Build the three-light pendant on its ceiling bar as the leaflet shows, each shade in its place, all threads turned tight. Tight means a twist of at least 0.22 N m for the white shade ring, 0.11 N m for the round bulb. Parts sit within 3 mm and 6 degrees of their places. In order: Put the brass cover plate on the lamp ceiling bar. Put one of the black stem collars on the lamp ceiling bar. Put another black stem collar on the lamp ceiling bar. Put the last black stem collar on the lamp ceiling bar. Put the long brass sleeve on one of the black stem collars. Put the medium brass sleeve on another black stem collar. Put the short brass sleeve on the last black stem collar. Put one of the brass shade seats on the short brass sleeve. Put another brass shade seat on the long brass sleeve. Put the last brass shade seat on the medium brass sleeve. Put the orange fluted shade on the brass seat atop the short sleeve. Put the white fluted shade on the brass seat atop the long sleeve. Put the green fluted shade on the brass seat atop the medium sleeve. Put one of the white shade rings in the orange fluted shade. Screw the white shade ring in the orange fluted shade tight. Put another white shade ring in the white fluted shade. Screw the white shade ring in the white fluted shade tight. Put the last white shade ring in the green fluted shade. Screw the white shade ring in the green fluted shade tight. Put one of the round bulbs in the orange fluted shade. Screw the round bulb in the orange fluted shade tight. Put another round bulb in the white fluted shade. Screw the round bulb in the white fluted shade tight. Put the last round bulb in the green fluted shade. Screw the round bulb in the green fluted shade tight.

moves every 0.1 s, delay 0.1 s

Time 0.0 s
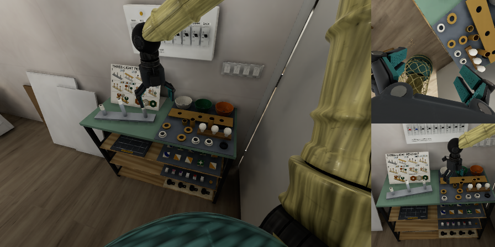C543 R469585376500600500593500536112e564470329

hold
B502500503
B506500511
B512500523
R497501501 B518501535
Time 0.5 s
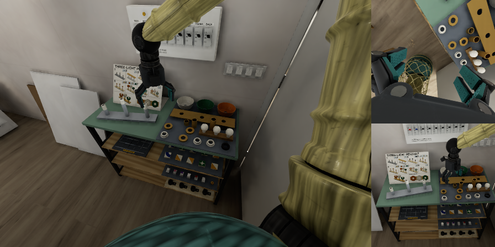C543 R469584376500600500593500536112e565470328

B523501545
B528501553
B532502562
R498500500 B536502569
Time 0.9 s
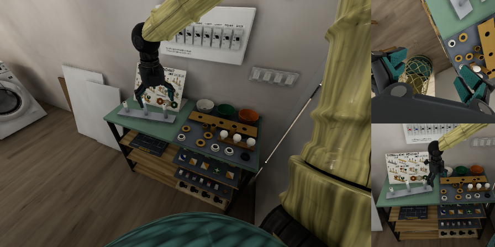C543 R469585376500600500593500536112e567470326

B539503573
B541503577
B541503578
B541503578
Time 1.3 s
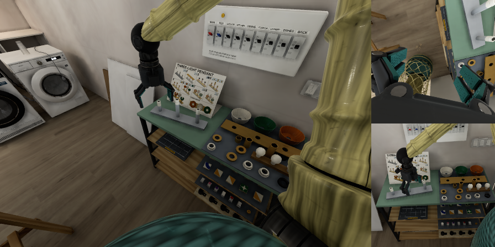C543 R468585375500600500593500536112e568470325

B540503576
B538503572
B535503566
B532502559
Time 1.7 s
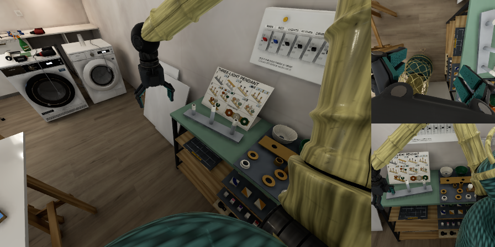C543 R468585375500600500593500536112e567470325

B527502550
R501499499 B522501541
B516501530
R502499499 B510501520
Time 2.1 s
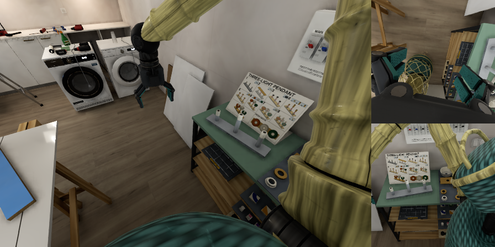C543 R468585375500600500593500536112e565470327

R502499499 B505501509
R502499499 B506501502
B512501499
B520500497
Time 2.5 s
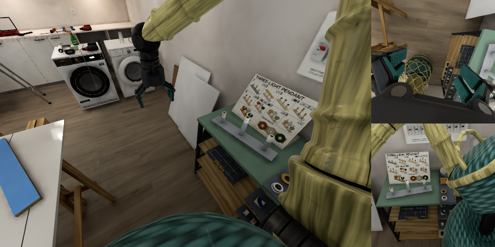C543 R469584376500600500593500536112e564470329

B529500494
B537500493
B545500491
B552500490
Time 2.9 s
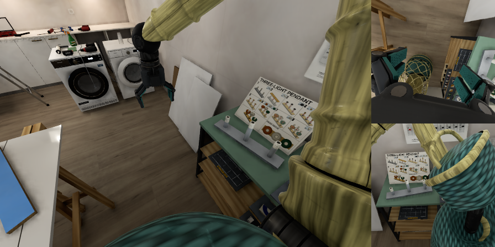C543 R469585376500600500593500536112e565470327

B557500490
B562499489
B566499488
B568499490
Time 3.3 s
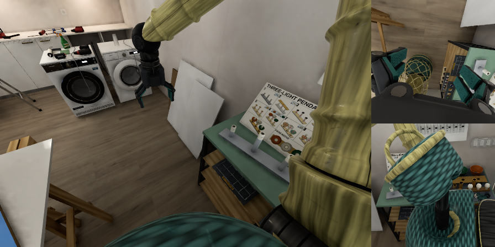C543 R469585376500600500593500536112e565470326

B569499490
B569499490
B568499491
B566499492
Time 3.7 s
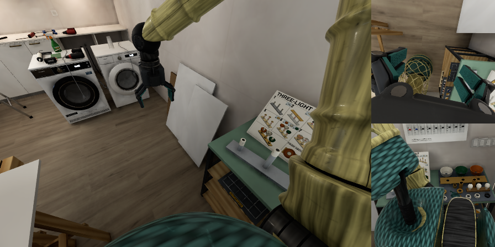C543 R469585376500600500593500536112e565470326

B562499492
B557499493
B552499495
B545500496
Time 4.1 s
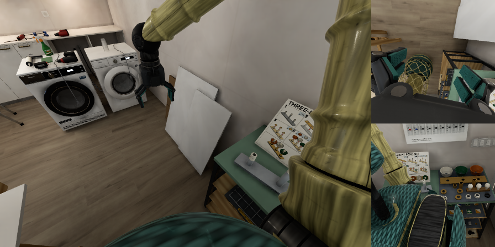C543 R469585376500600500593500536112e565470326

B537500497
B529500496
B520500497
B511500498
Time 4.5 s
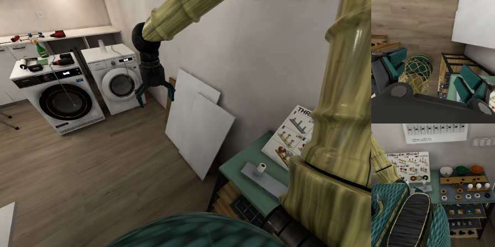C543 R469585376500600500593500536112e565470328

B504500499
B500500494
B499500486
B500500478
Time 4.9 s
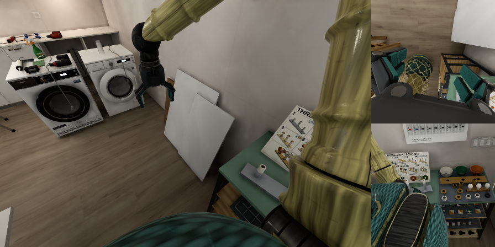C543 R469585376500600500593500536112e564470330

R501500500 B500500469
R501500500 B499500461
B499500453
R501499499 B500500446
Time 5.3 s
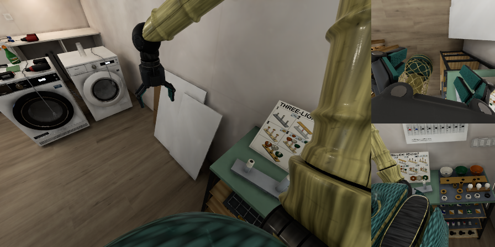C543 R469585376500600500593500536112e562470330

R501500500 B500500440
B500500434
B500500429
B500500425
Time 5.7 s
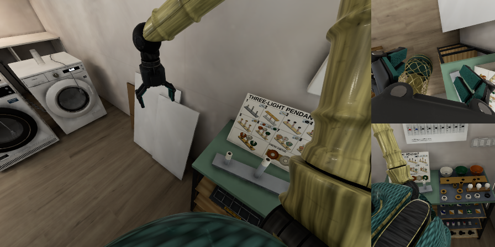C543 R469585376500600500593500536112e562470330

B500500422
R500500500 B500500419
B500500417
B500500416
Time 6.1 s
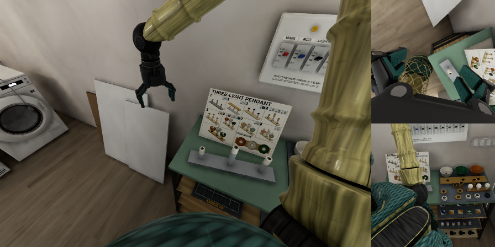C543 R470585376500600500593500536112e561470331

B500500417
B501500418
B501500419
B500500422
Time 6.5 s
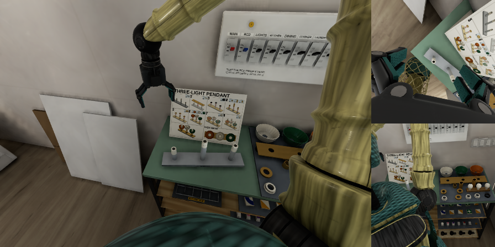C543 R470585376500600500593500536112e561470331

B500500426
B500500431
B500500436
B500500441
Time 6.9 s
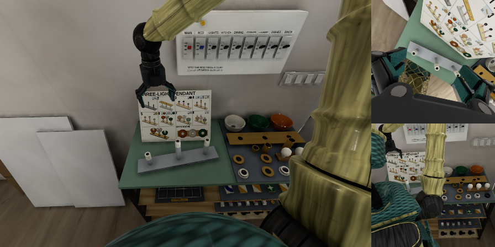C543 R469585376500600500593500536112e562470330

B500500447
R499499499 B500500455
B500500463
R498500500 B500500470
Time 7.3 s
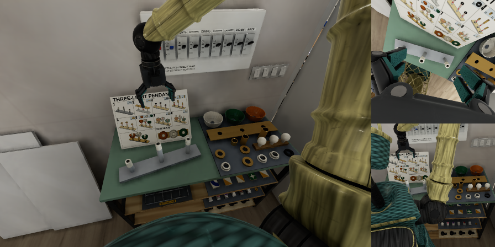C543 R469585376500600500593500536112e563470330

B500500478
R499500500 B500500487
R498500499
hold
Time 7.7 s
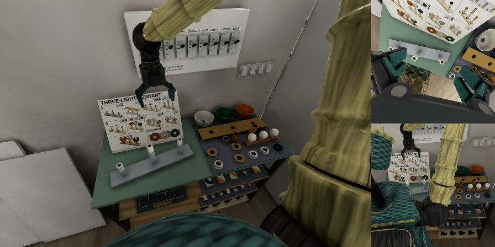C543 R469585376500600500593500536112e564470329

hold
hold
R502500500500500500460
R511502501500500500460
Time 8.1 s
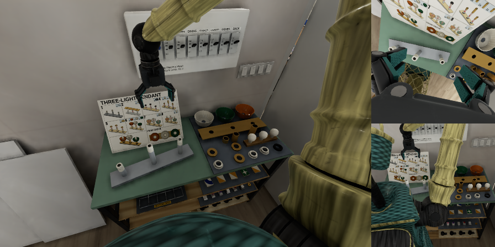C543 R469585375500600500593500536112e564470329

R523505503500500500460
R537508505500500500460
R546510506500499500467e538507498
R549511506e542509497
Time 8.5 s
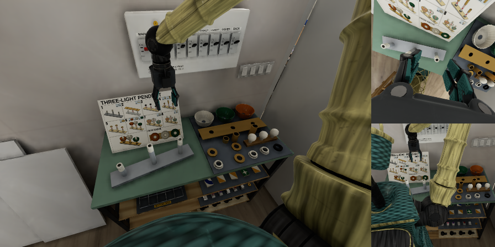C543 R481587377500600500593500536057e571471328

R550511507e541509495
R549511507e539510493
R549511506500499499500e539511492
R550511507e539512491
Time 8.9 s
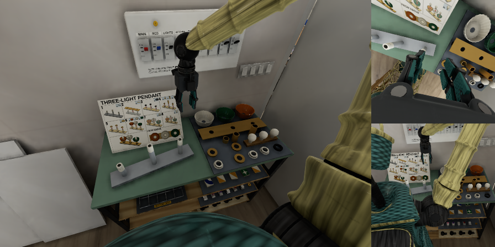C543 R502592380499600500593501537048e590475326

R551511507e539512489
R550511507e538513488
R549511506e537514488
R549511506500499499500
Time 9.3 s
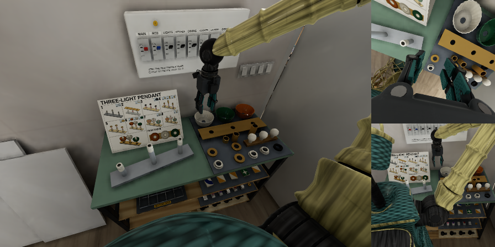C543 R524597383499600500592501538048e608481321

R550511507
R550510508e534517485
R547510507e535521486
R534508505500499499500e537530493
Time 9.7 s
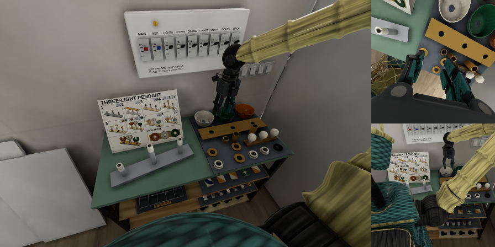C543 R546602386499600500592501539048e624489315

R520504503e540543501
R513503502e543557506
R513503502e541561505
R514503502e531551503
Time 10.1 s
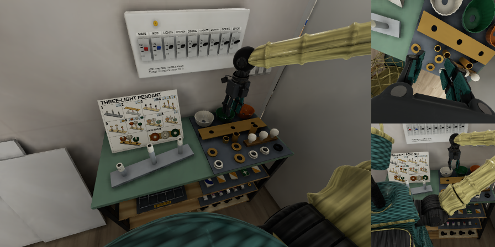C543 R555604387499600499592501540048e642507314

R513502502e524543501
R512502502e521541500
R516504502e522550499
R522505503e525564497
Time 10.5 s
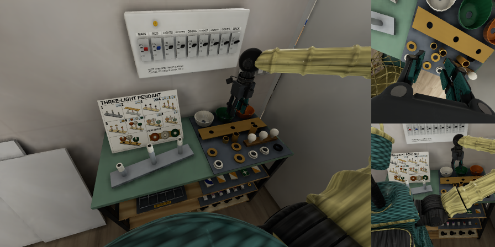C543 R561606388500600500592501540048e654529315

R526507504e522568496
R525508505e517562495
R521508503e511551495
R515507501e508540495
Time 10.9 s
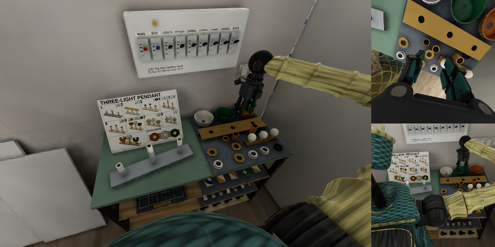C543 R572609390499600499592501540048e662557312

R507503500e504522497
R501500499e501506499
Re501502499
hold
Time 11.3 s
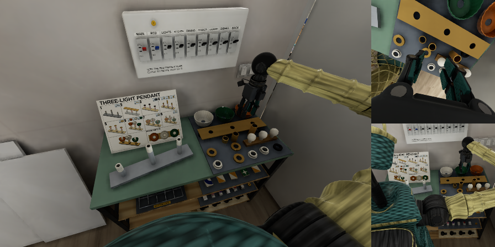C543 R574610390499600499592501540048e663567311

hold
hold
hold
R501504501
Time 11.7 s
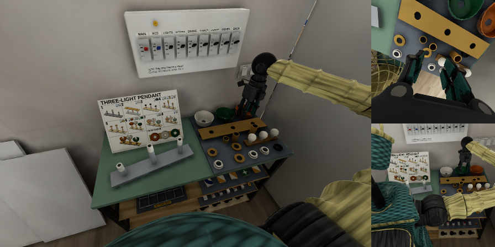C543 R575610390500600500592500540048e665567312

R501509501e500508500
R499515500e500516500
R498520499e500522500
R498524499e501524499
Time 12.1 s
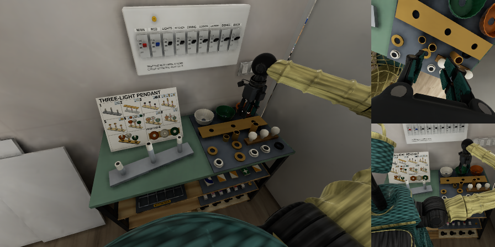C543 R575610390500600499592501540048e665566311

R499526499e501525499
R500523500e501523499
R500520500e500521500
R500521500e500524499
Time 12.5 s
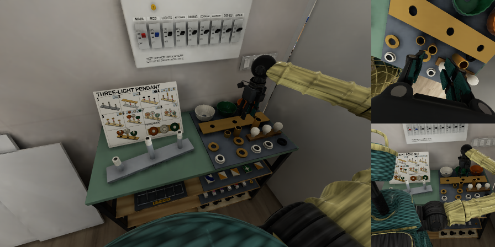C543 R575612390500600499592500540048e665567311

R499521499e501524499
R499520499e500522499
R500521500e500522500
R500520500e500522500
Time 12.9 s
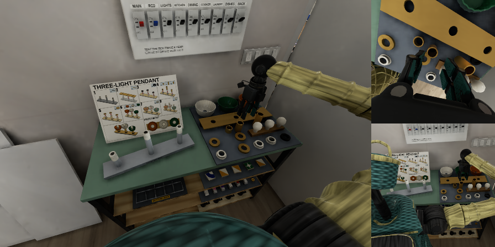C543 R576612390500600499592500540048e665567311

R499516500e500520500
R499510499
hold
hold
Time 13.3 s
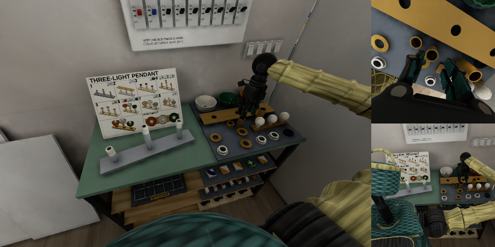C543 R576610390500600499592500540048e665568311

hold
hold
hold
R496507502501500500500
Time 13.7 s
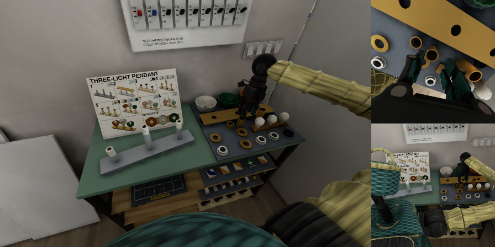C543 R576611390500600499592500540048e665568311

R493514503e498495503
R493521503e498500504
R495523502e499505503
R498521501e500509502
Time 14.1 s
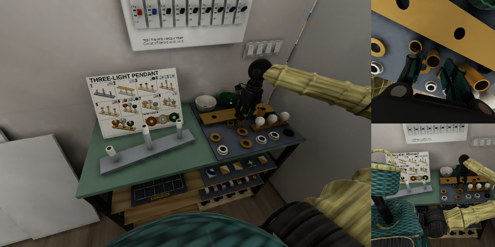C543 R573617392500600500592500540048e665566313

R499515500
R500508499
R499501500
hold
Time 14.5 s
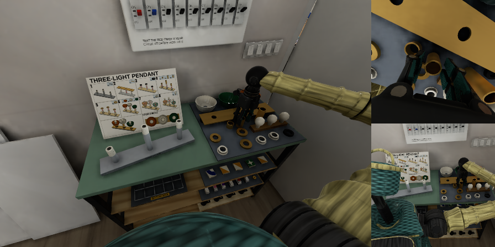C543 R573623392500600500592500540048e664569313

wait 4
R499499499
hold
hold
hold
R500500499500500500476
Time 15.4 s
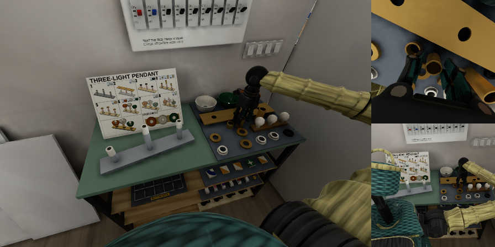C543 R573623392500600500592500540048e664569313

hold
hold
R499499500
hold
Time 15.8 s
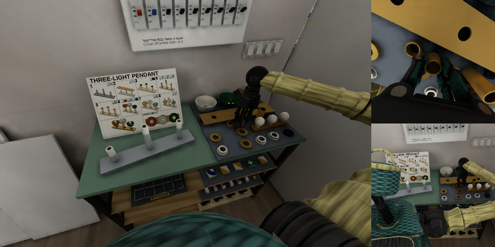C543 R573623392500600500592500540033e665569313

hold
hold
R498489498
R496478495
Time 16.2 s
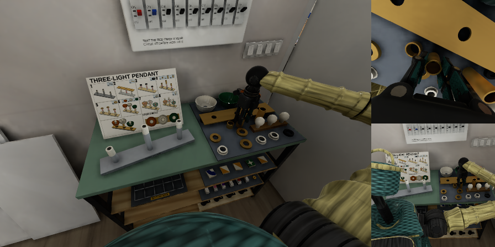C543 R573622392500600500592500540033e664569313

R489472486
R482475476e499497502
R476484468
R474497464
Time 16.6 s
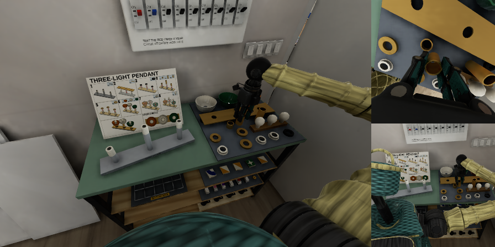C543 R568612384500600501592500540032e664568313

R475506468
R479513474
R486518482
R492520489
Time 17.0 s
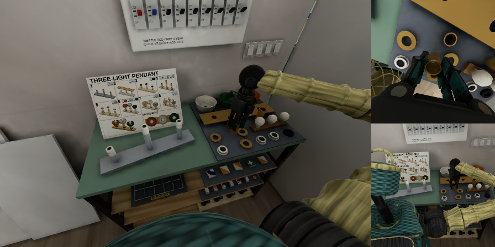C543 R558615372500600501592499540033e664566314

R496518494
R498514497
R498508499
hold
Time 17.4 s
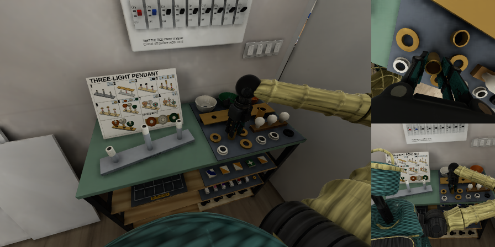C543 R557623369500600500592500540033e664567314

hold
R500499499
R500499499500500500515
R500500500
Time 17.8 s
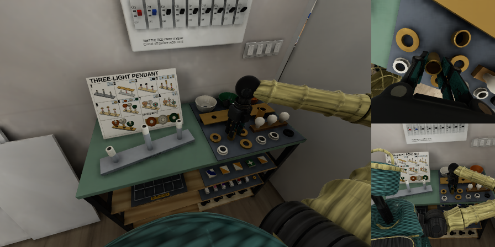C543 R556623369500600500592500540033e664567314

hold
hold
R500497499
R499487499
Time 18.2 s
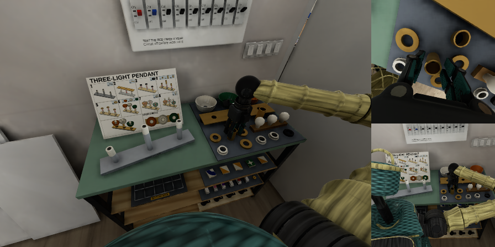C543 R557623370500600500592500540048e664567314

R499476500
R499466500
R500464500
R500476500
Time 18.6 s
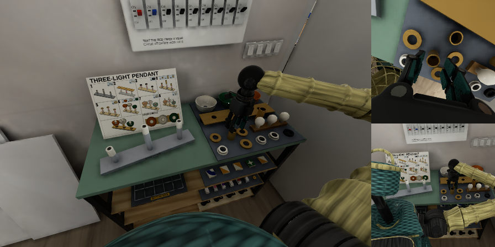C543 R556612369500600500592500540048e663565314

hold
hold
hold
R500498505500501500500
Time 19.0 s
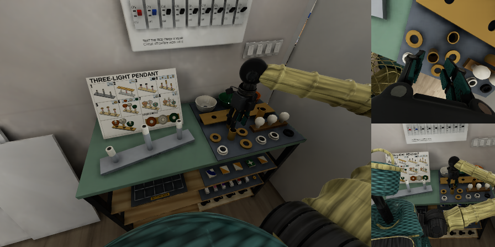C543 R556608369500600500592500540048e663563315

R501497513500502500500
R503504523500504499500
R504512530500506499500
R504516533501507500500
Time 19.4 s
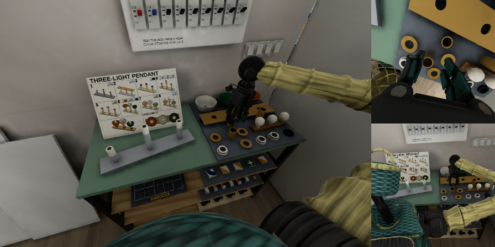C543 R558609377500600500593500536048e662560317

R504517532501507500500
R503515524501505500500
R501511515501503500500
R500506506
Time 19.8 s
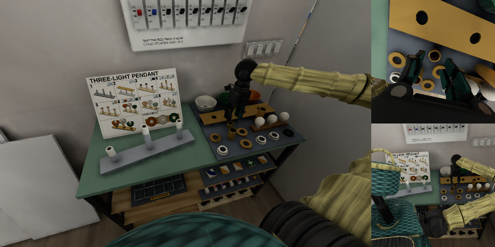C543 R559616389500600500596500528048e659555321

hold
R499500500
hold
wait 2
R500507499
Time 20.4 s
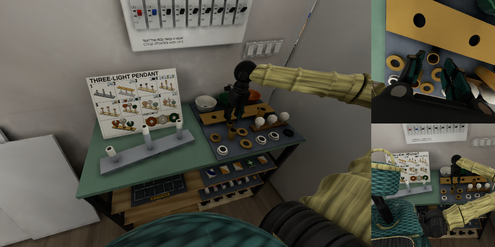C543 R559617390500600501596499527048e658555321

R500516500
R500523500
R500525500e500508502
R499522499
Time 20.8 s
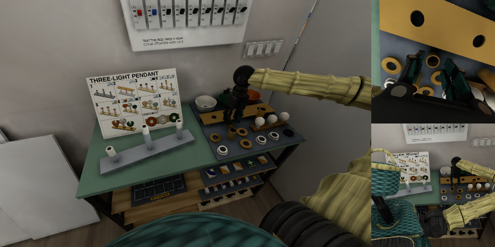C543 R559623390500600500596499527048e658556322

R499516499
R499508500
hold
hold
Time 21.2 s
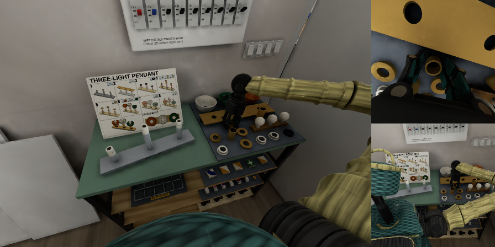C543 R559630390500600501596499527048e658557323

R500499499
R500499499499500500476
hold
hold
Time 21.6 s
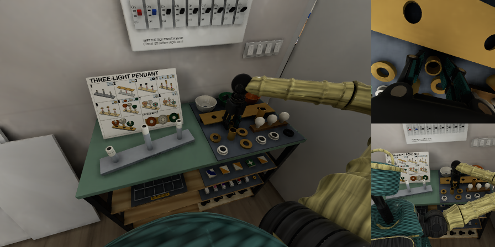C543 R559630390500600500596500527044e658558323

hold
hold
hold
R498491498500505500500
R497483496500512500500
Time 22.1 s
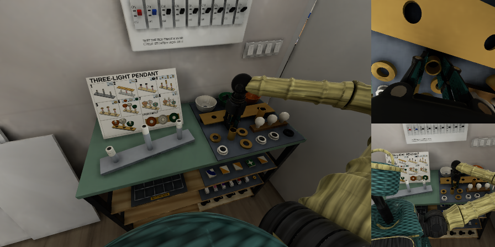C543 R559630390500600500596500526032e658557323

R495485494501520500500
R493493492500527500500
R493501491500529500500
R493506491500527500500
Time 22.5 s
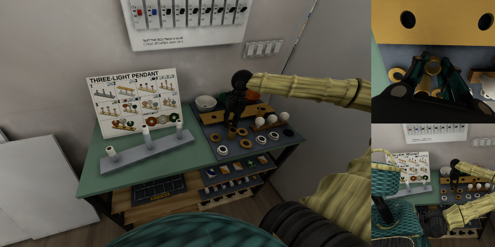C543 R557625387500600500600500493032e658556322

R495511493500520500500
R497514496500512501500
R499510498500505501500
hold
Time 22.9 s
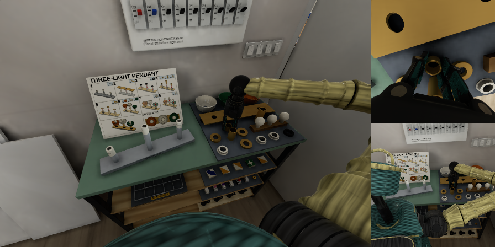C543 R555630385500600500595500468032e658556323

hold
hold
R499501500500500500516
hold
hold
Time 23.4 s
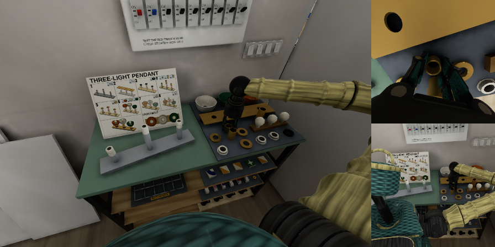C543 R555630385500600500595500468033e658556323

hold
R500493500
R499484500
R499472499
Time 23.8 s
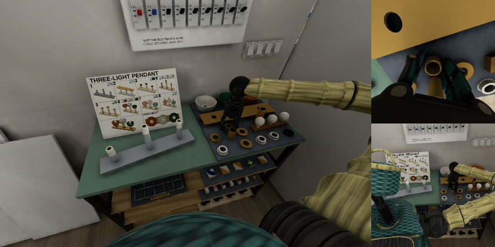C543 R555630385500600500595500468048e658556322

R499462499e500496498
R500458500
R500461500
R499471500
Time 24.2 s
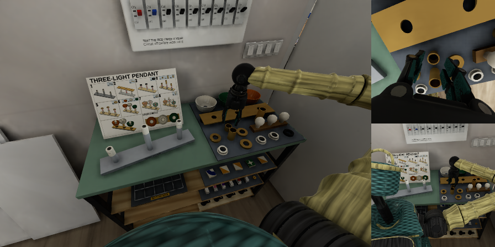C543 R555615384500600500595501468048e658555321

R499487500
hold
R500501500
hold
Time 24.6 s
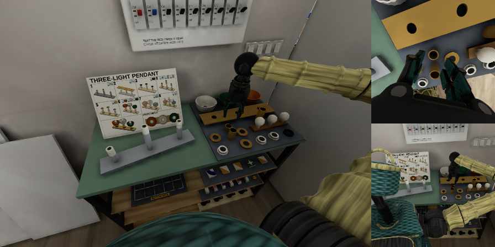C543 R555608385500600500595500468048e658552321

R500496503500504499540
R500492509500511499540
R501492517500519500540
R502495524500527500527
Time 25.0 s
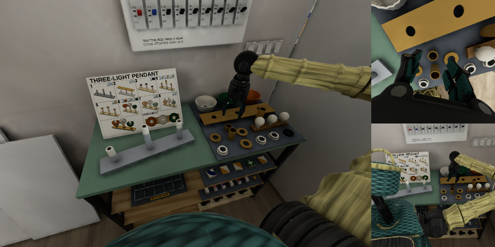C543 R556606386500600500592500461071e657550322

R502499528500532500500
R502501530500534500500e489487511
R502502530500534500500e489489511
R502502529501533500500e488488511
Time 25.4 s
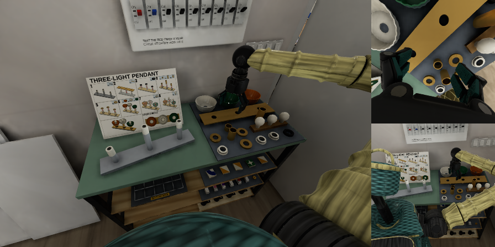C543 R557605398500600499566499425098e653544326

R502504525501528500500e490490509
R501505518501520500500
R500506511501512500500
R499502505501505500500
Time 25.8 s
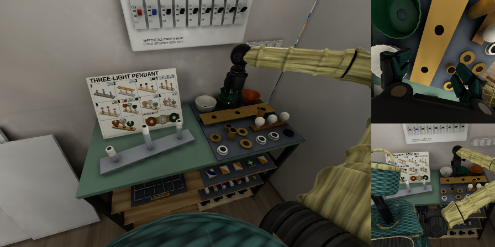C543 R558607409500600499529499404098e648539330

R499500500
hold
hold
hold
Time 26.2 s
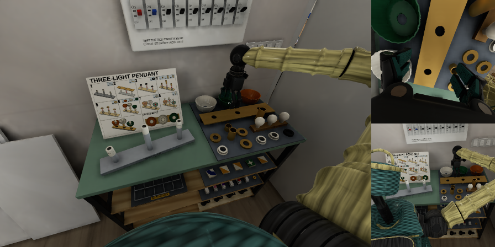C543 R558608410500600500525500403098e647539331

R500510499
R499521499
R498529499500499500500
R498531500e499509505
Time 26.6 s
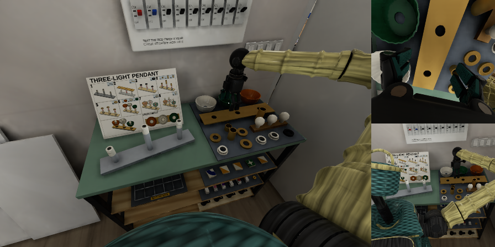C543 R558613410500600500525500403098e647540331

R499531499e499509505
R500529499e500509504
R500524499
R500519499
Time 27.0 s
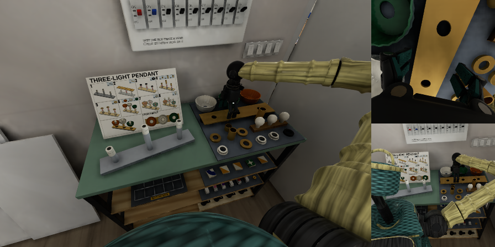C543 R557626410500600500526500403098e646543333

R499510499
hold
R499499500
hold
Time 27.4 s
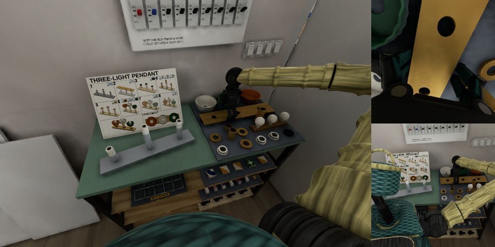C543 R557631410500600500526500403098e646544334

R500499500500500500482
hold
hold
hold
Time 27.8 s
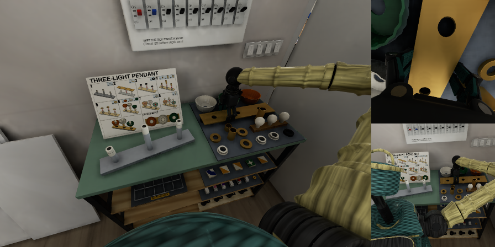C543 R557631410500600500526500403090e646544334

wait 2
R499487499
R498472499
R493458496e500490496
R486451492500499499500
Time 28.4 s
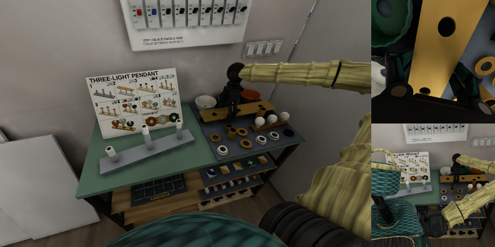C543 R557624409499600500526500403090e647543333

R476455486
R467460482500498499500
R461468478e482474508
R457474475500498499500e479475510
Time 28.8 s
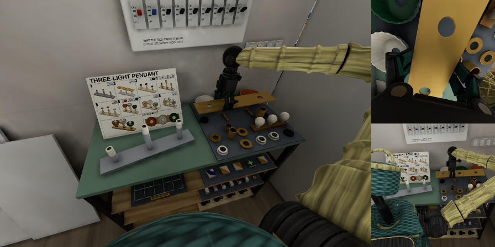C543 R546606403499600500527500404090e644535333

R455479474500497499500e477474511
R454482474500497500500e474473512
R453485473500498500500e471473512
R453487472500498500500e469473512
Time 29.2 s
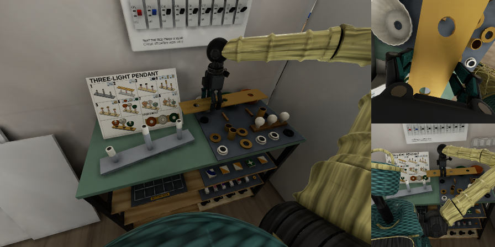C543 R527598392500600500530500405090e634524337

R452488473500497500500e466474513
R452488473e464474513
R452488473500498499500e462474512
R453488472500497499500e460474510
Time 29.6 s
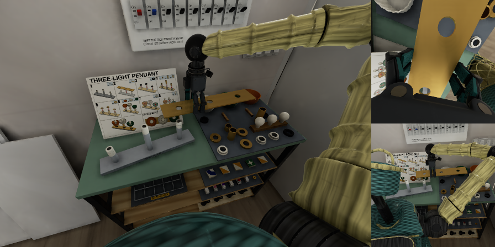C543 R507593381500600500532500405090e621513343

R453489472500497500500e459475509
R453489473e459477508
R453489473500498500500e457477507
R452489473500497500500e455478506
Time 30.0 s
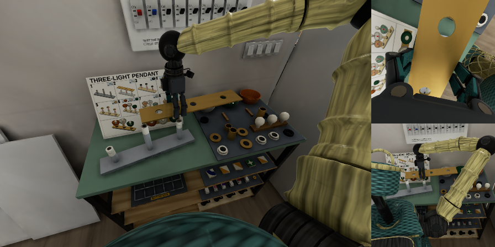C543 R487588369500600500535500406090e604502347

R453488473e455480505
R454489473500498500500e455482503
R455492474500498500500e454484502
R456495475500498500500e455486502
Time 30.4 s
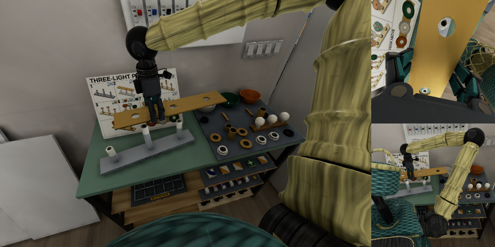C543 R467584358500600500538500408090e585493349

R458498476500498500500e456488501
R461501478500498500500e457491501
R465508480500498500500e458490498
R471515483e458483489
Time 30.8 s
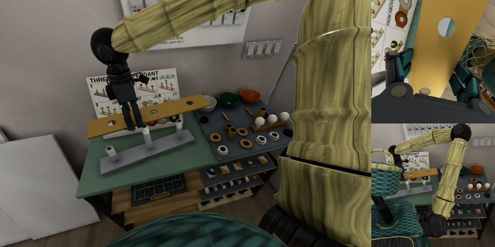C543 R450584348500600499541499409090e566488349

R481520489e464480484
R490519494501499500500e473483484
R497511499e485490490
R500503500
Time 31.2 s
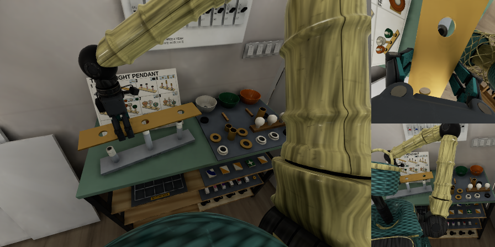C543 R443593344499600499542500409090e552482345

hold
hold
R500499500501500498500
hold
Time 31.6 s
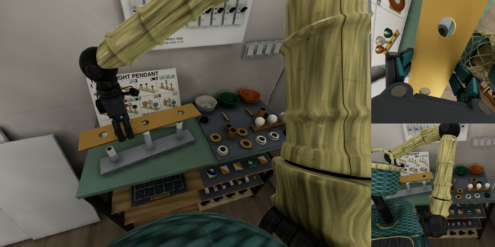C543 R443593344499600500542500409090e551481344

R500499500
hold
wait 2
R496500499
R493502498
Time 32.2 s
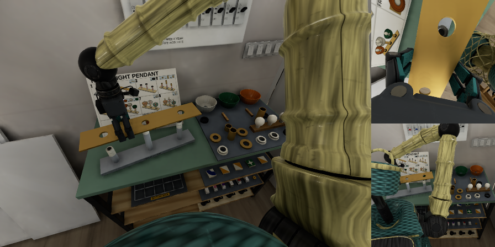C543 R443593344500600500542500409090e550481343

R494506498
R497509499e491497496
R500511500e490495493
R500511500e489493492
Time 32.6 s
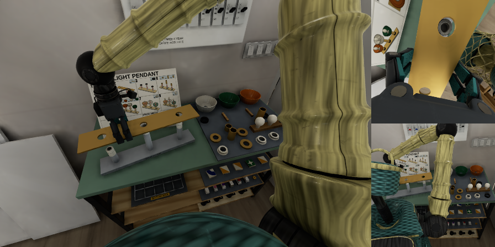C543 R441596343500600500542500409090e546480343

R500512499e489495495
R500514499e486494492
R501516500e483491488
R500517499e485495493
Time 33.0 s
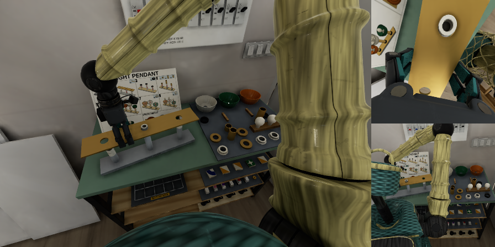C543 R441601343500600500542500409090e541478340

R500515500e488500499
R500515500500500499500e488502501
R499517499e487499497
R500517499e485496492
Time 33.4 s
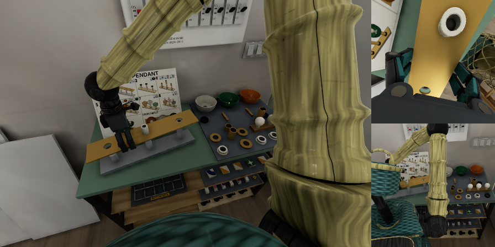C543 R440609344502600501542500409090e535478339

R500518499e485498495
R499520499e484502499
R499523499e480502497
R499525499500500500500e474500493
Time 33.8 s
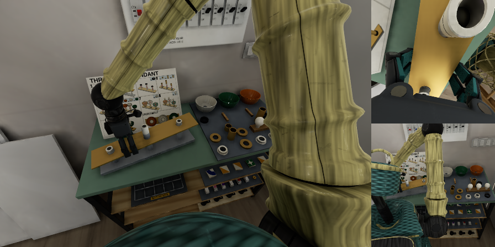C543 R441617344501600500542500409090e528477337

R499525499e473501494
R499524499e473502493
R499520499e474501490
R499515499e480501492
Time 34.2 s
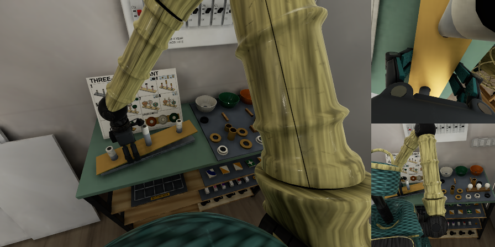C543 R441629343501600500542500409090e517479335

R500507499e490500496
Re496499498
R501500500e498499498
Re498499498
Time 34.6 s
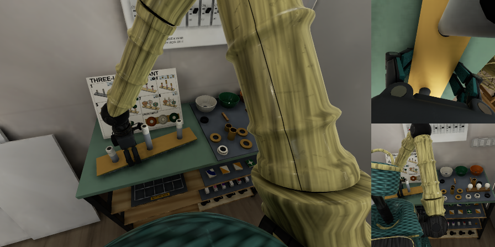C543 R440633343500600500542500409090e513479334

hold
hold
R501501500500500500510
R501501500500500500508
R500500500
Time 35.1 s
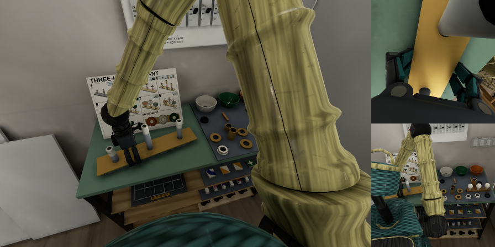C543 R441633343500600500542500409093e513479334

hold
hold
hold
R500490500
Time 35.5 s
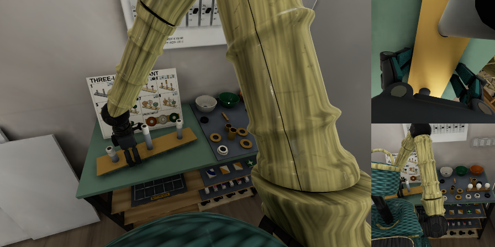C543 R441633343500600500542500409098e513479334

R500479500
R500471499
R499470499
R499480500
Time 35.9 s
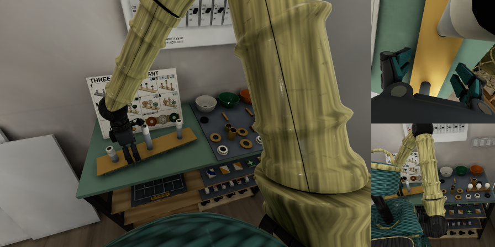C543 R441625343500600500542500409098e517476332

hold
hold
hold
hold
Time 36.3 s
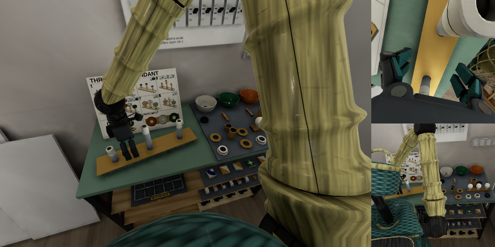C543 R441620343500600500542500409098e520474330

hold
R500487500500500500460e511497500
R501473501
R505460502500497501500
R510454504499492501500e545491499
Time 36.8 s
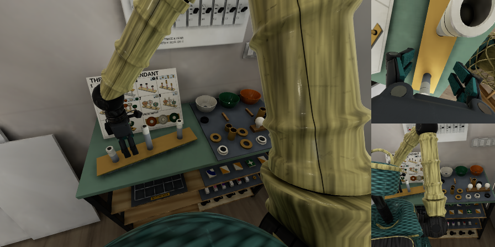C543 R441615343500600500542500409079e525472329

R521457509498484503500e563502512
R533467515496476504500e575513523
R540478518495471505500e578525529
R542486518494469505500e576533531
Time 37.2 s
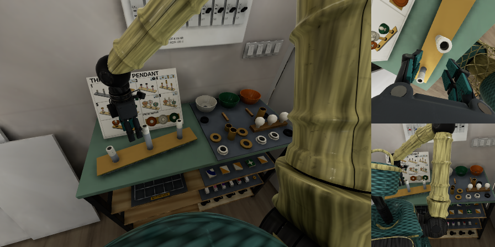C543 R449597347496600497562500421058e550472333

R543493518494468504500e570539529
R545496519494468503500e563542526
R546499520493468502500e556543522
R545501519492467501500e547541518
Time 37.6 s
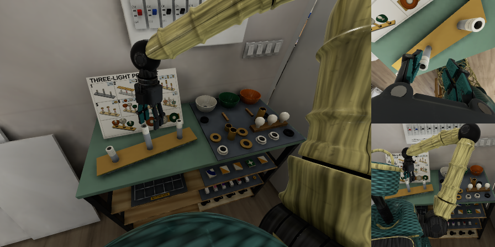C543 R468592355493599486591501458058e581487344

R545502519492467500500e538537514
R544502519493467499500e531533511
R544503520493467498500e524528509
R544503520492467498500e518524507
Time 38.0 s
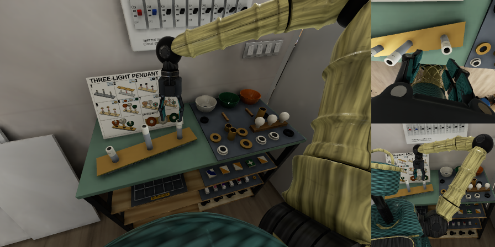C543 R487592363501596474600500505058e599504350

R542502521493467497500e513519506
R541502522494467495500e508516506
R540502523494467494500
R538502524494467494500
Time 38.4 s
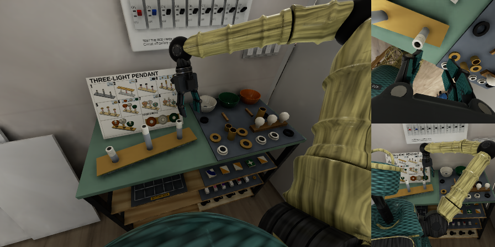C543 R506593372518593468586501551058e607513352

R536502526495467493500e496500502
R533502528496467493500e488483496
R525502533497466492500e475467492
R518502537498467492500e470468495
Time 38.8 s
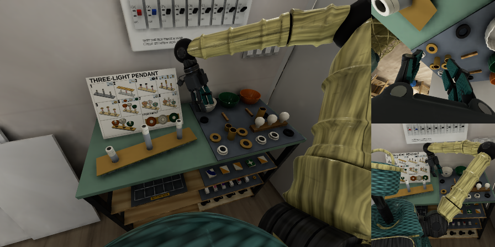C543 R522594384539589475552501585058e606512352

R511511538499470492500
R506524535500475493500
R503537525500483495500
R500542513500490498500e488517516
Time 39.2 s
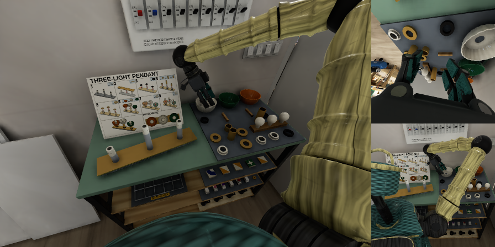C543 R528599399555583493512501599058e596506354

R499537505e494517513
R499529501e494512510
R499516500e496506505
Re499503502
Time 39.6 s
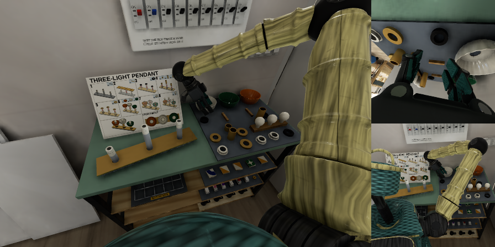C543 R528614403557582497504501600058e592512359

R499500499
hold
hold
hold
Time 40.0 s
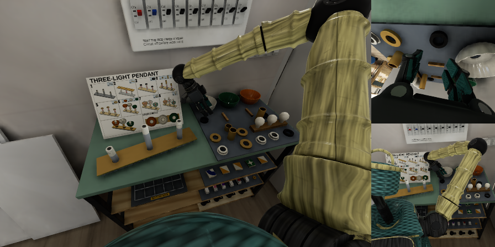C543 R528616403557582498504500600058e592512360

R499508499
R499517499501500499500
R499524500
R498525500e495512509
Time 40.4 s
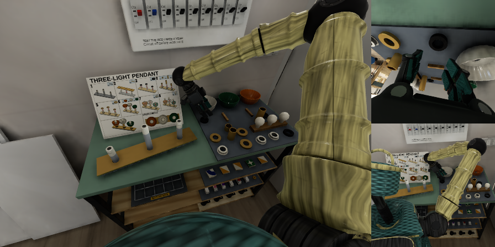C543 R528619403557582498504500600058e590514361

R499522499
R500516500
R500508500
hold
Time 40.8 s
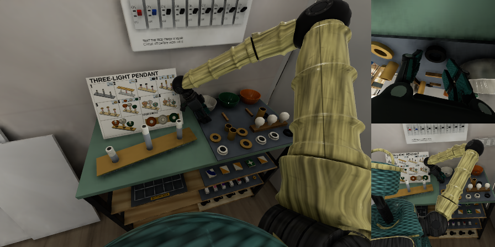C543 R527629403558582498504500600058e588518364

R499500499
hold
R499500500500500500479
R500499500
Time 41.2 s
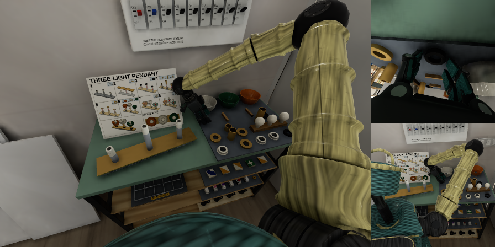C543 R527630403558582498504500600058e588518364

hold
hold
hold
hold
R500487500
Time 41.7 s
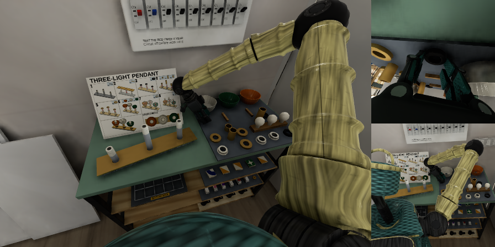C543 R527629403558582498504500600047e588518364

R499472499e507489491
R494459495e507484488
R488454491e501480488
R477456486e490477490
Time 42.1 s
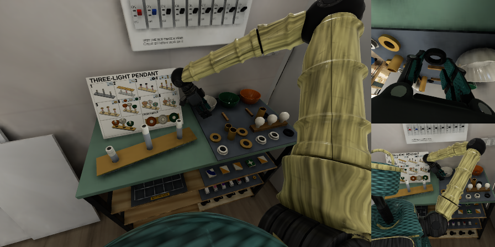C543 R526616402557582499503499600047e590514361

R469463480500499499500e482478493
R463469476e476480495
R460474473e472482497
R458479472499500500500e469484498
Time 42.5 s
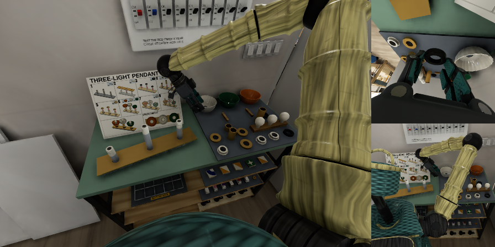C543 R512601393558582500502499600047e584504357

R456482472e467486498
R455485471e465487498
R455487471500499500500e463488498
R455488471e462489498
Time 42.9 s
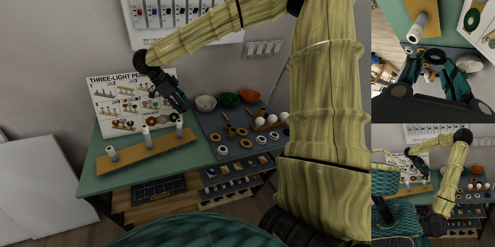C543 R494593380558582500501499600047e569497356

R454489470e461490497
R455489471499500501500e461491495
R455489471e461492494
R455489470e460492493
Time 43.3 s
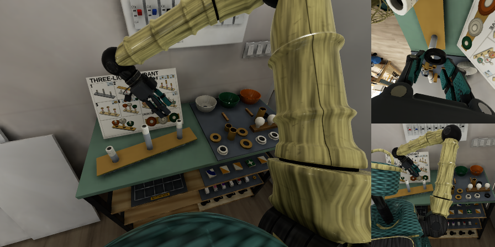C543 R474588368558582500500499600047e552493355

R455489470500499500500e459493492
R456490471e460495491
R457491472e461496490
R458493473e462497490
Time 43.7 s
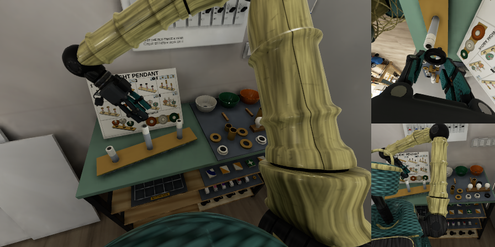C543 R455584355558582501499499600047e535489351

R459495473e462499490
R461499474500499500500e463501491
R463502475e464503491
R466508478e466506492
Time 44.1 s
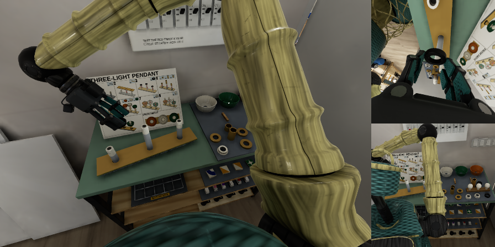C543 R438582344558581502498499600047e518489347

R470514480e469508494
R478521485499499501500e475511498
R485526490e480512501
R493528495e486513505
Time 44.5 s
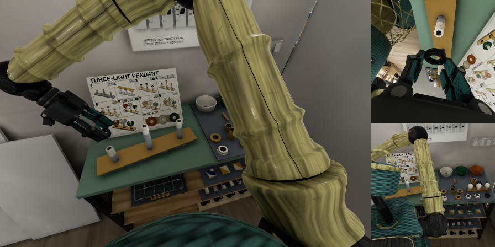C543 R426589336558582502497500600047e504492344

R498528499e490512506
R500526500e493511506
R500522500e494510505
R500512500e497506503
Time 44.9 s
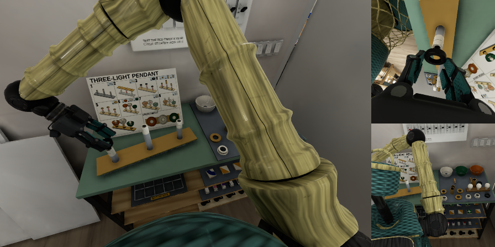C543 R425601335558582502497500600047e499498346

hold
hold
hold
R500500500
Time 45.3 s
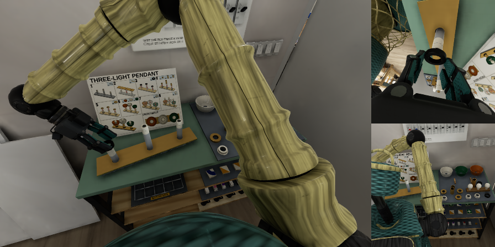C543 R425603336557582502497500600047e498499347

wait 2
R500501500
R500502501
R500505501
R500507500
R500509500
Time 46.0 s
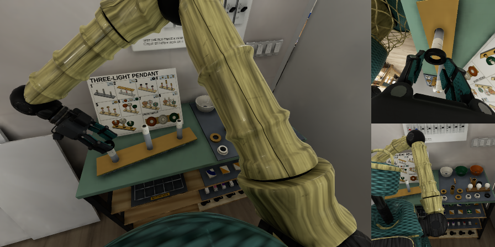C543 R425604336557582502497500600047e498500347

R500511500
R501512500
R500514499e496508504
R500519499e494510505
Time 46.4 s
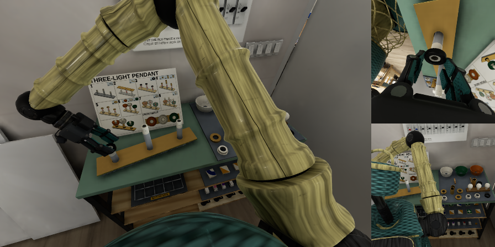C543 R425608336558582501497500600047e496502348

R500524500e492512505
R500526500e491514505
R500526500e492514505
R500522500e493512504
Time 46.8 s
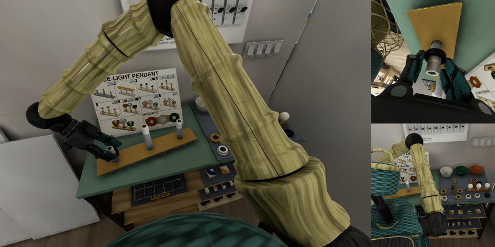C543 R425618336558582501497500600047e493507350

R500517499e495509503
R500509499
hold
hold
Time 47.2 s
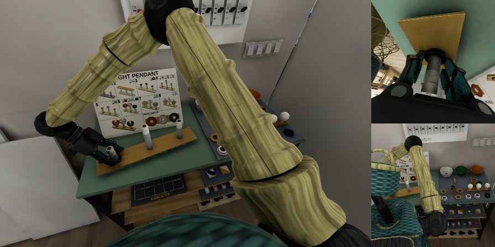C543 R425625336557582502497500600047e491511351

R501501500500500500511
R500501500
hold
hold
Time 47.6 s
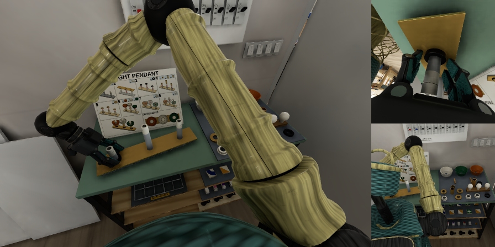C543 R425626336557582502497500600058e491511351

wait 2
R496487500
R491474500
R489463499e503485492
R489457499e506483491
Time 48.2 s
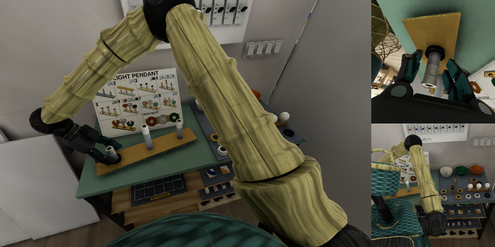C543 R423620336557582502497500600058e491508349

R494451501500501500500e511479490
R502448500e517476490
R517451500500504500500e528474494
R531459500500508499500e537475498
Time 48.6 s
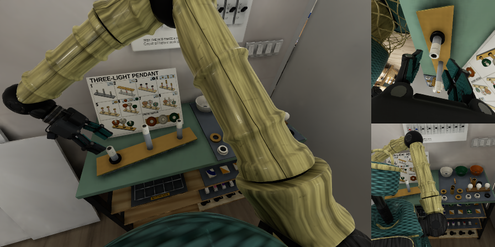C543 R421600336557582501498500600058e496499346

R543471502500511499500e545478502
R550482501500513499500e550481504
R554491501500513499500e552485505
R555496501500514500500e553489505
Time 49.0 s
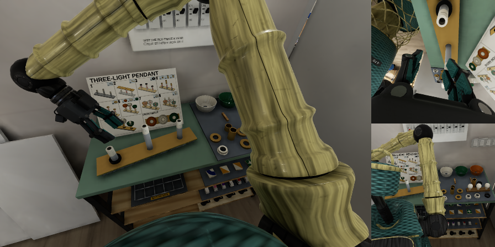C543 R438587336557582493512499599058e515489346

R555501501499514500500e554492505
R556503502499514499500e554494504
R555505502500514499500e554496502
R555506503500514499500e556499501
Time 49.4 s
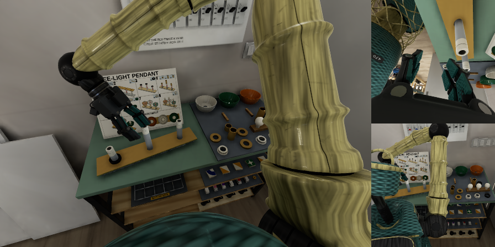C543 R461586337554582482532500595058e538485347

R555505504499514500500e557501500
R554506506499514500500e558503498
R554506508500514499500e558505496
R553506509500514499500e558508494
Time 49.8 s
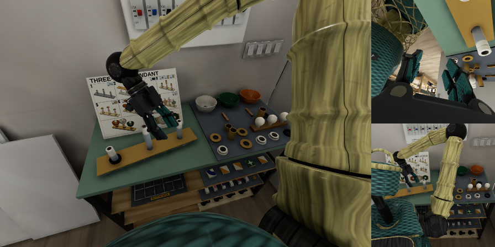C543 R485589339549582471551500586058e563485347

R553505512500514499500e559510492
R553506514500514499500e559513490
R552507516500515499500e558515488
R551507517500514499500e557517487
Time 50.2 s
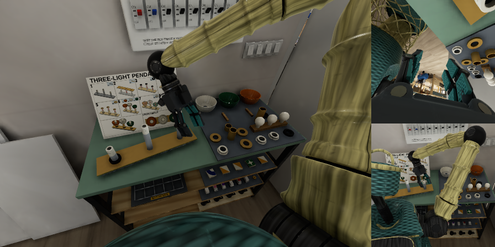C543 R507591344542582461568500574058e588490344

R550506519500514499500e554519486
R550506522500514499500e552521484
R549506524500514499500e548522483
R548506525500513499500e545523483
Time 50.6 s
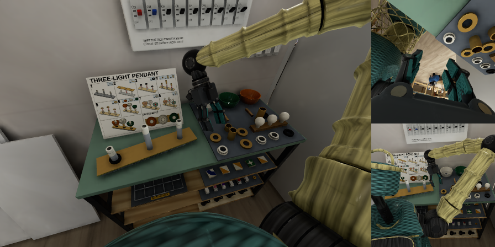C543 R529593352532582452582500557058e612498337

R547506526501513499500e541523484
R546507528501514499500e536523485
R545507530500514499500e531523487
R544506531500513499500e527522488
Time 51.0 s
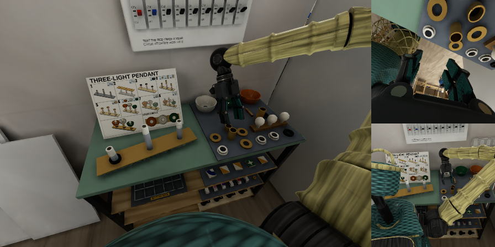C543 R549596363522582447592501539058e631509330

R544506532500513499500e522520490
R544506532500513499500e519519491
R543506532500513498500e516518493
R543506532501513498500e514516494
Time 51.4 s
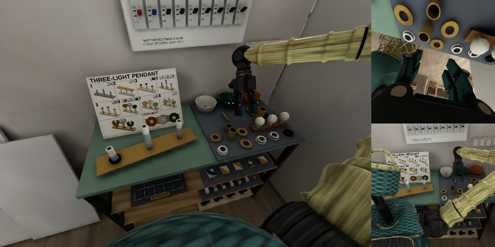C543 R568598377510582443598501519058e641518325

R543506532501513499500e511514496
R543506532500513499500e508513499
R543507533500513499500e505511501
R543508533500513499500e503511503
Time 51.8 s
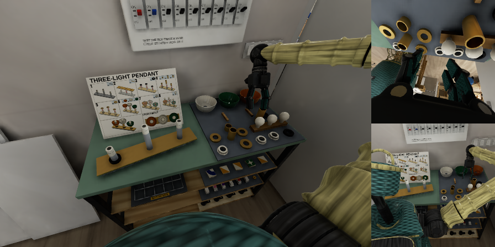C543 R587600391499582442600501499058e647525324

R542510531501513499500e502511505
R540514529501512499500e500510507
R537519527500511499500e498511510
R532524524500510498500e496512512
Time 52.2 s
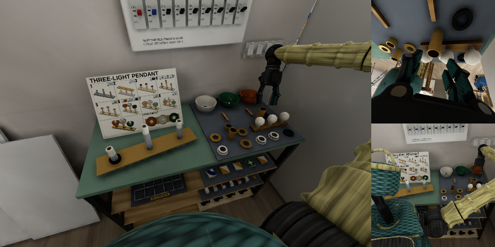C543 R605604405488582443598501480058e647530326

R521525515501507498500
R510522507501503499500
R502513501
hold
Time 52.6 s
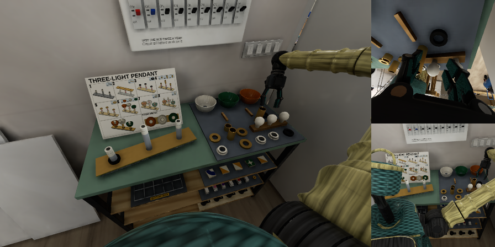C543 R614615411482581444595500470058e644534329

hold
R495497498
R495497499
hold
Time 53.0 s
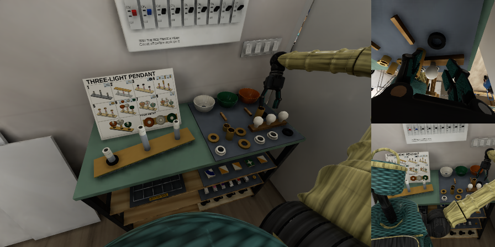C544 R611616411483582445595500470058e641534328

hold
hold
R498501498
hold
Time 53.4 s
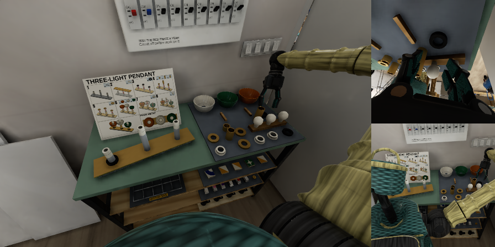C544 R610615410483582445595500470058e641533328

hold
R501501499
hold
hold
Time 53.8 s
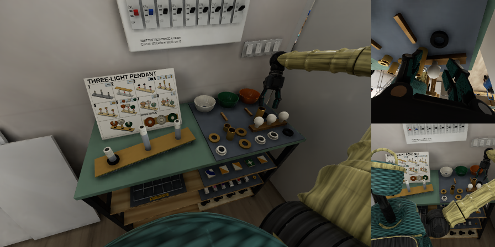C543 R611615411483582445595500470058e643534328

R502510500
R502519500
R502525501e500512506
R501526501e501513505
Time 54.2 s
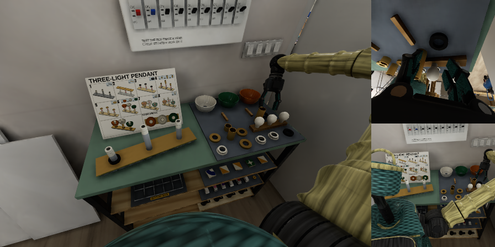C543 R613619411483582445595500470058e645535330

R501523500e500510505
R501517500e500506502
R500508499e500503501
R499502499
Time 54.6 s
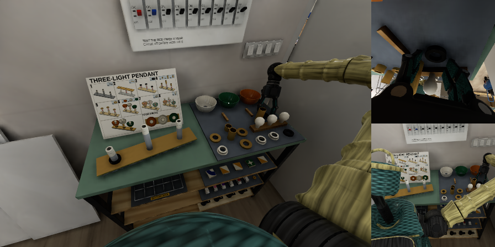C543 R614629412483582445595500470058e645539333

hold
hold
hold
R497498499
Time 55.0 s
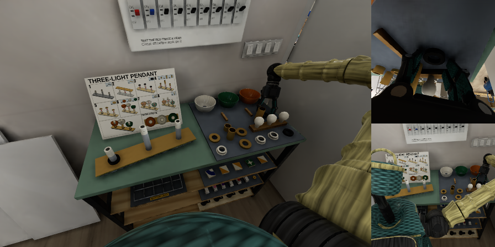C543 R613629411483582445595500470058e644539332

R496497499
R496497499
R498498499
hold
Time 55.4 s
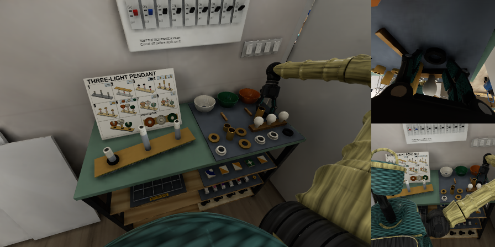C544 R611629411483582445595500470058e642538331

hold
hold
R499500499500500500479
hold
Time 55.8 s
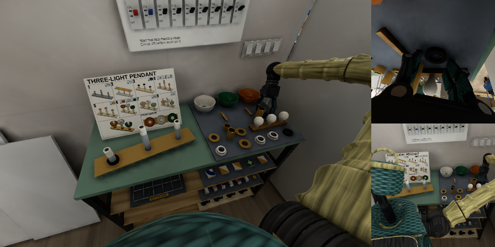C543 R611629411483582445595500470058e642538331

hold
hold
hold
hold
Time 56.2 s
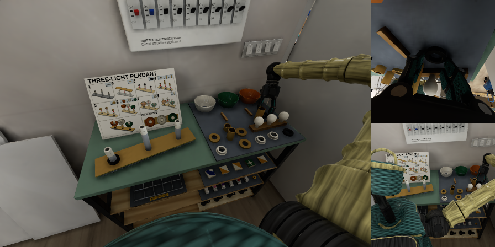C543 R612628411483582445595500470047e643538331

hold
hold
hold
hold
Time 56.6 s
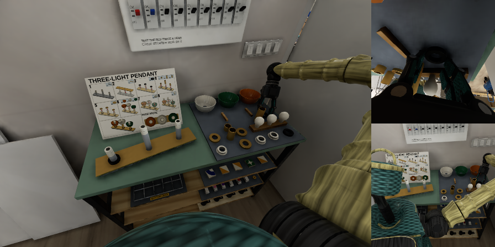C543 R613628411483582445595500470047e644538332

R501502500
R502503500
R502504500
hold
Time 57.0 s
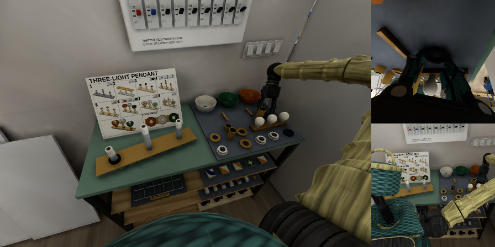C543 R614628412483582445595500470047e645539333

hold
R502491500
R501477500
R498459499e503488490
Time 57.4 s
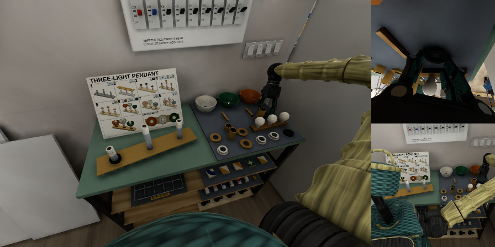C543 R615627412483582445595500470047e645539333

R493449496500499500500e503486489
R483449489500496500500e502484489
R472454482499493499500e500483490
R463462475499490499500e500486491
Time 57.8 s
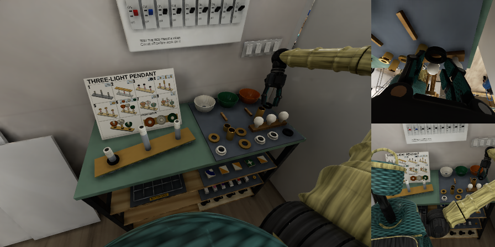C544 R610610410483582445596501472047e643532326

R459470470500488499500e501489491
R456478467499487500500e501492493
R455482467499486500500e499493497
R455488468499486500500e498494499
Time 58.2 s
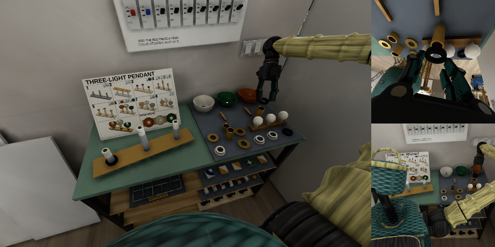C544 R593597397494582444599500489047e641525320

R456492468499487501500e497495500
R458494468499487501500e496495501
R460496469499486501500e494494503
R462498470499486501500e491491505
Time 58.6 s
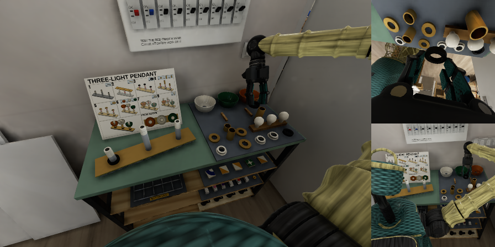C543 R577592384506582443600499509047e642518322

R463499471499486501500e488488506
R463499470499487502500e484485507
R458496469499487501500e479481509
R454493469500486501500e474479511
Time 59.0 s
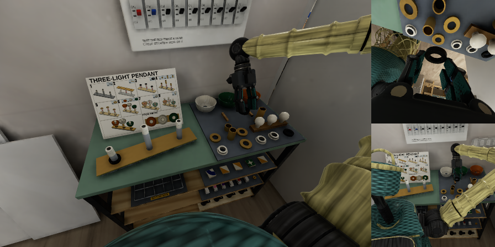C543 R562590372518582445595499530047e637512325

R452494470500485500500e470478513
R452495472500486501500e466478514
R454495474499486501500e462477515
R454495477499486501500e458478516
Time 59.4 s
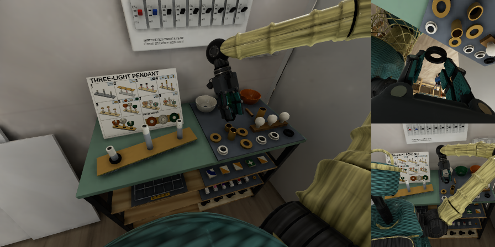C543 R543587360530582451587499550047e624502330

R451495478499485501500e453478516
R448495480499485501500e449479516
R448495483500485501500e446481516
R447495487500485501500e444484515
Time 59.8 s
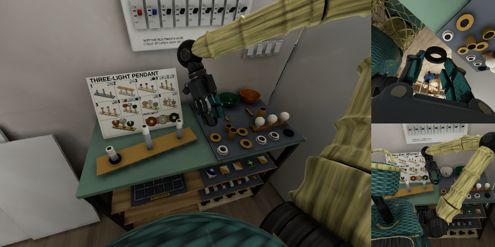C543 R522585350540582458573499568047e604491337

R447495490499485501500e443487514
R446495493499485500500e442490513
R446495497500486500500e442493512
R446496501500486501500
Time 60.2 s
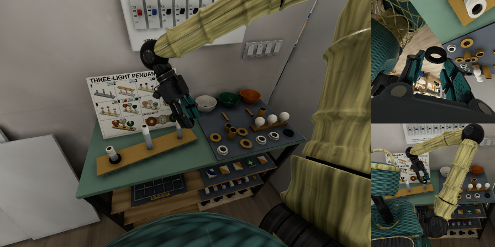C543 R500583346548582468556499583047e579485343

R446496505499485501500
R447497508499486501500e446502509
R448500509500487500500e448506509
R454506509500488500500e452508508
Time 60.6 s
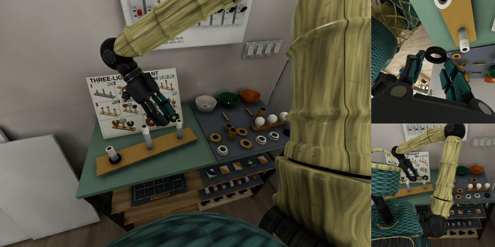C543 R477581348553582478538500593047e555484346

R461512508500489501500e459510507
R474517505500492501500e471511508
R486519503e482510507
R494513501e491506505
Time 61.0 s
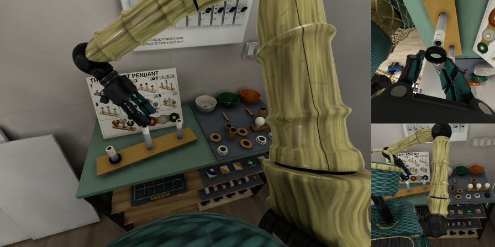C543 R461585351556582487523500597047e538488350

hold
hold
hold
R500501500500499500500
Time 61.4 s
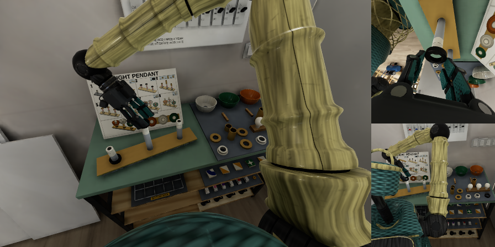C543 R459588352556582487523500597047e536489351

hold
R500500500500500500500
hold
hold
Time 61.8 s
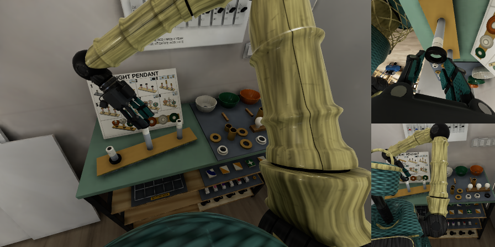C543 R460588352556582487522500598047e536489351

hold
hold
R500499500
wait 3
R500501499
R500502499
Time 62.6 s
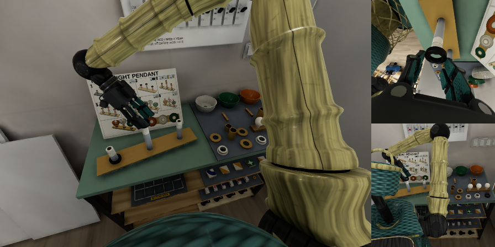C543 R460588352556582487522500598047e536489351

R500503500
R500504500
R500507500
R500510499
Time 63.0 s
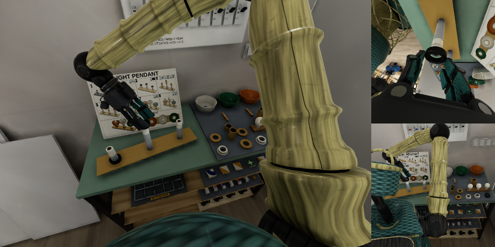C543 R460590352556582487522500598047e535490351

R500514499
R500519500e495509506
R500523500e494511508
R500527500e493512509
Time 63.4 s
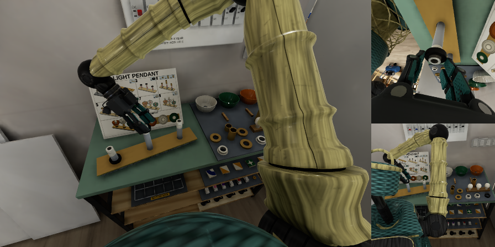C543 R460596352556582487522500598046e534492353

R500528500e492513509
R501529500e492513509
R501529500e492513508
R500529500e491513508
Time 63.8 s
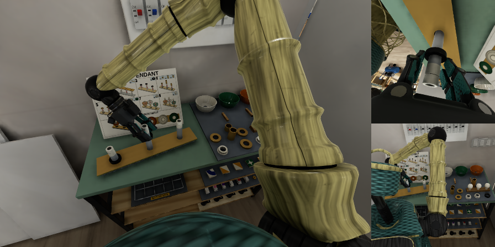C543 R460609352556582487522500598046e530497357

R500529500e491514508
R500527500e491513508
R500524500e492512507
R500518500e494509505
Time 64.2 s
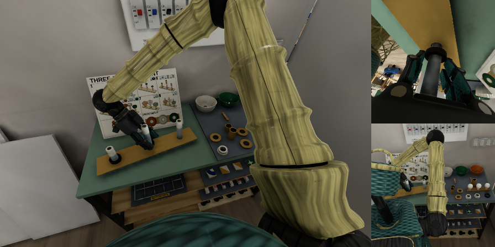C543 R460621352556582487522500598046e526503360

R500510500e497506503
R499503500
hold
hold
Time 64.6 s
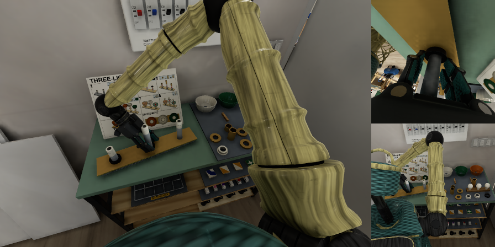C543 R460625352556582487522500598046e524506362

R500500500500500500512
hold
hold
hold
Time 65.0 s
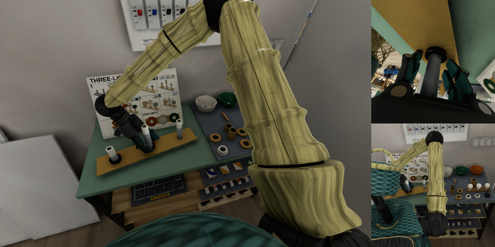C543 R460625352556582487522500598058e524506362

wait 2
Re504504503
Re509511509
Re512517513
Re512519514
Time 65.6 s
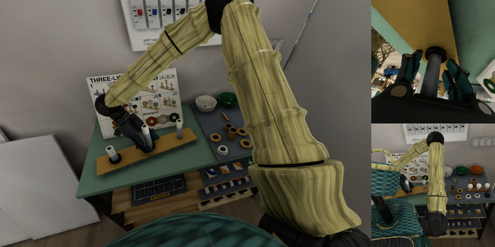C543 R460625352556582488522500598058e526508363

R498495500
R494483501
R490470502
R489460502
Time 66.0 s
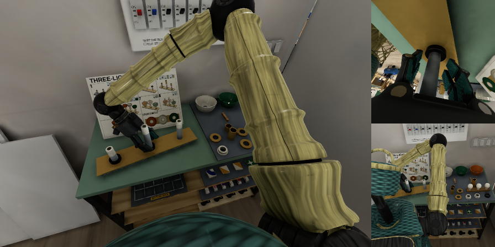C543 R458622352556582487522500598058e529511365

R491454502e505478486
R495449501e510477486
R504448500500499500500e517477487
R517451502500496500500e527477487
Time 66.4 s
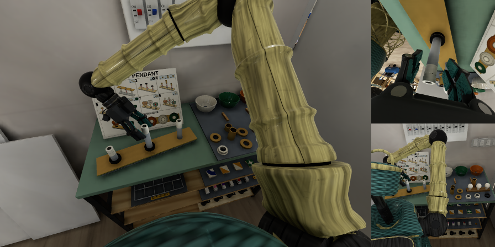C543 R455602353556582487522500598058e531502360

R531460504500492500500e537481489
R543473506500489499500e546489494
R551485508500488499500e553502502
R554494509500487499500e557507503
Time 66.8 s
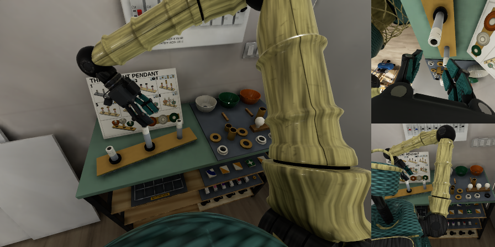C543 R467585354556582494512499599058e547494356

R555499509499487499500e556506499
R555502507500487499500e555507496
R555505507500487499500e557510495
R555508508500487499500e558513493
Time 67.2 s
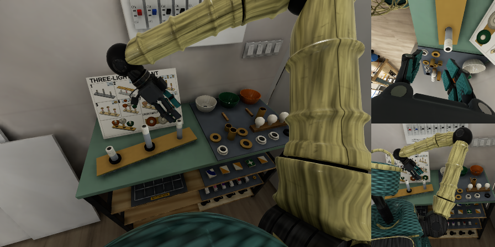C543 R490584358557582505492500600058e571497355

R554508508500487499500e558516491
R554508507500486499500e560519488
R554508507500486499500e562523486
R554508508500487500500e564527482
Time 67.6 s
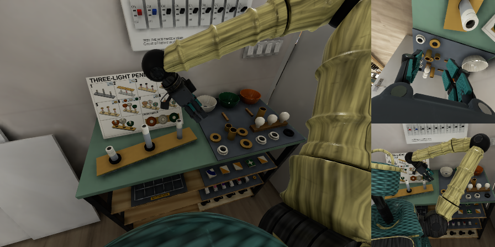C543 R514587361555582516473500596058e597503351

R553508508500487500500e565531478
R554509507500487499500e565537475
R552508507501487499500e562543472
R549508507501488499500e561546469
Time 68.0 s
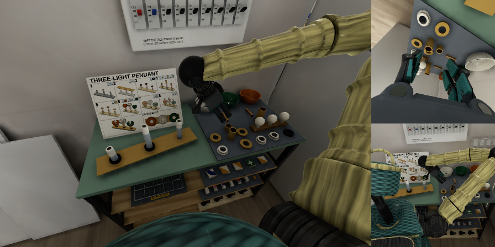C543 R537590365551582526454500589058e625517342

R547507506500488499500e556551467
R544506506500489499500e551556466
R542507505500490499500
R537507505501491499500
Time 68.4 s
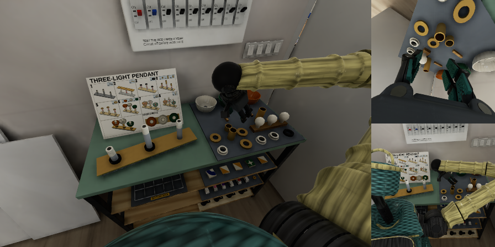C543 R558593368545582535439500580058e650540327

R530505504501493499500
R524504503500494499500
R522503503500494499500
R522504504500494499500
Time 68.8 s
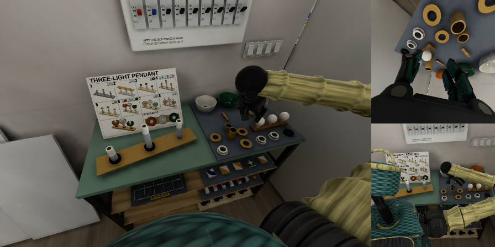C543 R571595370541582540431500572058e663562315

R521503503501495500500
R518502502501496500500e510528480
R516502502500496499500e507517481
R518503502500496498500e510517477
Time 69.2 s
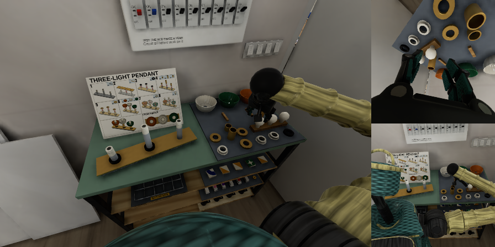C543 R580597371537582543425499567058e667579306

R521503502500496499500e510520474
R519502502500496500500e508519477
R522502504501494500500e508522470
R536505505501491499500e509536454
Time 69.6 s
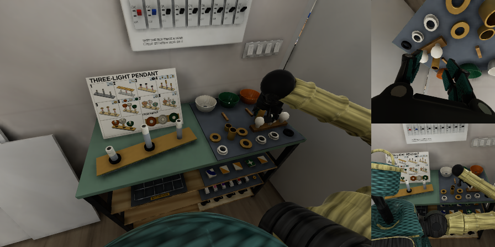C543 R588598372535582545421500562058e671587297

R549506505500488499500e507546444
R553508507500487500500
R552510508500487500500
R550511507501487500500
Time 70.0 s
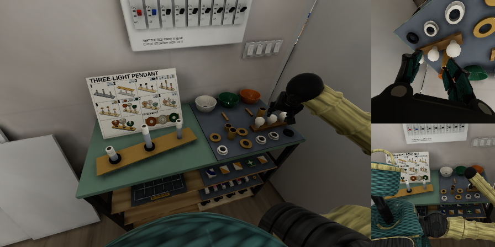C543 R606601375527582550412500548058e674604275

R547515506501488500500
R543521505501490499500e493528460
R534525504501492499500e492523468
R521524503501495500500e494516477
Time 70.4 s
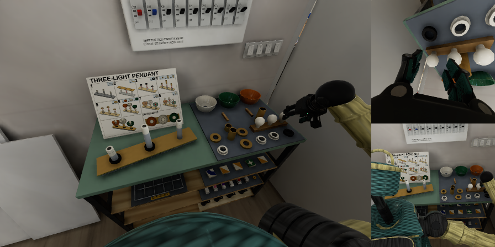C543 R628608378518582554405500532058e672617256

R508518501e496509486
R500509500500499500500
hold
hold
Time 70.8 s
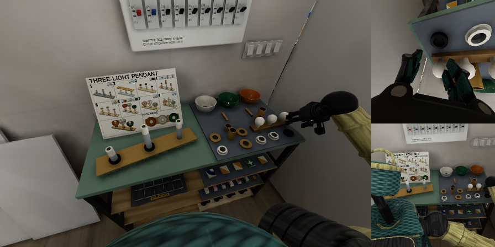C543 R633616378515582555404499527058e670622249

hold
hold
R499500501
R498503501
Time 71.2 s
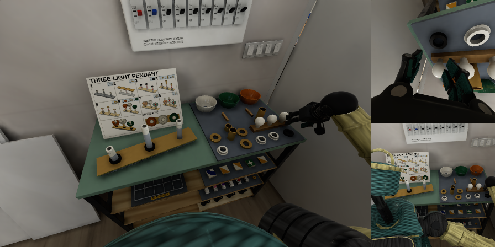C543 R633616379515582555404500527058e670622249

R498511501500500499500
R498519501
R499524500e497507491
R499524500e496510491
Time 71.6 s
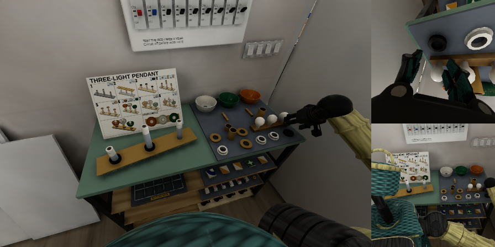C543 R633620379516582555404500527058e670622247

R499519500
R499513500
R500506499
hold
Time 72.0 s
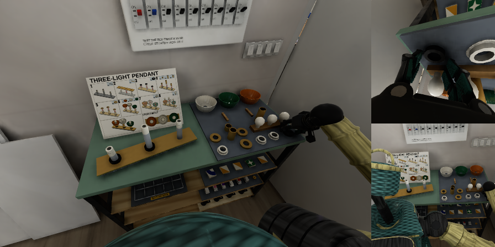C543 R633629379516582555404500527058e669624244

hold
hold
hold
R500499500500500500478
hold
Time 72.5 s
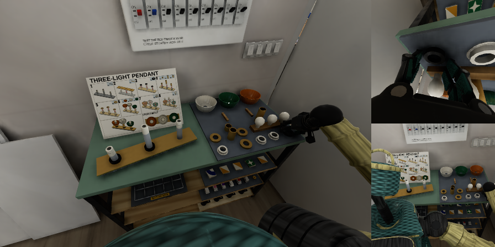C543 R633629379516582555404500527058e669624244

hold
hold
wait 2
R498487499
R495474499500501500500e503494512
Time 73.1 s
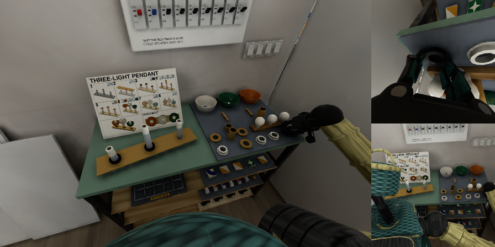C543 R633629379516582555404500527046e669624244

R485464499500505500500e506488524
R474461498500508500500e507483535
R464463498500511500500e508476544
R457470497500514500500e508469550
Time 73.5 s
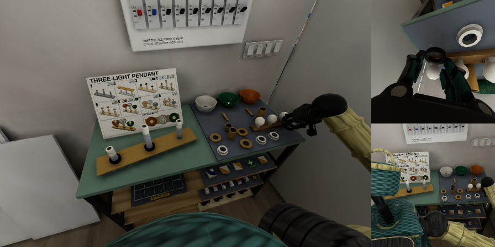C543 R627616379519582554406500533046e671620253

R452477497499515500500e507462555
R449481496499515500500e503457560
R449485496500516500500
R449488496500516500500
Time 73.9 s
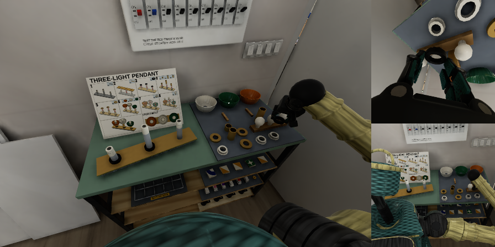C543 R608605377530582549415500552046e674605275

R451491497499515500500
R452492497499514500500
R460494497499512501500
R471496498499508501500
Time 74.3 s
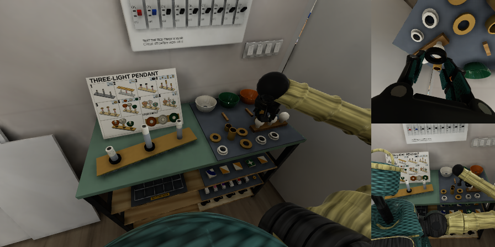C543 R587601376541581541428500570046e670581302

R479497498500506501500
R482498498500506500500e488470520
R482497498500506500500e488465518
R480496498500506500500
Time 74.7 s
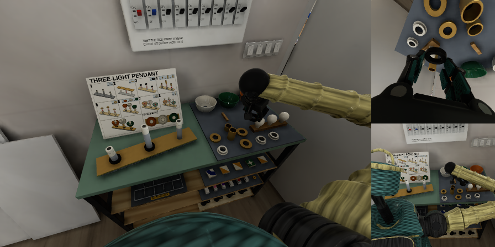C543 R577600375544582537436500577046e664569314

R473495497500508500500
R465494496499511500500
R458494496499513500500
R454493496500514501500
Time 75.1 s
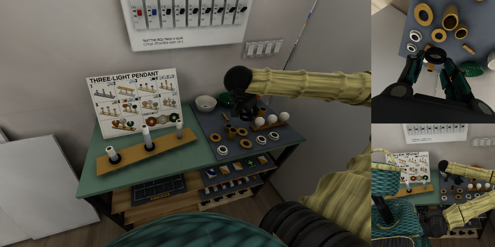C543 R566598374549582531446500584046e654549326

R452492496500514501500e448454537
R450492496500515501500e444460536
R448492496499516501500e441462533
R446492496499516501500e440466530
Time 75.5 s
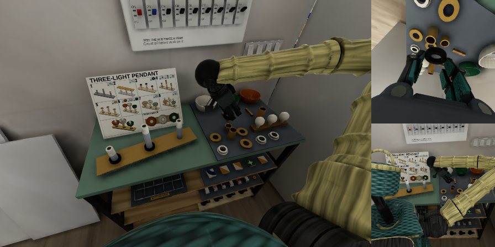C543 R546594372555581520466500594046e631527342

R445492495500516501500e441473527
R447492495500516501500e443477522
R448493496500516501500
R448494496500516501500e440466507
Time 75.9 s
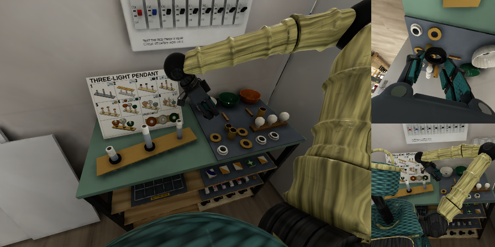C543 R523591370558581506489500599046e605514354

R449496495499515501500e435454495
R453500495500514501500e436455489
R460505496501512501500e448473494
R474512499500508501500e467493502
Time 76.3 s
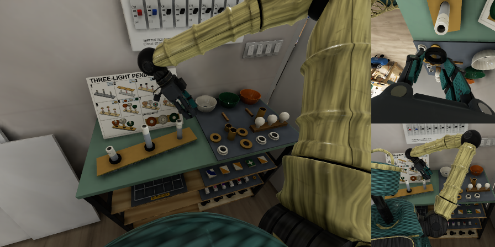C543 R501590368558581493512500599046e578497354

R486516500499505501500e483504507
R494512500
hold
R499500499
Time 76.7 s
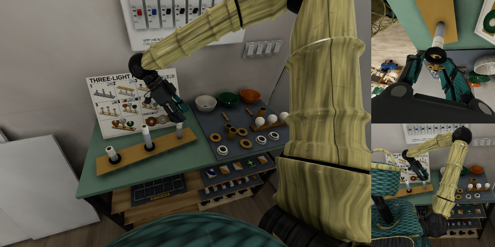C543 R493595368557581488521501598046e567496355

hold
hold
R500500500
R499501500
R499504500
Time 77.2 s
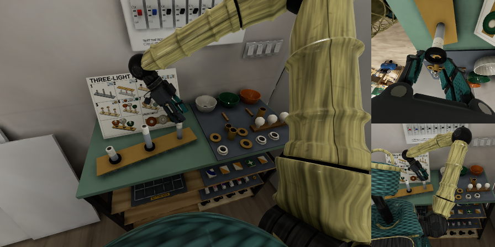C543 R493596368556582488521501598046e567496355

R500506500
R500508499
R500510499
R499513500
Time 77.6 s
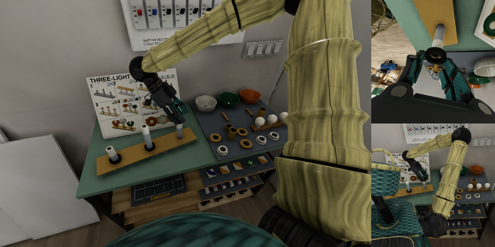C543 R493598368556582488521501598046e567497356

R499516500
R500520500e497510508
R500525499e496513510
R500528500e494513510
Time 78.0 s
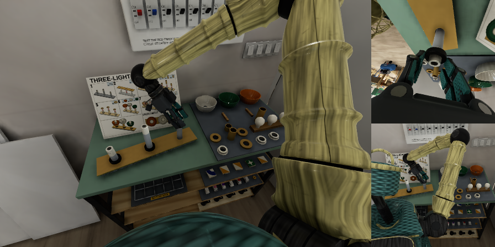C543 R493605368556582488521500598046e565499359

R499528500e493512509
R499527499e493512509
R500526499e494512509
R500523500e495511508
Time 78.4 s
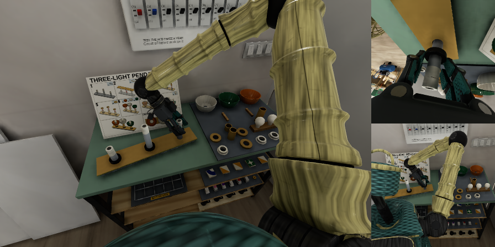C543 R493617368557581488521501598046e561505363

R500518500e496509506
R500510499
hold
hold
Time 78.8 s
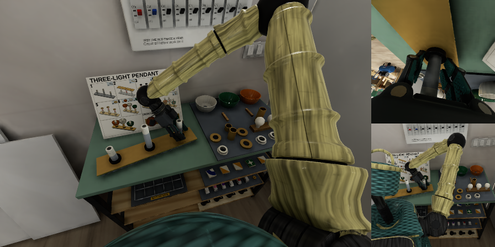C543 R493625368556582488521501598047e559509366

R499500500500500500511
hold
R500500500
hold
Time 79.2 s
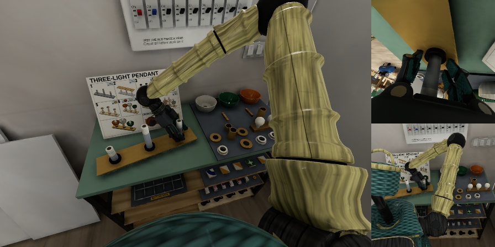C543 R493625368556582488521501598058e559509366

hold
hold
R496487501
R491474502
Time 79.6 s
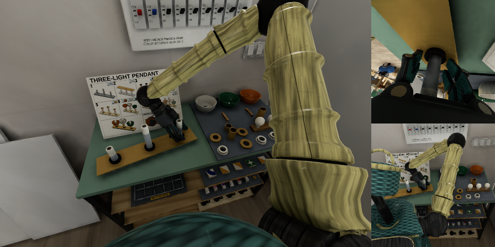C543 R493625368556582488521501598058e559509366

R488463501e502484490
R489457502e505483489
R498452503500500501500e514480485
R509451504501500502500e525480482
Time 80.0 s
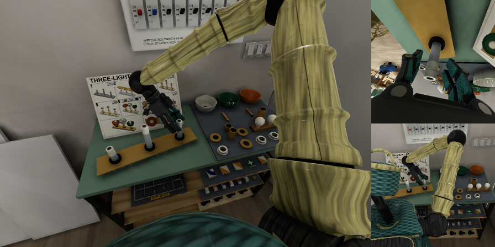C543 R489608369556582488520500598058e560503361

R524458506501501503500e541486482
R537468511501501505500e555493482
R547479514501501506500e564502483
R550486514501501507500e567509483
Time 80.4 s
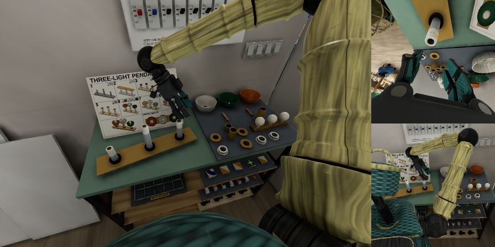C543 R501591372550586489521500598058e577496354

R551492514502500507500e567515482
R551496515502501507500e565520481
R552500515502501507500e564525479
R553502515502501507500e563530477
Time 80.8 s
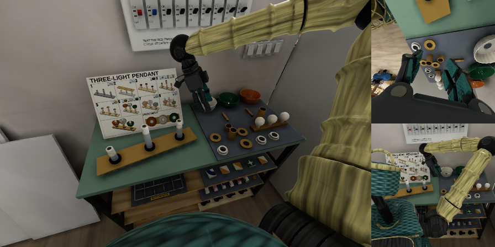C543 R523588379540591491523500597058e606503346

R553503515502501507500e560534476
R552503515502500507500e557537475
R551503515502500507500e554541474
R551503515502501507500e550545473
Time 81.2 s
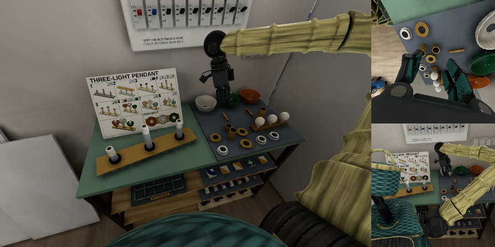C543 R546589385528596493523500597058e632517335

R552503515502501507500e545548473
R552503515502501507500e541551473
R552503515502501507500e536553474
R551503515502501507500e531557476
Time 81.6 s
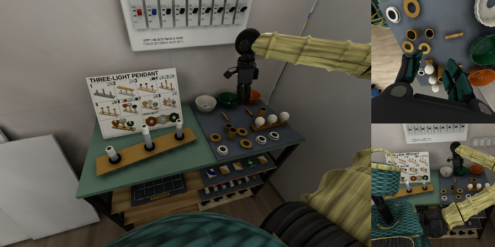C543 R568590392516599495525501597058e652538323

R550504515502501506500e525562480
R550507515503501506500e520562481
R548512514502501506500
R543515512502501505500
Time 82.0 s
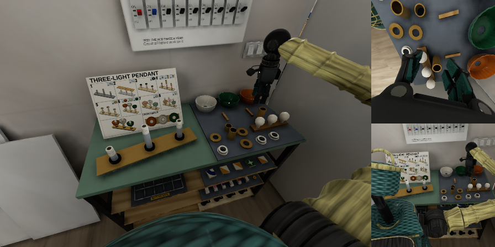C543 R590593398505600498526500597058e664565313

R529518508502500503500
R515518504501500501500
R504511501
hold
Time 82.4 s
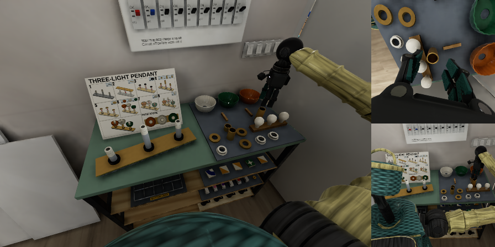C543 R600601401499600500526501596058e665579307

hold
hold
hold
hold
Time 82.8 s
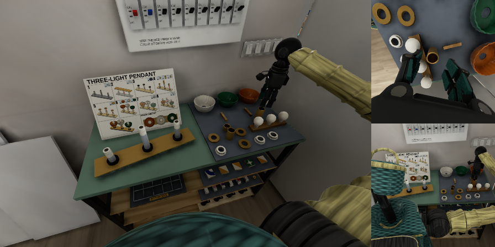C544 R598601400500600500526500596058e663578306

R498500500
hold
R500506500500500500490
R500514499
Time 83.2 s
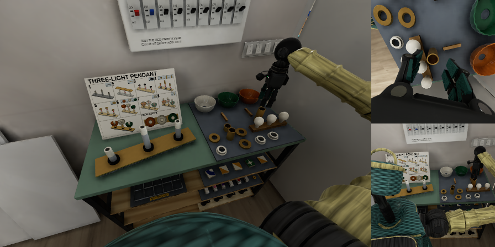C543 R598601400500600500526500596057e665578307

R501523500
R502528501e504510492
R503526501
R502521499
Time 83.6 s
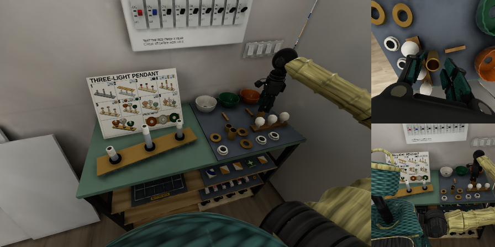C543 R600610401500600500526500596048e668581306

R500511499
R498504499
hold
hold
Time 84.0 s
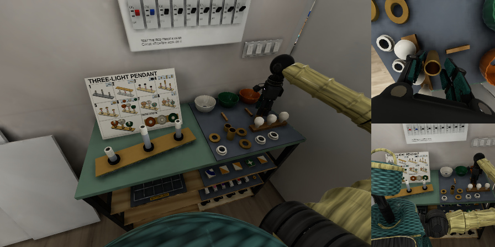C543 R599616400500600500526500596048e666583304

hold
hold
R498499499
R497499498
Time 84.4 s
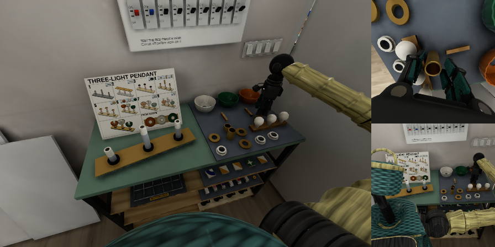C543 R598615400500600500526500596048e666582304

hold
hold
hold
hold
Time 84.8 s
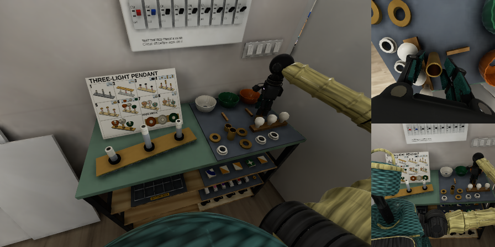C543 R599614400500600500526500596048e668582305

R501501501500500501476
hold
R500500500500500500500
hold
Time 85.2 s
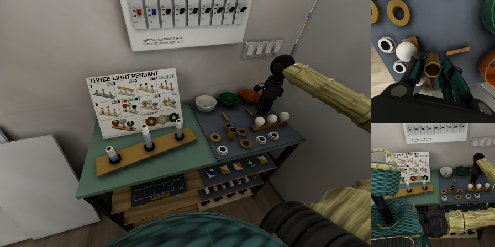C543 R600615401499600500526500596034e668583304

hold
hold
R499486499500500500490
R497472499
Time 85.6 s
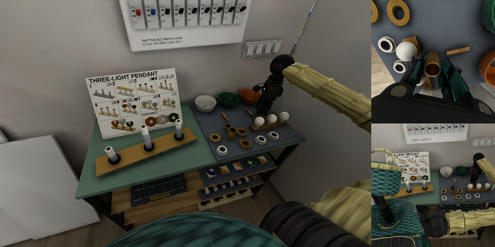C543 R599615400500600500526500597034e667583304

R490461497
R481456494
R470458490
R461464487
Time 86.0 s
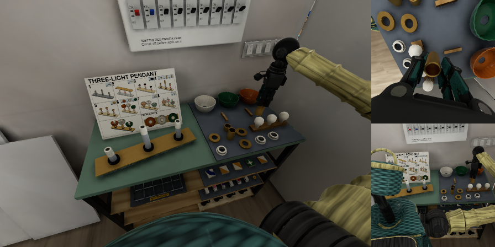C543 R593598398499600500526500596034e665577307

R454472485500499499500
R451477484500499500500
R450482484
R450486484
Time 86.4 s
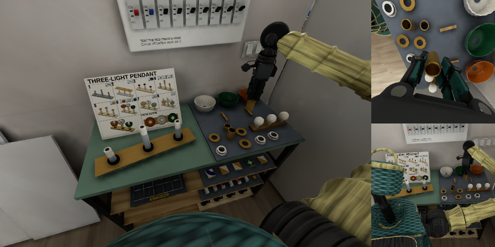C543 R574586392501600500525500597034e660562314

R450489484
R451491485
R452493485500499501500e481470517
R454494485e478470518
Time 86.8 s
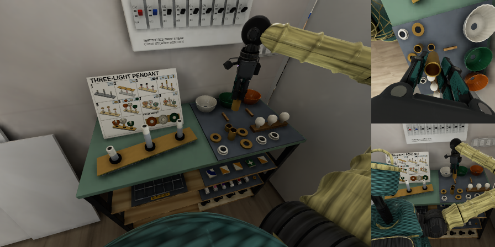C543 R554581386501600500525499597034e656547322

R452492484e476469518
R449491483
R447491484500499501500
R448492484
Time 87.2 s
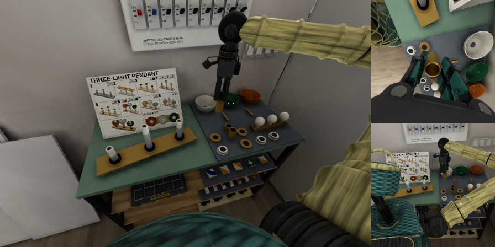C543 R533578379501600501524499597034e645532330

R449492484e465468518
R450491483e464471517
R450491484e462471516
R449491484e459471515
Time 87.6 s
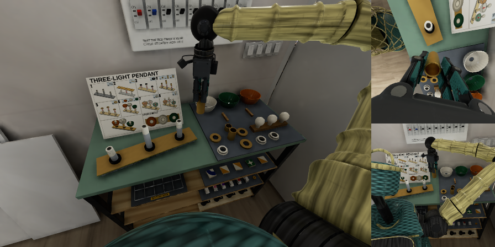C543 R511574372501600501524499597034e629517338

R448492484499499501500e457472514
R448491484e456474512
R449491484e455476511
R449492484e455477509
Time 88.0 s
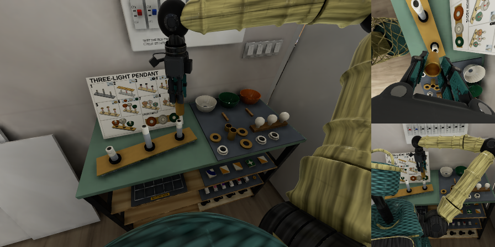C543 R489571365501600500523500597034e610504344

R449492484500499501500e454479508
R449491484e453481507
R451493485e454484505
R453496485e455486504
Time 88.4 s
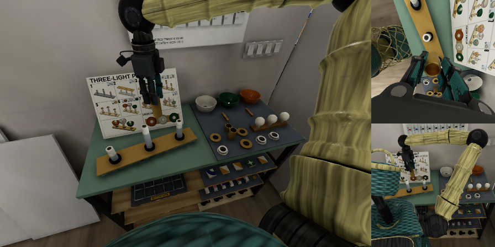C543 R468567358501600500522500597034e589495348

R456501487e458490505
R461505488e462494505
R472512492
R484516496500499501500
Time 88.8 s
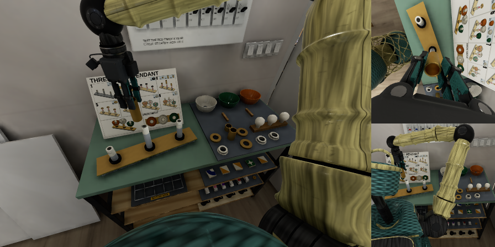C543 R450568352501600500522500597034e570489350

R494511499
hold
hold
hold
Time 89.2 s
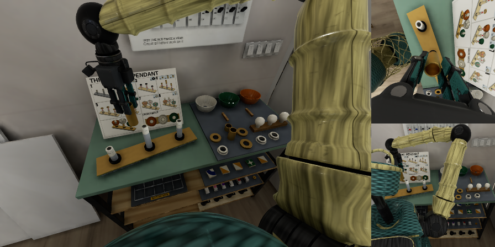C543 R448572351500600500521500598034e566490351

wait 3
R501500500
R502500501
hold
hold
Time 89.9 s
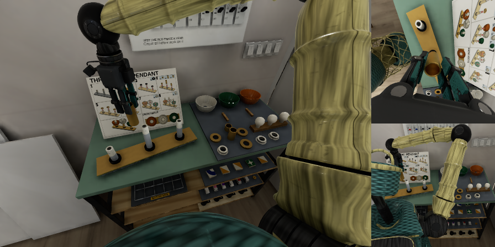C543 R448572352500600500521500598034e566490351

hold
R509501500
R518501500
R522500500e523504499
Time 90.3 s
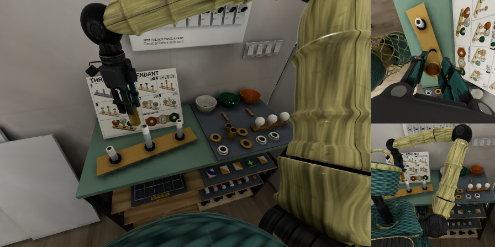C543 R451573352500600500521500598034e568490351

R518501500e519505500
R510506500
R503509500
R500510500
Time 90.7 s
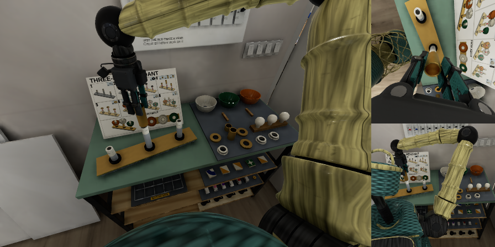C543 R457574352500600500521500598034e575492350

R500511500
R500513500
R499516500
R499519500e497507507
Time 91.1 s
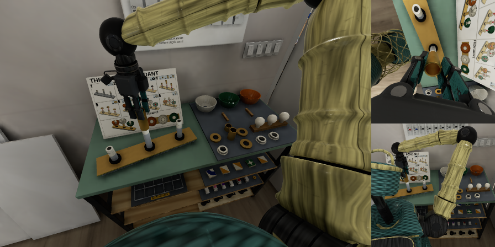C543 R457580352500600500521500598033e574493351

R500524499e496509509
R500529499e495509509
R499527499e494508508
R499526499e493508507
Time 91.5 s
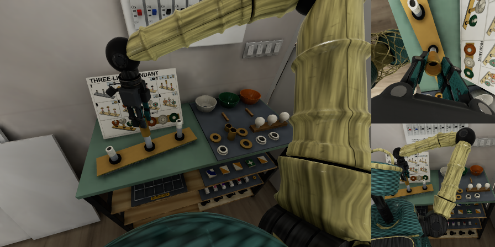C543 R457591352500600500521500598032e572496355

R499527500e493508507
R498527500e493509508
R498526500e492509508
R498522500e493507507
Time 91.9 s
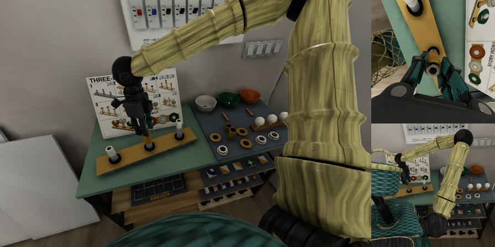C543 R457602352500600500521500598032e569499358

R498517500e495506506
R498509500
R498503500
hold
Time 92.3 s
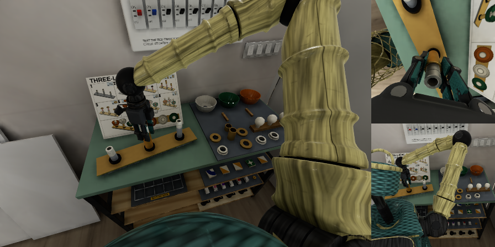C543 R457609352500600500522500598032e567502360

hold
R498499500500500501516
hold
R499500500
hold
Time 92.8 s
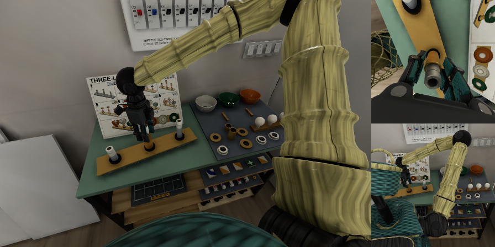C543 R457609352500600500521500598047e567502360

hold
hold
R500487500
R501474500
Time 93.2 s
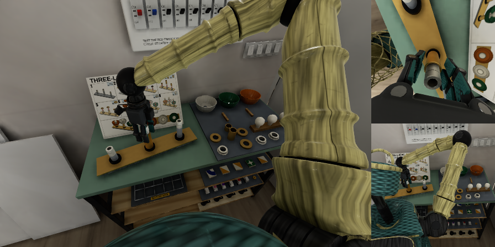C543 R457609352500600500521500598048e567502360

R507463500500501500500e517489488
R516460502500502500500e527491486
R529466506500503500500e539495486
R540475507500503499500e547500486
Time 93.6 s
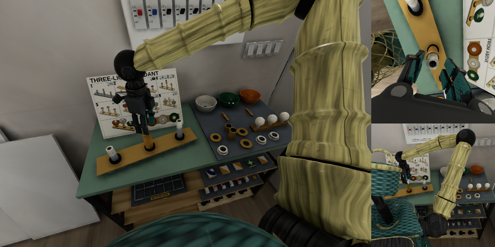C543 R461595352499600500523500597048e575498355

R548487508500503499500e551507486
R550495509500504499500e553512486
R551501509500505499500e552516486
R551504509500505499500e551519485
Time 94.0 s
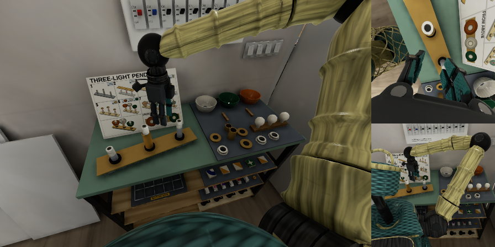C543 R480587356499600500528500596048e597501349

R551507509500504499500e551522484
R551508509500504499500e550526483
R550509509500505499500e548529482
R550510509500504499500
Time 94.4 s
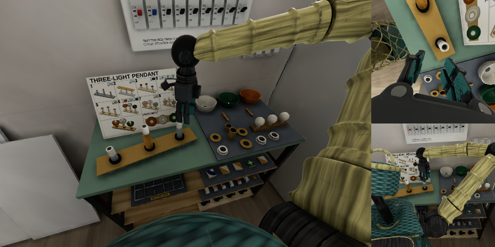C543 R502590360499600500534500594048e620511342

R550510508500504499500
R550510508500505499500
R550510509500505499500e543543477
R550510509500504499500e539547477
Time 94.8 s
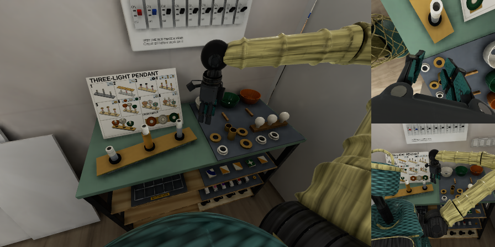C543 R523594363499600500540500591048e640525332

R549512509500504498500e537548476
R547514508500504498500
R543518508500504499500
R537522507500503499500
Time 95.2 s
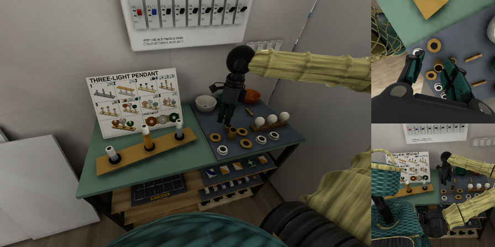C543 R544598367499600500546501589048e656547322

R525523504
R512521502501501498500
R504512500
R500504499500501499500
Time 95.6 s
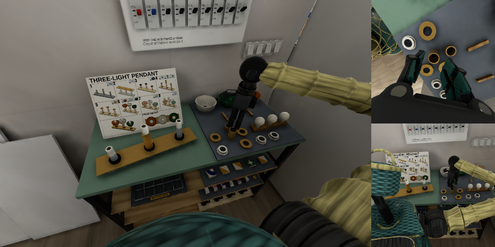C543 R556608369499600500548500587048e663563315

hold
R500500500500500500500
hold
hold
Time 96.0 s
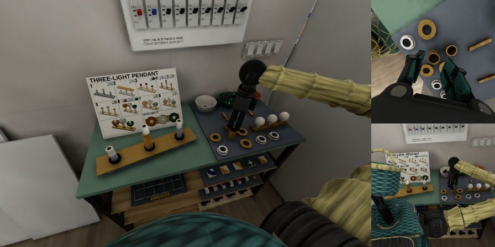C543 R556609369500600500549500587048e663564315

R499508501
R499517502
R499524501
R499526500
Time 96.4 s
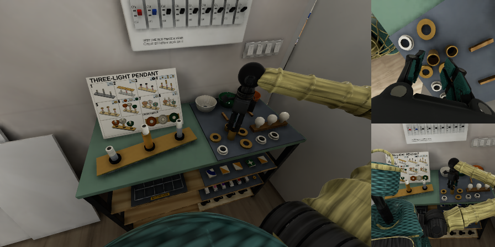C543 R556612370500600500549500587048e663564315

R500522499
R500516500
R500509500
hold
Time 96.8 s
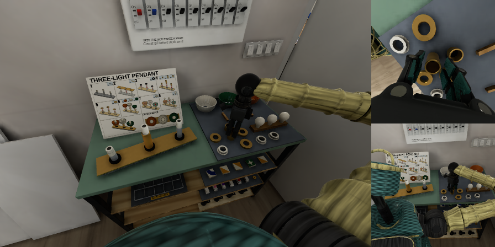C543 R556622370500600500549500587048e663566315

hold
R500499499
R500499499500500500475
hold
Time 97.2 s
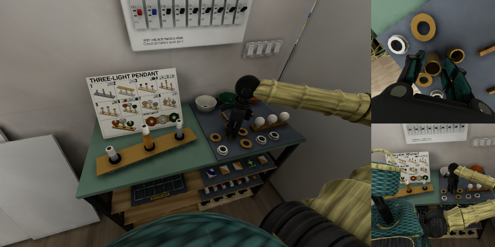C543 R556623370500600500549500587048e664567315

hold
R499500500
hold
hold
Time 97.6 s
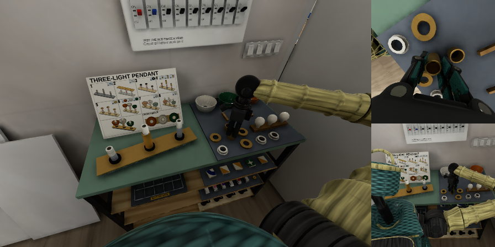C543 R556623370500600500549500587033e664567315

R496488500
R490475500
R477467499
R465465499
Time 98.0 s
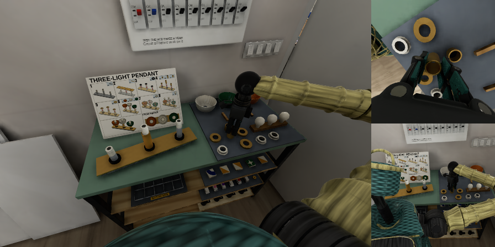C543 R554618370500600500549500587033e662563316

R457467500e469443528
R453472500e465446528
R452475500e461448527
R451476500e459452525
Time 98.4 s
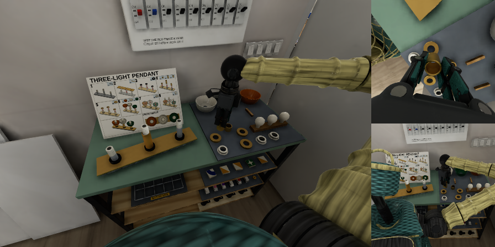C543 R538604370501600500549499587033e650539328

R450476499e457456523
R449477499500499501500e455459521
R450477500e454463519
R450477500e455467517
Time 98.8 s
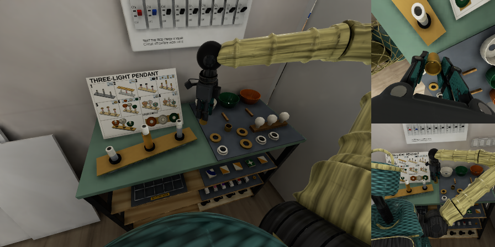C543 R516594370501600500548500587033e631519338

R451479500e455471515
R453482500e456475513
R455488500e458480513
R459495500e461486513
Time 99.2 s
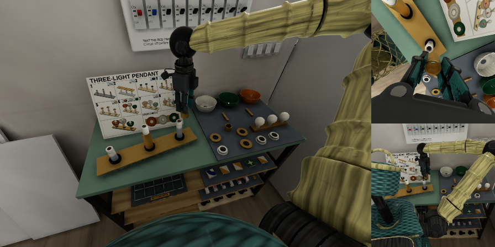C543 R496585370501600500548500588033e611506345

R471506500
R485514500
R495511501
R499504501
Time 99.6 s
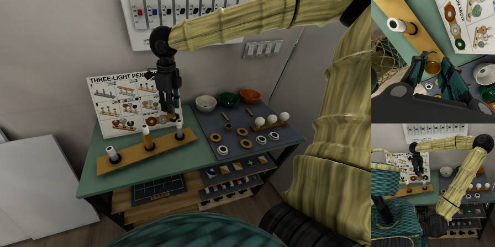C543 R483587369500600500548500588033e598502349

hold
hold
hold
hold
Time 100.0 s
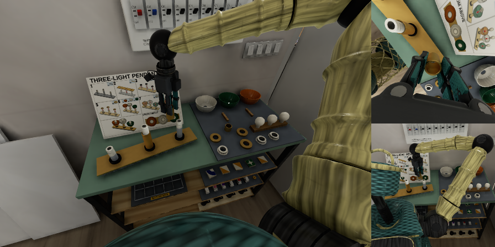C543 R483588370500600500548500588033e598502350

R510500497
R519500495
R522500495e522508493
R519501496e519508495
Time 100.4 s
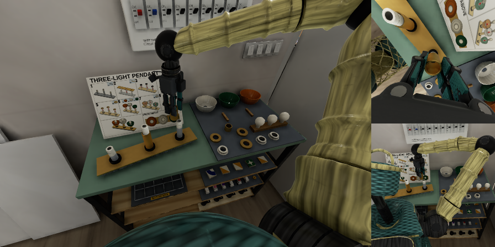C543 R488588369499600500548500588033e602503348

R510505497e510506498
R503508499
R500510500500500499500
R500510500
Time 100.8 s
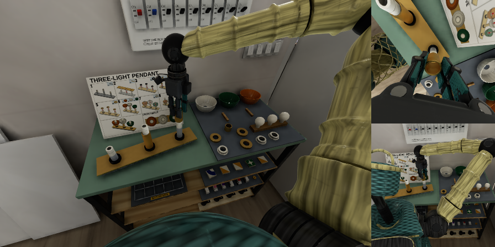C543 R492591368500600500548500588033e607505347

R500511499
R500513499
R499518500
R499523500e497509508
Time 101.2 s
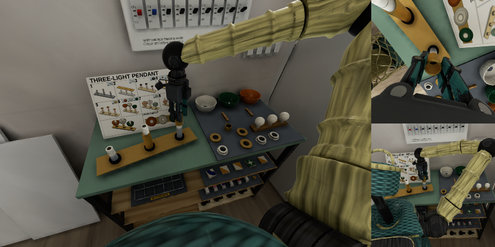C543 R492596368500600500548500588033e606506348

R500526500e497511509
R500526500e496509509
R499525499e495507508
R499524499e495508508
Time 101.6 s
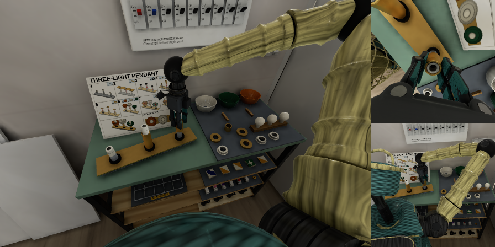C543 R492607368500600500548500588033e604510352

R499521499
R500516499
R499508499
hold
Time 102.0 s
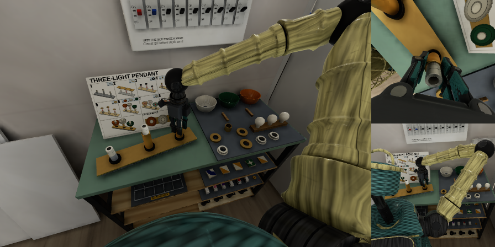C543 R492616368500600500548500588033e602513355

hold
R500501499500500500515
hold
hold
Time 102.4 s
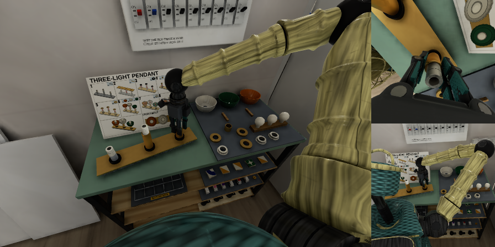C543 R492616368500600500548499588041e602513355

hold
R500499500
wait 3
R500488500
R501474500e508494492
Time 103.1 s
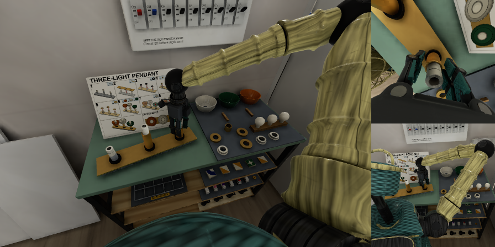C543 R492616368500600500548500588048e602513355

R505462501e514492487
R512459503e520493483
R525466507e531501481
R538478511e540511480
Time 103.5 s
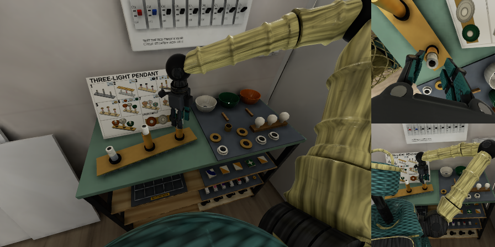C543 R494602368500600501548500588048e608510349

R547491513e545520480
R549501513e545526480
R549507513e543530481
R549511513500499499500e541533481
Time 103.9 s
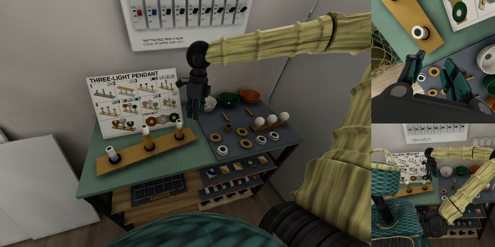C543 R513596373499600500548500588048e627518340

R549513513e539535480
R548516512e536537479
R547517512e533538479
R545519511e530539480
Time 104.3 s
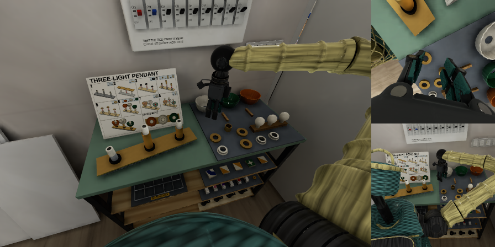C543 R534601379499600500548500588048e644533331

R541523511e525537482
R536526509e520535484
R524525506e512525490
R512520503e505514496
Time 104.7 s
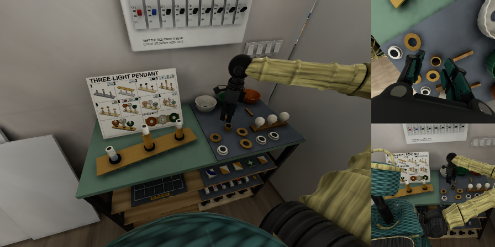C543 R552611384499600500547500588048e656550323

R504512501e502507499
R501504500500500499500e501503500
R500500499
hold
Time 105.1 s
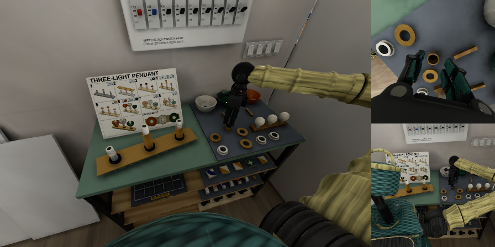C543 R555616385500600500547500588048e658554322

hold
R498499500
hold
R499501500
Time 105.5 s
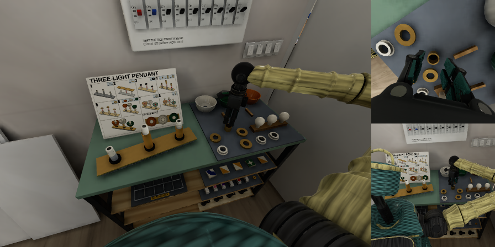C543 R555616385500600500547500588048e657554322

R500509500
R501517500
R500523500
R500525499500499500500
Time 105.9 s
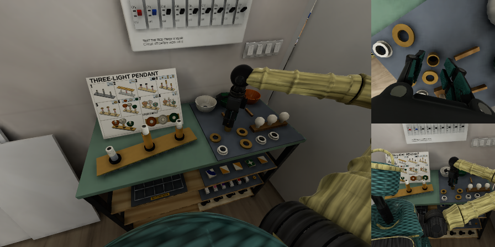C543 R555620385500600500547500588048e657554322

R500522499
R501516499
R500509500
hold
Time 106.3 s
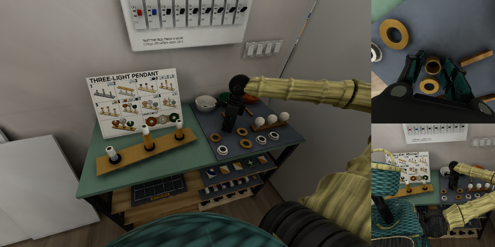C543 R555630385500600500547500588048e657556323

hold
hold
hold
R500499499500500500475
hold
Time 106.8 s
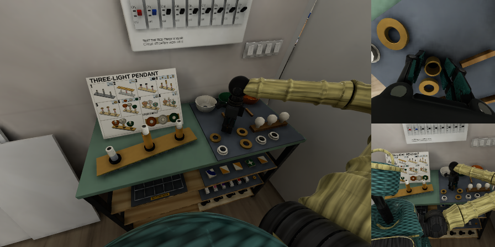C543 R555630385500600500547500588048e657556323

hold
R499500500
hold
hold
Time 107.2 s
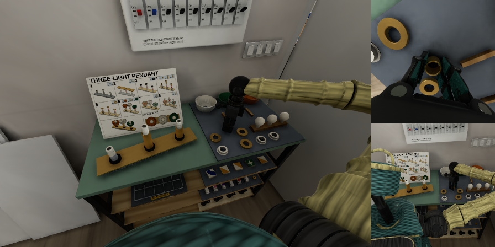C543 R555630385500600500547500588032e657556323

R499487500
R497473499
R488461495500499500500
R478457491500498500500e489476508
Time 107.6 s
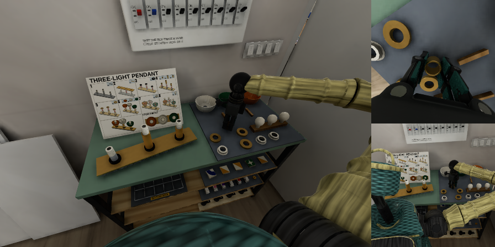C543 R555625385500600500547500588032e657555322

R467459488500497500500e482467514
R460466486500496500500e476462518
R455472484500495500500
R453477482499495500500
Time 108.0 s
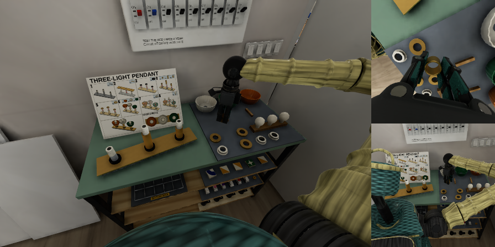C543 R542608380500600501543499590032e650542328

R451481482499495500500
R450484481500495501500e462465520
R449486481500495501500e461469520
R449488481500494501500e458470520
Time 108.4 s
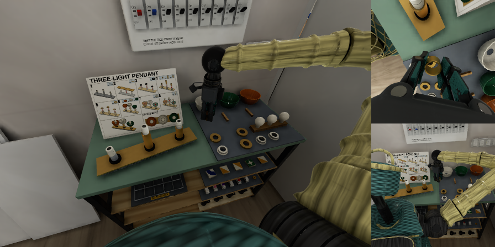C543 R521599372501600501536499593032e635523337

R448488482499494501500e454470519
R448488481499495501500e454472516
R449489481500495501500e453474514
R449489481500494501500e453476513
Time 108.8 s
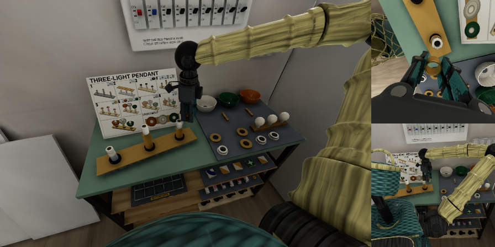C543 R500594364501600500528499596032e615509345

R449488482500494501500e452478512
R448488482499495501500e451480510
R448489481499495501500e451482509
R449489481500495501500e451485507
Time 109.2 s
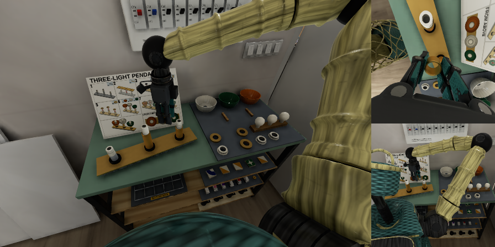C543 R478589356501600500520499598032e593499350

R449489481500495501500e451486505
R449488482500494501500e451488503
R449489482500494501500e451490502
R450491482500495501500e452492502
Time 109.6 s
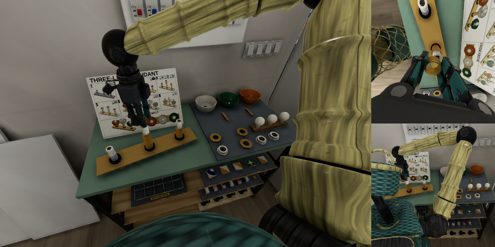C543 R456584348501600500513500599032e571492352

R452493483500495501500e453494501
R453496484500495501500e454496500
R456500484500496501500e455499499
R458503485500496501500e457502499
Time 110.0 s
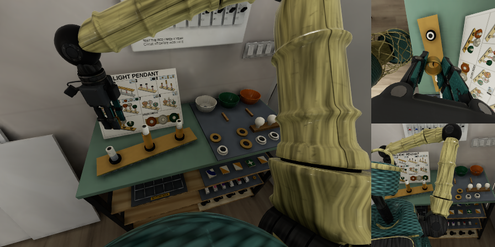C543 R435581340501600501505499600032e550490352

R462510487500496501500
R468516489500496501500
R477523492
R486528495500499500500e479511506
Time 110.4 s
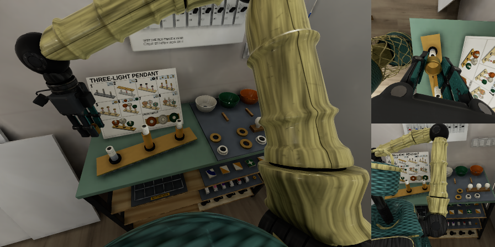C543 R419585334501600500499500600032e533490351

R494529498e486513508
R498529500
R500526500
R500522499
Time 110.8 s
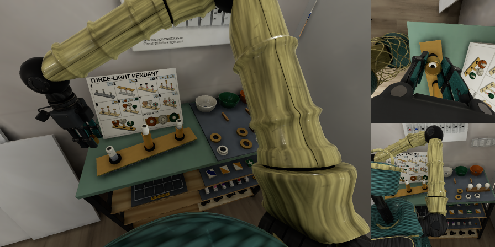C543 R415597333501600500498500600032e525495354

R500513499
R501504500
hold
hold
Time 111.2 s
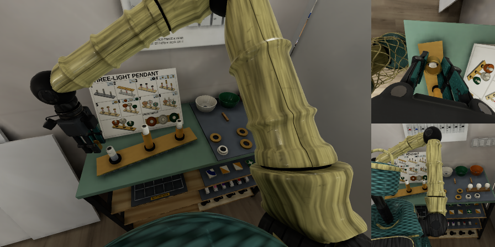C543 R415603333501600500498500600032e523497354

hold
R509500503
R518501506e519502506
R521501507
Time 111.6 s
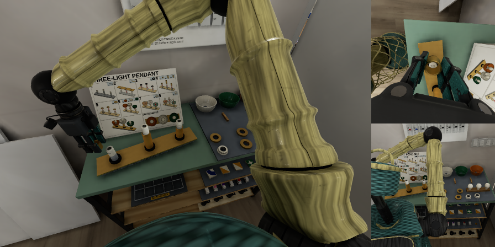C543 R417603334501600501498499600032e525496355

R518502505
R510504502
R503508500
R500511500
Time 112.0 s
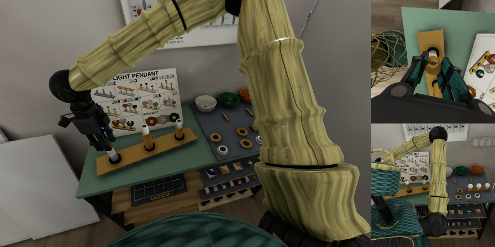C543 R424604336500600500498500600032e532497356

R500513500
R501516500
R500519500e495510507
R500524500
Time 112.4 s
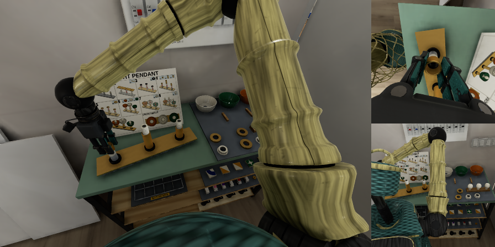C543 R424610336500600500498500600032e529498357

R500528500
R500525500
R500518500
R500510500
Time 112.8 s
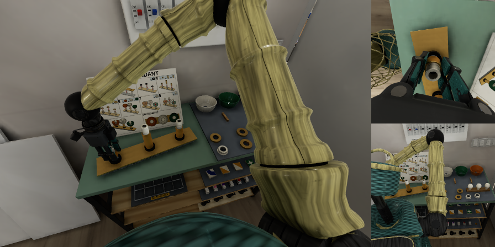C543 R424621336501600500498500600032e525503360

R501504499
R500501499
hold
R500501499500499501516
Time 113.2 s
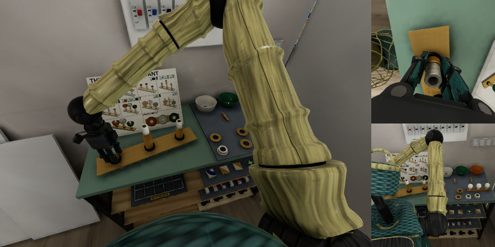C543 R424623336501600501498499600032e524503360

hold
R500501500500500500500
hold
hold
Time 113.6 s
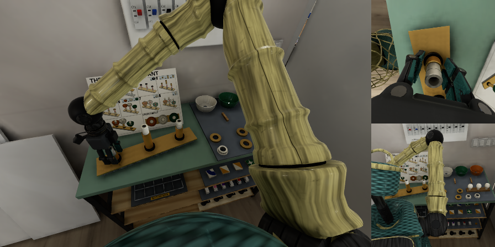C543 R424624336500600501497499600049e524503360

hold
R500487500500500500516e508497500
R500473500e513493498
R501460500e517486494
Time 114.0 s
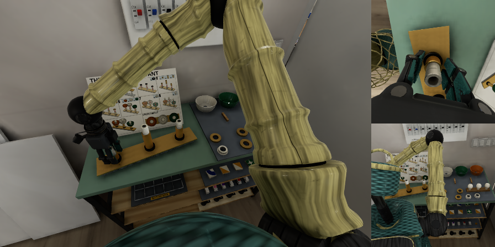C543 R424622336500600500498500600052e525503360

R501453500e519482491
R504449501500501500500e522481490
R510451503499502500500e526483490
R524460508499504500500e537485492
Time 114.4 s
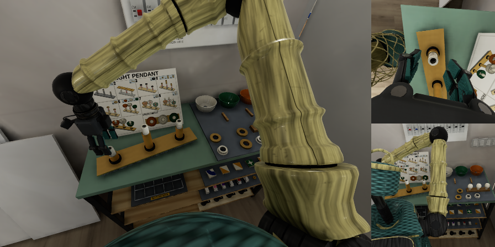C543 R425603336500600501498499600065e534496356

R537471511500506500500e545489493
R545482513500507499500e550494495
R548491514500508499500e551498496
R550498515500508499500e552501496
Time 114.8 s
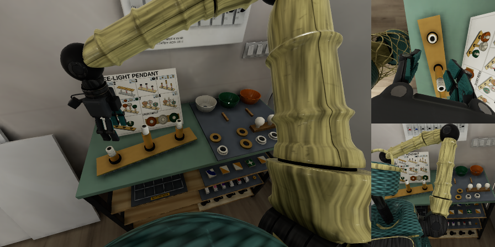C543 R439589340500600500506500600065e552491353

R551502515500508499500e552504496
R551505515500508500500e552507495
R551507515500508500500e552509493
R550508515500508499500e550511492
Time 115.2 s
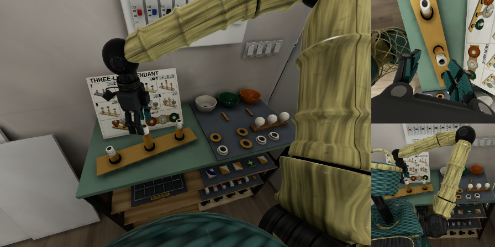C543 R461589347499600500518500598065e575493351

R550508515500508499500e549514491
R550508515500508499500e550515490
R550509514500508499500e549517488
R550509514500508499500e549520486
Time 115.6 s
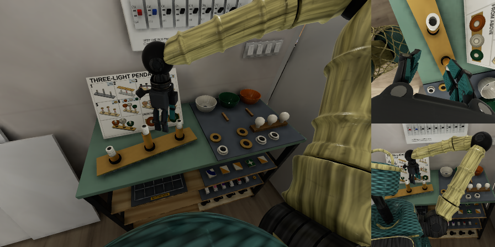C543 R482592353499600500529500596065e598499347

R549509515500508499500e549523485
R549510514500508499500e548525484
R549511514500508499500e546527483
R547513514500507499500e544530483
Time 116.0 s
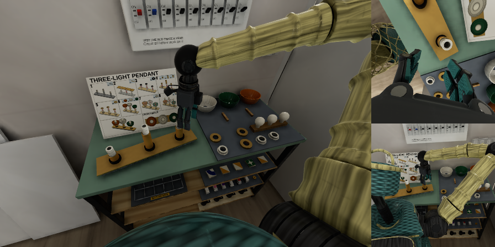C543 R504596359499600500540501592065e620509341

R545516514500507499500e539532484
R543520513500507499500e537534484
R541523512501507499500e533536485
R535528510501506499500
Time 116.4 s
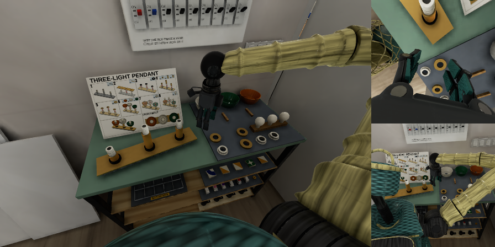C543 R523602365499600499550501587065e638524333

R528532508500505499500
R517530505
R507523502
R502513500
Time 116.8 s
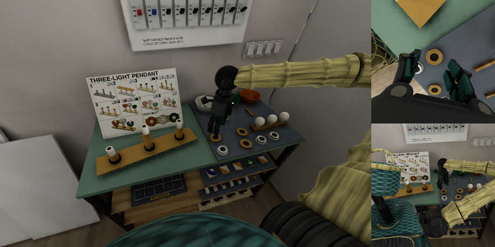C543 R535615369499600499556501583065e647536329

hold
hold
hold
hold
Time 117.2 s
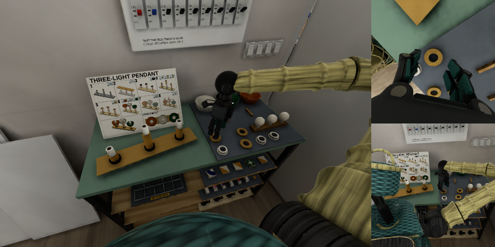C543 R536618369500600500556500583065e648537329

R498499500
R499501500
R500509500
R500517499
R500523500e498507506
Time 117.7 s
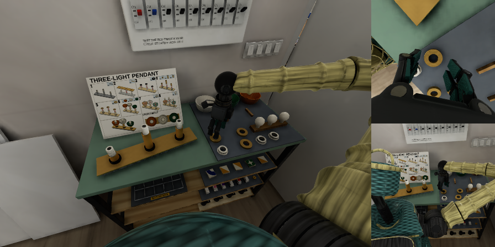C543 R536620369500600500556500583065e647537330

R500525500e498508506
R501522499e497506505
R501516499e499505503
R500508500501501500500e499503502
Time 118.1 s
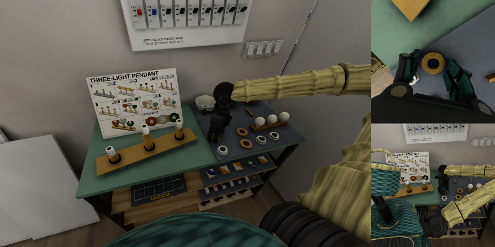C543 R536630369500600500556501583065e646540332

hold
hold
hold
R499499499500500500479
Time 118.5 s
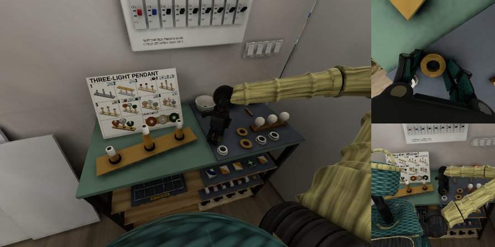C543 R536632369500600500556500583065e646540333

hold
hold
R500500500
hold
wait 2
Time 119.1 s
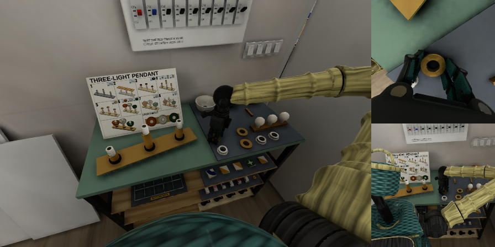C543 R536632369500600500556500583052e646540333

hold
R500487500
R498473500
R491461497500498500500
R482456494500497499500e489476502
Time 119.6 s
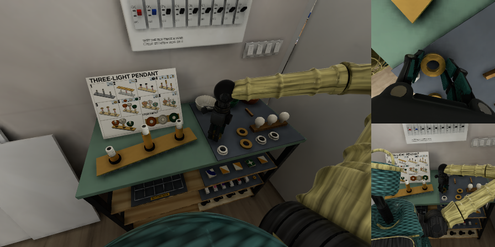C543 R536625369499600500556500583052e647539331

R471457492500496499500
R463463490499494500500
R457469488499493500500
R454473486500493500500e460463517
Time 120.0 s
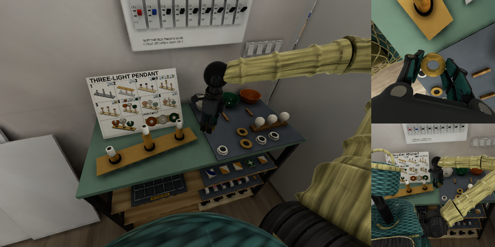C543 R523607365500600500550500587052e638525334

R452478485500493501500e458468517
R451481485499492501500e455470517
R449483486499492501500e452471516
R448485485500492501500e451474515
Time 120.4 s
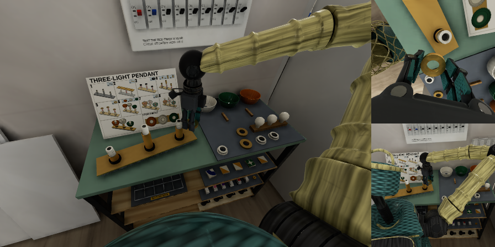C543 R502598359501600500540499592052e619510341

R448486484500492501500e450477514
R449486485500492501500e450479512
R449487485499492501500e450482511
R448487485499492501500e450485509
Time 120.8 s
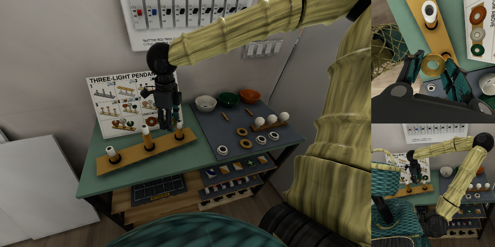C543 R481592352501600501529499596052e598499347

R448487485500492501500e450487508
R449488485500492501500e451489506
R451488486500492501500e452490505
R452490486500492500500e453493504
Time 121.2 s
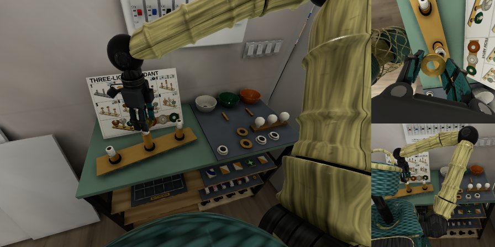C543 R459586346500600500517500599052e576492350

R453493486500493500500e454495504
R454496486500493501500e455498503
R456500488500493501500e457500503
R459505488500494501500e458503503
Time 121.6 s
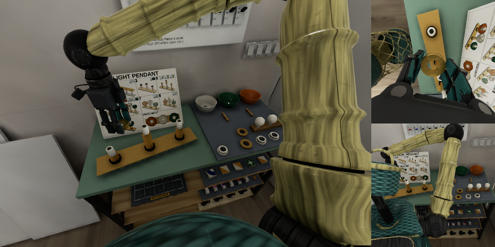C543 R439583340501600500506500600052e556489352

R465513490500495501500
R472519492500495501500
R482525495
R490528497
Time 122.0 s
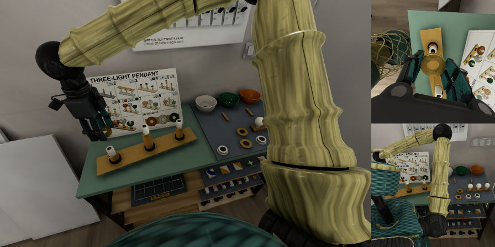C543 R425589336500600500499500600052e539491353

R497529499e489512508
R500528499500499500500
R500526500
R500522500
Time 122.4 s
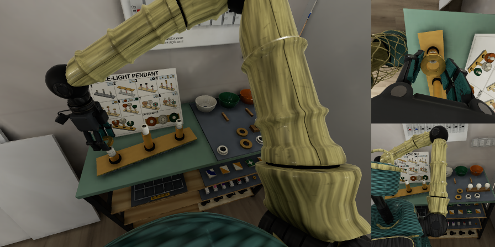C543 R424602336500600500498500600052e533495355

R501512499
R501504500
hold
hold
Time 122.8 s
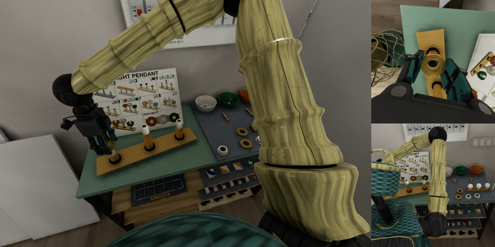C543 R424606336500600500498500600052e531497356

hold
R500501500
R501502500
R500503499
R500504499
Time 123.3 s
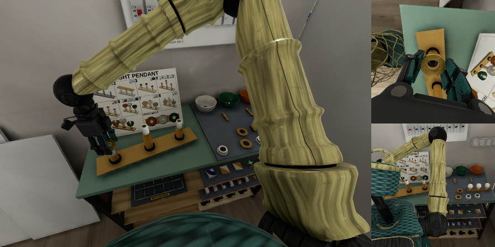C543 R424607336500600500498500600052e531497357

R500507500
R500510500e498506504
R500511500e497507505
R500511500
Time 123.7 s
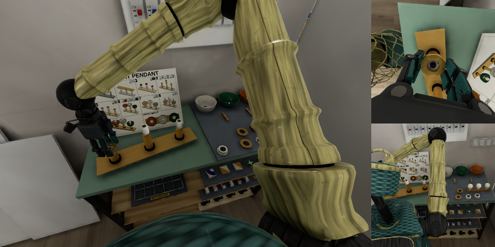C543 R424611336500600500498500600052e530498357

R500511500
R500512499
R500511500
R500510500
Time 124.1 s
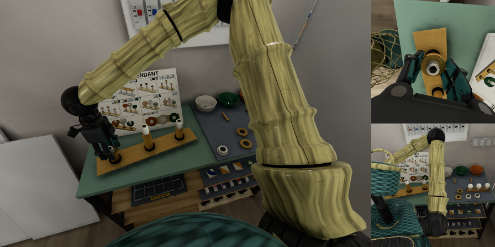C543 R424616336500600500498500600052e528500358

hold
hold
R500501500
hold
R499501499500500500513
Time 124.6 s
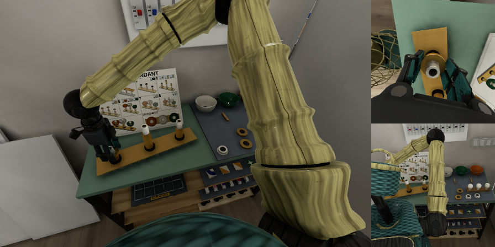C543 R424618336500600500498500600052e526501359

R500501500
hold
hold
hold
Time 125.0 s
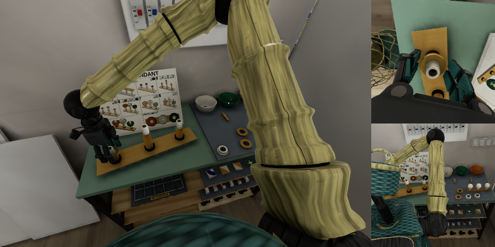C543 R424618336500600500498500600065e526501359

hold
R500487499e506498499
R500473500e511492496
R501460500500501500500e516486493
R503453501e519483491
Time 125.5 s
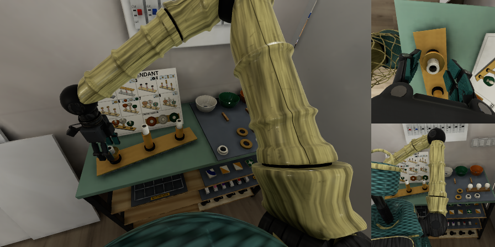C543 R424612336500600500498500600065e529499358

R513453503500503500500e529482490
R526460506500506500500e538484491
R539471508499508500500e546488492
R547482510499510500500e551491493
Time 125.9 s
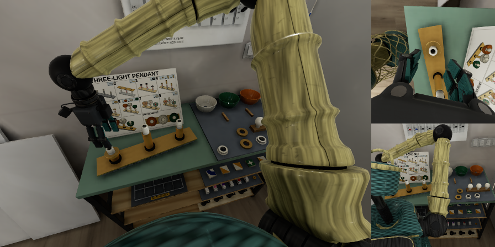C543 R430593337500600501503499600065e541492354

R550492511500510499500e553496494
R552497511500511499500e552499493
R552502511500511499500e552502493
R553504511500511499500e552504492
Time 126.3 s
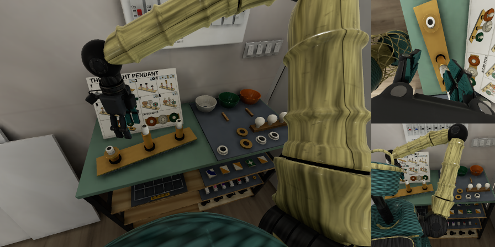C543 R451588342499600500518500598065e564490351

R552507512500511499500e552507491
R552508512500511499500e552509490
R552508511499511499500e552511489
R552508510500511499500e552514487
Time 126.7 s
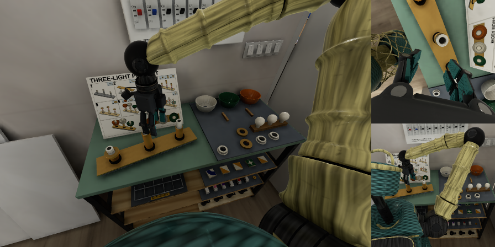C543 R473590347499600500533500594065e587493347

R552508510500511499500e552517485
R552508510500511499500e552519483
R552508510500511499500e551522482
R552509510500511499500e552526480
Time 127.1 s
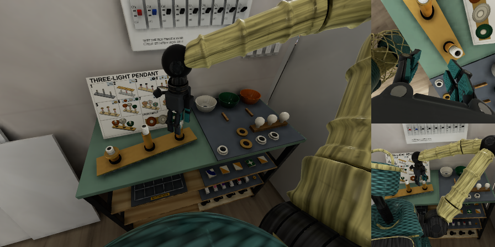C543 R496593351499600500548501588065e611500340

R552508509500511499500e552530478
R552508508500511499500e551535477
R552508507500511498500e550540476
R552508507501511498500e547545475
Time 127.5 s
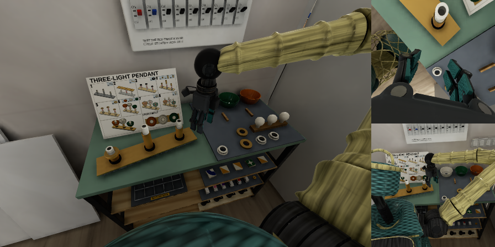C543 R518597355499600500562501579065e634514331

R551508507501511499500e544551474
R550508506500511499500e543558474
R546507504500510498500e536562477
R542507502500509498500e529564479
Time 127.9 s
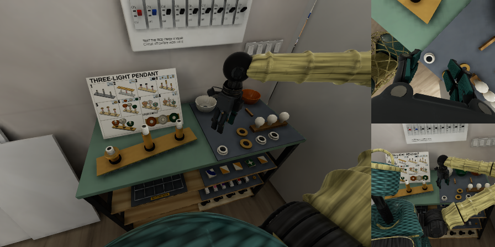C543 R540600358498600500574501568065e655538319

R539507501500508498500e523569482
R537509501500508499500
R536512501500508499500
R533517500500507498500e506562482
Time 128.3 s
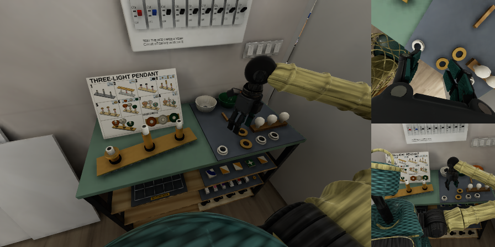C543 R558603359498600500582501558065e666571310

R528525500500506498500e504547479
R523530499500505498500
R514528499e502527483
R505521500e503506490
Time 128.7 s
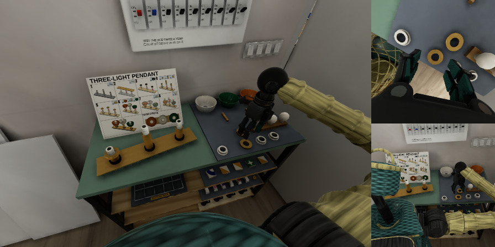C543 R570613359499600500586501550065e668596301

R501512500500501499500
hold
hold
hold
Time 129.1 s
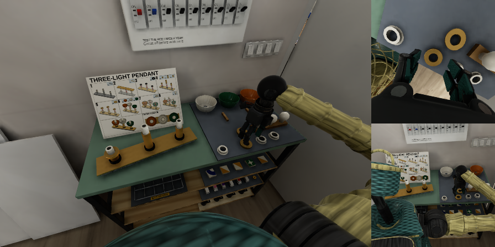C543 R572618359500600500587500549065e669598298

R500508499e501497496
R500517500500499499500e503496494
R500524500e504495492
R500525500e505495491
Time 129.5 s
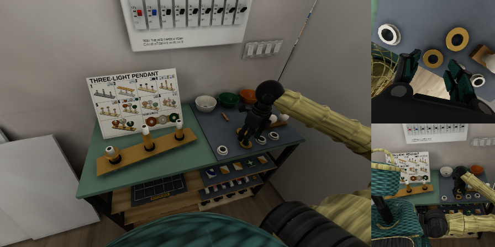C543 R572623359500600500587500550065e670597297

R500521499
R500516499
R499508500
R500503499
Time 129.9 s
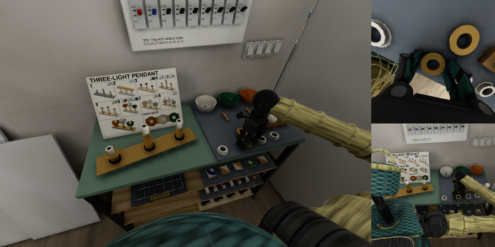C543 R572632359501600500587500550065e671596294

hold
hold
R499499500500500500478
hold
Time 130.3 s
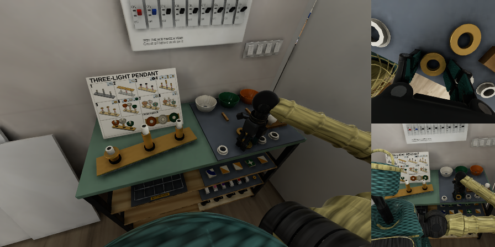C543 R572632359500600500587500550065e671596294

hold
hold
hold
hold
R496487500
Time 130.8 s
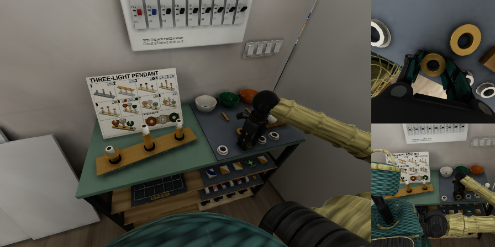C543 R572632359500600500587500550051e671596294

R490474500500498500500
R477466499500495500500
R464466497500493500500
R455469497500491500500
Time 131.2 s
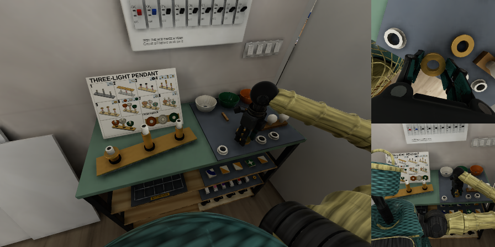C543 R565621359500600500584499554051e669589300

R451475496499490500500
R450479496499489501500
R449482496500489501500
R448483496500489501500
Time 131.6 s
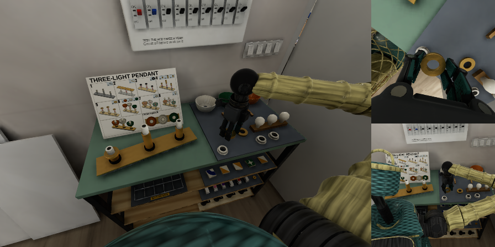C543 R545611357501600500575499566051e660560319

R446483497500489501500
R446483497499489501500
R446483496499489502500e452453530
R446483496500489502500e451461528
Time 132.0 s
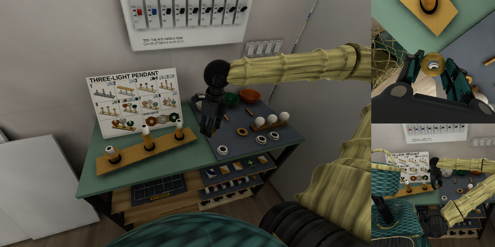C543 R522604356502600500563499577051e642533335

R446483497500489501500e451464526
R446483497500488501500e448468524
R446483496500488501500e448472521
R447484496500489501500e448476518
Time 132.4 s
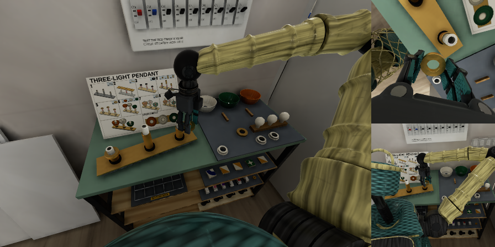C543 R499597354501600500549499587051e619516346

R447483497500489501500e448479516
R447484497500489501500e449482515
R448485497500489501500e450484513
R451490497500490501500e452489512
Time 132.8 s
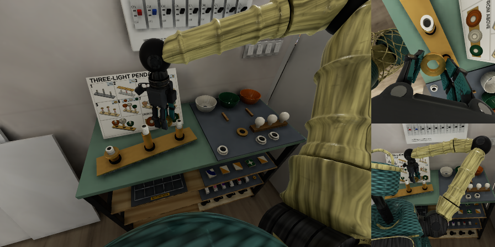C543 R476589353501600500535499594051e596506354

R455496497500491501500e456493511
R466505498500493501500e466499510
R479512499500495501500
R490510500
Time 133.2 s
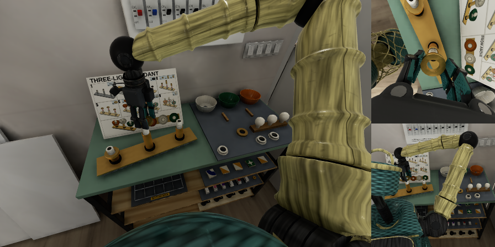C543 R460589352501600500523500597051e578503358

hold
R500500500500500500500
R500500499
hold
R500500500
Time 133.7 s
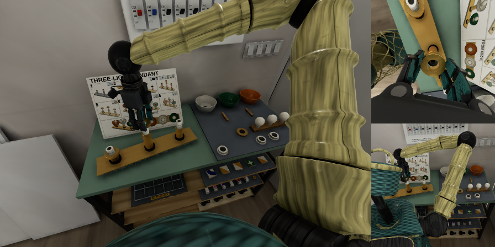C543 R458591352500600500522500598051e575504360

hold
hold
R500501500
R500502500
R500503500
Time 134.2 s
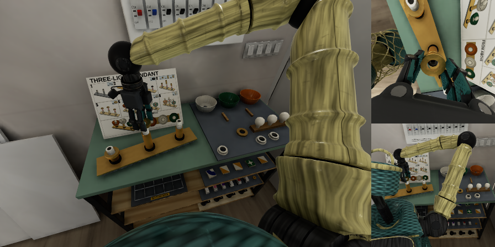C543 R458592352500600500522500598051e575504360

R499505499
R499507499
R499509500
R500511500
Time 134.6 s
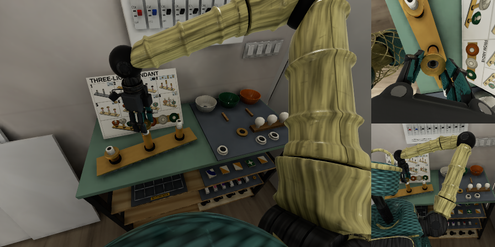C543 R458594352500600500522500598051e574504360

R500511500e499506504
R500511500e499507504
R500511500e498505504
R500511499e497504503
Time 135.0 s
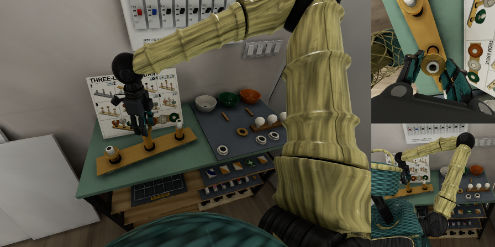C543 R458599352500600500522500598051e573506362

R500510499
R500506500
R500502500
hold
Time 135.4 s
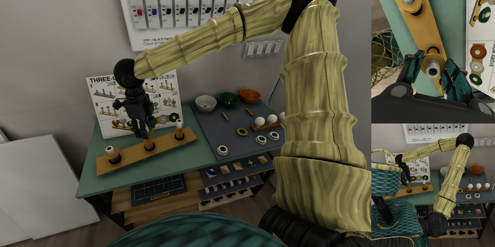C543 R458602352500600500522500598051e572507363

hold
R500501500500500500513
hold
hold
hold
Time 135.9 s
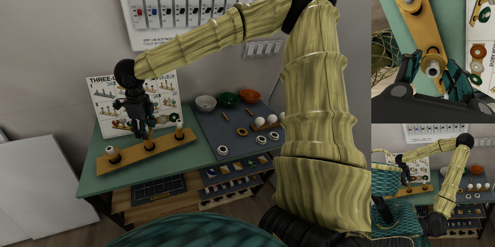C543 R458603352500600500522500598064e572507363

hold
hold
R502487500
R508474502
R523469505e531496489
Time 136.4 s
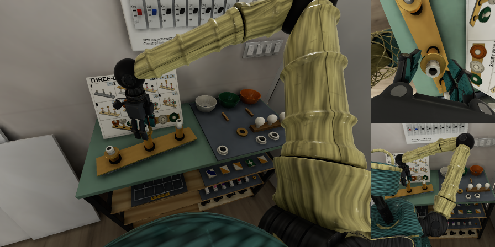C543 R459601352500600500522500598065e573507362

R538474508e546503488
R548485512e554509487
R553495513e556516487
R554503512500501499500e556520486
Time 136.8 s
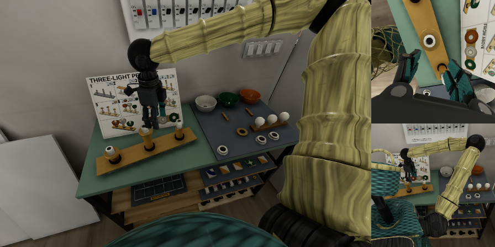C543 R473590355499600500522500598065e591507356

R554507512e554523485
R554510512e553526483
R554511513e552529481
R553513512e550532479
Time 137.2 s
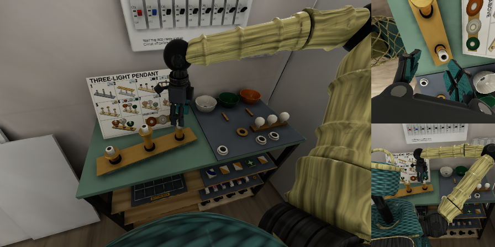C543 R496593361499600500523500597065e615517350

R553513512e548534477
R553513512500501499500e546536475
R553512513e545538473
R553513513e541540472
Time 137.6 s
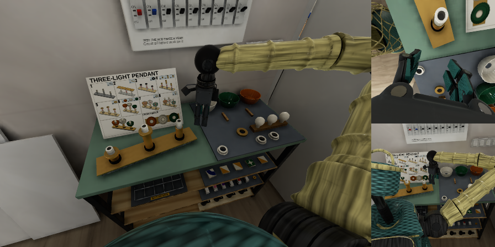C543 R519598366499600500523500597065e637532339

R553512512e538541470
R553513512e535543469
R553513512e531546469
R552514513
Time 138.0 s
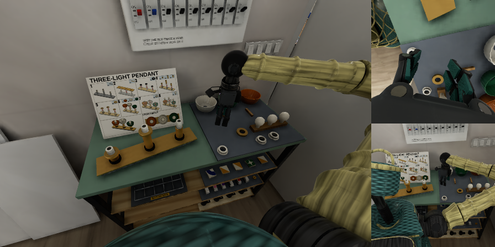C543 R542603371499600500523500597065e654551326

R551515512
R548519511
R542522510500501498500
R529524507
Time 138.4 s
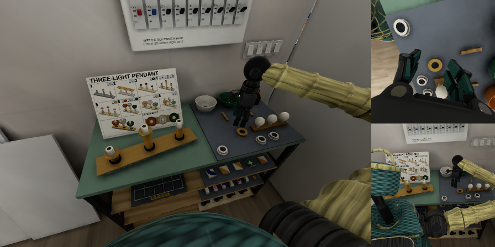C543 R564610376499600500523500597065e665571312

R515522503
R506513501
hold
hold
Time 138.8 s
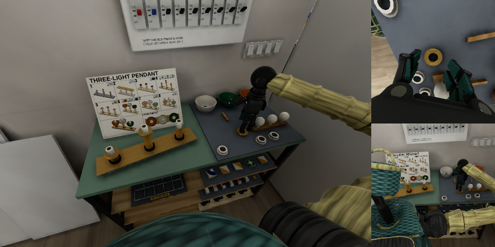C543 R573618378500600500524500597065e667579307

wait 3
R499500500
hold
R499500500
R499507500
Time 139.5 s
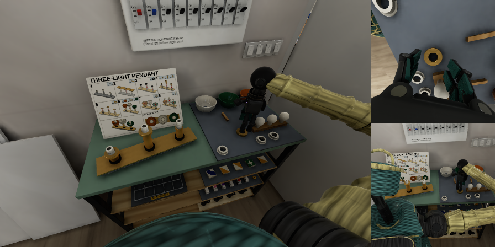C543 R573618379500600500524500597065e668579307

R499516500
R499522499
R500524499
R500522499
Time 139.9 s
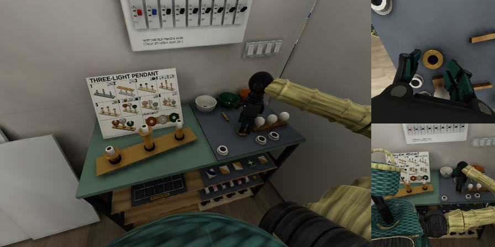C543 R572624379501600500524500597065e668580306

R500517500
R500509500
hold
hold
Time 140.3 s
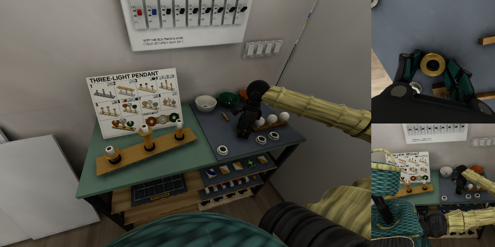C543 R573632379500600500524500597065e668581305

R499499499
hold
hold
R499500500500500500478
hold
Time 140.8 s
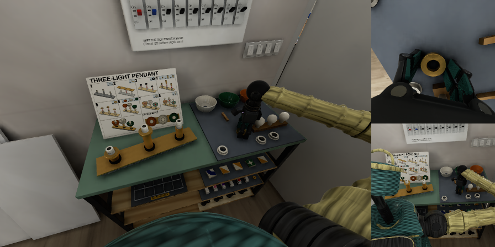C543 R573632378500600500524500597065e668581305

hold
hold
R500499500
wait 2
R495487499
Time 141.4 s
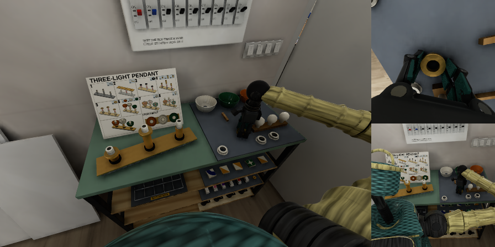C543 R573632379500600500524500597053e668581305

R488474498500501500500
R475467496500502500500
R462467494500503500500
R453471494500504500500
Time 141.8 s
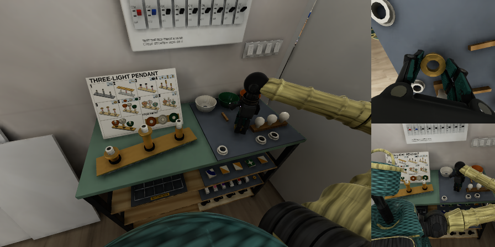C543 R565622377500600500526500596053e666576310

R449476493500505501500
R448478493500505501500
R447479493500505501500e467454535
R446480493500505501500
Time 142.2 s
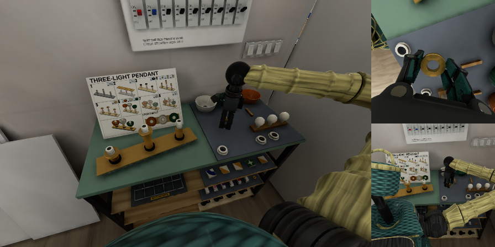C543 R544611375501600501533499594053e656555325

R447481492500505501500
R447480493500505501500
R447480493500504501500e455462528
R446480493500504501500e455465526
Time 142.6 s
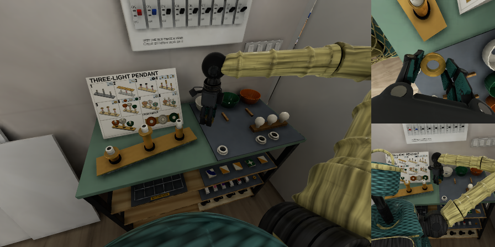C543 R521603372501600501540499592053e639535339

R447482493499505501500e453467523
R450485493500505501500e455470519
R454491494500504501500e458476517
R466501496500503501500e468486514
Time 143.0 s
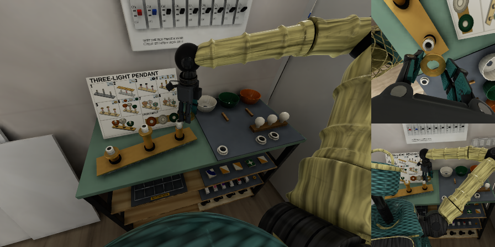C543 R500596369501600501546499589053e619520349

R478509497500502501500
R490508499
hold
hold
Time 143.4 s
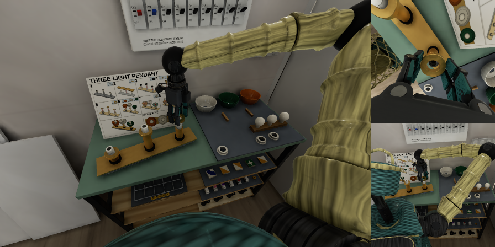C543 R491599367500600500548499588053e608516353

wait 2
R500501501
R501502501
R501504500
R500506500
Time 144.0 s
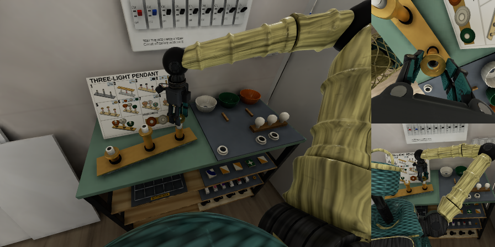C543 R492599368500600500548500588053e609516354

R499508500
R499510500
R500511499
R500511499
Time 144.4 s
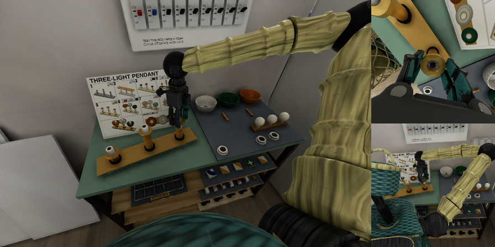C543 R492603368500600500548499588053e608517354

R500511500e500507504
R500511500
R500511500
R500510499
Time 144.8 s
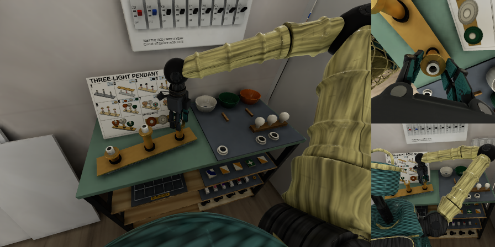C543 R492608368500600500548499588053e608519356

R499506499
hold
R500500500500500500490
R499500500500500500490
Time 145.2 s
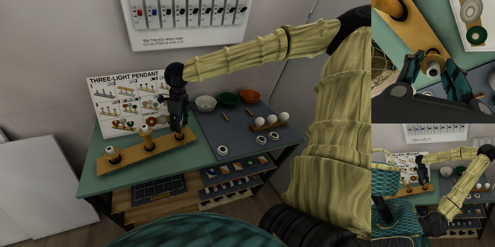C543 R492610368500600500548500588052e607520357

R499500500500500500490
hold
R500500500
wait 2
R500500500500500500513
hold
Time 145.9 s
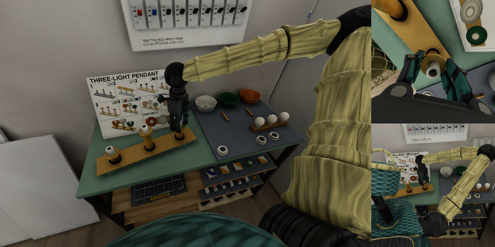C543 R492610368500600500548500588051e607520357

hold
hold
hold
hold
R500487499
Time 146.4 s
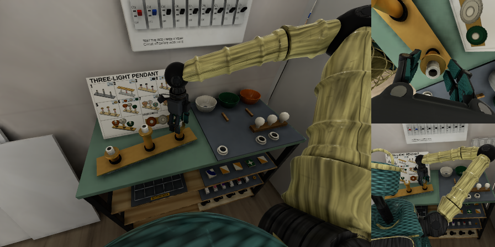C543 R492611368500600500548500588065e607520357

R500473499e504492493
R499462499e505489491
R499462500e503489491
R499475501
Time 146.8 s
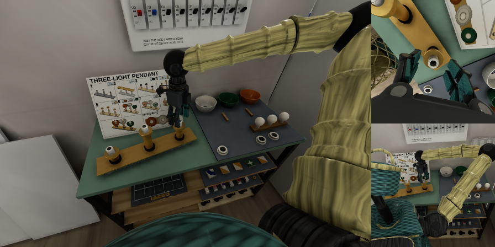C543 R492599368500600500548500588065e609517354

R500492500
hold
hold
R503488502500500500467
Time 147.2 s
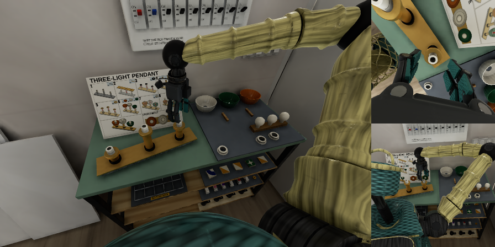C543 R492594368500600500548500588065e609515352

R509478506
R523477515501500499500
R535484524502500498500e529511487
R542494529502500498500e533519488
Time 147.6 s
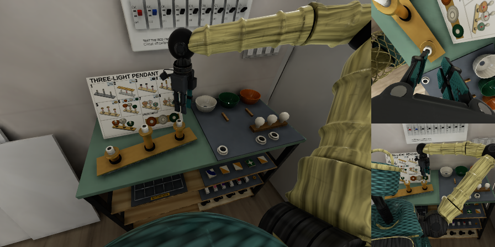C543 R499586373501600501548499588032e614514349

R544502531503499498500e533522488
R544506531503499498500e531522487
R544508530503500498500e529522487
R545510529503500498500e527523487
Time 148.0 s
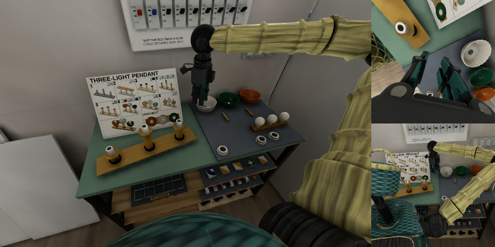C543 R517587386502600505547495588032e628523343

R545510530503500498500e525523487
R544510530502500498500e523523488
R544509530503499498500
R544510530503499498500
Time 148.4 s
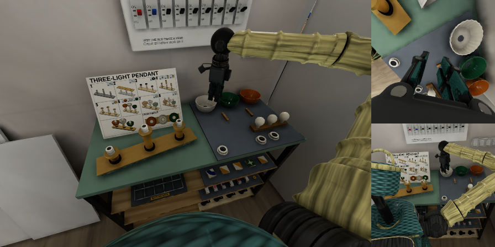C543 R537591399504600508547492588032e639534337

R544510530503500498500
R544509530503500498500
R544509530503499497500e515520490
R544509530503499497500e512519492
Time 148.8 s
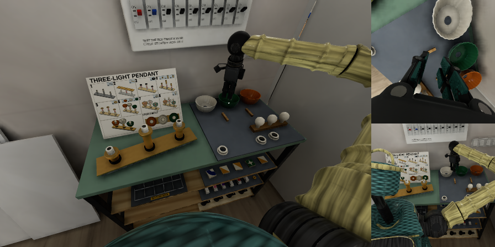C543 R556595412505599511546488588032e647542332

R544510531503500498500e511517492
R544509531503500498500
R544510530503499498500
R543511529503499498500
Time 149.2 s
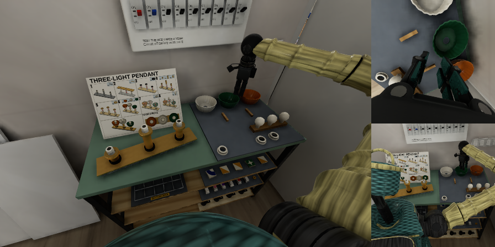C543 R575599425507599514545484588032e652549328

R542511529503500498500
R540515527503500498500
R536519524503500498500
R525521517
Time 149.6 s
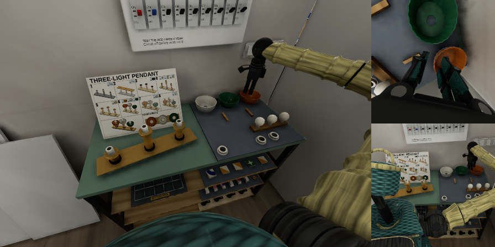C543 R593605437509598518544480588032e654553326

R513519509
R504511503502499499500e502508499
hold
R498499499
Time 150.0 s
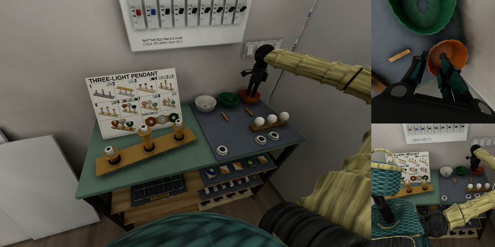C543 R598612440509598519543478588032e654556326

hold
hold
R497498499
hold
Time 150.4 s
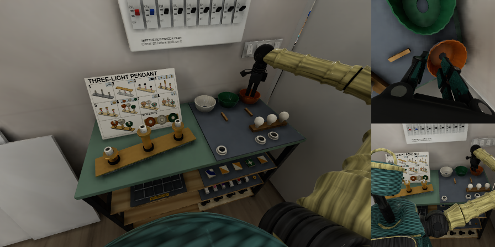C543 R597612440510598520543478588032e653556325

hold
hold
hold
R500501500
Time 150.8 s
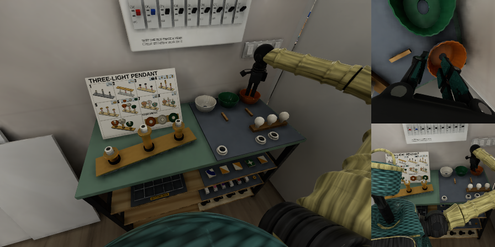C543 R597611440510597520543478587032e654556326

hold
R502501499
R502500499
R501504500
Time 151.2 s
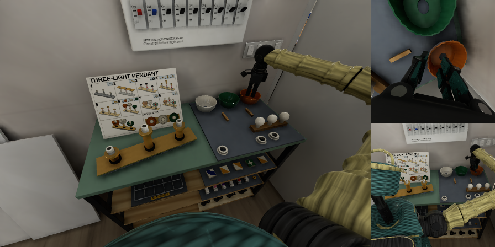C543 R598611440510597520543478588032e655556326

R500512500
R500519499499500500500
R500523499
R499523500
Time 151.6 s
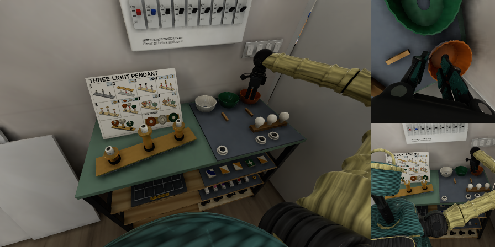C543 R598618440510598519543479588032e655557326

R499519499
R499512499
hold
hold
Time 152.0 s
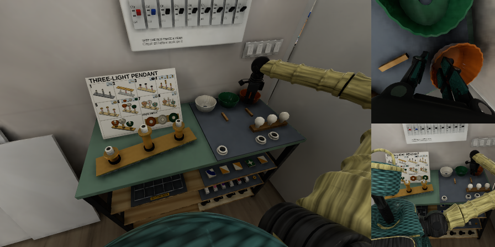C543 R598625440510598519543479588032e654558326

hold
R499499499500500500468
hold
hold
hold
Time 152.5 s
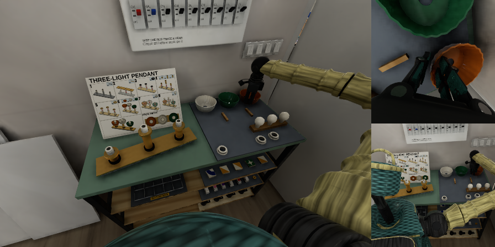C543 R598625440510598519543479588013e655558327

hold
hold
hold
hold
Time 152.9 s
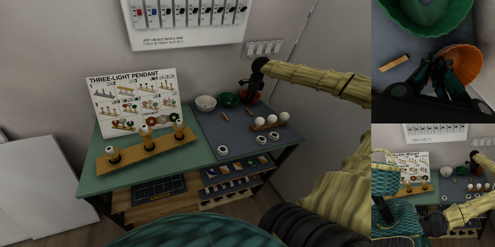C543 R599625440510598519543479588008e655558327

R498487499
R495473496
R484461489501499500500
R473458482501498500500
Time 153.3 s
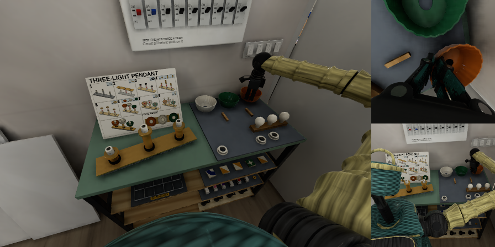C543 R597618439509598519543479588008e655557326

R464462476500497499500e499494500
R457468472500497499500
R453476469500497499500
R452480468500496500500
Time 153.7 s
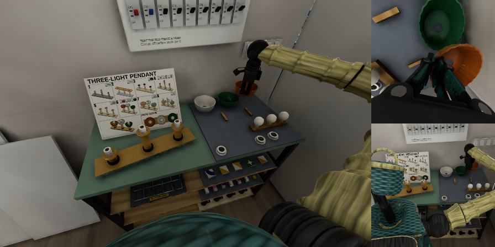C543 R580604428509598520540478589008e652554325

R451485468500496500500
R452488469500496500500
R453491468500496500500e492490507
R455493468500497501500e491491508
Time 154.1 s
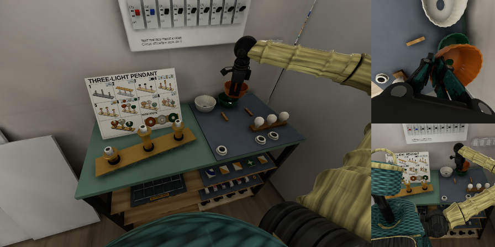C543 R561598415508598520534478591008e650547328

R457494469499497501500e489486509
R458494470499496501500e485481511
R455492469500496501500e481479513
R452490467500496500500e479477514
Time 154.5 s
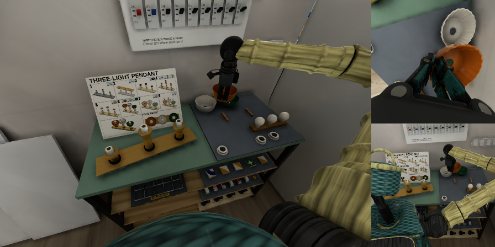C543 R543595402507598520530479593008e646541332

R451490467500496500500e476475515
R452491468500496501500e474474514
R454492468500496501500e473474514
R455492468500496501500e469475515
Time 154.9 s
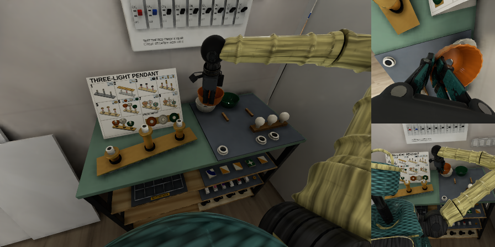C543 R524591389506598521524478595008e636530339

R453492468500497500500e466472515
R452492467500496500500e462471514
R452491468500496500500e461472514
R453491468500496501500e459473512
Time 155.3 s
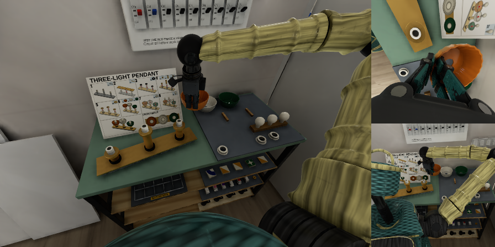C543 R504588375505598521519478596008e622518345

R454492468500496501500e457473510
R453492467500496501500e455474509
R452491467500496500500e452475509
R453491468500496500500e450476507
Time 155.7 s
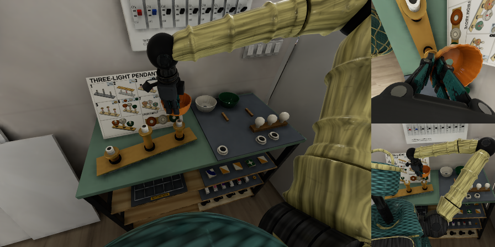C543 R484585361504598522514478597008e603506350

R453492468500497501500e451478504
R454492468500497501500e450480502
R454492468500496501500e449481501
R453492468500496501500e449482500
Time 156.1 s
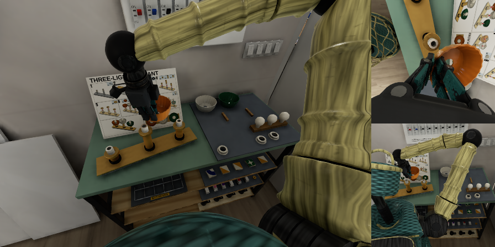C543 R465581348503598522509478597008e581496352

R454494469500496501500e448485498
R456497469500496500500e450488496
R458499471500497500500e451490495
R459502472500497501500e452492495
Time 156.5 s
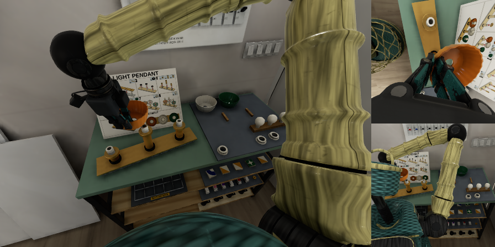C543 R446579335502598522503478598008e560489351

R461505474500497501500e455494496
R465511476500497501500e457498496
R471517480e462502497
R478523484500498501500e467505499
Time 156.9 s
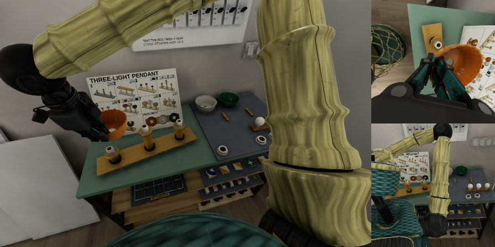C543 R430583324500598522500478598008e540487350

R486527490e474507502
R493529495e481508504
R498527498e487508505
R500522499e490507504
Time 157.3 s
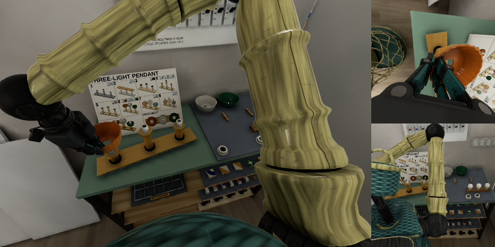C543 R425595321500598521498479598008e528490350

R500512500e495504502
R500504500
hold
hold
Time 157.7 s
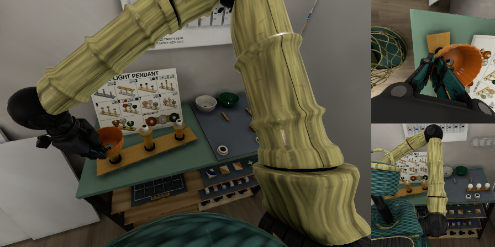C543 R425600321499598521499479598008e526492352

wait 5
R501499500
hold
hold
hold
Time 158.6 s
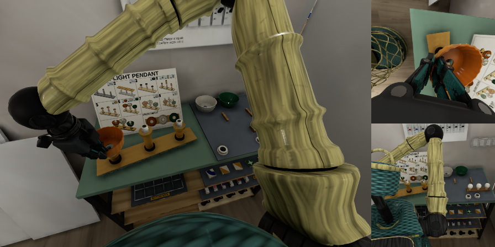C543 R425600321499598521499479598008e526492352

R498501500
R498502500
R498503500
R499504500
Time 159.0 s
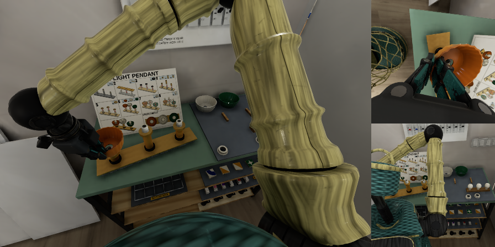C543 R425600321499598521499479598008e525492352

R500507499
R501509498
R500510499
R500510499
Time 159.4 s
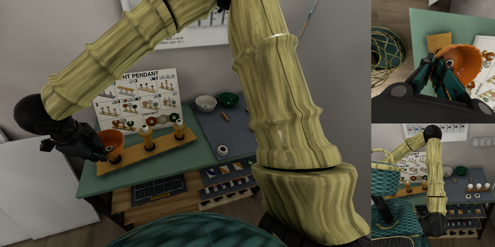C543 R425604321499598522498478598008e524493352

R500510499e494505503
R500509499e495505503
hold
R501501500
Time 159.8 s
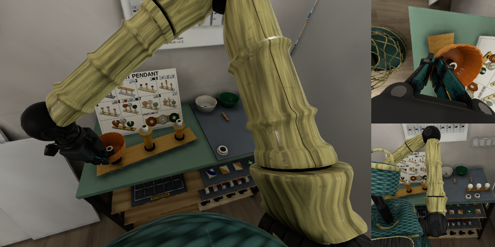C543 R425608321499598522498478598008e522495353

hold
hold
R500501499500500499524
R500501499
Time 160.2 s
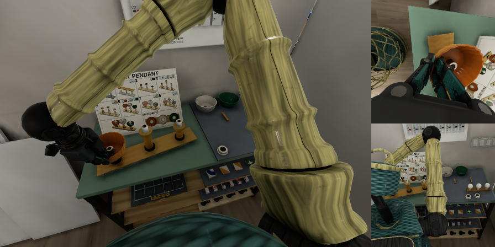C543 R425608321499598522498478598008e522495353

hold
hold
hold
hold
R500486500
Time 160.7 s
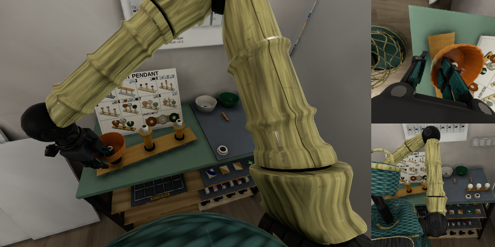C543 R425609321500598522498478598032e521495353

R501472501e515490495
R507460506e526488496
R514456514500501500500e536488497
R524463525500502500500e545492501
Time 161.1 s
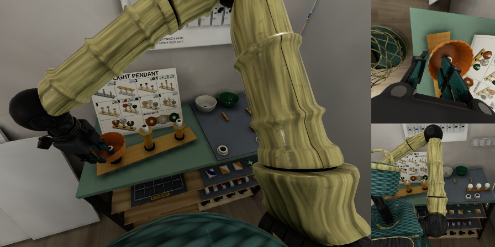C543 R426598322500598522498478598032e527491352

R533474532500502500500e551499505
R538486536500503500500e552504507
R540493538500503499500e552508506
R540498538500503499500e550511506
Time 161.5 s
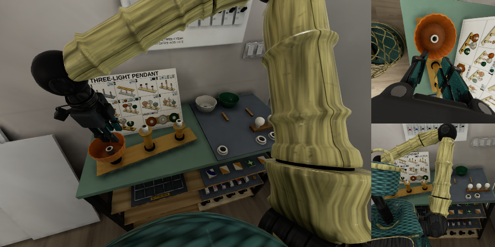C543 R439586334500598522501478598032e549491353

R540500539e549513505
R540503539501503499500e548514504
R541505539501503499500e546516502
R540506538501503499500e545516501
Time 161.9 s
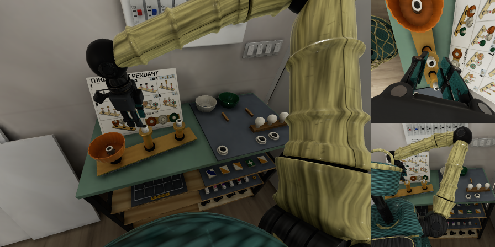C543 R456586351501598521505479598032e570496355

R540505538500503500500e544517499
R540505538500503500500e543519498
R540505538e540519496
R540506538501502499500e538519495
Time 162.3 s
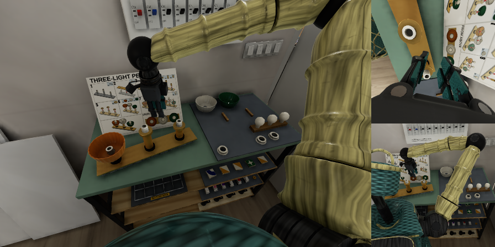C543 R474588368501598521509479597032e590504355

R540506539501503499500e536519495
R539505539501503499500e534519494
R539505538501503499500e532519493
R539506538501503499500e531518492
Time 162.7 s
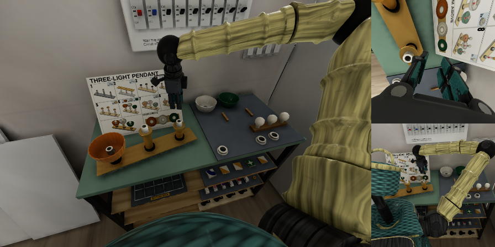C543 R491591384502598521512479597032e607513353

R539506538501503500500e528518492
R538508537501503499500e526518493
R537510536500502499500e521519495
R536514535500502499500e519518495
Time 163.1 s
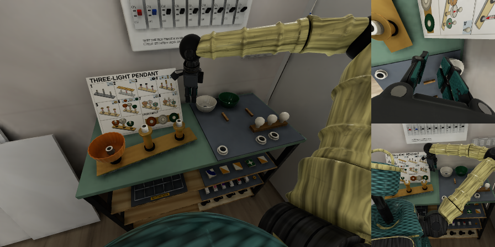C543 R508593400503598521516478596032e619522349

R534518534501503500500e517518496
R530524529e513518498
R525529524501502499500e510517500
R515529515
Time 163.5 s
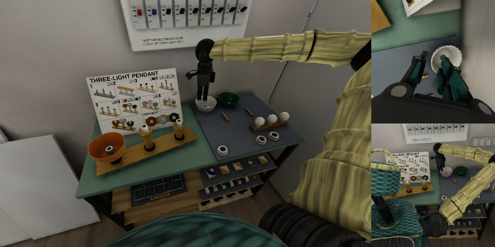C543 R523601415504598521519479596032e627530348

R506524507
R501513502
hold
R499500499
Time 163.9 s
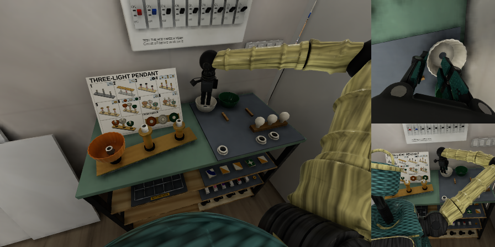C543 R528611419505598521520478595032e628534348

hold
hold
hold
R499508499
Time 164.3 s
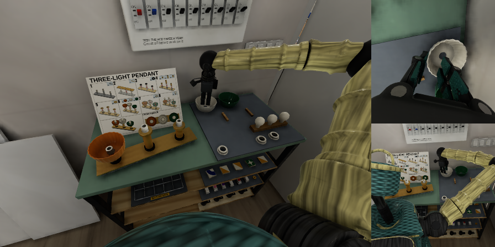C543 R528611419505598521520478595033e628534348

R498517500
R499523500
R500525500e500511505
R500521499500500501500
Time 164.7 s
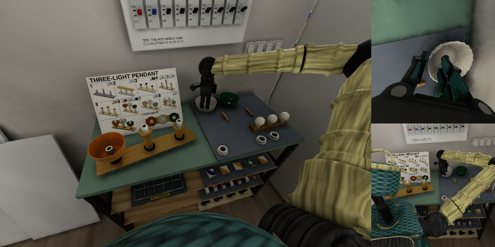C543 R527619419505598521520478595032e627535350

R500516499
R500508499
hold
hold
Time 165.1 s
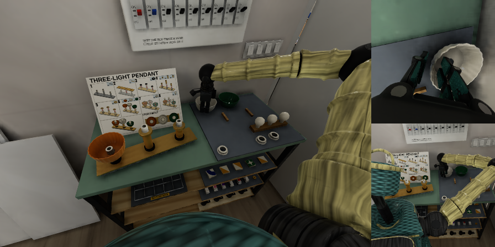C543 R527625419505598521521478595032e627538351

hold
R499500500500500500468
hold
hold
R500499500
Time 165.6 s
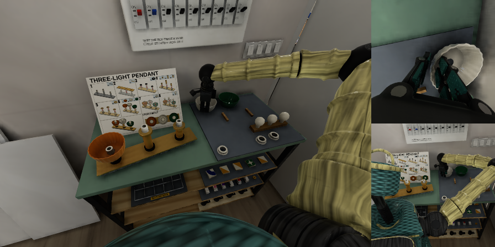C543 R527625419504598521521478595012e627538351

hold
hold
hold
hold
R499487499
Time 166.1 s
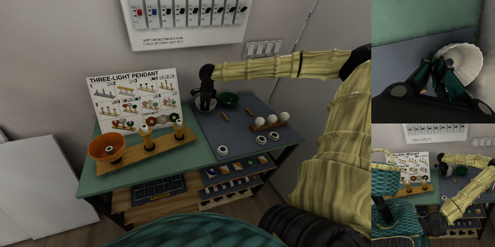C543 R527625419504598521521478595008e627538351

R498473497
R492460491e501487494
R485455484e498484495
R479458477e493481497
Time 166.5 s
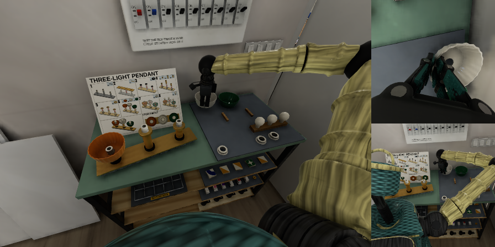C543 R525613417504598521521479595008e628535349

R474464471e489479499
R470469467e486479501
R468473465e483479502
R467478463e481479502
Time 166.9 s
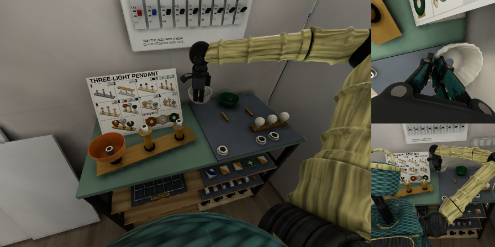C543 R514598404505598521521478595008e624527349

R466481462e479478503
R465482462e476478504
R465484461e474477504
R465485461e472477503
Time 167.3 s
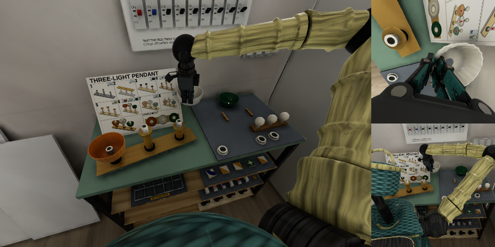C543 R500590388505598521521478595008e615517350

R465485461e471477502
R465485460e469477502
R464486461e466476501
R464486461e465476500
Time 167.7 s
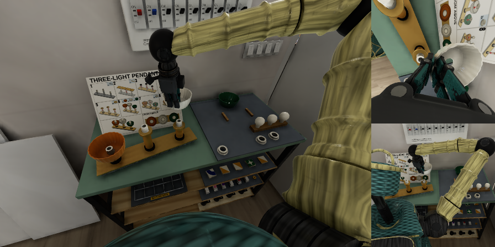C543 R485584371505598521521478595008e602507351

R465486461e465477499
R466486461e464477497
R467488462500501501500e463478496
R468492464e463481496
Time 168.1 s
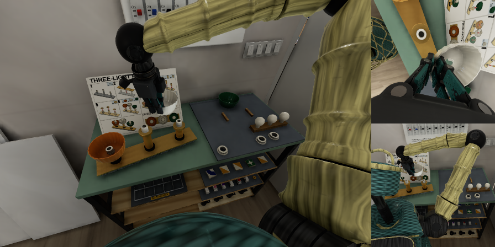C543 R470578355505598521521478595008e587496350

R469496466e462483497
R471503469e463487498
R476509473e467491499
R484515482e475498502
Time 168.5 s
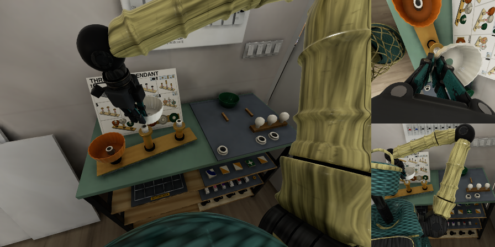C543 R458578341505598521521478595008e571489349

R492518491
R497513497
hold
hold
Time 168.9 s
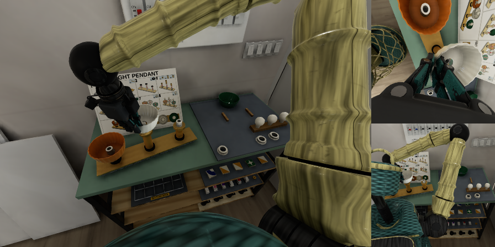C543 R455584337505598521521479595008e563489350

hold
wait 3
R500500499
R501502499
R501504499
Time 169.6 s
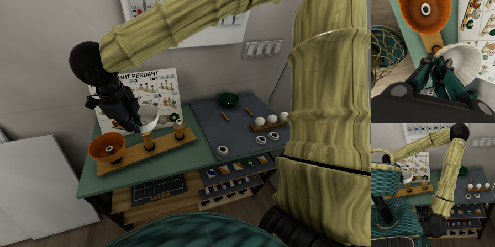C543 R455584337504598521522479595008e563489350

R500505499
R499507499
R499509499
R500510499
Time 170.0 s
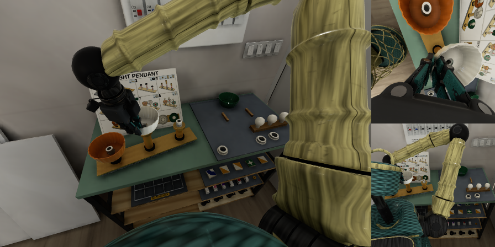C543 R455587337504598521521479595008e563489351

R500511499e495505505
R500511499
R500509499
R500505499
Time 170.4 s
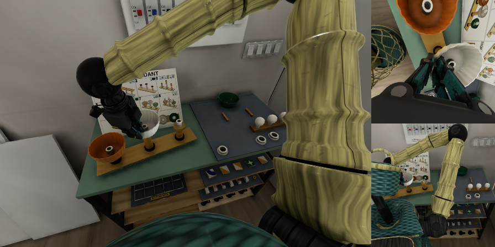C543 R455592337505598521521478595008e561491352

R499501499
hold
hold
R500500499500500500524
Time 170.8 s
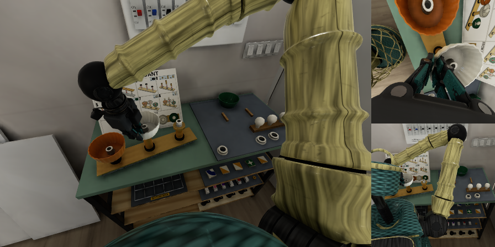C543 R455593337505597522522478595008e560491352

hold
hold
R500500500499500500500
hold
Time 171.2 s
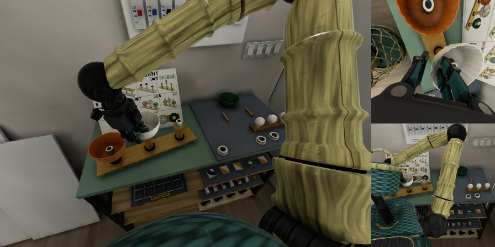C543 R455593337505597522521478595032e560491352

hold
hold
R502487502
R507475507e519496494
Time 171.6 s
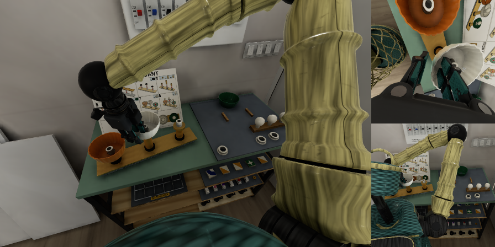C543 R455593337505598521521478595033e560491353

R519471516500501500500e534501494
R531477527500502500500e546507496
R538487534500502500500e550512497
R541496536500502500500e549517498
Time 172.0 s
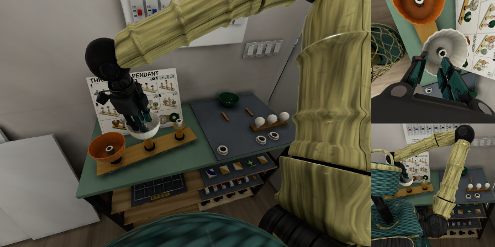C543 R463582344505598521523478595033e574491350

R541503536501502499500e547520499
R541507536501502499500e544522499
R542509536501503499500e543523498
R542510536e542524496
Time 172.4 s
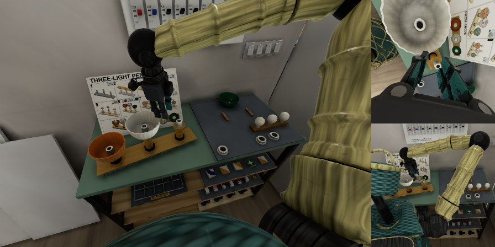C543 R480583359505598521525478594033e595500349

R542511536500502499500e540525495
R541511536500503499500e537525494
R541511536e535524492
R541511536501502499500e534525492
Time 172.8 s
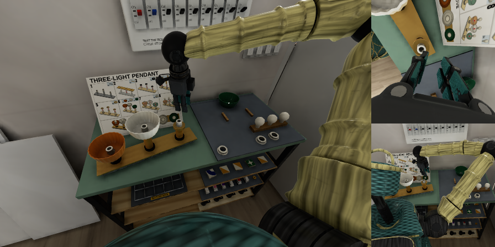C543 R498587375506598520529479593033e613511347

R541510536501502499500e531525492
R541510536501503499500e529524491
R541511536e527523490
R541510536501502499500e525522490
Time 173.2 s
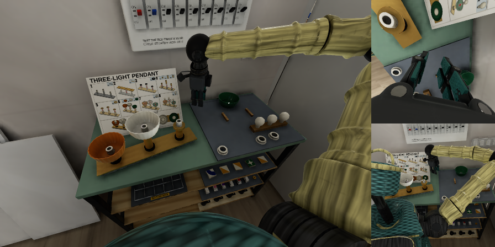C543 R516591390507598520532479592033e627522343

R541510536501502499500e522522491
R541511536500503499500e520521492
R541511537
R540511536501502500500
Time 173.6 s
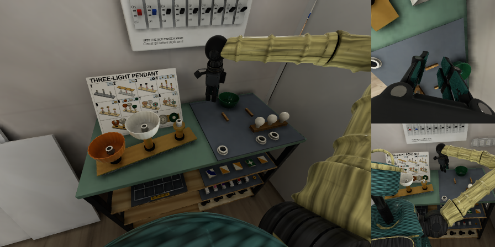C543 R534596406508598520535479591033e637532339

R540511535501502499500
R539513534501502499500e510516496
R536518533501502499500e508516498
R532522529501502499500e507516499
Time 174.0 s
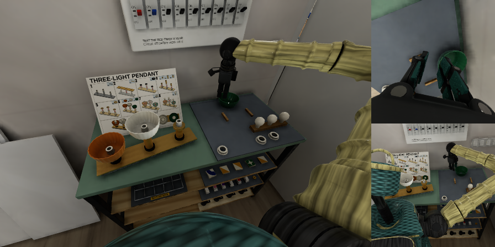C543 R552601421508598519537479590033e642539337

R522523519e504511500
R511521510
R503512504
R500504501
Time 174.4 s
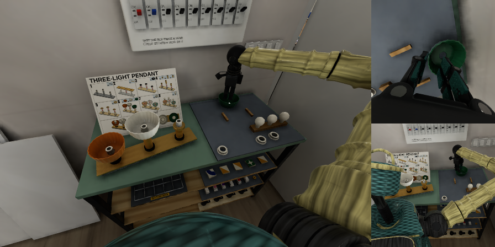C543 R562610430509598520539479590033e644543336

hold
hold
hold
hold
R499508500500501500500
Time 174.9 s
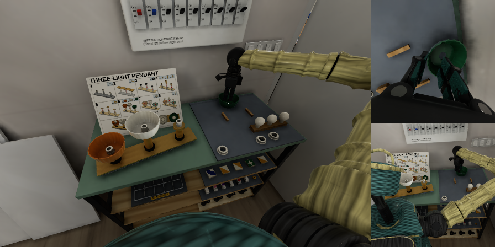C543 R562611430509598520538478590033e644544336

R499517501
R500524501
R500525500500500501500
R501522499
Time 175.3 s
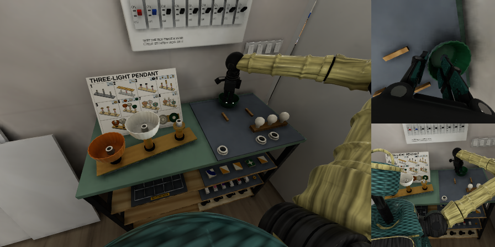C543 R562618430510598520539478589033e644545337

R500516499
R499508499
hold
hold
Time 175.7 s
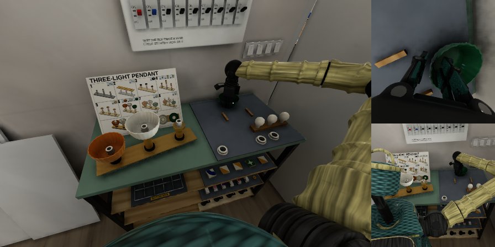C543 R562625430509598520539478589033e644546338

R500499500
hold
R500500500500500500467
hold
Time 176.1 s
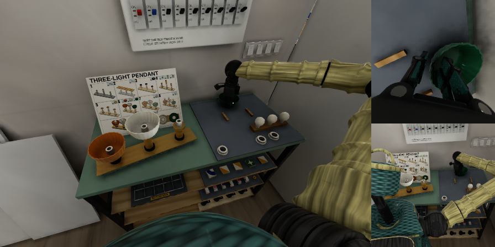C543 R562625430509598520539478589032e644546338

R499499499
R499499499
hold
hold
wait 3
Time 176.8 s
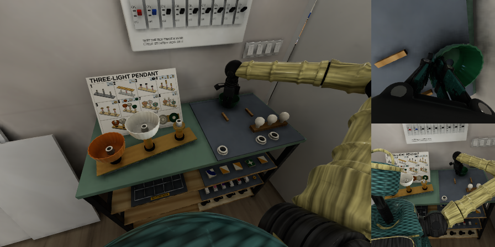C543 R562625430509598520539479589009e644546338

hold
R499498499
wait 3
R497487497e502501498
R494475494
R485467485
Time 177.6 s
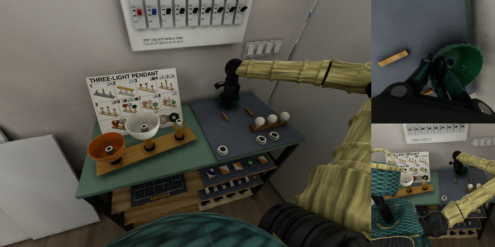C543 R561622429508598520540479589009e644546338

R476466476
R469470470501499499500
R466476467e494487502
R465481465500499500500e492488504
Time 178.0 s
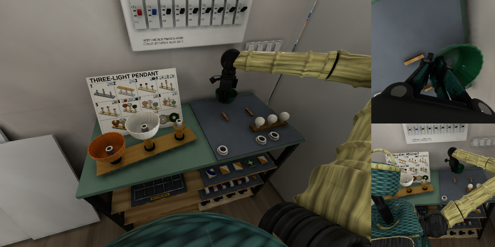C543 R551609419509597521539477589009e643541337

R464484464e490486505
R463484463e488483505
R463485463499499500500e485482507
R463486464
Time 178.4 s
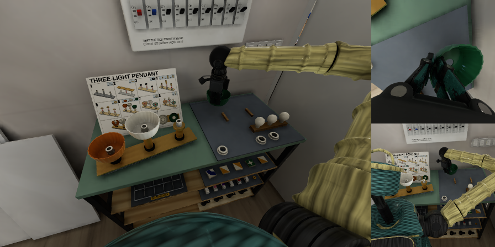C543 R536602404509597521538478590009e639535338

R464486464500499500500
R463486463
R463485463500499500500e478477508
R463485464e476479509
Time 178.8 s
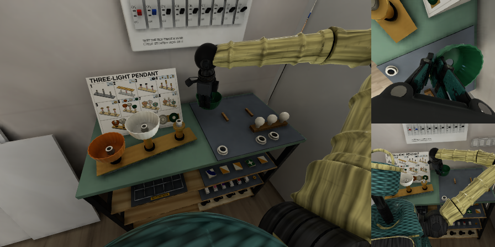C543 R521597388509597521537478590009e631526342

R464486464500499501500e474477508
R463486463e471474507
R463486463e469473506
R463487464499499500500e466474506
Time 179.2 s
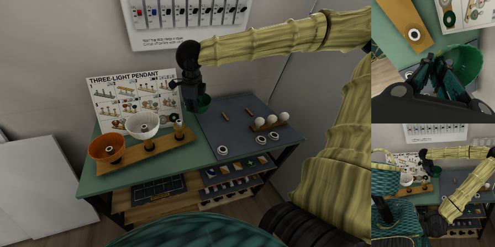C543 R505591373508597521536477591009e620516345

R465489465e466475506
R467494467e466478506
R471499471500499500500e468482505
R479507479
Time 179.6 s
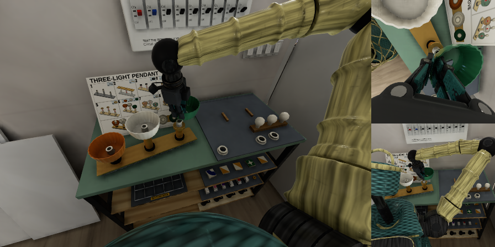C543 R491588358508598520535478591009e605505348

R487512488
R494509495500500501500
R498503498
hold
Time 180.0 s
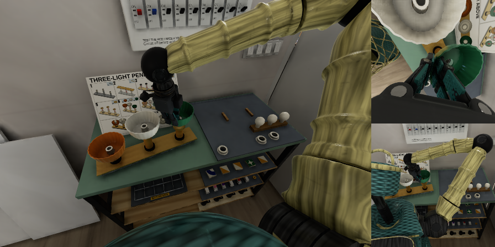C543 R486591354508598520534478591009e597502349

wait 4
R500499500
hold
R500500500
R500500500
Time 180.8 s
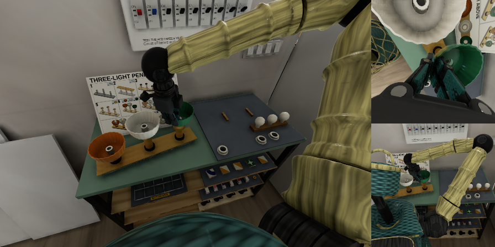C543 R486591354508598520534478591009e597502350

R500500500
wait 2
R500500500
R501502501
R501505500
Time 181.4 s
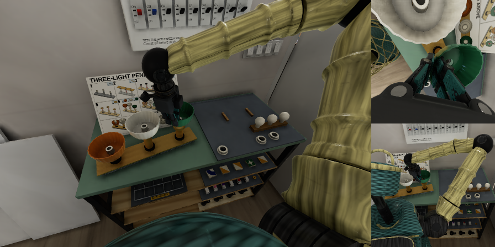C543 R487592354508598520534478591009e598502350

R500507499
R499509499
R499510499
R500510499e497505506
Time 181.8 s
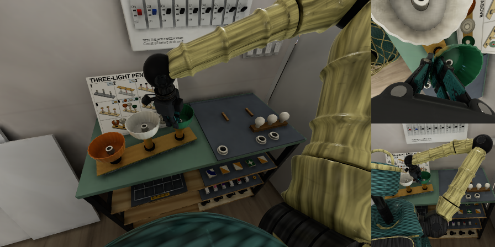C543 R487595354508598520534478591009e597503351

R500510499
R500510499
R499509500
R499505500
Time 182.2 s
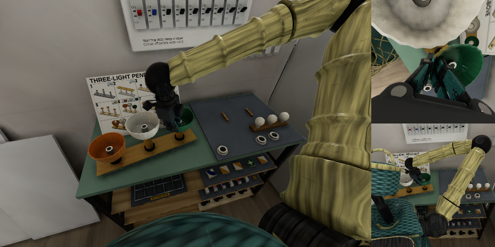C543 R487600354508598520534478591009e596505353

hold
hold
R500501500500500500523
hold
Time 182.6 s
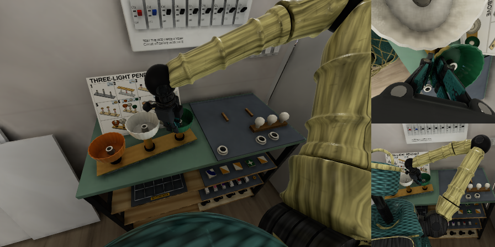C543 R487601354508597521534478591009e595505353

hold
hold
hold
hold
R502489499499500500517
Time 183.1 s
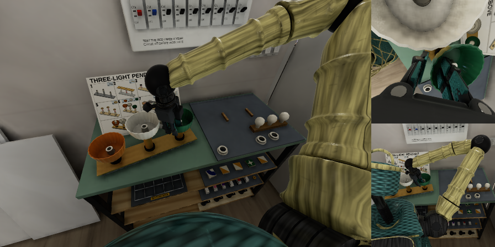C543 R487601354508597521534478591032e595505353

R507479499
R520477498498500501500e532505487
R533484498496500502500e547518485
R543495499495501502500e555525483
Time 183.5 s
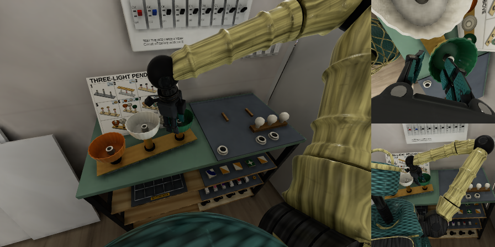C543 R491595353507598519534479592049e603505350

R547505497495501501500e556532482
R546511497495500501500e554537481
R546515497495500501500e552541480
R546518497495501501500e550544478
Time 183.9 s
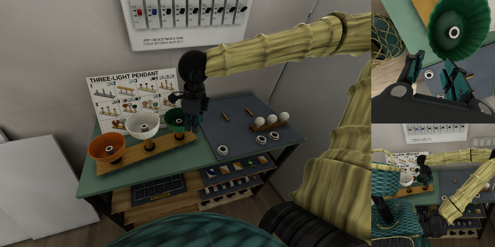C543 R510595352504599512535487593049e626518342

R545520497495501501500e548548476
R543521497496501501500e543550474
R540523497496501500500e539550474
R535527497496500500500
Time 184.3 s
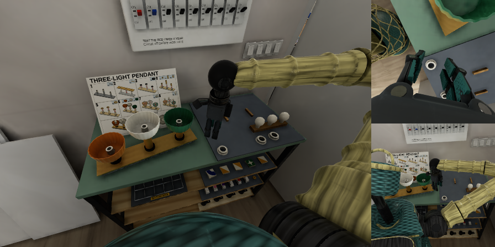C543 R529603351501600505537495593049e647539331

R529529498497500500500
R519526499498500500500
R509520499
R502511499
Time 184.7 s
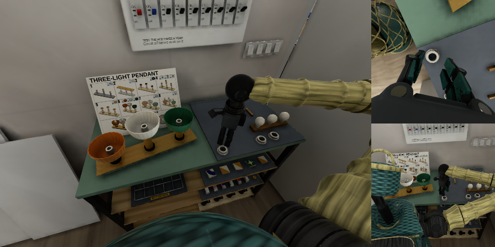C543 R541614351499600500537500593049e658557321

R500504499
hold
hold
hold
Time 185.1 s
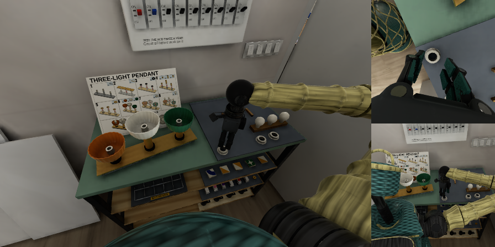C543 R543617351500600500537500593049e659559321

R499499500
hold
R499504500
R499513499
R498520499
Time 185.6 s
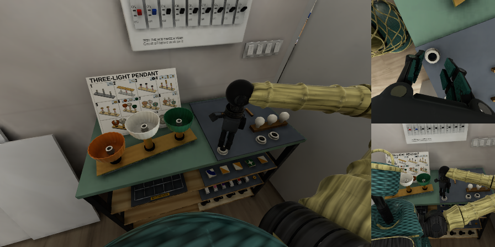C543 R542618351500600500537500593049e659559321

R499524499
R499524499
R500519499
R500512500
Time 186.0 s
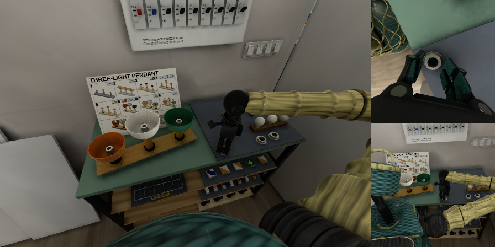C543 R542628350500600500537500593049e659560322

R500505500
hold
hold
R499499499500501500481
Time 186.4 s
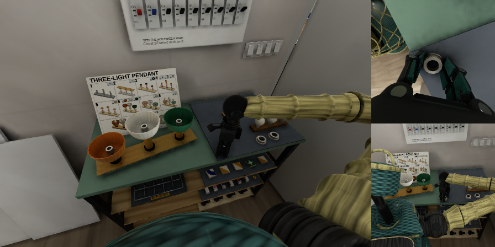C543 R542631350500600500537500593049e659561322

hold
R500500500500500500500
R500500500
hold
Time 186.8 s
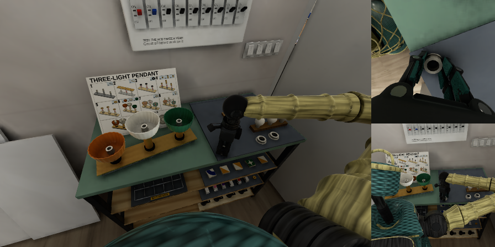C543 R542631350500600500537500593039e659561322

hold
R500487500
R500473500
R499459500
R497451500500498500500
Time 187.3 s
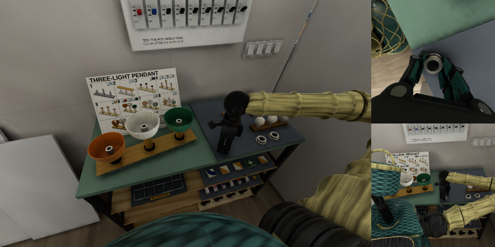C543 R542625350500600500537500593039e659560321

R491448500500493500500
R485450500499487499500e487468512
R475457501499479499500
R466465502499472500500
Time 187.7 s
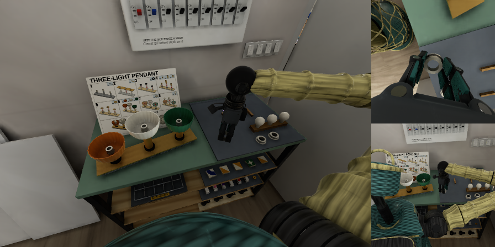C543 R539604350500600501528499596038e656551323

R462475501500468500500
R461483501500467500500
R462488500500466501500e465472524
R462490500500466501500
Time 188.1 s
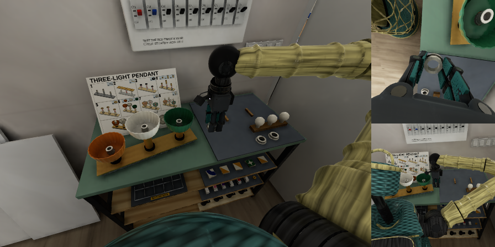C543 R524593351501600500483500599038e643532333

R461491498500466501500
R461490497500467501500
R461489496500467501500e464484521
R462489496500466500500
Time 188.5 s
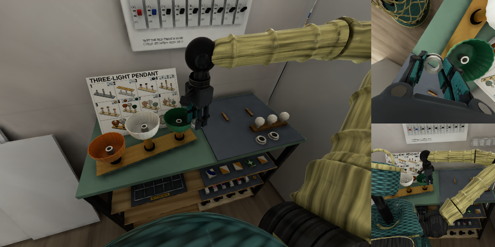C543 R508588350500600500438500578038e627521342

R462491496500466500500
R462491495500467501500
R462489494500467501500e465493518
R463490494500467501500e464495518
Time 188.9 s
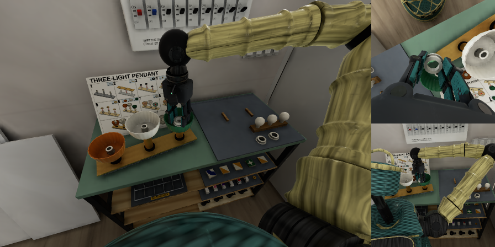C543 R491584349500600500408500538038e611514351

R463491494499467500500e463494516
R463490493500467500500e463496515
R463490493500467501500e463498514
R462489493500467501500e462499514
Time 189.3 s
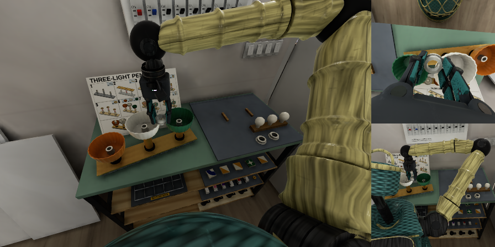C543 R475579346501600500401501489038e595512358

R462490493500467500500e461500514
R463490492500467500500e461502513
R463491492500467500500
R463492493500467501500
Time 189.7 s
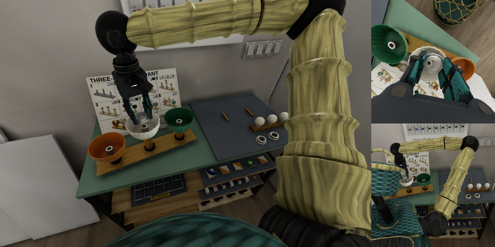C543 R459575343500600500418500443038e578512364

R463493493500467501500e462506510
R463495492500467500500e460509510
R463498492500467500500e459509509
R463502493500467500500e460511508
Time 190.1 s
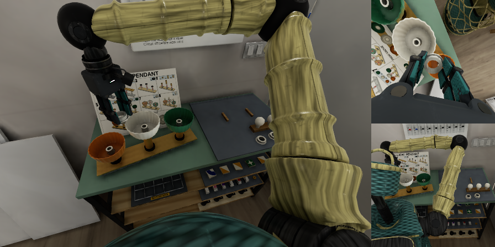C543 R443572340500600500456500410038e560514368

R464508493500469501500e462514508
R468515493500472501500e465517507
R477523495500479501500e475517507
R486528497500488501500e485517507
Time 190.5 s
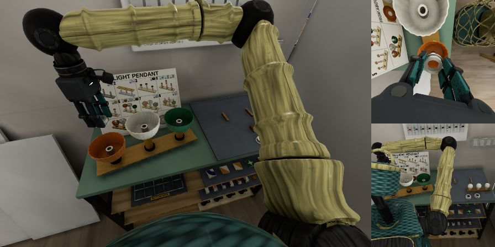C543 R428575337500600500501500400038e543519372

R494529499500494501500e492515506
R499529499500498500500e496515506
R500528499e498513505
R500528499e498513505
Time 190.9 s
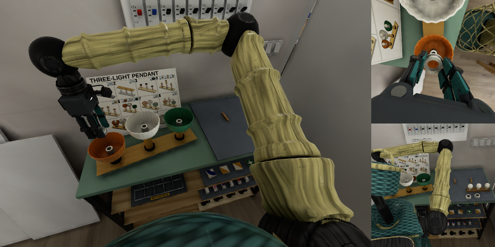C543 R424587336500600499513499401038e539526374

R501528500e498513505
R501528501e499513505
R500526500e498512504
R500521500e498510503
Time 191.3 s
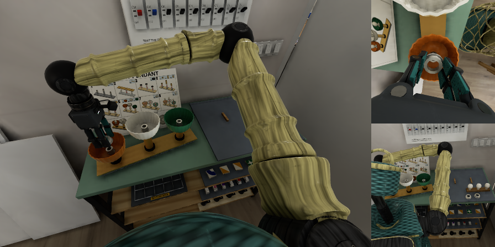C543 R424600336500600499512499401038e538532377

R500512499e499506502
hold
hold
hold
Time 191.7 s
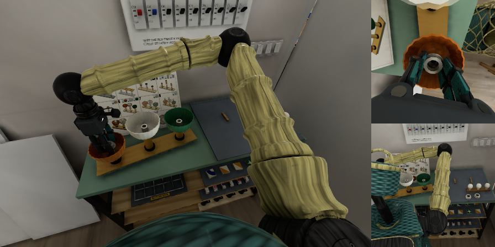C543 R424606336500600500513500401038e537535377

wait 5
R499501499
R498502499
R499504499
R500505500
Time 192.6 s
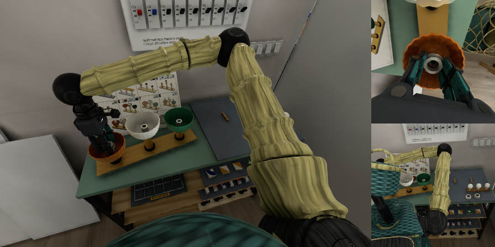C543 R424606336500600500512500401038e537535377

R500507500
R500509500
R500510499
R500509500
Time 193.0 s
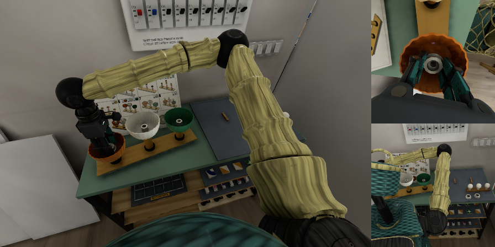C543 R424610336500600500512500401038e536536378

R500506500
hold
hold
R499502500500514500500e499501500
R499502500500528500500
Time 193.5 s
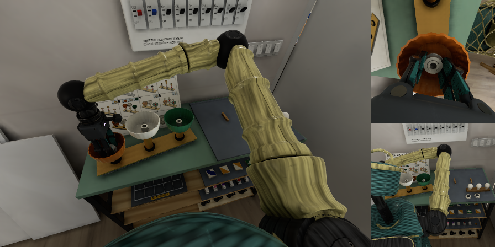C543 R424611336500600500512500401038e536537378

R499502500500540500500e501489497
R499502500500549500500e499486495
R499502500500553500500e498484494
R499502500500553500500e498482493
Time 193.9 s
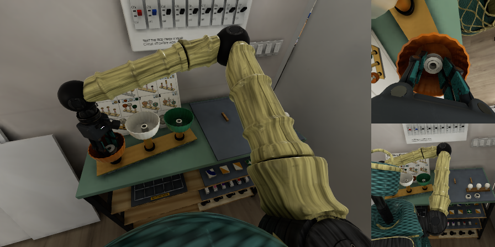C543 R424611336500600499458500409038e535532377

R499502500500554500500e498482493
R499502500500554500500
R499502500500553500500e497480491
R499502500500553500500e497481491
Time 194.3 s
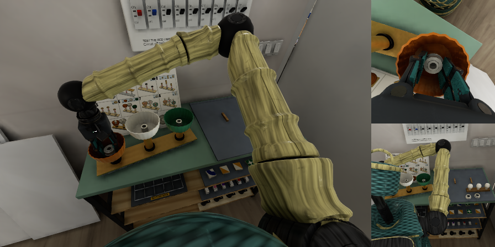C543 R424611336500600500406500466038e535524373

R500502500500554500500e497480490
R499502500500554500500
R500502500500554500500e495477487
R500502500500555500500e494477486
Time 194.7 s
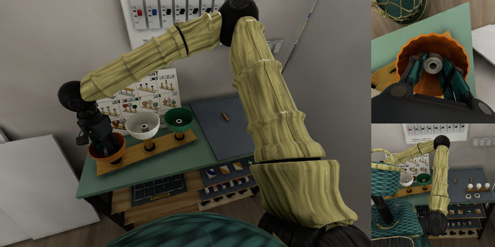C543 R424611336500600500410500543039e533515369

R500502500500556500500e493476484
R500501500500556500500
R500501500500556500500e490473480
R500501500500556499500
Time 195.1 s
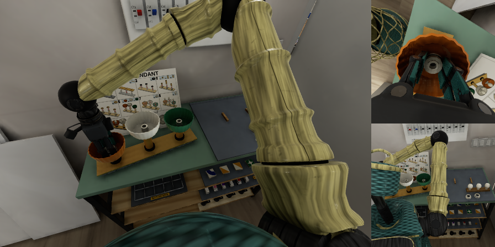C543 R424611336500600500470500596039e531504362

R500501500500556499500e488473476
R500501500500556500500
R500501500500556500500e486472472
R500501500500555499500
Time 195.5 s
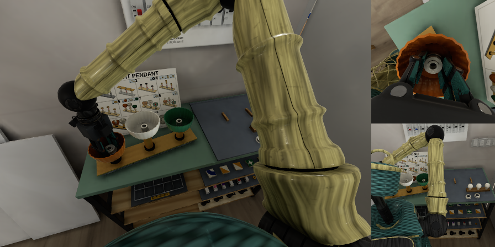C543 R424611336500600500552500586039e526492351

R500501500500555500500e482472468
R500501500500556500500
R500501500500556500500e479475462
R500500499500555500500
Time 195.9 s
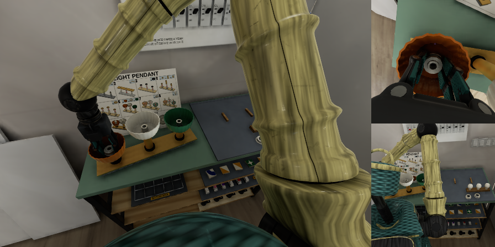C543 R424612336500600500598500519039e519480338

R500500499500555499500e476478459
R500500499500556499500
R500500499500556499500e474483457
R499500499501555499500e474487457
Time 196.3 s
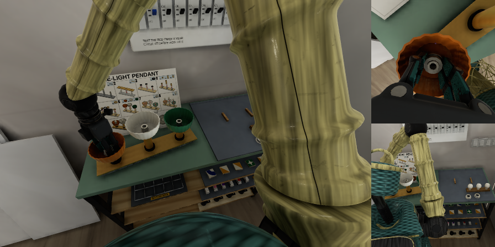C543 R424612336499600499580500440039e509470320

R500500499500555499500
R500500499500555499500
R500500499500551499500e473494459
R499500499500545499500e480498472
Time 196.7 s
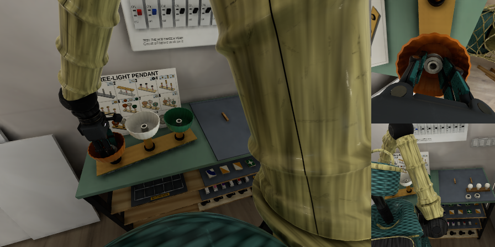C543 R424612336499600500510500400039e498465302

R500500499500531499500
R500499499500514499500
hold
hold
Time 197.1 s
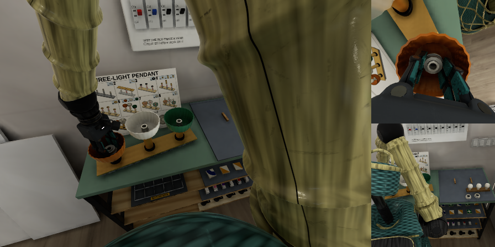C543 R424612336500600500463500407038e493465293

R500499499500500500510
R500499500
hold
hold
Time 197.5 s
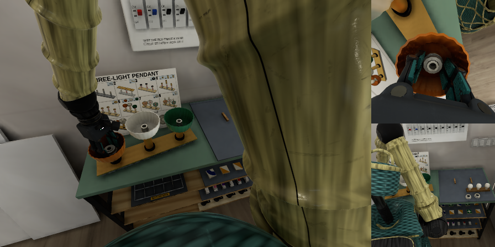C543 R424612336499600500463500407049e492465293

R500501500500497500500
R500500499500486500500e508501514
R500500500500473500500
R500500501500459500500
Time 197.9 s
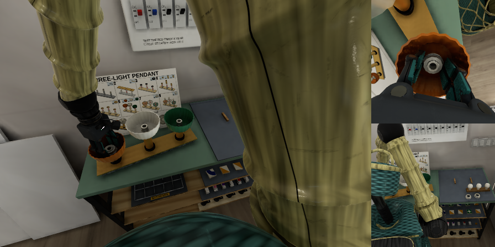C543 R424612336500600500471500404049e494465296

R500500500500450500500e524507540
R500500499500446500500
R500500500500444500500e526513544
R500500500500445500500
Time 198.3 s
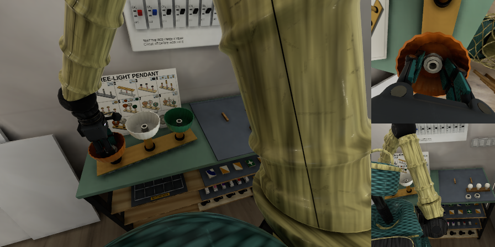C543 R424612336500600500540500408049e503467310

R500500500500445500500e525518544
R500500500500445500500
R500501501500445500500e522524542
R500501500500445500500
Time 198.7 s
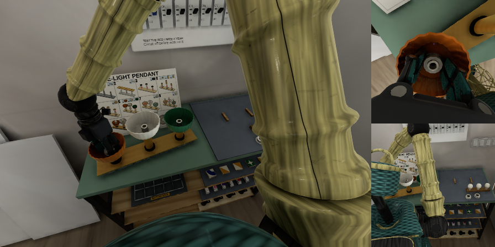C543 R424612336500600500595500468049e514474329

R500500500500445500500e520528538
R500500499500445500500
R500501500500445500500e516530533
R499500500500445500500e514531532
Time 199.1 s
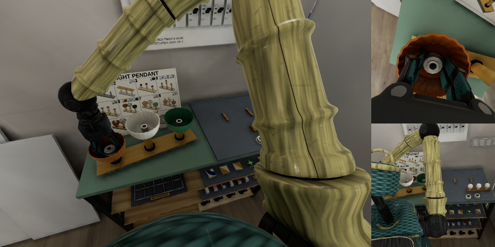C543 R424612336500600500587500549049e523486345

R499500500500445500500e512530529
R500500500500445500500e510529525
R500501499500445500500e509529523
R500500499500445500500e509528521
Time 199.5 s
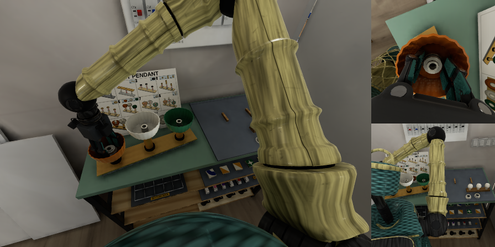C543 R424612336500600500523500597049e529499358

R500500500501444500500e507528519
R499500500501445500500
R499501499500447500500e505524515
R500501499500448500500e504525514
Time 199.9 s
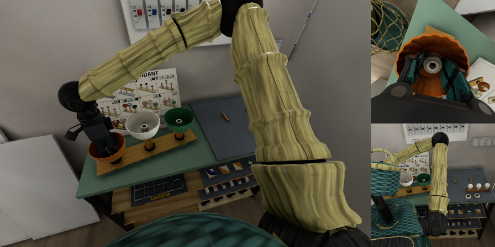C543 R424612336500600500443500583049e532510366

R501501500500447500500e505524513
R500500500500447500500e504522511
R499500499500447500500e504522511
R500500500500447500500e501521509
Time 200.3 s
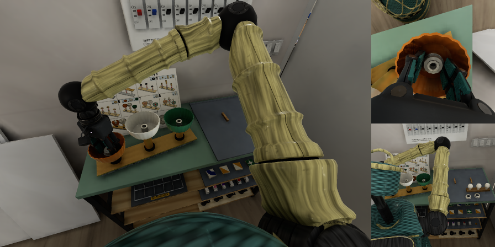C543 R424612336500600500402500518049e534520371

R500500500500448500500e502520509
R500500500500447500500e501520508
R500500500501447500500e501519507
R500500500501453500500
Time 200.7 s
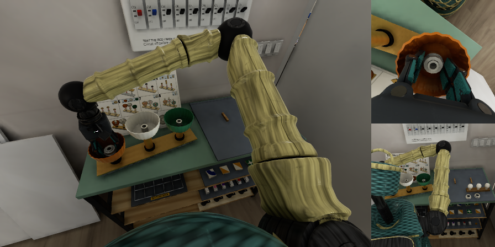C543 R424612336500600500418500442049e535529375

R500500499500463500500e500512504
R500500499500476500500
R500501500500490500500
hold
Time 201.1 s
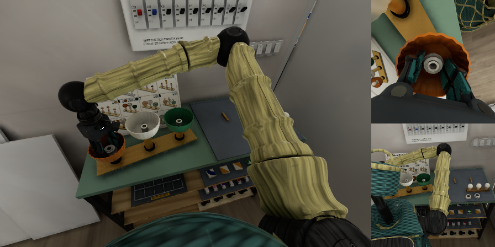C543 R424612336500600500462500408049e536534377

hold
hold
R499499500500500500481
hold
R500500500
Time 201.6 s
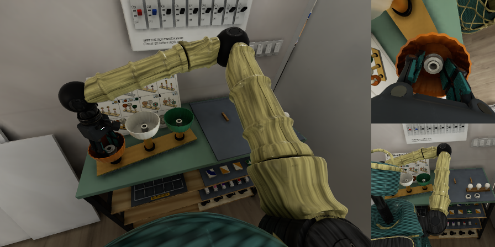C543 R424612336500600500463500407047e536534377

hold
R500501500500505500500
R500501500500512500500
R500501500500525500500e499495498
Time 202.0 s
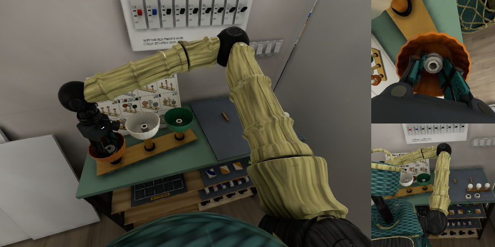C543 R424612336500600500461500408039e536534377

R500501500500540500500
R500501500500550500500e499486495
R500501500500553500500
R500501500499553500500e498481492
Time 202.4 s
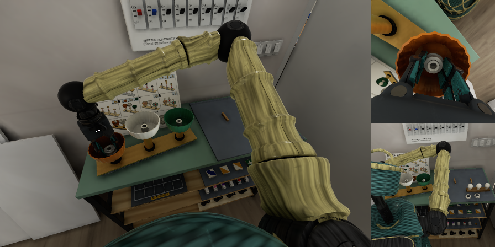C543 R424612336500600500419500441039e535529376

R500501499500553500500e497480491
R499501499500553500500
R499501499500553500500e496479490
R499501499500553500500
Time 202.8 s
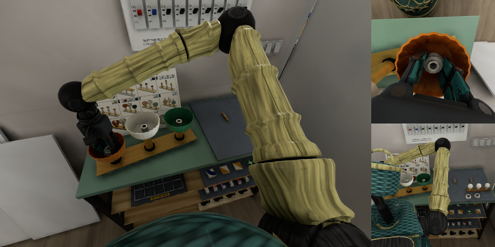C543 R424612336500600500401500516039e534520371

R499501499500553500500e495478488
R499501499500553500500
R499500499500554500500e494477485
R499500499500555500500
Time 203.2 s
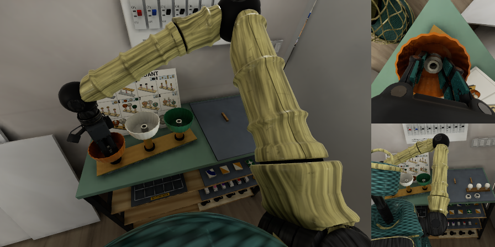C543 R424612336500600500443500582039e532511366

R499500500500555500500e491474481
R498500500500555500500e490474480
R498500500500556500500e489473478
R499500500500556500500
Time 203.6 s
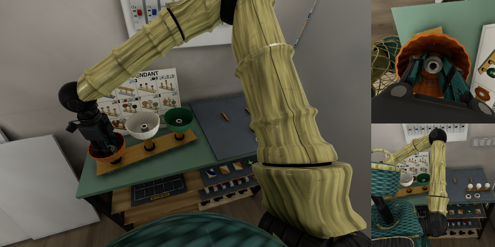C543 R424612336500600500521500598039e529500358

R499500500500556500500e487471473
R499500500500555500500
R499500500500555500500e484472469
R499500500500556500500
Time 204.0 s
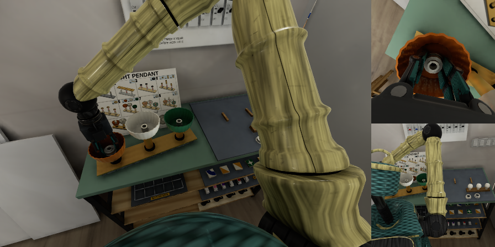C543 R424612336500600500587500550039e523487347

R500500500500555500500e481473463
R500499500501555500500e480475461
R500499500501555499500
R500499500500556499500e475478457
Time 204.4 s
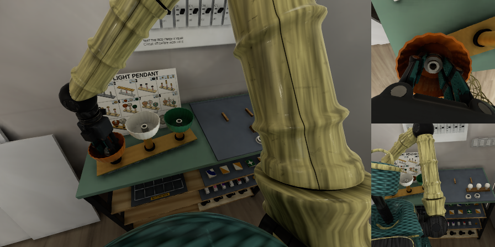C543 R424612336500600499595500469039e516476332

R500499500500556499500
R500499500500555499500e474484456
R500499500500555498500e474488457
R501499500500554498500e473490457
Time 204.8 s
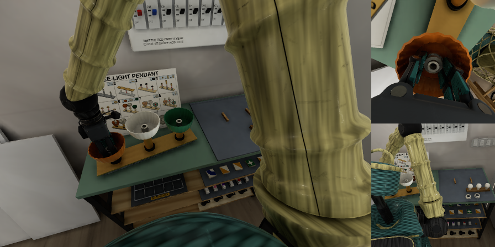C543 R424612336499600499541500409039e505468314

R501499499500549499500
R501499499500540499500e480496468
R501499499500523499500
hold
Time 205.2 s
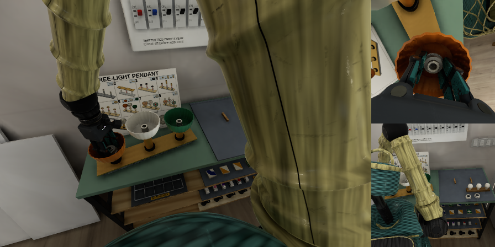C543 R424612336499600500470499405039e495465298

R501498499500501499500
hold
hold
R501498499500499499510
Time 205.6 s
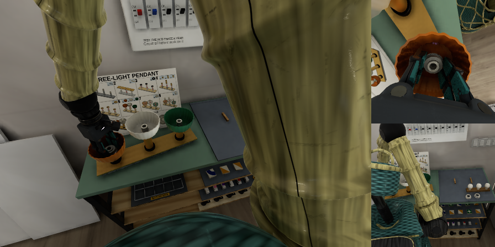C543 R424612336499600500462499407039e494465296

hold
hold
hold
R499501500500497500500
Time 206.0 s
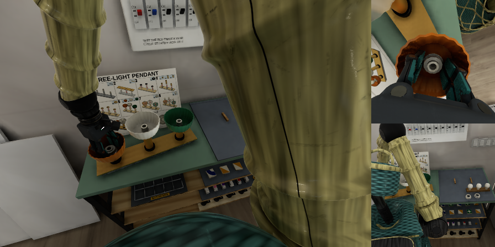C543 R424612336500600500463500407049e494465296

R499501500500486500500
R500500500500473500500e514502522
R500500500500459500500
R500500500500449500500e525507540
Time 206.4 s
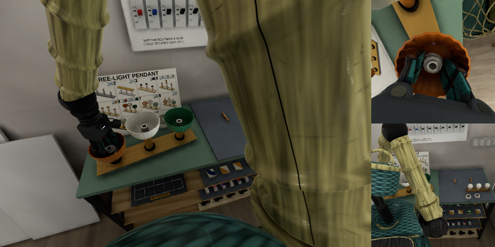C543 R424612336500600500483500402049e497465300

R500500500500445500500
R500500500500445500500e526513544
R500500500500445500500
R500500500500445500500e525519543
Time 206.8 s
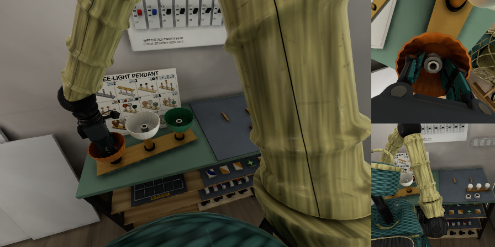C543 R424612336500600500558500419049e507470318

R500500500500445500500
R500500500499445500500e523525541
R500500500500445500500e521527540
R500501500500445500500
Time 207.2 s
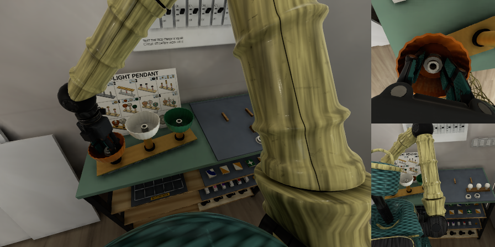C543 R424612336500600500599500488049e518479335

R500501500500445500500e517529534
R499500500500445500500
R500500500500445500500e514530529
R500500499500445500500
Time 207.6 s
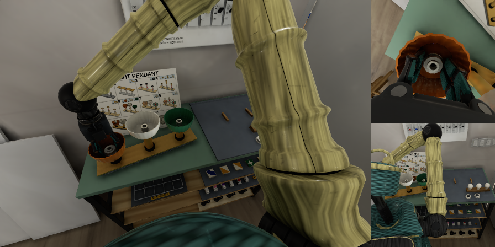C543 R424612336500600500575500566049e525491350

R500501500500445500500e511530525
R500500500500445500500e509530523
R500500500500445500500e508529521
R500500500500444500500
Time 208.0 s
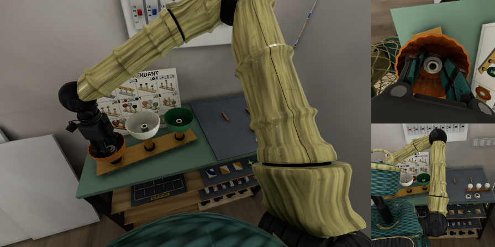C543 R424612336500600500503500600049e530503361

R500501499500445500500e505525516
R499501499501447500500e505525515
R500500500501448500500
R500500500500448500500e504523512
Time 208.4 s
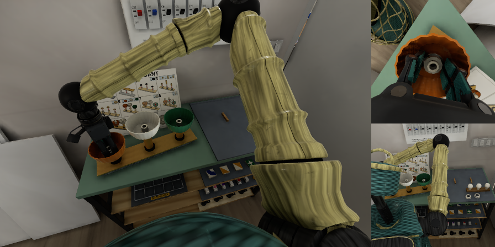C543 R424612336500600500428500570049e533515368

R500500499500447500500e503524512
R500501500500447500500e503522510
R500500500500447500500e502519508
R500500500500447500500e501520508
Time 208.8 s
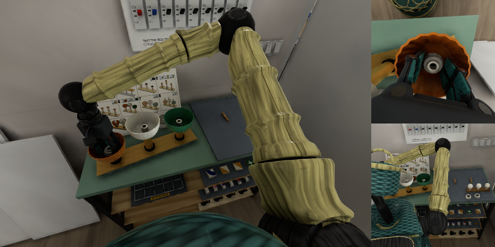C543 R424612336500600500400500498049e535524373

R499500500500448500500e501520508
R500501500500448500500e500519507
R500500500501453500500e501516506
R500500499501463500500
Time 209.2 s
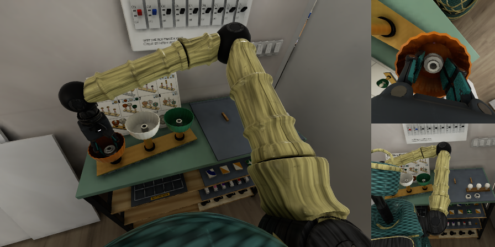C543 R424612336500600499431500428049e536532376

R500500499500476500500
hold
R500500500500498500500
hold
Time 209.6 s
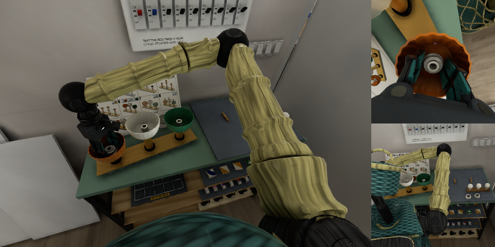C543 R424612336500600500463500407049e536535377

hold
R500499500500500500481
hold
hold
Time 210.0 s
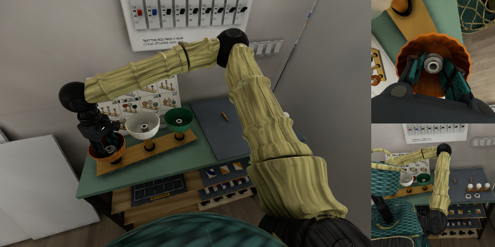C543 R424612336500600500464500407039e536535377

hold
R500500500500505500500
R500501500500512500500e500500500
R500501500500525500500
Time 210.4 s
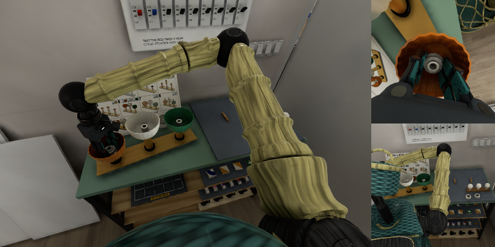C543 R424612336500600500459500409038e536535377

R500501500500540500500e499489496
R500501500500550500500
R500501500500553500500e498482493
R500501500500553500500
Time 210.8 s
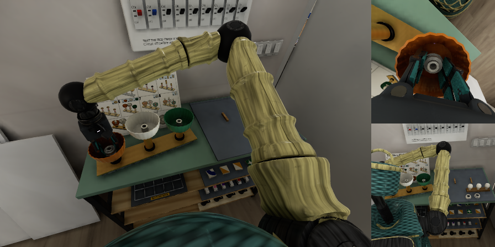C543 R424612336500600500414500449038e535530376

R500501500500553500500e497482492
R500501500500553500500
R500501500500553500500e496480490
R500501500500553500500e497480490
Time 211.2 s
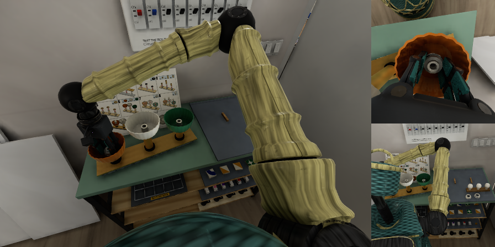C543 R424612336500600500403500526038e534522372

R500501500500553500500
R499500500500553500500e495477487
R500500500500554500500
R500500500500555500500e493475484
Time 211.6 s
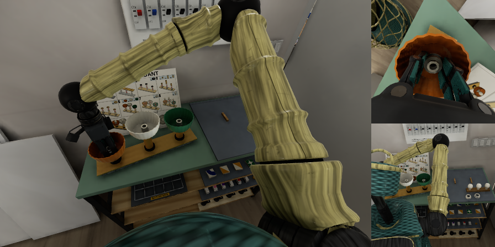C543 R424612336500600500451500587038e532512367

R499500500500555500500
R499500500500555500500e490474481
R499500500500556500500
R499500500500556500500e489473476
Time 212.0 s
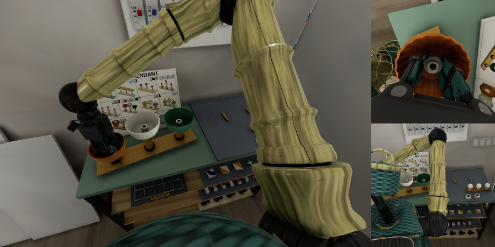C543 R424612336500600500531500595039e529501360

R499500500500556500500
R499500500500555500500e486472472
R499500499500555500500
R499500499500556500500e483472467
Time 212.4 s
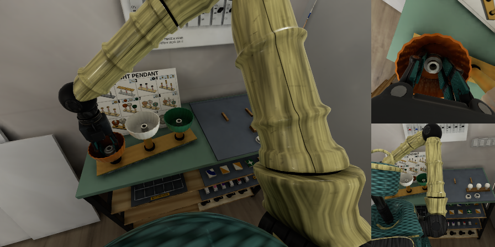C543 R424612336500600500591500541039e524489349

R499499499500556500500
R500499499500555500500e480474463
R500499499500555500500
R500499499500555499500e476478459
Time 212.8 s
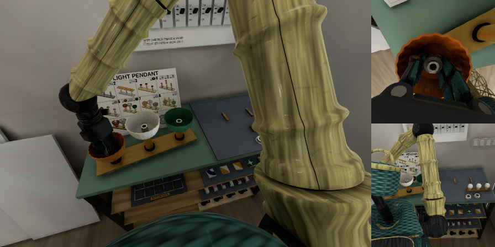C543 R424612336500600500591500459038e517478334

R500499499500555499500
R500499499500555499500e475483457
R500499499500556499500e475486458
R500499499500555499500
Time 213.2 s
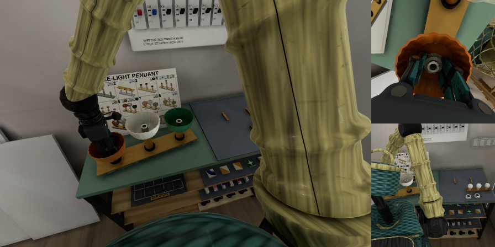C543 R424613336499600500531500405038e506469316

R500499499500549499500e476492462
R500498499500540499500e477495464
R500498500500524500500
R500499500501510500500
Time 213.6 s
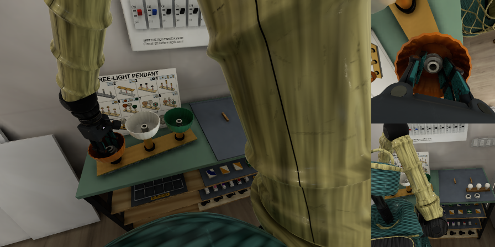C543 R424612336500600499467499406039e496465300

R500499500
hold
R500499500500501500510
hold
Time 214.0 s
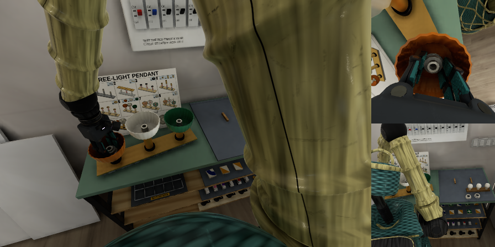C543 R424612336500600500464499407039e495465298

hold
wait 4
R500500499
hold
R500500499
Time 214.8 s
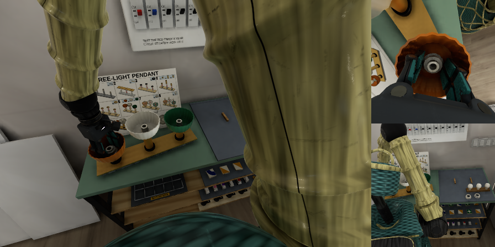C543 R424612336500600500463499407049e495465297

hold
hold
R500499500500492500500
R500496500500482500500
R500488500500474500500
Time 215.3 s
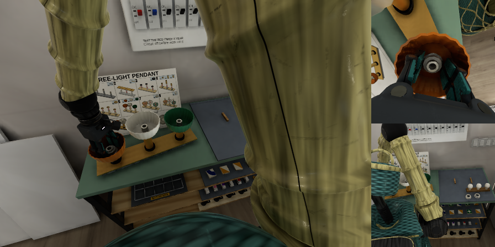C543 R424612336500600500471499404049e495465298

R500479500500469500500
R500470500500467500500e532494517
R500464500500469500500e536494516
R502455500500481500500e536491506
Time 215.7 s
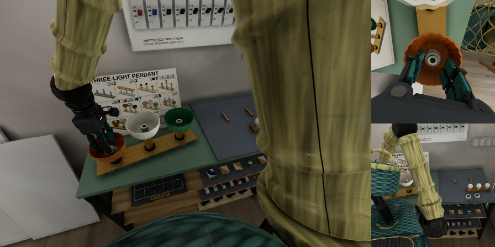C543 R424602336500600500516500401049e506463304

R506450501500492500500e535487495
R519453503500494500500e541486495
R534463506500492499500e549489499
R546477509500489499500e554493504
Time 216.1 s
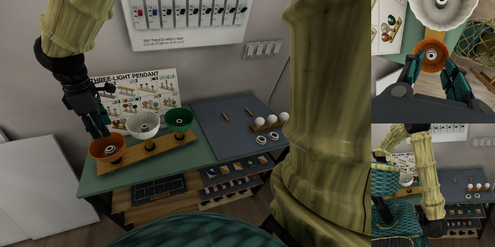C543 R430582337499600500533500406049e522458305

R552489510500487500500e556497508
R554497509499486500500e556500510
R556503510499486499500e554504510
R556507510500486499500e553507510
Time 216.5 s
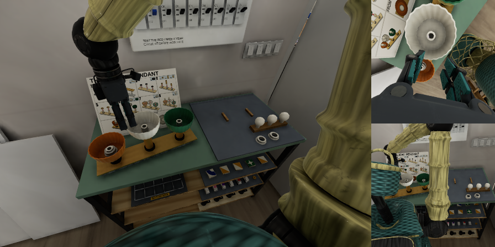C543 R452577341499600500551500414049e547457307

R555509510500487499500e553509509
R555510509500487499500e553511507
R555511509500486499500e554513506
R555511509500486499500e555516505
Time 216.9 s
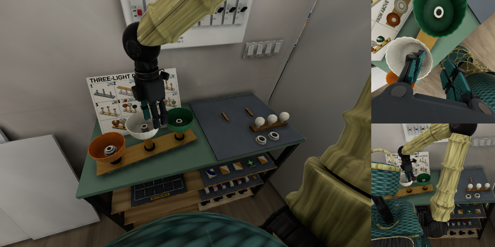C543 R476581345499600500568500426049e571460311

R555511509500487499500e555519502
R555511509500487499500e556521500
R554511509500486499500e556524498
R554511509500486499500e556527496
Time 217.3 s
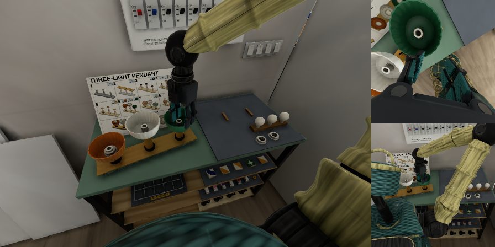C543 R499585349499600500581501442049e596469312

R553511509501487499500e556531494
R546509508501488499500e553535498
R538508506500490498500e553545506
R534507506500492498500e552555509
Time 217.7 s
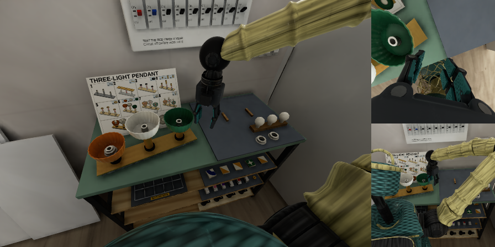C543 R520589353499600500591501459049e621483311

R534507506500492499500e551562508
R533507505500492499500e548565507
R532507505500492499500e543568505
R532507506500492499500e539572503
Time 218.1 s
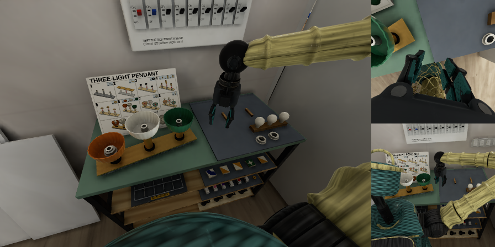C543 R535592355499600500596501471049e644510314

R533507506500492499500e535574500
R534507505500492499500e529574497
R534507505500491498500e524575496
R535507506500491498500e517574495
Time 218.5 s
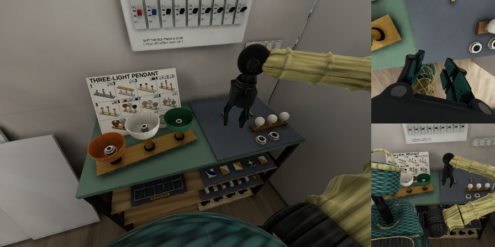C543 R549595358499600500599501483049e660543313

R536508506500491499500
R539510506500490499500
R544511507500489499500e508566480
R546514508499488498500e508554475
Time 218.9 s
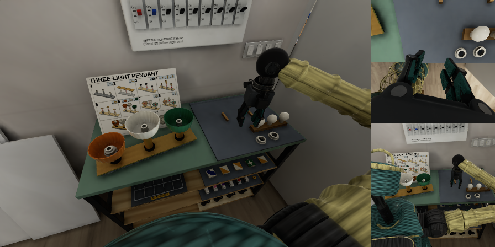C543 R566598361498600500600502498049e667578309

R552518509500487498500e508550467
R551523508500488499500e506546465
R542527506500490498500e504534469
R532530505500492498500e503525472
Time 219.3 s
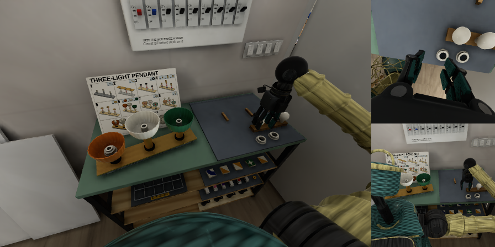C543 R586606365498600500599502516049e669600296

R519528502500495498500e504512477
R508522501e504499485
R501512500500499499500e503497492
hold
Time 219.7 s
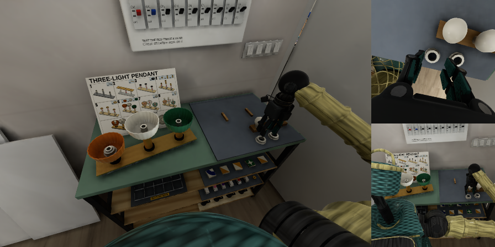C543 R593618366500600499598501522049e670606286

hold
hold
R499500501
hold
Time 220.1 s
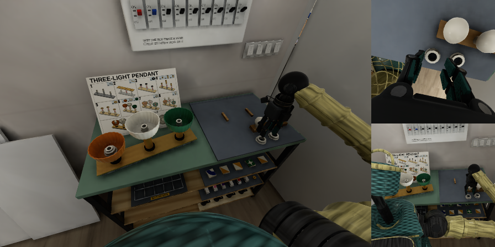C543 R593618366500600499597500522049e671606286

R498502500
R499509499e502495495
R499517499501500500500e504492490
R499523498e505491487
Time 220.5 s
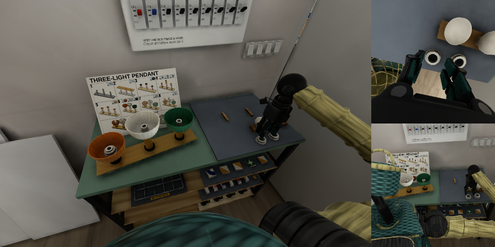C543 R593621366500600500597500522049e672605285

R499524499e503493490
R499521499e502498492
R499515500
R500507499
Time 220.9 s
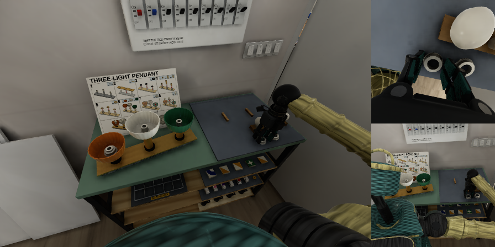C543 R593630366500600500597500522049e673602281

hold
hold
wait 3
R499499500
hold
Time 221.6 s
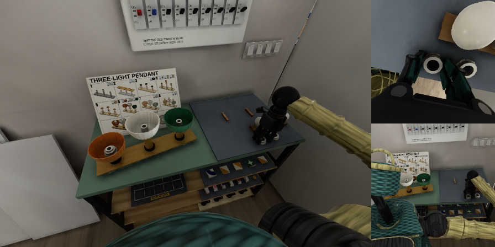C543 R593631365500600500597500522049e673603280

R499499500
hold
hold
R499499499500500499481
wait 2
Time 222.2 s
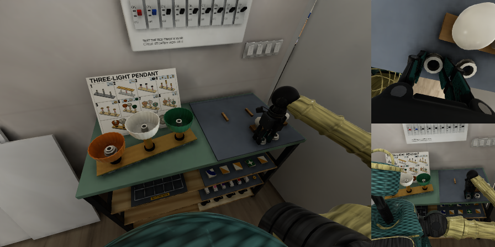C543 R593631365500600500597500522039e673602280

R500500500
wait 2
R497487500500498500500
R493474499500494500500
R483464498500485500500
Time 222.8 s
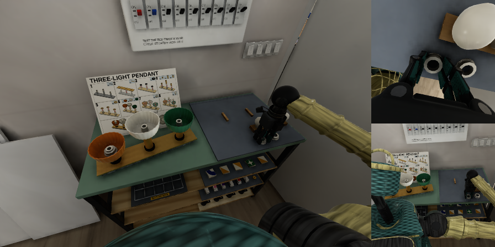C543 R592629365500600500597500523039e673602281

R473461497500477500500
R466465497499471500500
R463471497499468500500
R462477496500466500500
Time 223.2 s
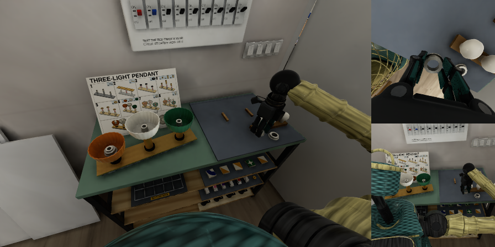C543 R582614364500600501585499552039e672592292

R462480496500466501500
R462483496499466501500
R461485496499466501500
R462487496500467500500
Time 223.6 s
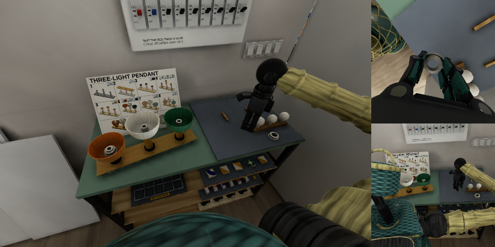C543 R566605363500600500549500587039e668578306

R462488496500467501500
R462488496500466501500
R462489496500466501500
R462489496500467501500
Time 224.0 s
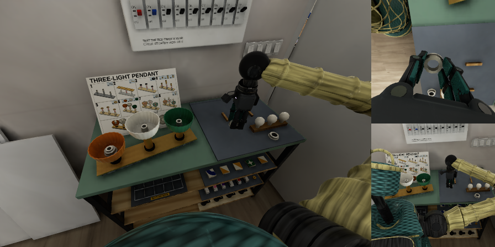C543 R550600361500600500501500600039e661562319

R462489496500467501500
R463489496500466500500
R463489496500466500500
R462489496500467501500e471475525
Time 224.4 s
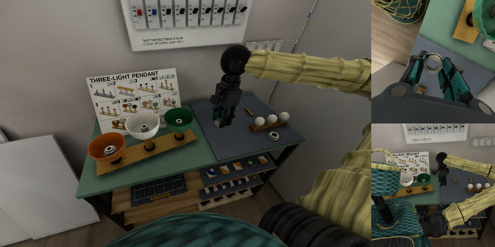C543 R534595359500600500453500588039e650547330

R462489497499467501500
R463490497499466501500
R462489497500466501500
R462489496500467501500e467481522
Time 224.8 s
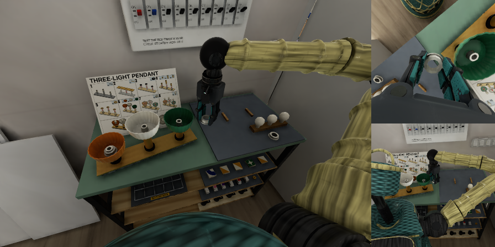C543 R518590358500600500416500555039e637535341

R462489496500467500500e465483522
R462489496500467501500e465485520
R462489496500467501500e466487519
R463489496500467501500e466488518
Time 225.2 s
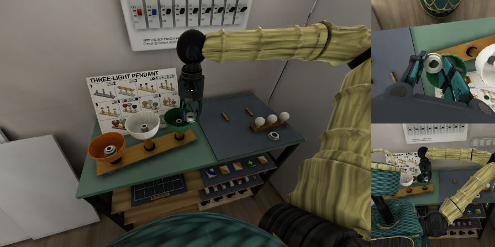C543 R502585356500600500400500508039e622527350

R463491496500467500500e464489518
R463492497500467500500e464492518
R463493496500467500500e463495518
R463494496500467501500e464497516
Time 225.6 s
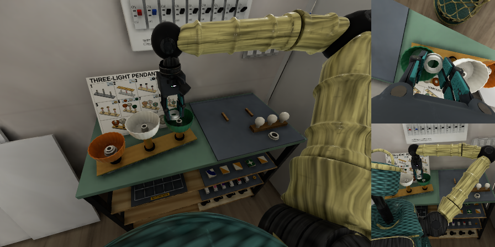C543 R486581355501600500409500459039e606522358

R463497496500466501500e463500516
R463501496500467501500e462502516
R463505496500468500500e462504516
R467512496500471500500e466508515
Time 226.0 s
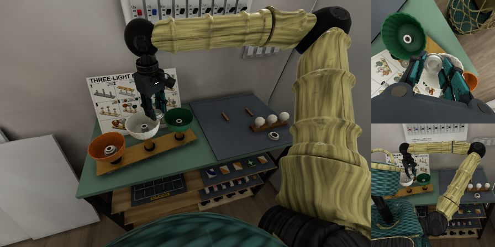C543 R470580353500600500440500420039e590522365

R473519497500476501500e473512513
R484522498500485501500e484511509
R493521499500493501500e492510506
R497512499e498506503
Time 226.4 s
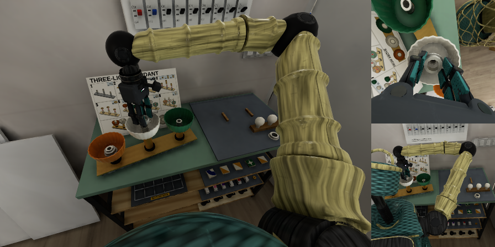C543 R458587352501600499472500404039e577525371

Re499503501
R500500500
hold
hold
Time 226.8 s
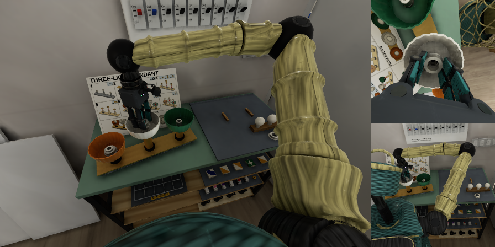C543 R458590352500600499473499404039e577527372

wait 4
R500501500
R499502500
R499504500
R499505499
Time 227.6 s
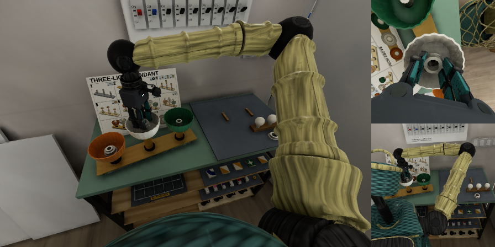C543 R458591352500600499473499404039e577527372

R500507499
R500509500
R500510500
R499510499
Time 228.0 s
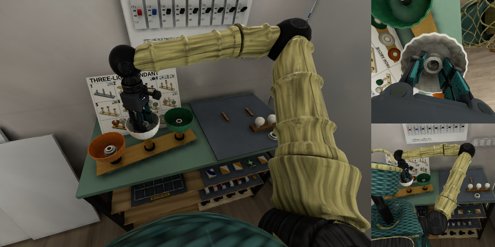C543 R458594352500600499473499404039e576528372

R499506499
R499502500
hold
hold
R499502500500513500500e499499500
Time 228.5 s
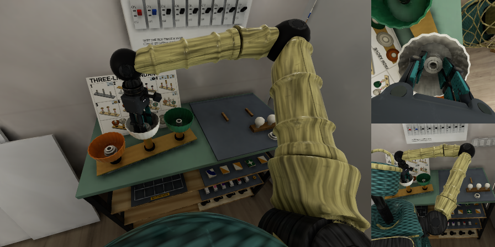C543 R458596352500600499473499404039e576529373

R499502500500527500500
R498502500500540500500e500489496
R498502499500549500500
R498502499500553500500e498483493
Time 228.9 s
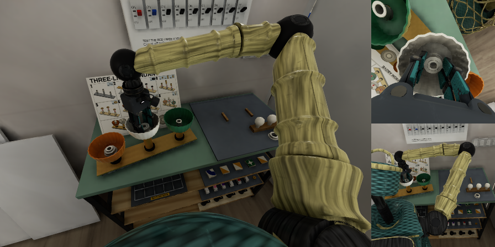C543 R457596352500600499434500425039e576526372

R498502499500554500500
R498502499500554500500e498483492
R498502499500553500500
R498502499500553500500e497481491
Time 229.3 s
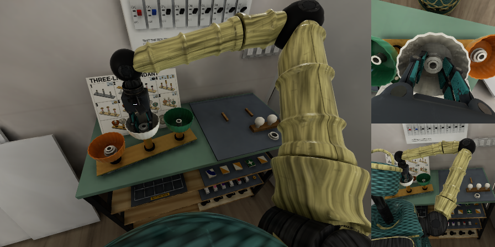C543 R458596352500600500400500494039e575518368

R498502499500554500500
R498501499500554500500e495479489
R498501499500553500500
R498501499500554501500e494478487
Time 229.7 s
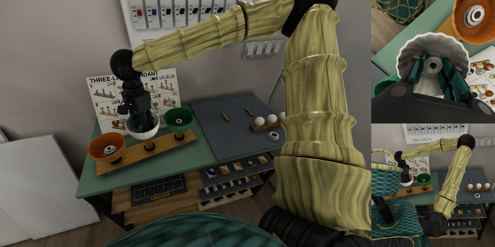C543 R458596352500600500426500567039e574509364

R498501499500556500500e493477486
R498501499500556500500
R498501499500556500500e491474483
R498501500500556500500
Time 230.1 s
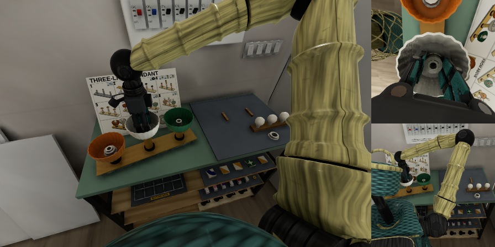C543 R458596352500600500498500600039e571499357

R498501500500557500500e488473480
R498501500500557500500
R498501500500556500500e484471475
R498501500501556500500e482471474
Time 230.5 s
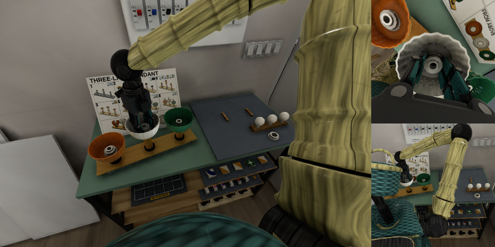C543 R458596352500600500573500568039e566487348

R498501500500556500500
R498500500500556500500e477470468
R498500500500556500500
R499500500500556500500e472472465
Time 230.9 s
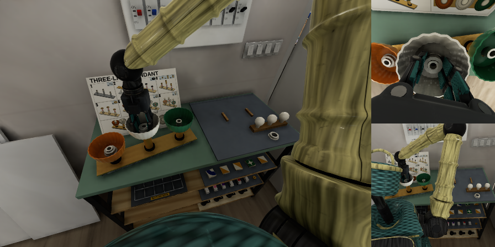C543 R458596352500600500600500491039e558475336

R499500500501555499500e470474464
R499500499501556499500
R499500499500556499500e465478460
R499500499500556499500
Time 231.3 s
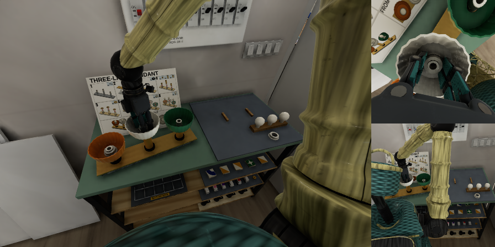C543 R458597352500600500560500420039e546464321

R499500499500555499500e463484460
R499500499500555499500
R499500499500555499500e461490461
R499500499500551499500e455493457
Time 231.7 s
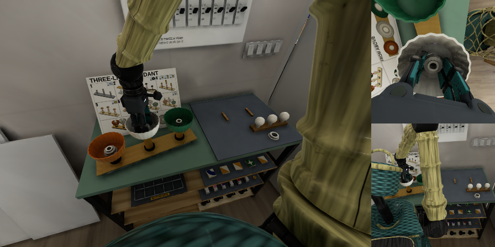C543 R458596352500600500481500402039e531456303

R499500499500544500500e453496456
R499499499500531500500
R499499499500514499500
Re493501493
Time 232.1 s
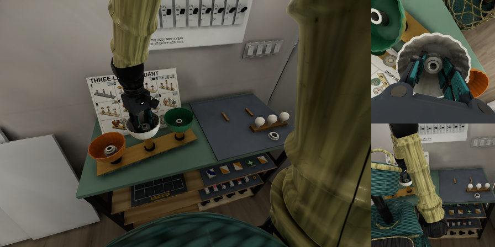C543 R458597352500600500431500427039e514455287

R499499499500500500500
hold
hold
R499499499500499500510
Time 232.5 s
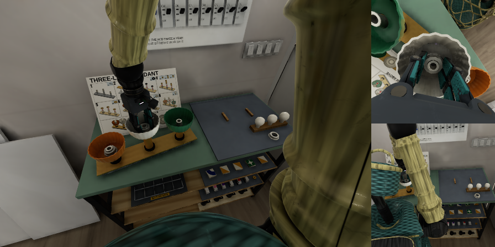C543 R458597352500600500430500428039e512455286

hold
hold
hold
R501500500500495500500e497500499
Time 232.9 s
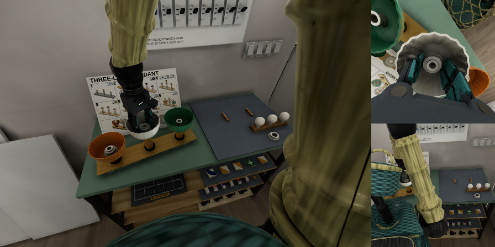C543 R457596352500600500431500428049e512455286

R501500500500488500500e496500498
R500500500500475500500
R500501500500458500500
R501500501500448500500e537502535
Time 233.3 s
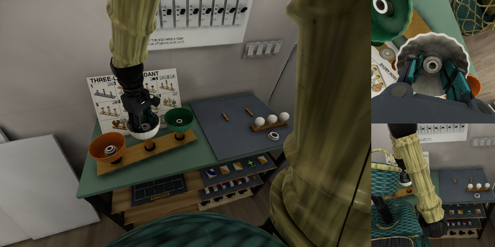C543 R458597352500600500453500412049e513455287

R500500500500445500500
R499500500500444500500e539507540
R499500500500445500500
R500500500500445500500e538514541
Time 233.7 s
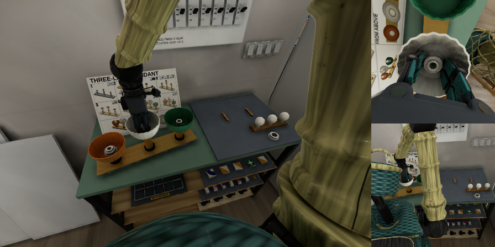C543 R458597352500600500534500406049e529456302

R500500500500445500500
R500500500500445500500e536520541
R499500500499445500500
R500500500499445500500e531525539
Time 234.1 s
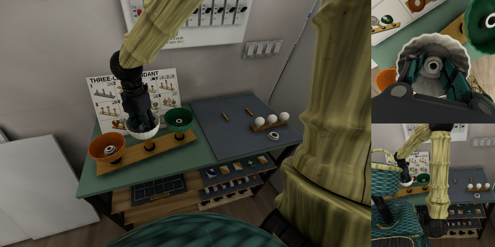C543 R458596352500600500592500462049e545463319

R500500500500445500500e529527537
R500500499500445500500
R500501500500445500500e524529534
R499501500500445500500
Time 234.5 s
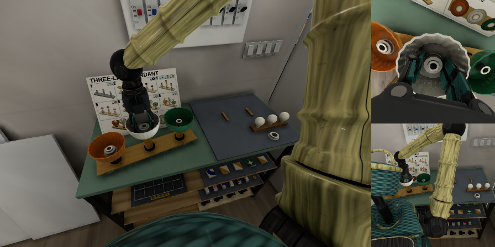C543 R458596352500600500590500543049e558474335

R499500500500445500500e520531530
R499500500500445500500
R500500500500445500500e516530526
R500500499500445500500
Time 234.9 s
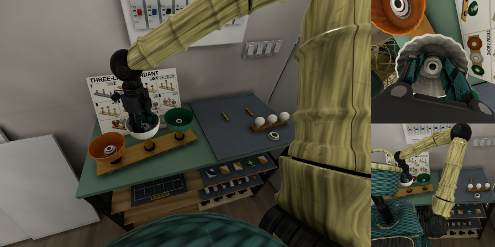C543 R457596352500600500529500596049e566487348

R500501499500445500500e512529521
R499501500500444500500
R500500500500444500500e508527518
R500500500500445500500
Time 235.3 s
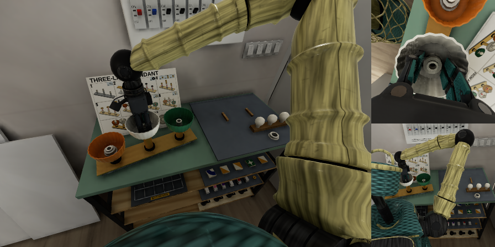C543 R458596352500600500449500586049e571499357

R500500500500447500500e506525515
R499500500500448500500
R499501500500447500500e504523513
R500500499500447500500
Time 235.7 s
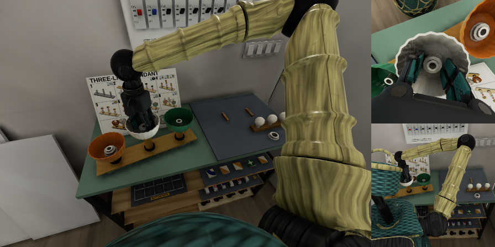C543 R457596352500600500403500523049e574509363

R500500499500447500500e503522511
R500500499500449500500
R500501500500454500500e502519509
R499500500500463500500
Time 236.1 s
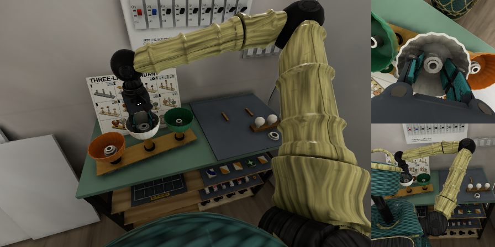C543 R458596352500600500415500448049e575518368

R500500500500480500500
hold
hold
hold
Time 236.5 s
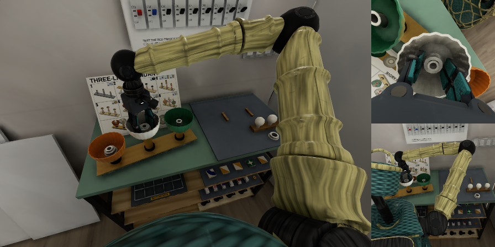C543 R458597352500600499431499428049e576522370

R499500500500500500481
hold
hold
hold
R500500499500502500500
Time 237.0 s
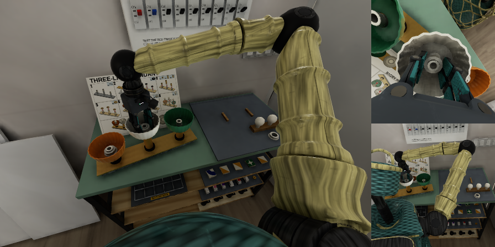C543 R458597352500600499431499428039e576522370

R499500499500510500500
R499500499500521500500e500495498
R500501499500536500500
R499500499500547500500e498483492
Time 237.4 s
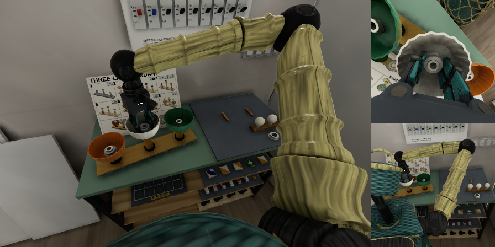C543 R457597352500600500420500439039e575521369

R499500499500552500500
R499500499500553500500e496480490
R499500499500553500500
R498500499500554500500e495479488
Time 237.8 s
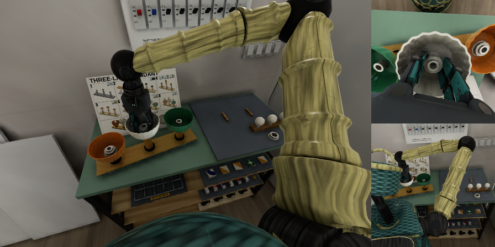C543 R458597352500600500400500509039e574512365

R498500499500555500500
R498500499500555500500e494477486
R498500499500555501500
R498500500500556501500e492474483
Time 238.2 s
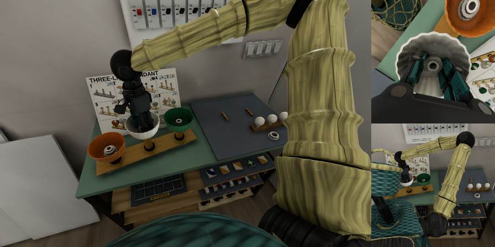C543 R458597352500600500438500578039e572503360

R498500500500556500500e489473482
R498500500501556500500e487472480
R498500500501556500500
R498499500500556500500e484471475
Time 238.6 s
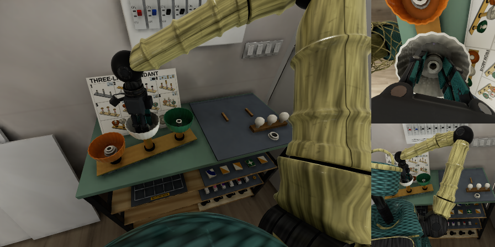C543 R458597352500600500516500599039e568492352

R498499500500556500500
R498499500500556500500e480470471
R498499500500556500500
R498499501500556500500e476471468
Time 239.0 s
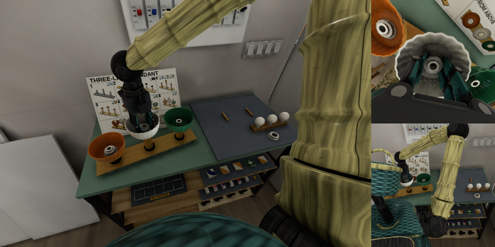C543 R458597352500600500584500554039e561479340

R499499500501556500500
R499499500501556500500e471473463
R499499500500556499500
R499499500500555499500e467478460
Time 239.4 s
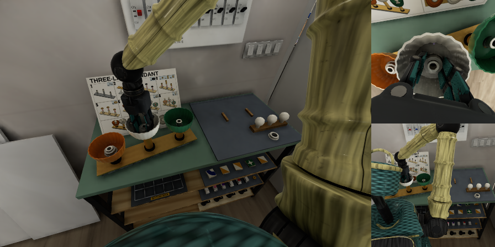C543 R458597352500600500596500473039e550467326

R499499500501555499500
R499499500501555499500e462482458
R500499500500556499500
R500499500500556499500e461489460
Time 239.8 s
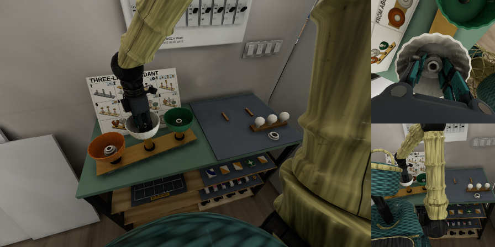C543 R458597352499600500546500411038e536458309

R500498500500555499500
R500498500500554499500e459495461
R500498499500549499500
R500498499500542499500e468500470
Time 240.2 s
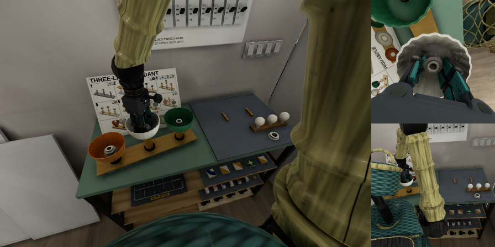C543 R458597352499600500465499406039e519455293

R500498499500526499500
hold
R499498499
hold
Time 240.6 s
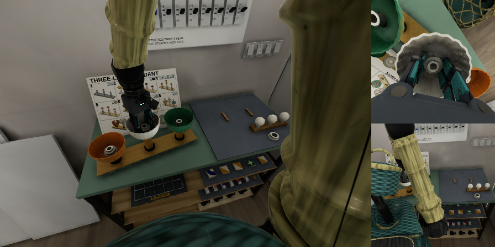C543 R458597352499600500430499428038e511455285

R499498499500499499510
hold
hold
hold
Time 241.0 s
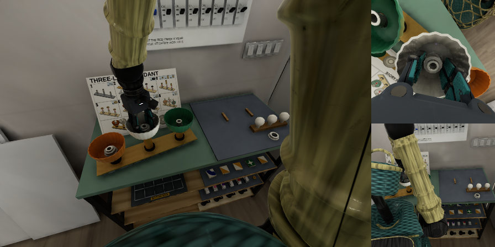C543 R457597352500600500431500428048e510455284

R501500500500499500500
R501500500500488500500
R500500500500474500500
R500501500500460500500e530500529
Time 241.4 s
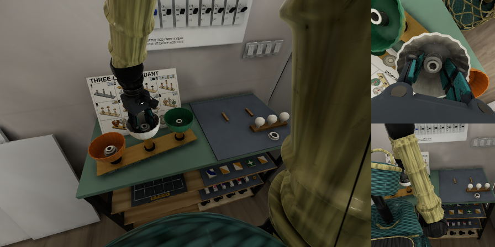C543 R458597352500600500436500423049e512455286

R501500500500450500500
R501500500499446500500e540505539
R500500500499445500500
R499500501500445500500e538511540
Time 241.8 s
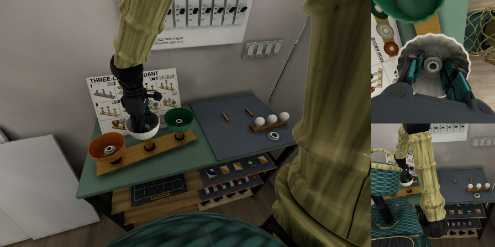C543 R458597352500600500500500400049e526455299

R499500500500445500500
R499500499500445500500e537517540
R500500500500445500500
R500500500500445500500e534523540
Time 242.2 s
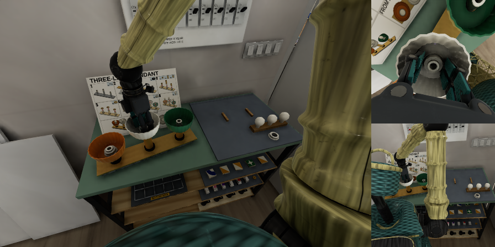C543 R458597352501600500574500433049e542461316

R500500500499445500500
R500500500499445500500e529528538
R499501500500445500500
R499501500500445500500e523530533
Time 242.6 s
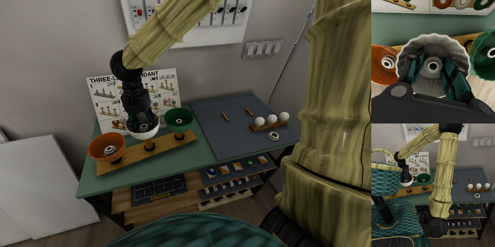C543 R458597352501600500600499510049e556472333

R499500499500445500500
R500500500500445500500e520531530
R500500499500445500500
R499501500500445500500e515530525
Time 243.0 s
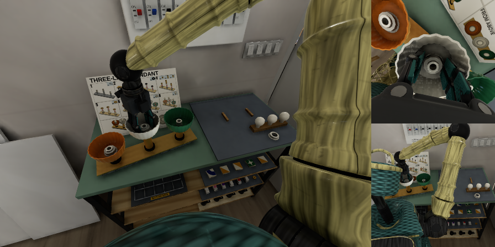C543 R458597352500600501560499580049e565485346

R499501500500444500500
R500500500499444500500e511529521
R500500499500445500500e510528520
R500500500500445500500
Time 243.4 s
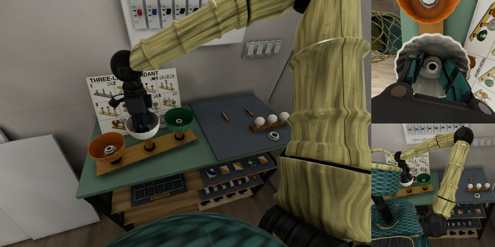C543 R458597352500600500480500598049e571497356

R500500500500445500500e506525515
R499500500500446500500e506526515
R500501500500447500500
R500501499500447500500e503522512
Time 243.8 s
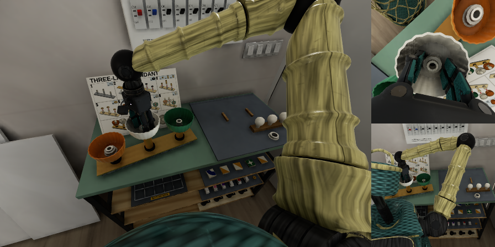C543 R458597352500600500415500552049e574508363

R500500499500447500500
R500500500500447500500e502522511
R499500500500447500500
R499500500500454500500e501517508
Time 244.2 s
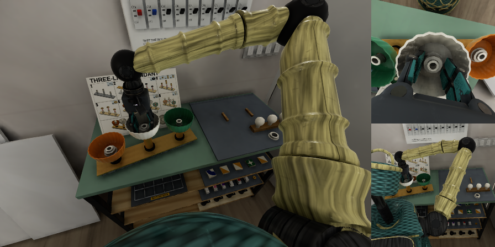C543 R458597352500600500403500476049e575517368

R500500499500465500500
R500500500500478500500
R500500500
hold
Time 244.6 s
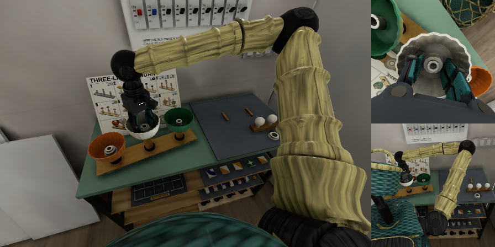C543 R458597352500600499430499429049e576522370

hold
R499500500500500500500
hold
R500499500500500500481
hold
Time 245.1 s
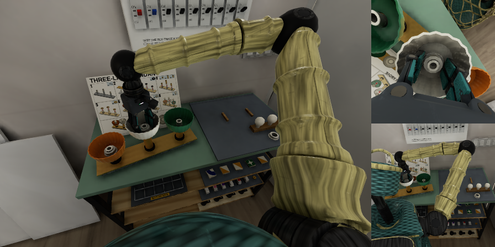C543 R457597352500600499431499428049e576522370

R500500499
hold
R500500499500502500500
R500501499500509500500e499500500
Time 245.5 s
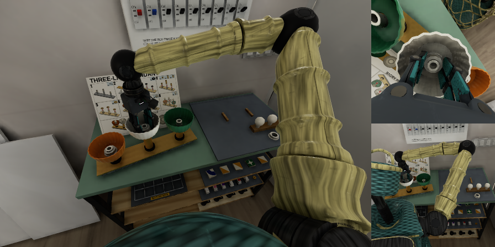C543 R458597352500600499431499428039e576522370

R500501499500519500500
R500501499500534500500e498490495
R500501499500547500500
R499501499500552500500e496482491
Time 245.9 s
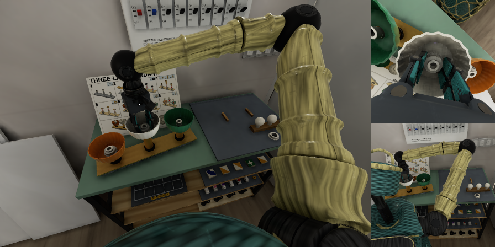C543 R458597352499600500413499451039e576520369

R499501499500553500500
R499501499500553500500e495480490
R498501499500553500500
R498501499500554500500e494478488
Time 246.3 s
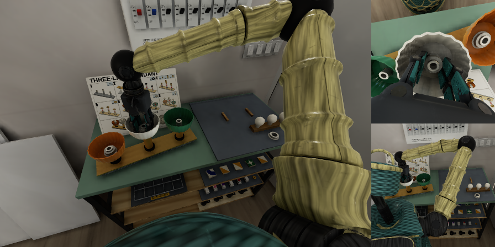C543 R458597352500600500404500527039e574511365

R498501499500555500500
R498501500500556500500e493476485
R498500500500556500500
R498500500500556500500e491474483
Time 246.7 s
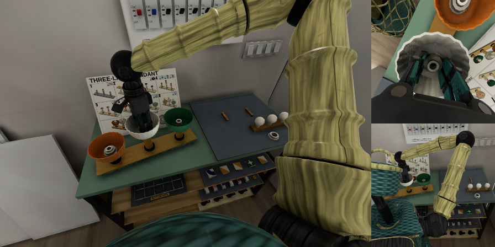C543 R458597352500600500454500589039e572501359

R498500500500556500500
R498500500500556500500e487472479
R498500500501556500500e486472477
R498500500501556500500
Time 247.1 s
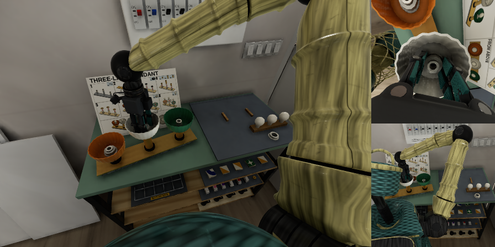C543 R458597352500600500535500594039e567490351

R498500500501556500500e481469472
R498500500500556500500
R499500500500555500500e476470468
R499500500501556500500e474471465
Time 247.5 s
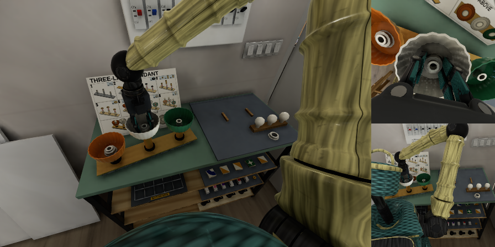C543 R458597352500600500593500537039e560477339

R499500500501556499500
R499499500500555499500e468473462
R499499500500555499500
R499499500500555499500e465478460
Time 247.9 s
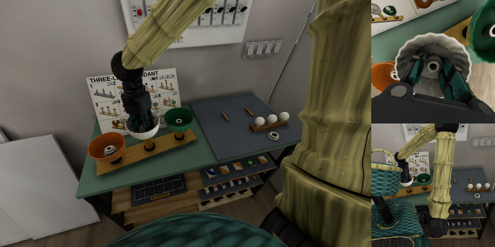C543 R458597352500600499590500456038e549466324

R499499500501556499500e464482460
R499499500500556499500
R500499500500555499500
R500499500500555499500e459490459
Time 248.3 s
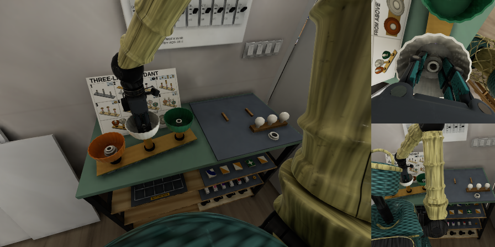C543 R458597352499600499527500404038e534458308

R500499499500555498500e460494461
R500499499500550499500
R500499499500543499500
R500498499500528499500
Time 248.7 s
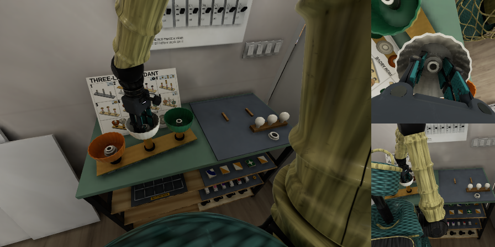C543 R458597352499600500451499413039e518455291

R499499500500512500500
R499499500500504500500
hold
R499499499500501500510
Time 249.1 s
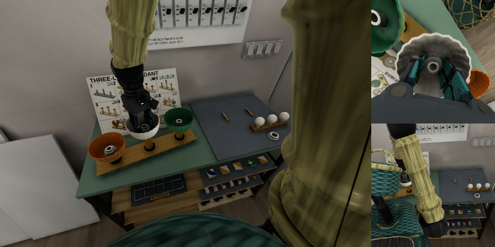C543 R458597352500600500432500427040e511455286

hold
hold
hold
hold
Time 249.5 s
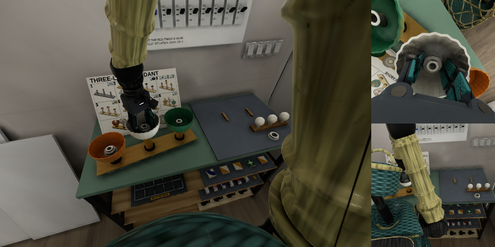C543 R457597352500600500431500428050e511455286

hold
R500500500
hold
R501500500
R501500500
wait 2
R500499500500492500500e498500498
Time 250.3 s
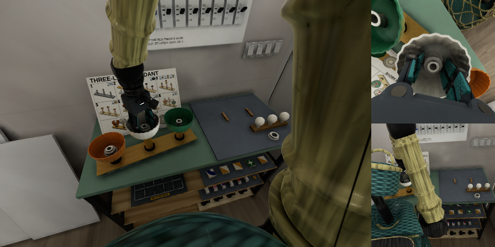C543 R458597352500600500431500428050e512455286

R500496500500483500500
R499489500500475500500
R500481500500470500500
R501473500500468500500
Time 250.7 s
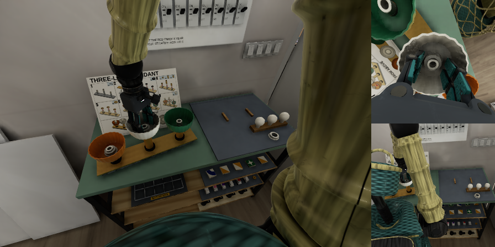C543 R458594352500600500454500411050e515454287

R501468499500469500500e541494509
R509467501500477500500e546495509
R521471504500486500500e545495504
R536483505500487500500e547497503
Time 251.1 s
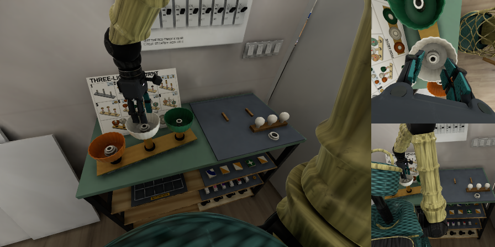C543 R461581352500600500492500400050e532451290

R547495506500484500500e551500507
R553505507499482500500e552503510
R554510508499482500500e550505510
R553512507500482499500e555510514
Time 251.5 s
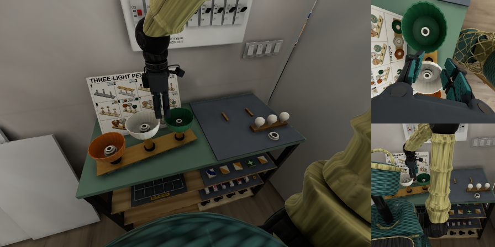C543 R481579355499600500516500401050e554451292

R552512506500483499500e565517519
R549512506500484499500e569523522
R546512506500485499500e569528522
R541511505500486499500e568533521
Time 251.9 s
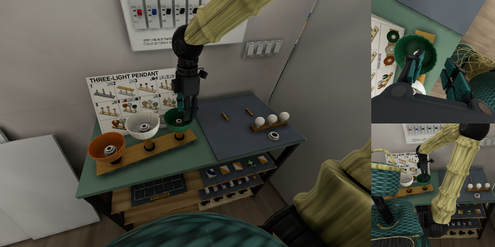C543 R503584358499600500540500409050e581458300

R537510505501488499500e566538520
R536509505501488499500e565544518
R536509505500488499500e563549516
R534509504500489499500e560554514
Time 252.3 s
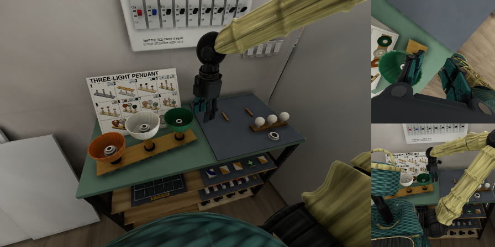C543 R519588360499600500557501418050e611475308

R533508504500490499500e557558512
R532508505500489499500e554563510
R532508505500489499500e550567508
R533508504500489499500e546571506
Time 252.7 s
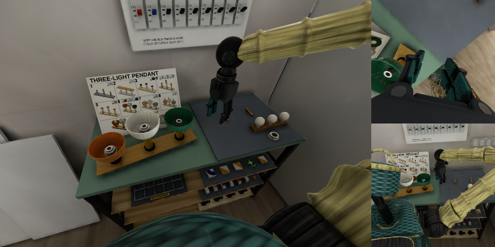C543 R534591362499600500570501429050e637501313

R533508504500489499500e542573503
R533509504500489499500e536575500
R533509504500489499500e529576498
R534508504500489499500e525577495
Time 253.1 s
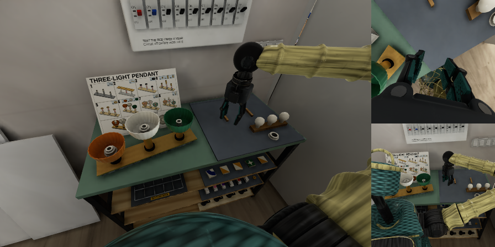C543 R548595364499600500581501442050e656533314

R535508504500489499500e518576494
R536509504500488498500e514574492
R539510505500486498500e511572488
R545511506500485499500e508567480
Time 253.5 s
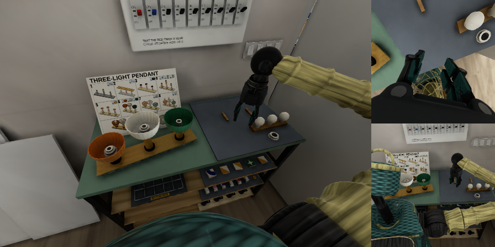C543 R564599366499600501591501458050e666569310

R551512506499484499500e508558473
R552512506499483498500e507542471
R551512506500483498500e508529467
R550512506500483498500e508523467
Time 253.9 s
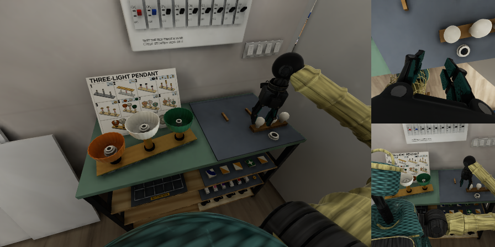C543 R585604369498600500598501481050e669595300

R549513506500484498500e506519470
R546517506500485498500e504517473
R541521505500486499500e504516472
R527522503500490499500e504506478
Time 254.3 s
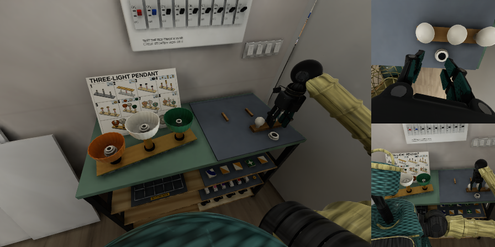C543 R606611372499600500600501505050e671604286

R514519502501495499500e504497484
R504510502
R500502500
R498498499500500499500
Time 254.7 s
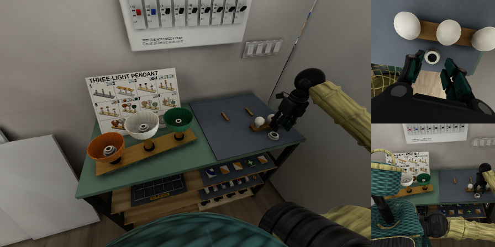C543 R611618372499600500599501512050e672606278

R498499499
hold
hold
hold
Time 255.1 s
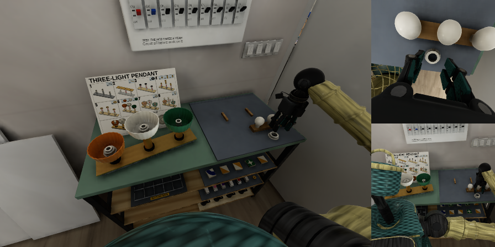C543 R611617372500600500599500512050e672605279

R500501500
R499508500e502495495
R498517500e504490491
R498522499e505487489
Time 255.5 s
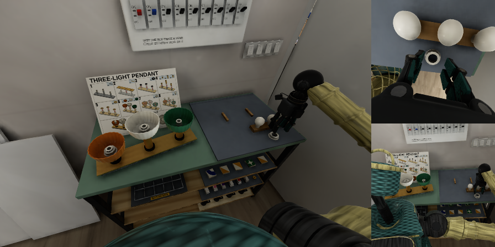C543 R611620373500600500599500512050e673605278

R498524498e504490489
R498521498e502495492
R498515499
R500508499
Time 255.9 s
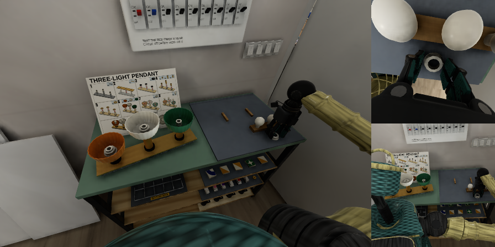C543 R611630372500600500599500512050e675601274

hold
hold
hold
hold
hold
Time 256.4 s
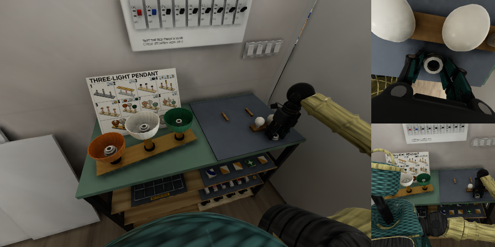C543 R611631372500600500599500512050e675601273

R498499500
R498499500
R499499499
hold
hold
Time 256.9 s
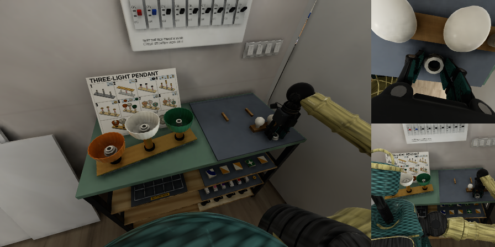C543 R611631372500600500599500512050e675601273

R499499501
R499499500500500500480
hold
hold
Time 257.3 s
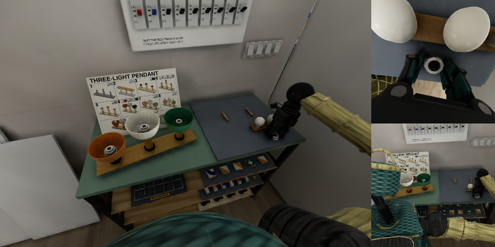C543 R611631372500600500599500512045e675601273

hold
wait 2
R499487500500499500500
R496473500500496500500
R486463499500487499500
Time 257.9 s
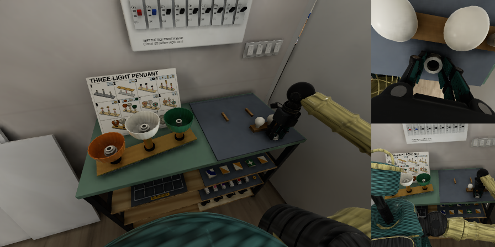C543 R611629372500600500599500512039e675601274

R475460499500477499500
R467463499500470500500
R465471498499467500500
R464478498500467500500
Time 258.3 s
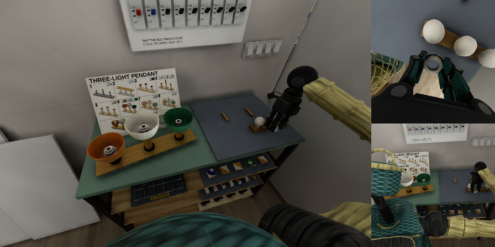C543 R601614371500600501591500541039e673595283

R464482499500467500500
R465485499499466500500
R465488499499466501500
R465490499500467501500
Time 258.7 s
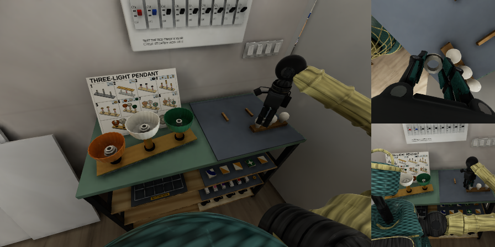C543 R587605371501600500559500580039e672586295

R465490499500467501500
R465490499500466500500
R465491498500466500500
R465492498500467501500
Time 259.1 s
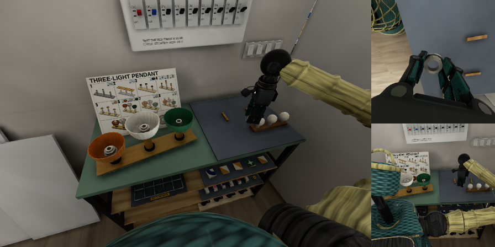C543 R572601371500600500513500599039e668576306

R466493498500467501500
R466493498500467501500
R465493498500467501500
R465493499500467500500
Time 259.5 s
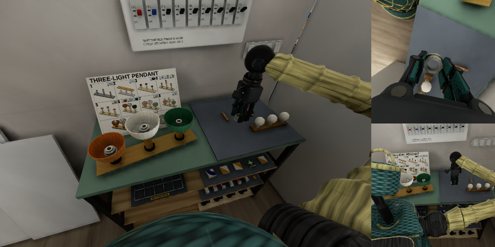C543 R557598370500600500463500593039e662566317

R465493499500467500500
R465492499500466501500
R466492498500466501500
R465492498500467501500e476482525
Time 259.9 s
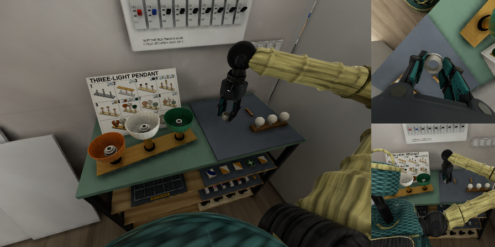C543 R542595370500600500423500563039e654555328

R465493499500467500500
R465493499500467500500
R465492498500466501500
R465493498500466501500
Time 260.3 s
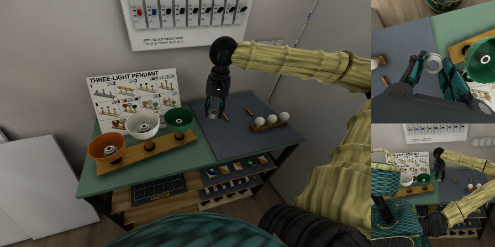C543 R527592369501600500402501518039e643546339

R465494499500467501500
R465496499500467500500e471490523
R466497498500467500500
R466499499500467500500
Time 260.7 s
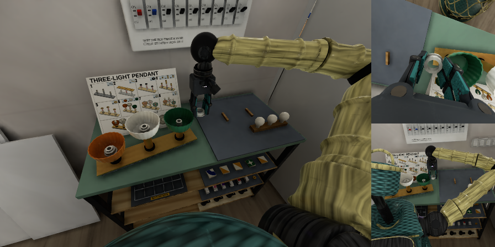C543 R512589369501600500405500468039e630539349

R466501499500467501500
R467508498500468501500e471498519
R470514498500471501500e474503518
R479519499500480501500e481507514
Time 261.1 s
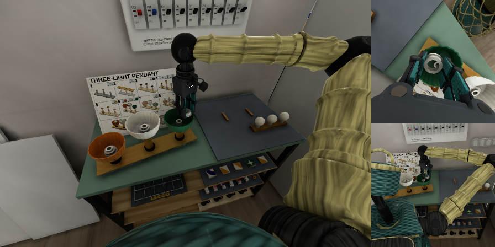C543 R497591368501600500432500427039e617536358

R489519499500490500500
R497512499501496500500
hold
R500500499500500501500
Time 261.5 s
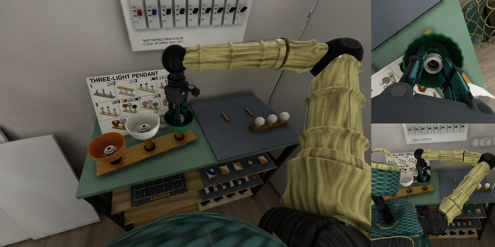C543 R491598368501600500448500415039e611538362

hold
hold
hold
R500499500
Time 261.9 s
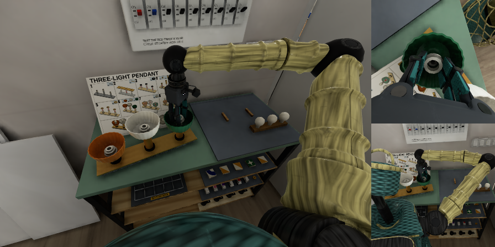C543 R491598368500600500448500414039e612539362

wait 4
R500501500
R500502500
R500504500
R499505500
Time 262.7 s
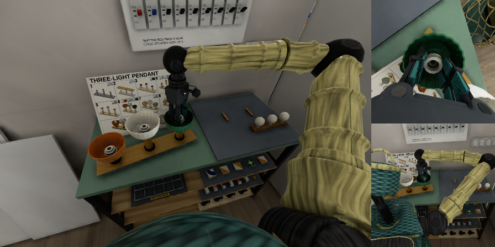C543 R492599368500600500448500415039e612539362

R499507500
R499509500
R500511500
R500510500
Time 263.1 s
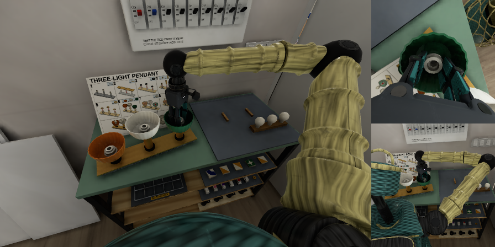C543 R491602368500600500448500415039e612540362

R499506499
hold
hold
R499502500500513500500e499500500
R499502500500528500500
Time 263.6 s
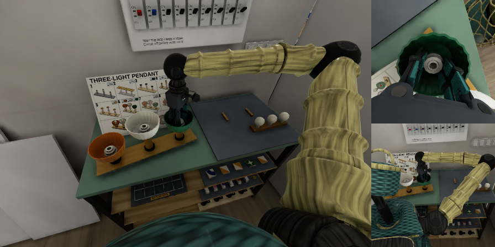C543 R492604368500600500448500415039e612540363

R499502500500541500500e499496499
R499502500500549500500
R499502500500553500500e498492498
R498502500500553500500
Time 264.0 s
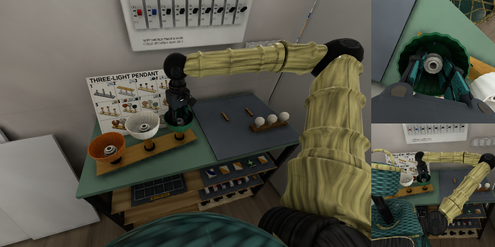C543 R492603368500600500411500455039e612538362

R499502500500553500500e499492498
R499502500500554500500
R499502500500554500500e498492498
R499502500500554500500
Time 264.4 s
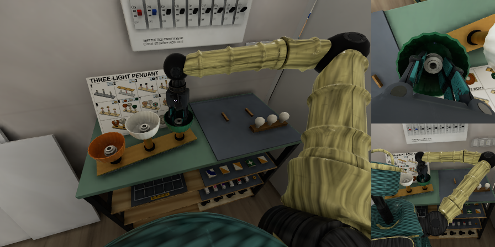C543 R492604368500600500405500532039e611534361

R499502500500554501500e499490496
R499502500500553500500
R499502500500553500500e498491497
R499502500500554500500
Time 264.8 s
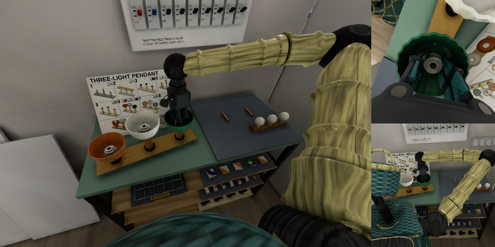C543 R492604368500600500456500590039e610529359

R499502500500554500500e498490497
R499502500500554500500
R499501500500553500500e497488496
R499501500500553500500
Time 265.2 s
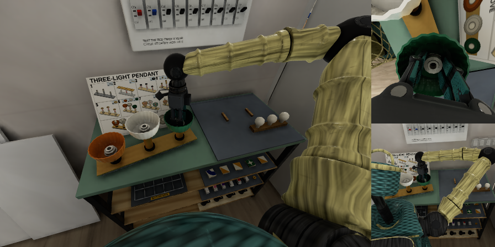C543 R492604368500600500533500594039e610525357

R499501500500554500500e496487495
R499501500500554500500
R499501500500554500500e496486495
R499501500500553500500
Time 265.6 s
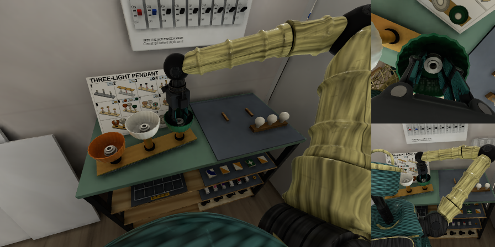C543 R492604368500600500591500542039e608518355

R499501500500553500500e495485494
R499501500500553500500
R499501500500553500500e494484493
R499501500500554500500e492483493
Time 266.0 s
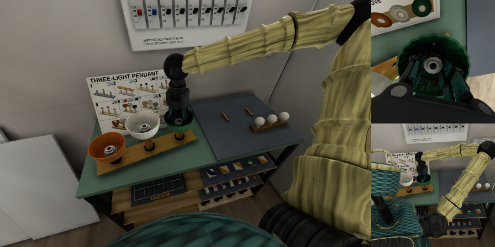C543 R492604368500600500594500465039e606512352

R499501500500554500500e492482492
R499501500500554500500e490480491
R499501500500553500500e489479490
R498501500500541500500
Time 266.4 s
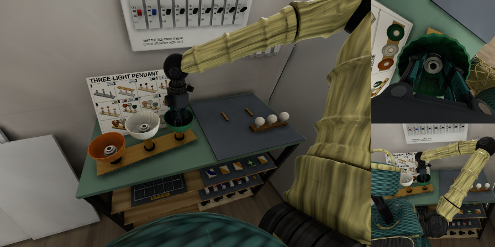C543 R492604368500600500540500408039e603504349

R498501499500525500500e482472486
R498501499500517500500e466450472
R498501499500515500500e453440462
R498501499500514499500e450446462
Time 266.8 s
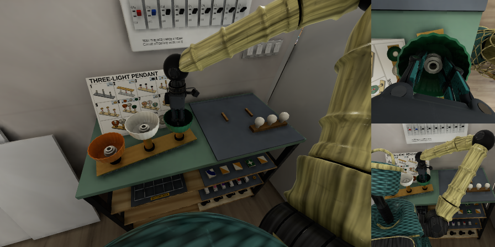C543 R491604368499600500495500400039e594490341

R498501499500514499500e451456465
R499500499500515499500e453463468
R499500499500516499500e452468469
R499500499500520499500e443468465
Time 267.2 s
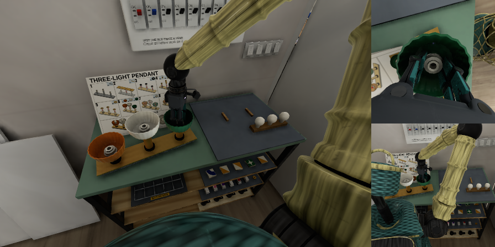C543 R491604368500600500473500404039e575470326

R499500499500523499500e436471461
R499500499500525499500e435476462
R499500499500526499500e437483464
R499500499500529499500e432487463
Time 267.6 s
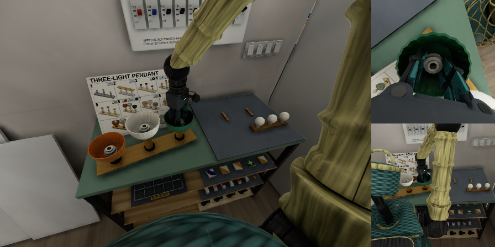C543 R492604368500600500443500418039e550458311

R499500499500532499500e427493462
R499500499500524499500e445498472
R499500499500510499500
R499500499500502500500
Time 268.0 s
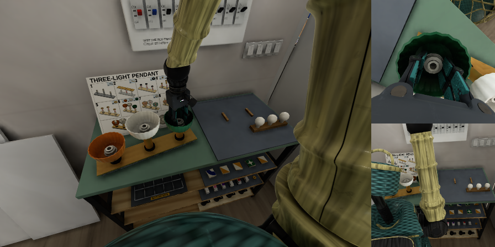C543 R492604368500600500414500448039e525455297

hold
R499500499500500500510
hold
hold
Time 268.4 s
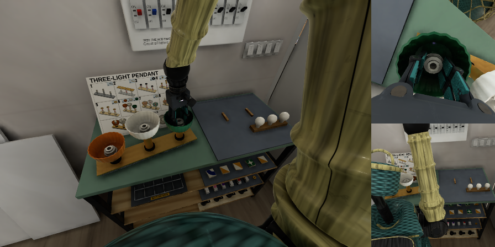C543 R492604368500600500413500450040e523455296

hold
R500500500500499500500
R501500499500490499500e495500498
R500500499500477500500e491500496
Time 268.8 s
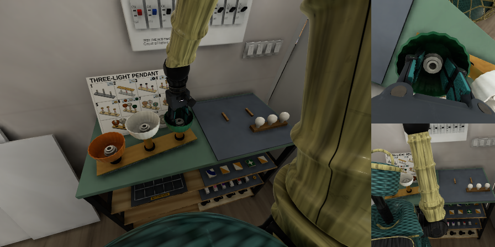C543 R491604368500600500414500450049e523455296

R499500500500463500500
R500500500500452500500
R502500501500446500500
R501500500500445500500e546504524
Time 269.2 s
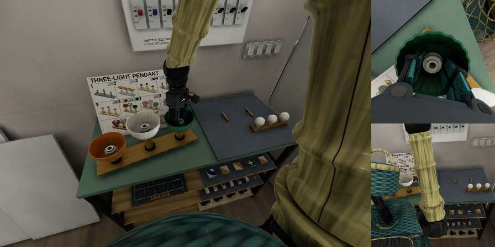C543 R492604368500600500449500414049e528455299

R498499499500445500500
R498500500500445500500
R500500500500444500500e547512528
R500500500499445500500
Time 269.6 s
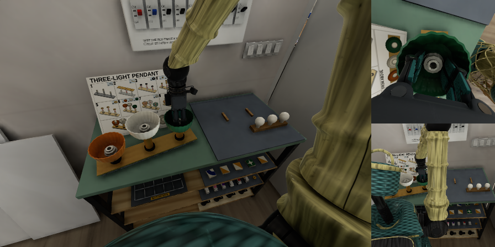C543 R491604368500600500530500405049e546457308

R501500500499445500500e547519529
R500500500500445500500
R499500500500445500500e544525528
R499500500500445500500
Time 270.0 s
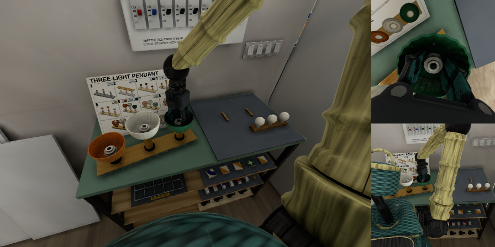C543 R492604368500600500591500458049e566465320

R500501500500445500500e539529527
R500500500500445500500
R500500499500445500500e533531524
R499500500500445500500
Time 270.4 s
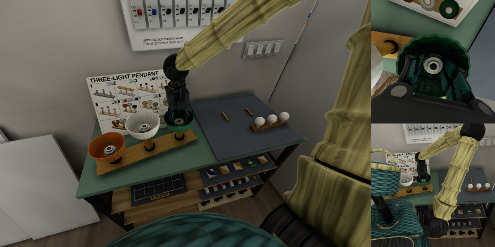C543 R492604368500600500592500539049e583477332

R499500500499445500500e526530521
R499500500499445500500
R500501499500445500500e521529518
R500501499500445500500
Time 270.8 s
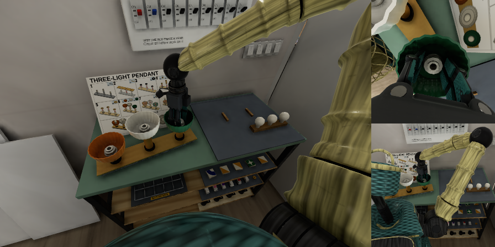C543 R491604368500600500533500594049e594490341

R500500500500445500500e516526514
R499500500500444500500
R500500500500445500500e512524512
R500500500500447500500
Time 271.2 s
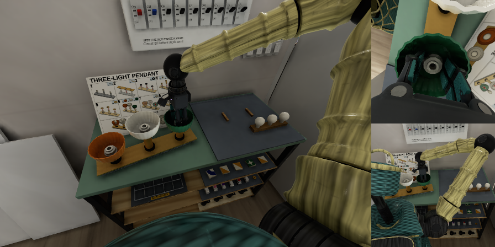C543 R491604368500600500452500588049e601501347

R500500500500447500500e510521510
R499500499500447500500
R499500499500447500500e507519509
R499500500500447500500
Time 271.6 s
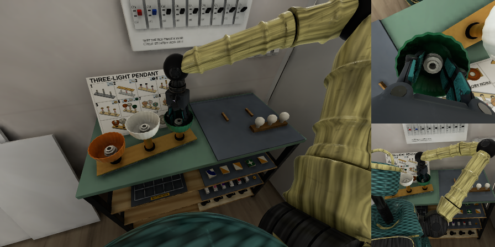C543 R492604368500600500404500527049e605510351

R500500500500452500500
R500500500500462500500e504513505
R500500499500475500500
R500501500500489500500
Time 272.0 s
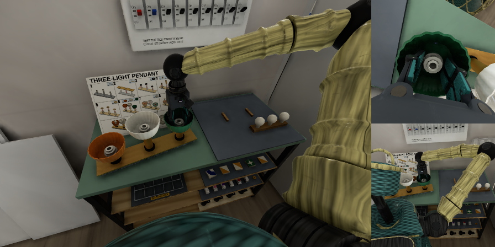C543 R491604368500600500409500459049e607516354

hold
hold
R499499499500500500481
hold
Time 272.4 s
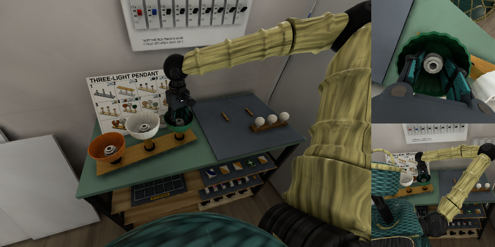C543 R492604368500600500414500450049e608517355

hold
hold
R499500499500501500500
R499500499500508500500
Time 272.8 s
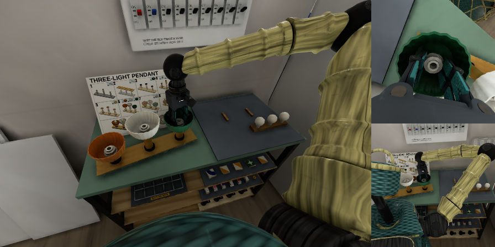C543 R492604368500600500414500450039e607517355

R499501499499517500500
R499501499500531500500e497493497
R499501499500545500500
R499501499500552501500
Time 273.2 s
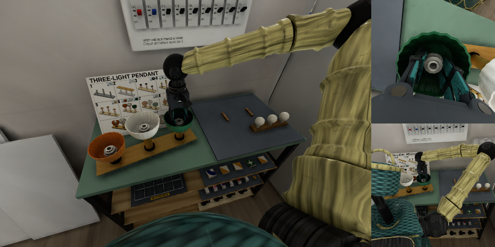C543 R492604368500600500402500482039e607515354

R498501499500553500500e494483493
R498501499500553500500
R498501499500554501500e493482492
R498501499500554501500
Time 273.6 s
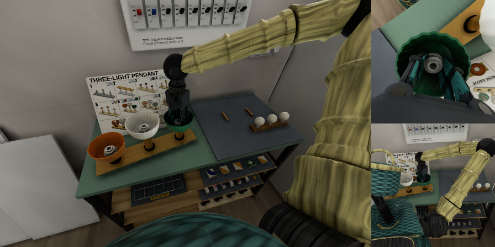C543 R492604368500600500418500557039e604507350

R498501499500555500500e490479490
R498500499500556500500
R498500499500556500500e486476487
R498500500500556500500
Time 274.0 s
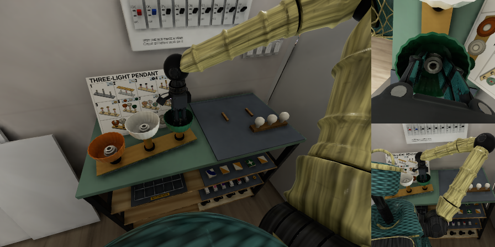C543 R492604368500600500486500599039e600498346

R498500500500556500500e481473485
R498500500500557500500
R498500500500557500500e477471482
R498500500500556500500
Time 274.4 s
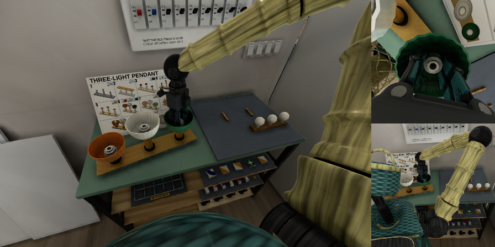C543 R492604368500600500564500577039e592487339

R498500500500556500500e472471478
R499500500500556500500
R499500500500556500500e465471475
R499500500500556500500
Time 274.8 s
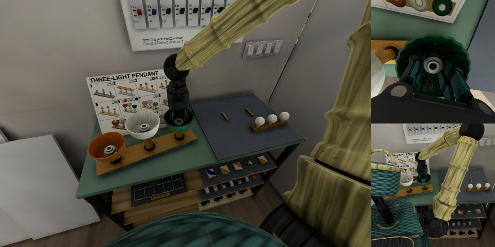C543 R492604368500600500600500504039e580474330

R499500500500556500500e459474473
R499500499500556499500e457477473
R499500499500555499500
R499499499500555499500e453481472
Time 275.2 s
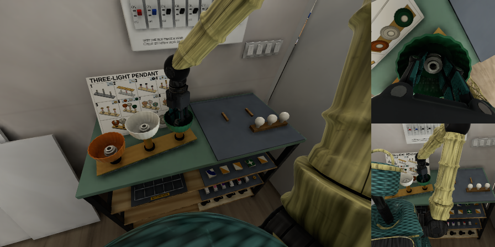C543 R491604368499600500570500428039e563463319

R499499499500555499500
R499499499500555499500e451488473
R499499499500555498500e452491474
R499499499500555499500
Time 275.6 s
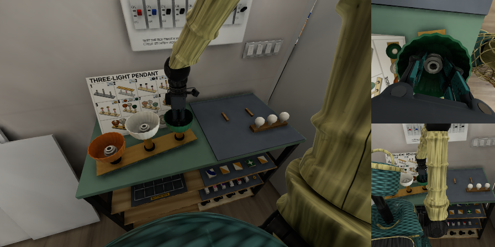C543 R492604368499600500494500400039e543457307

R499499499500556499500
R499499499499552499500e455499478
R499499499499544499500
R499499499500530499500
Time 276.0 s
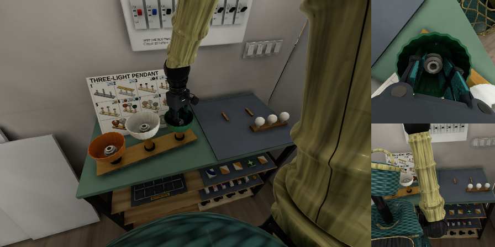C543 R492605368500600500425500434039e524455297

R499499499500513500500
hold
hold
R499499499500499500510
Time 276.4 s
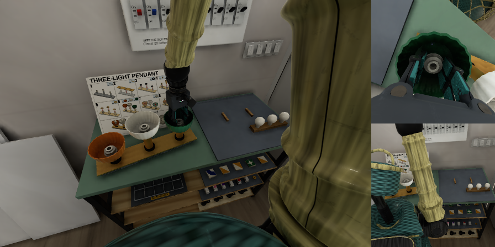C543 R491605368500600500413500450039e516456294

hold
hold
hold
R501500500500497500500
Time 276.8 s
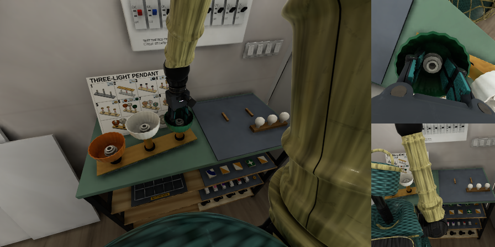C543 R491604368500600500413500450049e517456294

R501500499500485500500
R500500499500471500500
R500500500500458500500
R500500500500449500500
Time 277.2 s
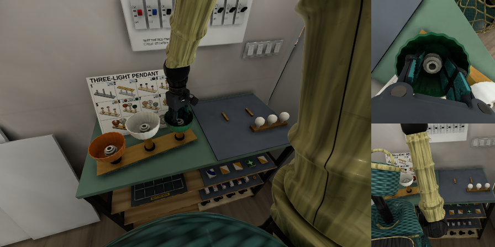C543 R491604368500600500432500426049e521455296

R500500500500445500500e544502523
R500500500500445500500
R500500500500445500500e547508526
R499500500500445500500
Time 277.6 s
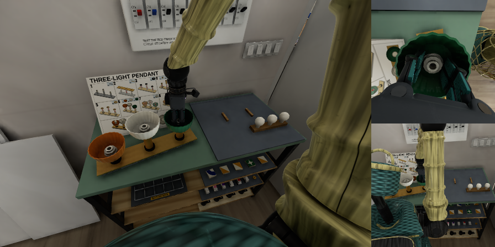C543 R492604368500600500508500400049e539456305

R500500500500445500500e547514527
R500500500500445500500
R500500500500445500500e546520528
R499500500499445500500
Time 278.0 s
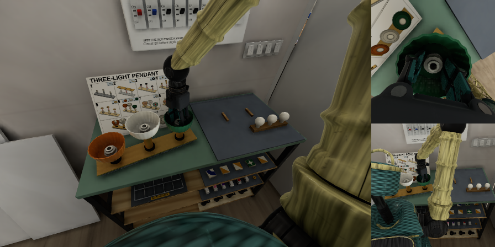C543 R492604368500600501579500439049e559462316

R499500500499445500500e542525528
R500500500500446500500
R500500500500445500500e537529526
R500500499500445500500
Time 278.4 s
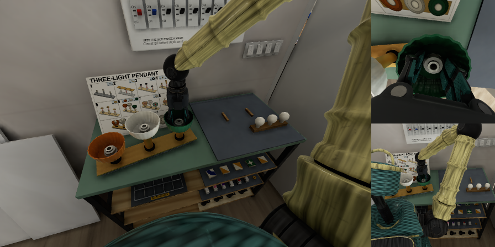C543 R492604368500600500599500517049e577472328

R500500500500445500500e532531524
R499500500500445500500
R499500500500445500500e524530520
R499501500500446500500
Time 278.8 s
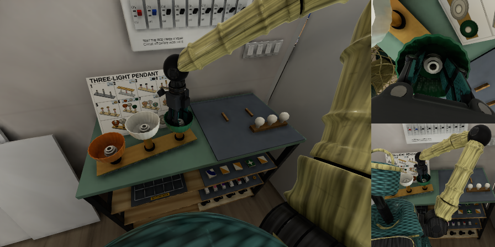C543 R491604368500600500554500584049e590485338

R500500500500449500500
R500500499500452500500
R500500499500451500500
R499500500500448500500
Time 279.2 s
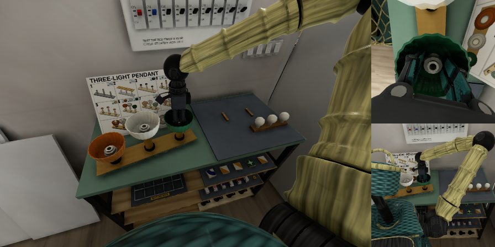C543 R492604368500600500480500598049e598495344

R499500500500446500500e511522512
R500500500500446500500
R500500499500447500500e510522510
R500500499500448500500
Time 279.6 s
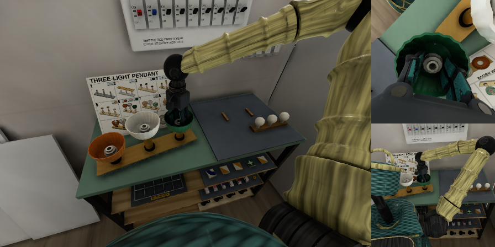C543 R492604368500600500416500554049e603504349

R500500500500448500500e508520509
R499500500500447500500
R499501500500452500500e505517508
R500500500500462500500
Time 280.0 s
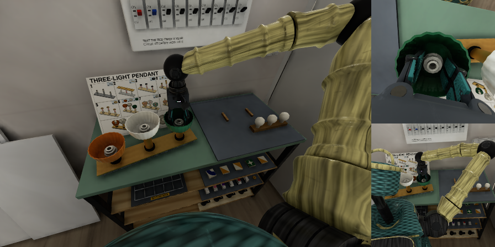C543 R491604368500600500402500479049e606512352

R500500500500475500500
R500499499500488500500
R500500499
hold
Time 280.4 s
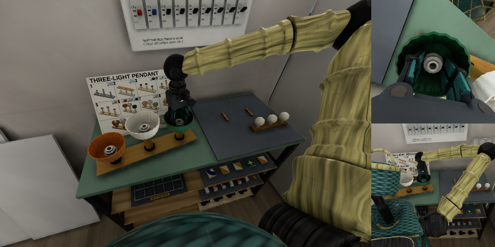C543 R492604368500600500414500449049e607516354

R499500500
R499500500500500500481
hold
hold
hold
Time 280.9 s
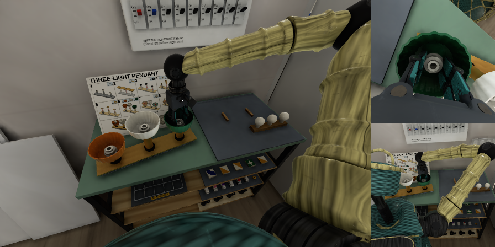C543 R491604368500600500414500449039e607516354

R499500499500504500500
R499501499500512500500
R499501499500524500500e496496499
R499501499500539500500
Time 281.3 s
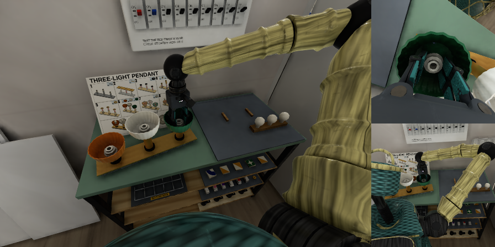C543 R492604368500600500408500461039e607515354

R499501499500549500500
R498501499500552500500e492483493
R498501499500553500500
R498501499500554500500e491481492
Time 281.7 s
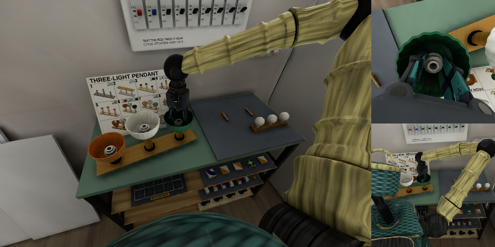C543 R492604368500600500405500530039e605509351

R498501499500554500500
R498501499500555500500
R498501499500555500500e487477488
R498500499500555500500
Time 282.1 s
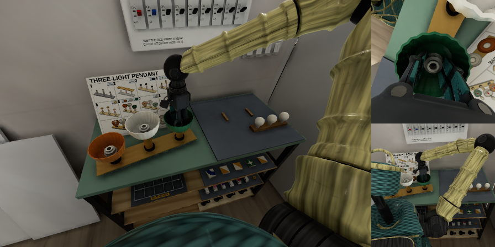C543 R492605368500600500456500590039e600500347

R498500500500556500500e483475487
R498500500500557500500
R498500500500556500500e479472483
R498500500500556500500
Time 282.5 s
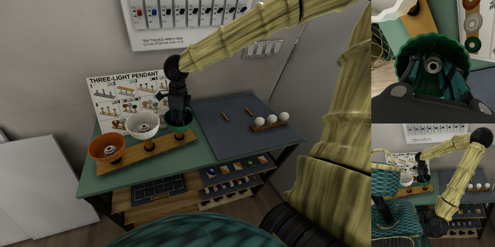C543 R492605368500600500537500593039e594489341

R498500500500556500500e473470479
R498500500500556500500
R499500500500556500500e467471476
R499500500500556500500
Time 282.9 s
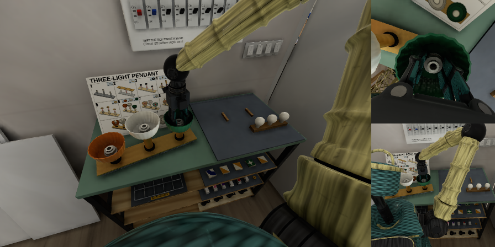C543 R492605368500600500594500535039e582477332

R499500500500556500500e461472474
R499500500500556500500
R499500499500555499500e456477472
R499499499500555499500
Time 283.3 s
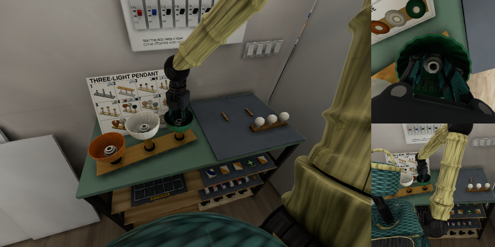C543 R492605368499600499588500453039e566465321

R499499499500555499500e453482472
R499499499500555499500e452485474
R499499499500555498500e451488474
R499499499500556498500
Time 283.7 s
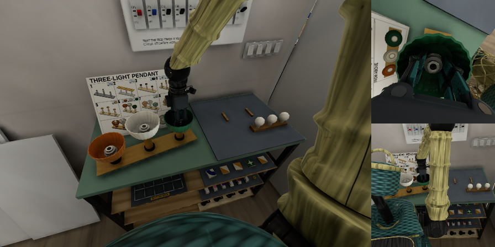C543 R492605368499600500525500403039e547458310

R499499499500556499500e451495474
R499499499500555499500
R499499499500553499500e454500476
R499499499500548499500
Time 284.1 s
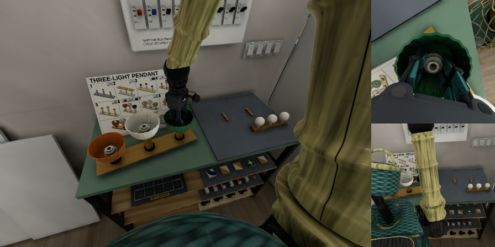C543 R491605368500600500445500416039e527455299

R499499499500539499500
R499499499500523500500
R499499499
hold
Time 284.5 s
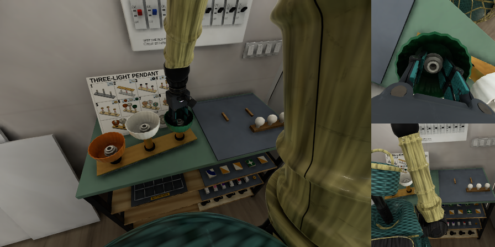C543 R492605368500600500414500449039e513456292

hold
hold
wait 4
R500499499500500500510
hold
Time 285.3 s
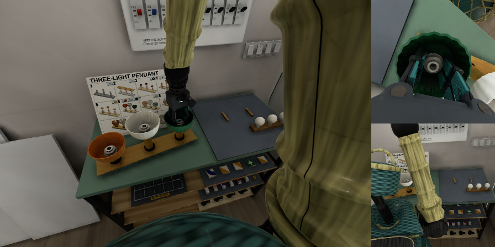C543 R492605368500600500414500450039e513456292

hold
hold
R500500500499498500500
R499500499499487500500e500500501
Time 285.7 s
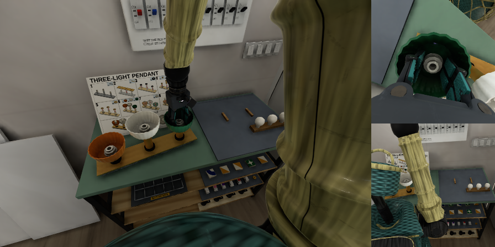C543 R492604368500600500414500450049e513456292

R500500500500474500500
R500500500500465500500
R500500500500462500500
R500500500500460500500
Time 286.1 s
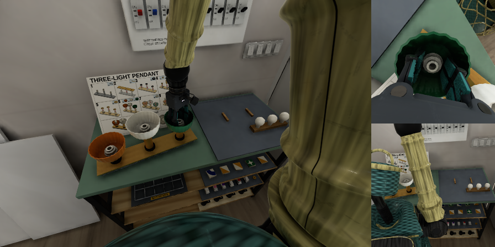C543 R492605368500600500435500424049e518456294

R499500500500461500500e537499518
R500500500500466501500e539501520
R501500501500473501500
R500499500500484500500e516501508
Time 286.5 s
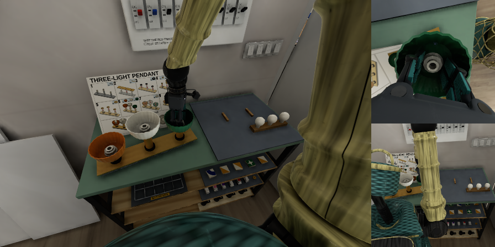C543 R492605368500600500486500401049e532455302

hold
hold
hold
hold
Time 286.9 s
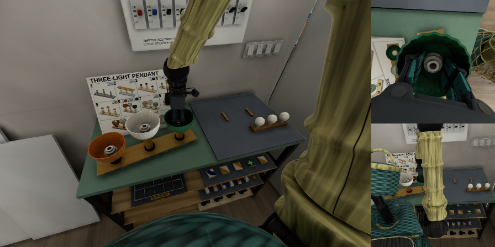C543 R492605368500600500500500400049e536456304

hold
R499500499500500500481
hold
R500500500
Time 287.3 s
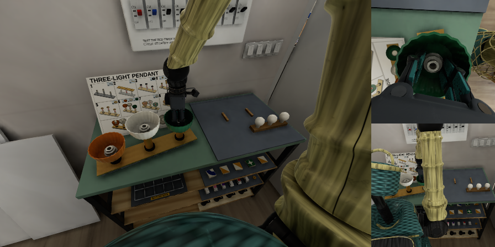C543 R491605368500600500500500400039e536456304

hold
R500500499500504500500
R500500499500510500500
R500500499500515500500
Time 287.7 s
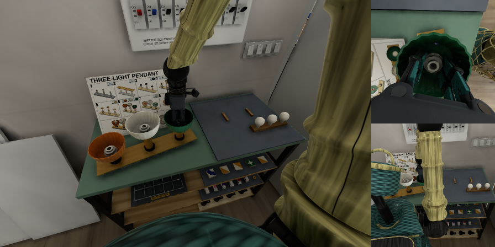C543 R491605368500600500497500400039e535456303

R500500499500518500500
R500500499500516500500
hold
hold
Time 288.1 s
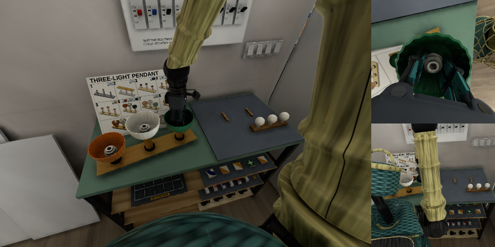C543 R492605368500600500478500402040e531455301

R499500499499503500510
R499500499499503500509
hold
hold
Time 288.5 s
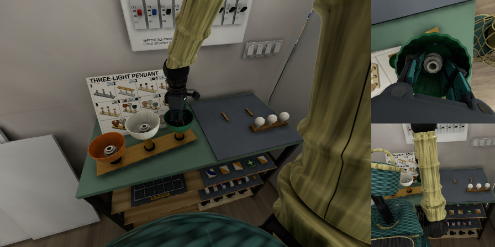C543 R491605368500600500476500403049e530455300

hold
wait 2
R500500500
R501500500
hold
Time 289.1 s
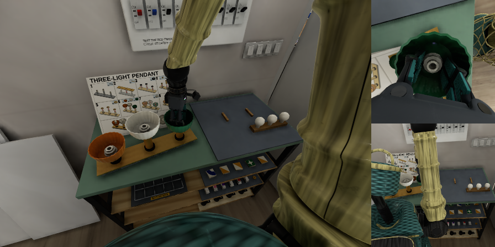C543 R492605368500600500475500403049e530455300

R500500500
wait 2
R500498500501492500500e509500503
R500496500501484500500
R500490500500477500500
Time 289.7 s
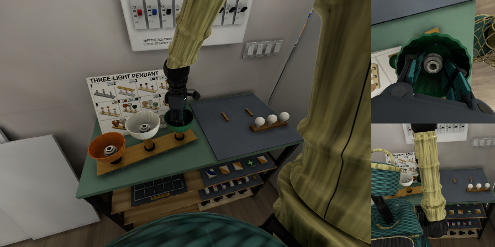C543 R492605368500600500480500402049e531455301

R500483500500471500500
R500476500500468500500e540498501
R501471500500469500500e543499500
R506468501500477500500e540498494
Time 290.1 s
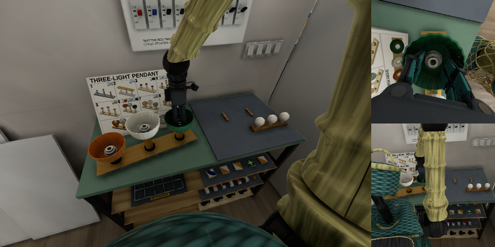C543 R492598368500600500521500402049e544454302

R514468502499485500500e538498490
R529477505499485500500e544502494
R542490508500483500500e550506499
R542499508500484500500e545508502
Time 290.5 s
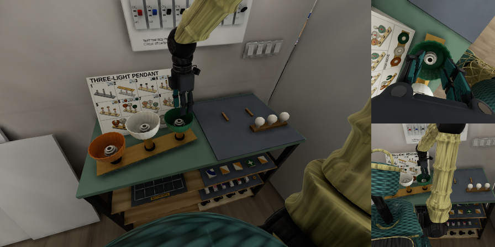C543 R499585369500600500548500413049e563454299

R533503505500487499500e537509505
R527504504500488499500e542514510
R528505504500489499500e558525517
R530506506500489500500e568535520
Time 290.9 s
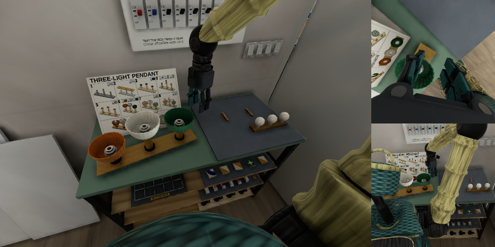C543 R514585372500600500566500425049e583459301

R530506506500489500500e569541520
R528505505500488499500e566545518
R528505504500488499500e564550516
R528506505500488499500e561556515
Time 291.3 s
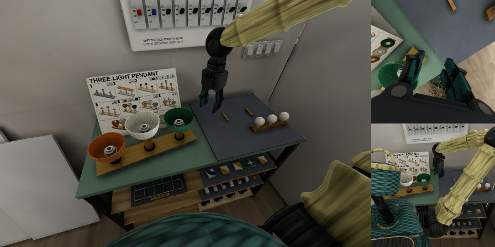C543 R527587374500600500578500438049e612476309

R530507505500488499500e557560512
R530507505500488499500e553562509
R530506504500488500500e549565506
R530506504500487500500e544567504
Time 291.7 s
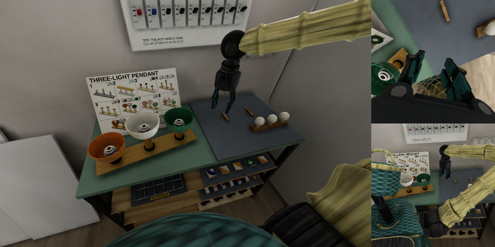C543 R540590376500600500588500453049e638502313

R531506505500487499500e539570503
R533507506500486499500e533571501
R535507506500486499500e529572498
R537507505500485499500e524574496
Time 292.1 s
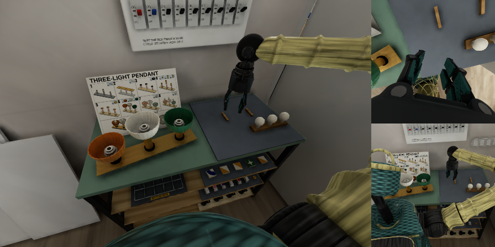C543 R554593379499600500596501472049e656533314

R539507506500483499500e519574494
R541508507500482499500e514571492
R544510507500482498500
R546512507500481498500e508556486
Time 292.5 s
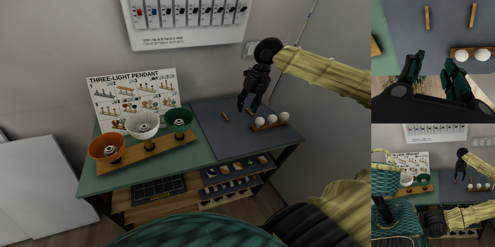C543 R571596382498600501600502496049e665567311

R544516507500482499500e506541482
R546519507500481498500e507534478
R539522505500484499500e507529477
R524521502500491499500e505516483
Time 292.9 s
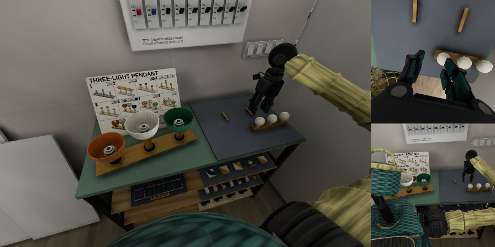C543 R587602385499600501598501519049e668586304

R508511501500497499500
hold
hold
R497498499
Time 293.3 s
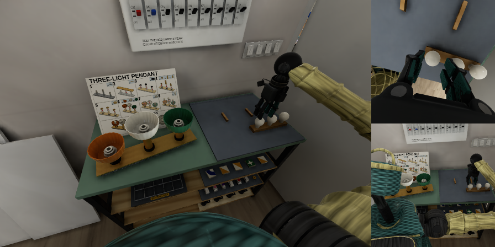C543 R594608385499600500596501527049e669591299

hold
R497499500
R498501500500500500505
R499509500
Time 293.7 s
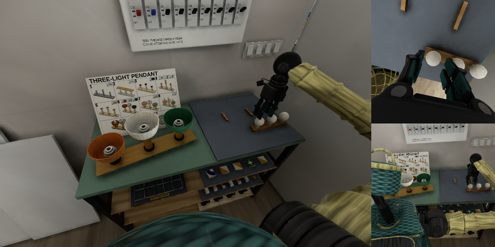C543 R593608385500600500596500527049e669590300

R500517500e503500493
R500523499500500499500e503500493
R499524499
R498520499
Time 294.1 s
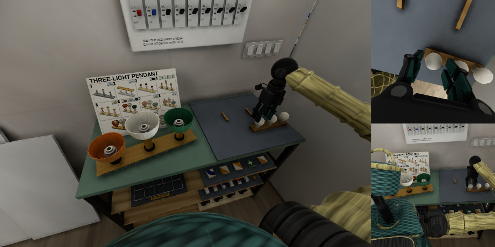C543 R593615385500600500596500527054e670590298

R498514499
R499508498
hold
hold
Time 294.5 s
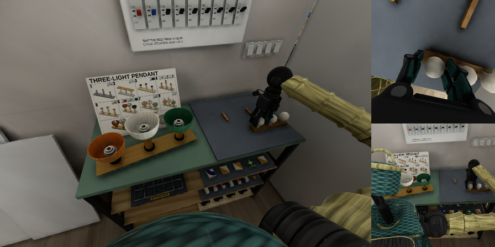C543 R593621385501600500596499527054e670591297

hold
R500500500500500500479
R500499500
hold
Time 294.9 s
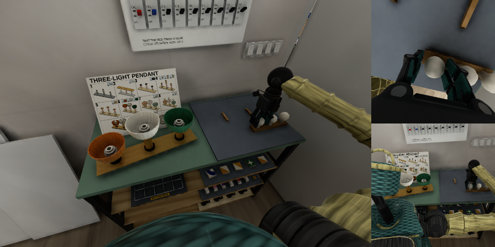C543 R593621385500600500596500527051e670592297

hold
hold
hold
R499491500
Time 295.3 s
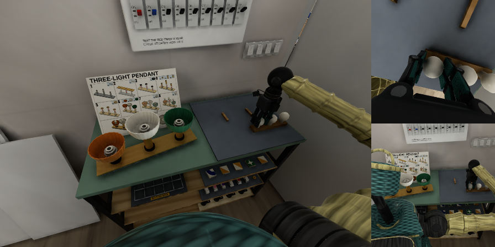C543 R594621385500600500596499527041e670592297

R499481500
R499476500
R498474499500499500500
R492467496500495500500
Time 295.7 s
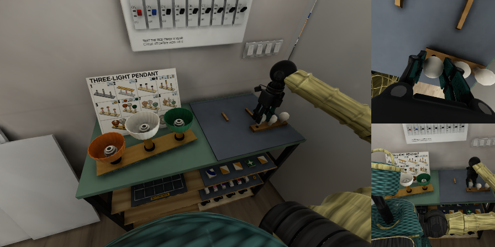C543 R593614385500600500596500527041e670590298

R484462493500489500500
R472465486499479500500
R460472481499471500500
R455481478500468500500
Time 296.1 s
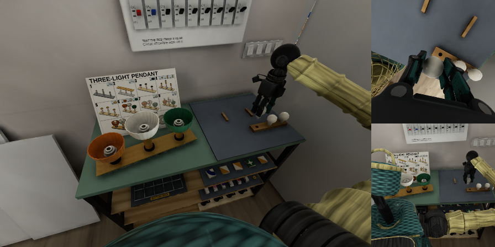C543 R584599381500600500587500549041e668583303

R453487477500467500500
R453491477499466501500
R454493478499466501500
R456495478499466501500
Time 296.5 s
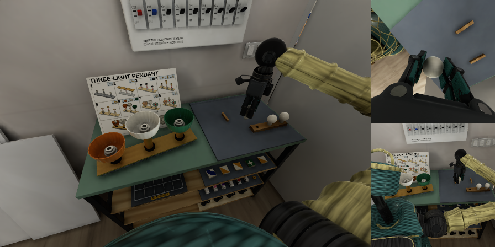C543 R565594372501600500553499585041e666570311

R455496477500465501500
R454495477500465501500
R453495477499466501500
R453495478499466501500
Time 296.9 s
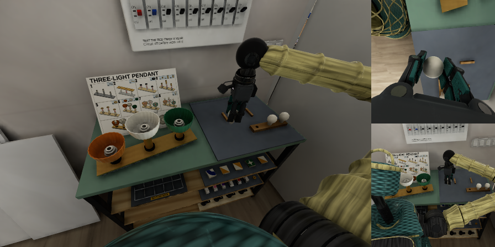C543 R546592362501600501505499600041e659555320

R454495478500466501500
R455495477500466501500e470466524
R455495477499466501500e467468525
R454495478499466501500e463467525
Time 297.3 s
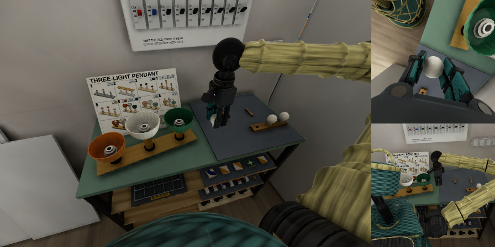C543 R526589352501600501456500590041e647537331

R454495478499466501500e460468525
R453495477500466501500e458471525
R453495477500466501500
R454496478499466501500
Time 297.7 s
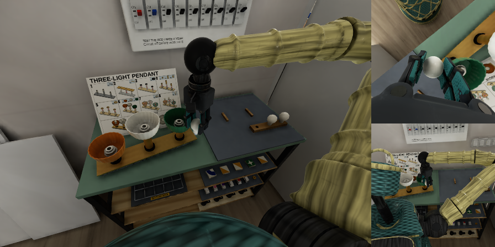C543 R507587343501600501418500557041e629523342

R454495479499466501500e453481523
R455495480499466501500e451485523
R454496482499466501500e450487521
R454496483499466501500e449490520
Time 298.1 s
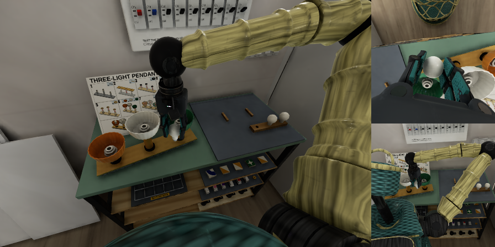C543 R487585334501600500400501509041e608513352

R454495483500466501500e449493519
R454495486500466501500e448496518
R454496488500466501500e449500517
R454496491499466501500e450503516
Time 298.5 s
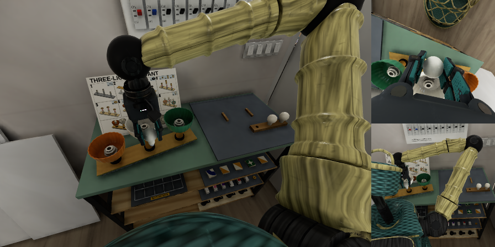C543 R468583327501600500408501460041e585508360

R455495493500466501500e452505514
R455495497500465501500e453509513
R456496503500466501500e456512512
R457496512500467500500e460515512
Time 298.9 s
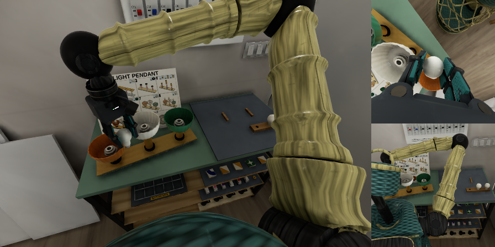C543 R449581325500600500440500420041e564510366

R458498519500467500500e463519512
R462507522500469501500e468522512
R467518521500473501500e473523511
R477527515501482501500e479523510
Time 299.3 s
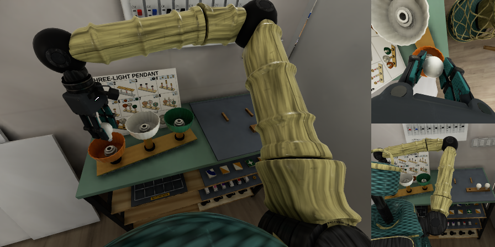C543 R432582333501600499484499401041e547518371

R486532509501489501500e487521508
R494529505e494516506
R499524502e497511504
R500514500500500500500e499507503
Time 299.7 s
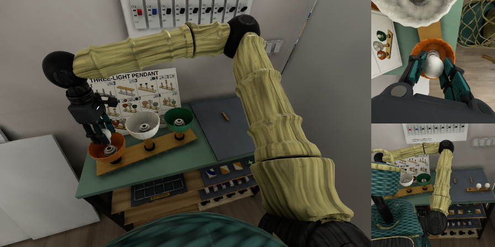C543 R426594336500600500498500400041e540527375

hold
R500499500
hold
hold
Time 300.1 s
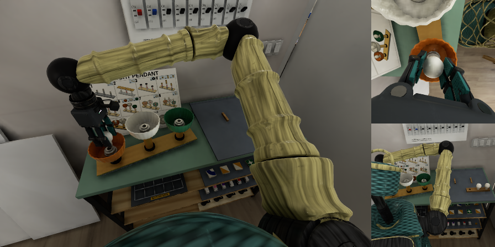C543 R426597336500600500498500400041e540528375

R500500500
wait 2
R494501499
R489502498
R491504498
R497506499
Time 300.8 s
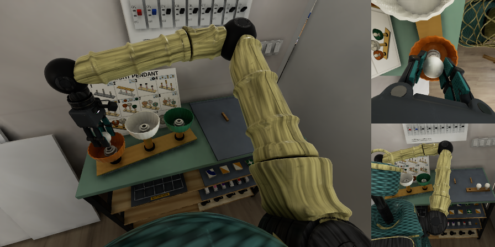C543 R424597336500600499498499400041e538528375

R501508500
R501508500
R499506499
hold
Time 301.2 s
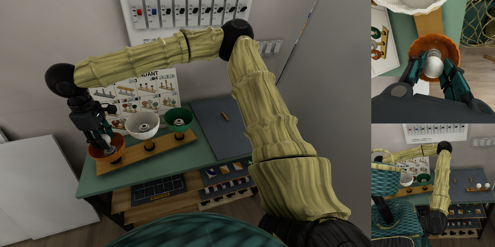C543 R424600336500600500498500400042e537529375

hold
R498502500500513500500e500500500
R498502500500528500500
R498502500500541501500e500487495
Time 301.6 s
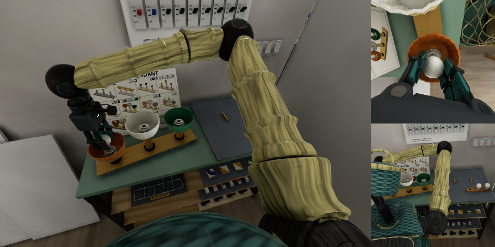C543 R424600336500600500491500400041e536529375

R498502500500550501500
R498502500499554500500e499480491
R498502500499554500500e498480490
R498502500500555501500e498479489
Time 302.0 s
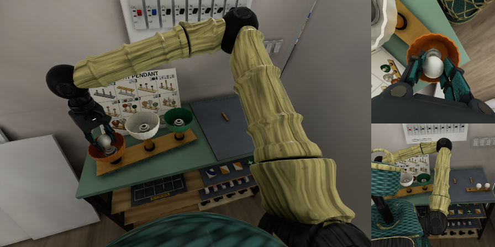C543 R424600336500600500430500429041e536521372

R498502500500555501500
R498502500500555500500e497476487
R498502500500555500500
R498502500500555500500e496474484
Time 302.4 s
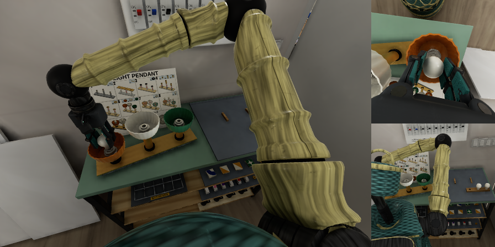C543 R424600336500600500400500502041e536511367

R498501500501555500500e494474482
R498501500501554500500
R498501500500554500500e492471478
R498501500500555500500e491471477
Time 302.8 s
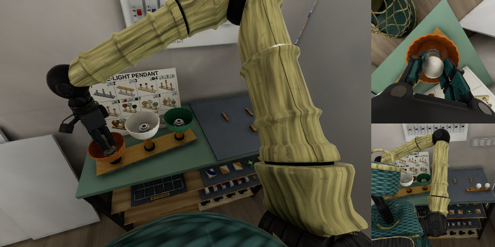C543 R424600336500600500433500574041e534500359

R498501500500555500500
R498501500500555500500e487471471
R498501500500555499500
R498500500500555499500e484472468
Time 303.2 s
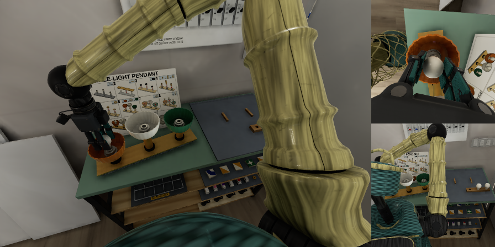C543 R424601336499600500508500600041e530488349

R498500500500555499500
R498500500500554500500e481473463
R498500500501554500500e480474460
R499500500501555500500
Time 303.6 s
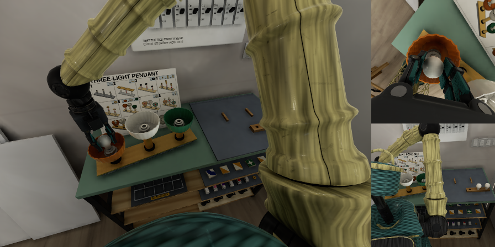C543 R424601336500600499577500563041e523476334

R499500500500555500500e476478457
R499500500500555499500e475481457
R499500500501555499500
R499499500501555499500e472486453
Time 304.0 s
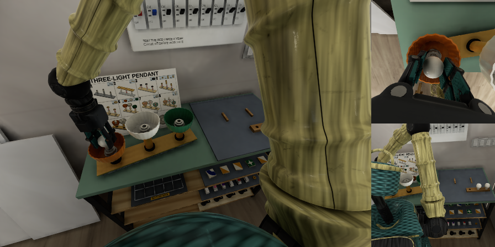C543 R424601336499600499599500487041e515467317

R499499500501555499500
R499499500500555499500e471492455
R499499500500554499500
R499499499500552499500e472498457
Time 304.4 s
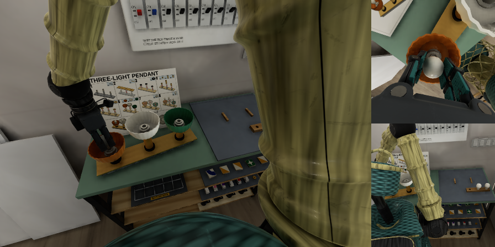C543 R424601336499600500559500419041e504462298

R499499500500549499500e480500470
R499499500500541499500e492500489
R499499499500533500500e497500496
R499499499500520500500
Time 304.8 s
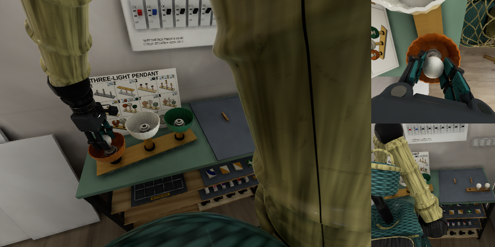C543 R424601336500600500492500400041e496461286

R499499499500508500500
hold
hold
R499499499500500500512
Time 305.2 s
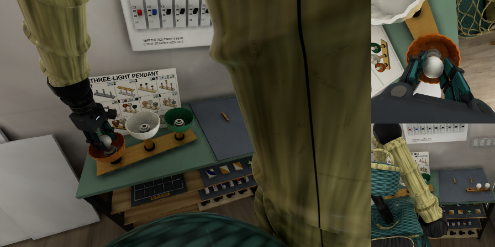C543 R424601336500600500474500403041e495461285

hold
hold
R500499500
R501500500500498500500
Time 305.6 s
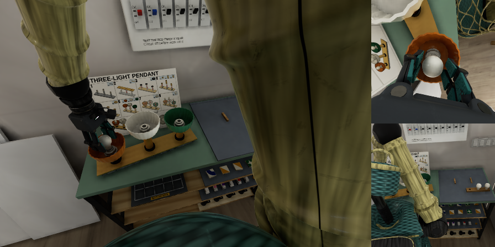C543 R424601336500600500474500403054e495461285

R501500500500491500500
R501500500500479500500e512500519
R501500501500463500500
R500500500500450500500e526504542
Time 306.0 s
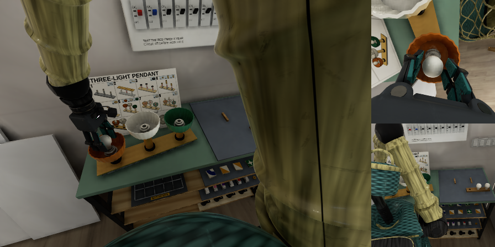C543 R424601336500600500489500401054e498461288

R500500500500445500500
R500500500500445500500e527510546
R500500500500445500500
R500500500500445500500e525515546
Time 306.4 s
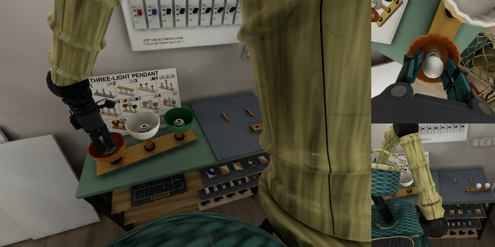C543 R424601336500600500563500422054e509463306

R500500500500445500500
R499500500500445500500e522521544
R499501500500445500500
R500501500500445500500e520526541
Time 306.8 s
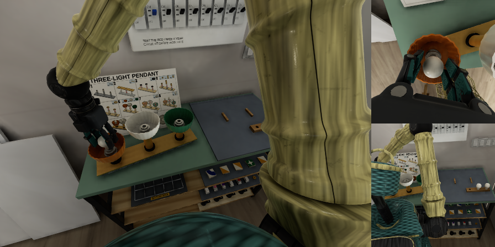C543 R424601336500600500600500494054e519471326

R500500500500445500500e519528540
R500500500500445500500e516529537
R500500499500445500500e514530534
R500501499500445500500e513531532
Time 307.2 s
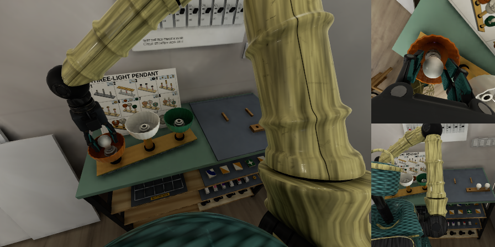C543 R424601336500600500571500570054e527482342

R500500500500445500500e511531530
R500500500500445500500
R499501500500445500500e507529525
R499501499500445500500e507531524
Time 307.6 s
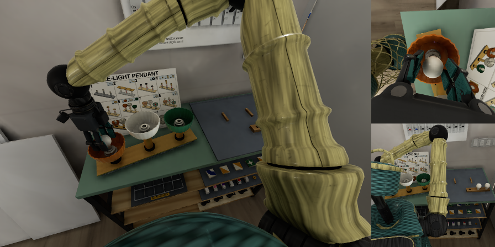C543 R424601336500600500496500600054e533495355

R500501500500445500500e506530521
R500500500501445500500e505528519
R500500499501444500500
R500501499500444500500e503526515
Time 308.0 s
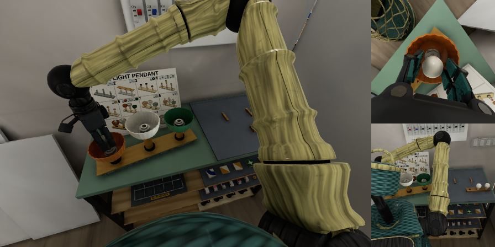C543 R424601336500600500424500565054e536508365

R500501500500446499500e503527515
R500500501500447500500
R499500500500447500500e501522511
R499500498500447500500e500523511
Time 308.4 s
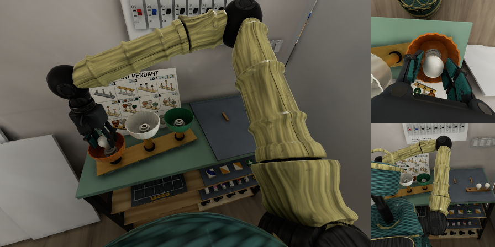C543 R424601336500600500401500488054e537518370

R500501499500448500500e500523510
R500500500500448500500e500522509
R500500500500452500500
R500500500500459500500e499514505
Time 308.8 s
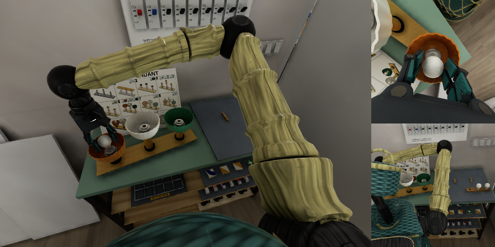C543 R424601336500600500438499421054e537528375

R500500500501475500500
R500500500501491500500
hold
hold
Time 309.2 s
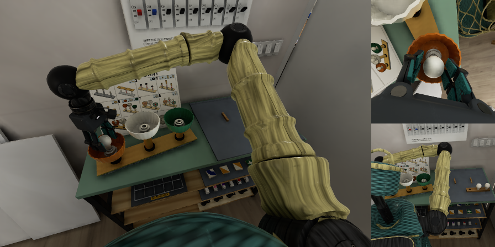C543 R424601336500600500474500403054e537532376

R500500500499500500476
hold
hold
hold
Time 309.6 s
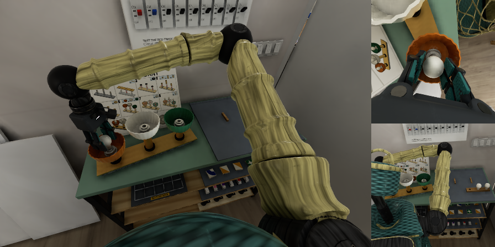C543 R424601336500600499474499403042e537532376

R500500500500501500500
R500500500500508500500
R500501500500517500500e499496498
R500501500500531500500
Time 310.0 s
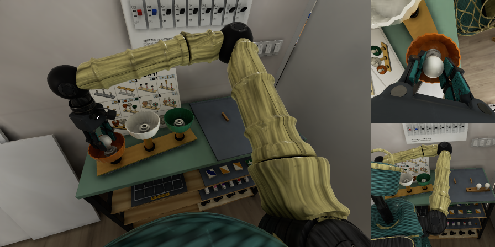C543 R424601336500600499466499406041e537531376

R500501500500544500500e499485494
R500501500500551500500e498482492
R500501500500553500500e499480491
R499501499500553500500e498479490
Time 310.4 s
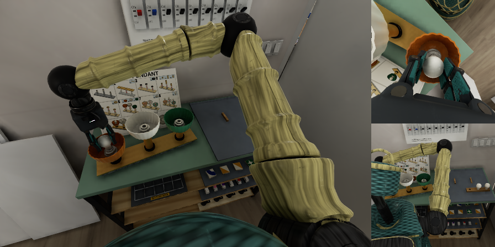C543 R424601336500600500416499446041e537525374

R499501499500553500500
R499501499500553500500e497477488
R499501499500553500500
R499500499500553500500e496477487
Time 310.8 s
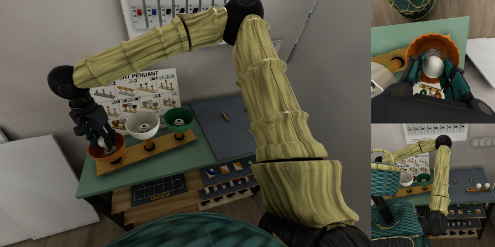C543 R424601336500600500403500523041e536515369

R499500499500554500500
R499500499500555500500e494473482
R498500499500556499500e492473481
R498500499500556499500
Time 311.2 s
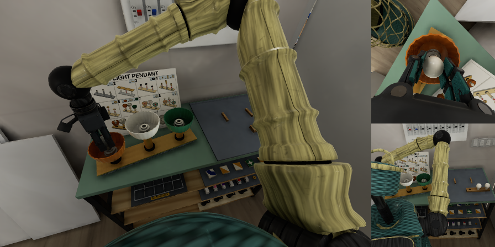C543 R424601336499600500450500587041e535505363

R498500499500555500500e491471477
R498500499500555500500
R498500500500556500500e488471473
R498499500500556499500
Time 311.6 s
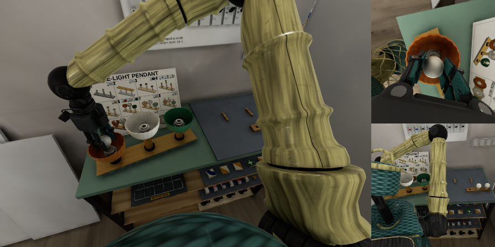C543 R424601336500600500531500595041e531492353

R499499500500555500500e486471468
R499499500500555500500
R499499500500556500500e482472463
R499499500501556500500e481474461
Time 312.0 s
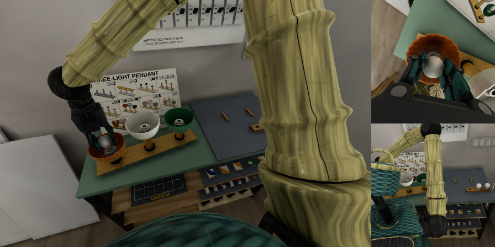C543 R424602336500600499591500541041e526480339

R499499500501555500500
R499499500501556500500e477476456
R500499500500556499500
R500499500500555499500
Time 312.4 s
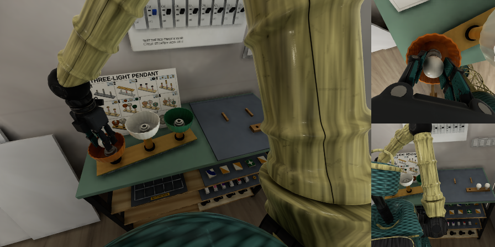C543 R424602336500600500592500460041e518469323

R500498500501555499500e473484452
R500498500501555499500
R500498500500556499500e472491453
R500498500500552499500
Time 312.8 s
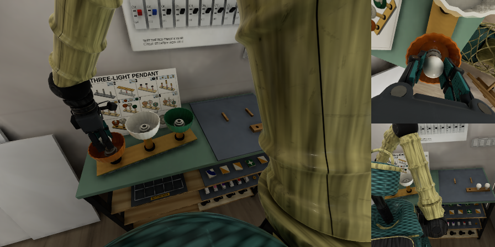C543 R424602336499600499532500405041e507463304

R500498499500546499500e476497462
R500498499500532499500
R500498499500515499500
hold
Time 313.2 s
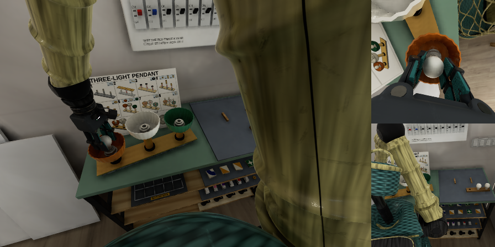C543 R424602336500600500474500403041e497461288

hold
R500498499500499500512
hold
hold
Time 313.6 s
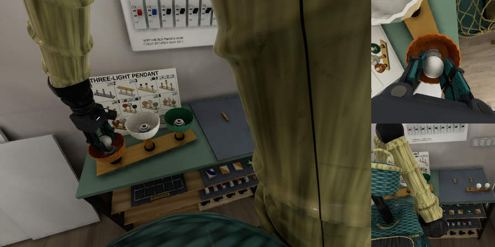C543 R424602336499600500473500404045e496461287

hold
R500500500500497499500
R501500500500486499500
R501500500500473500500e515501523
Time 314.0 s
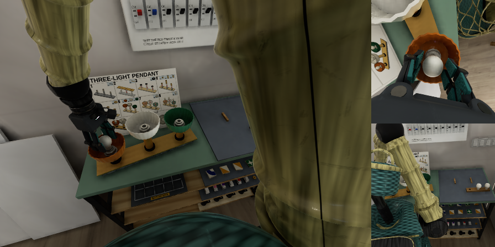C543 R424601336500600500478500403054e496461287

R500500500500460500500
R500500501500450500500e526505542
R500500500500445500500
R500500500499445500500e527511547
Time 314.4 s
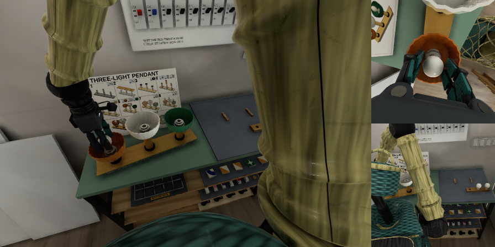C543 R424601336500600500540500409054e505462300

R500500500499445500500
R500500500500445500500e525518545
R500501499500445500500
R500500500500445500500e522523544
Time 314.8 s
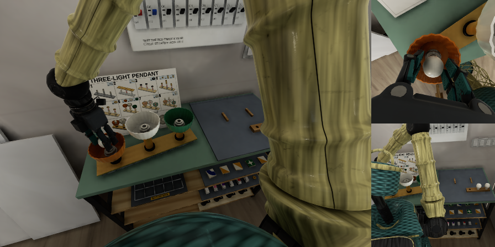C543 R424601336500600500595500469054e516468320

R499500500500445500500
R499501500500445500500e519527540
R500501500500445500500
R500500500500444500500e517530536
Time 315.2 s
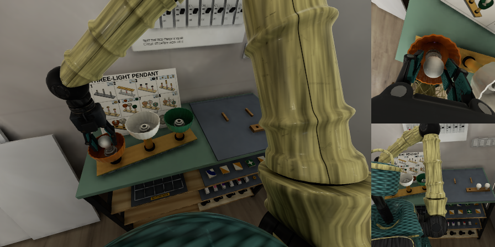C543 R424601336500600501587500549054e525478337

R500500500500444500500
R500500500500445500500e512530531
R500500499500445500500
R500500499500445500500e509531526
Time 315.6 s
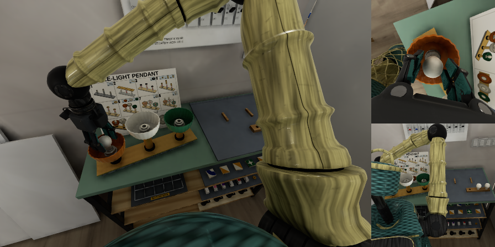C543 R424601336500600500522500598054e531491352

R500501499500445499500
R500501500500445499500e506530522
R499500500500445500500
R500500500500445500500e505528518
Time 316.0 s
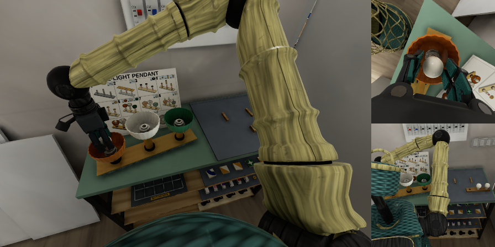C543 R424601336500600500443500582054e535504362

R500500500500446500500
R500501499500447500500e503526515
R499500500500447500500
R500501500500447500500e501524512
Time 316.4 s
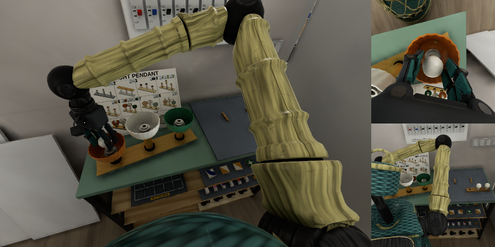C543 R424601336500600500401500515054e536515369

R500500499500447500500e501524511
R500500499500447500500e501523510
R500500500500447500500
R500500500500448500500e500520508
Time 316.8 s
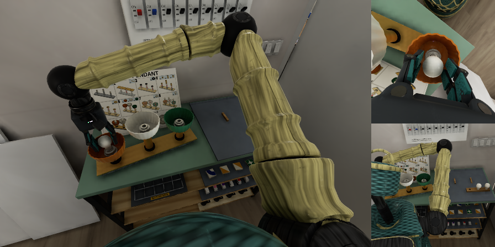C543 R424601336500600499420500439054e537525374

R500500500500454500500
R499501500500464500500e499514505
R500500500501478500500
R500500499500491500500
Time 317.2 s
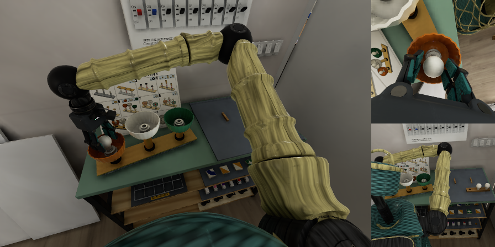C543 R424601336500600499470500405054e537532376

hold
hold
R499500500500501500482
hold
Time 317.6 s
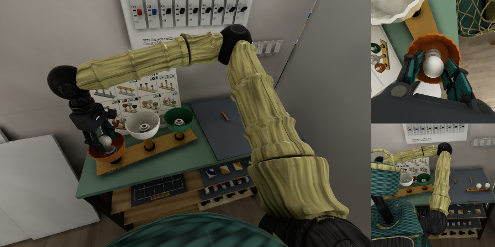C543 R424601336500600499474499403053e537533377

hold
hold
hold
R500500500500505500491
R500501500500513500500e500497499
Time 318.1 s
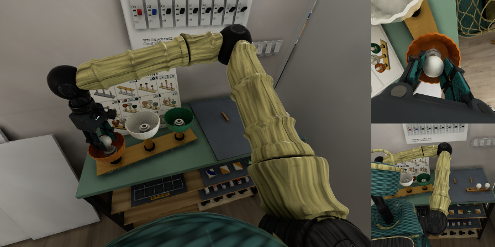C543 R424601336500600499473499404042e537533377

R500501500500526500500
R500501500500541500500e500487495
R500501500500550500500
R500501499500553500500e499481492
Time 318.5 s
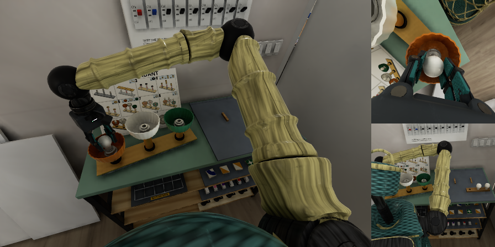C543 R424601336500600499432499427042e537529375

R500501499500553500500
R499501499500553500500e498480491
R499501499500553500500
R499501499500552500500e497478488
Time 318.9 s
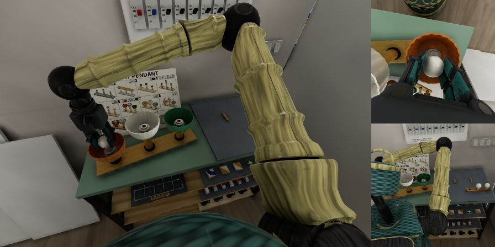C543 R424602336500600500400500498042e537520372

R499500499500553500500e496477487
R499500499500554500500e495476486
R498500499500555500500
R498500499500555500500e493473481
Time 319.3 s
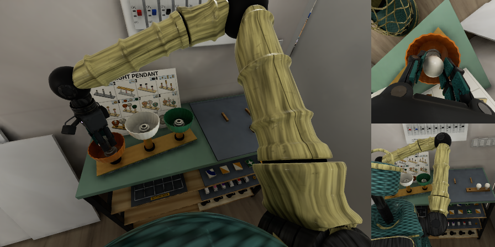C543 R424602336499600500429500570042e536510366

R498500499500555499500e492473481
R498500499500556499500e491472479
R498500499500556500500
R498500500500555500500e490471474
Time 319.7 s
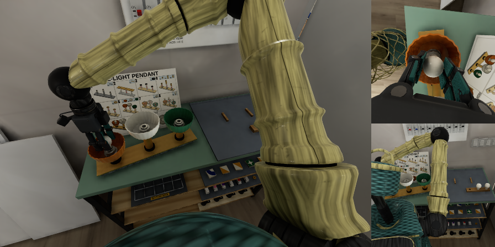C543 R424602336500600500504500600042e533498358

R498499500500555500500e488471473
R498499500500556500500e487471470
R498499500500556500500
R499499500500556500500e484471465
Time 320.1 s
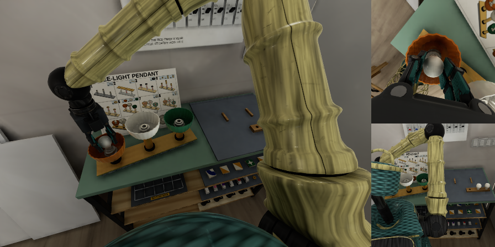C543 R424602336500600500577500564042e529485346

R499499500501555500500
R499499501501555500500e481473460
R499499501501555499500
R500499501500555499500e478477457
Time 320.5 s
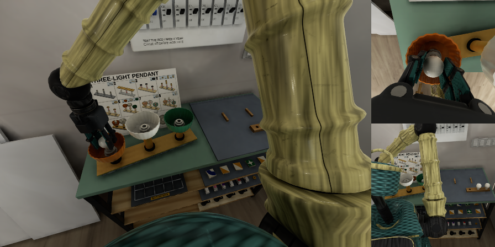C543 R424602336500600499599500486042e521474331

R500499500501556499500e476479455
R500498500501556499500
R500498500500555499500e473485453
R500498500500555499500e473489454
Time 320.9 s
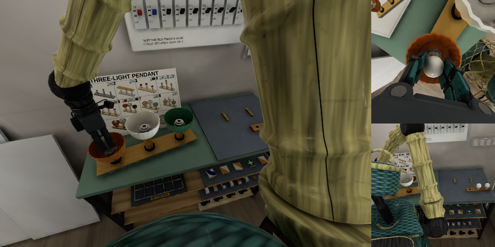C543 R424602336499600499556500417042e511465312

R501498500500554499500
R501498500500548499500e476494460
R501498499500538499500
R500498499500521499500
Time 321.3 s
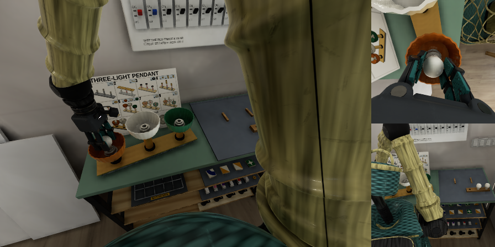C543 R424602336500600499486499401043e501461294

hold
hold
R500498499500501500512
hold
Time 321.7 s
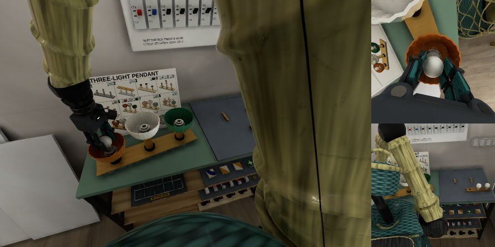C543 R424602336500600499475499403042e497461290

hold
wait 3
R500500500
hold
hold
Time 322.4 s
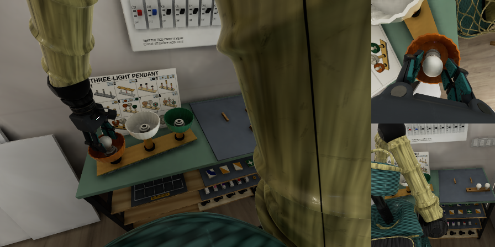C543 R424602336500600499474499403054e498461290

R500499500500492500500e506500507
R500496500500483500500
R500488500500475500500e520497517
R500480500500470500500e527496520
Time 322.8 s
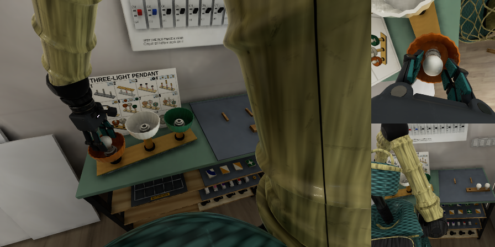C543 R424600336500600499491499400054e500461292

R500472500500467500500e532495520
R502467501500469500500e534495517
R510463504500479500500e537492509
R522463506500489500500e540490502
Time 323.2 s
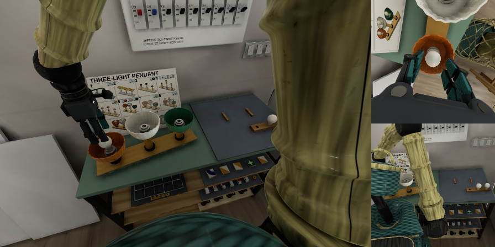C543 R425588336500600500536500407054e513459300

R536473509500492500500e545491503
R547486513500490500500e549495508
R552496516500489500500e550498511
R553501516499489499500e549501511
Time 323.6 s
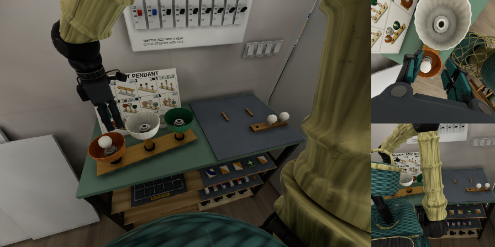C543 R441578341499600500550501413054e533455302

R552504515500490499500e547503511
R553506515500490499500e548505510
R554507515500489499500e548506509
R553508516500489499500e549509507
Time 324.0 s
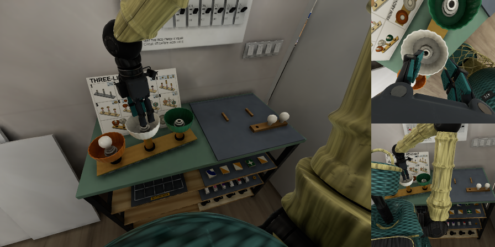C543 R464580347500600500563500422054e555457307

R553507516500489499500e549510506
R553507515500489499500e550512504
R553507515500490499500e550513503
R553508515500490499500e550516501
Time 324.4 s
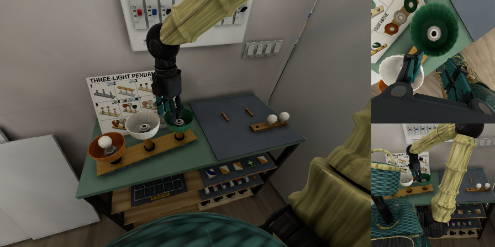C543 R487582354499600500575500434054e577461310

R553507516501489499500e551518499
R552506515501489499500e550520497
R548506514500490499500e545520496
R544506513500491499500e543522497
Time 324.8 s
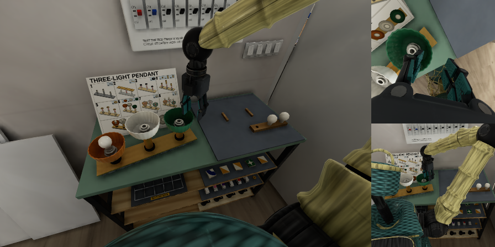C543 R510585361499600500585501447054e600470310

R541506512500492499500e550534504
R538505511501493499500e557547510
R536505511501493499500e557556512
R535505511500493499500e554561510
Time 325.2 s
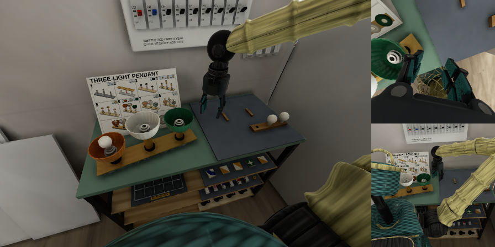C543 R527588366499600500591501458054e623485311

R535505511500493499500e550565508
R536504511500493499500e546568506
R537505511500493499500e542571504
R538505511500493499500e537573501
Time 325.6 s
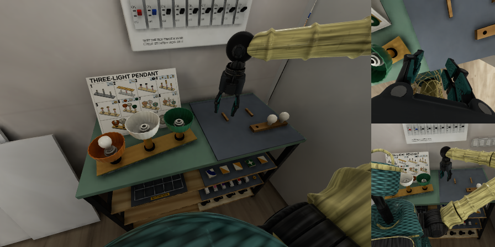C543 R543589370499600500595501469054e646514314

R539505511500492498500e531572499
R541505512500491498500e526575498
R544506513500491499500e521573494
R547507515500491499500e517575492
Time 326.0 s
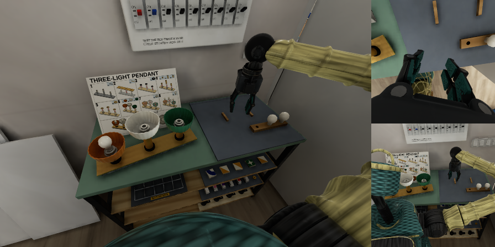C543 R560592375499600500598501481054e661547313

R550506515500490499500
R553507515500490498500e509558487
R553506515500489498500e507542484
R553508515500489498500e507529481
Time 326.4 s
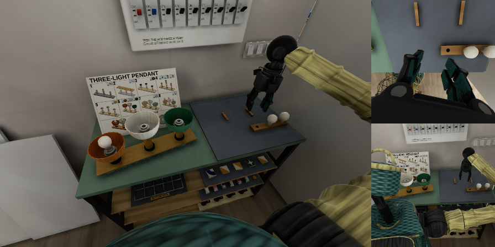C543 R582595382498600500600502496054e667578308

R551509515500490498500e508520479
R549512514500491498500e507517480
R546517513500491499500
R534520510500493499500
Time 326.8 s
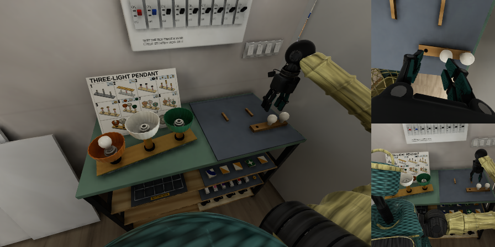C543 R604600388499600500599501512054e670589300

R520521506501496498500e503508488
R508515503501498498500e503499492
R500506500
hold
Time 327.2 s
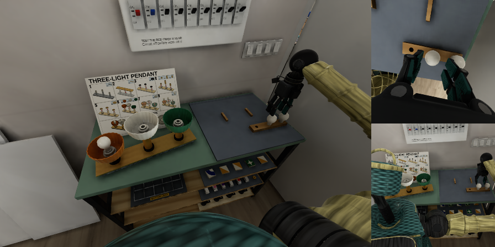C543 R611608390499600500598501518054e669593294

hold
hold
hold
hold
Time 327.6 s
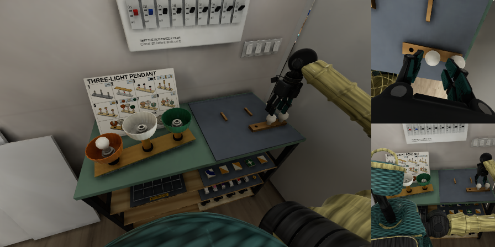C543 R609608389500600500598500518054e668592294

hold
hold
R499501500
hold
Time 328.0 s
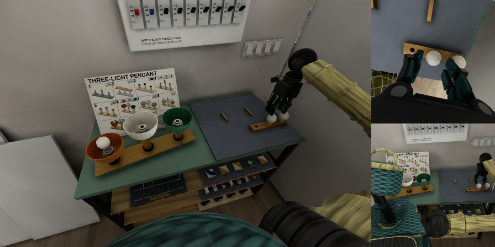C543 R609607390500600500598500518054e669592295

hold
R502501500
hold
R502503500
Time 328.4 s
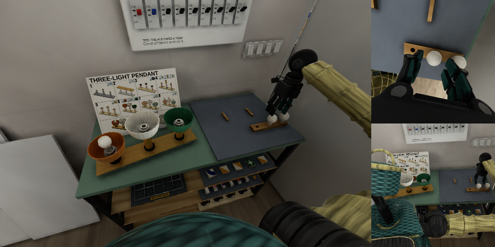C543 R611607390500600500598500518054e671592295

R502511500
R501518499
R499523499
R499525499
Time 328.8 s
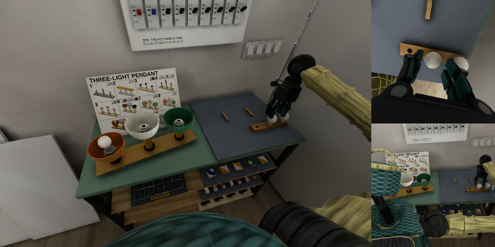C543 R612613390500600500598500517054e671594293

R499521499500500500500
R498515499
R498507499
hold
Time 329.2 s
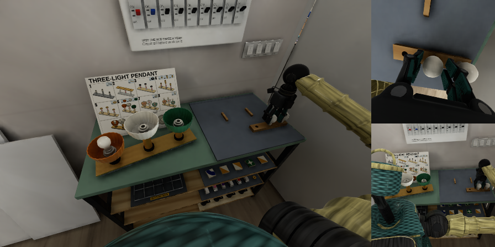C543 R611622390500600500598500517054e670596291

hold
hold
hold
hold
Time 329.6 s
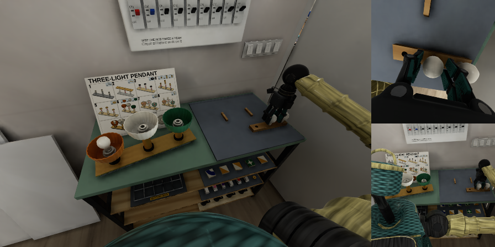C543 R611621390500600500598500517054e670596290

R498499500
hold
hold
hold
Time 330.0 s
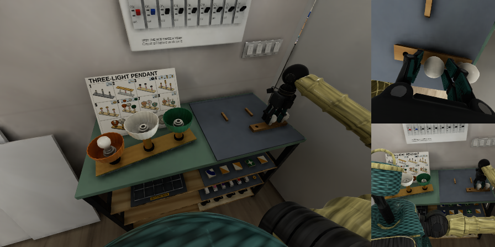C543 R611621390500600500598500517054e671596291

R501500500500500500479
hold
hold
hold
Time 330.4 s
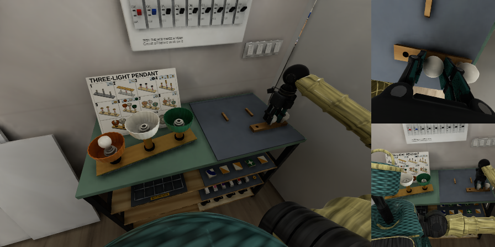C543 R612621390500600500598500517042e672596291

hold
hold
hold
R499491499
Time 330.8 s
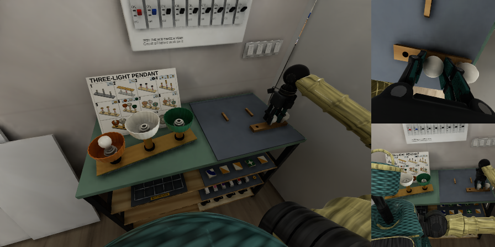C543 R612621390500600500598500517042e672596291

R499482499
R499476500
R497473499500499500500
R490465498500493500500
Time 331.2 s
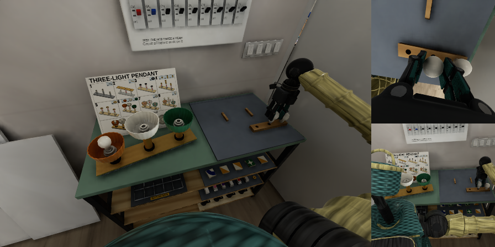C543 R612614390500600500598500518042e671595292

R481460495500486500500
R469464492500477500500
R459472489500470499500
R454479488500466499500
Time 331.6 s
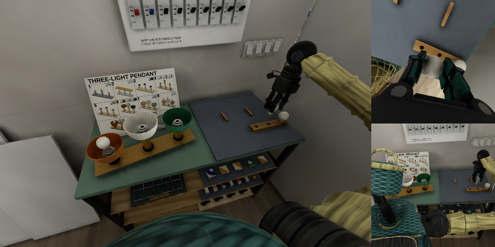C543 R601599387500600500590500543042e668588297

R454484488499465500500
R455488488499466501500
R456491489500466501500
R457493490500465501500
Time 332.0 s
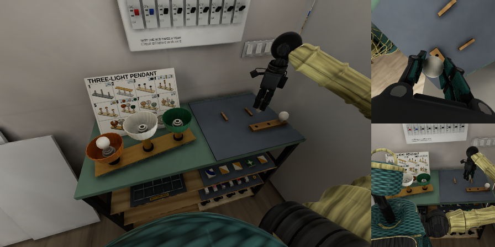C543 R582592382501600500558500581042e666577306

R458494490499465501500
R460495490499466501500
R462495490500466501500
R461494490500465501500
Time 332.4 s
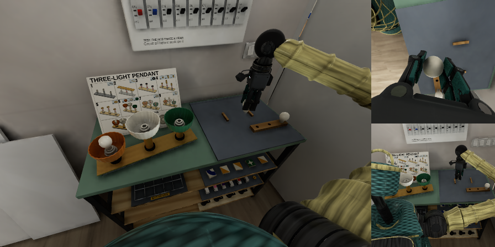C543 R566589378501600500510500599042e664565315

R457492489500465501500
R455492489499466501500
R455492489500466501500
R457493489500466501500
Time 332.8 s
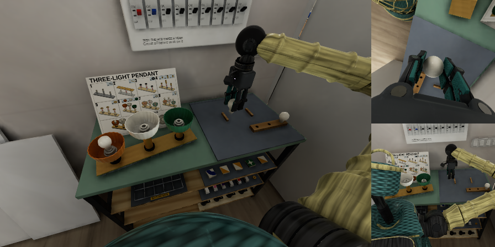C543 R547586374501600500460501591042e656552324

R459493489500466501500
R458493490500465501500
R457492489500465501500
R457492489500465500500e468476524
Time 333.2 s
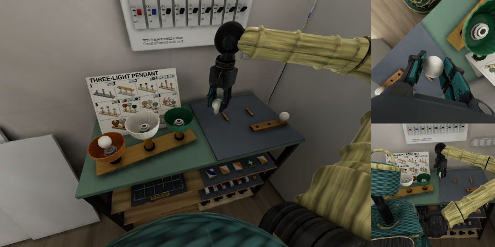C543 R530583369501600500420500559042e645538333

R457493489499466500500
R457493490499466501500
R457492490500466501500
R457492489500465501500
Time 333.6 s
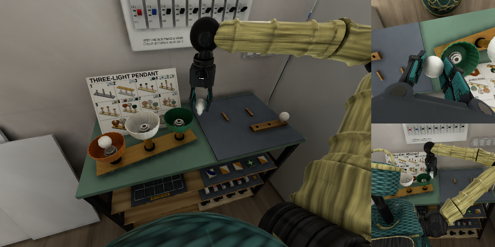C543 R511580364501600500401501512042e631528343

R456493489500465501500e463487522
R457493490500465501500
R458493490499466501500
R457493490499466501500
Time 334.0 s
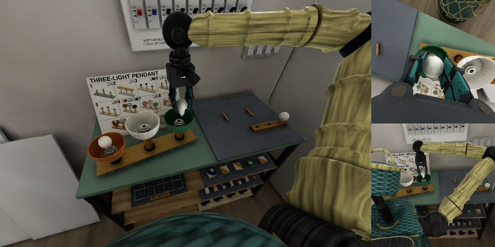C543 R493577360501600500408501461042e615521352

R457494489500466501500e459494519
R457496489500466501500e459497519
R458499490500466501500e458498517
R459504490500467500500e459501517
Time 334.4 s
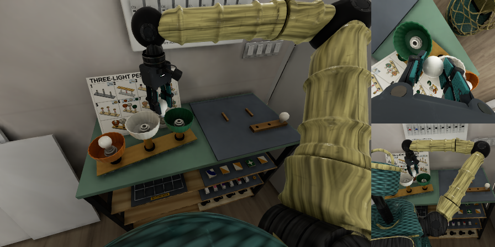C543 R475574355500600500439500421042e597517360

R463510490500470500500e462505516
R475516493500480501500e474509513
R487518497500489501500
R495512499
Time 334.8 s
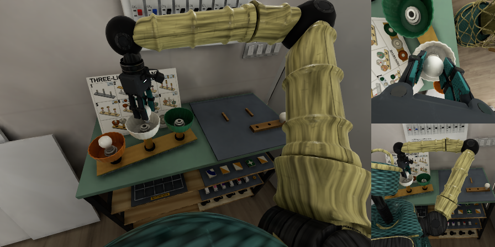C543 R462579352501600500472500404042e582518366

hold
hold
hold
hold
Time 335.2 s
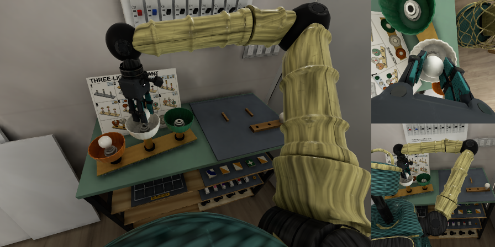C543 R461582352500600500474500403042e580520368

R500500500
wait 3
R500500500
R501500500
hold
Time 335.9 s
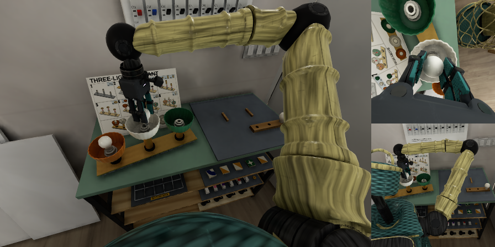C543 R461582352500600500474500403042e580520368

hold
R500500500
hold
R499500500
R493501500
R488502500
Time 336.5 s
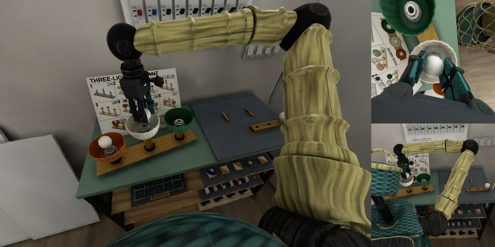C543 R461582352500600500474500403042e580520368

R490504500
R496506500
R500508500
R501508500
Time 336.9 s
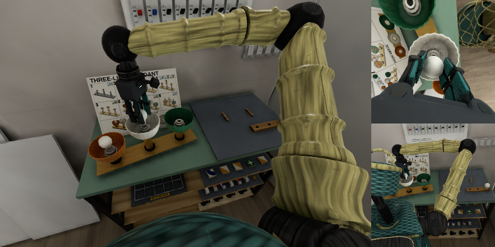C543 R458584352500600500474500403042e577520368

R500505499
hold
hold
R500503501500513500500
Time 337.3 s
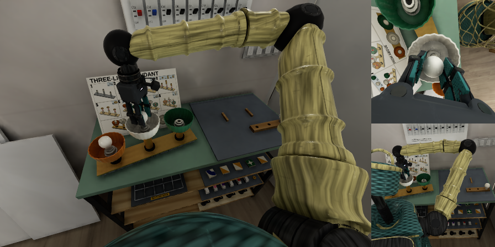C543 R458585352500600500474500403042e577520369

R500503501500528500500e500494497
R500503501500541500500
R500503501500550500500e499483491
R500503500500554500500
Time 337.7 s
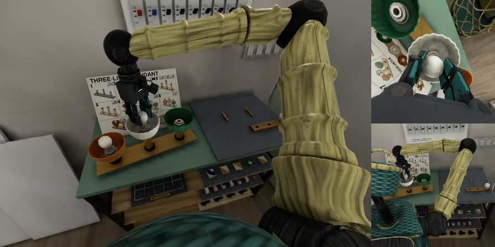C543 R458585352500600500441500419042e577517367

R499503500500554500500e498480489
R499503500500555500500
R499503500500555500500e497478487
R499503500500554500500
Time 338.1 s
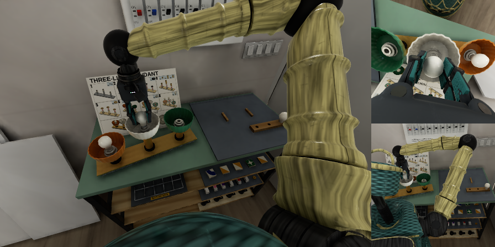C543 R458585352500600500401500486042e576507362

R499503500500554500500e495476484
R499502500500555500500
R499502500500555500500e492474481
R498502500501555500500e491474481
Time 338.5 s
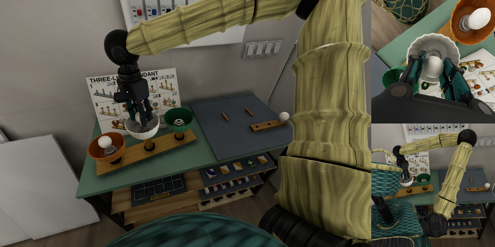C543 R458585352500600499422500562042e574497355

R498502500501555499500
R498502500500554499500e487472477
R498502500500555500500
R498502500500555500500e484471473
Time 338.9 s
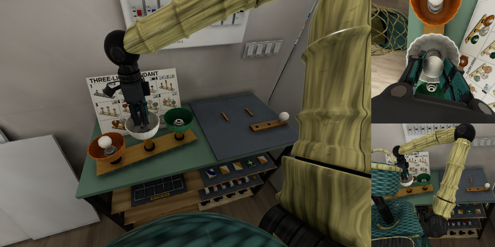C543 R458585352500600500491500600042e570486346

R498502500500554500500
R498502500500555500500e479471468
R498501500500555499500
R498501501500555499500e474472465
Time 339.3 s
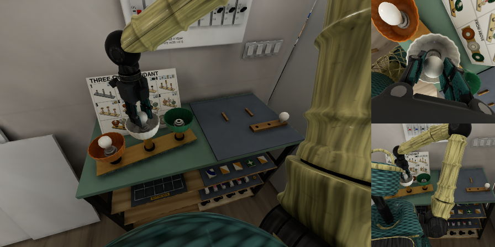C543 R458585352499600500566501575042e564473333

R499501501500555499500
R499501501500555499500e469474460
R499501501501555499500
R499501501501554499500e464479457
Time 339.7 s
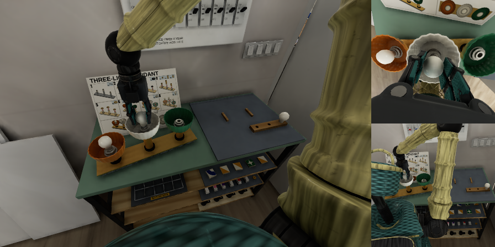C543 R458586352499600499600501503042e553462318

R500501501501554499500
R500501501500555499500e460485457
R500501500500555499500
R500500500500555499500e457491458
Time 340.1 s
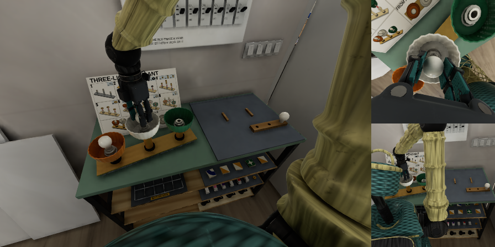C543 R458586352499600500571501430042e538454300

R500500500500555498500
R500500500500554498500e455499460
R500500500500552499500
R500500500500543500500
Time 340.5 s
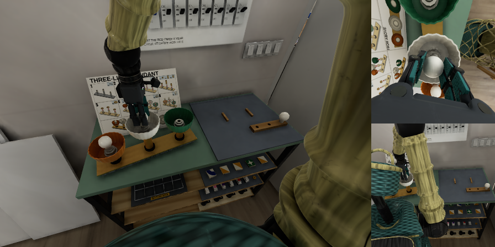C543 R458586352500600500497500400042e520452283

R500500500500530500500e479503484
R500500500500516499500
Re499500500
hold
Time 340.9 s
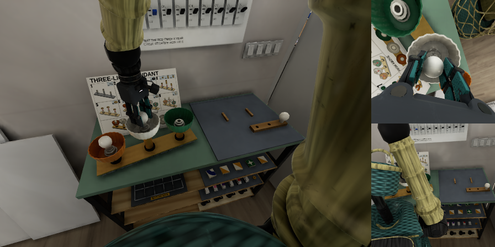C543 R458586352500600500452500413042e510453274

hold
R500500500500499500512
hold
R500500500500500500500
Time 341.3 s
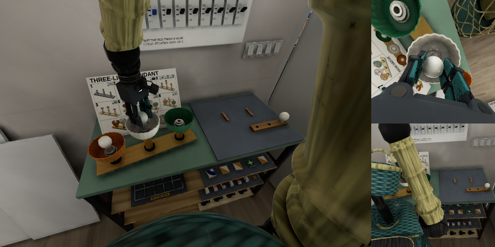C543 R458586352500600500451500413048e511453275

hold
R500499499500498500500
R500500499500487500500
R500500500500473500500
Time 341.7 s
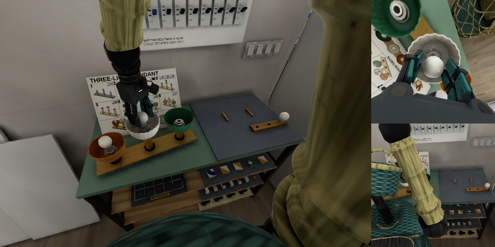C543 R458586352500600500452500412054e511453275

R500500501500459500500
R500500501500449500500e540499538
R500500500500446500500
R500500500500445500500e543506543
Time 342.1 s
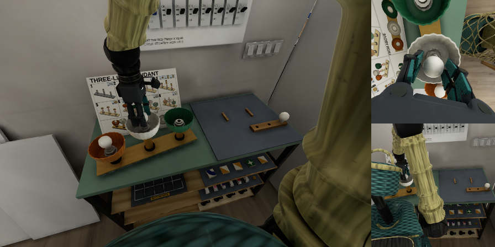C543 R458586352500600500507500400054e523452286

R500500499500445500500
R500500500500445500500e540513544
R500500500500445500500
R500500500499445500500e536520544
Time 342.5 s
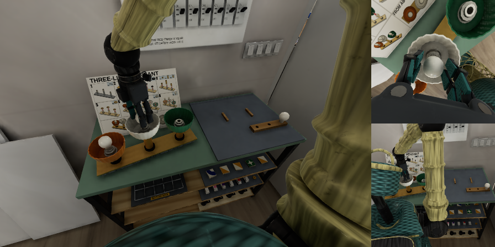C543 R458586352500600501579501438054e541456304

R499500500499445500500
R500501501500445500500e531525542
R500501500500445500500
R500500499500445500500e526529538
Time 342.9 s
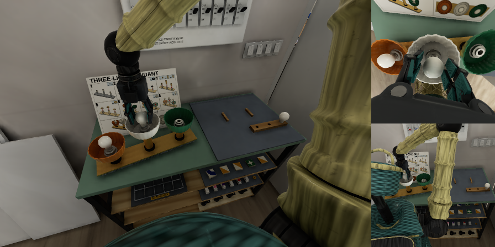C543 R458586352500600500599500517054e556465322

R499500499500445500500
R499500500500445500500e521531535
R499500500500445500500
R500501500500445500500e516531530
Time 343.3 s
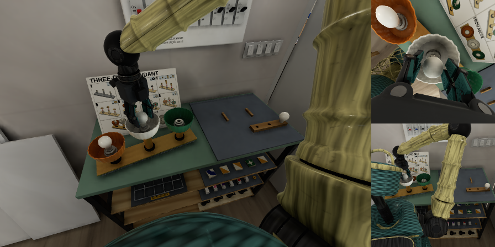C543 R458586352500600500554500584054e566477338

R500501500500445500500
R500500500500445500500e511530526
R499500500500445500500
R499501499500444500500e507528522
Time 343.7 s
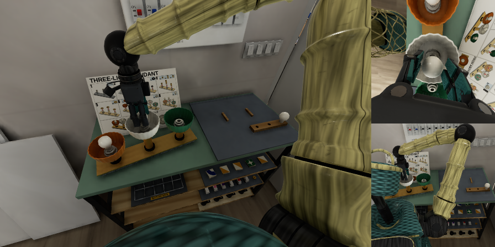C543 R458586352500600500474500597054e572490350

R500500499500444500500
R500500500500445499500e505527518
R500500500500445499500
R499501500500445500500e504525516
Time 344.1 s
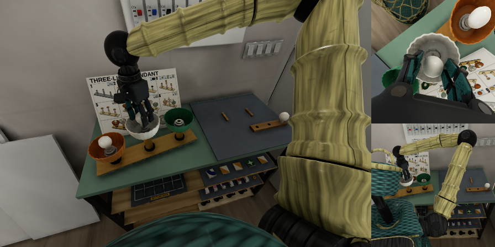C543 R458586352500600500411500546054e575502358

R499500499500446500500
R500501500500447500500e503523514
R500501500500447500500
R500500500500448500500e501522511
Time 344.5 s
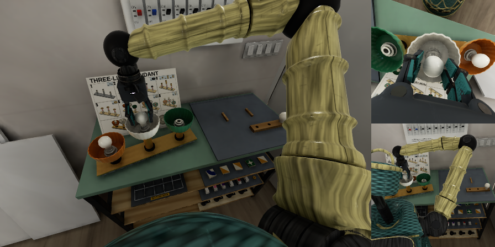C543 R458586352500600500406500466054e576512364

R500500499500456500500
R500500500500467500500
R499500500500481500500
Re499505503
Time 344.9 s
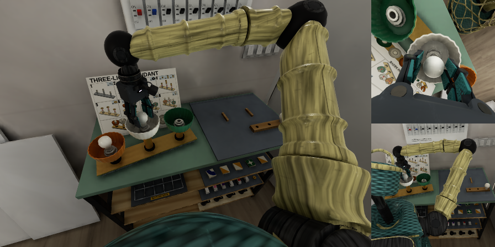C543 R458586352500600500446500416054e577519368

R500500499500499499500
hold
R500500500500500500476
hold
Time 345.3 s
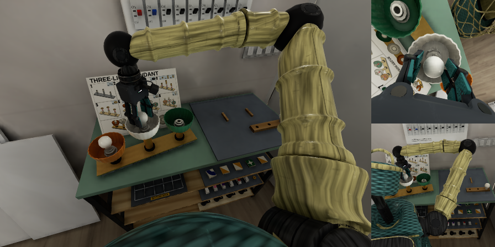C543 R458586352500600500451500413054e577520369

hold
hold
R500500500500501500500
R500501500500507500500
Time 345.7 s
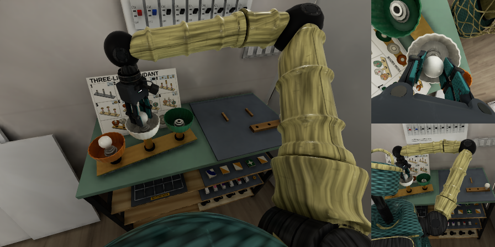C543 R458586352500600500451500413042e577520369

R500501500500515500500
R500501500500529500500e500490495
R500501500500544500500
R500501500500551500500e499481490
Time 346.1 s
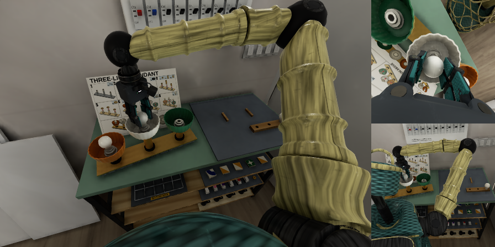C543 R458586352500600500432500427042e577517367

R500501500500553500500
R499501500500554500500e497479488
R499501500500554500500
R499501500500555500500e497477486
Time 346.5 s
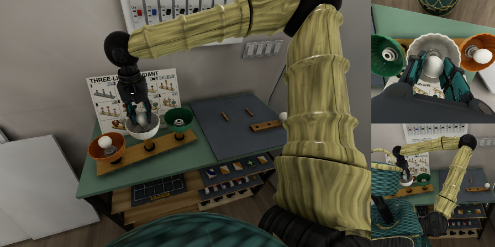C543 R458586352501600500400501497042e576508363

R499501500500556500500
R499501500501556500500e495475483
R498501500501555500500
R498501500501555500500e491473479
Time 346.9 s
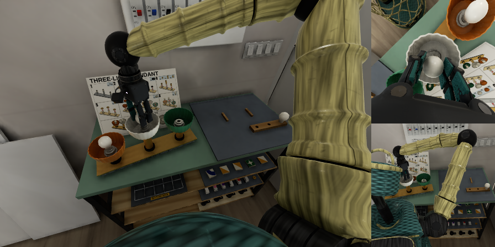C543 R458586352500600499430501572042e574498356

R498501500500556500500
R498500500500555500500e488471476
R498500500500555499500
R498500500500556499500e483470472
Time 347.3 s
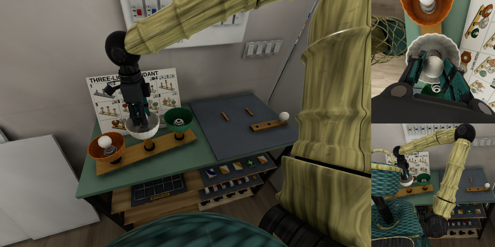C543 R458586352500600499506501600042e571486346

R498500500501556500500
R499500501501555500500e480470468
R499500501500555499500
R499500501500556499500e474471463
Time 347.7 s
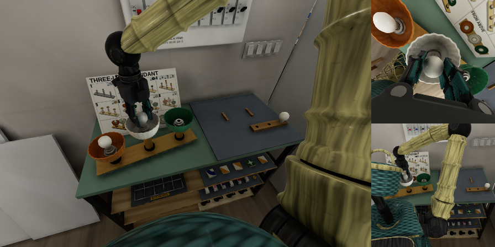C543 R458586352499600500578501563042e563473334

R499500501501556499500
R499500501501555499500e468474459
R499499501501555499500
R500499501500556499500e463478456
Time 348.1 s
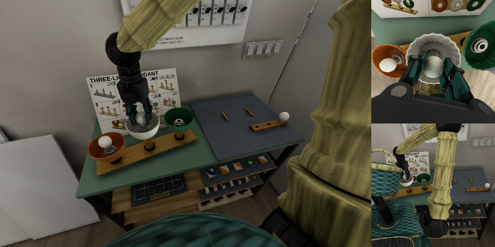C543 R458586352499600499599501485042e552462318

R500499501500556499500
R500499501500555498500e459485456
R500499500500555498500
R500499500500555498500e456492457
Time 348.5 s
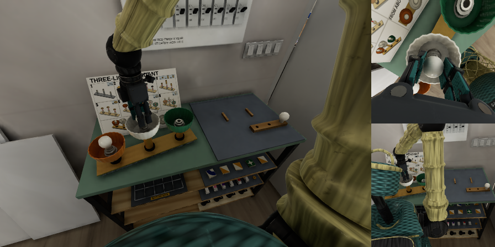C543 R458586352499600500555501416042e537454300

R500499500500555498500
R500499500500552499500e459499462
R500499500500546499500
R500498500500531499500
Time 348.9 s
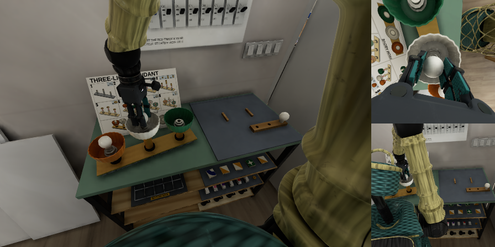C543 R458586352500600500477500403042e519452282

R500498500500513499500
hold
hold
R500498499500499500512
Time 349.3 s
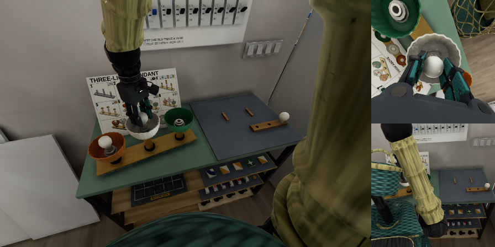C543 R458586352500600500451500413042e512453276

hold
hold
hold
R500501500500497500500
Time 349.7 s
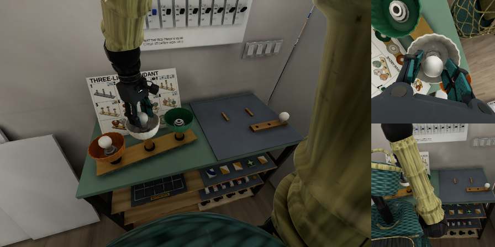C543 R458586352500600500451500413054e512453276

R500500500500486500500
R500500500500472500500e523498520
R500500500500458500500
R501501500500449500500e540501539
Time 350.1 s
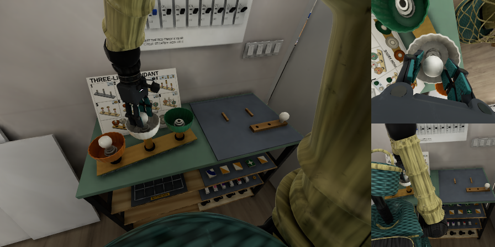C543 R458586352500600500471500404054e517452281

R500500500500445500500
R500500500500445500500e542507543
R499500500500445500500
R499500500500445500500
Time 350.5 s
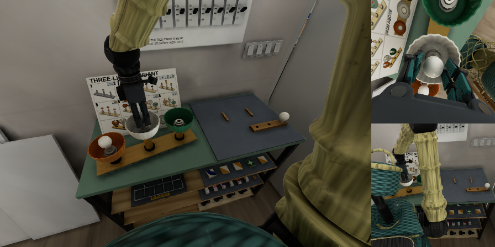C543 R458586352500600500548500412054e534454297

R500500500500445500500e538518544
R500500500499445500500
R500500501499445500500
R499500500500445500500e530526540
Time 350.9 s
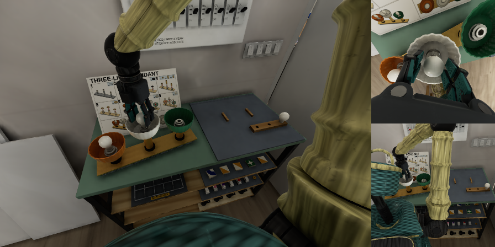C543 R458586352500600500597500477054e550461316

R499500499500445500500
R500500500500445500500e526530538
R500500500500445500500
R500501500500445500500e519530533
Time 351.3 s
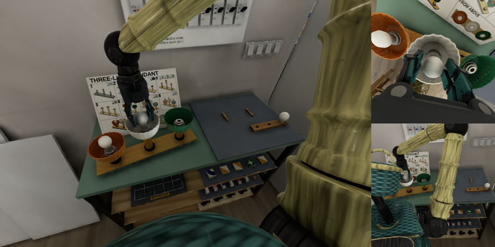C543 R458586352500600500582500557054e562472332

R500500499500445500500
R500500500500445500500e515531529
R499500500500445500500
R499501500500445500500e510530525
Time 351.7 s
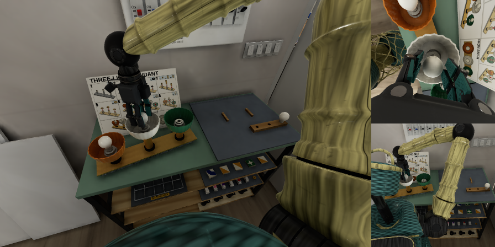C543 R458586352500600500514500599054e570485346

R500501499500444499500
R500500499500444499500e507528521
R499500500500445500500
R499501500499445500500e506527518
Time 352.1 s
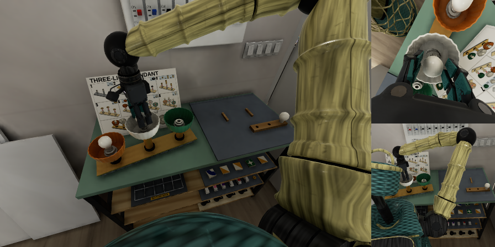C543 R458586352501600500435500576054e574497355

R500500500500445500500
R500500500500445500500e504524515
R500500499500446500500
R499501500500447500500e501523513
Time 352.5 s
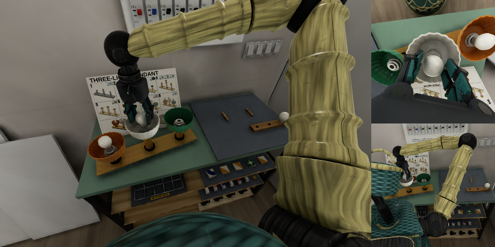C543 R458586352500600500400500504054e576508362

R499500500500447500500
R500500500500448500500e501521511
R500500499500457500500
R500500500500468500500e500514507
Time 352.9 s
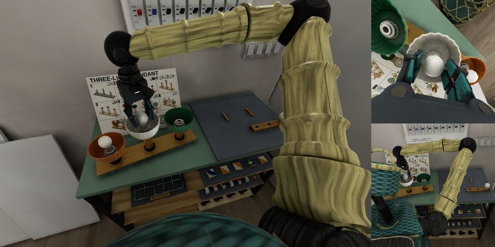C543 R458586352500600500427500431054e577517367

R499500499500482500500
hold
hold
R500500500
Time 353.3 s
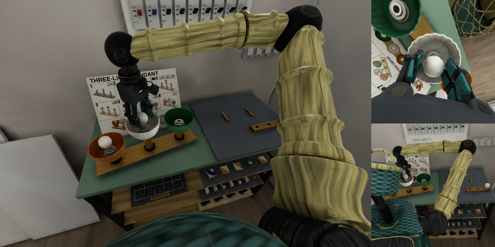C543 R458586352500600500451500413054e577521369

R500500500500500500482
hold
hold
hold
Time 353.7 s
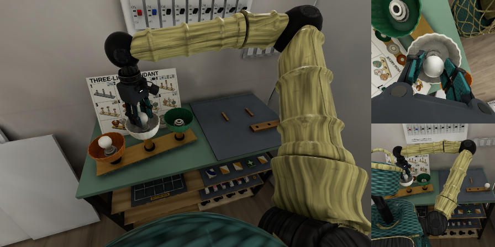C543 R458586352500600500451500413042e577521369

R500500500500501500500
R500500500500507500500
R500501500500516499490
R500501500500532499500e499489495
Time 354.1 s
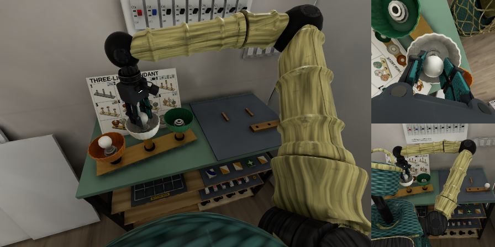C543 R458586352500600500448500415042e577520369

R500501500500545500500
R500501500500551500500e499481490
R500501500500553500500
R499501500500554500500e497479488
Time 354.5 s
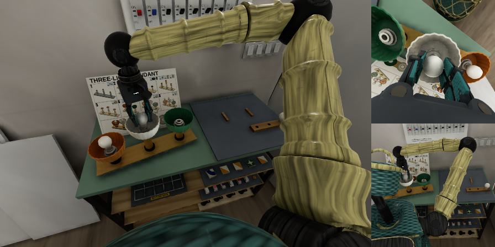C543 R458586352500600500409500459042e576514366

R499501500500555500500
R499501500500555500500e496477486
R499501500501555500500
R499501500501555500500e494475483
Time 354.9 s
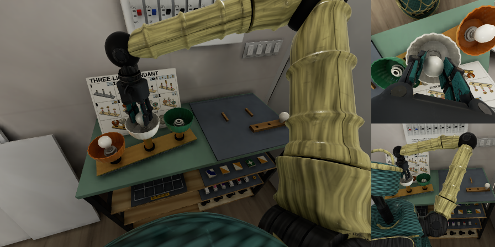C543 R458586352500600499408500539042e575504360

R498500500500556499500
R498500500500556500500e491474481
R498500500500556500500
R498500500500555500500e488472477
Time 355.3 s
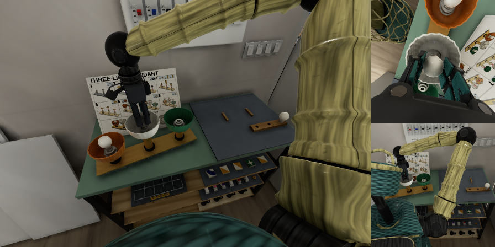C543 R458586352500600499467500594042e573493352

R498500500500555499500
R498500500500555499500e484471473
R498500500500556500500
R498500501500556500500e481470469
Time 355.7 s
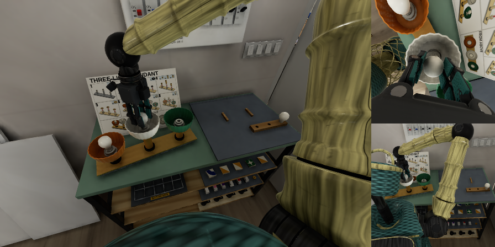C543 R458586352500600499547501588042e568481341

R498500501501556500500e478470467
R499499501501555500500
R499499501500555499500e472472461
R499499501500555499500
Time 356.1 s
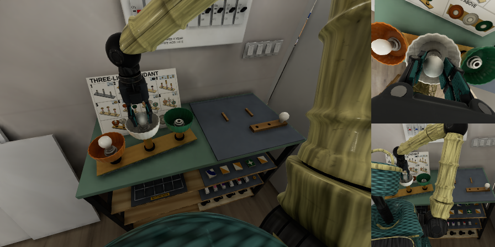C543 R458587352499600499597501524042e559468327

R499499501501556499500e467475458
R500499501501556499500
R500499501500555499500
R500499501500555499500e459484455
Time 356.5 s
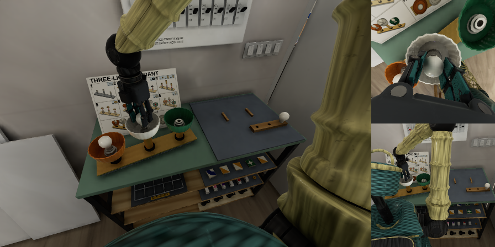C543 R458587352499600500583501444042e546458310

R500499500500555498500e458487456
R500499500500556498500
R500498500500556498500e456494457
R500498500500551499500
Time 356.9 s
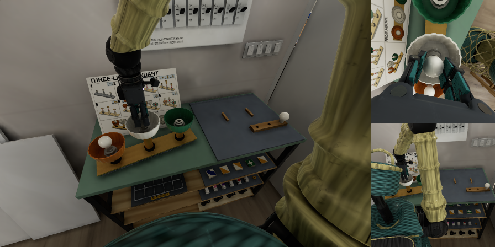C543 R458587352499600500514500401042e529452292

R501498500500544499500
R500498500500529499500
R499498500500513500490
R500498500500504500490
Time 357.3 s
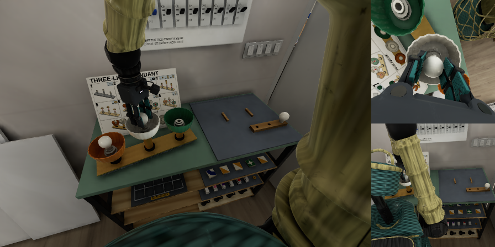C543 R458587352500600500455500411042e515452279

hold
hold
hold
hold
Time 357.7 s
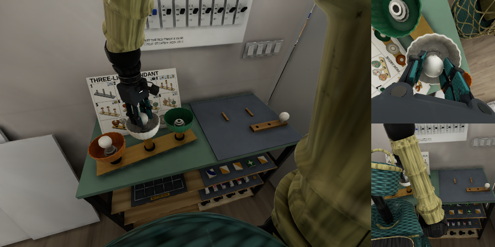C543 R458587352500600500452500412042e514452278

R500499500500501500512
hold
hold
R500500499
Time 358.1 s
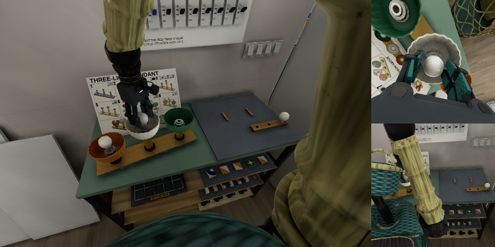C543 R458587352500600500451500413054e514452278

hold
hold
hold
R500498500500492500500
R500496500500483500500e516498511
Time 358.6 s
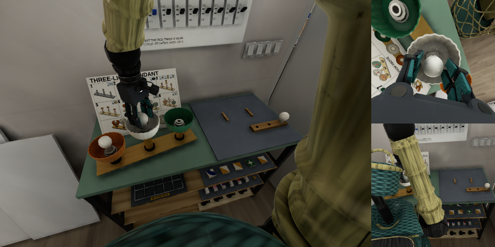C543 R458587352500600500451500413054e514452278

R500489500500475500500e526497514
R500481500500470500500e533496514
R500473500500468500500e537496513
R501469500500469500500e538496511
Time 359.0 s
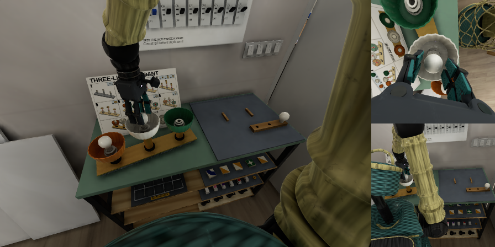C543 R458582352500600500484500401054e524451283

R508468503500478500500e537496505
R519470505500488500500e541497505
R534481508500490500500e553501513
R547494512500488500500e563506522
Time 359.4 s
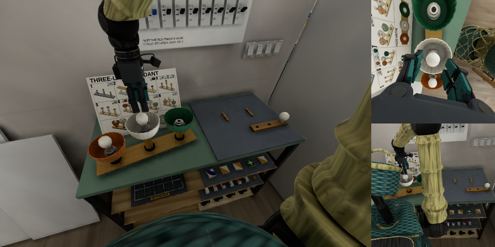C543 R462568353500600501517501402054e541450286

R553504514499487500500e565511525
R552508514499487500500e563515524
R551510512500487499500e562519523
R552512512500487499500e564523522
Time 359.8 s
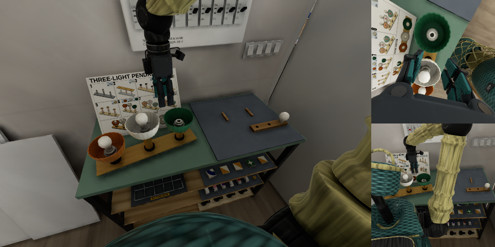C543 R483568358499600500536500407054e569454295

R552512513500487499500e566528521
R551512513500488499500e568535521
R549511512500488499500e568541520
R548511512500488499500e566546518
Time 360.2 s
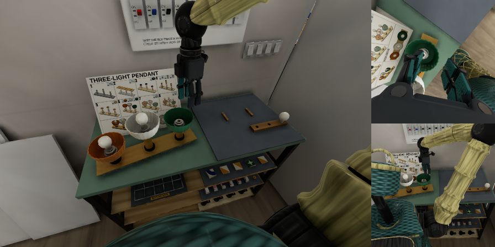C543 R505573364499600500553500415054e598466305

R546511512500489499500e563550515
R543510511500489499500e559554514
R542510510500489499500e556559512
R542510510500490499500e553563509
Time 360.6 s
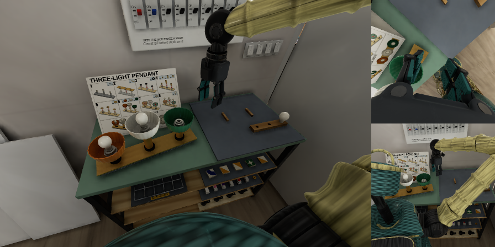C543 R525577369499600500567501426054e627488311

R543510511500490499500e549567507
R544510511500489499500e545570504
R544510511500489499500e540573502
R544510511500489499500e534574500
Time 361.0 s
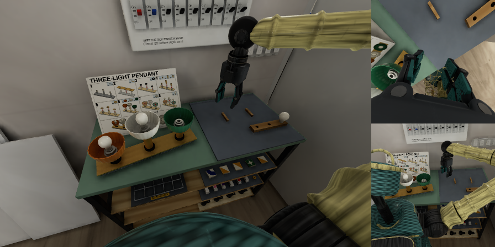C543 R544581374499600500578501438054e649518314

R546510511500488498500e529573497
R547511512500488498500e524573495
R548511512500488499500e518574494
R550511513500487499500e514571492
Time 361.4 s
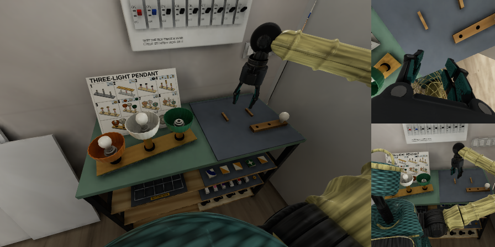C543 R564586379499600500588501453054e662552313

R552511513500487498500e510560489
R552512512500487498500e509545485
R551511512500487498500e507533483
R558511513500486498500e508528478
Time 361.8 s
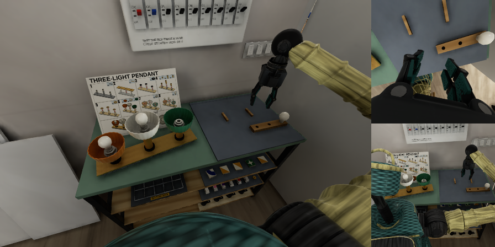C543 R584590384498600500595502470054e667578308

R561511513500485499500e507527478
R555511513500486499500e505522482
R550513514500487498500e503516487
R547514513501488498500e504512485
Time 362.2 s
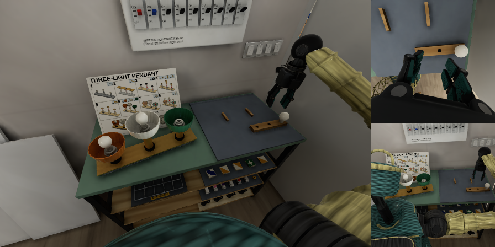C543 R609596390498600499599502490054e670590299

R543518510501489499500
R533519508500491499500
R518519506500494499500e503502490
R506514502501497498500e503499491
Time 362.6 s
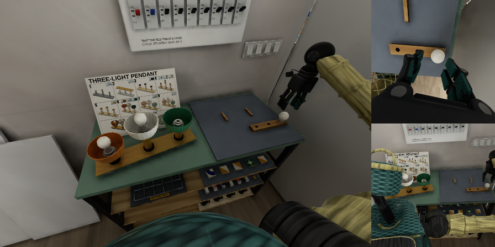C543 R627604394498600499600502506054e669595293

R498505499
R495498498
R495496498
hold
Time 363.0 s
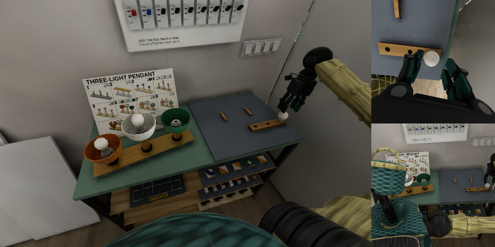C544 R626609394500600500600500509054e667594290

R496498499500500500500
R496499500
hold
hold
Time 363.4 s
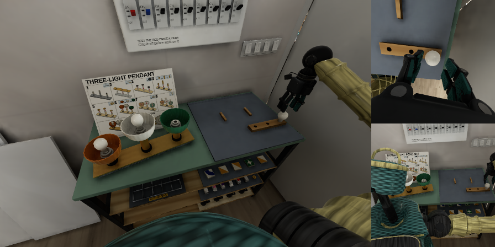C544 R625608393500600500600500509054e666594290

hold
hold
R501502500
hold
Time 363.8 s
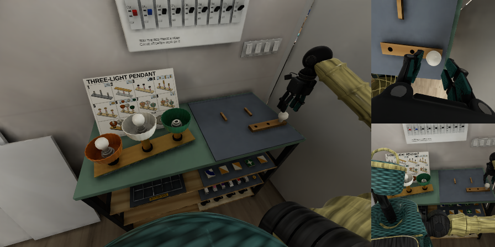C544 R626607394500600500600500509054e668594291

R502502499
hold
R501503500
R500510500
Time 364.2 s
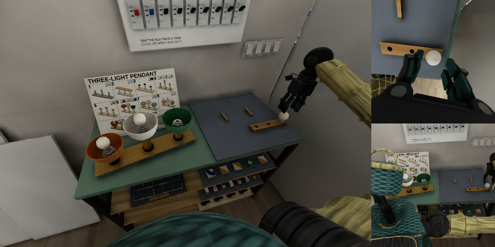C543 R628608394500600500600500509054e670595291

R501518500
R501524500
R501526499
R500523499
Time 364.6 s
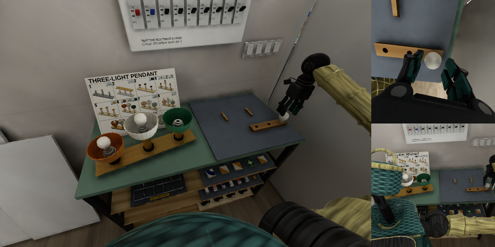C543 R629614395500600500600500509054e671596289

R499516499
R499509500
hold
R498499499
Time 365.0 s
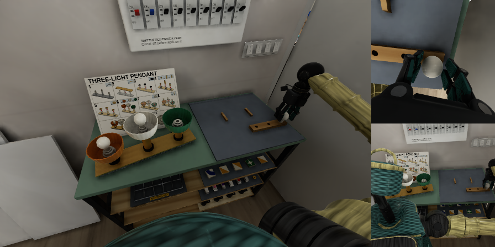C543 R629622394500600500600500509054e670598287

hold
hold
hold
R497499499
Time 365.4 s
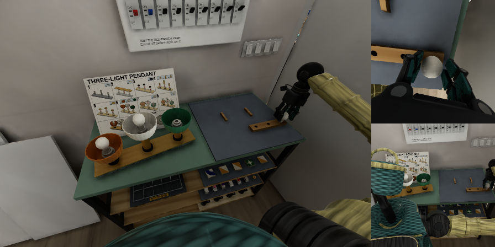C543 R627622394500600500600500509054e669598286

R496498499
hold
hold
hold
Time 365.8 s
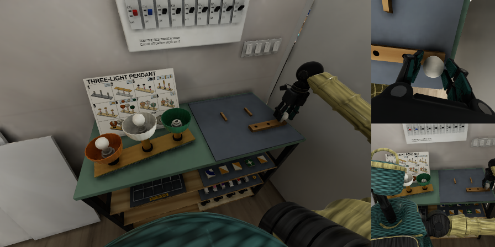C544 R626621394500600500600500509054e669598287

hold
R499501500500500500479
hold
hold
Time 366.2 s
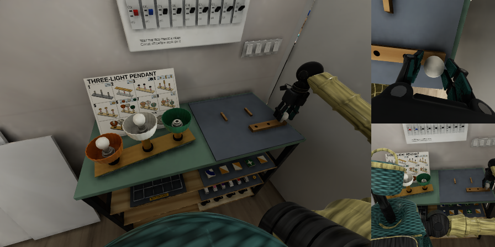C543 R627621394500600500600500509049e669598287

hold
hold
hold
hold
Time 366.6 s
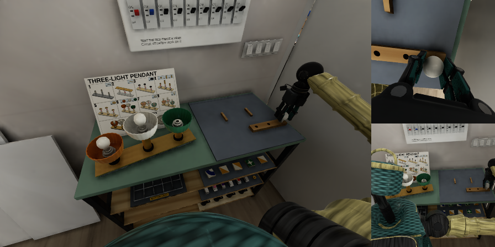C543 R627621394500600500600500509042e670598287

hold
R501501500
R502502500
R502502500
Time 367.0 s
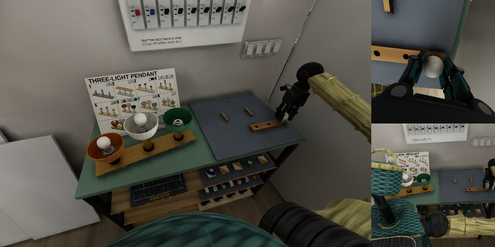C543 R628621395500600500600500509042e671598287

hold
hold
R501493500
R501484500
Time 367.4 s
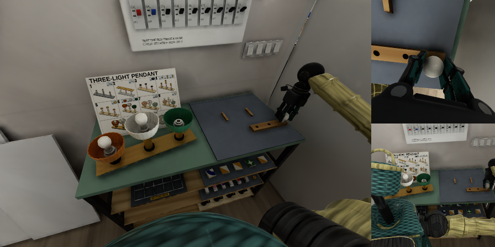C543 R630621395500600500600500509042e672598287

R501477500
R499474500500499499500
R490467498500492500500
R479462496500484500500
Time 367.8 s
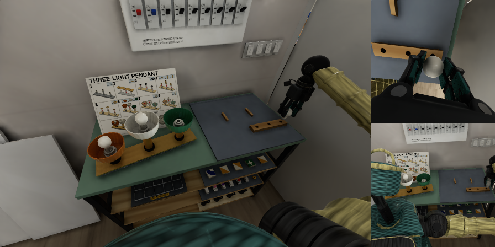C543 R630613395500600500600500509042e671596289

R469467493500476500500
R460476491500469499500
R456483490500466500500
R455487490500465500500
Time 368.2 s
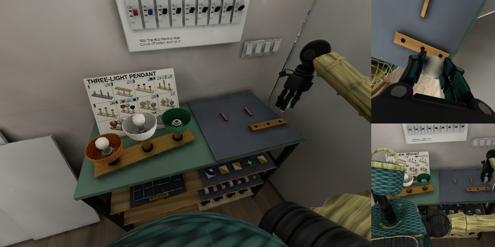C544 R616601392500600500591500542042e667590294

R455490491500466500500
R455492491499465500500
R457494491499465501500
R459496491500466501500
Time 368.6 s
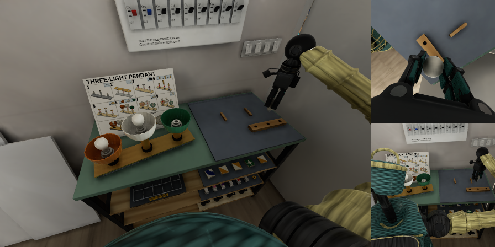C544 R598596388501600500558500582042e665582301

R461496492500466501500
R462497493499465501500
R463498493499465501500
R464498493500466501500
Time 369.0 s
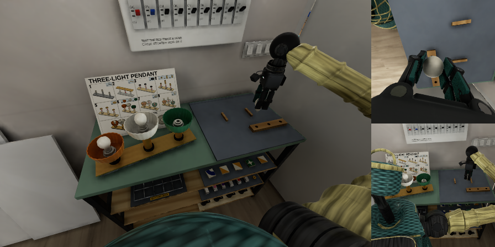C543 R583593385501600500510500599042e666574308

R465497494500466501500
R464497493499466501500
R460495492499465501500
R458495491500465501500
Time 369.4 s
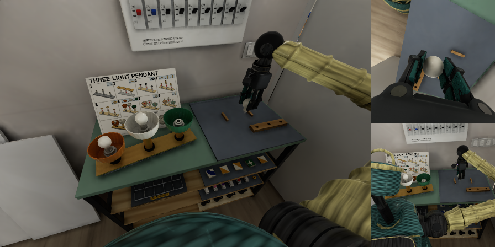C543 R567591382501600500460500592042e662565316

R458494491500466501500
R459494492500466501500
R460495492500465501500
R461496492500465501500
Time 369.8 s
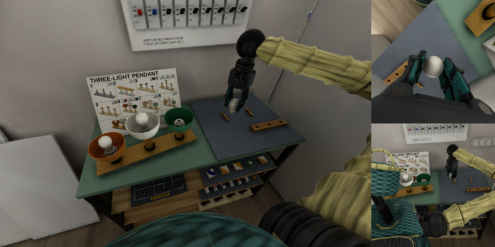C543 R550589379501600500420501560042e656553325

R460495492500466501500
R459494491500466500500
R459494492500465500500
R460494492499465501500e473481522
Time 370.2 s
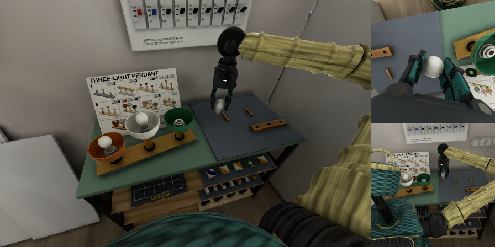C543 R533587375501600500401501512042e645542334

R460495492499466501500e472484522
R460495492500466501500e470484522
R459496492500465501500
R459497491500465501500
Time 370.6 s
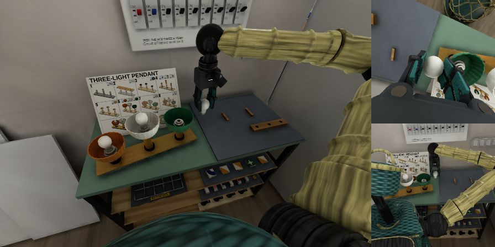C543 R516585371501600500408501462042e633533344

R460501492500467501500
R463505493500469501500e469494520
R472512495500476500500e477501517
R483516497500485501500
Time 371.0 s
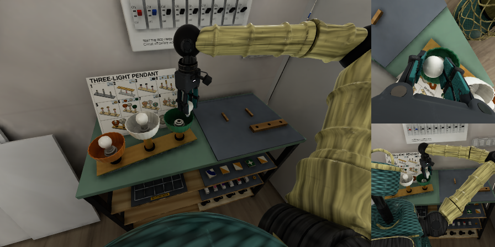C543 R499585368501600500437501422042e619528353

R493511498
R498503499500498501500
R499499500500500500500
hold
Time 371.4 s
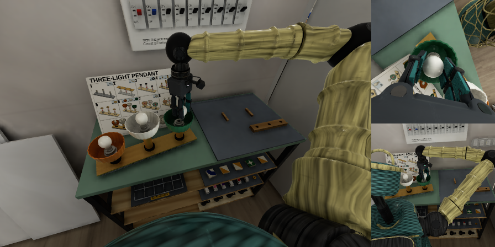C543 R495589367500600500449500414042e615528356

R500500500
hold
hold
hold
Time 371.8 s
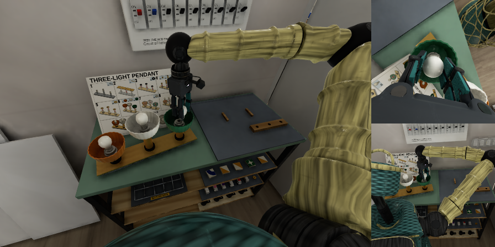C543 R495589367500600500449500414042e615528356

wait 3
R499499500
hold
R500499499
hold
hold
R493501502
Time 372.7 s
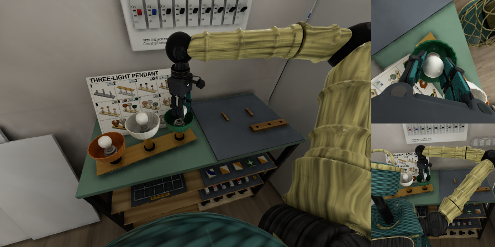C543 R495589367500600500449500414042e615528356

R488502503
R490504502
R496505500
R500507500
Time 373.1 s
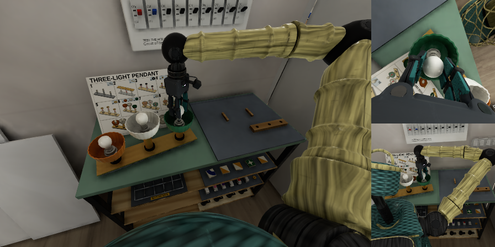C543 R492590368500600500449500414042e612527357

R501508500
R499505500
hold
hold
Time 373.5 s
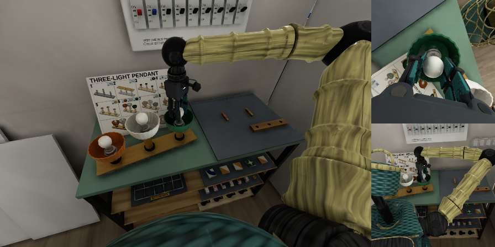C543 R492592368500600500449500414042e611528358

R499503500500513500500
R499503500500528500500e500497499
R499503500500540500500
R499503500500547500500
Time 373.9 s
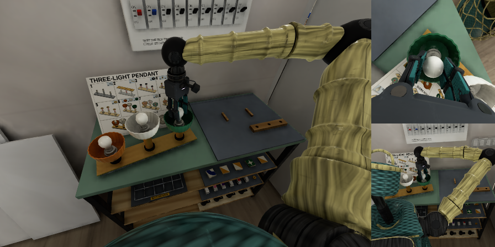C543 R491592368500600500433500426042e611527358

R499502500500551500500e499489496
R499502500500552501500
R499502500500552501500e498489495
R499502500500552500500
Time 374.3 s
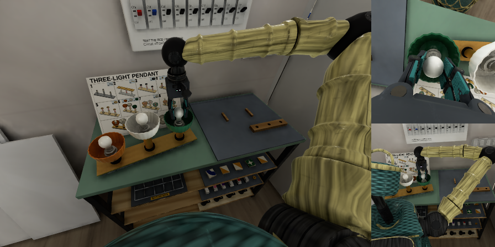C543 R492593368500600500401500490042e610522355

R499502500500553500500e497487494
R499502500500554501500
R499502500500555501500e497485493
R498502500500555500500
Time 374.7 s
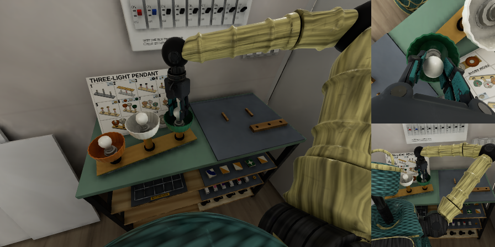C543 R492592368500600500422500563042e610516353

R498502500500555500500e494483492
R499502500500555500500
R498502500500555500500e493481491
R498501500500555499500
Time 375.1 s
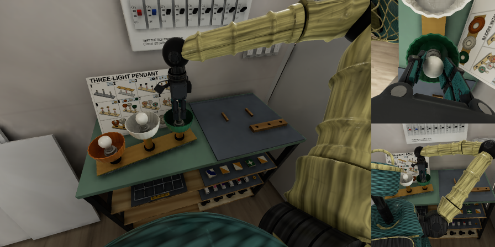C543 R492593368499600499493501600042e608508349

R498501500500554499500e490479490
R498501500500554500500
R498501500500555500500e489477487
R498501500500555500500
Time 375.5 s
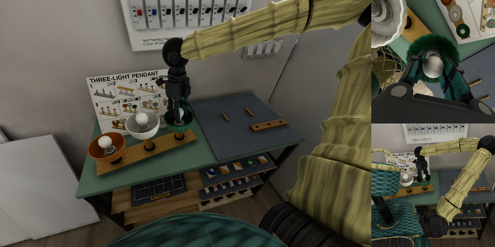C543 R492593368500600500567500574042e604500344

R498501500500555500500e486475485
R499501500500555500500
R499501500500555500500e482473482
R499501500500554500500
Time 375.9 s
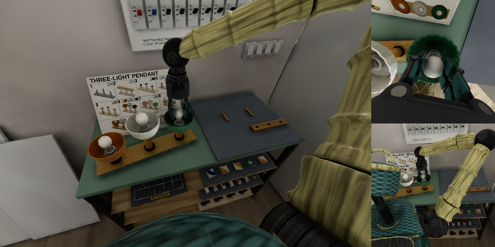C543 R492593368499600500600501502042e598489337

R499501500500554500500e476471479
R499500500500555499500e473470477
R499500500500555499500
R499500500500554499500e465470473
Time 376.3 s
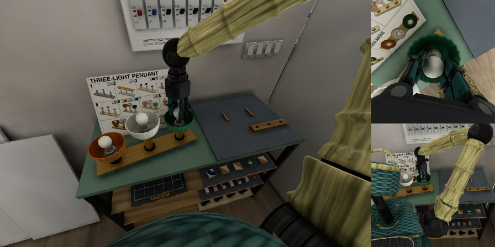C543 R492593368499600500570501428042e589477328

R500500500500554499500
R500500500500553499500e461473473
R500500500500546499500
R500500500500535499500e471484481
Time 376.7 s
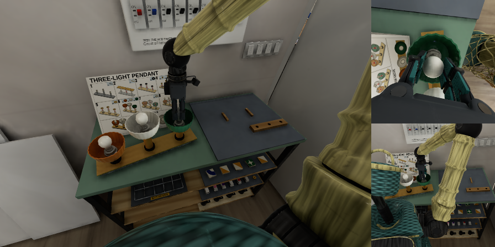C543 R492593368499600500496500400042e574464317

R500500499500529499500
R500500499500527499500e468486480
R500500499500526499500e451482470
R500500499500526499500e439482463
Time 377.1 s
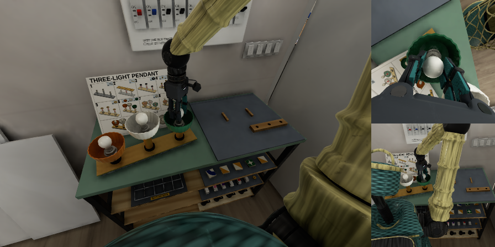C543 R491593368500600500450500413042e561458308

R500499499500518499500e452489472
R500499499500507499500
hold
hold
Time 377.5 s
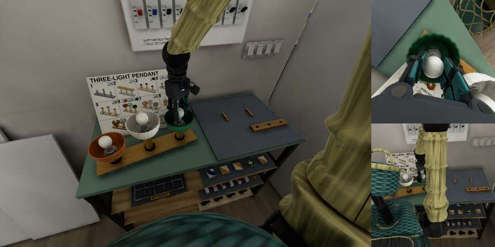C543 R492593368500600500429500429042e544453298

R499499499500500500512
hold
hold
R500500500
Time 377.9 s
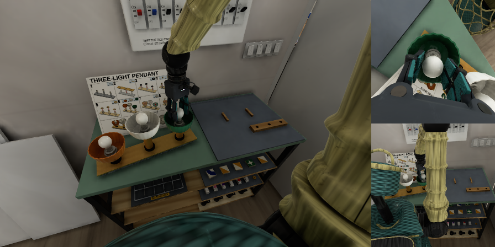C543 R491593368500600500429500430053e544453298

R500500500500495500500e496500498
R500500500500484500500
R500500500500470500500
R501500500500457500500e536508522
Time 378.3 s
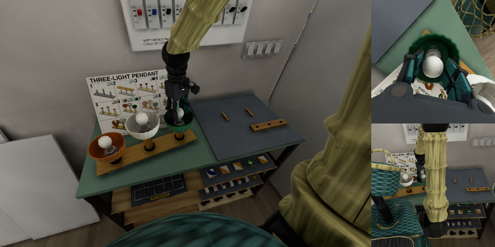C543 R492593368500600500437500423054e544453298

R501501500500448500500e545513527
R500501500500445500500e548517530
R499500500500445500500
R499499500500445500500e545523531
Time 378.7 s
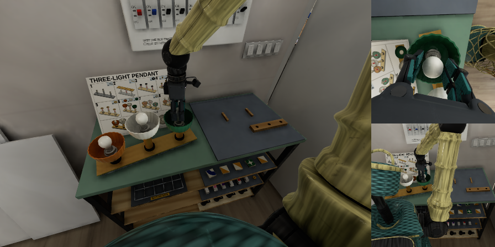C543 R492593368500600500504500400054e562458309

R499500500500445500500
R500500500500445500500e541528531
R500501500500445500500
R500501500500445500500e534531528
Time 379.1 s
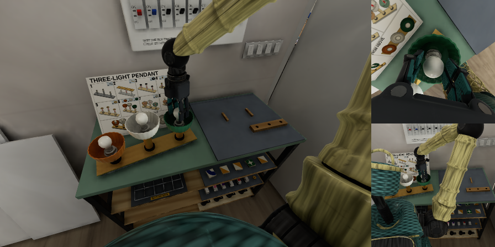C543 R492593368500600501577500436054e580469321

R499500500499445500500
R499500500499445500500e527532525
R499500499500445500500e524531523
R500500499500445500500
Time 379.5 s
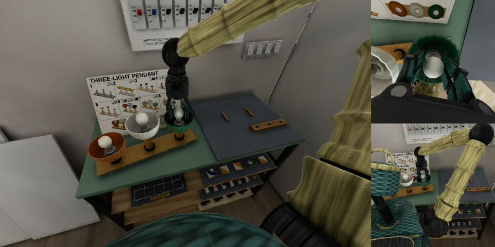C543 R492593368500600500599500514054e593482333

R500500500500445500500e518528519
R499500500500445500500
R500501500500446500500
R500500499500449500500
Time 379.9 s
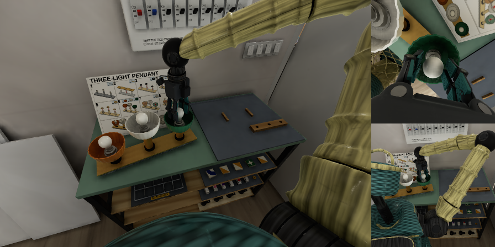C543 R492593368500600500556500583054e601494341

R499500499500452500500
R499500500500451500500
R500501500500448500500e508521512
R500500500500446500500
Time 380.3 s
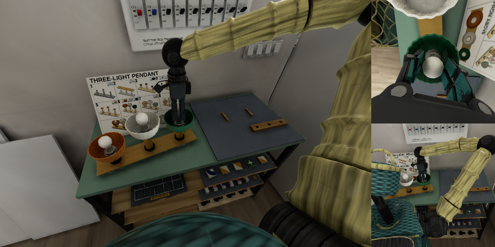C543 R492593368500600500485500599054e605501345

R500500500500446500500e507521511
R499500499500447500500
R499500499500447500500e505519509
R500500500500447500500
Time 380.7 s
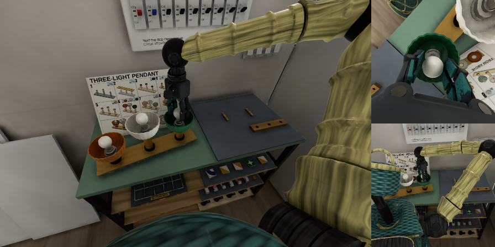C543 R492593368500600500418500557054e608510350

R500500500500448500500e505518508
R500500500500448500500
R500500500500447500500e503517508
R499500500500452500500
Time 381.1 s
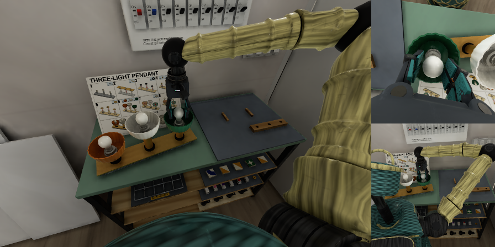C543 R492593368500600500402500482054e610517353

R500500500500462500500
R499500499500475500500
R499500499500489500500
R499500499500497500500
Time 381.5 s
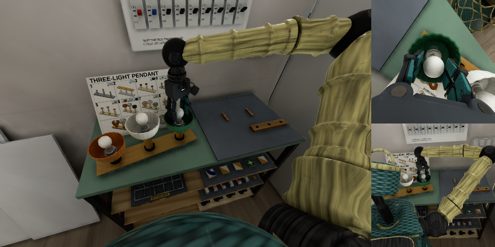C543 R492593368500600500427500431054e611522355

R500500500
hold
R500500500500501500476
hold
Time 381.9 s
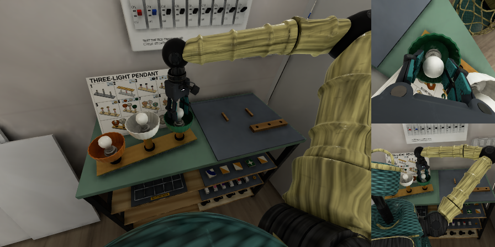C543 R492593368500600500429500429054e611522355

hold
hold
R500500500500503500500
R500500500500511500500e499500500
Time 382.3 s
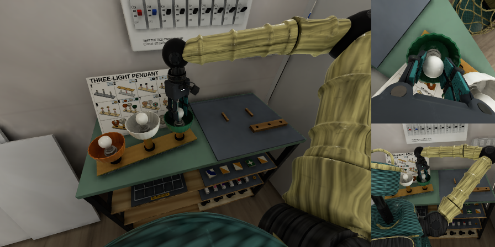C543 R492593368500600500429500430042e611522355

R500501500500523500500
R500501500500539500500
R500501500500549500500e498487494
R499501500500553500500
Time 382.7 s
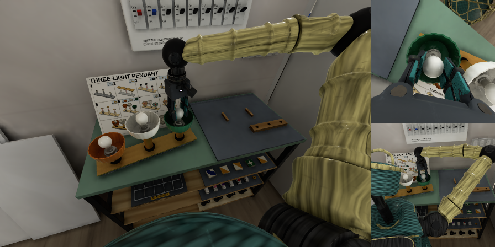C543 R492593368500600500409500458042e610519354

R499501500500553500500e496486494
R499501500500553500500
R499501500500552500500e495484492
R499500499500553500500
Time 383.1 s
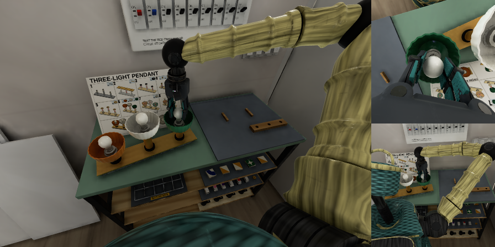C543 R492593368500600500406500535042e609513351

R499500500500553500500e494482491
R499500500500553500500
R498500500500553500500e492480490
R498500500500554499500
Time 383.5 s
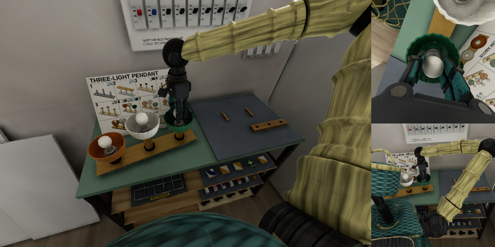C543 R492593368500600500459500591042e606505347

R498500500500555499500e488477488
R498500500500556500500
R498500500500556500500e487475485
R498500500500555500500
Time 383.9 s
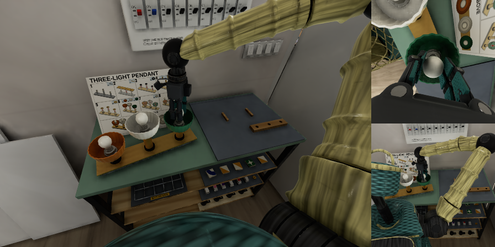C543 R492593368500600500539500592042e602495342

R498500500500555500500e482472482
R498500500500555500500
R499499500500556500500e477470479
R499499500500556500500
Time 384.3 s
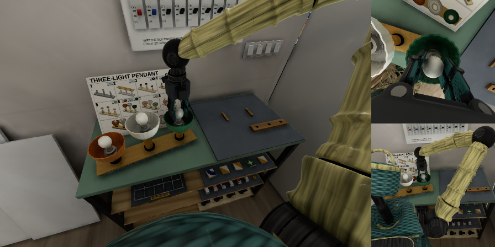C543 R492594368500600500594500533042e594483334

R499499500500556500500e471470475
R499499500500556500500
R499499500500555500500e464470471
R499499500500555499500e460471471
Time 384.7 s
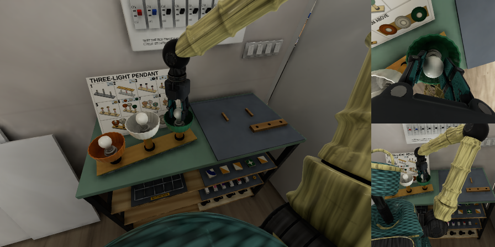C543 R492594368499600500588501452042e583471323

R500499500500555499500
R500499500500556499500e454475468
R500499500500555498500e453479469
R500499499500555498500
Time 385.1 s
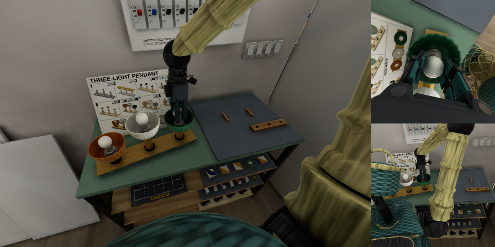C543 R492594368499600500524500403042e565460311

R500498499500555499500e450486471
R500498499500550499500
R500498499499541499500
R500498499499525499500e477497487
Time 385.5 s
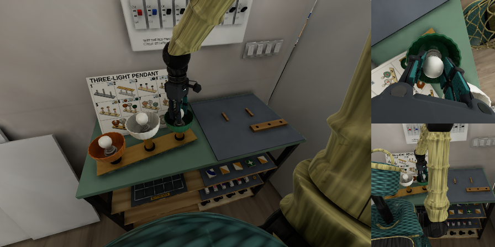C543 R492594368499600501447500415042e545453299

R500498499500509499500
R500498499500501500500
hold
R499498499500499500512
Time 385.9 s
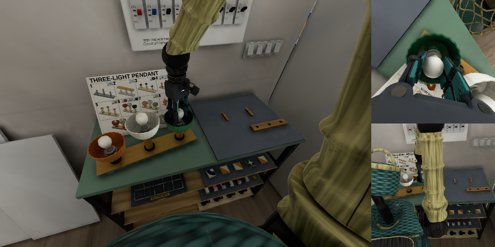C543 R492594368500600500429500430041e539452295

R500498499
hold
hold
R499500500500498500500
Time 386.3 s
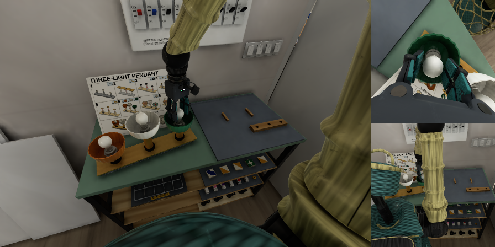C543 R492593368500600500429500430054e539452295

R500500500500488500500e503500503
R500500500500475500500
R500500500500460500500e532506518
R500500500500450500500e545510526
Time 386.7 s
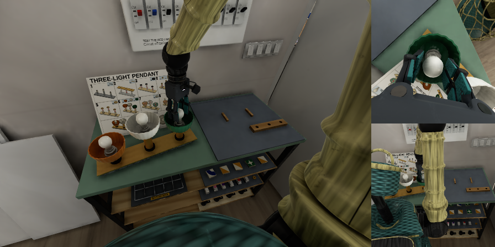C543 R492594368500600500443500418054e542453297

R501500500500446500500e549513529
R500500500500445500500
R499500500500445500500e547520531
R499500500500445500500
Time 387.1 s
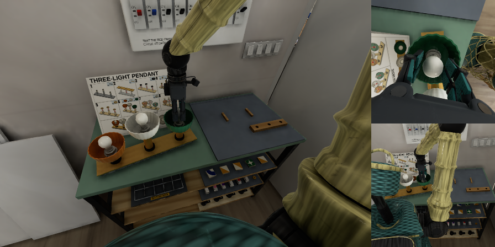C543 R492594368500600500518500402054e561458308

R500501500500445500500e543527531
R500500500500445500500
R500500500500445500500e538530530
R499500499500445500500
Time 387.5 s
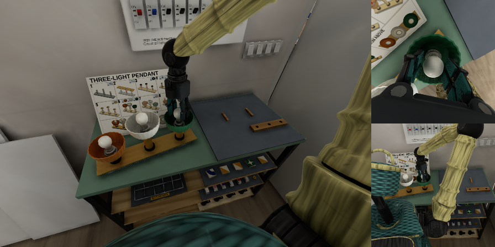C543 R492593368500600500585500448054e580468321

R499501500499445500500e530532527
R499500500499444500500e528533526
R500500500500445500500e525531523
R500500499500445500500
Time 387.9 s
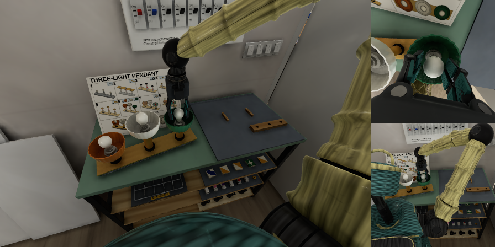C543 R492593368500600500596500528054e594482333

R499500499500445500500e518529519
R499500500500445500500
R500501500500448500500
R500500500500452500500
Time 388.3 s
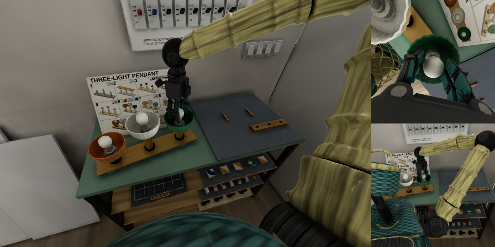C543 R492593368500600500544500590054e601494341

R499500499500452500500
R499500500500448500500
R499500500500446500500e508521512
R500500500500446500500
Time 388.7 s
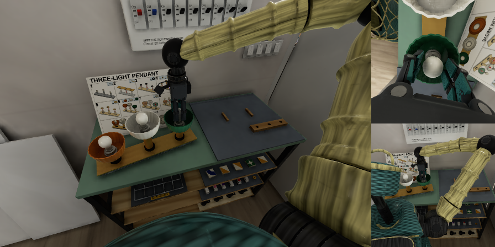C543 R492593368500600500471500596054e605501345

R500500499500447500500e508520511
R500500499500447500500
R500500500500447500500e505518509
R500501500500447500500
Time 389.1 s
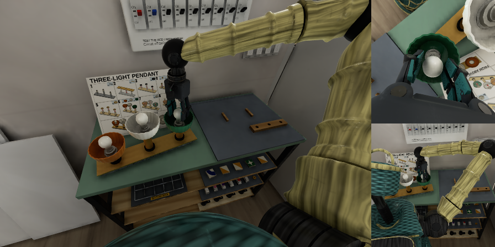C543 R492594368500600500411500545054e608510350

R500500500500448500500e504518508
R499500499500448500500
R499500500500450500500
R500500500500459500500e503514506
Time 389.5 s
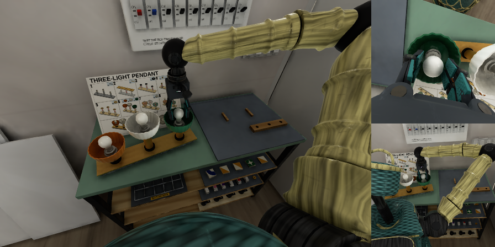C543 R492593368500600500405500468054e610517353

R500500500500471500500
R500500500500485500500
R499500499500495500500
hold
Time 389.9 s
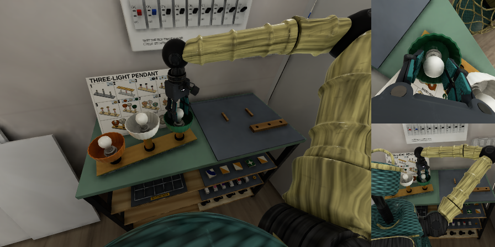C543 R492594368500600500429500430054e610521355

hold
R500500500500500500482
hold
hold
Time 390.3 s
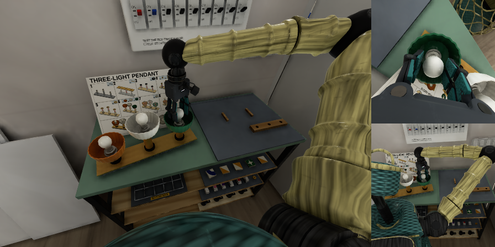C543 R492594368500600500429500429050e610521355

hold
R500500500500502500500
R500500500500509500491
R499501500500519500500
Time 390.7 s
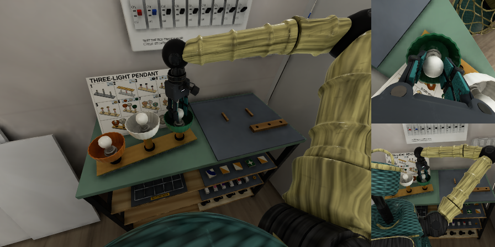C543 R492594368500600500429500430042e611521355

R499501500500534500500
R500501500500547500500e498489495
R500501500500552500500
R499501500500553500500
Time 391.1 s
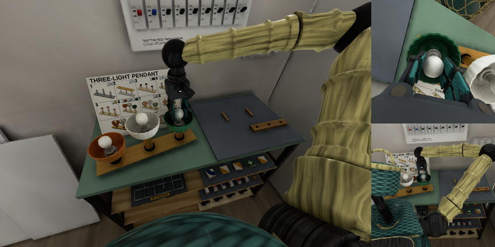C543 R492594368500600500404500471042e610517354

R499501500500553500500e495485493
R499500500500553500500
R499500500500553500500e495483492
R499500500500553500500
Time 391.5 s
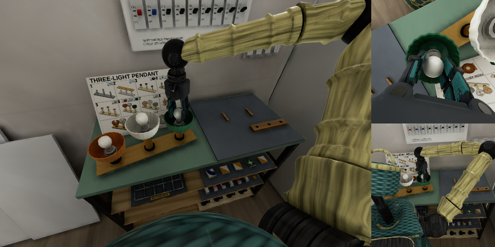C543 R492594368500600500412500547042e608510350

R499500500500553500500e493480490
R499500500500554500500
R498500500500555500500e490478487
R498500500500556499500e488477487
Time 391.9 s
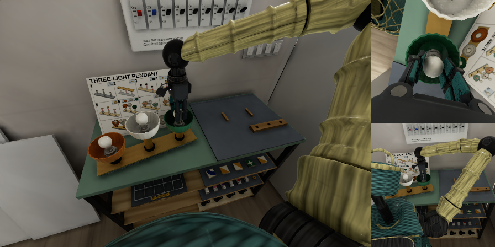C543 R492594368499600499473501596042e605502346

R498500500500556499500
R498500500500556499500e484473485
R498500500500555500500
R498500500500555500500e481471481
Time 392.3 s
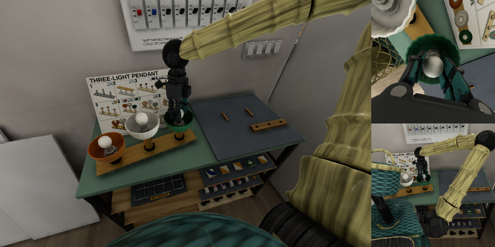C543 R492594368500600500554500584042e599491340

R498499500500556500500e478470479
R499499500500556499500
R499499500500555499500e471469475
R499499500500555499500e470471475
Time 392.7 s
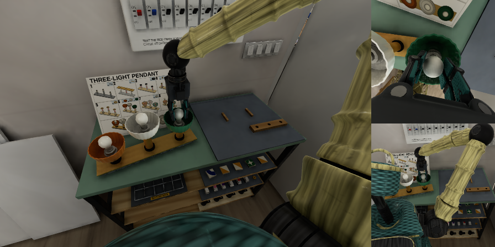C543 R492594368499600499599501517042e590478330

R499499500500556499500
R499499500500556499500e461469470
R499499500501555499500e459472470
R500499500500555499500
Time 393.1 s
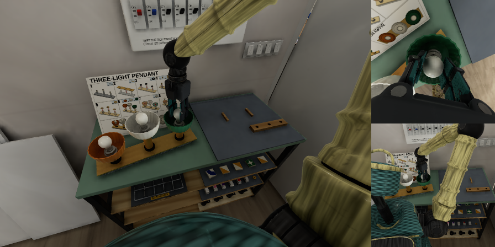C543 R492594368499600499578501438042e577466319

R500499500500555499500e452477469
R500499499500555498500e451481469
R500498499500555498500
R500498499499555499500e449487470
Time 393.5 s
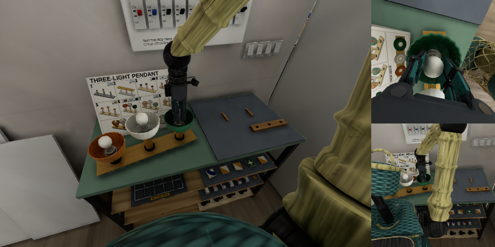C543 R492594368499600500507500400042e557457306

R500498499500551499500e454491475
R500498499500544499500
R500498499500530499500
R500498499500513500490
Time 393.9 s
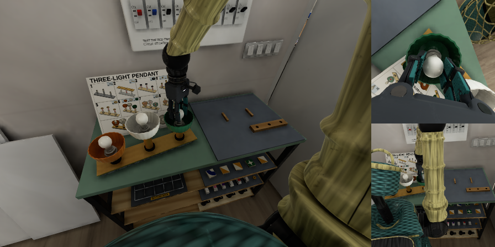C543 R492594368500600500438500422043e538453295

R500498499500504500490
R500498499500501500490
hold
hold
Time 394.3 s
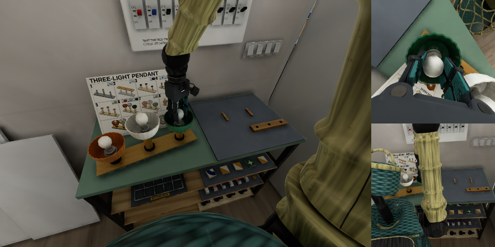C543 R492594368500600500429500429042e535452294

R500498499500500500512
hold
hold
hold
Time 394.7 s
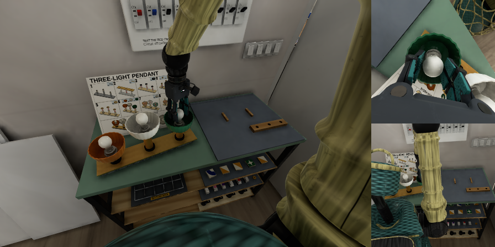C543 R492594368500600501429500429053e535452293

R500501500
hold
hold
R500499500500493500500e500500499
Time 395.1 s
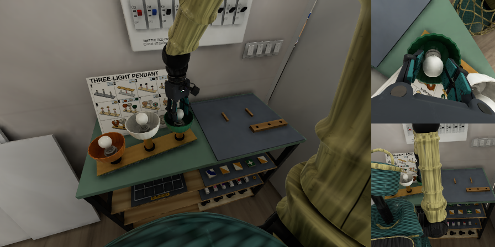C543 R492594368500600500429500429054e535452293

R500496500500484500500e502500498
R499489500500476500500e515499500
R499483499500471500500e529498502
R501478500500469500500e539499505
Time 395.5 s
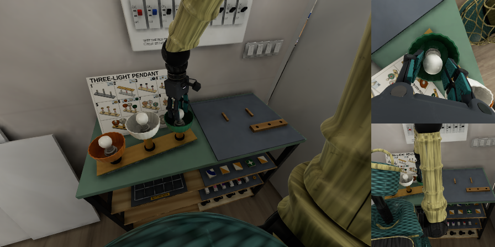C543 R492591368500600500451500413054e538452293

R501474501500468500500e547502508
R502471502500468500500e549504508
R506471504500468500500e547506508
R518476512500468500500e549510512
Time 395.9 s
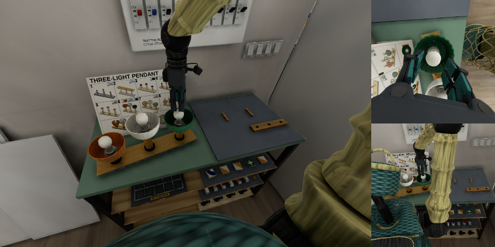C543 R492579368500600501497501400054e556452295

R530483520500469499500e553515516
R539491526499472499500e554519519
R543495528499474500500e551521518
R543497528500476500500e548522516
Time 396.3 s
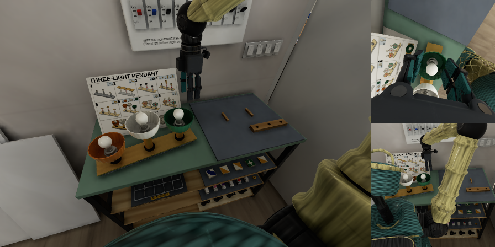C543 R506572377500600500541500409054e579458301

R540497526500477499500e543522513
R532498520500482499500e532518510
R522500514500488499500e521512506
R511500507501494499500
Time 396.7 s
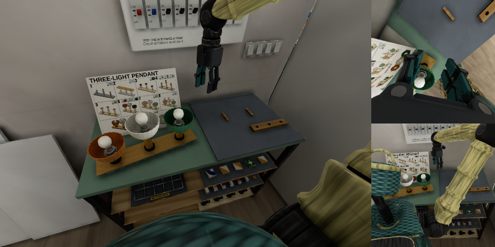C543 R521571387499600500567500425054e598468307

hold
hold
hold
hold
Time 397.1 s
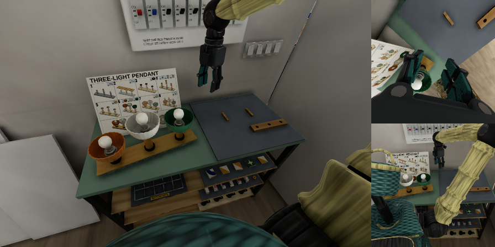C543 R523571388500600501569500428054e601469308

hold
hold
hold
R499499500
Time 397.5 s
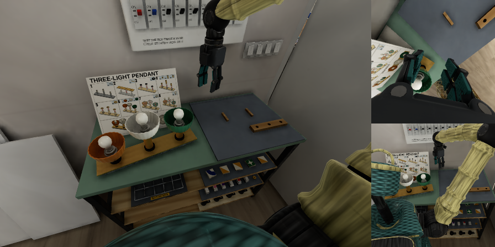C543 R523572388500600501569500428054e600469308

hold
hold
hold
hold
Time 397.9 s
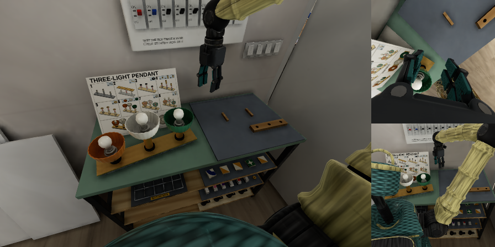C543 R523571389500600501569500428054e600469308

done
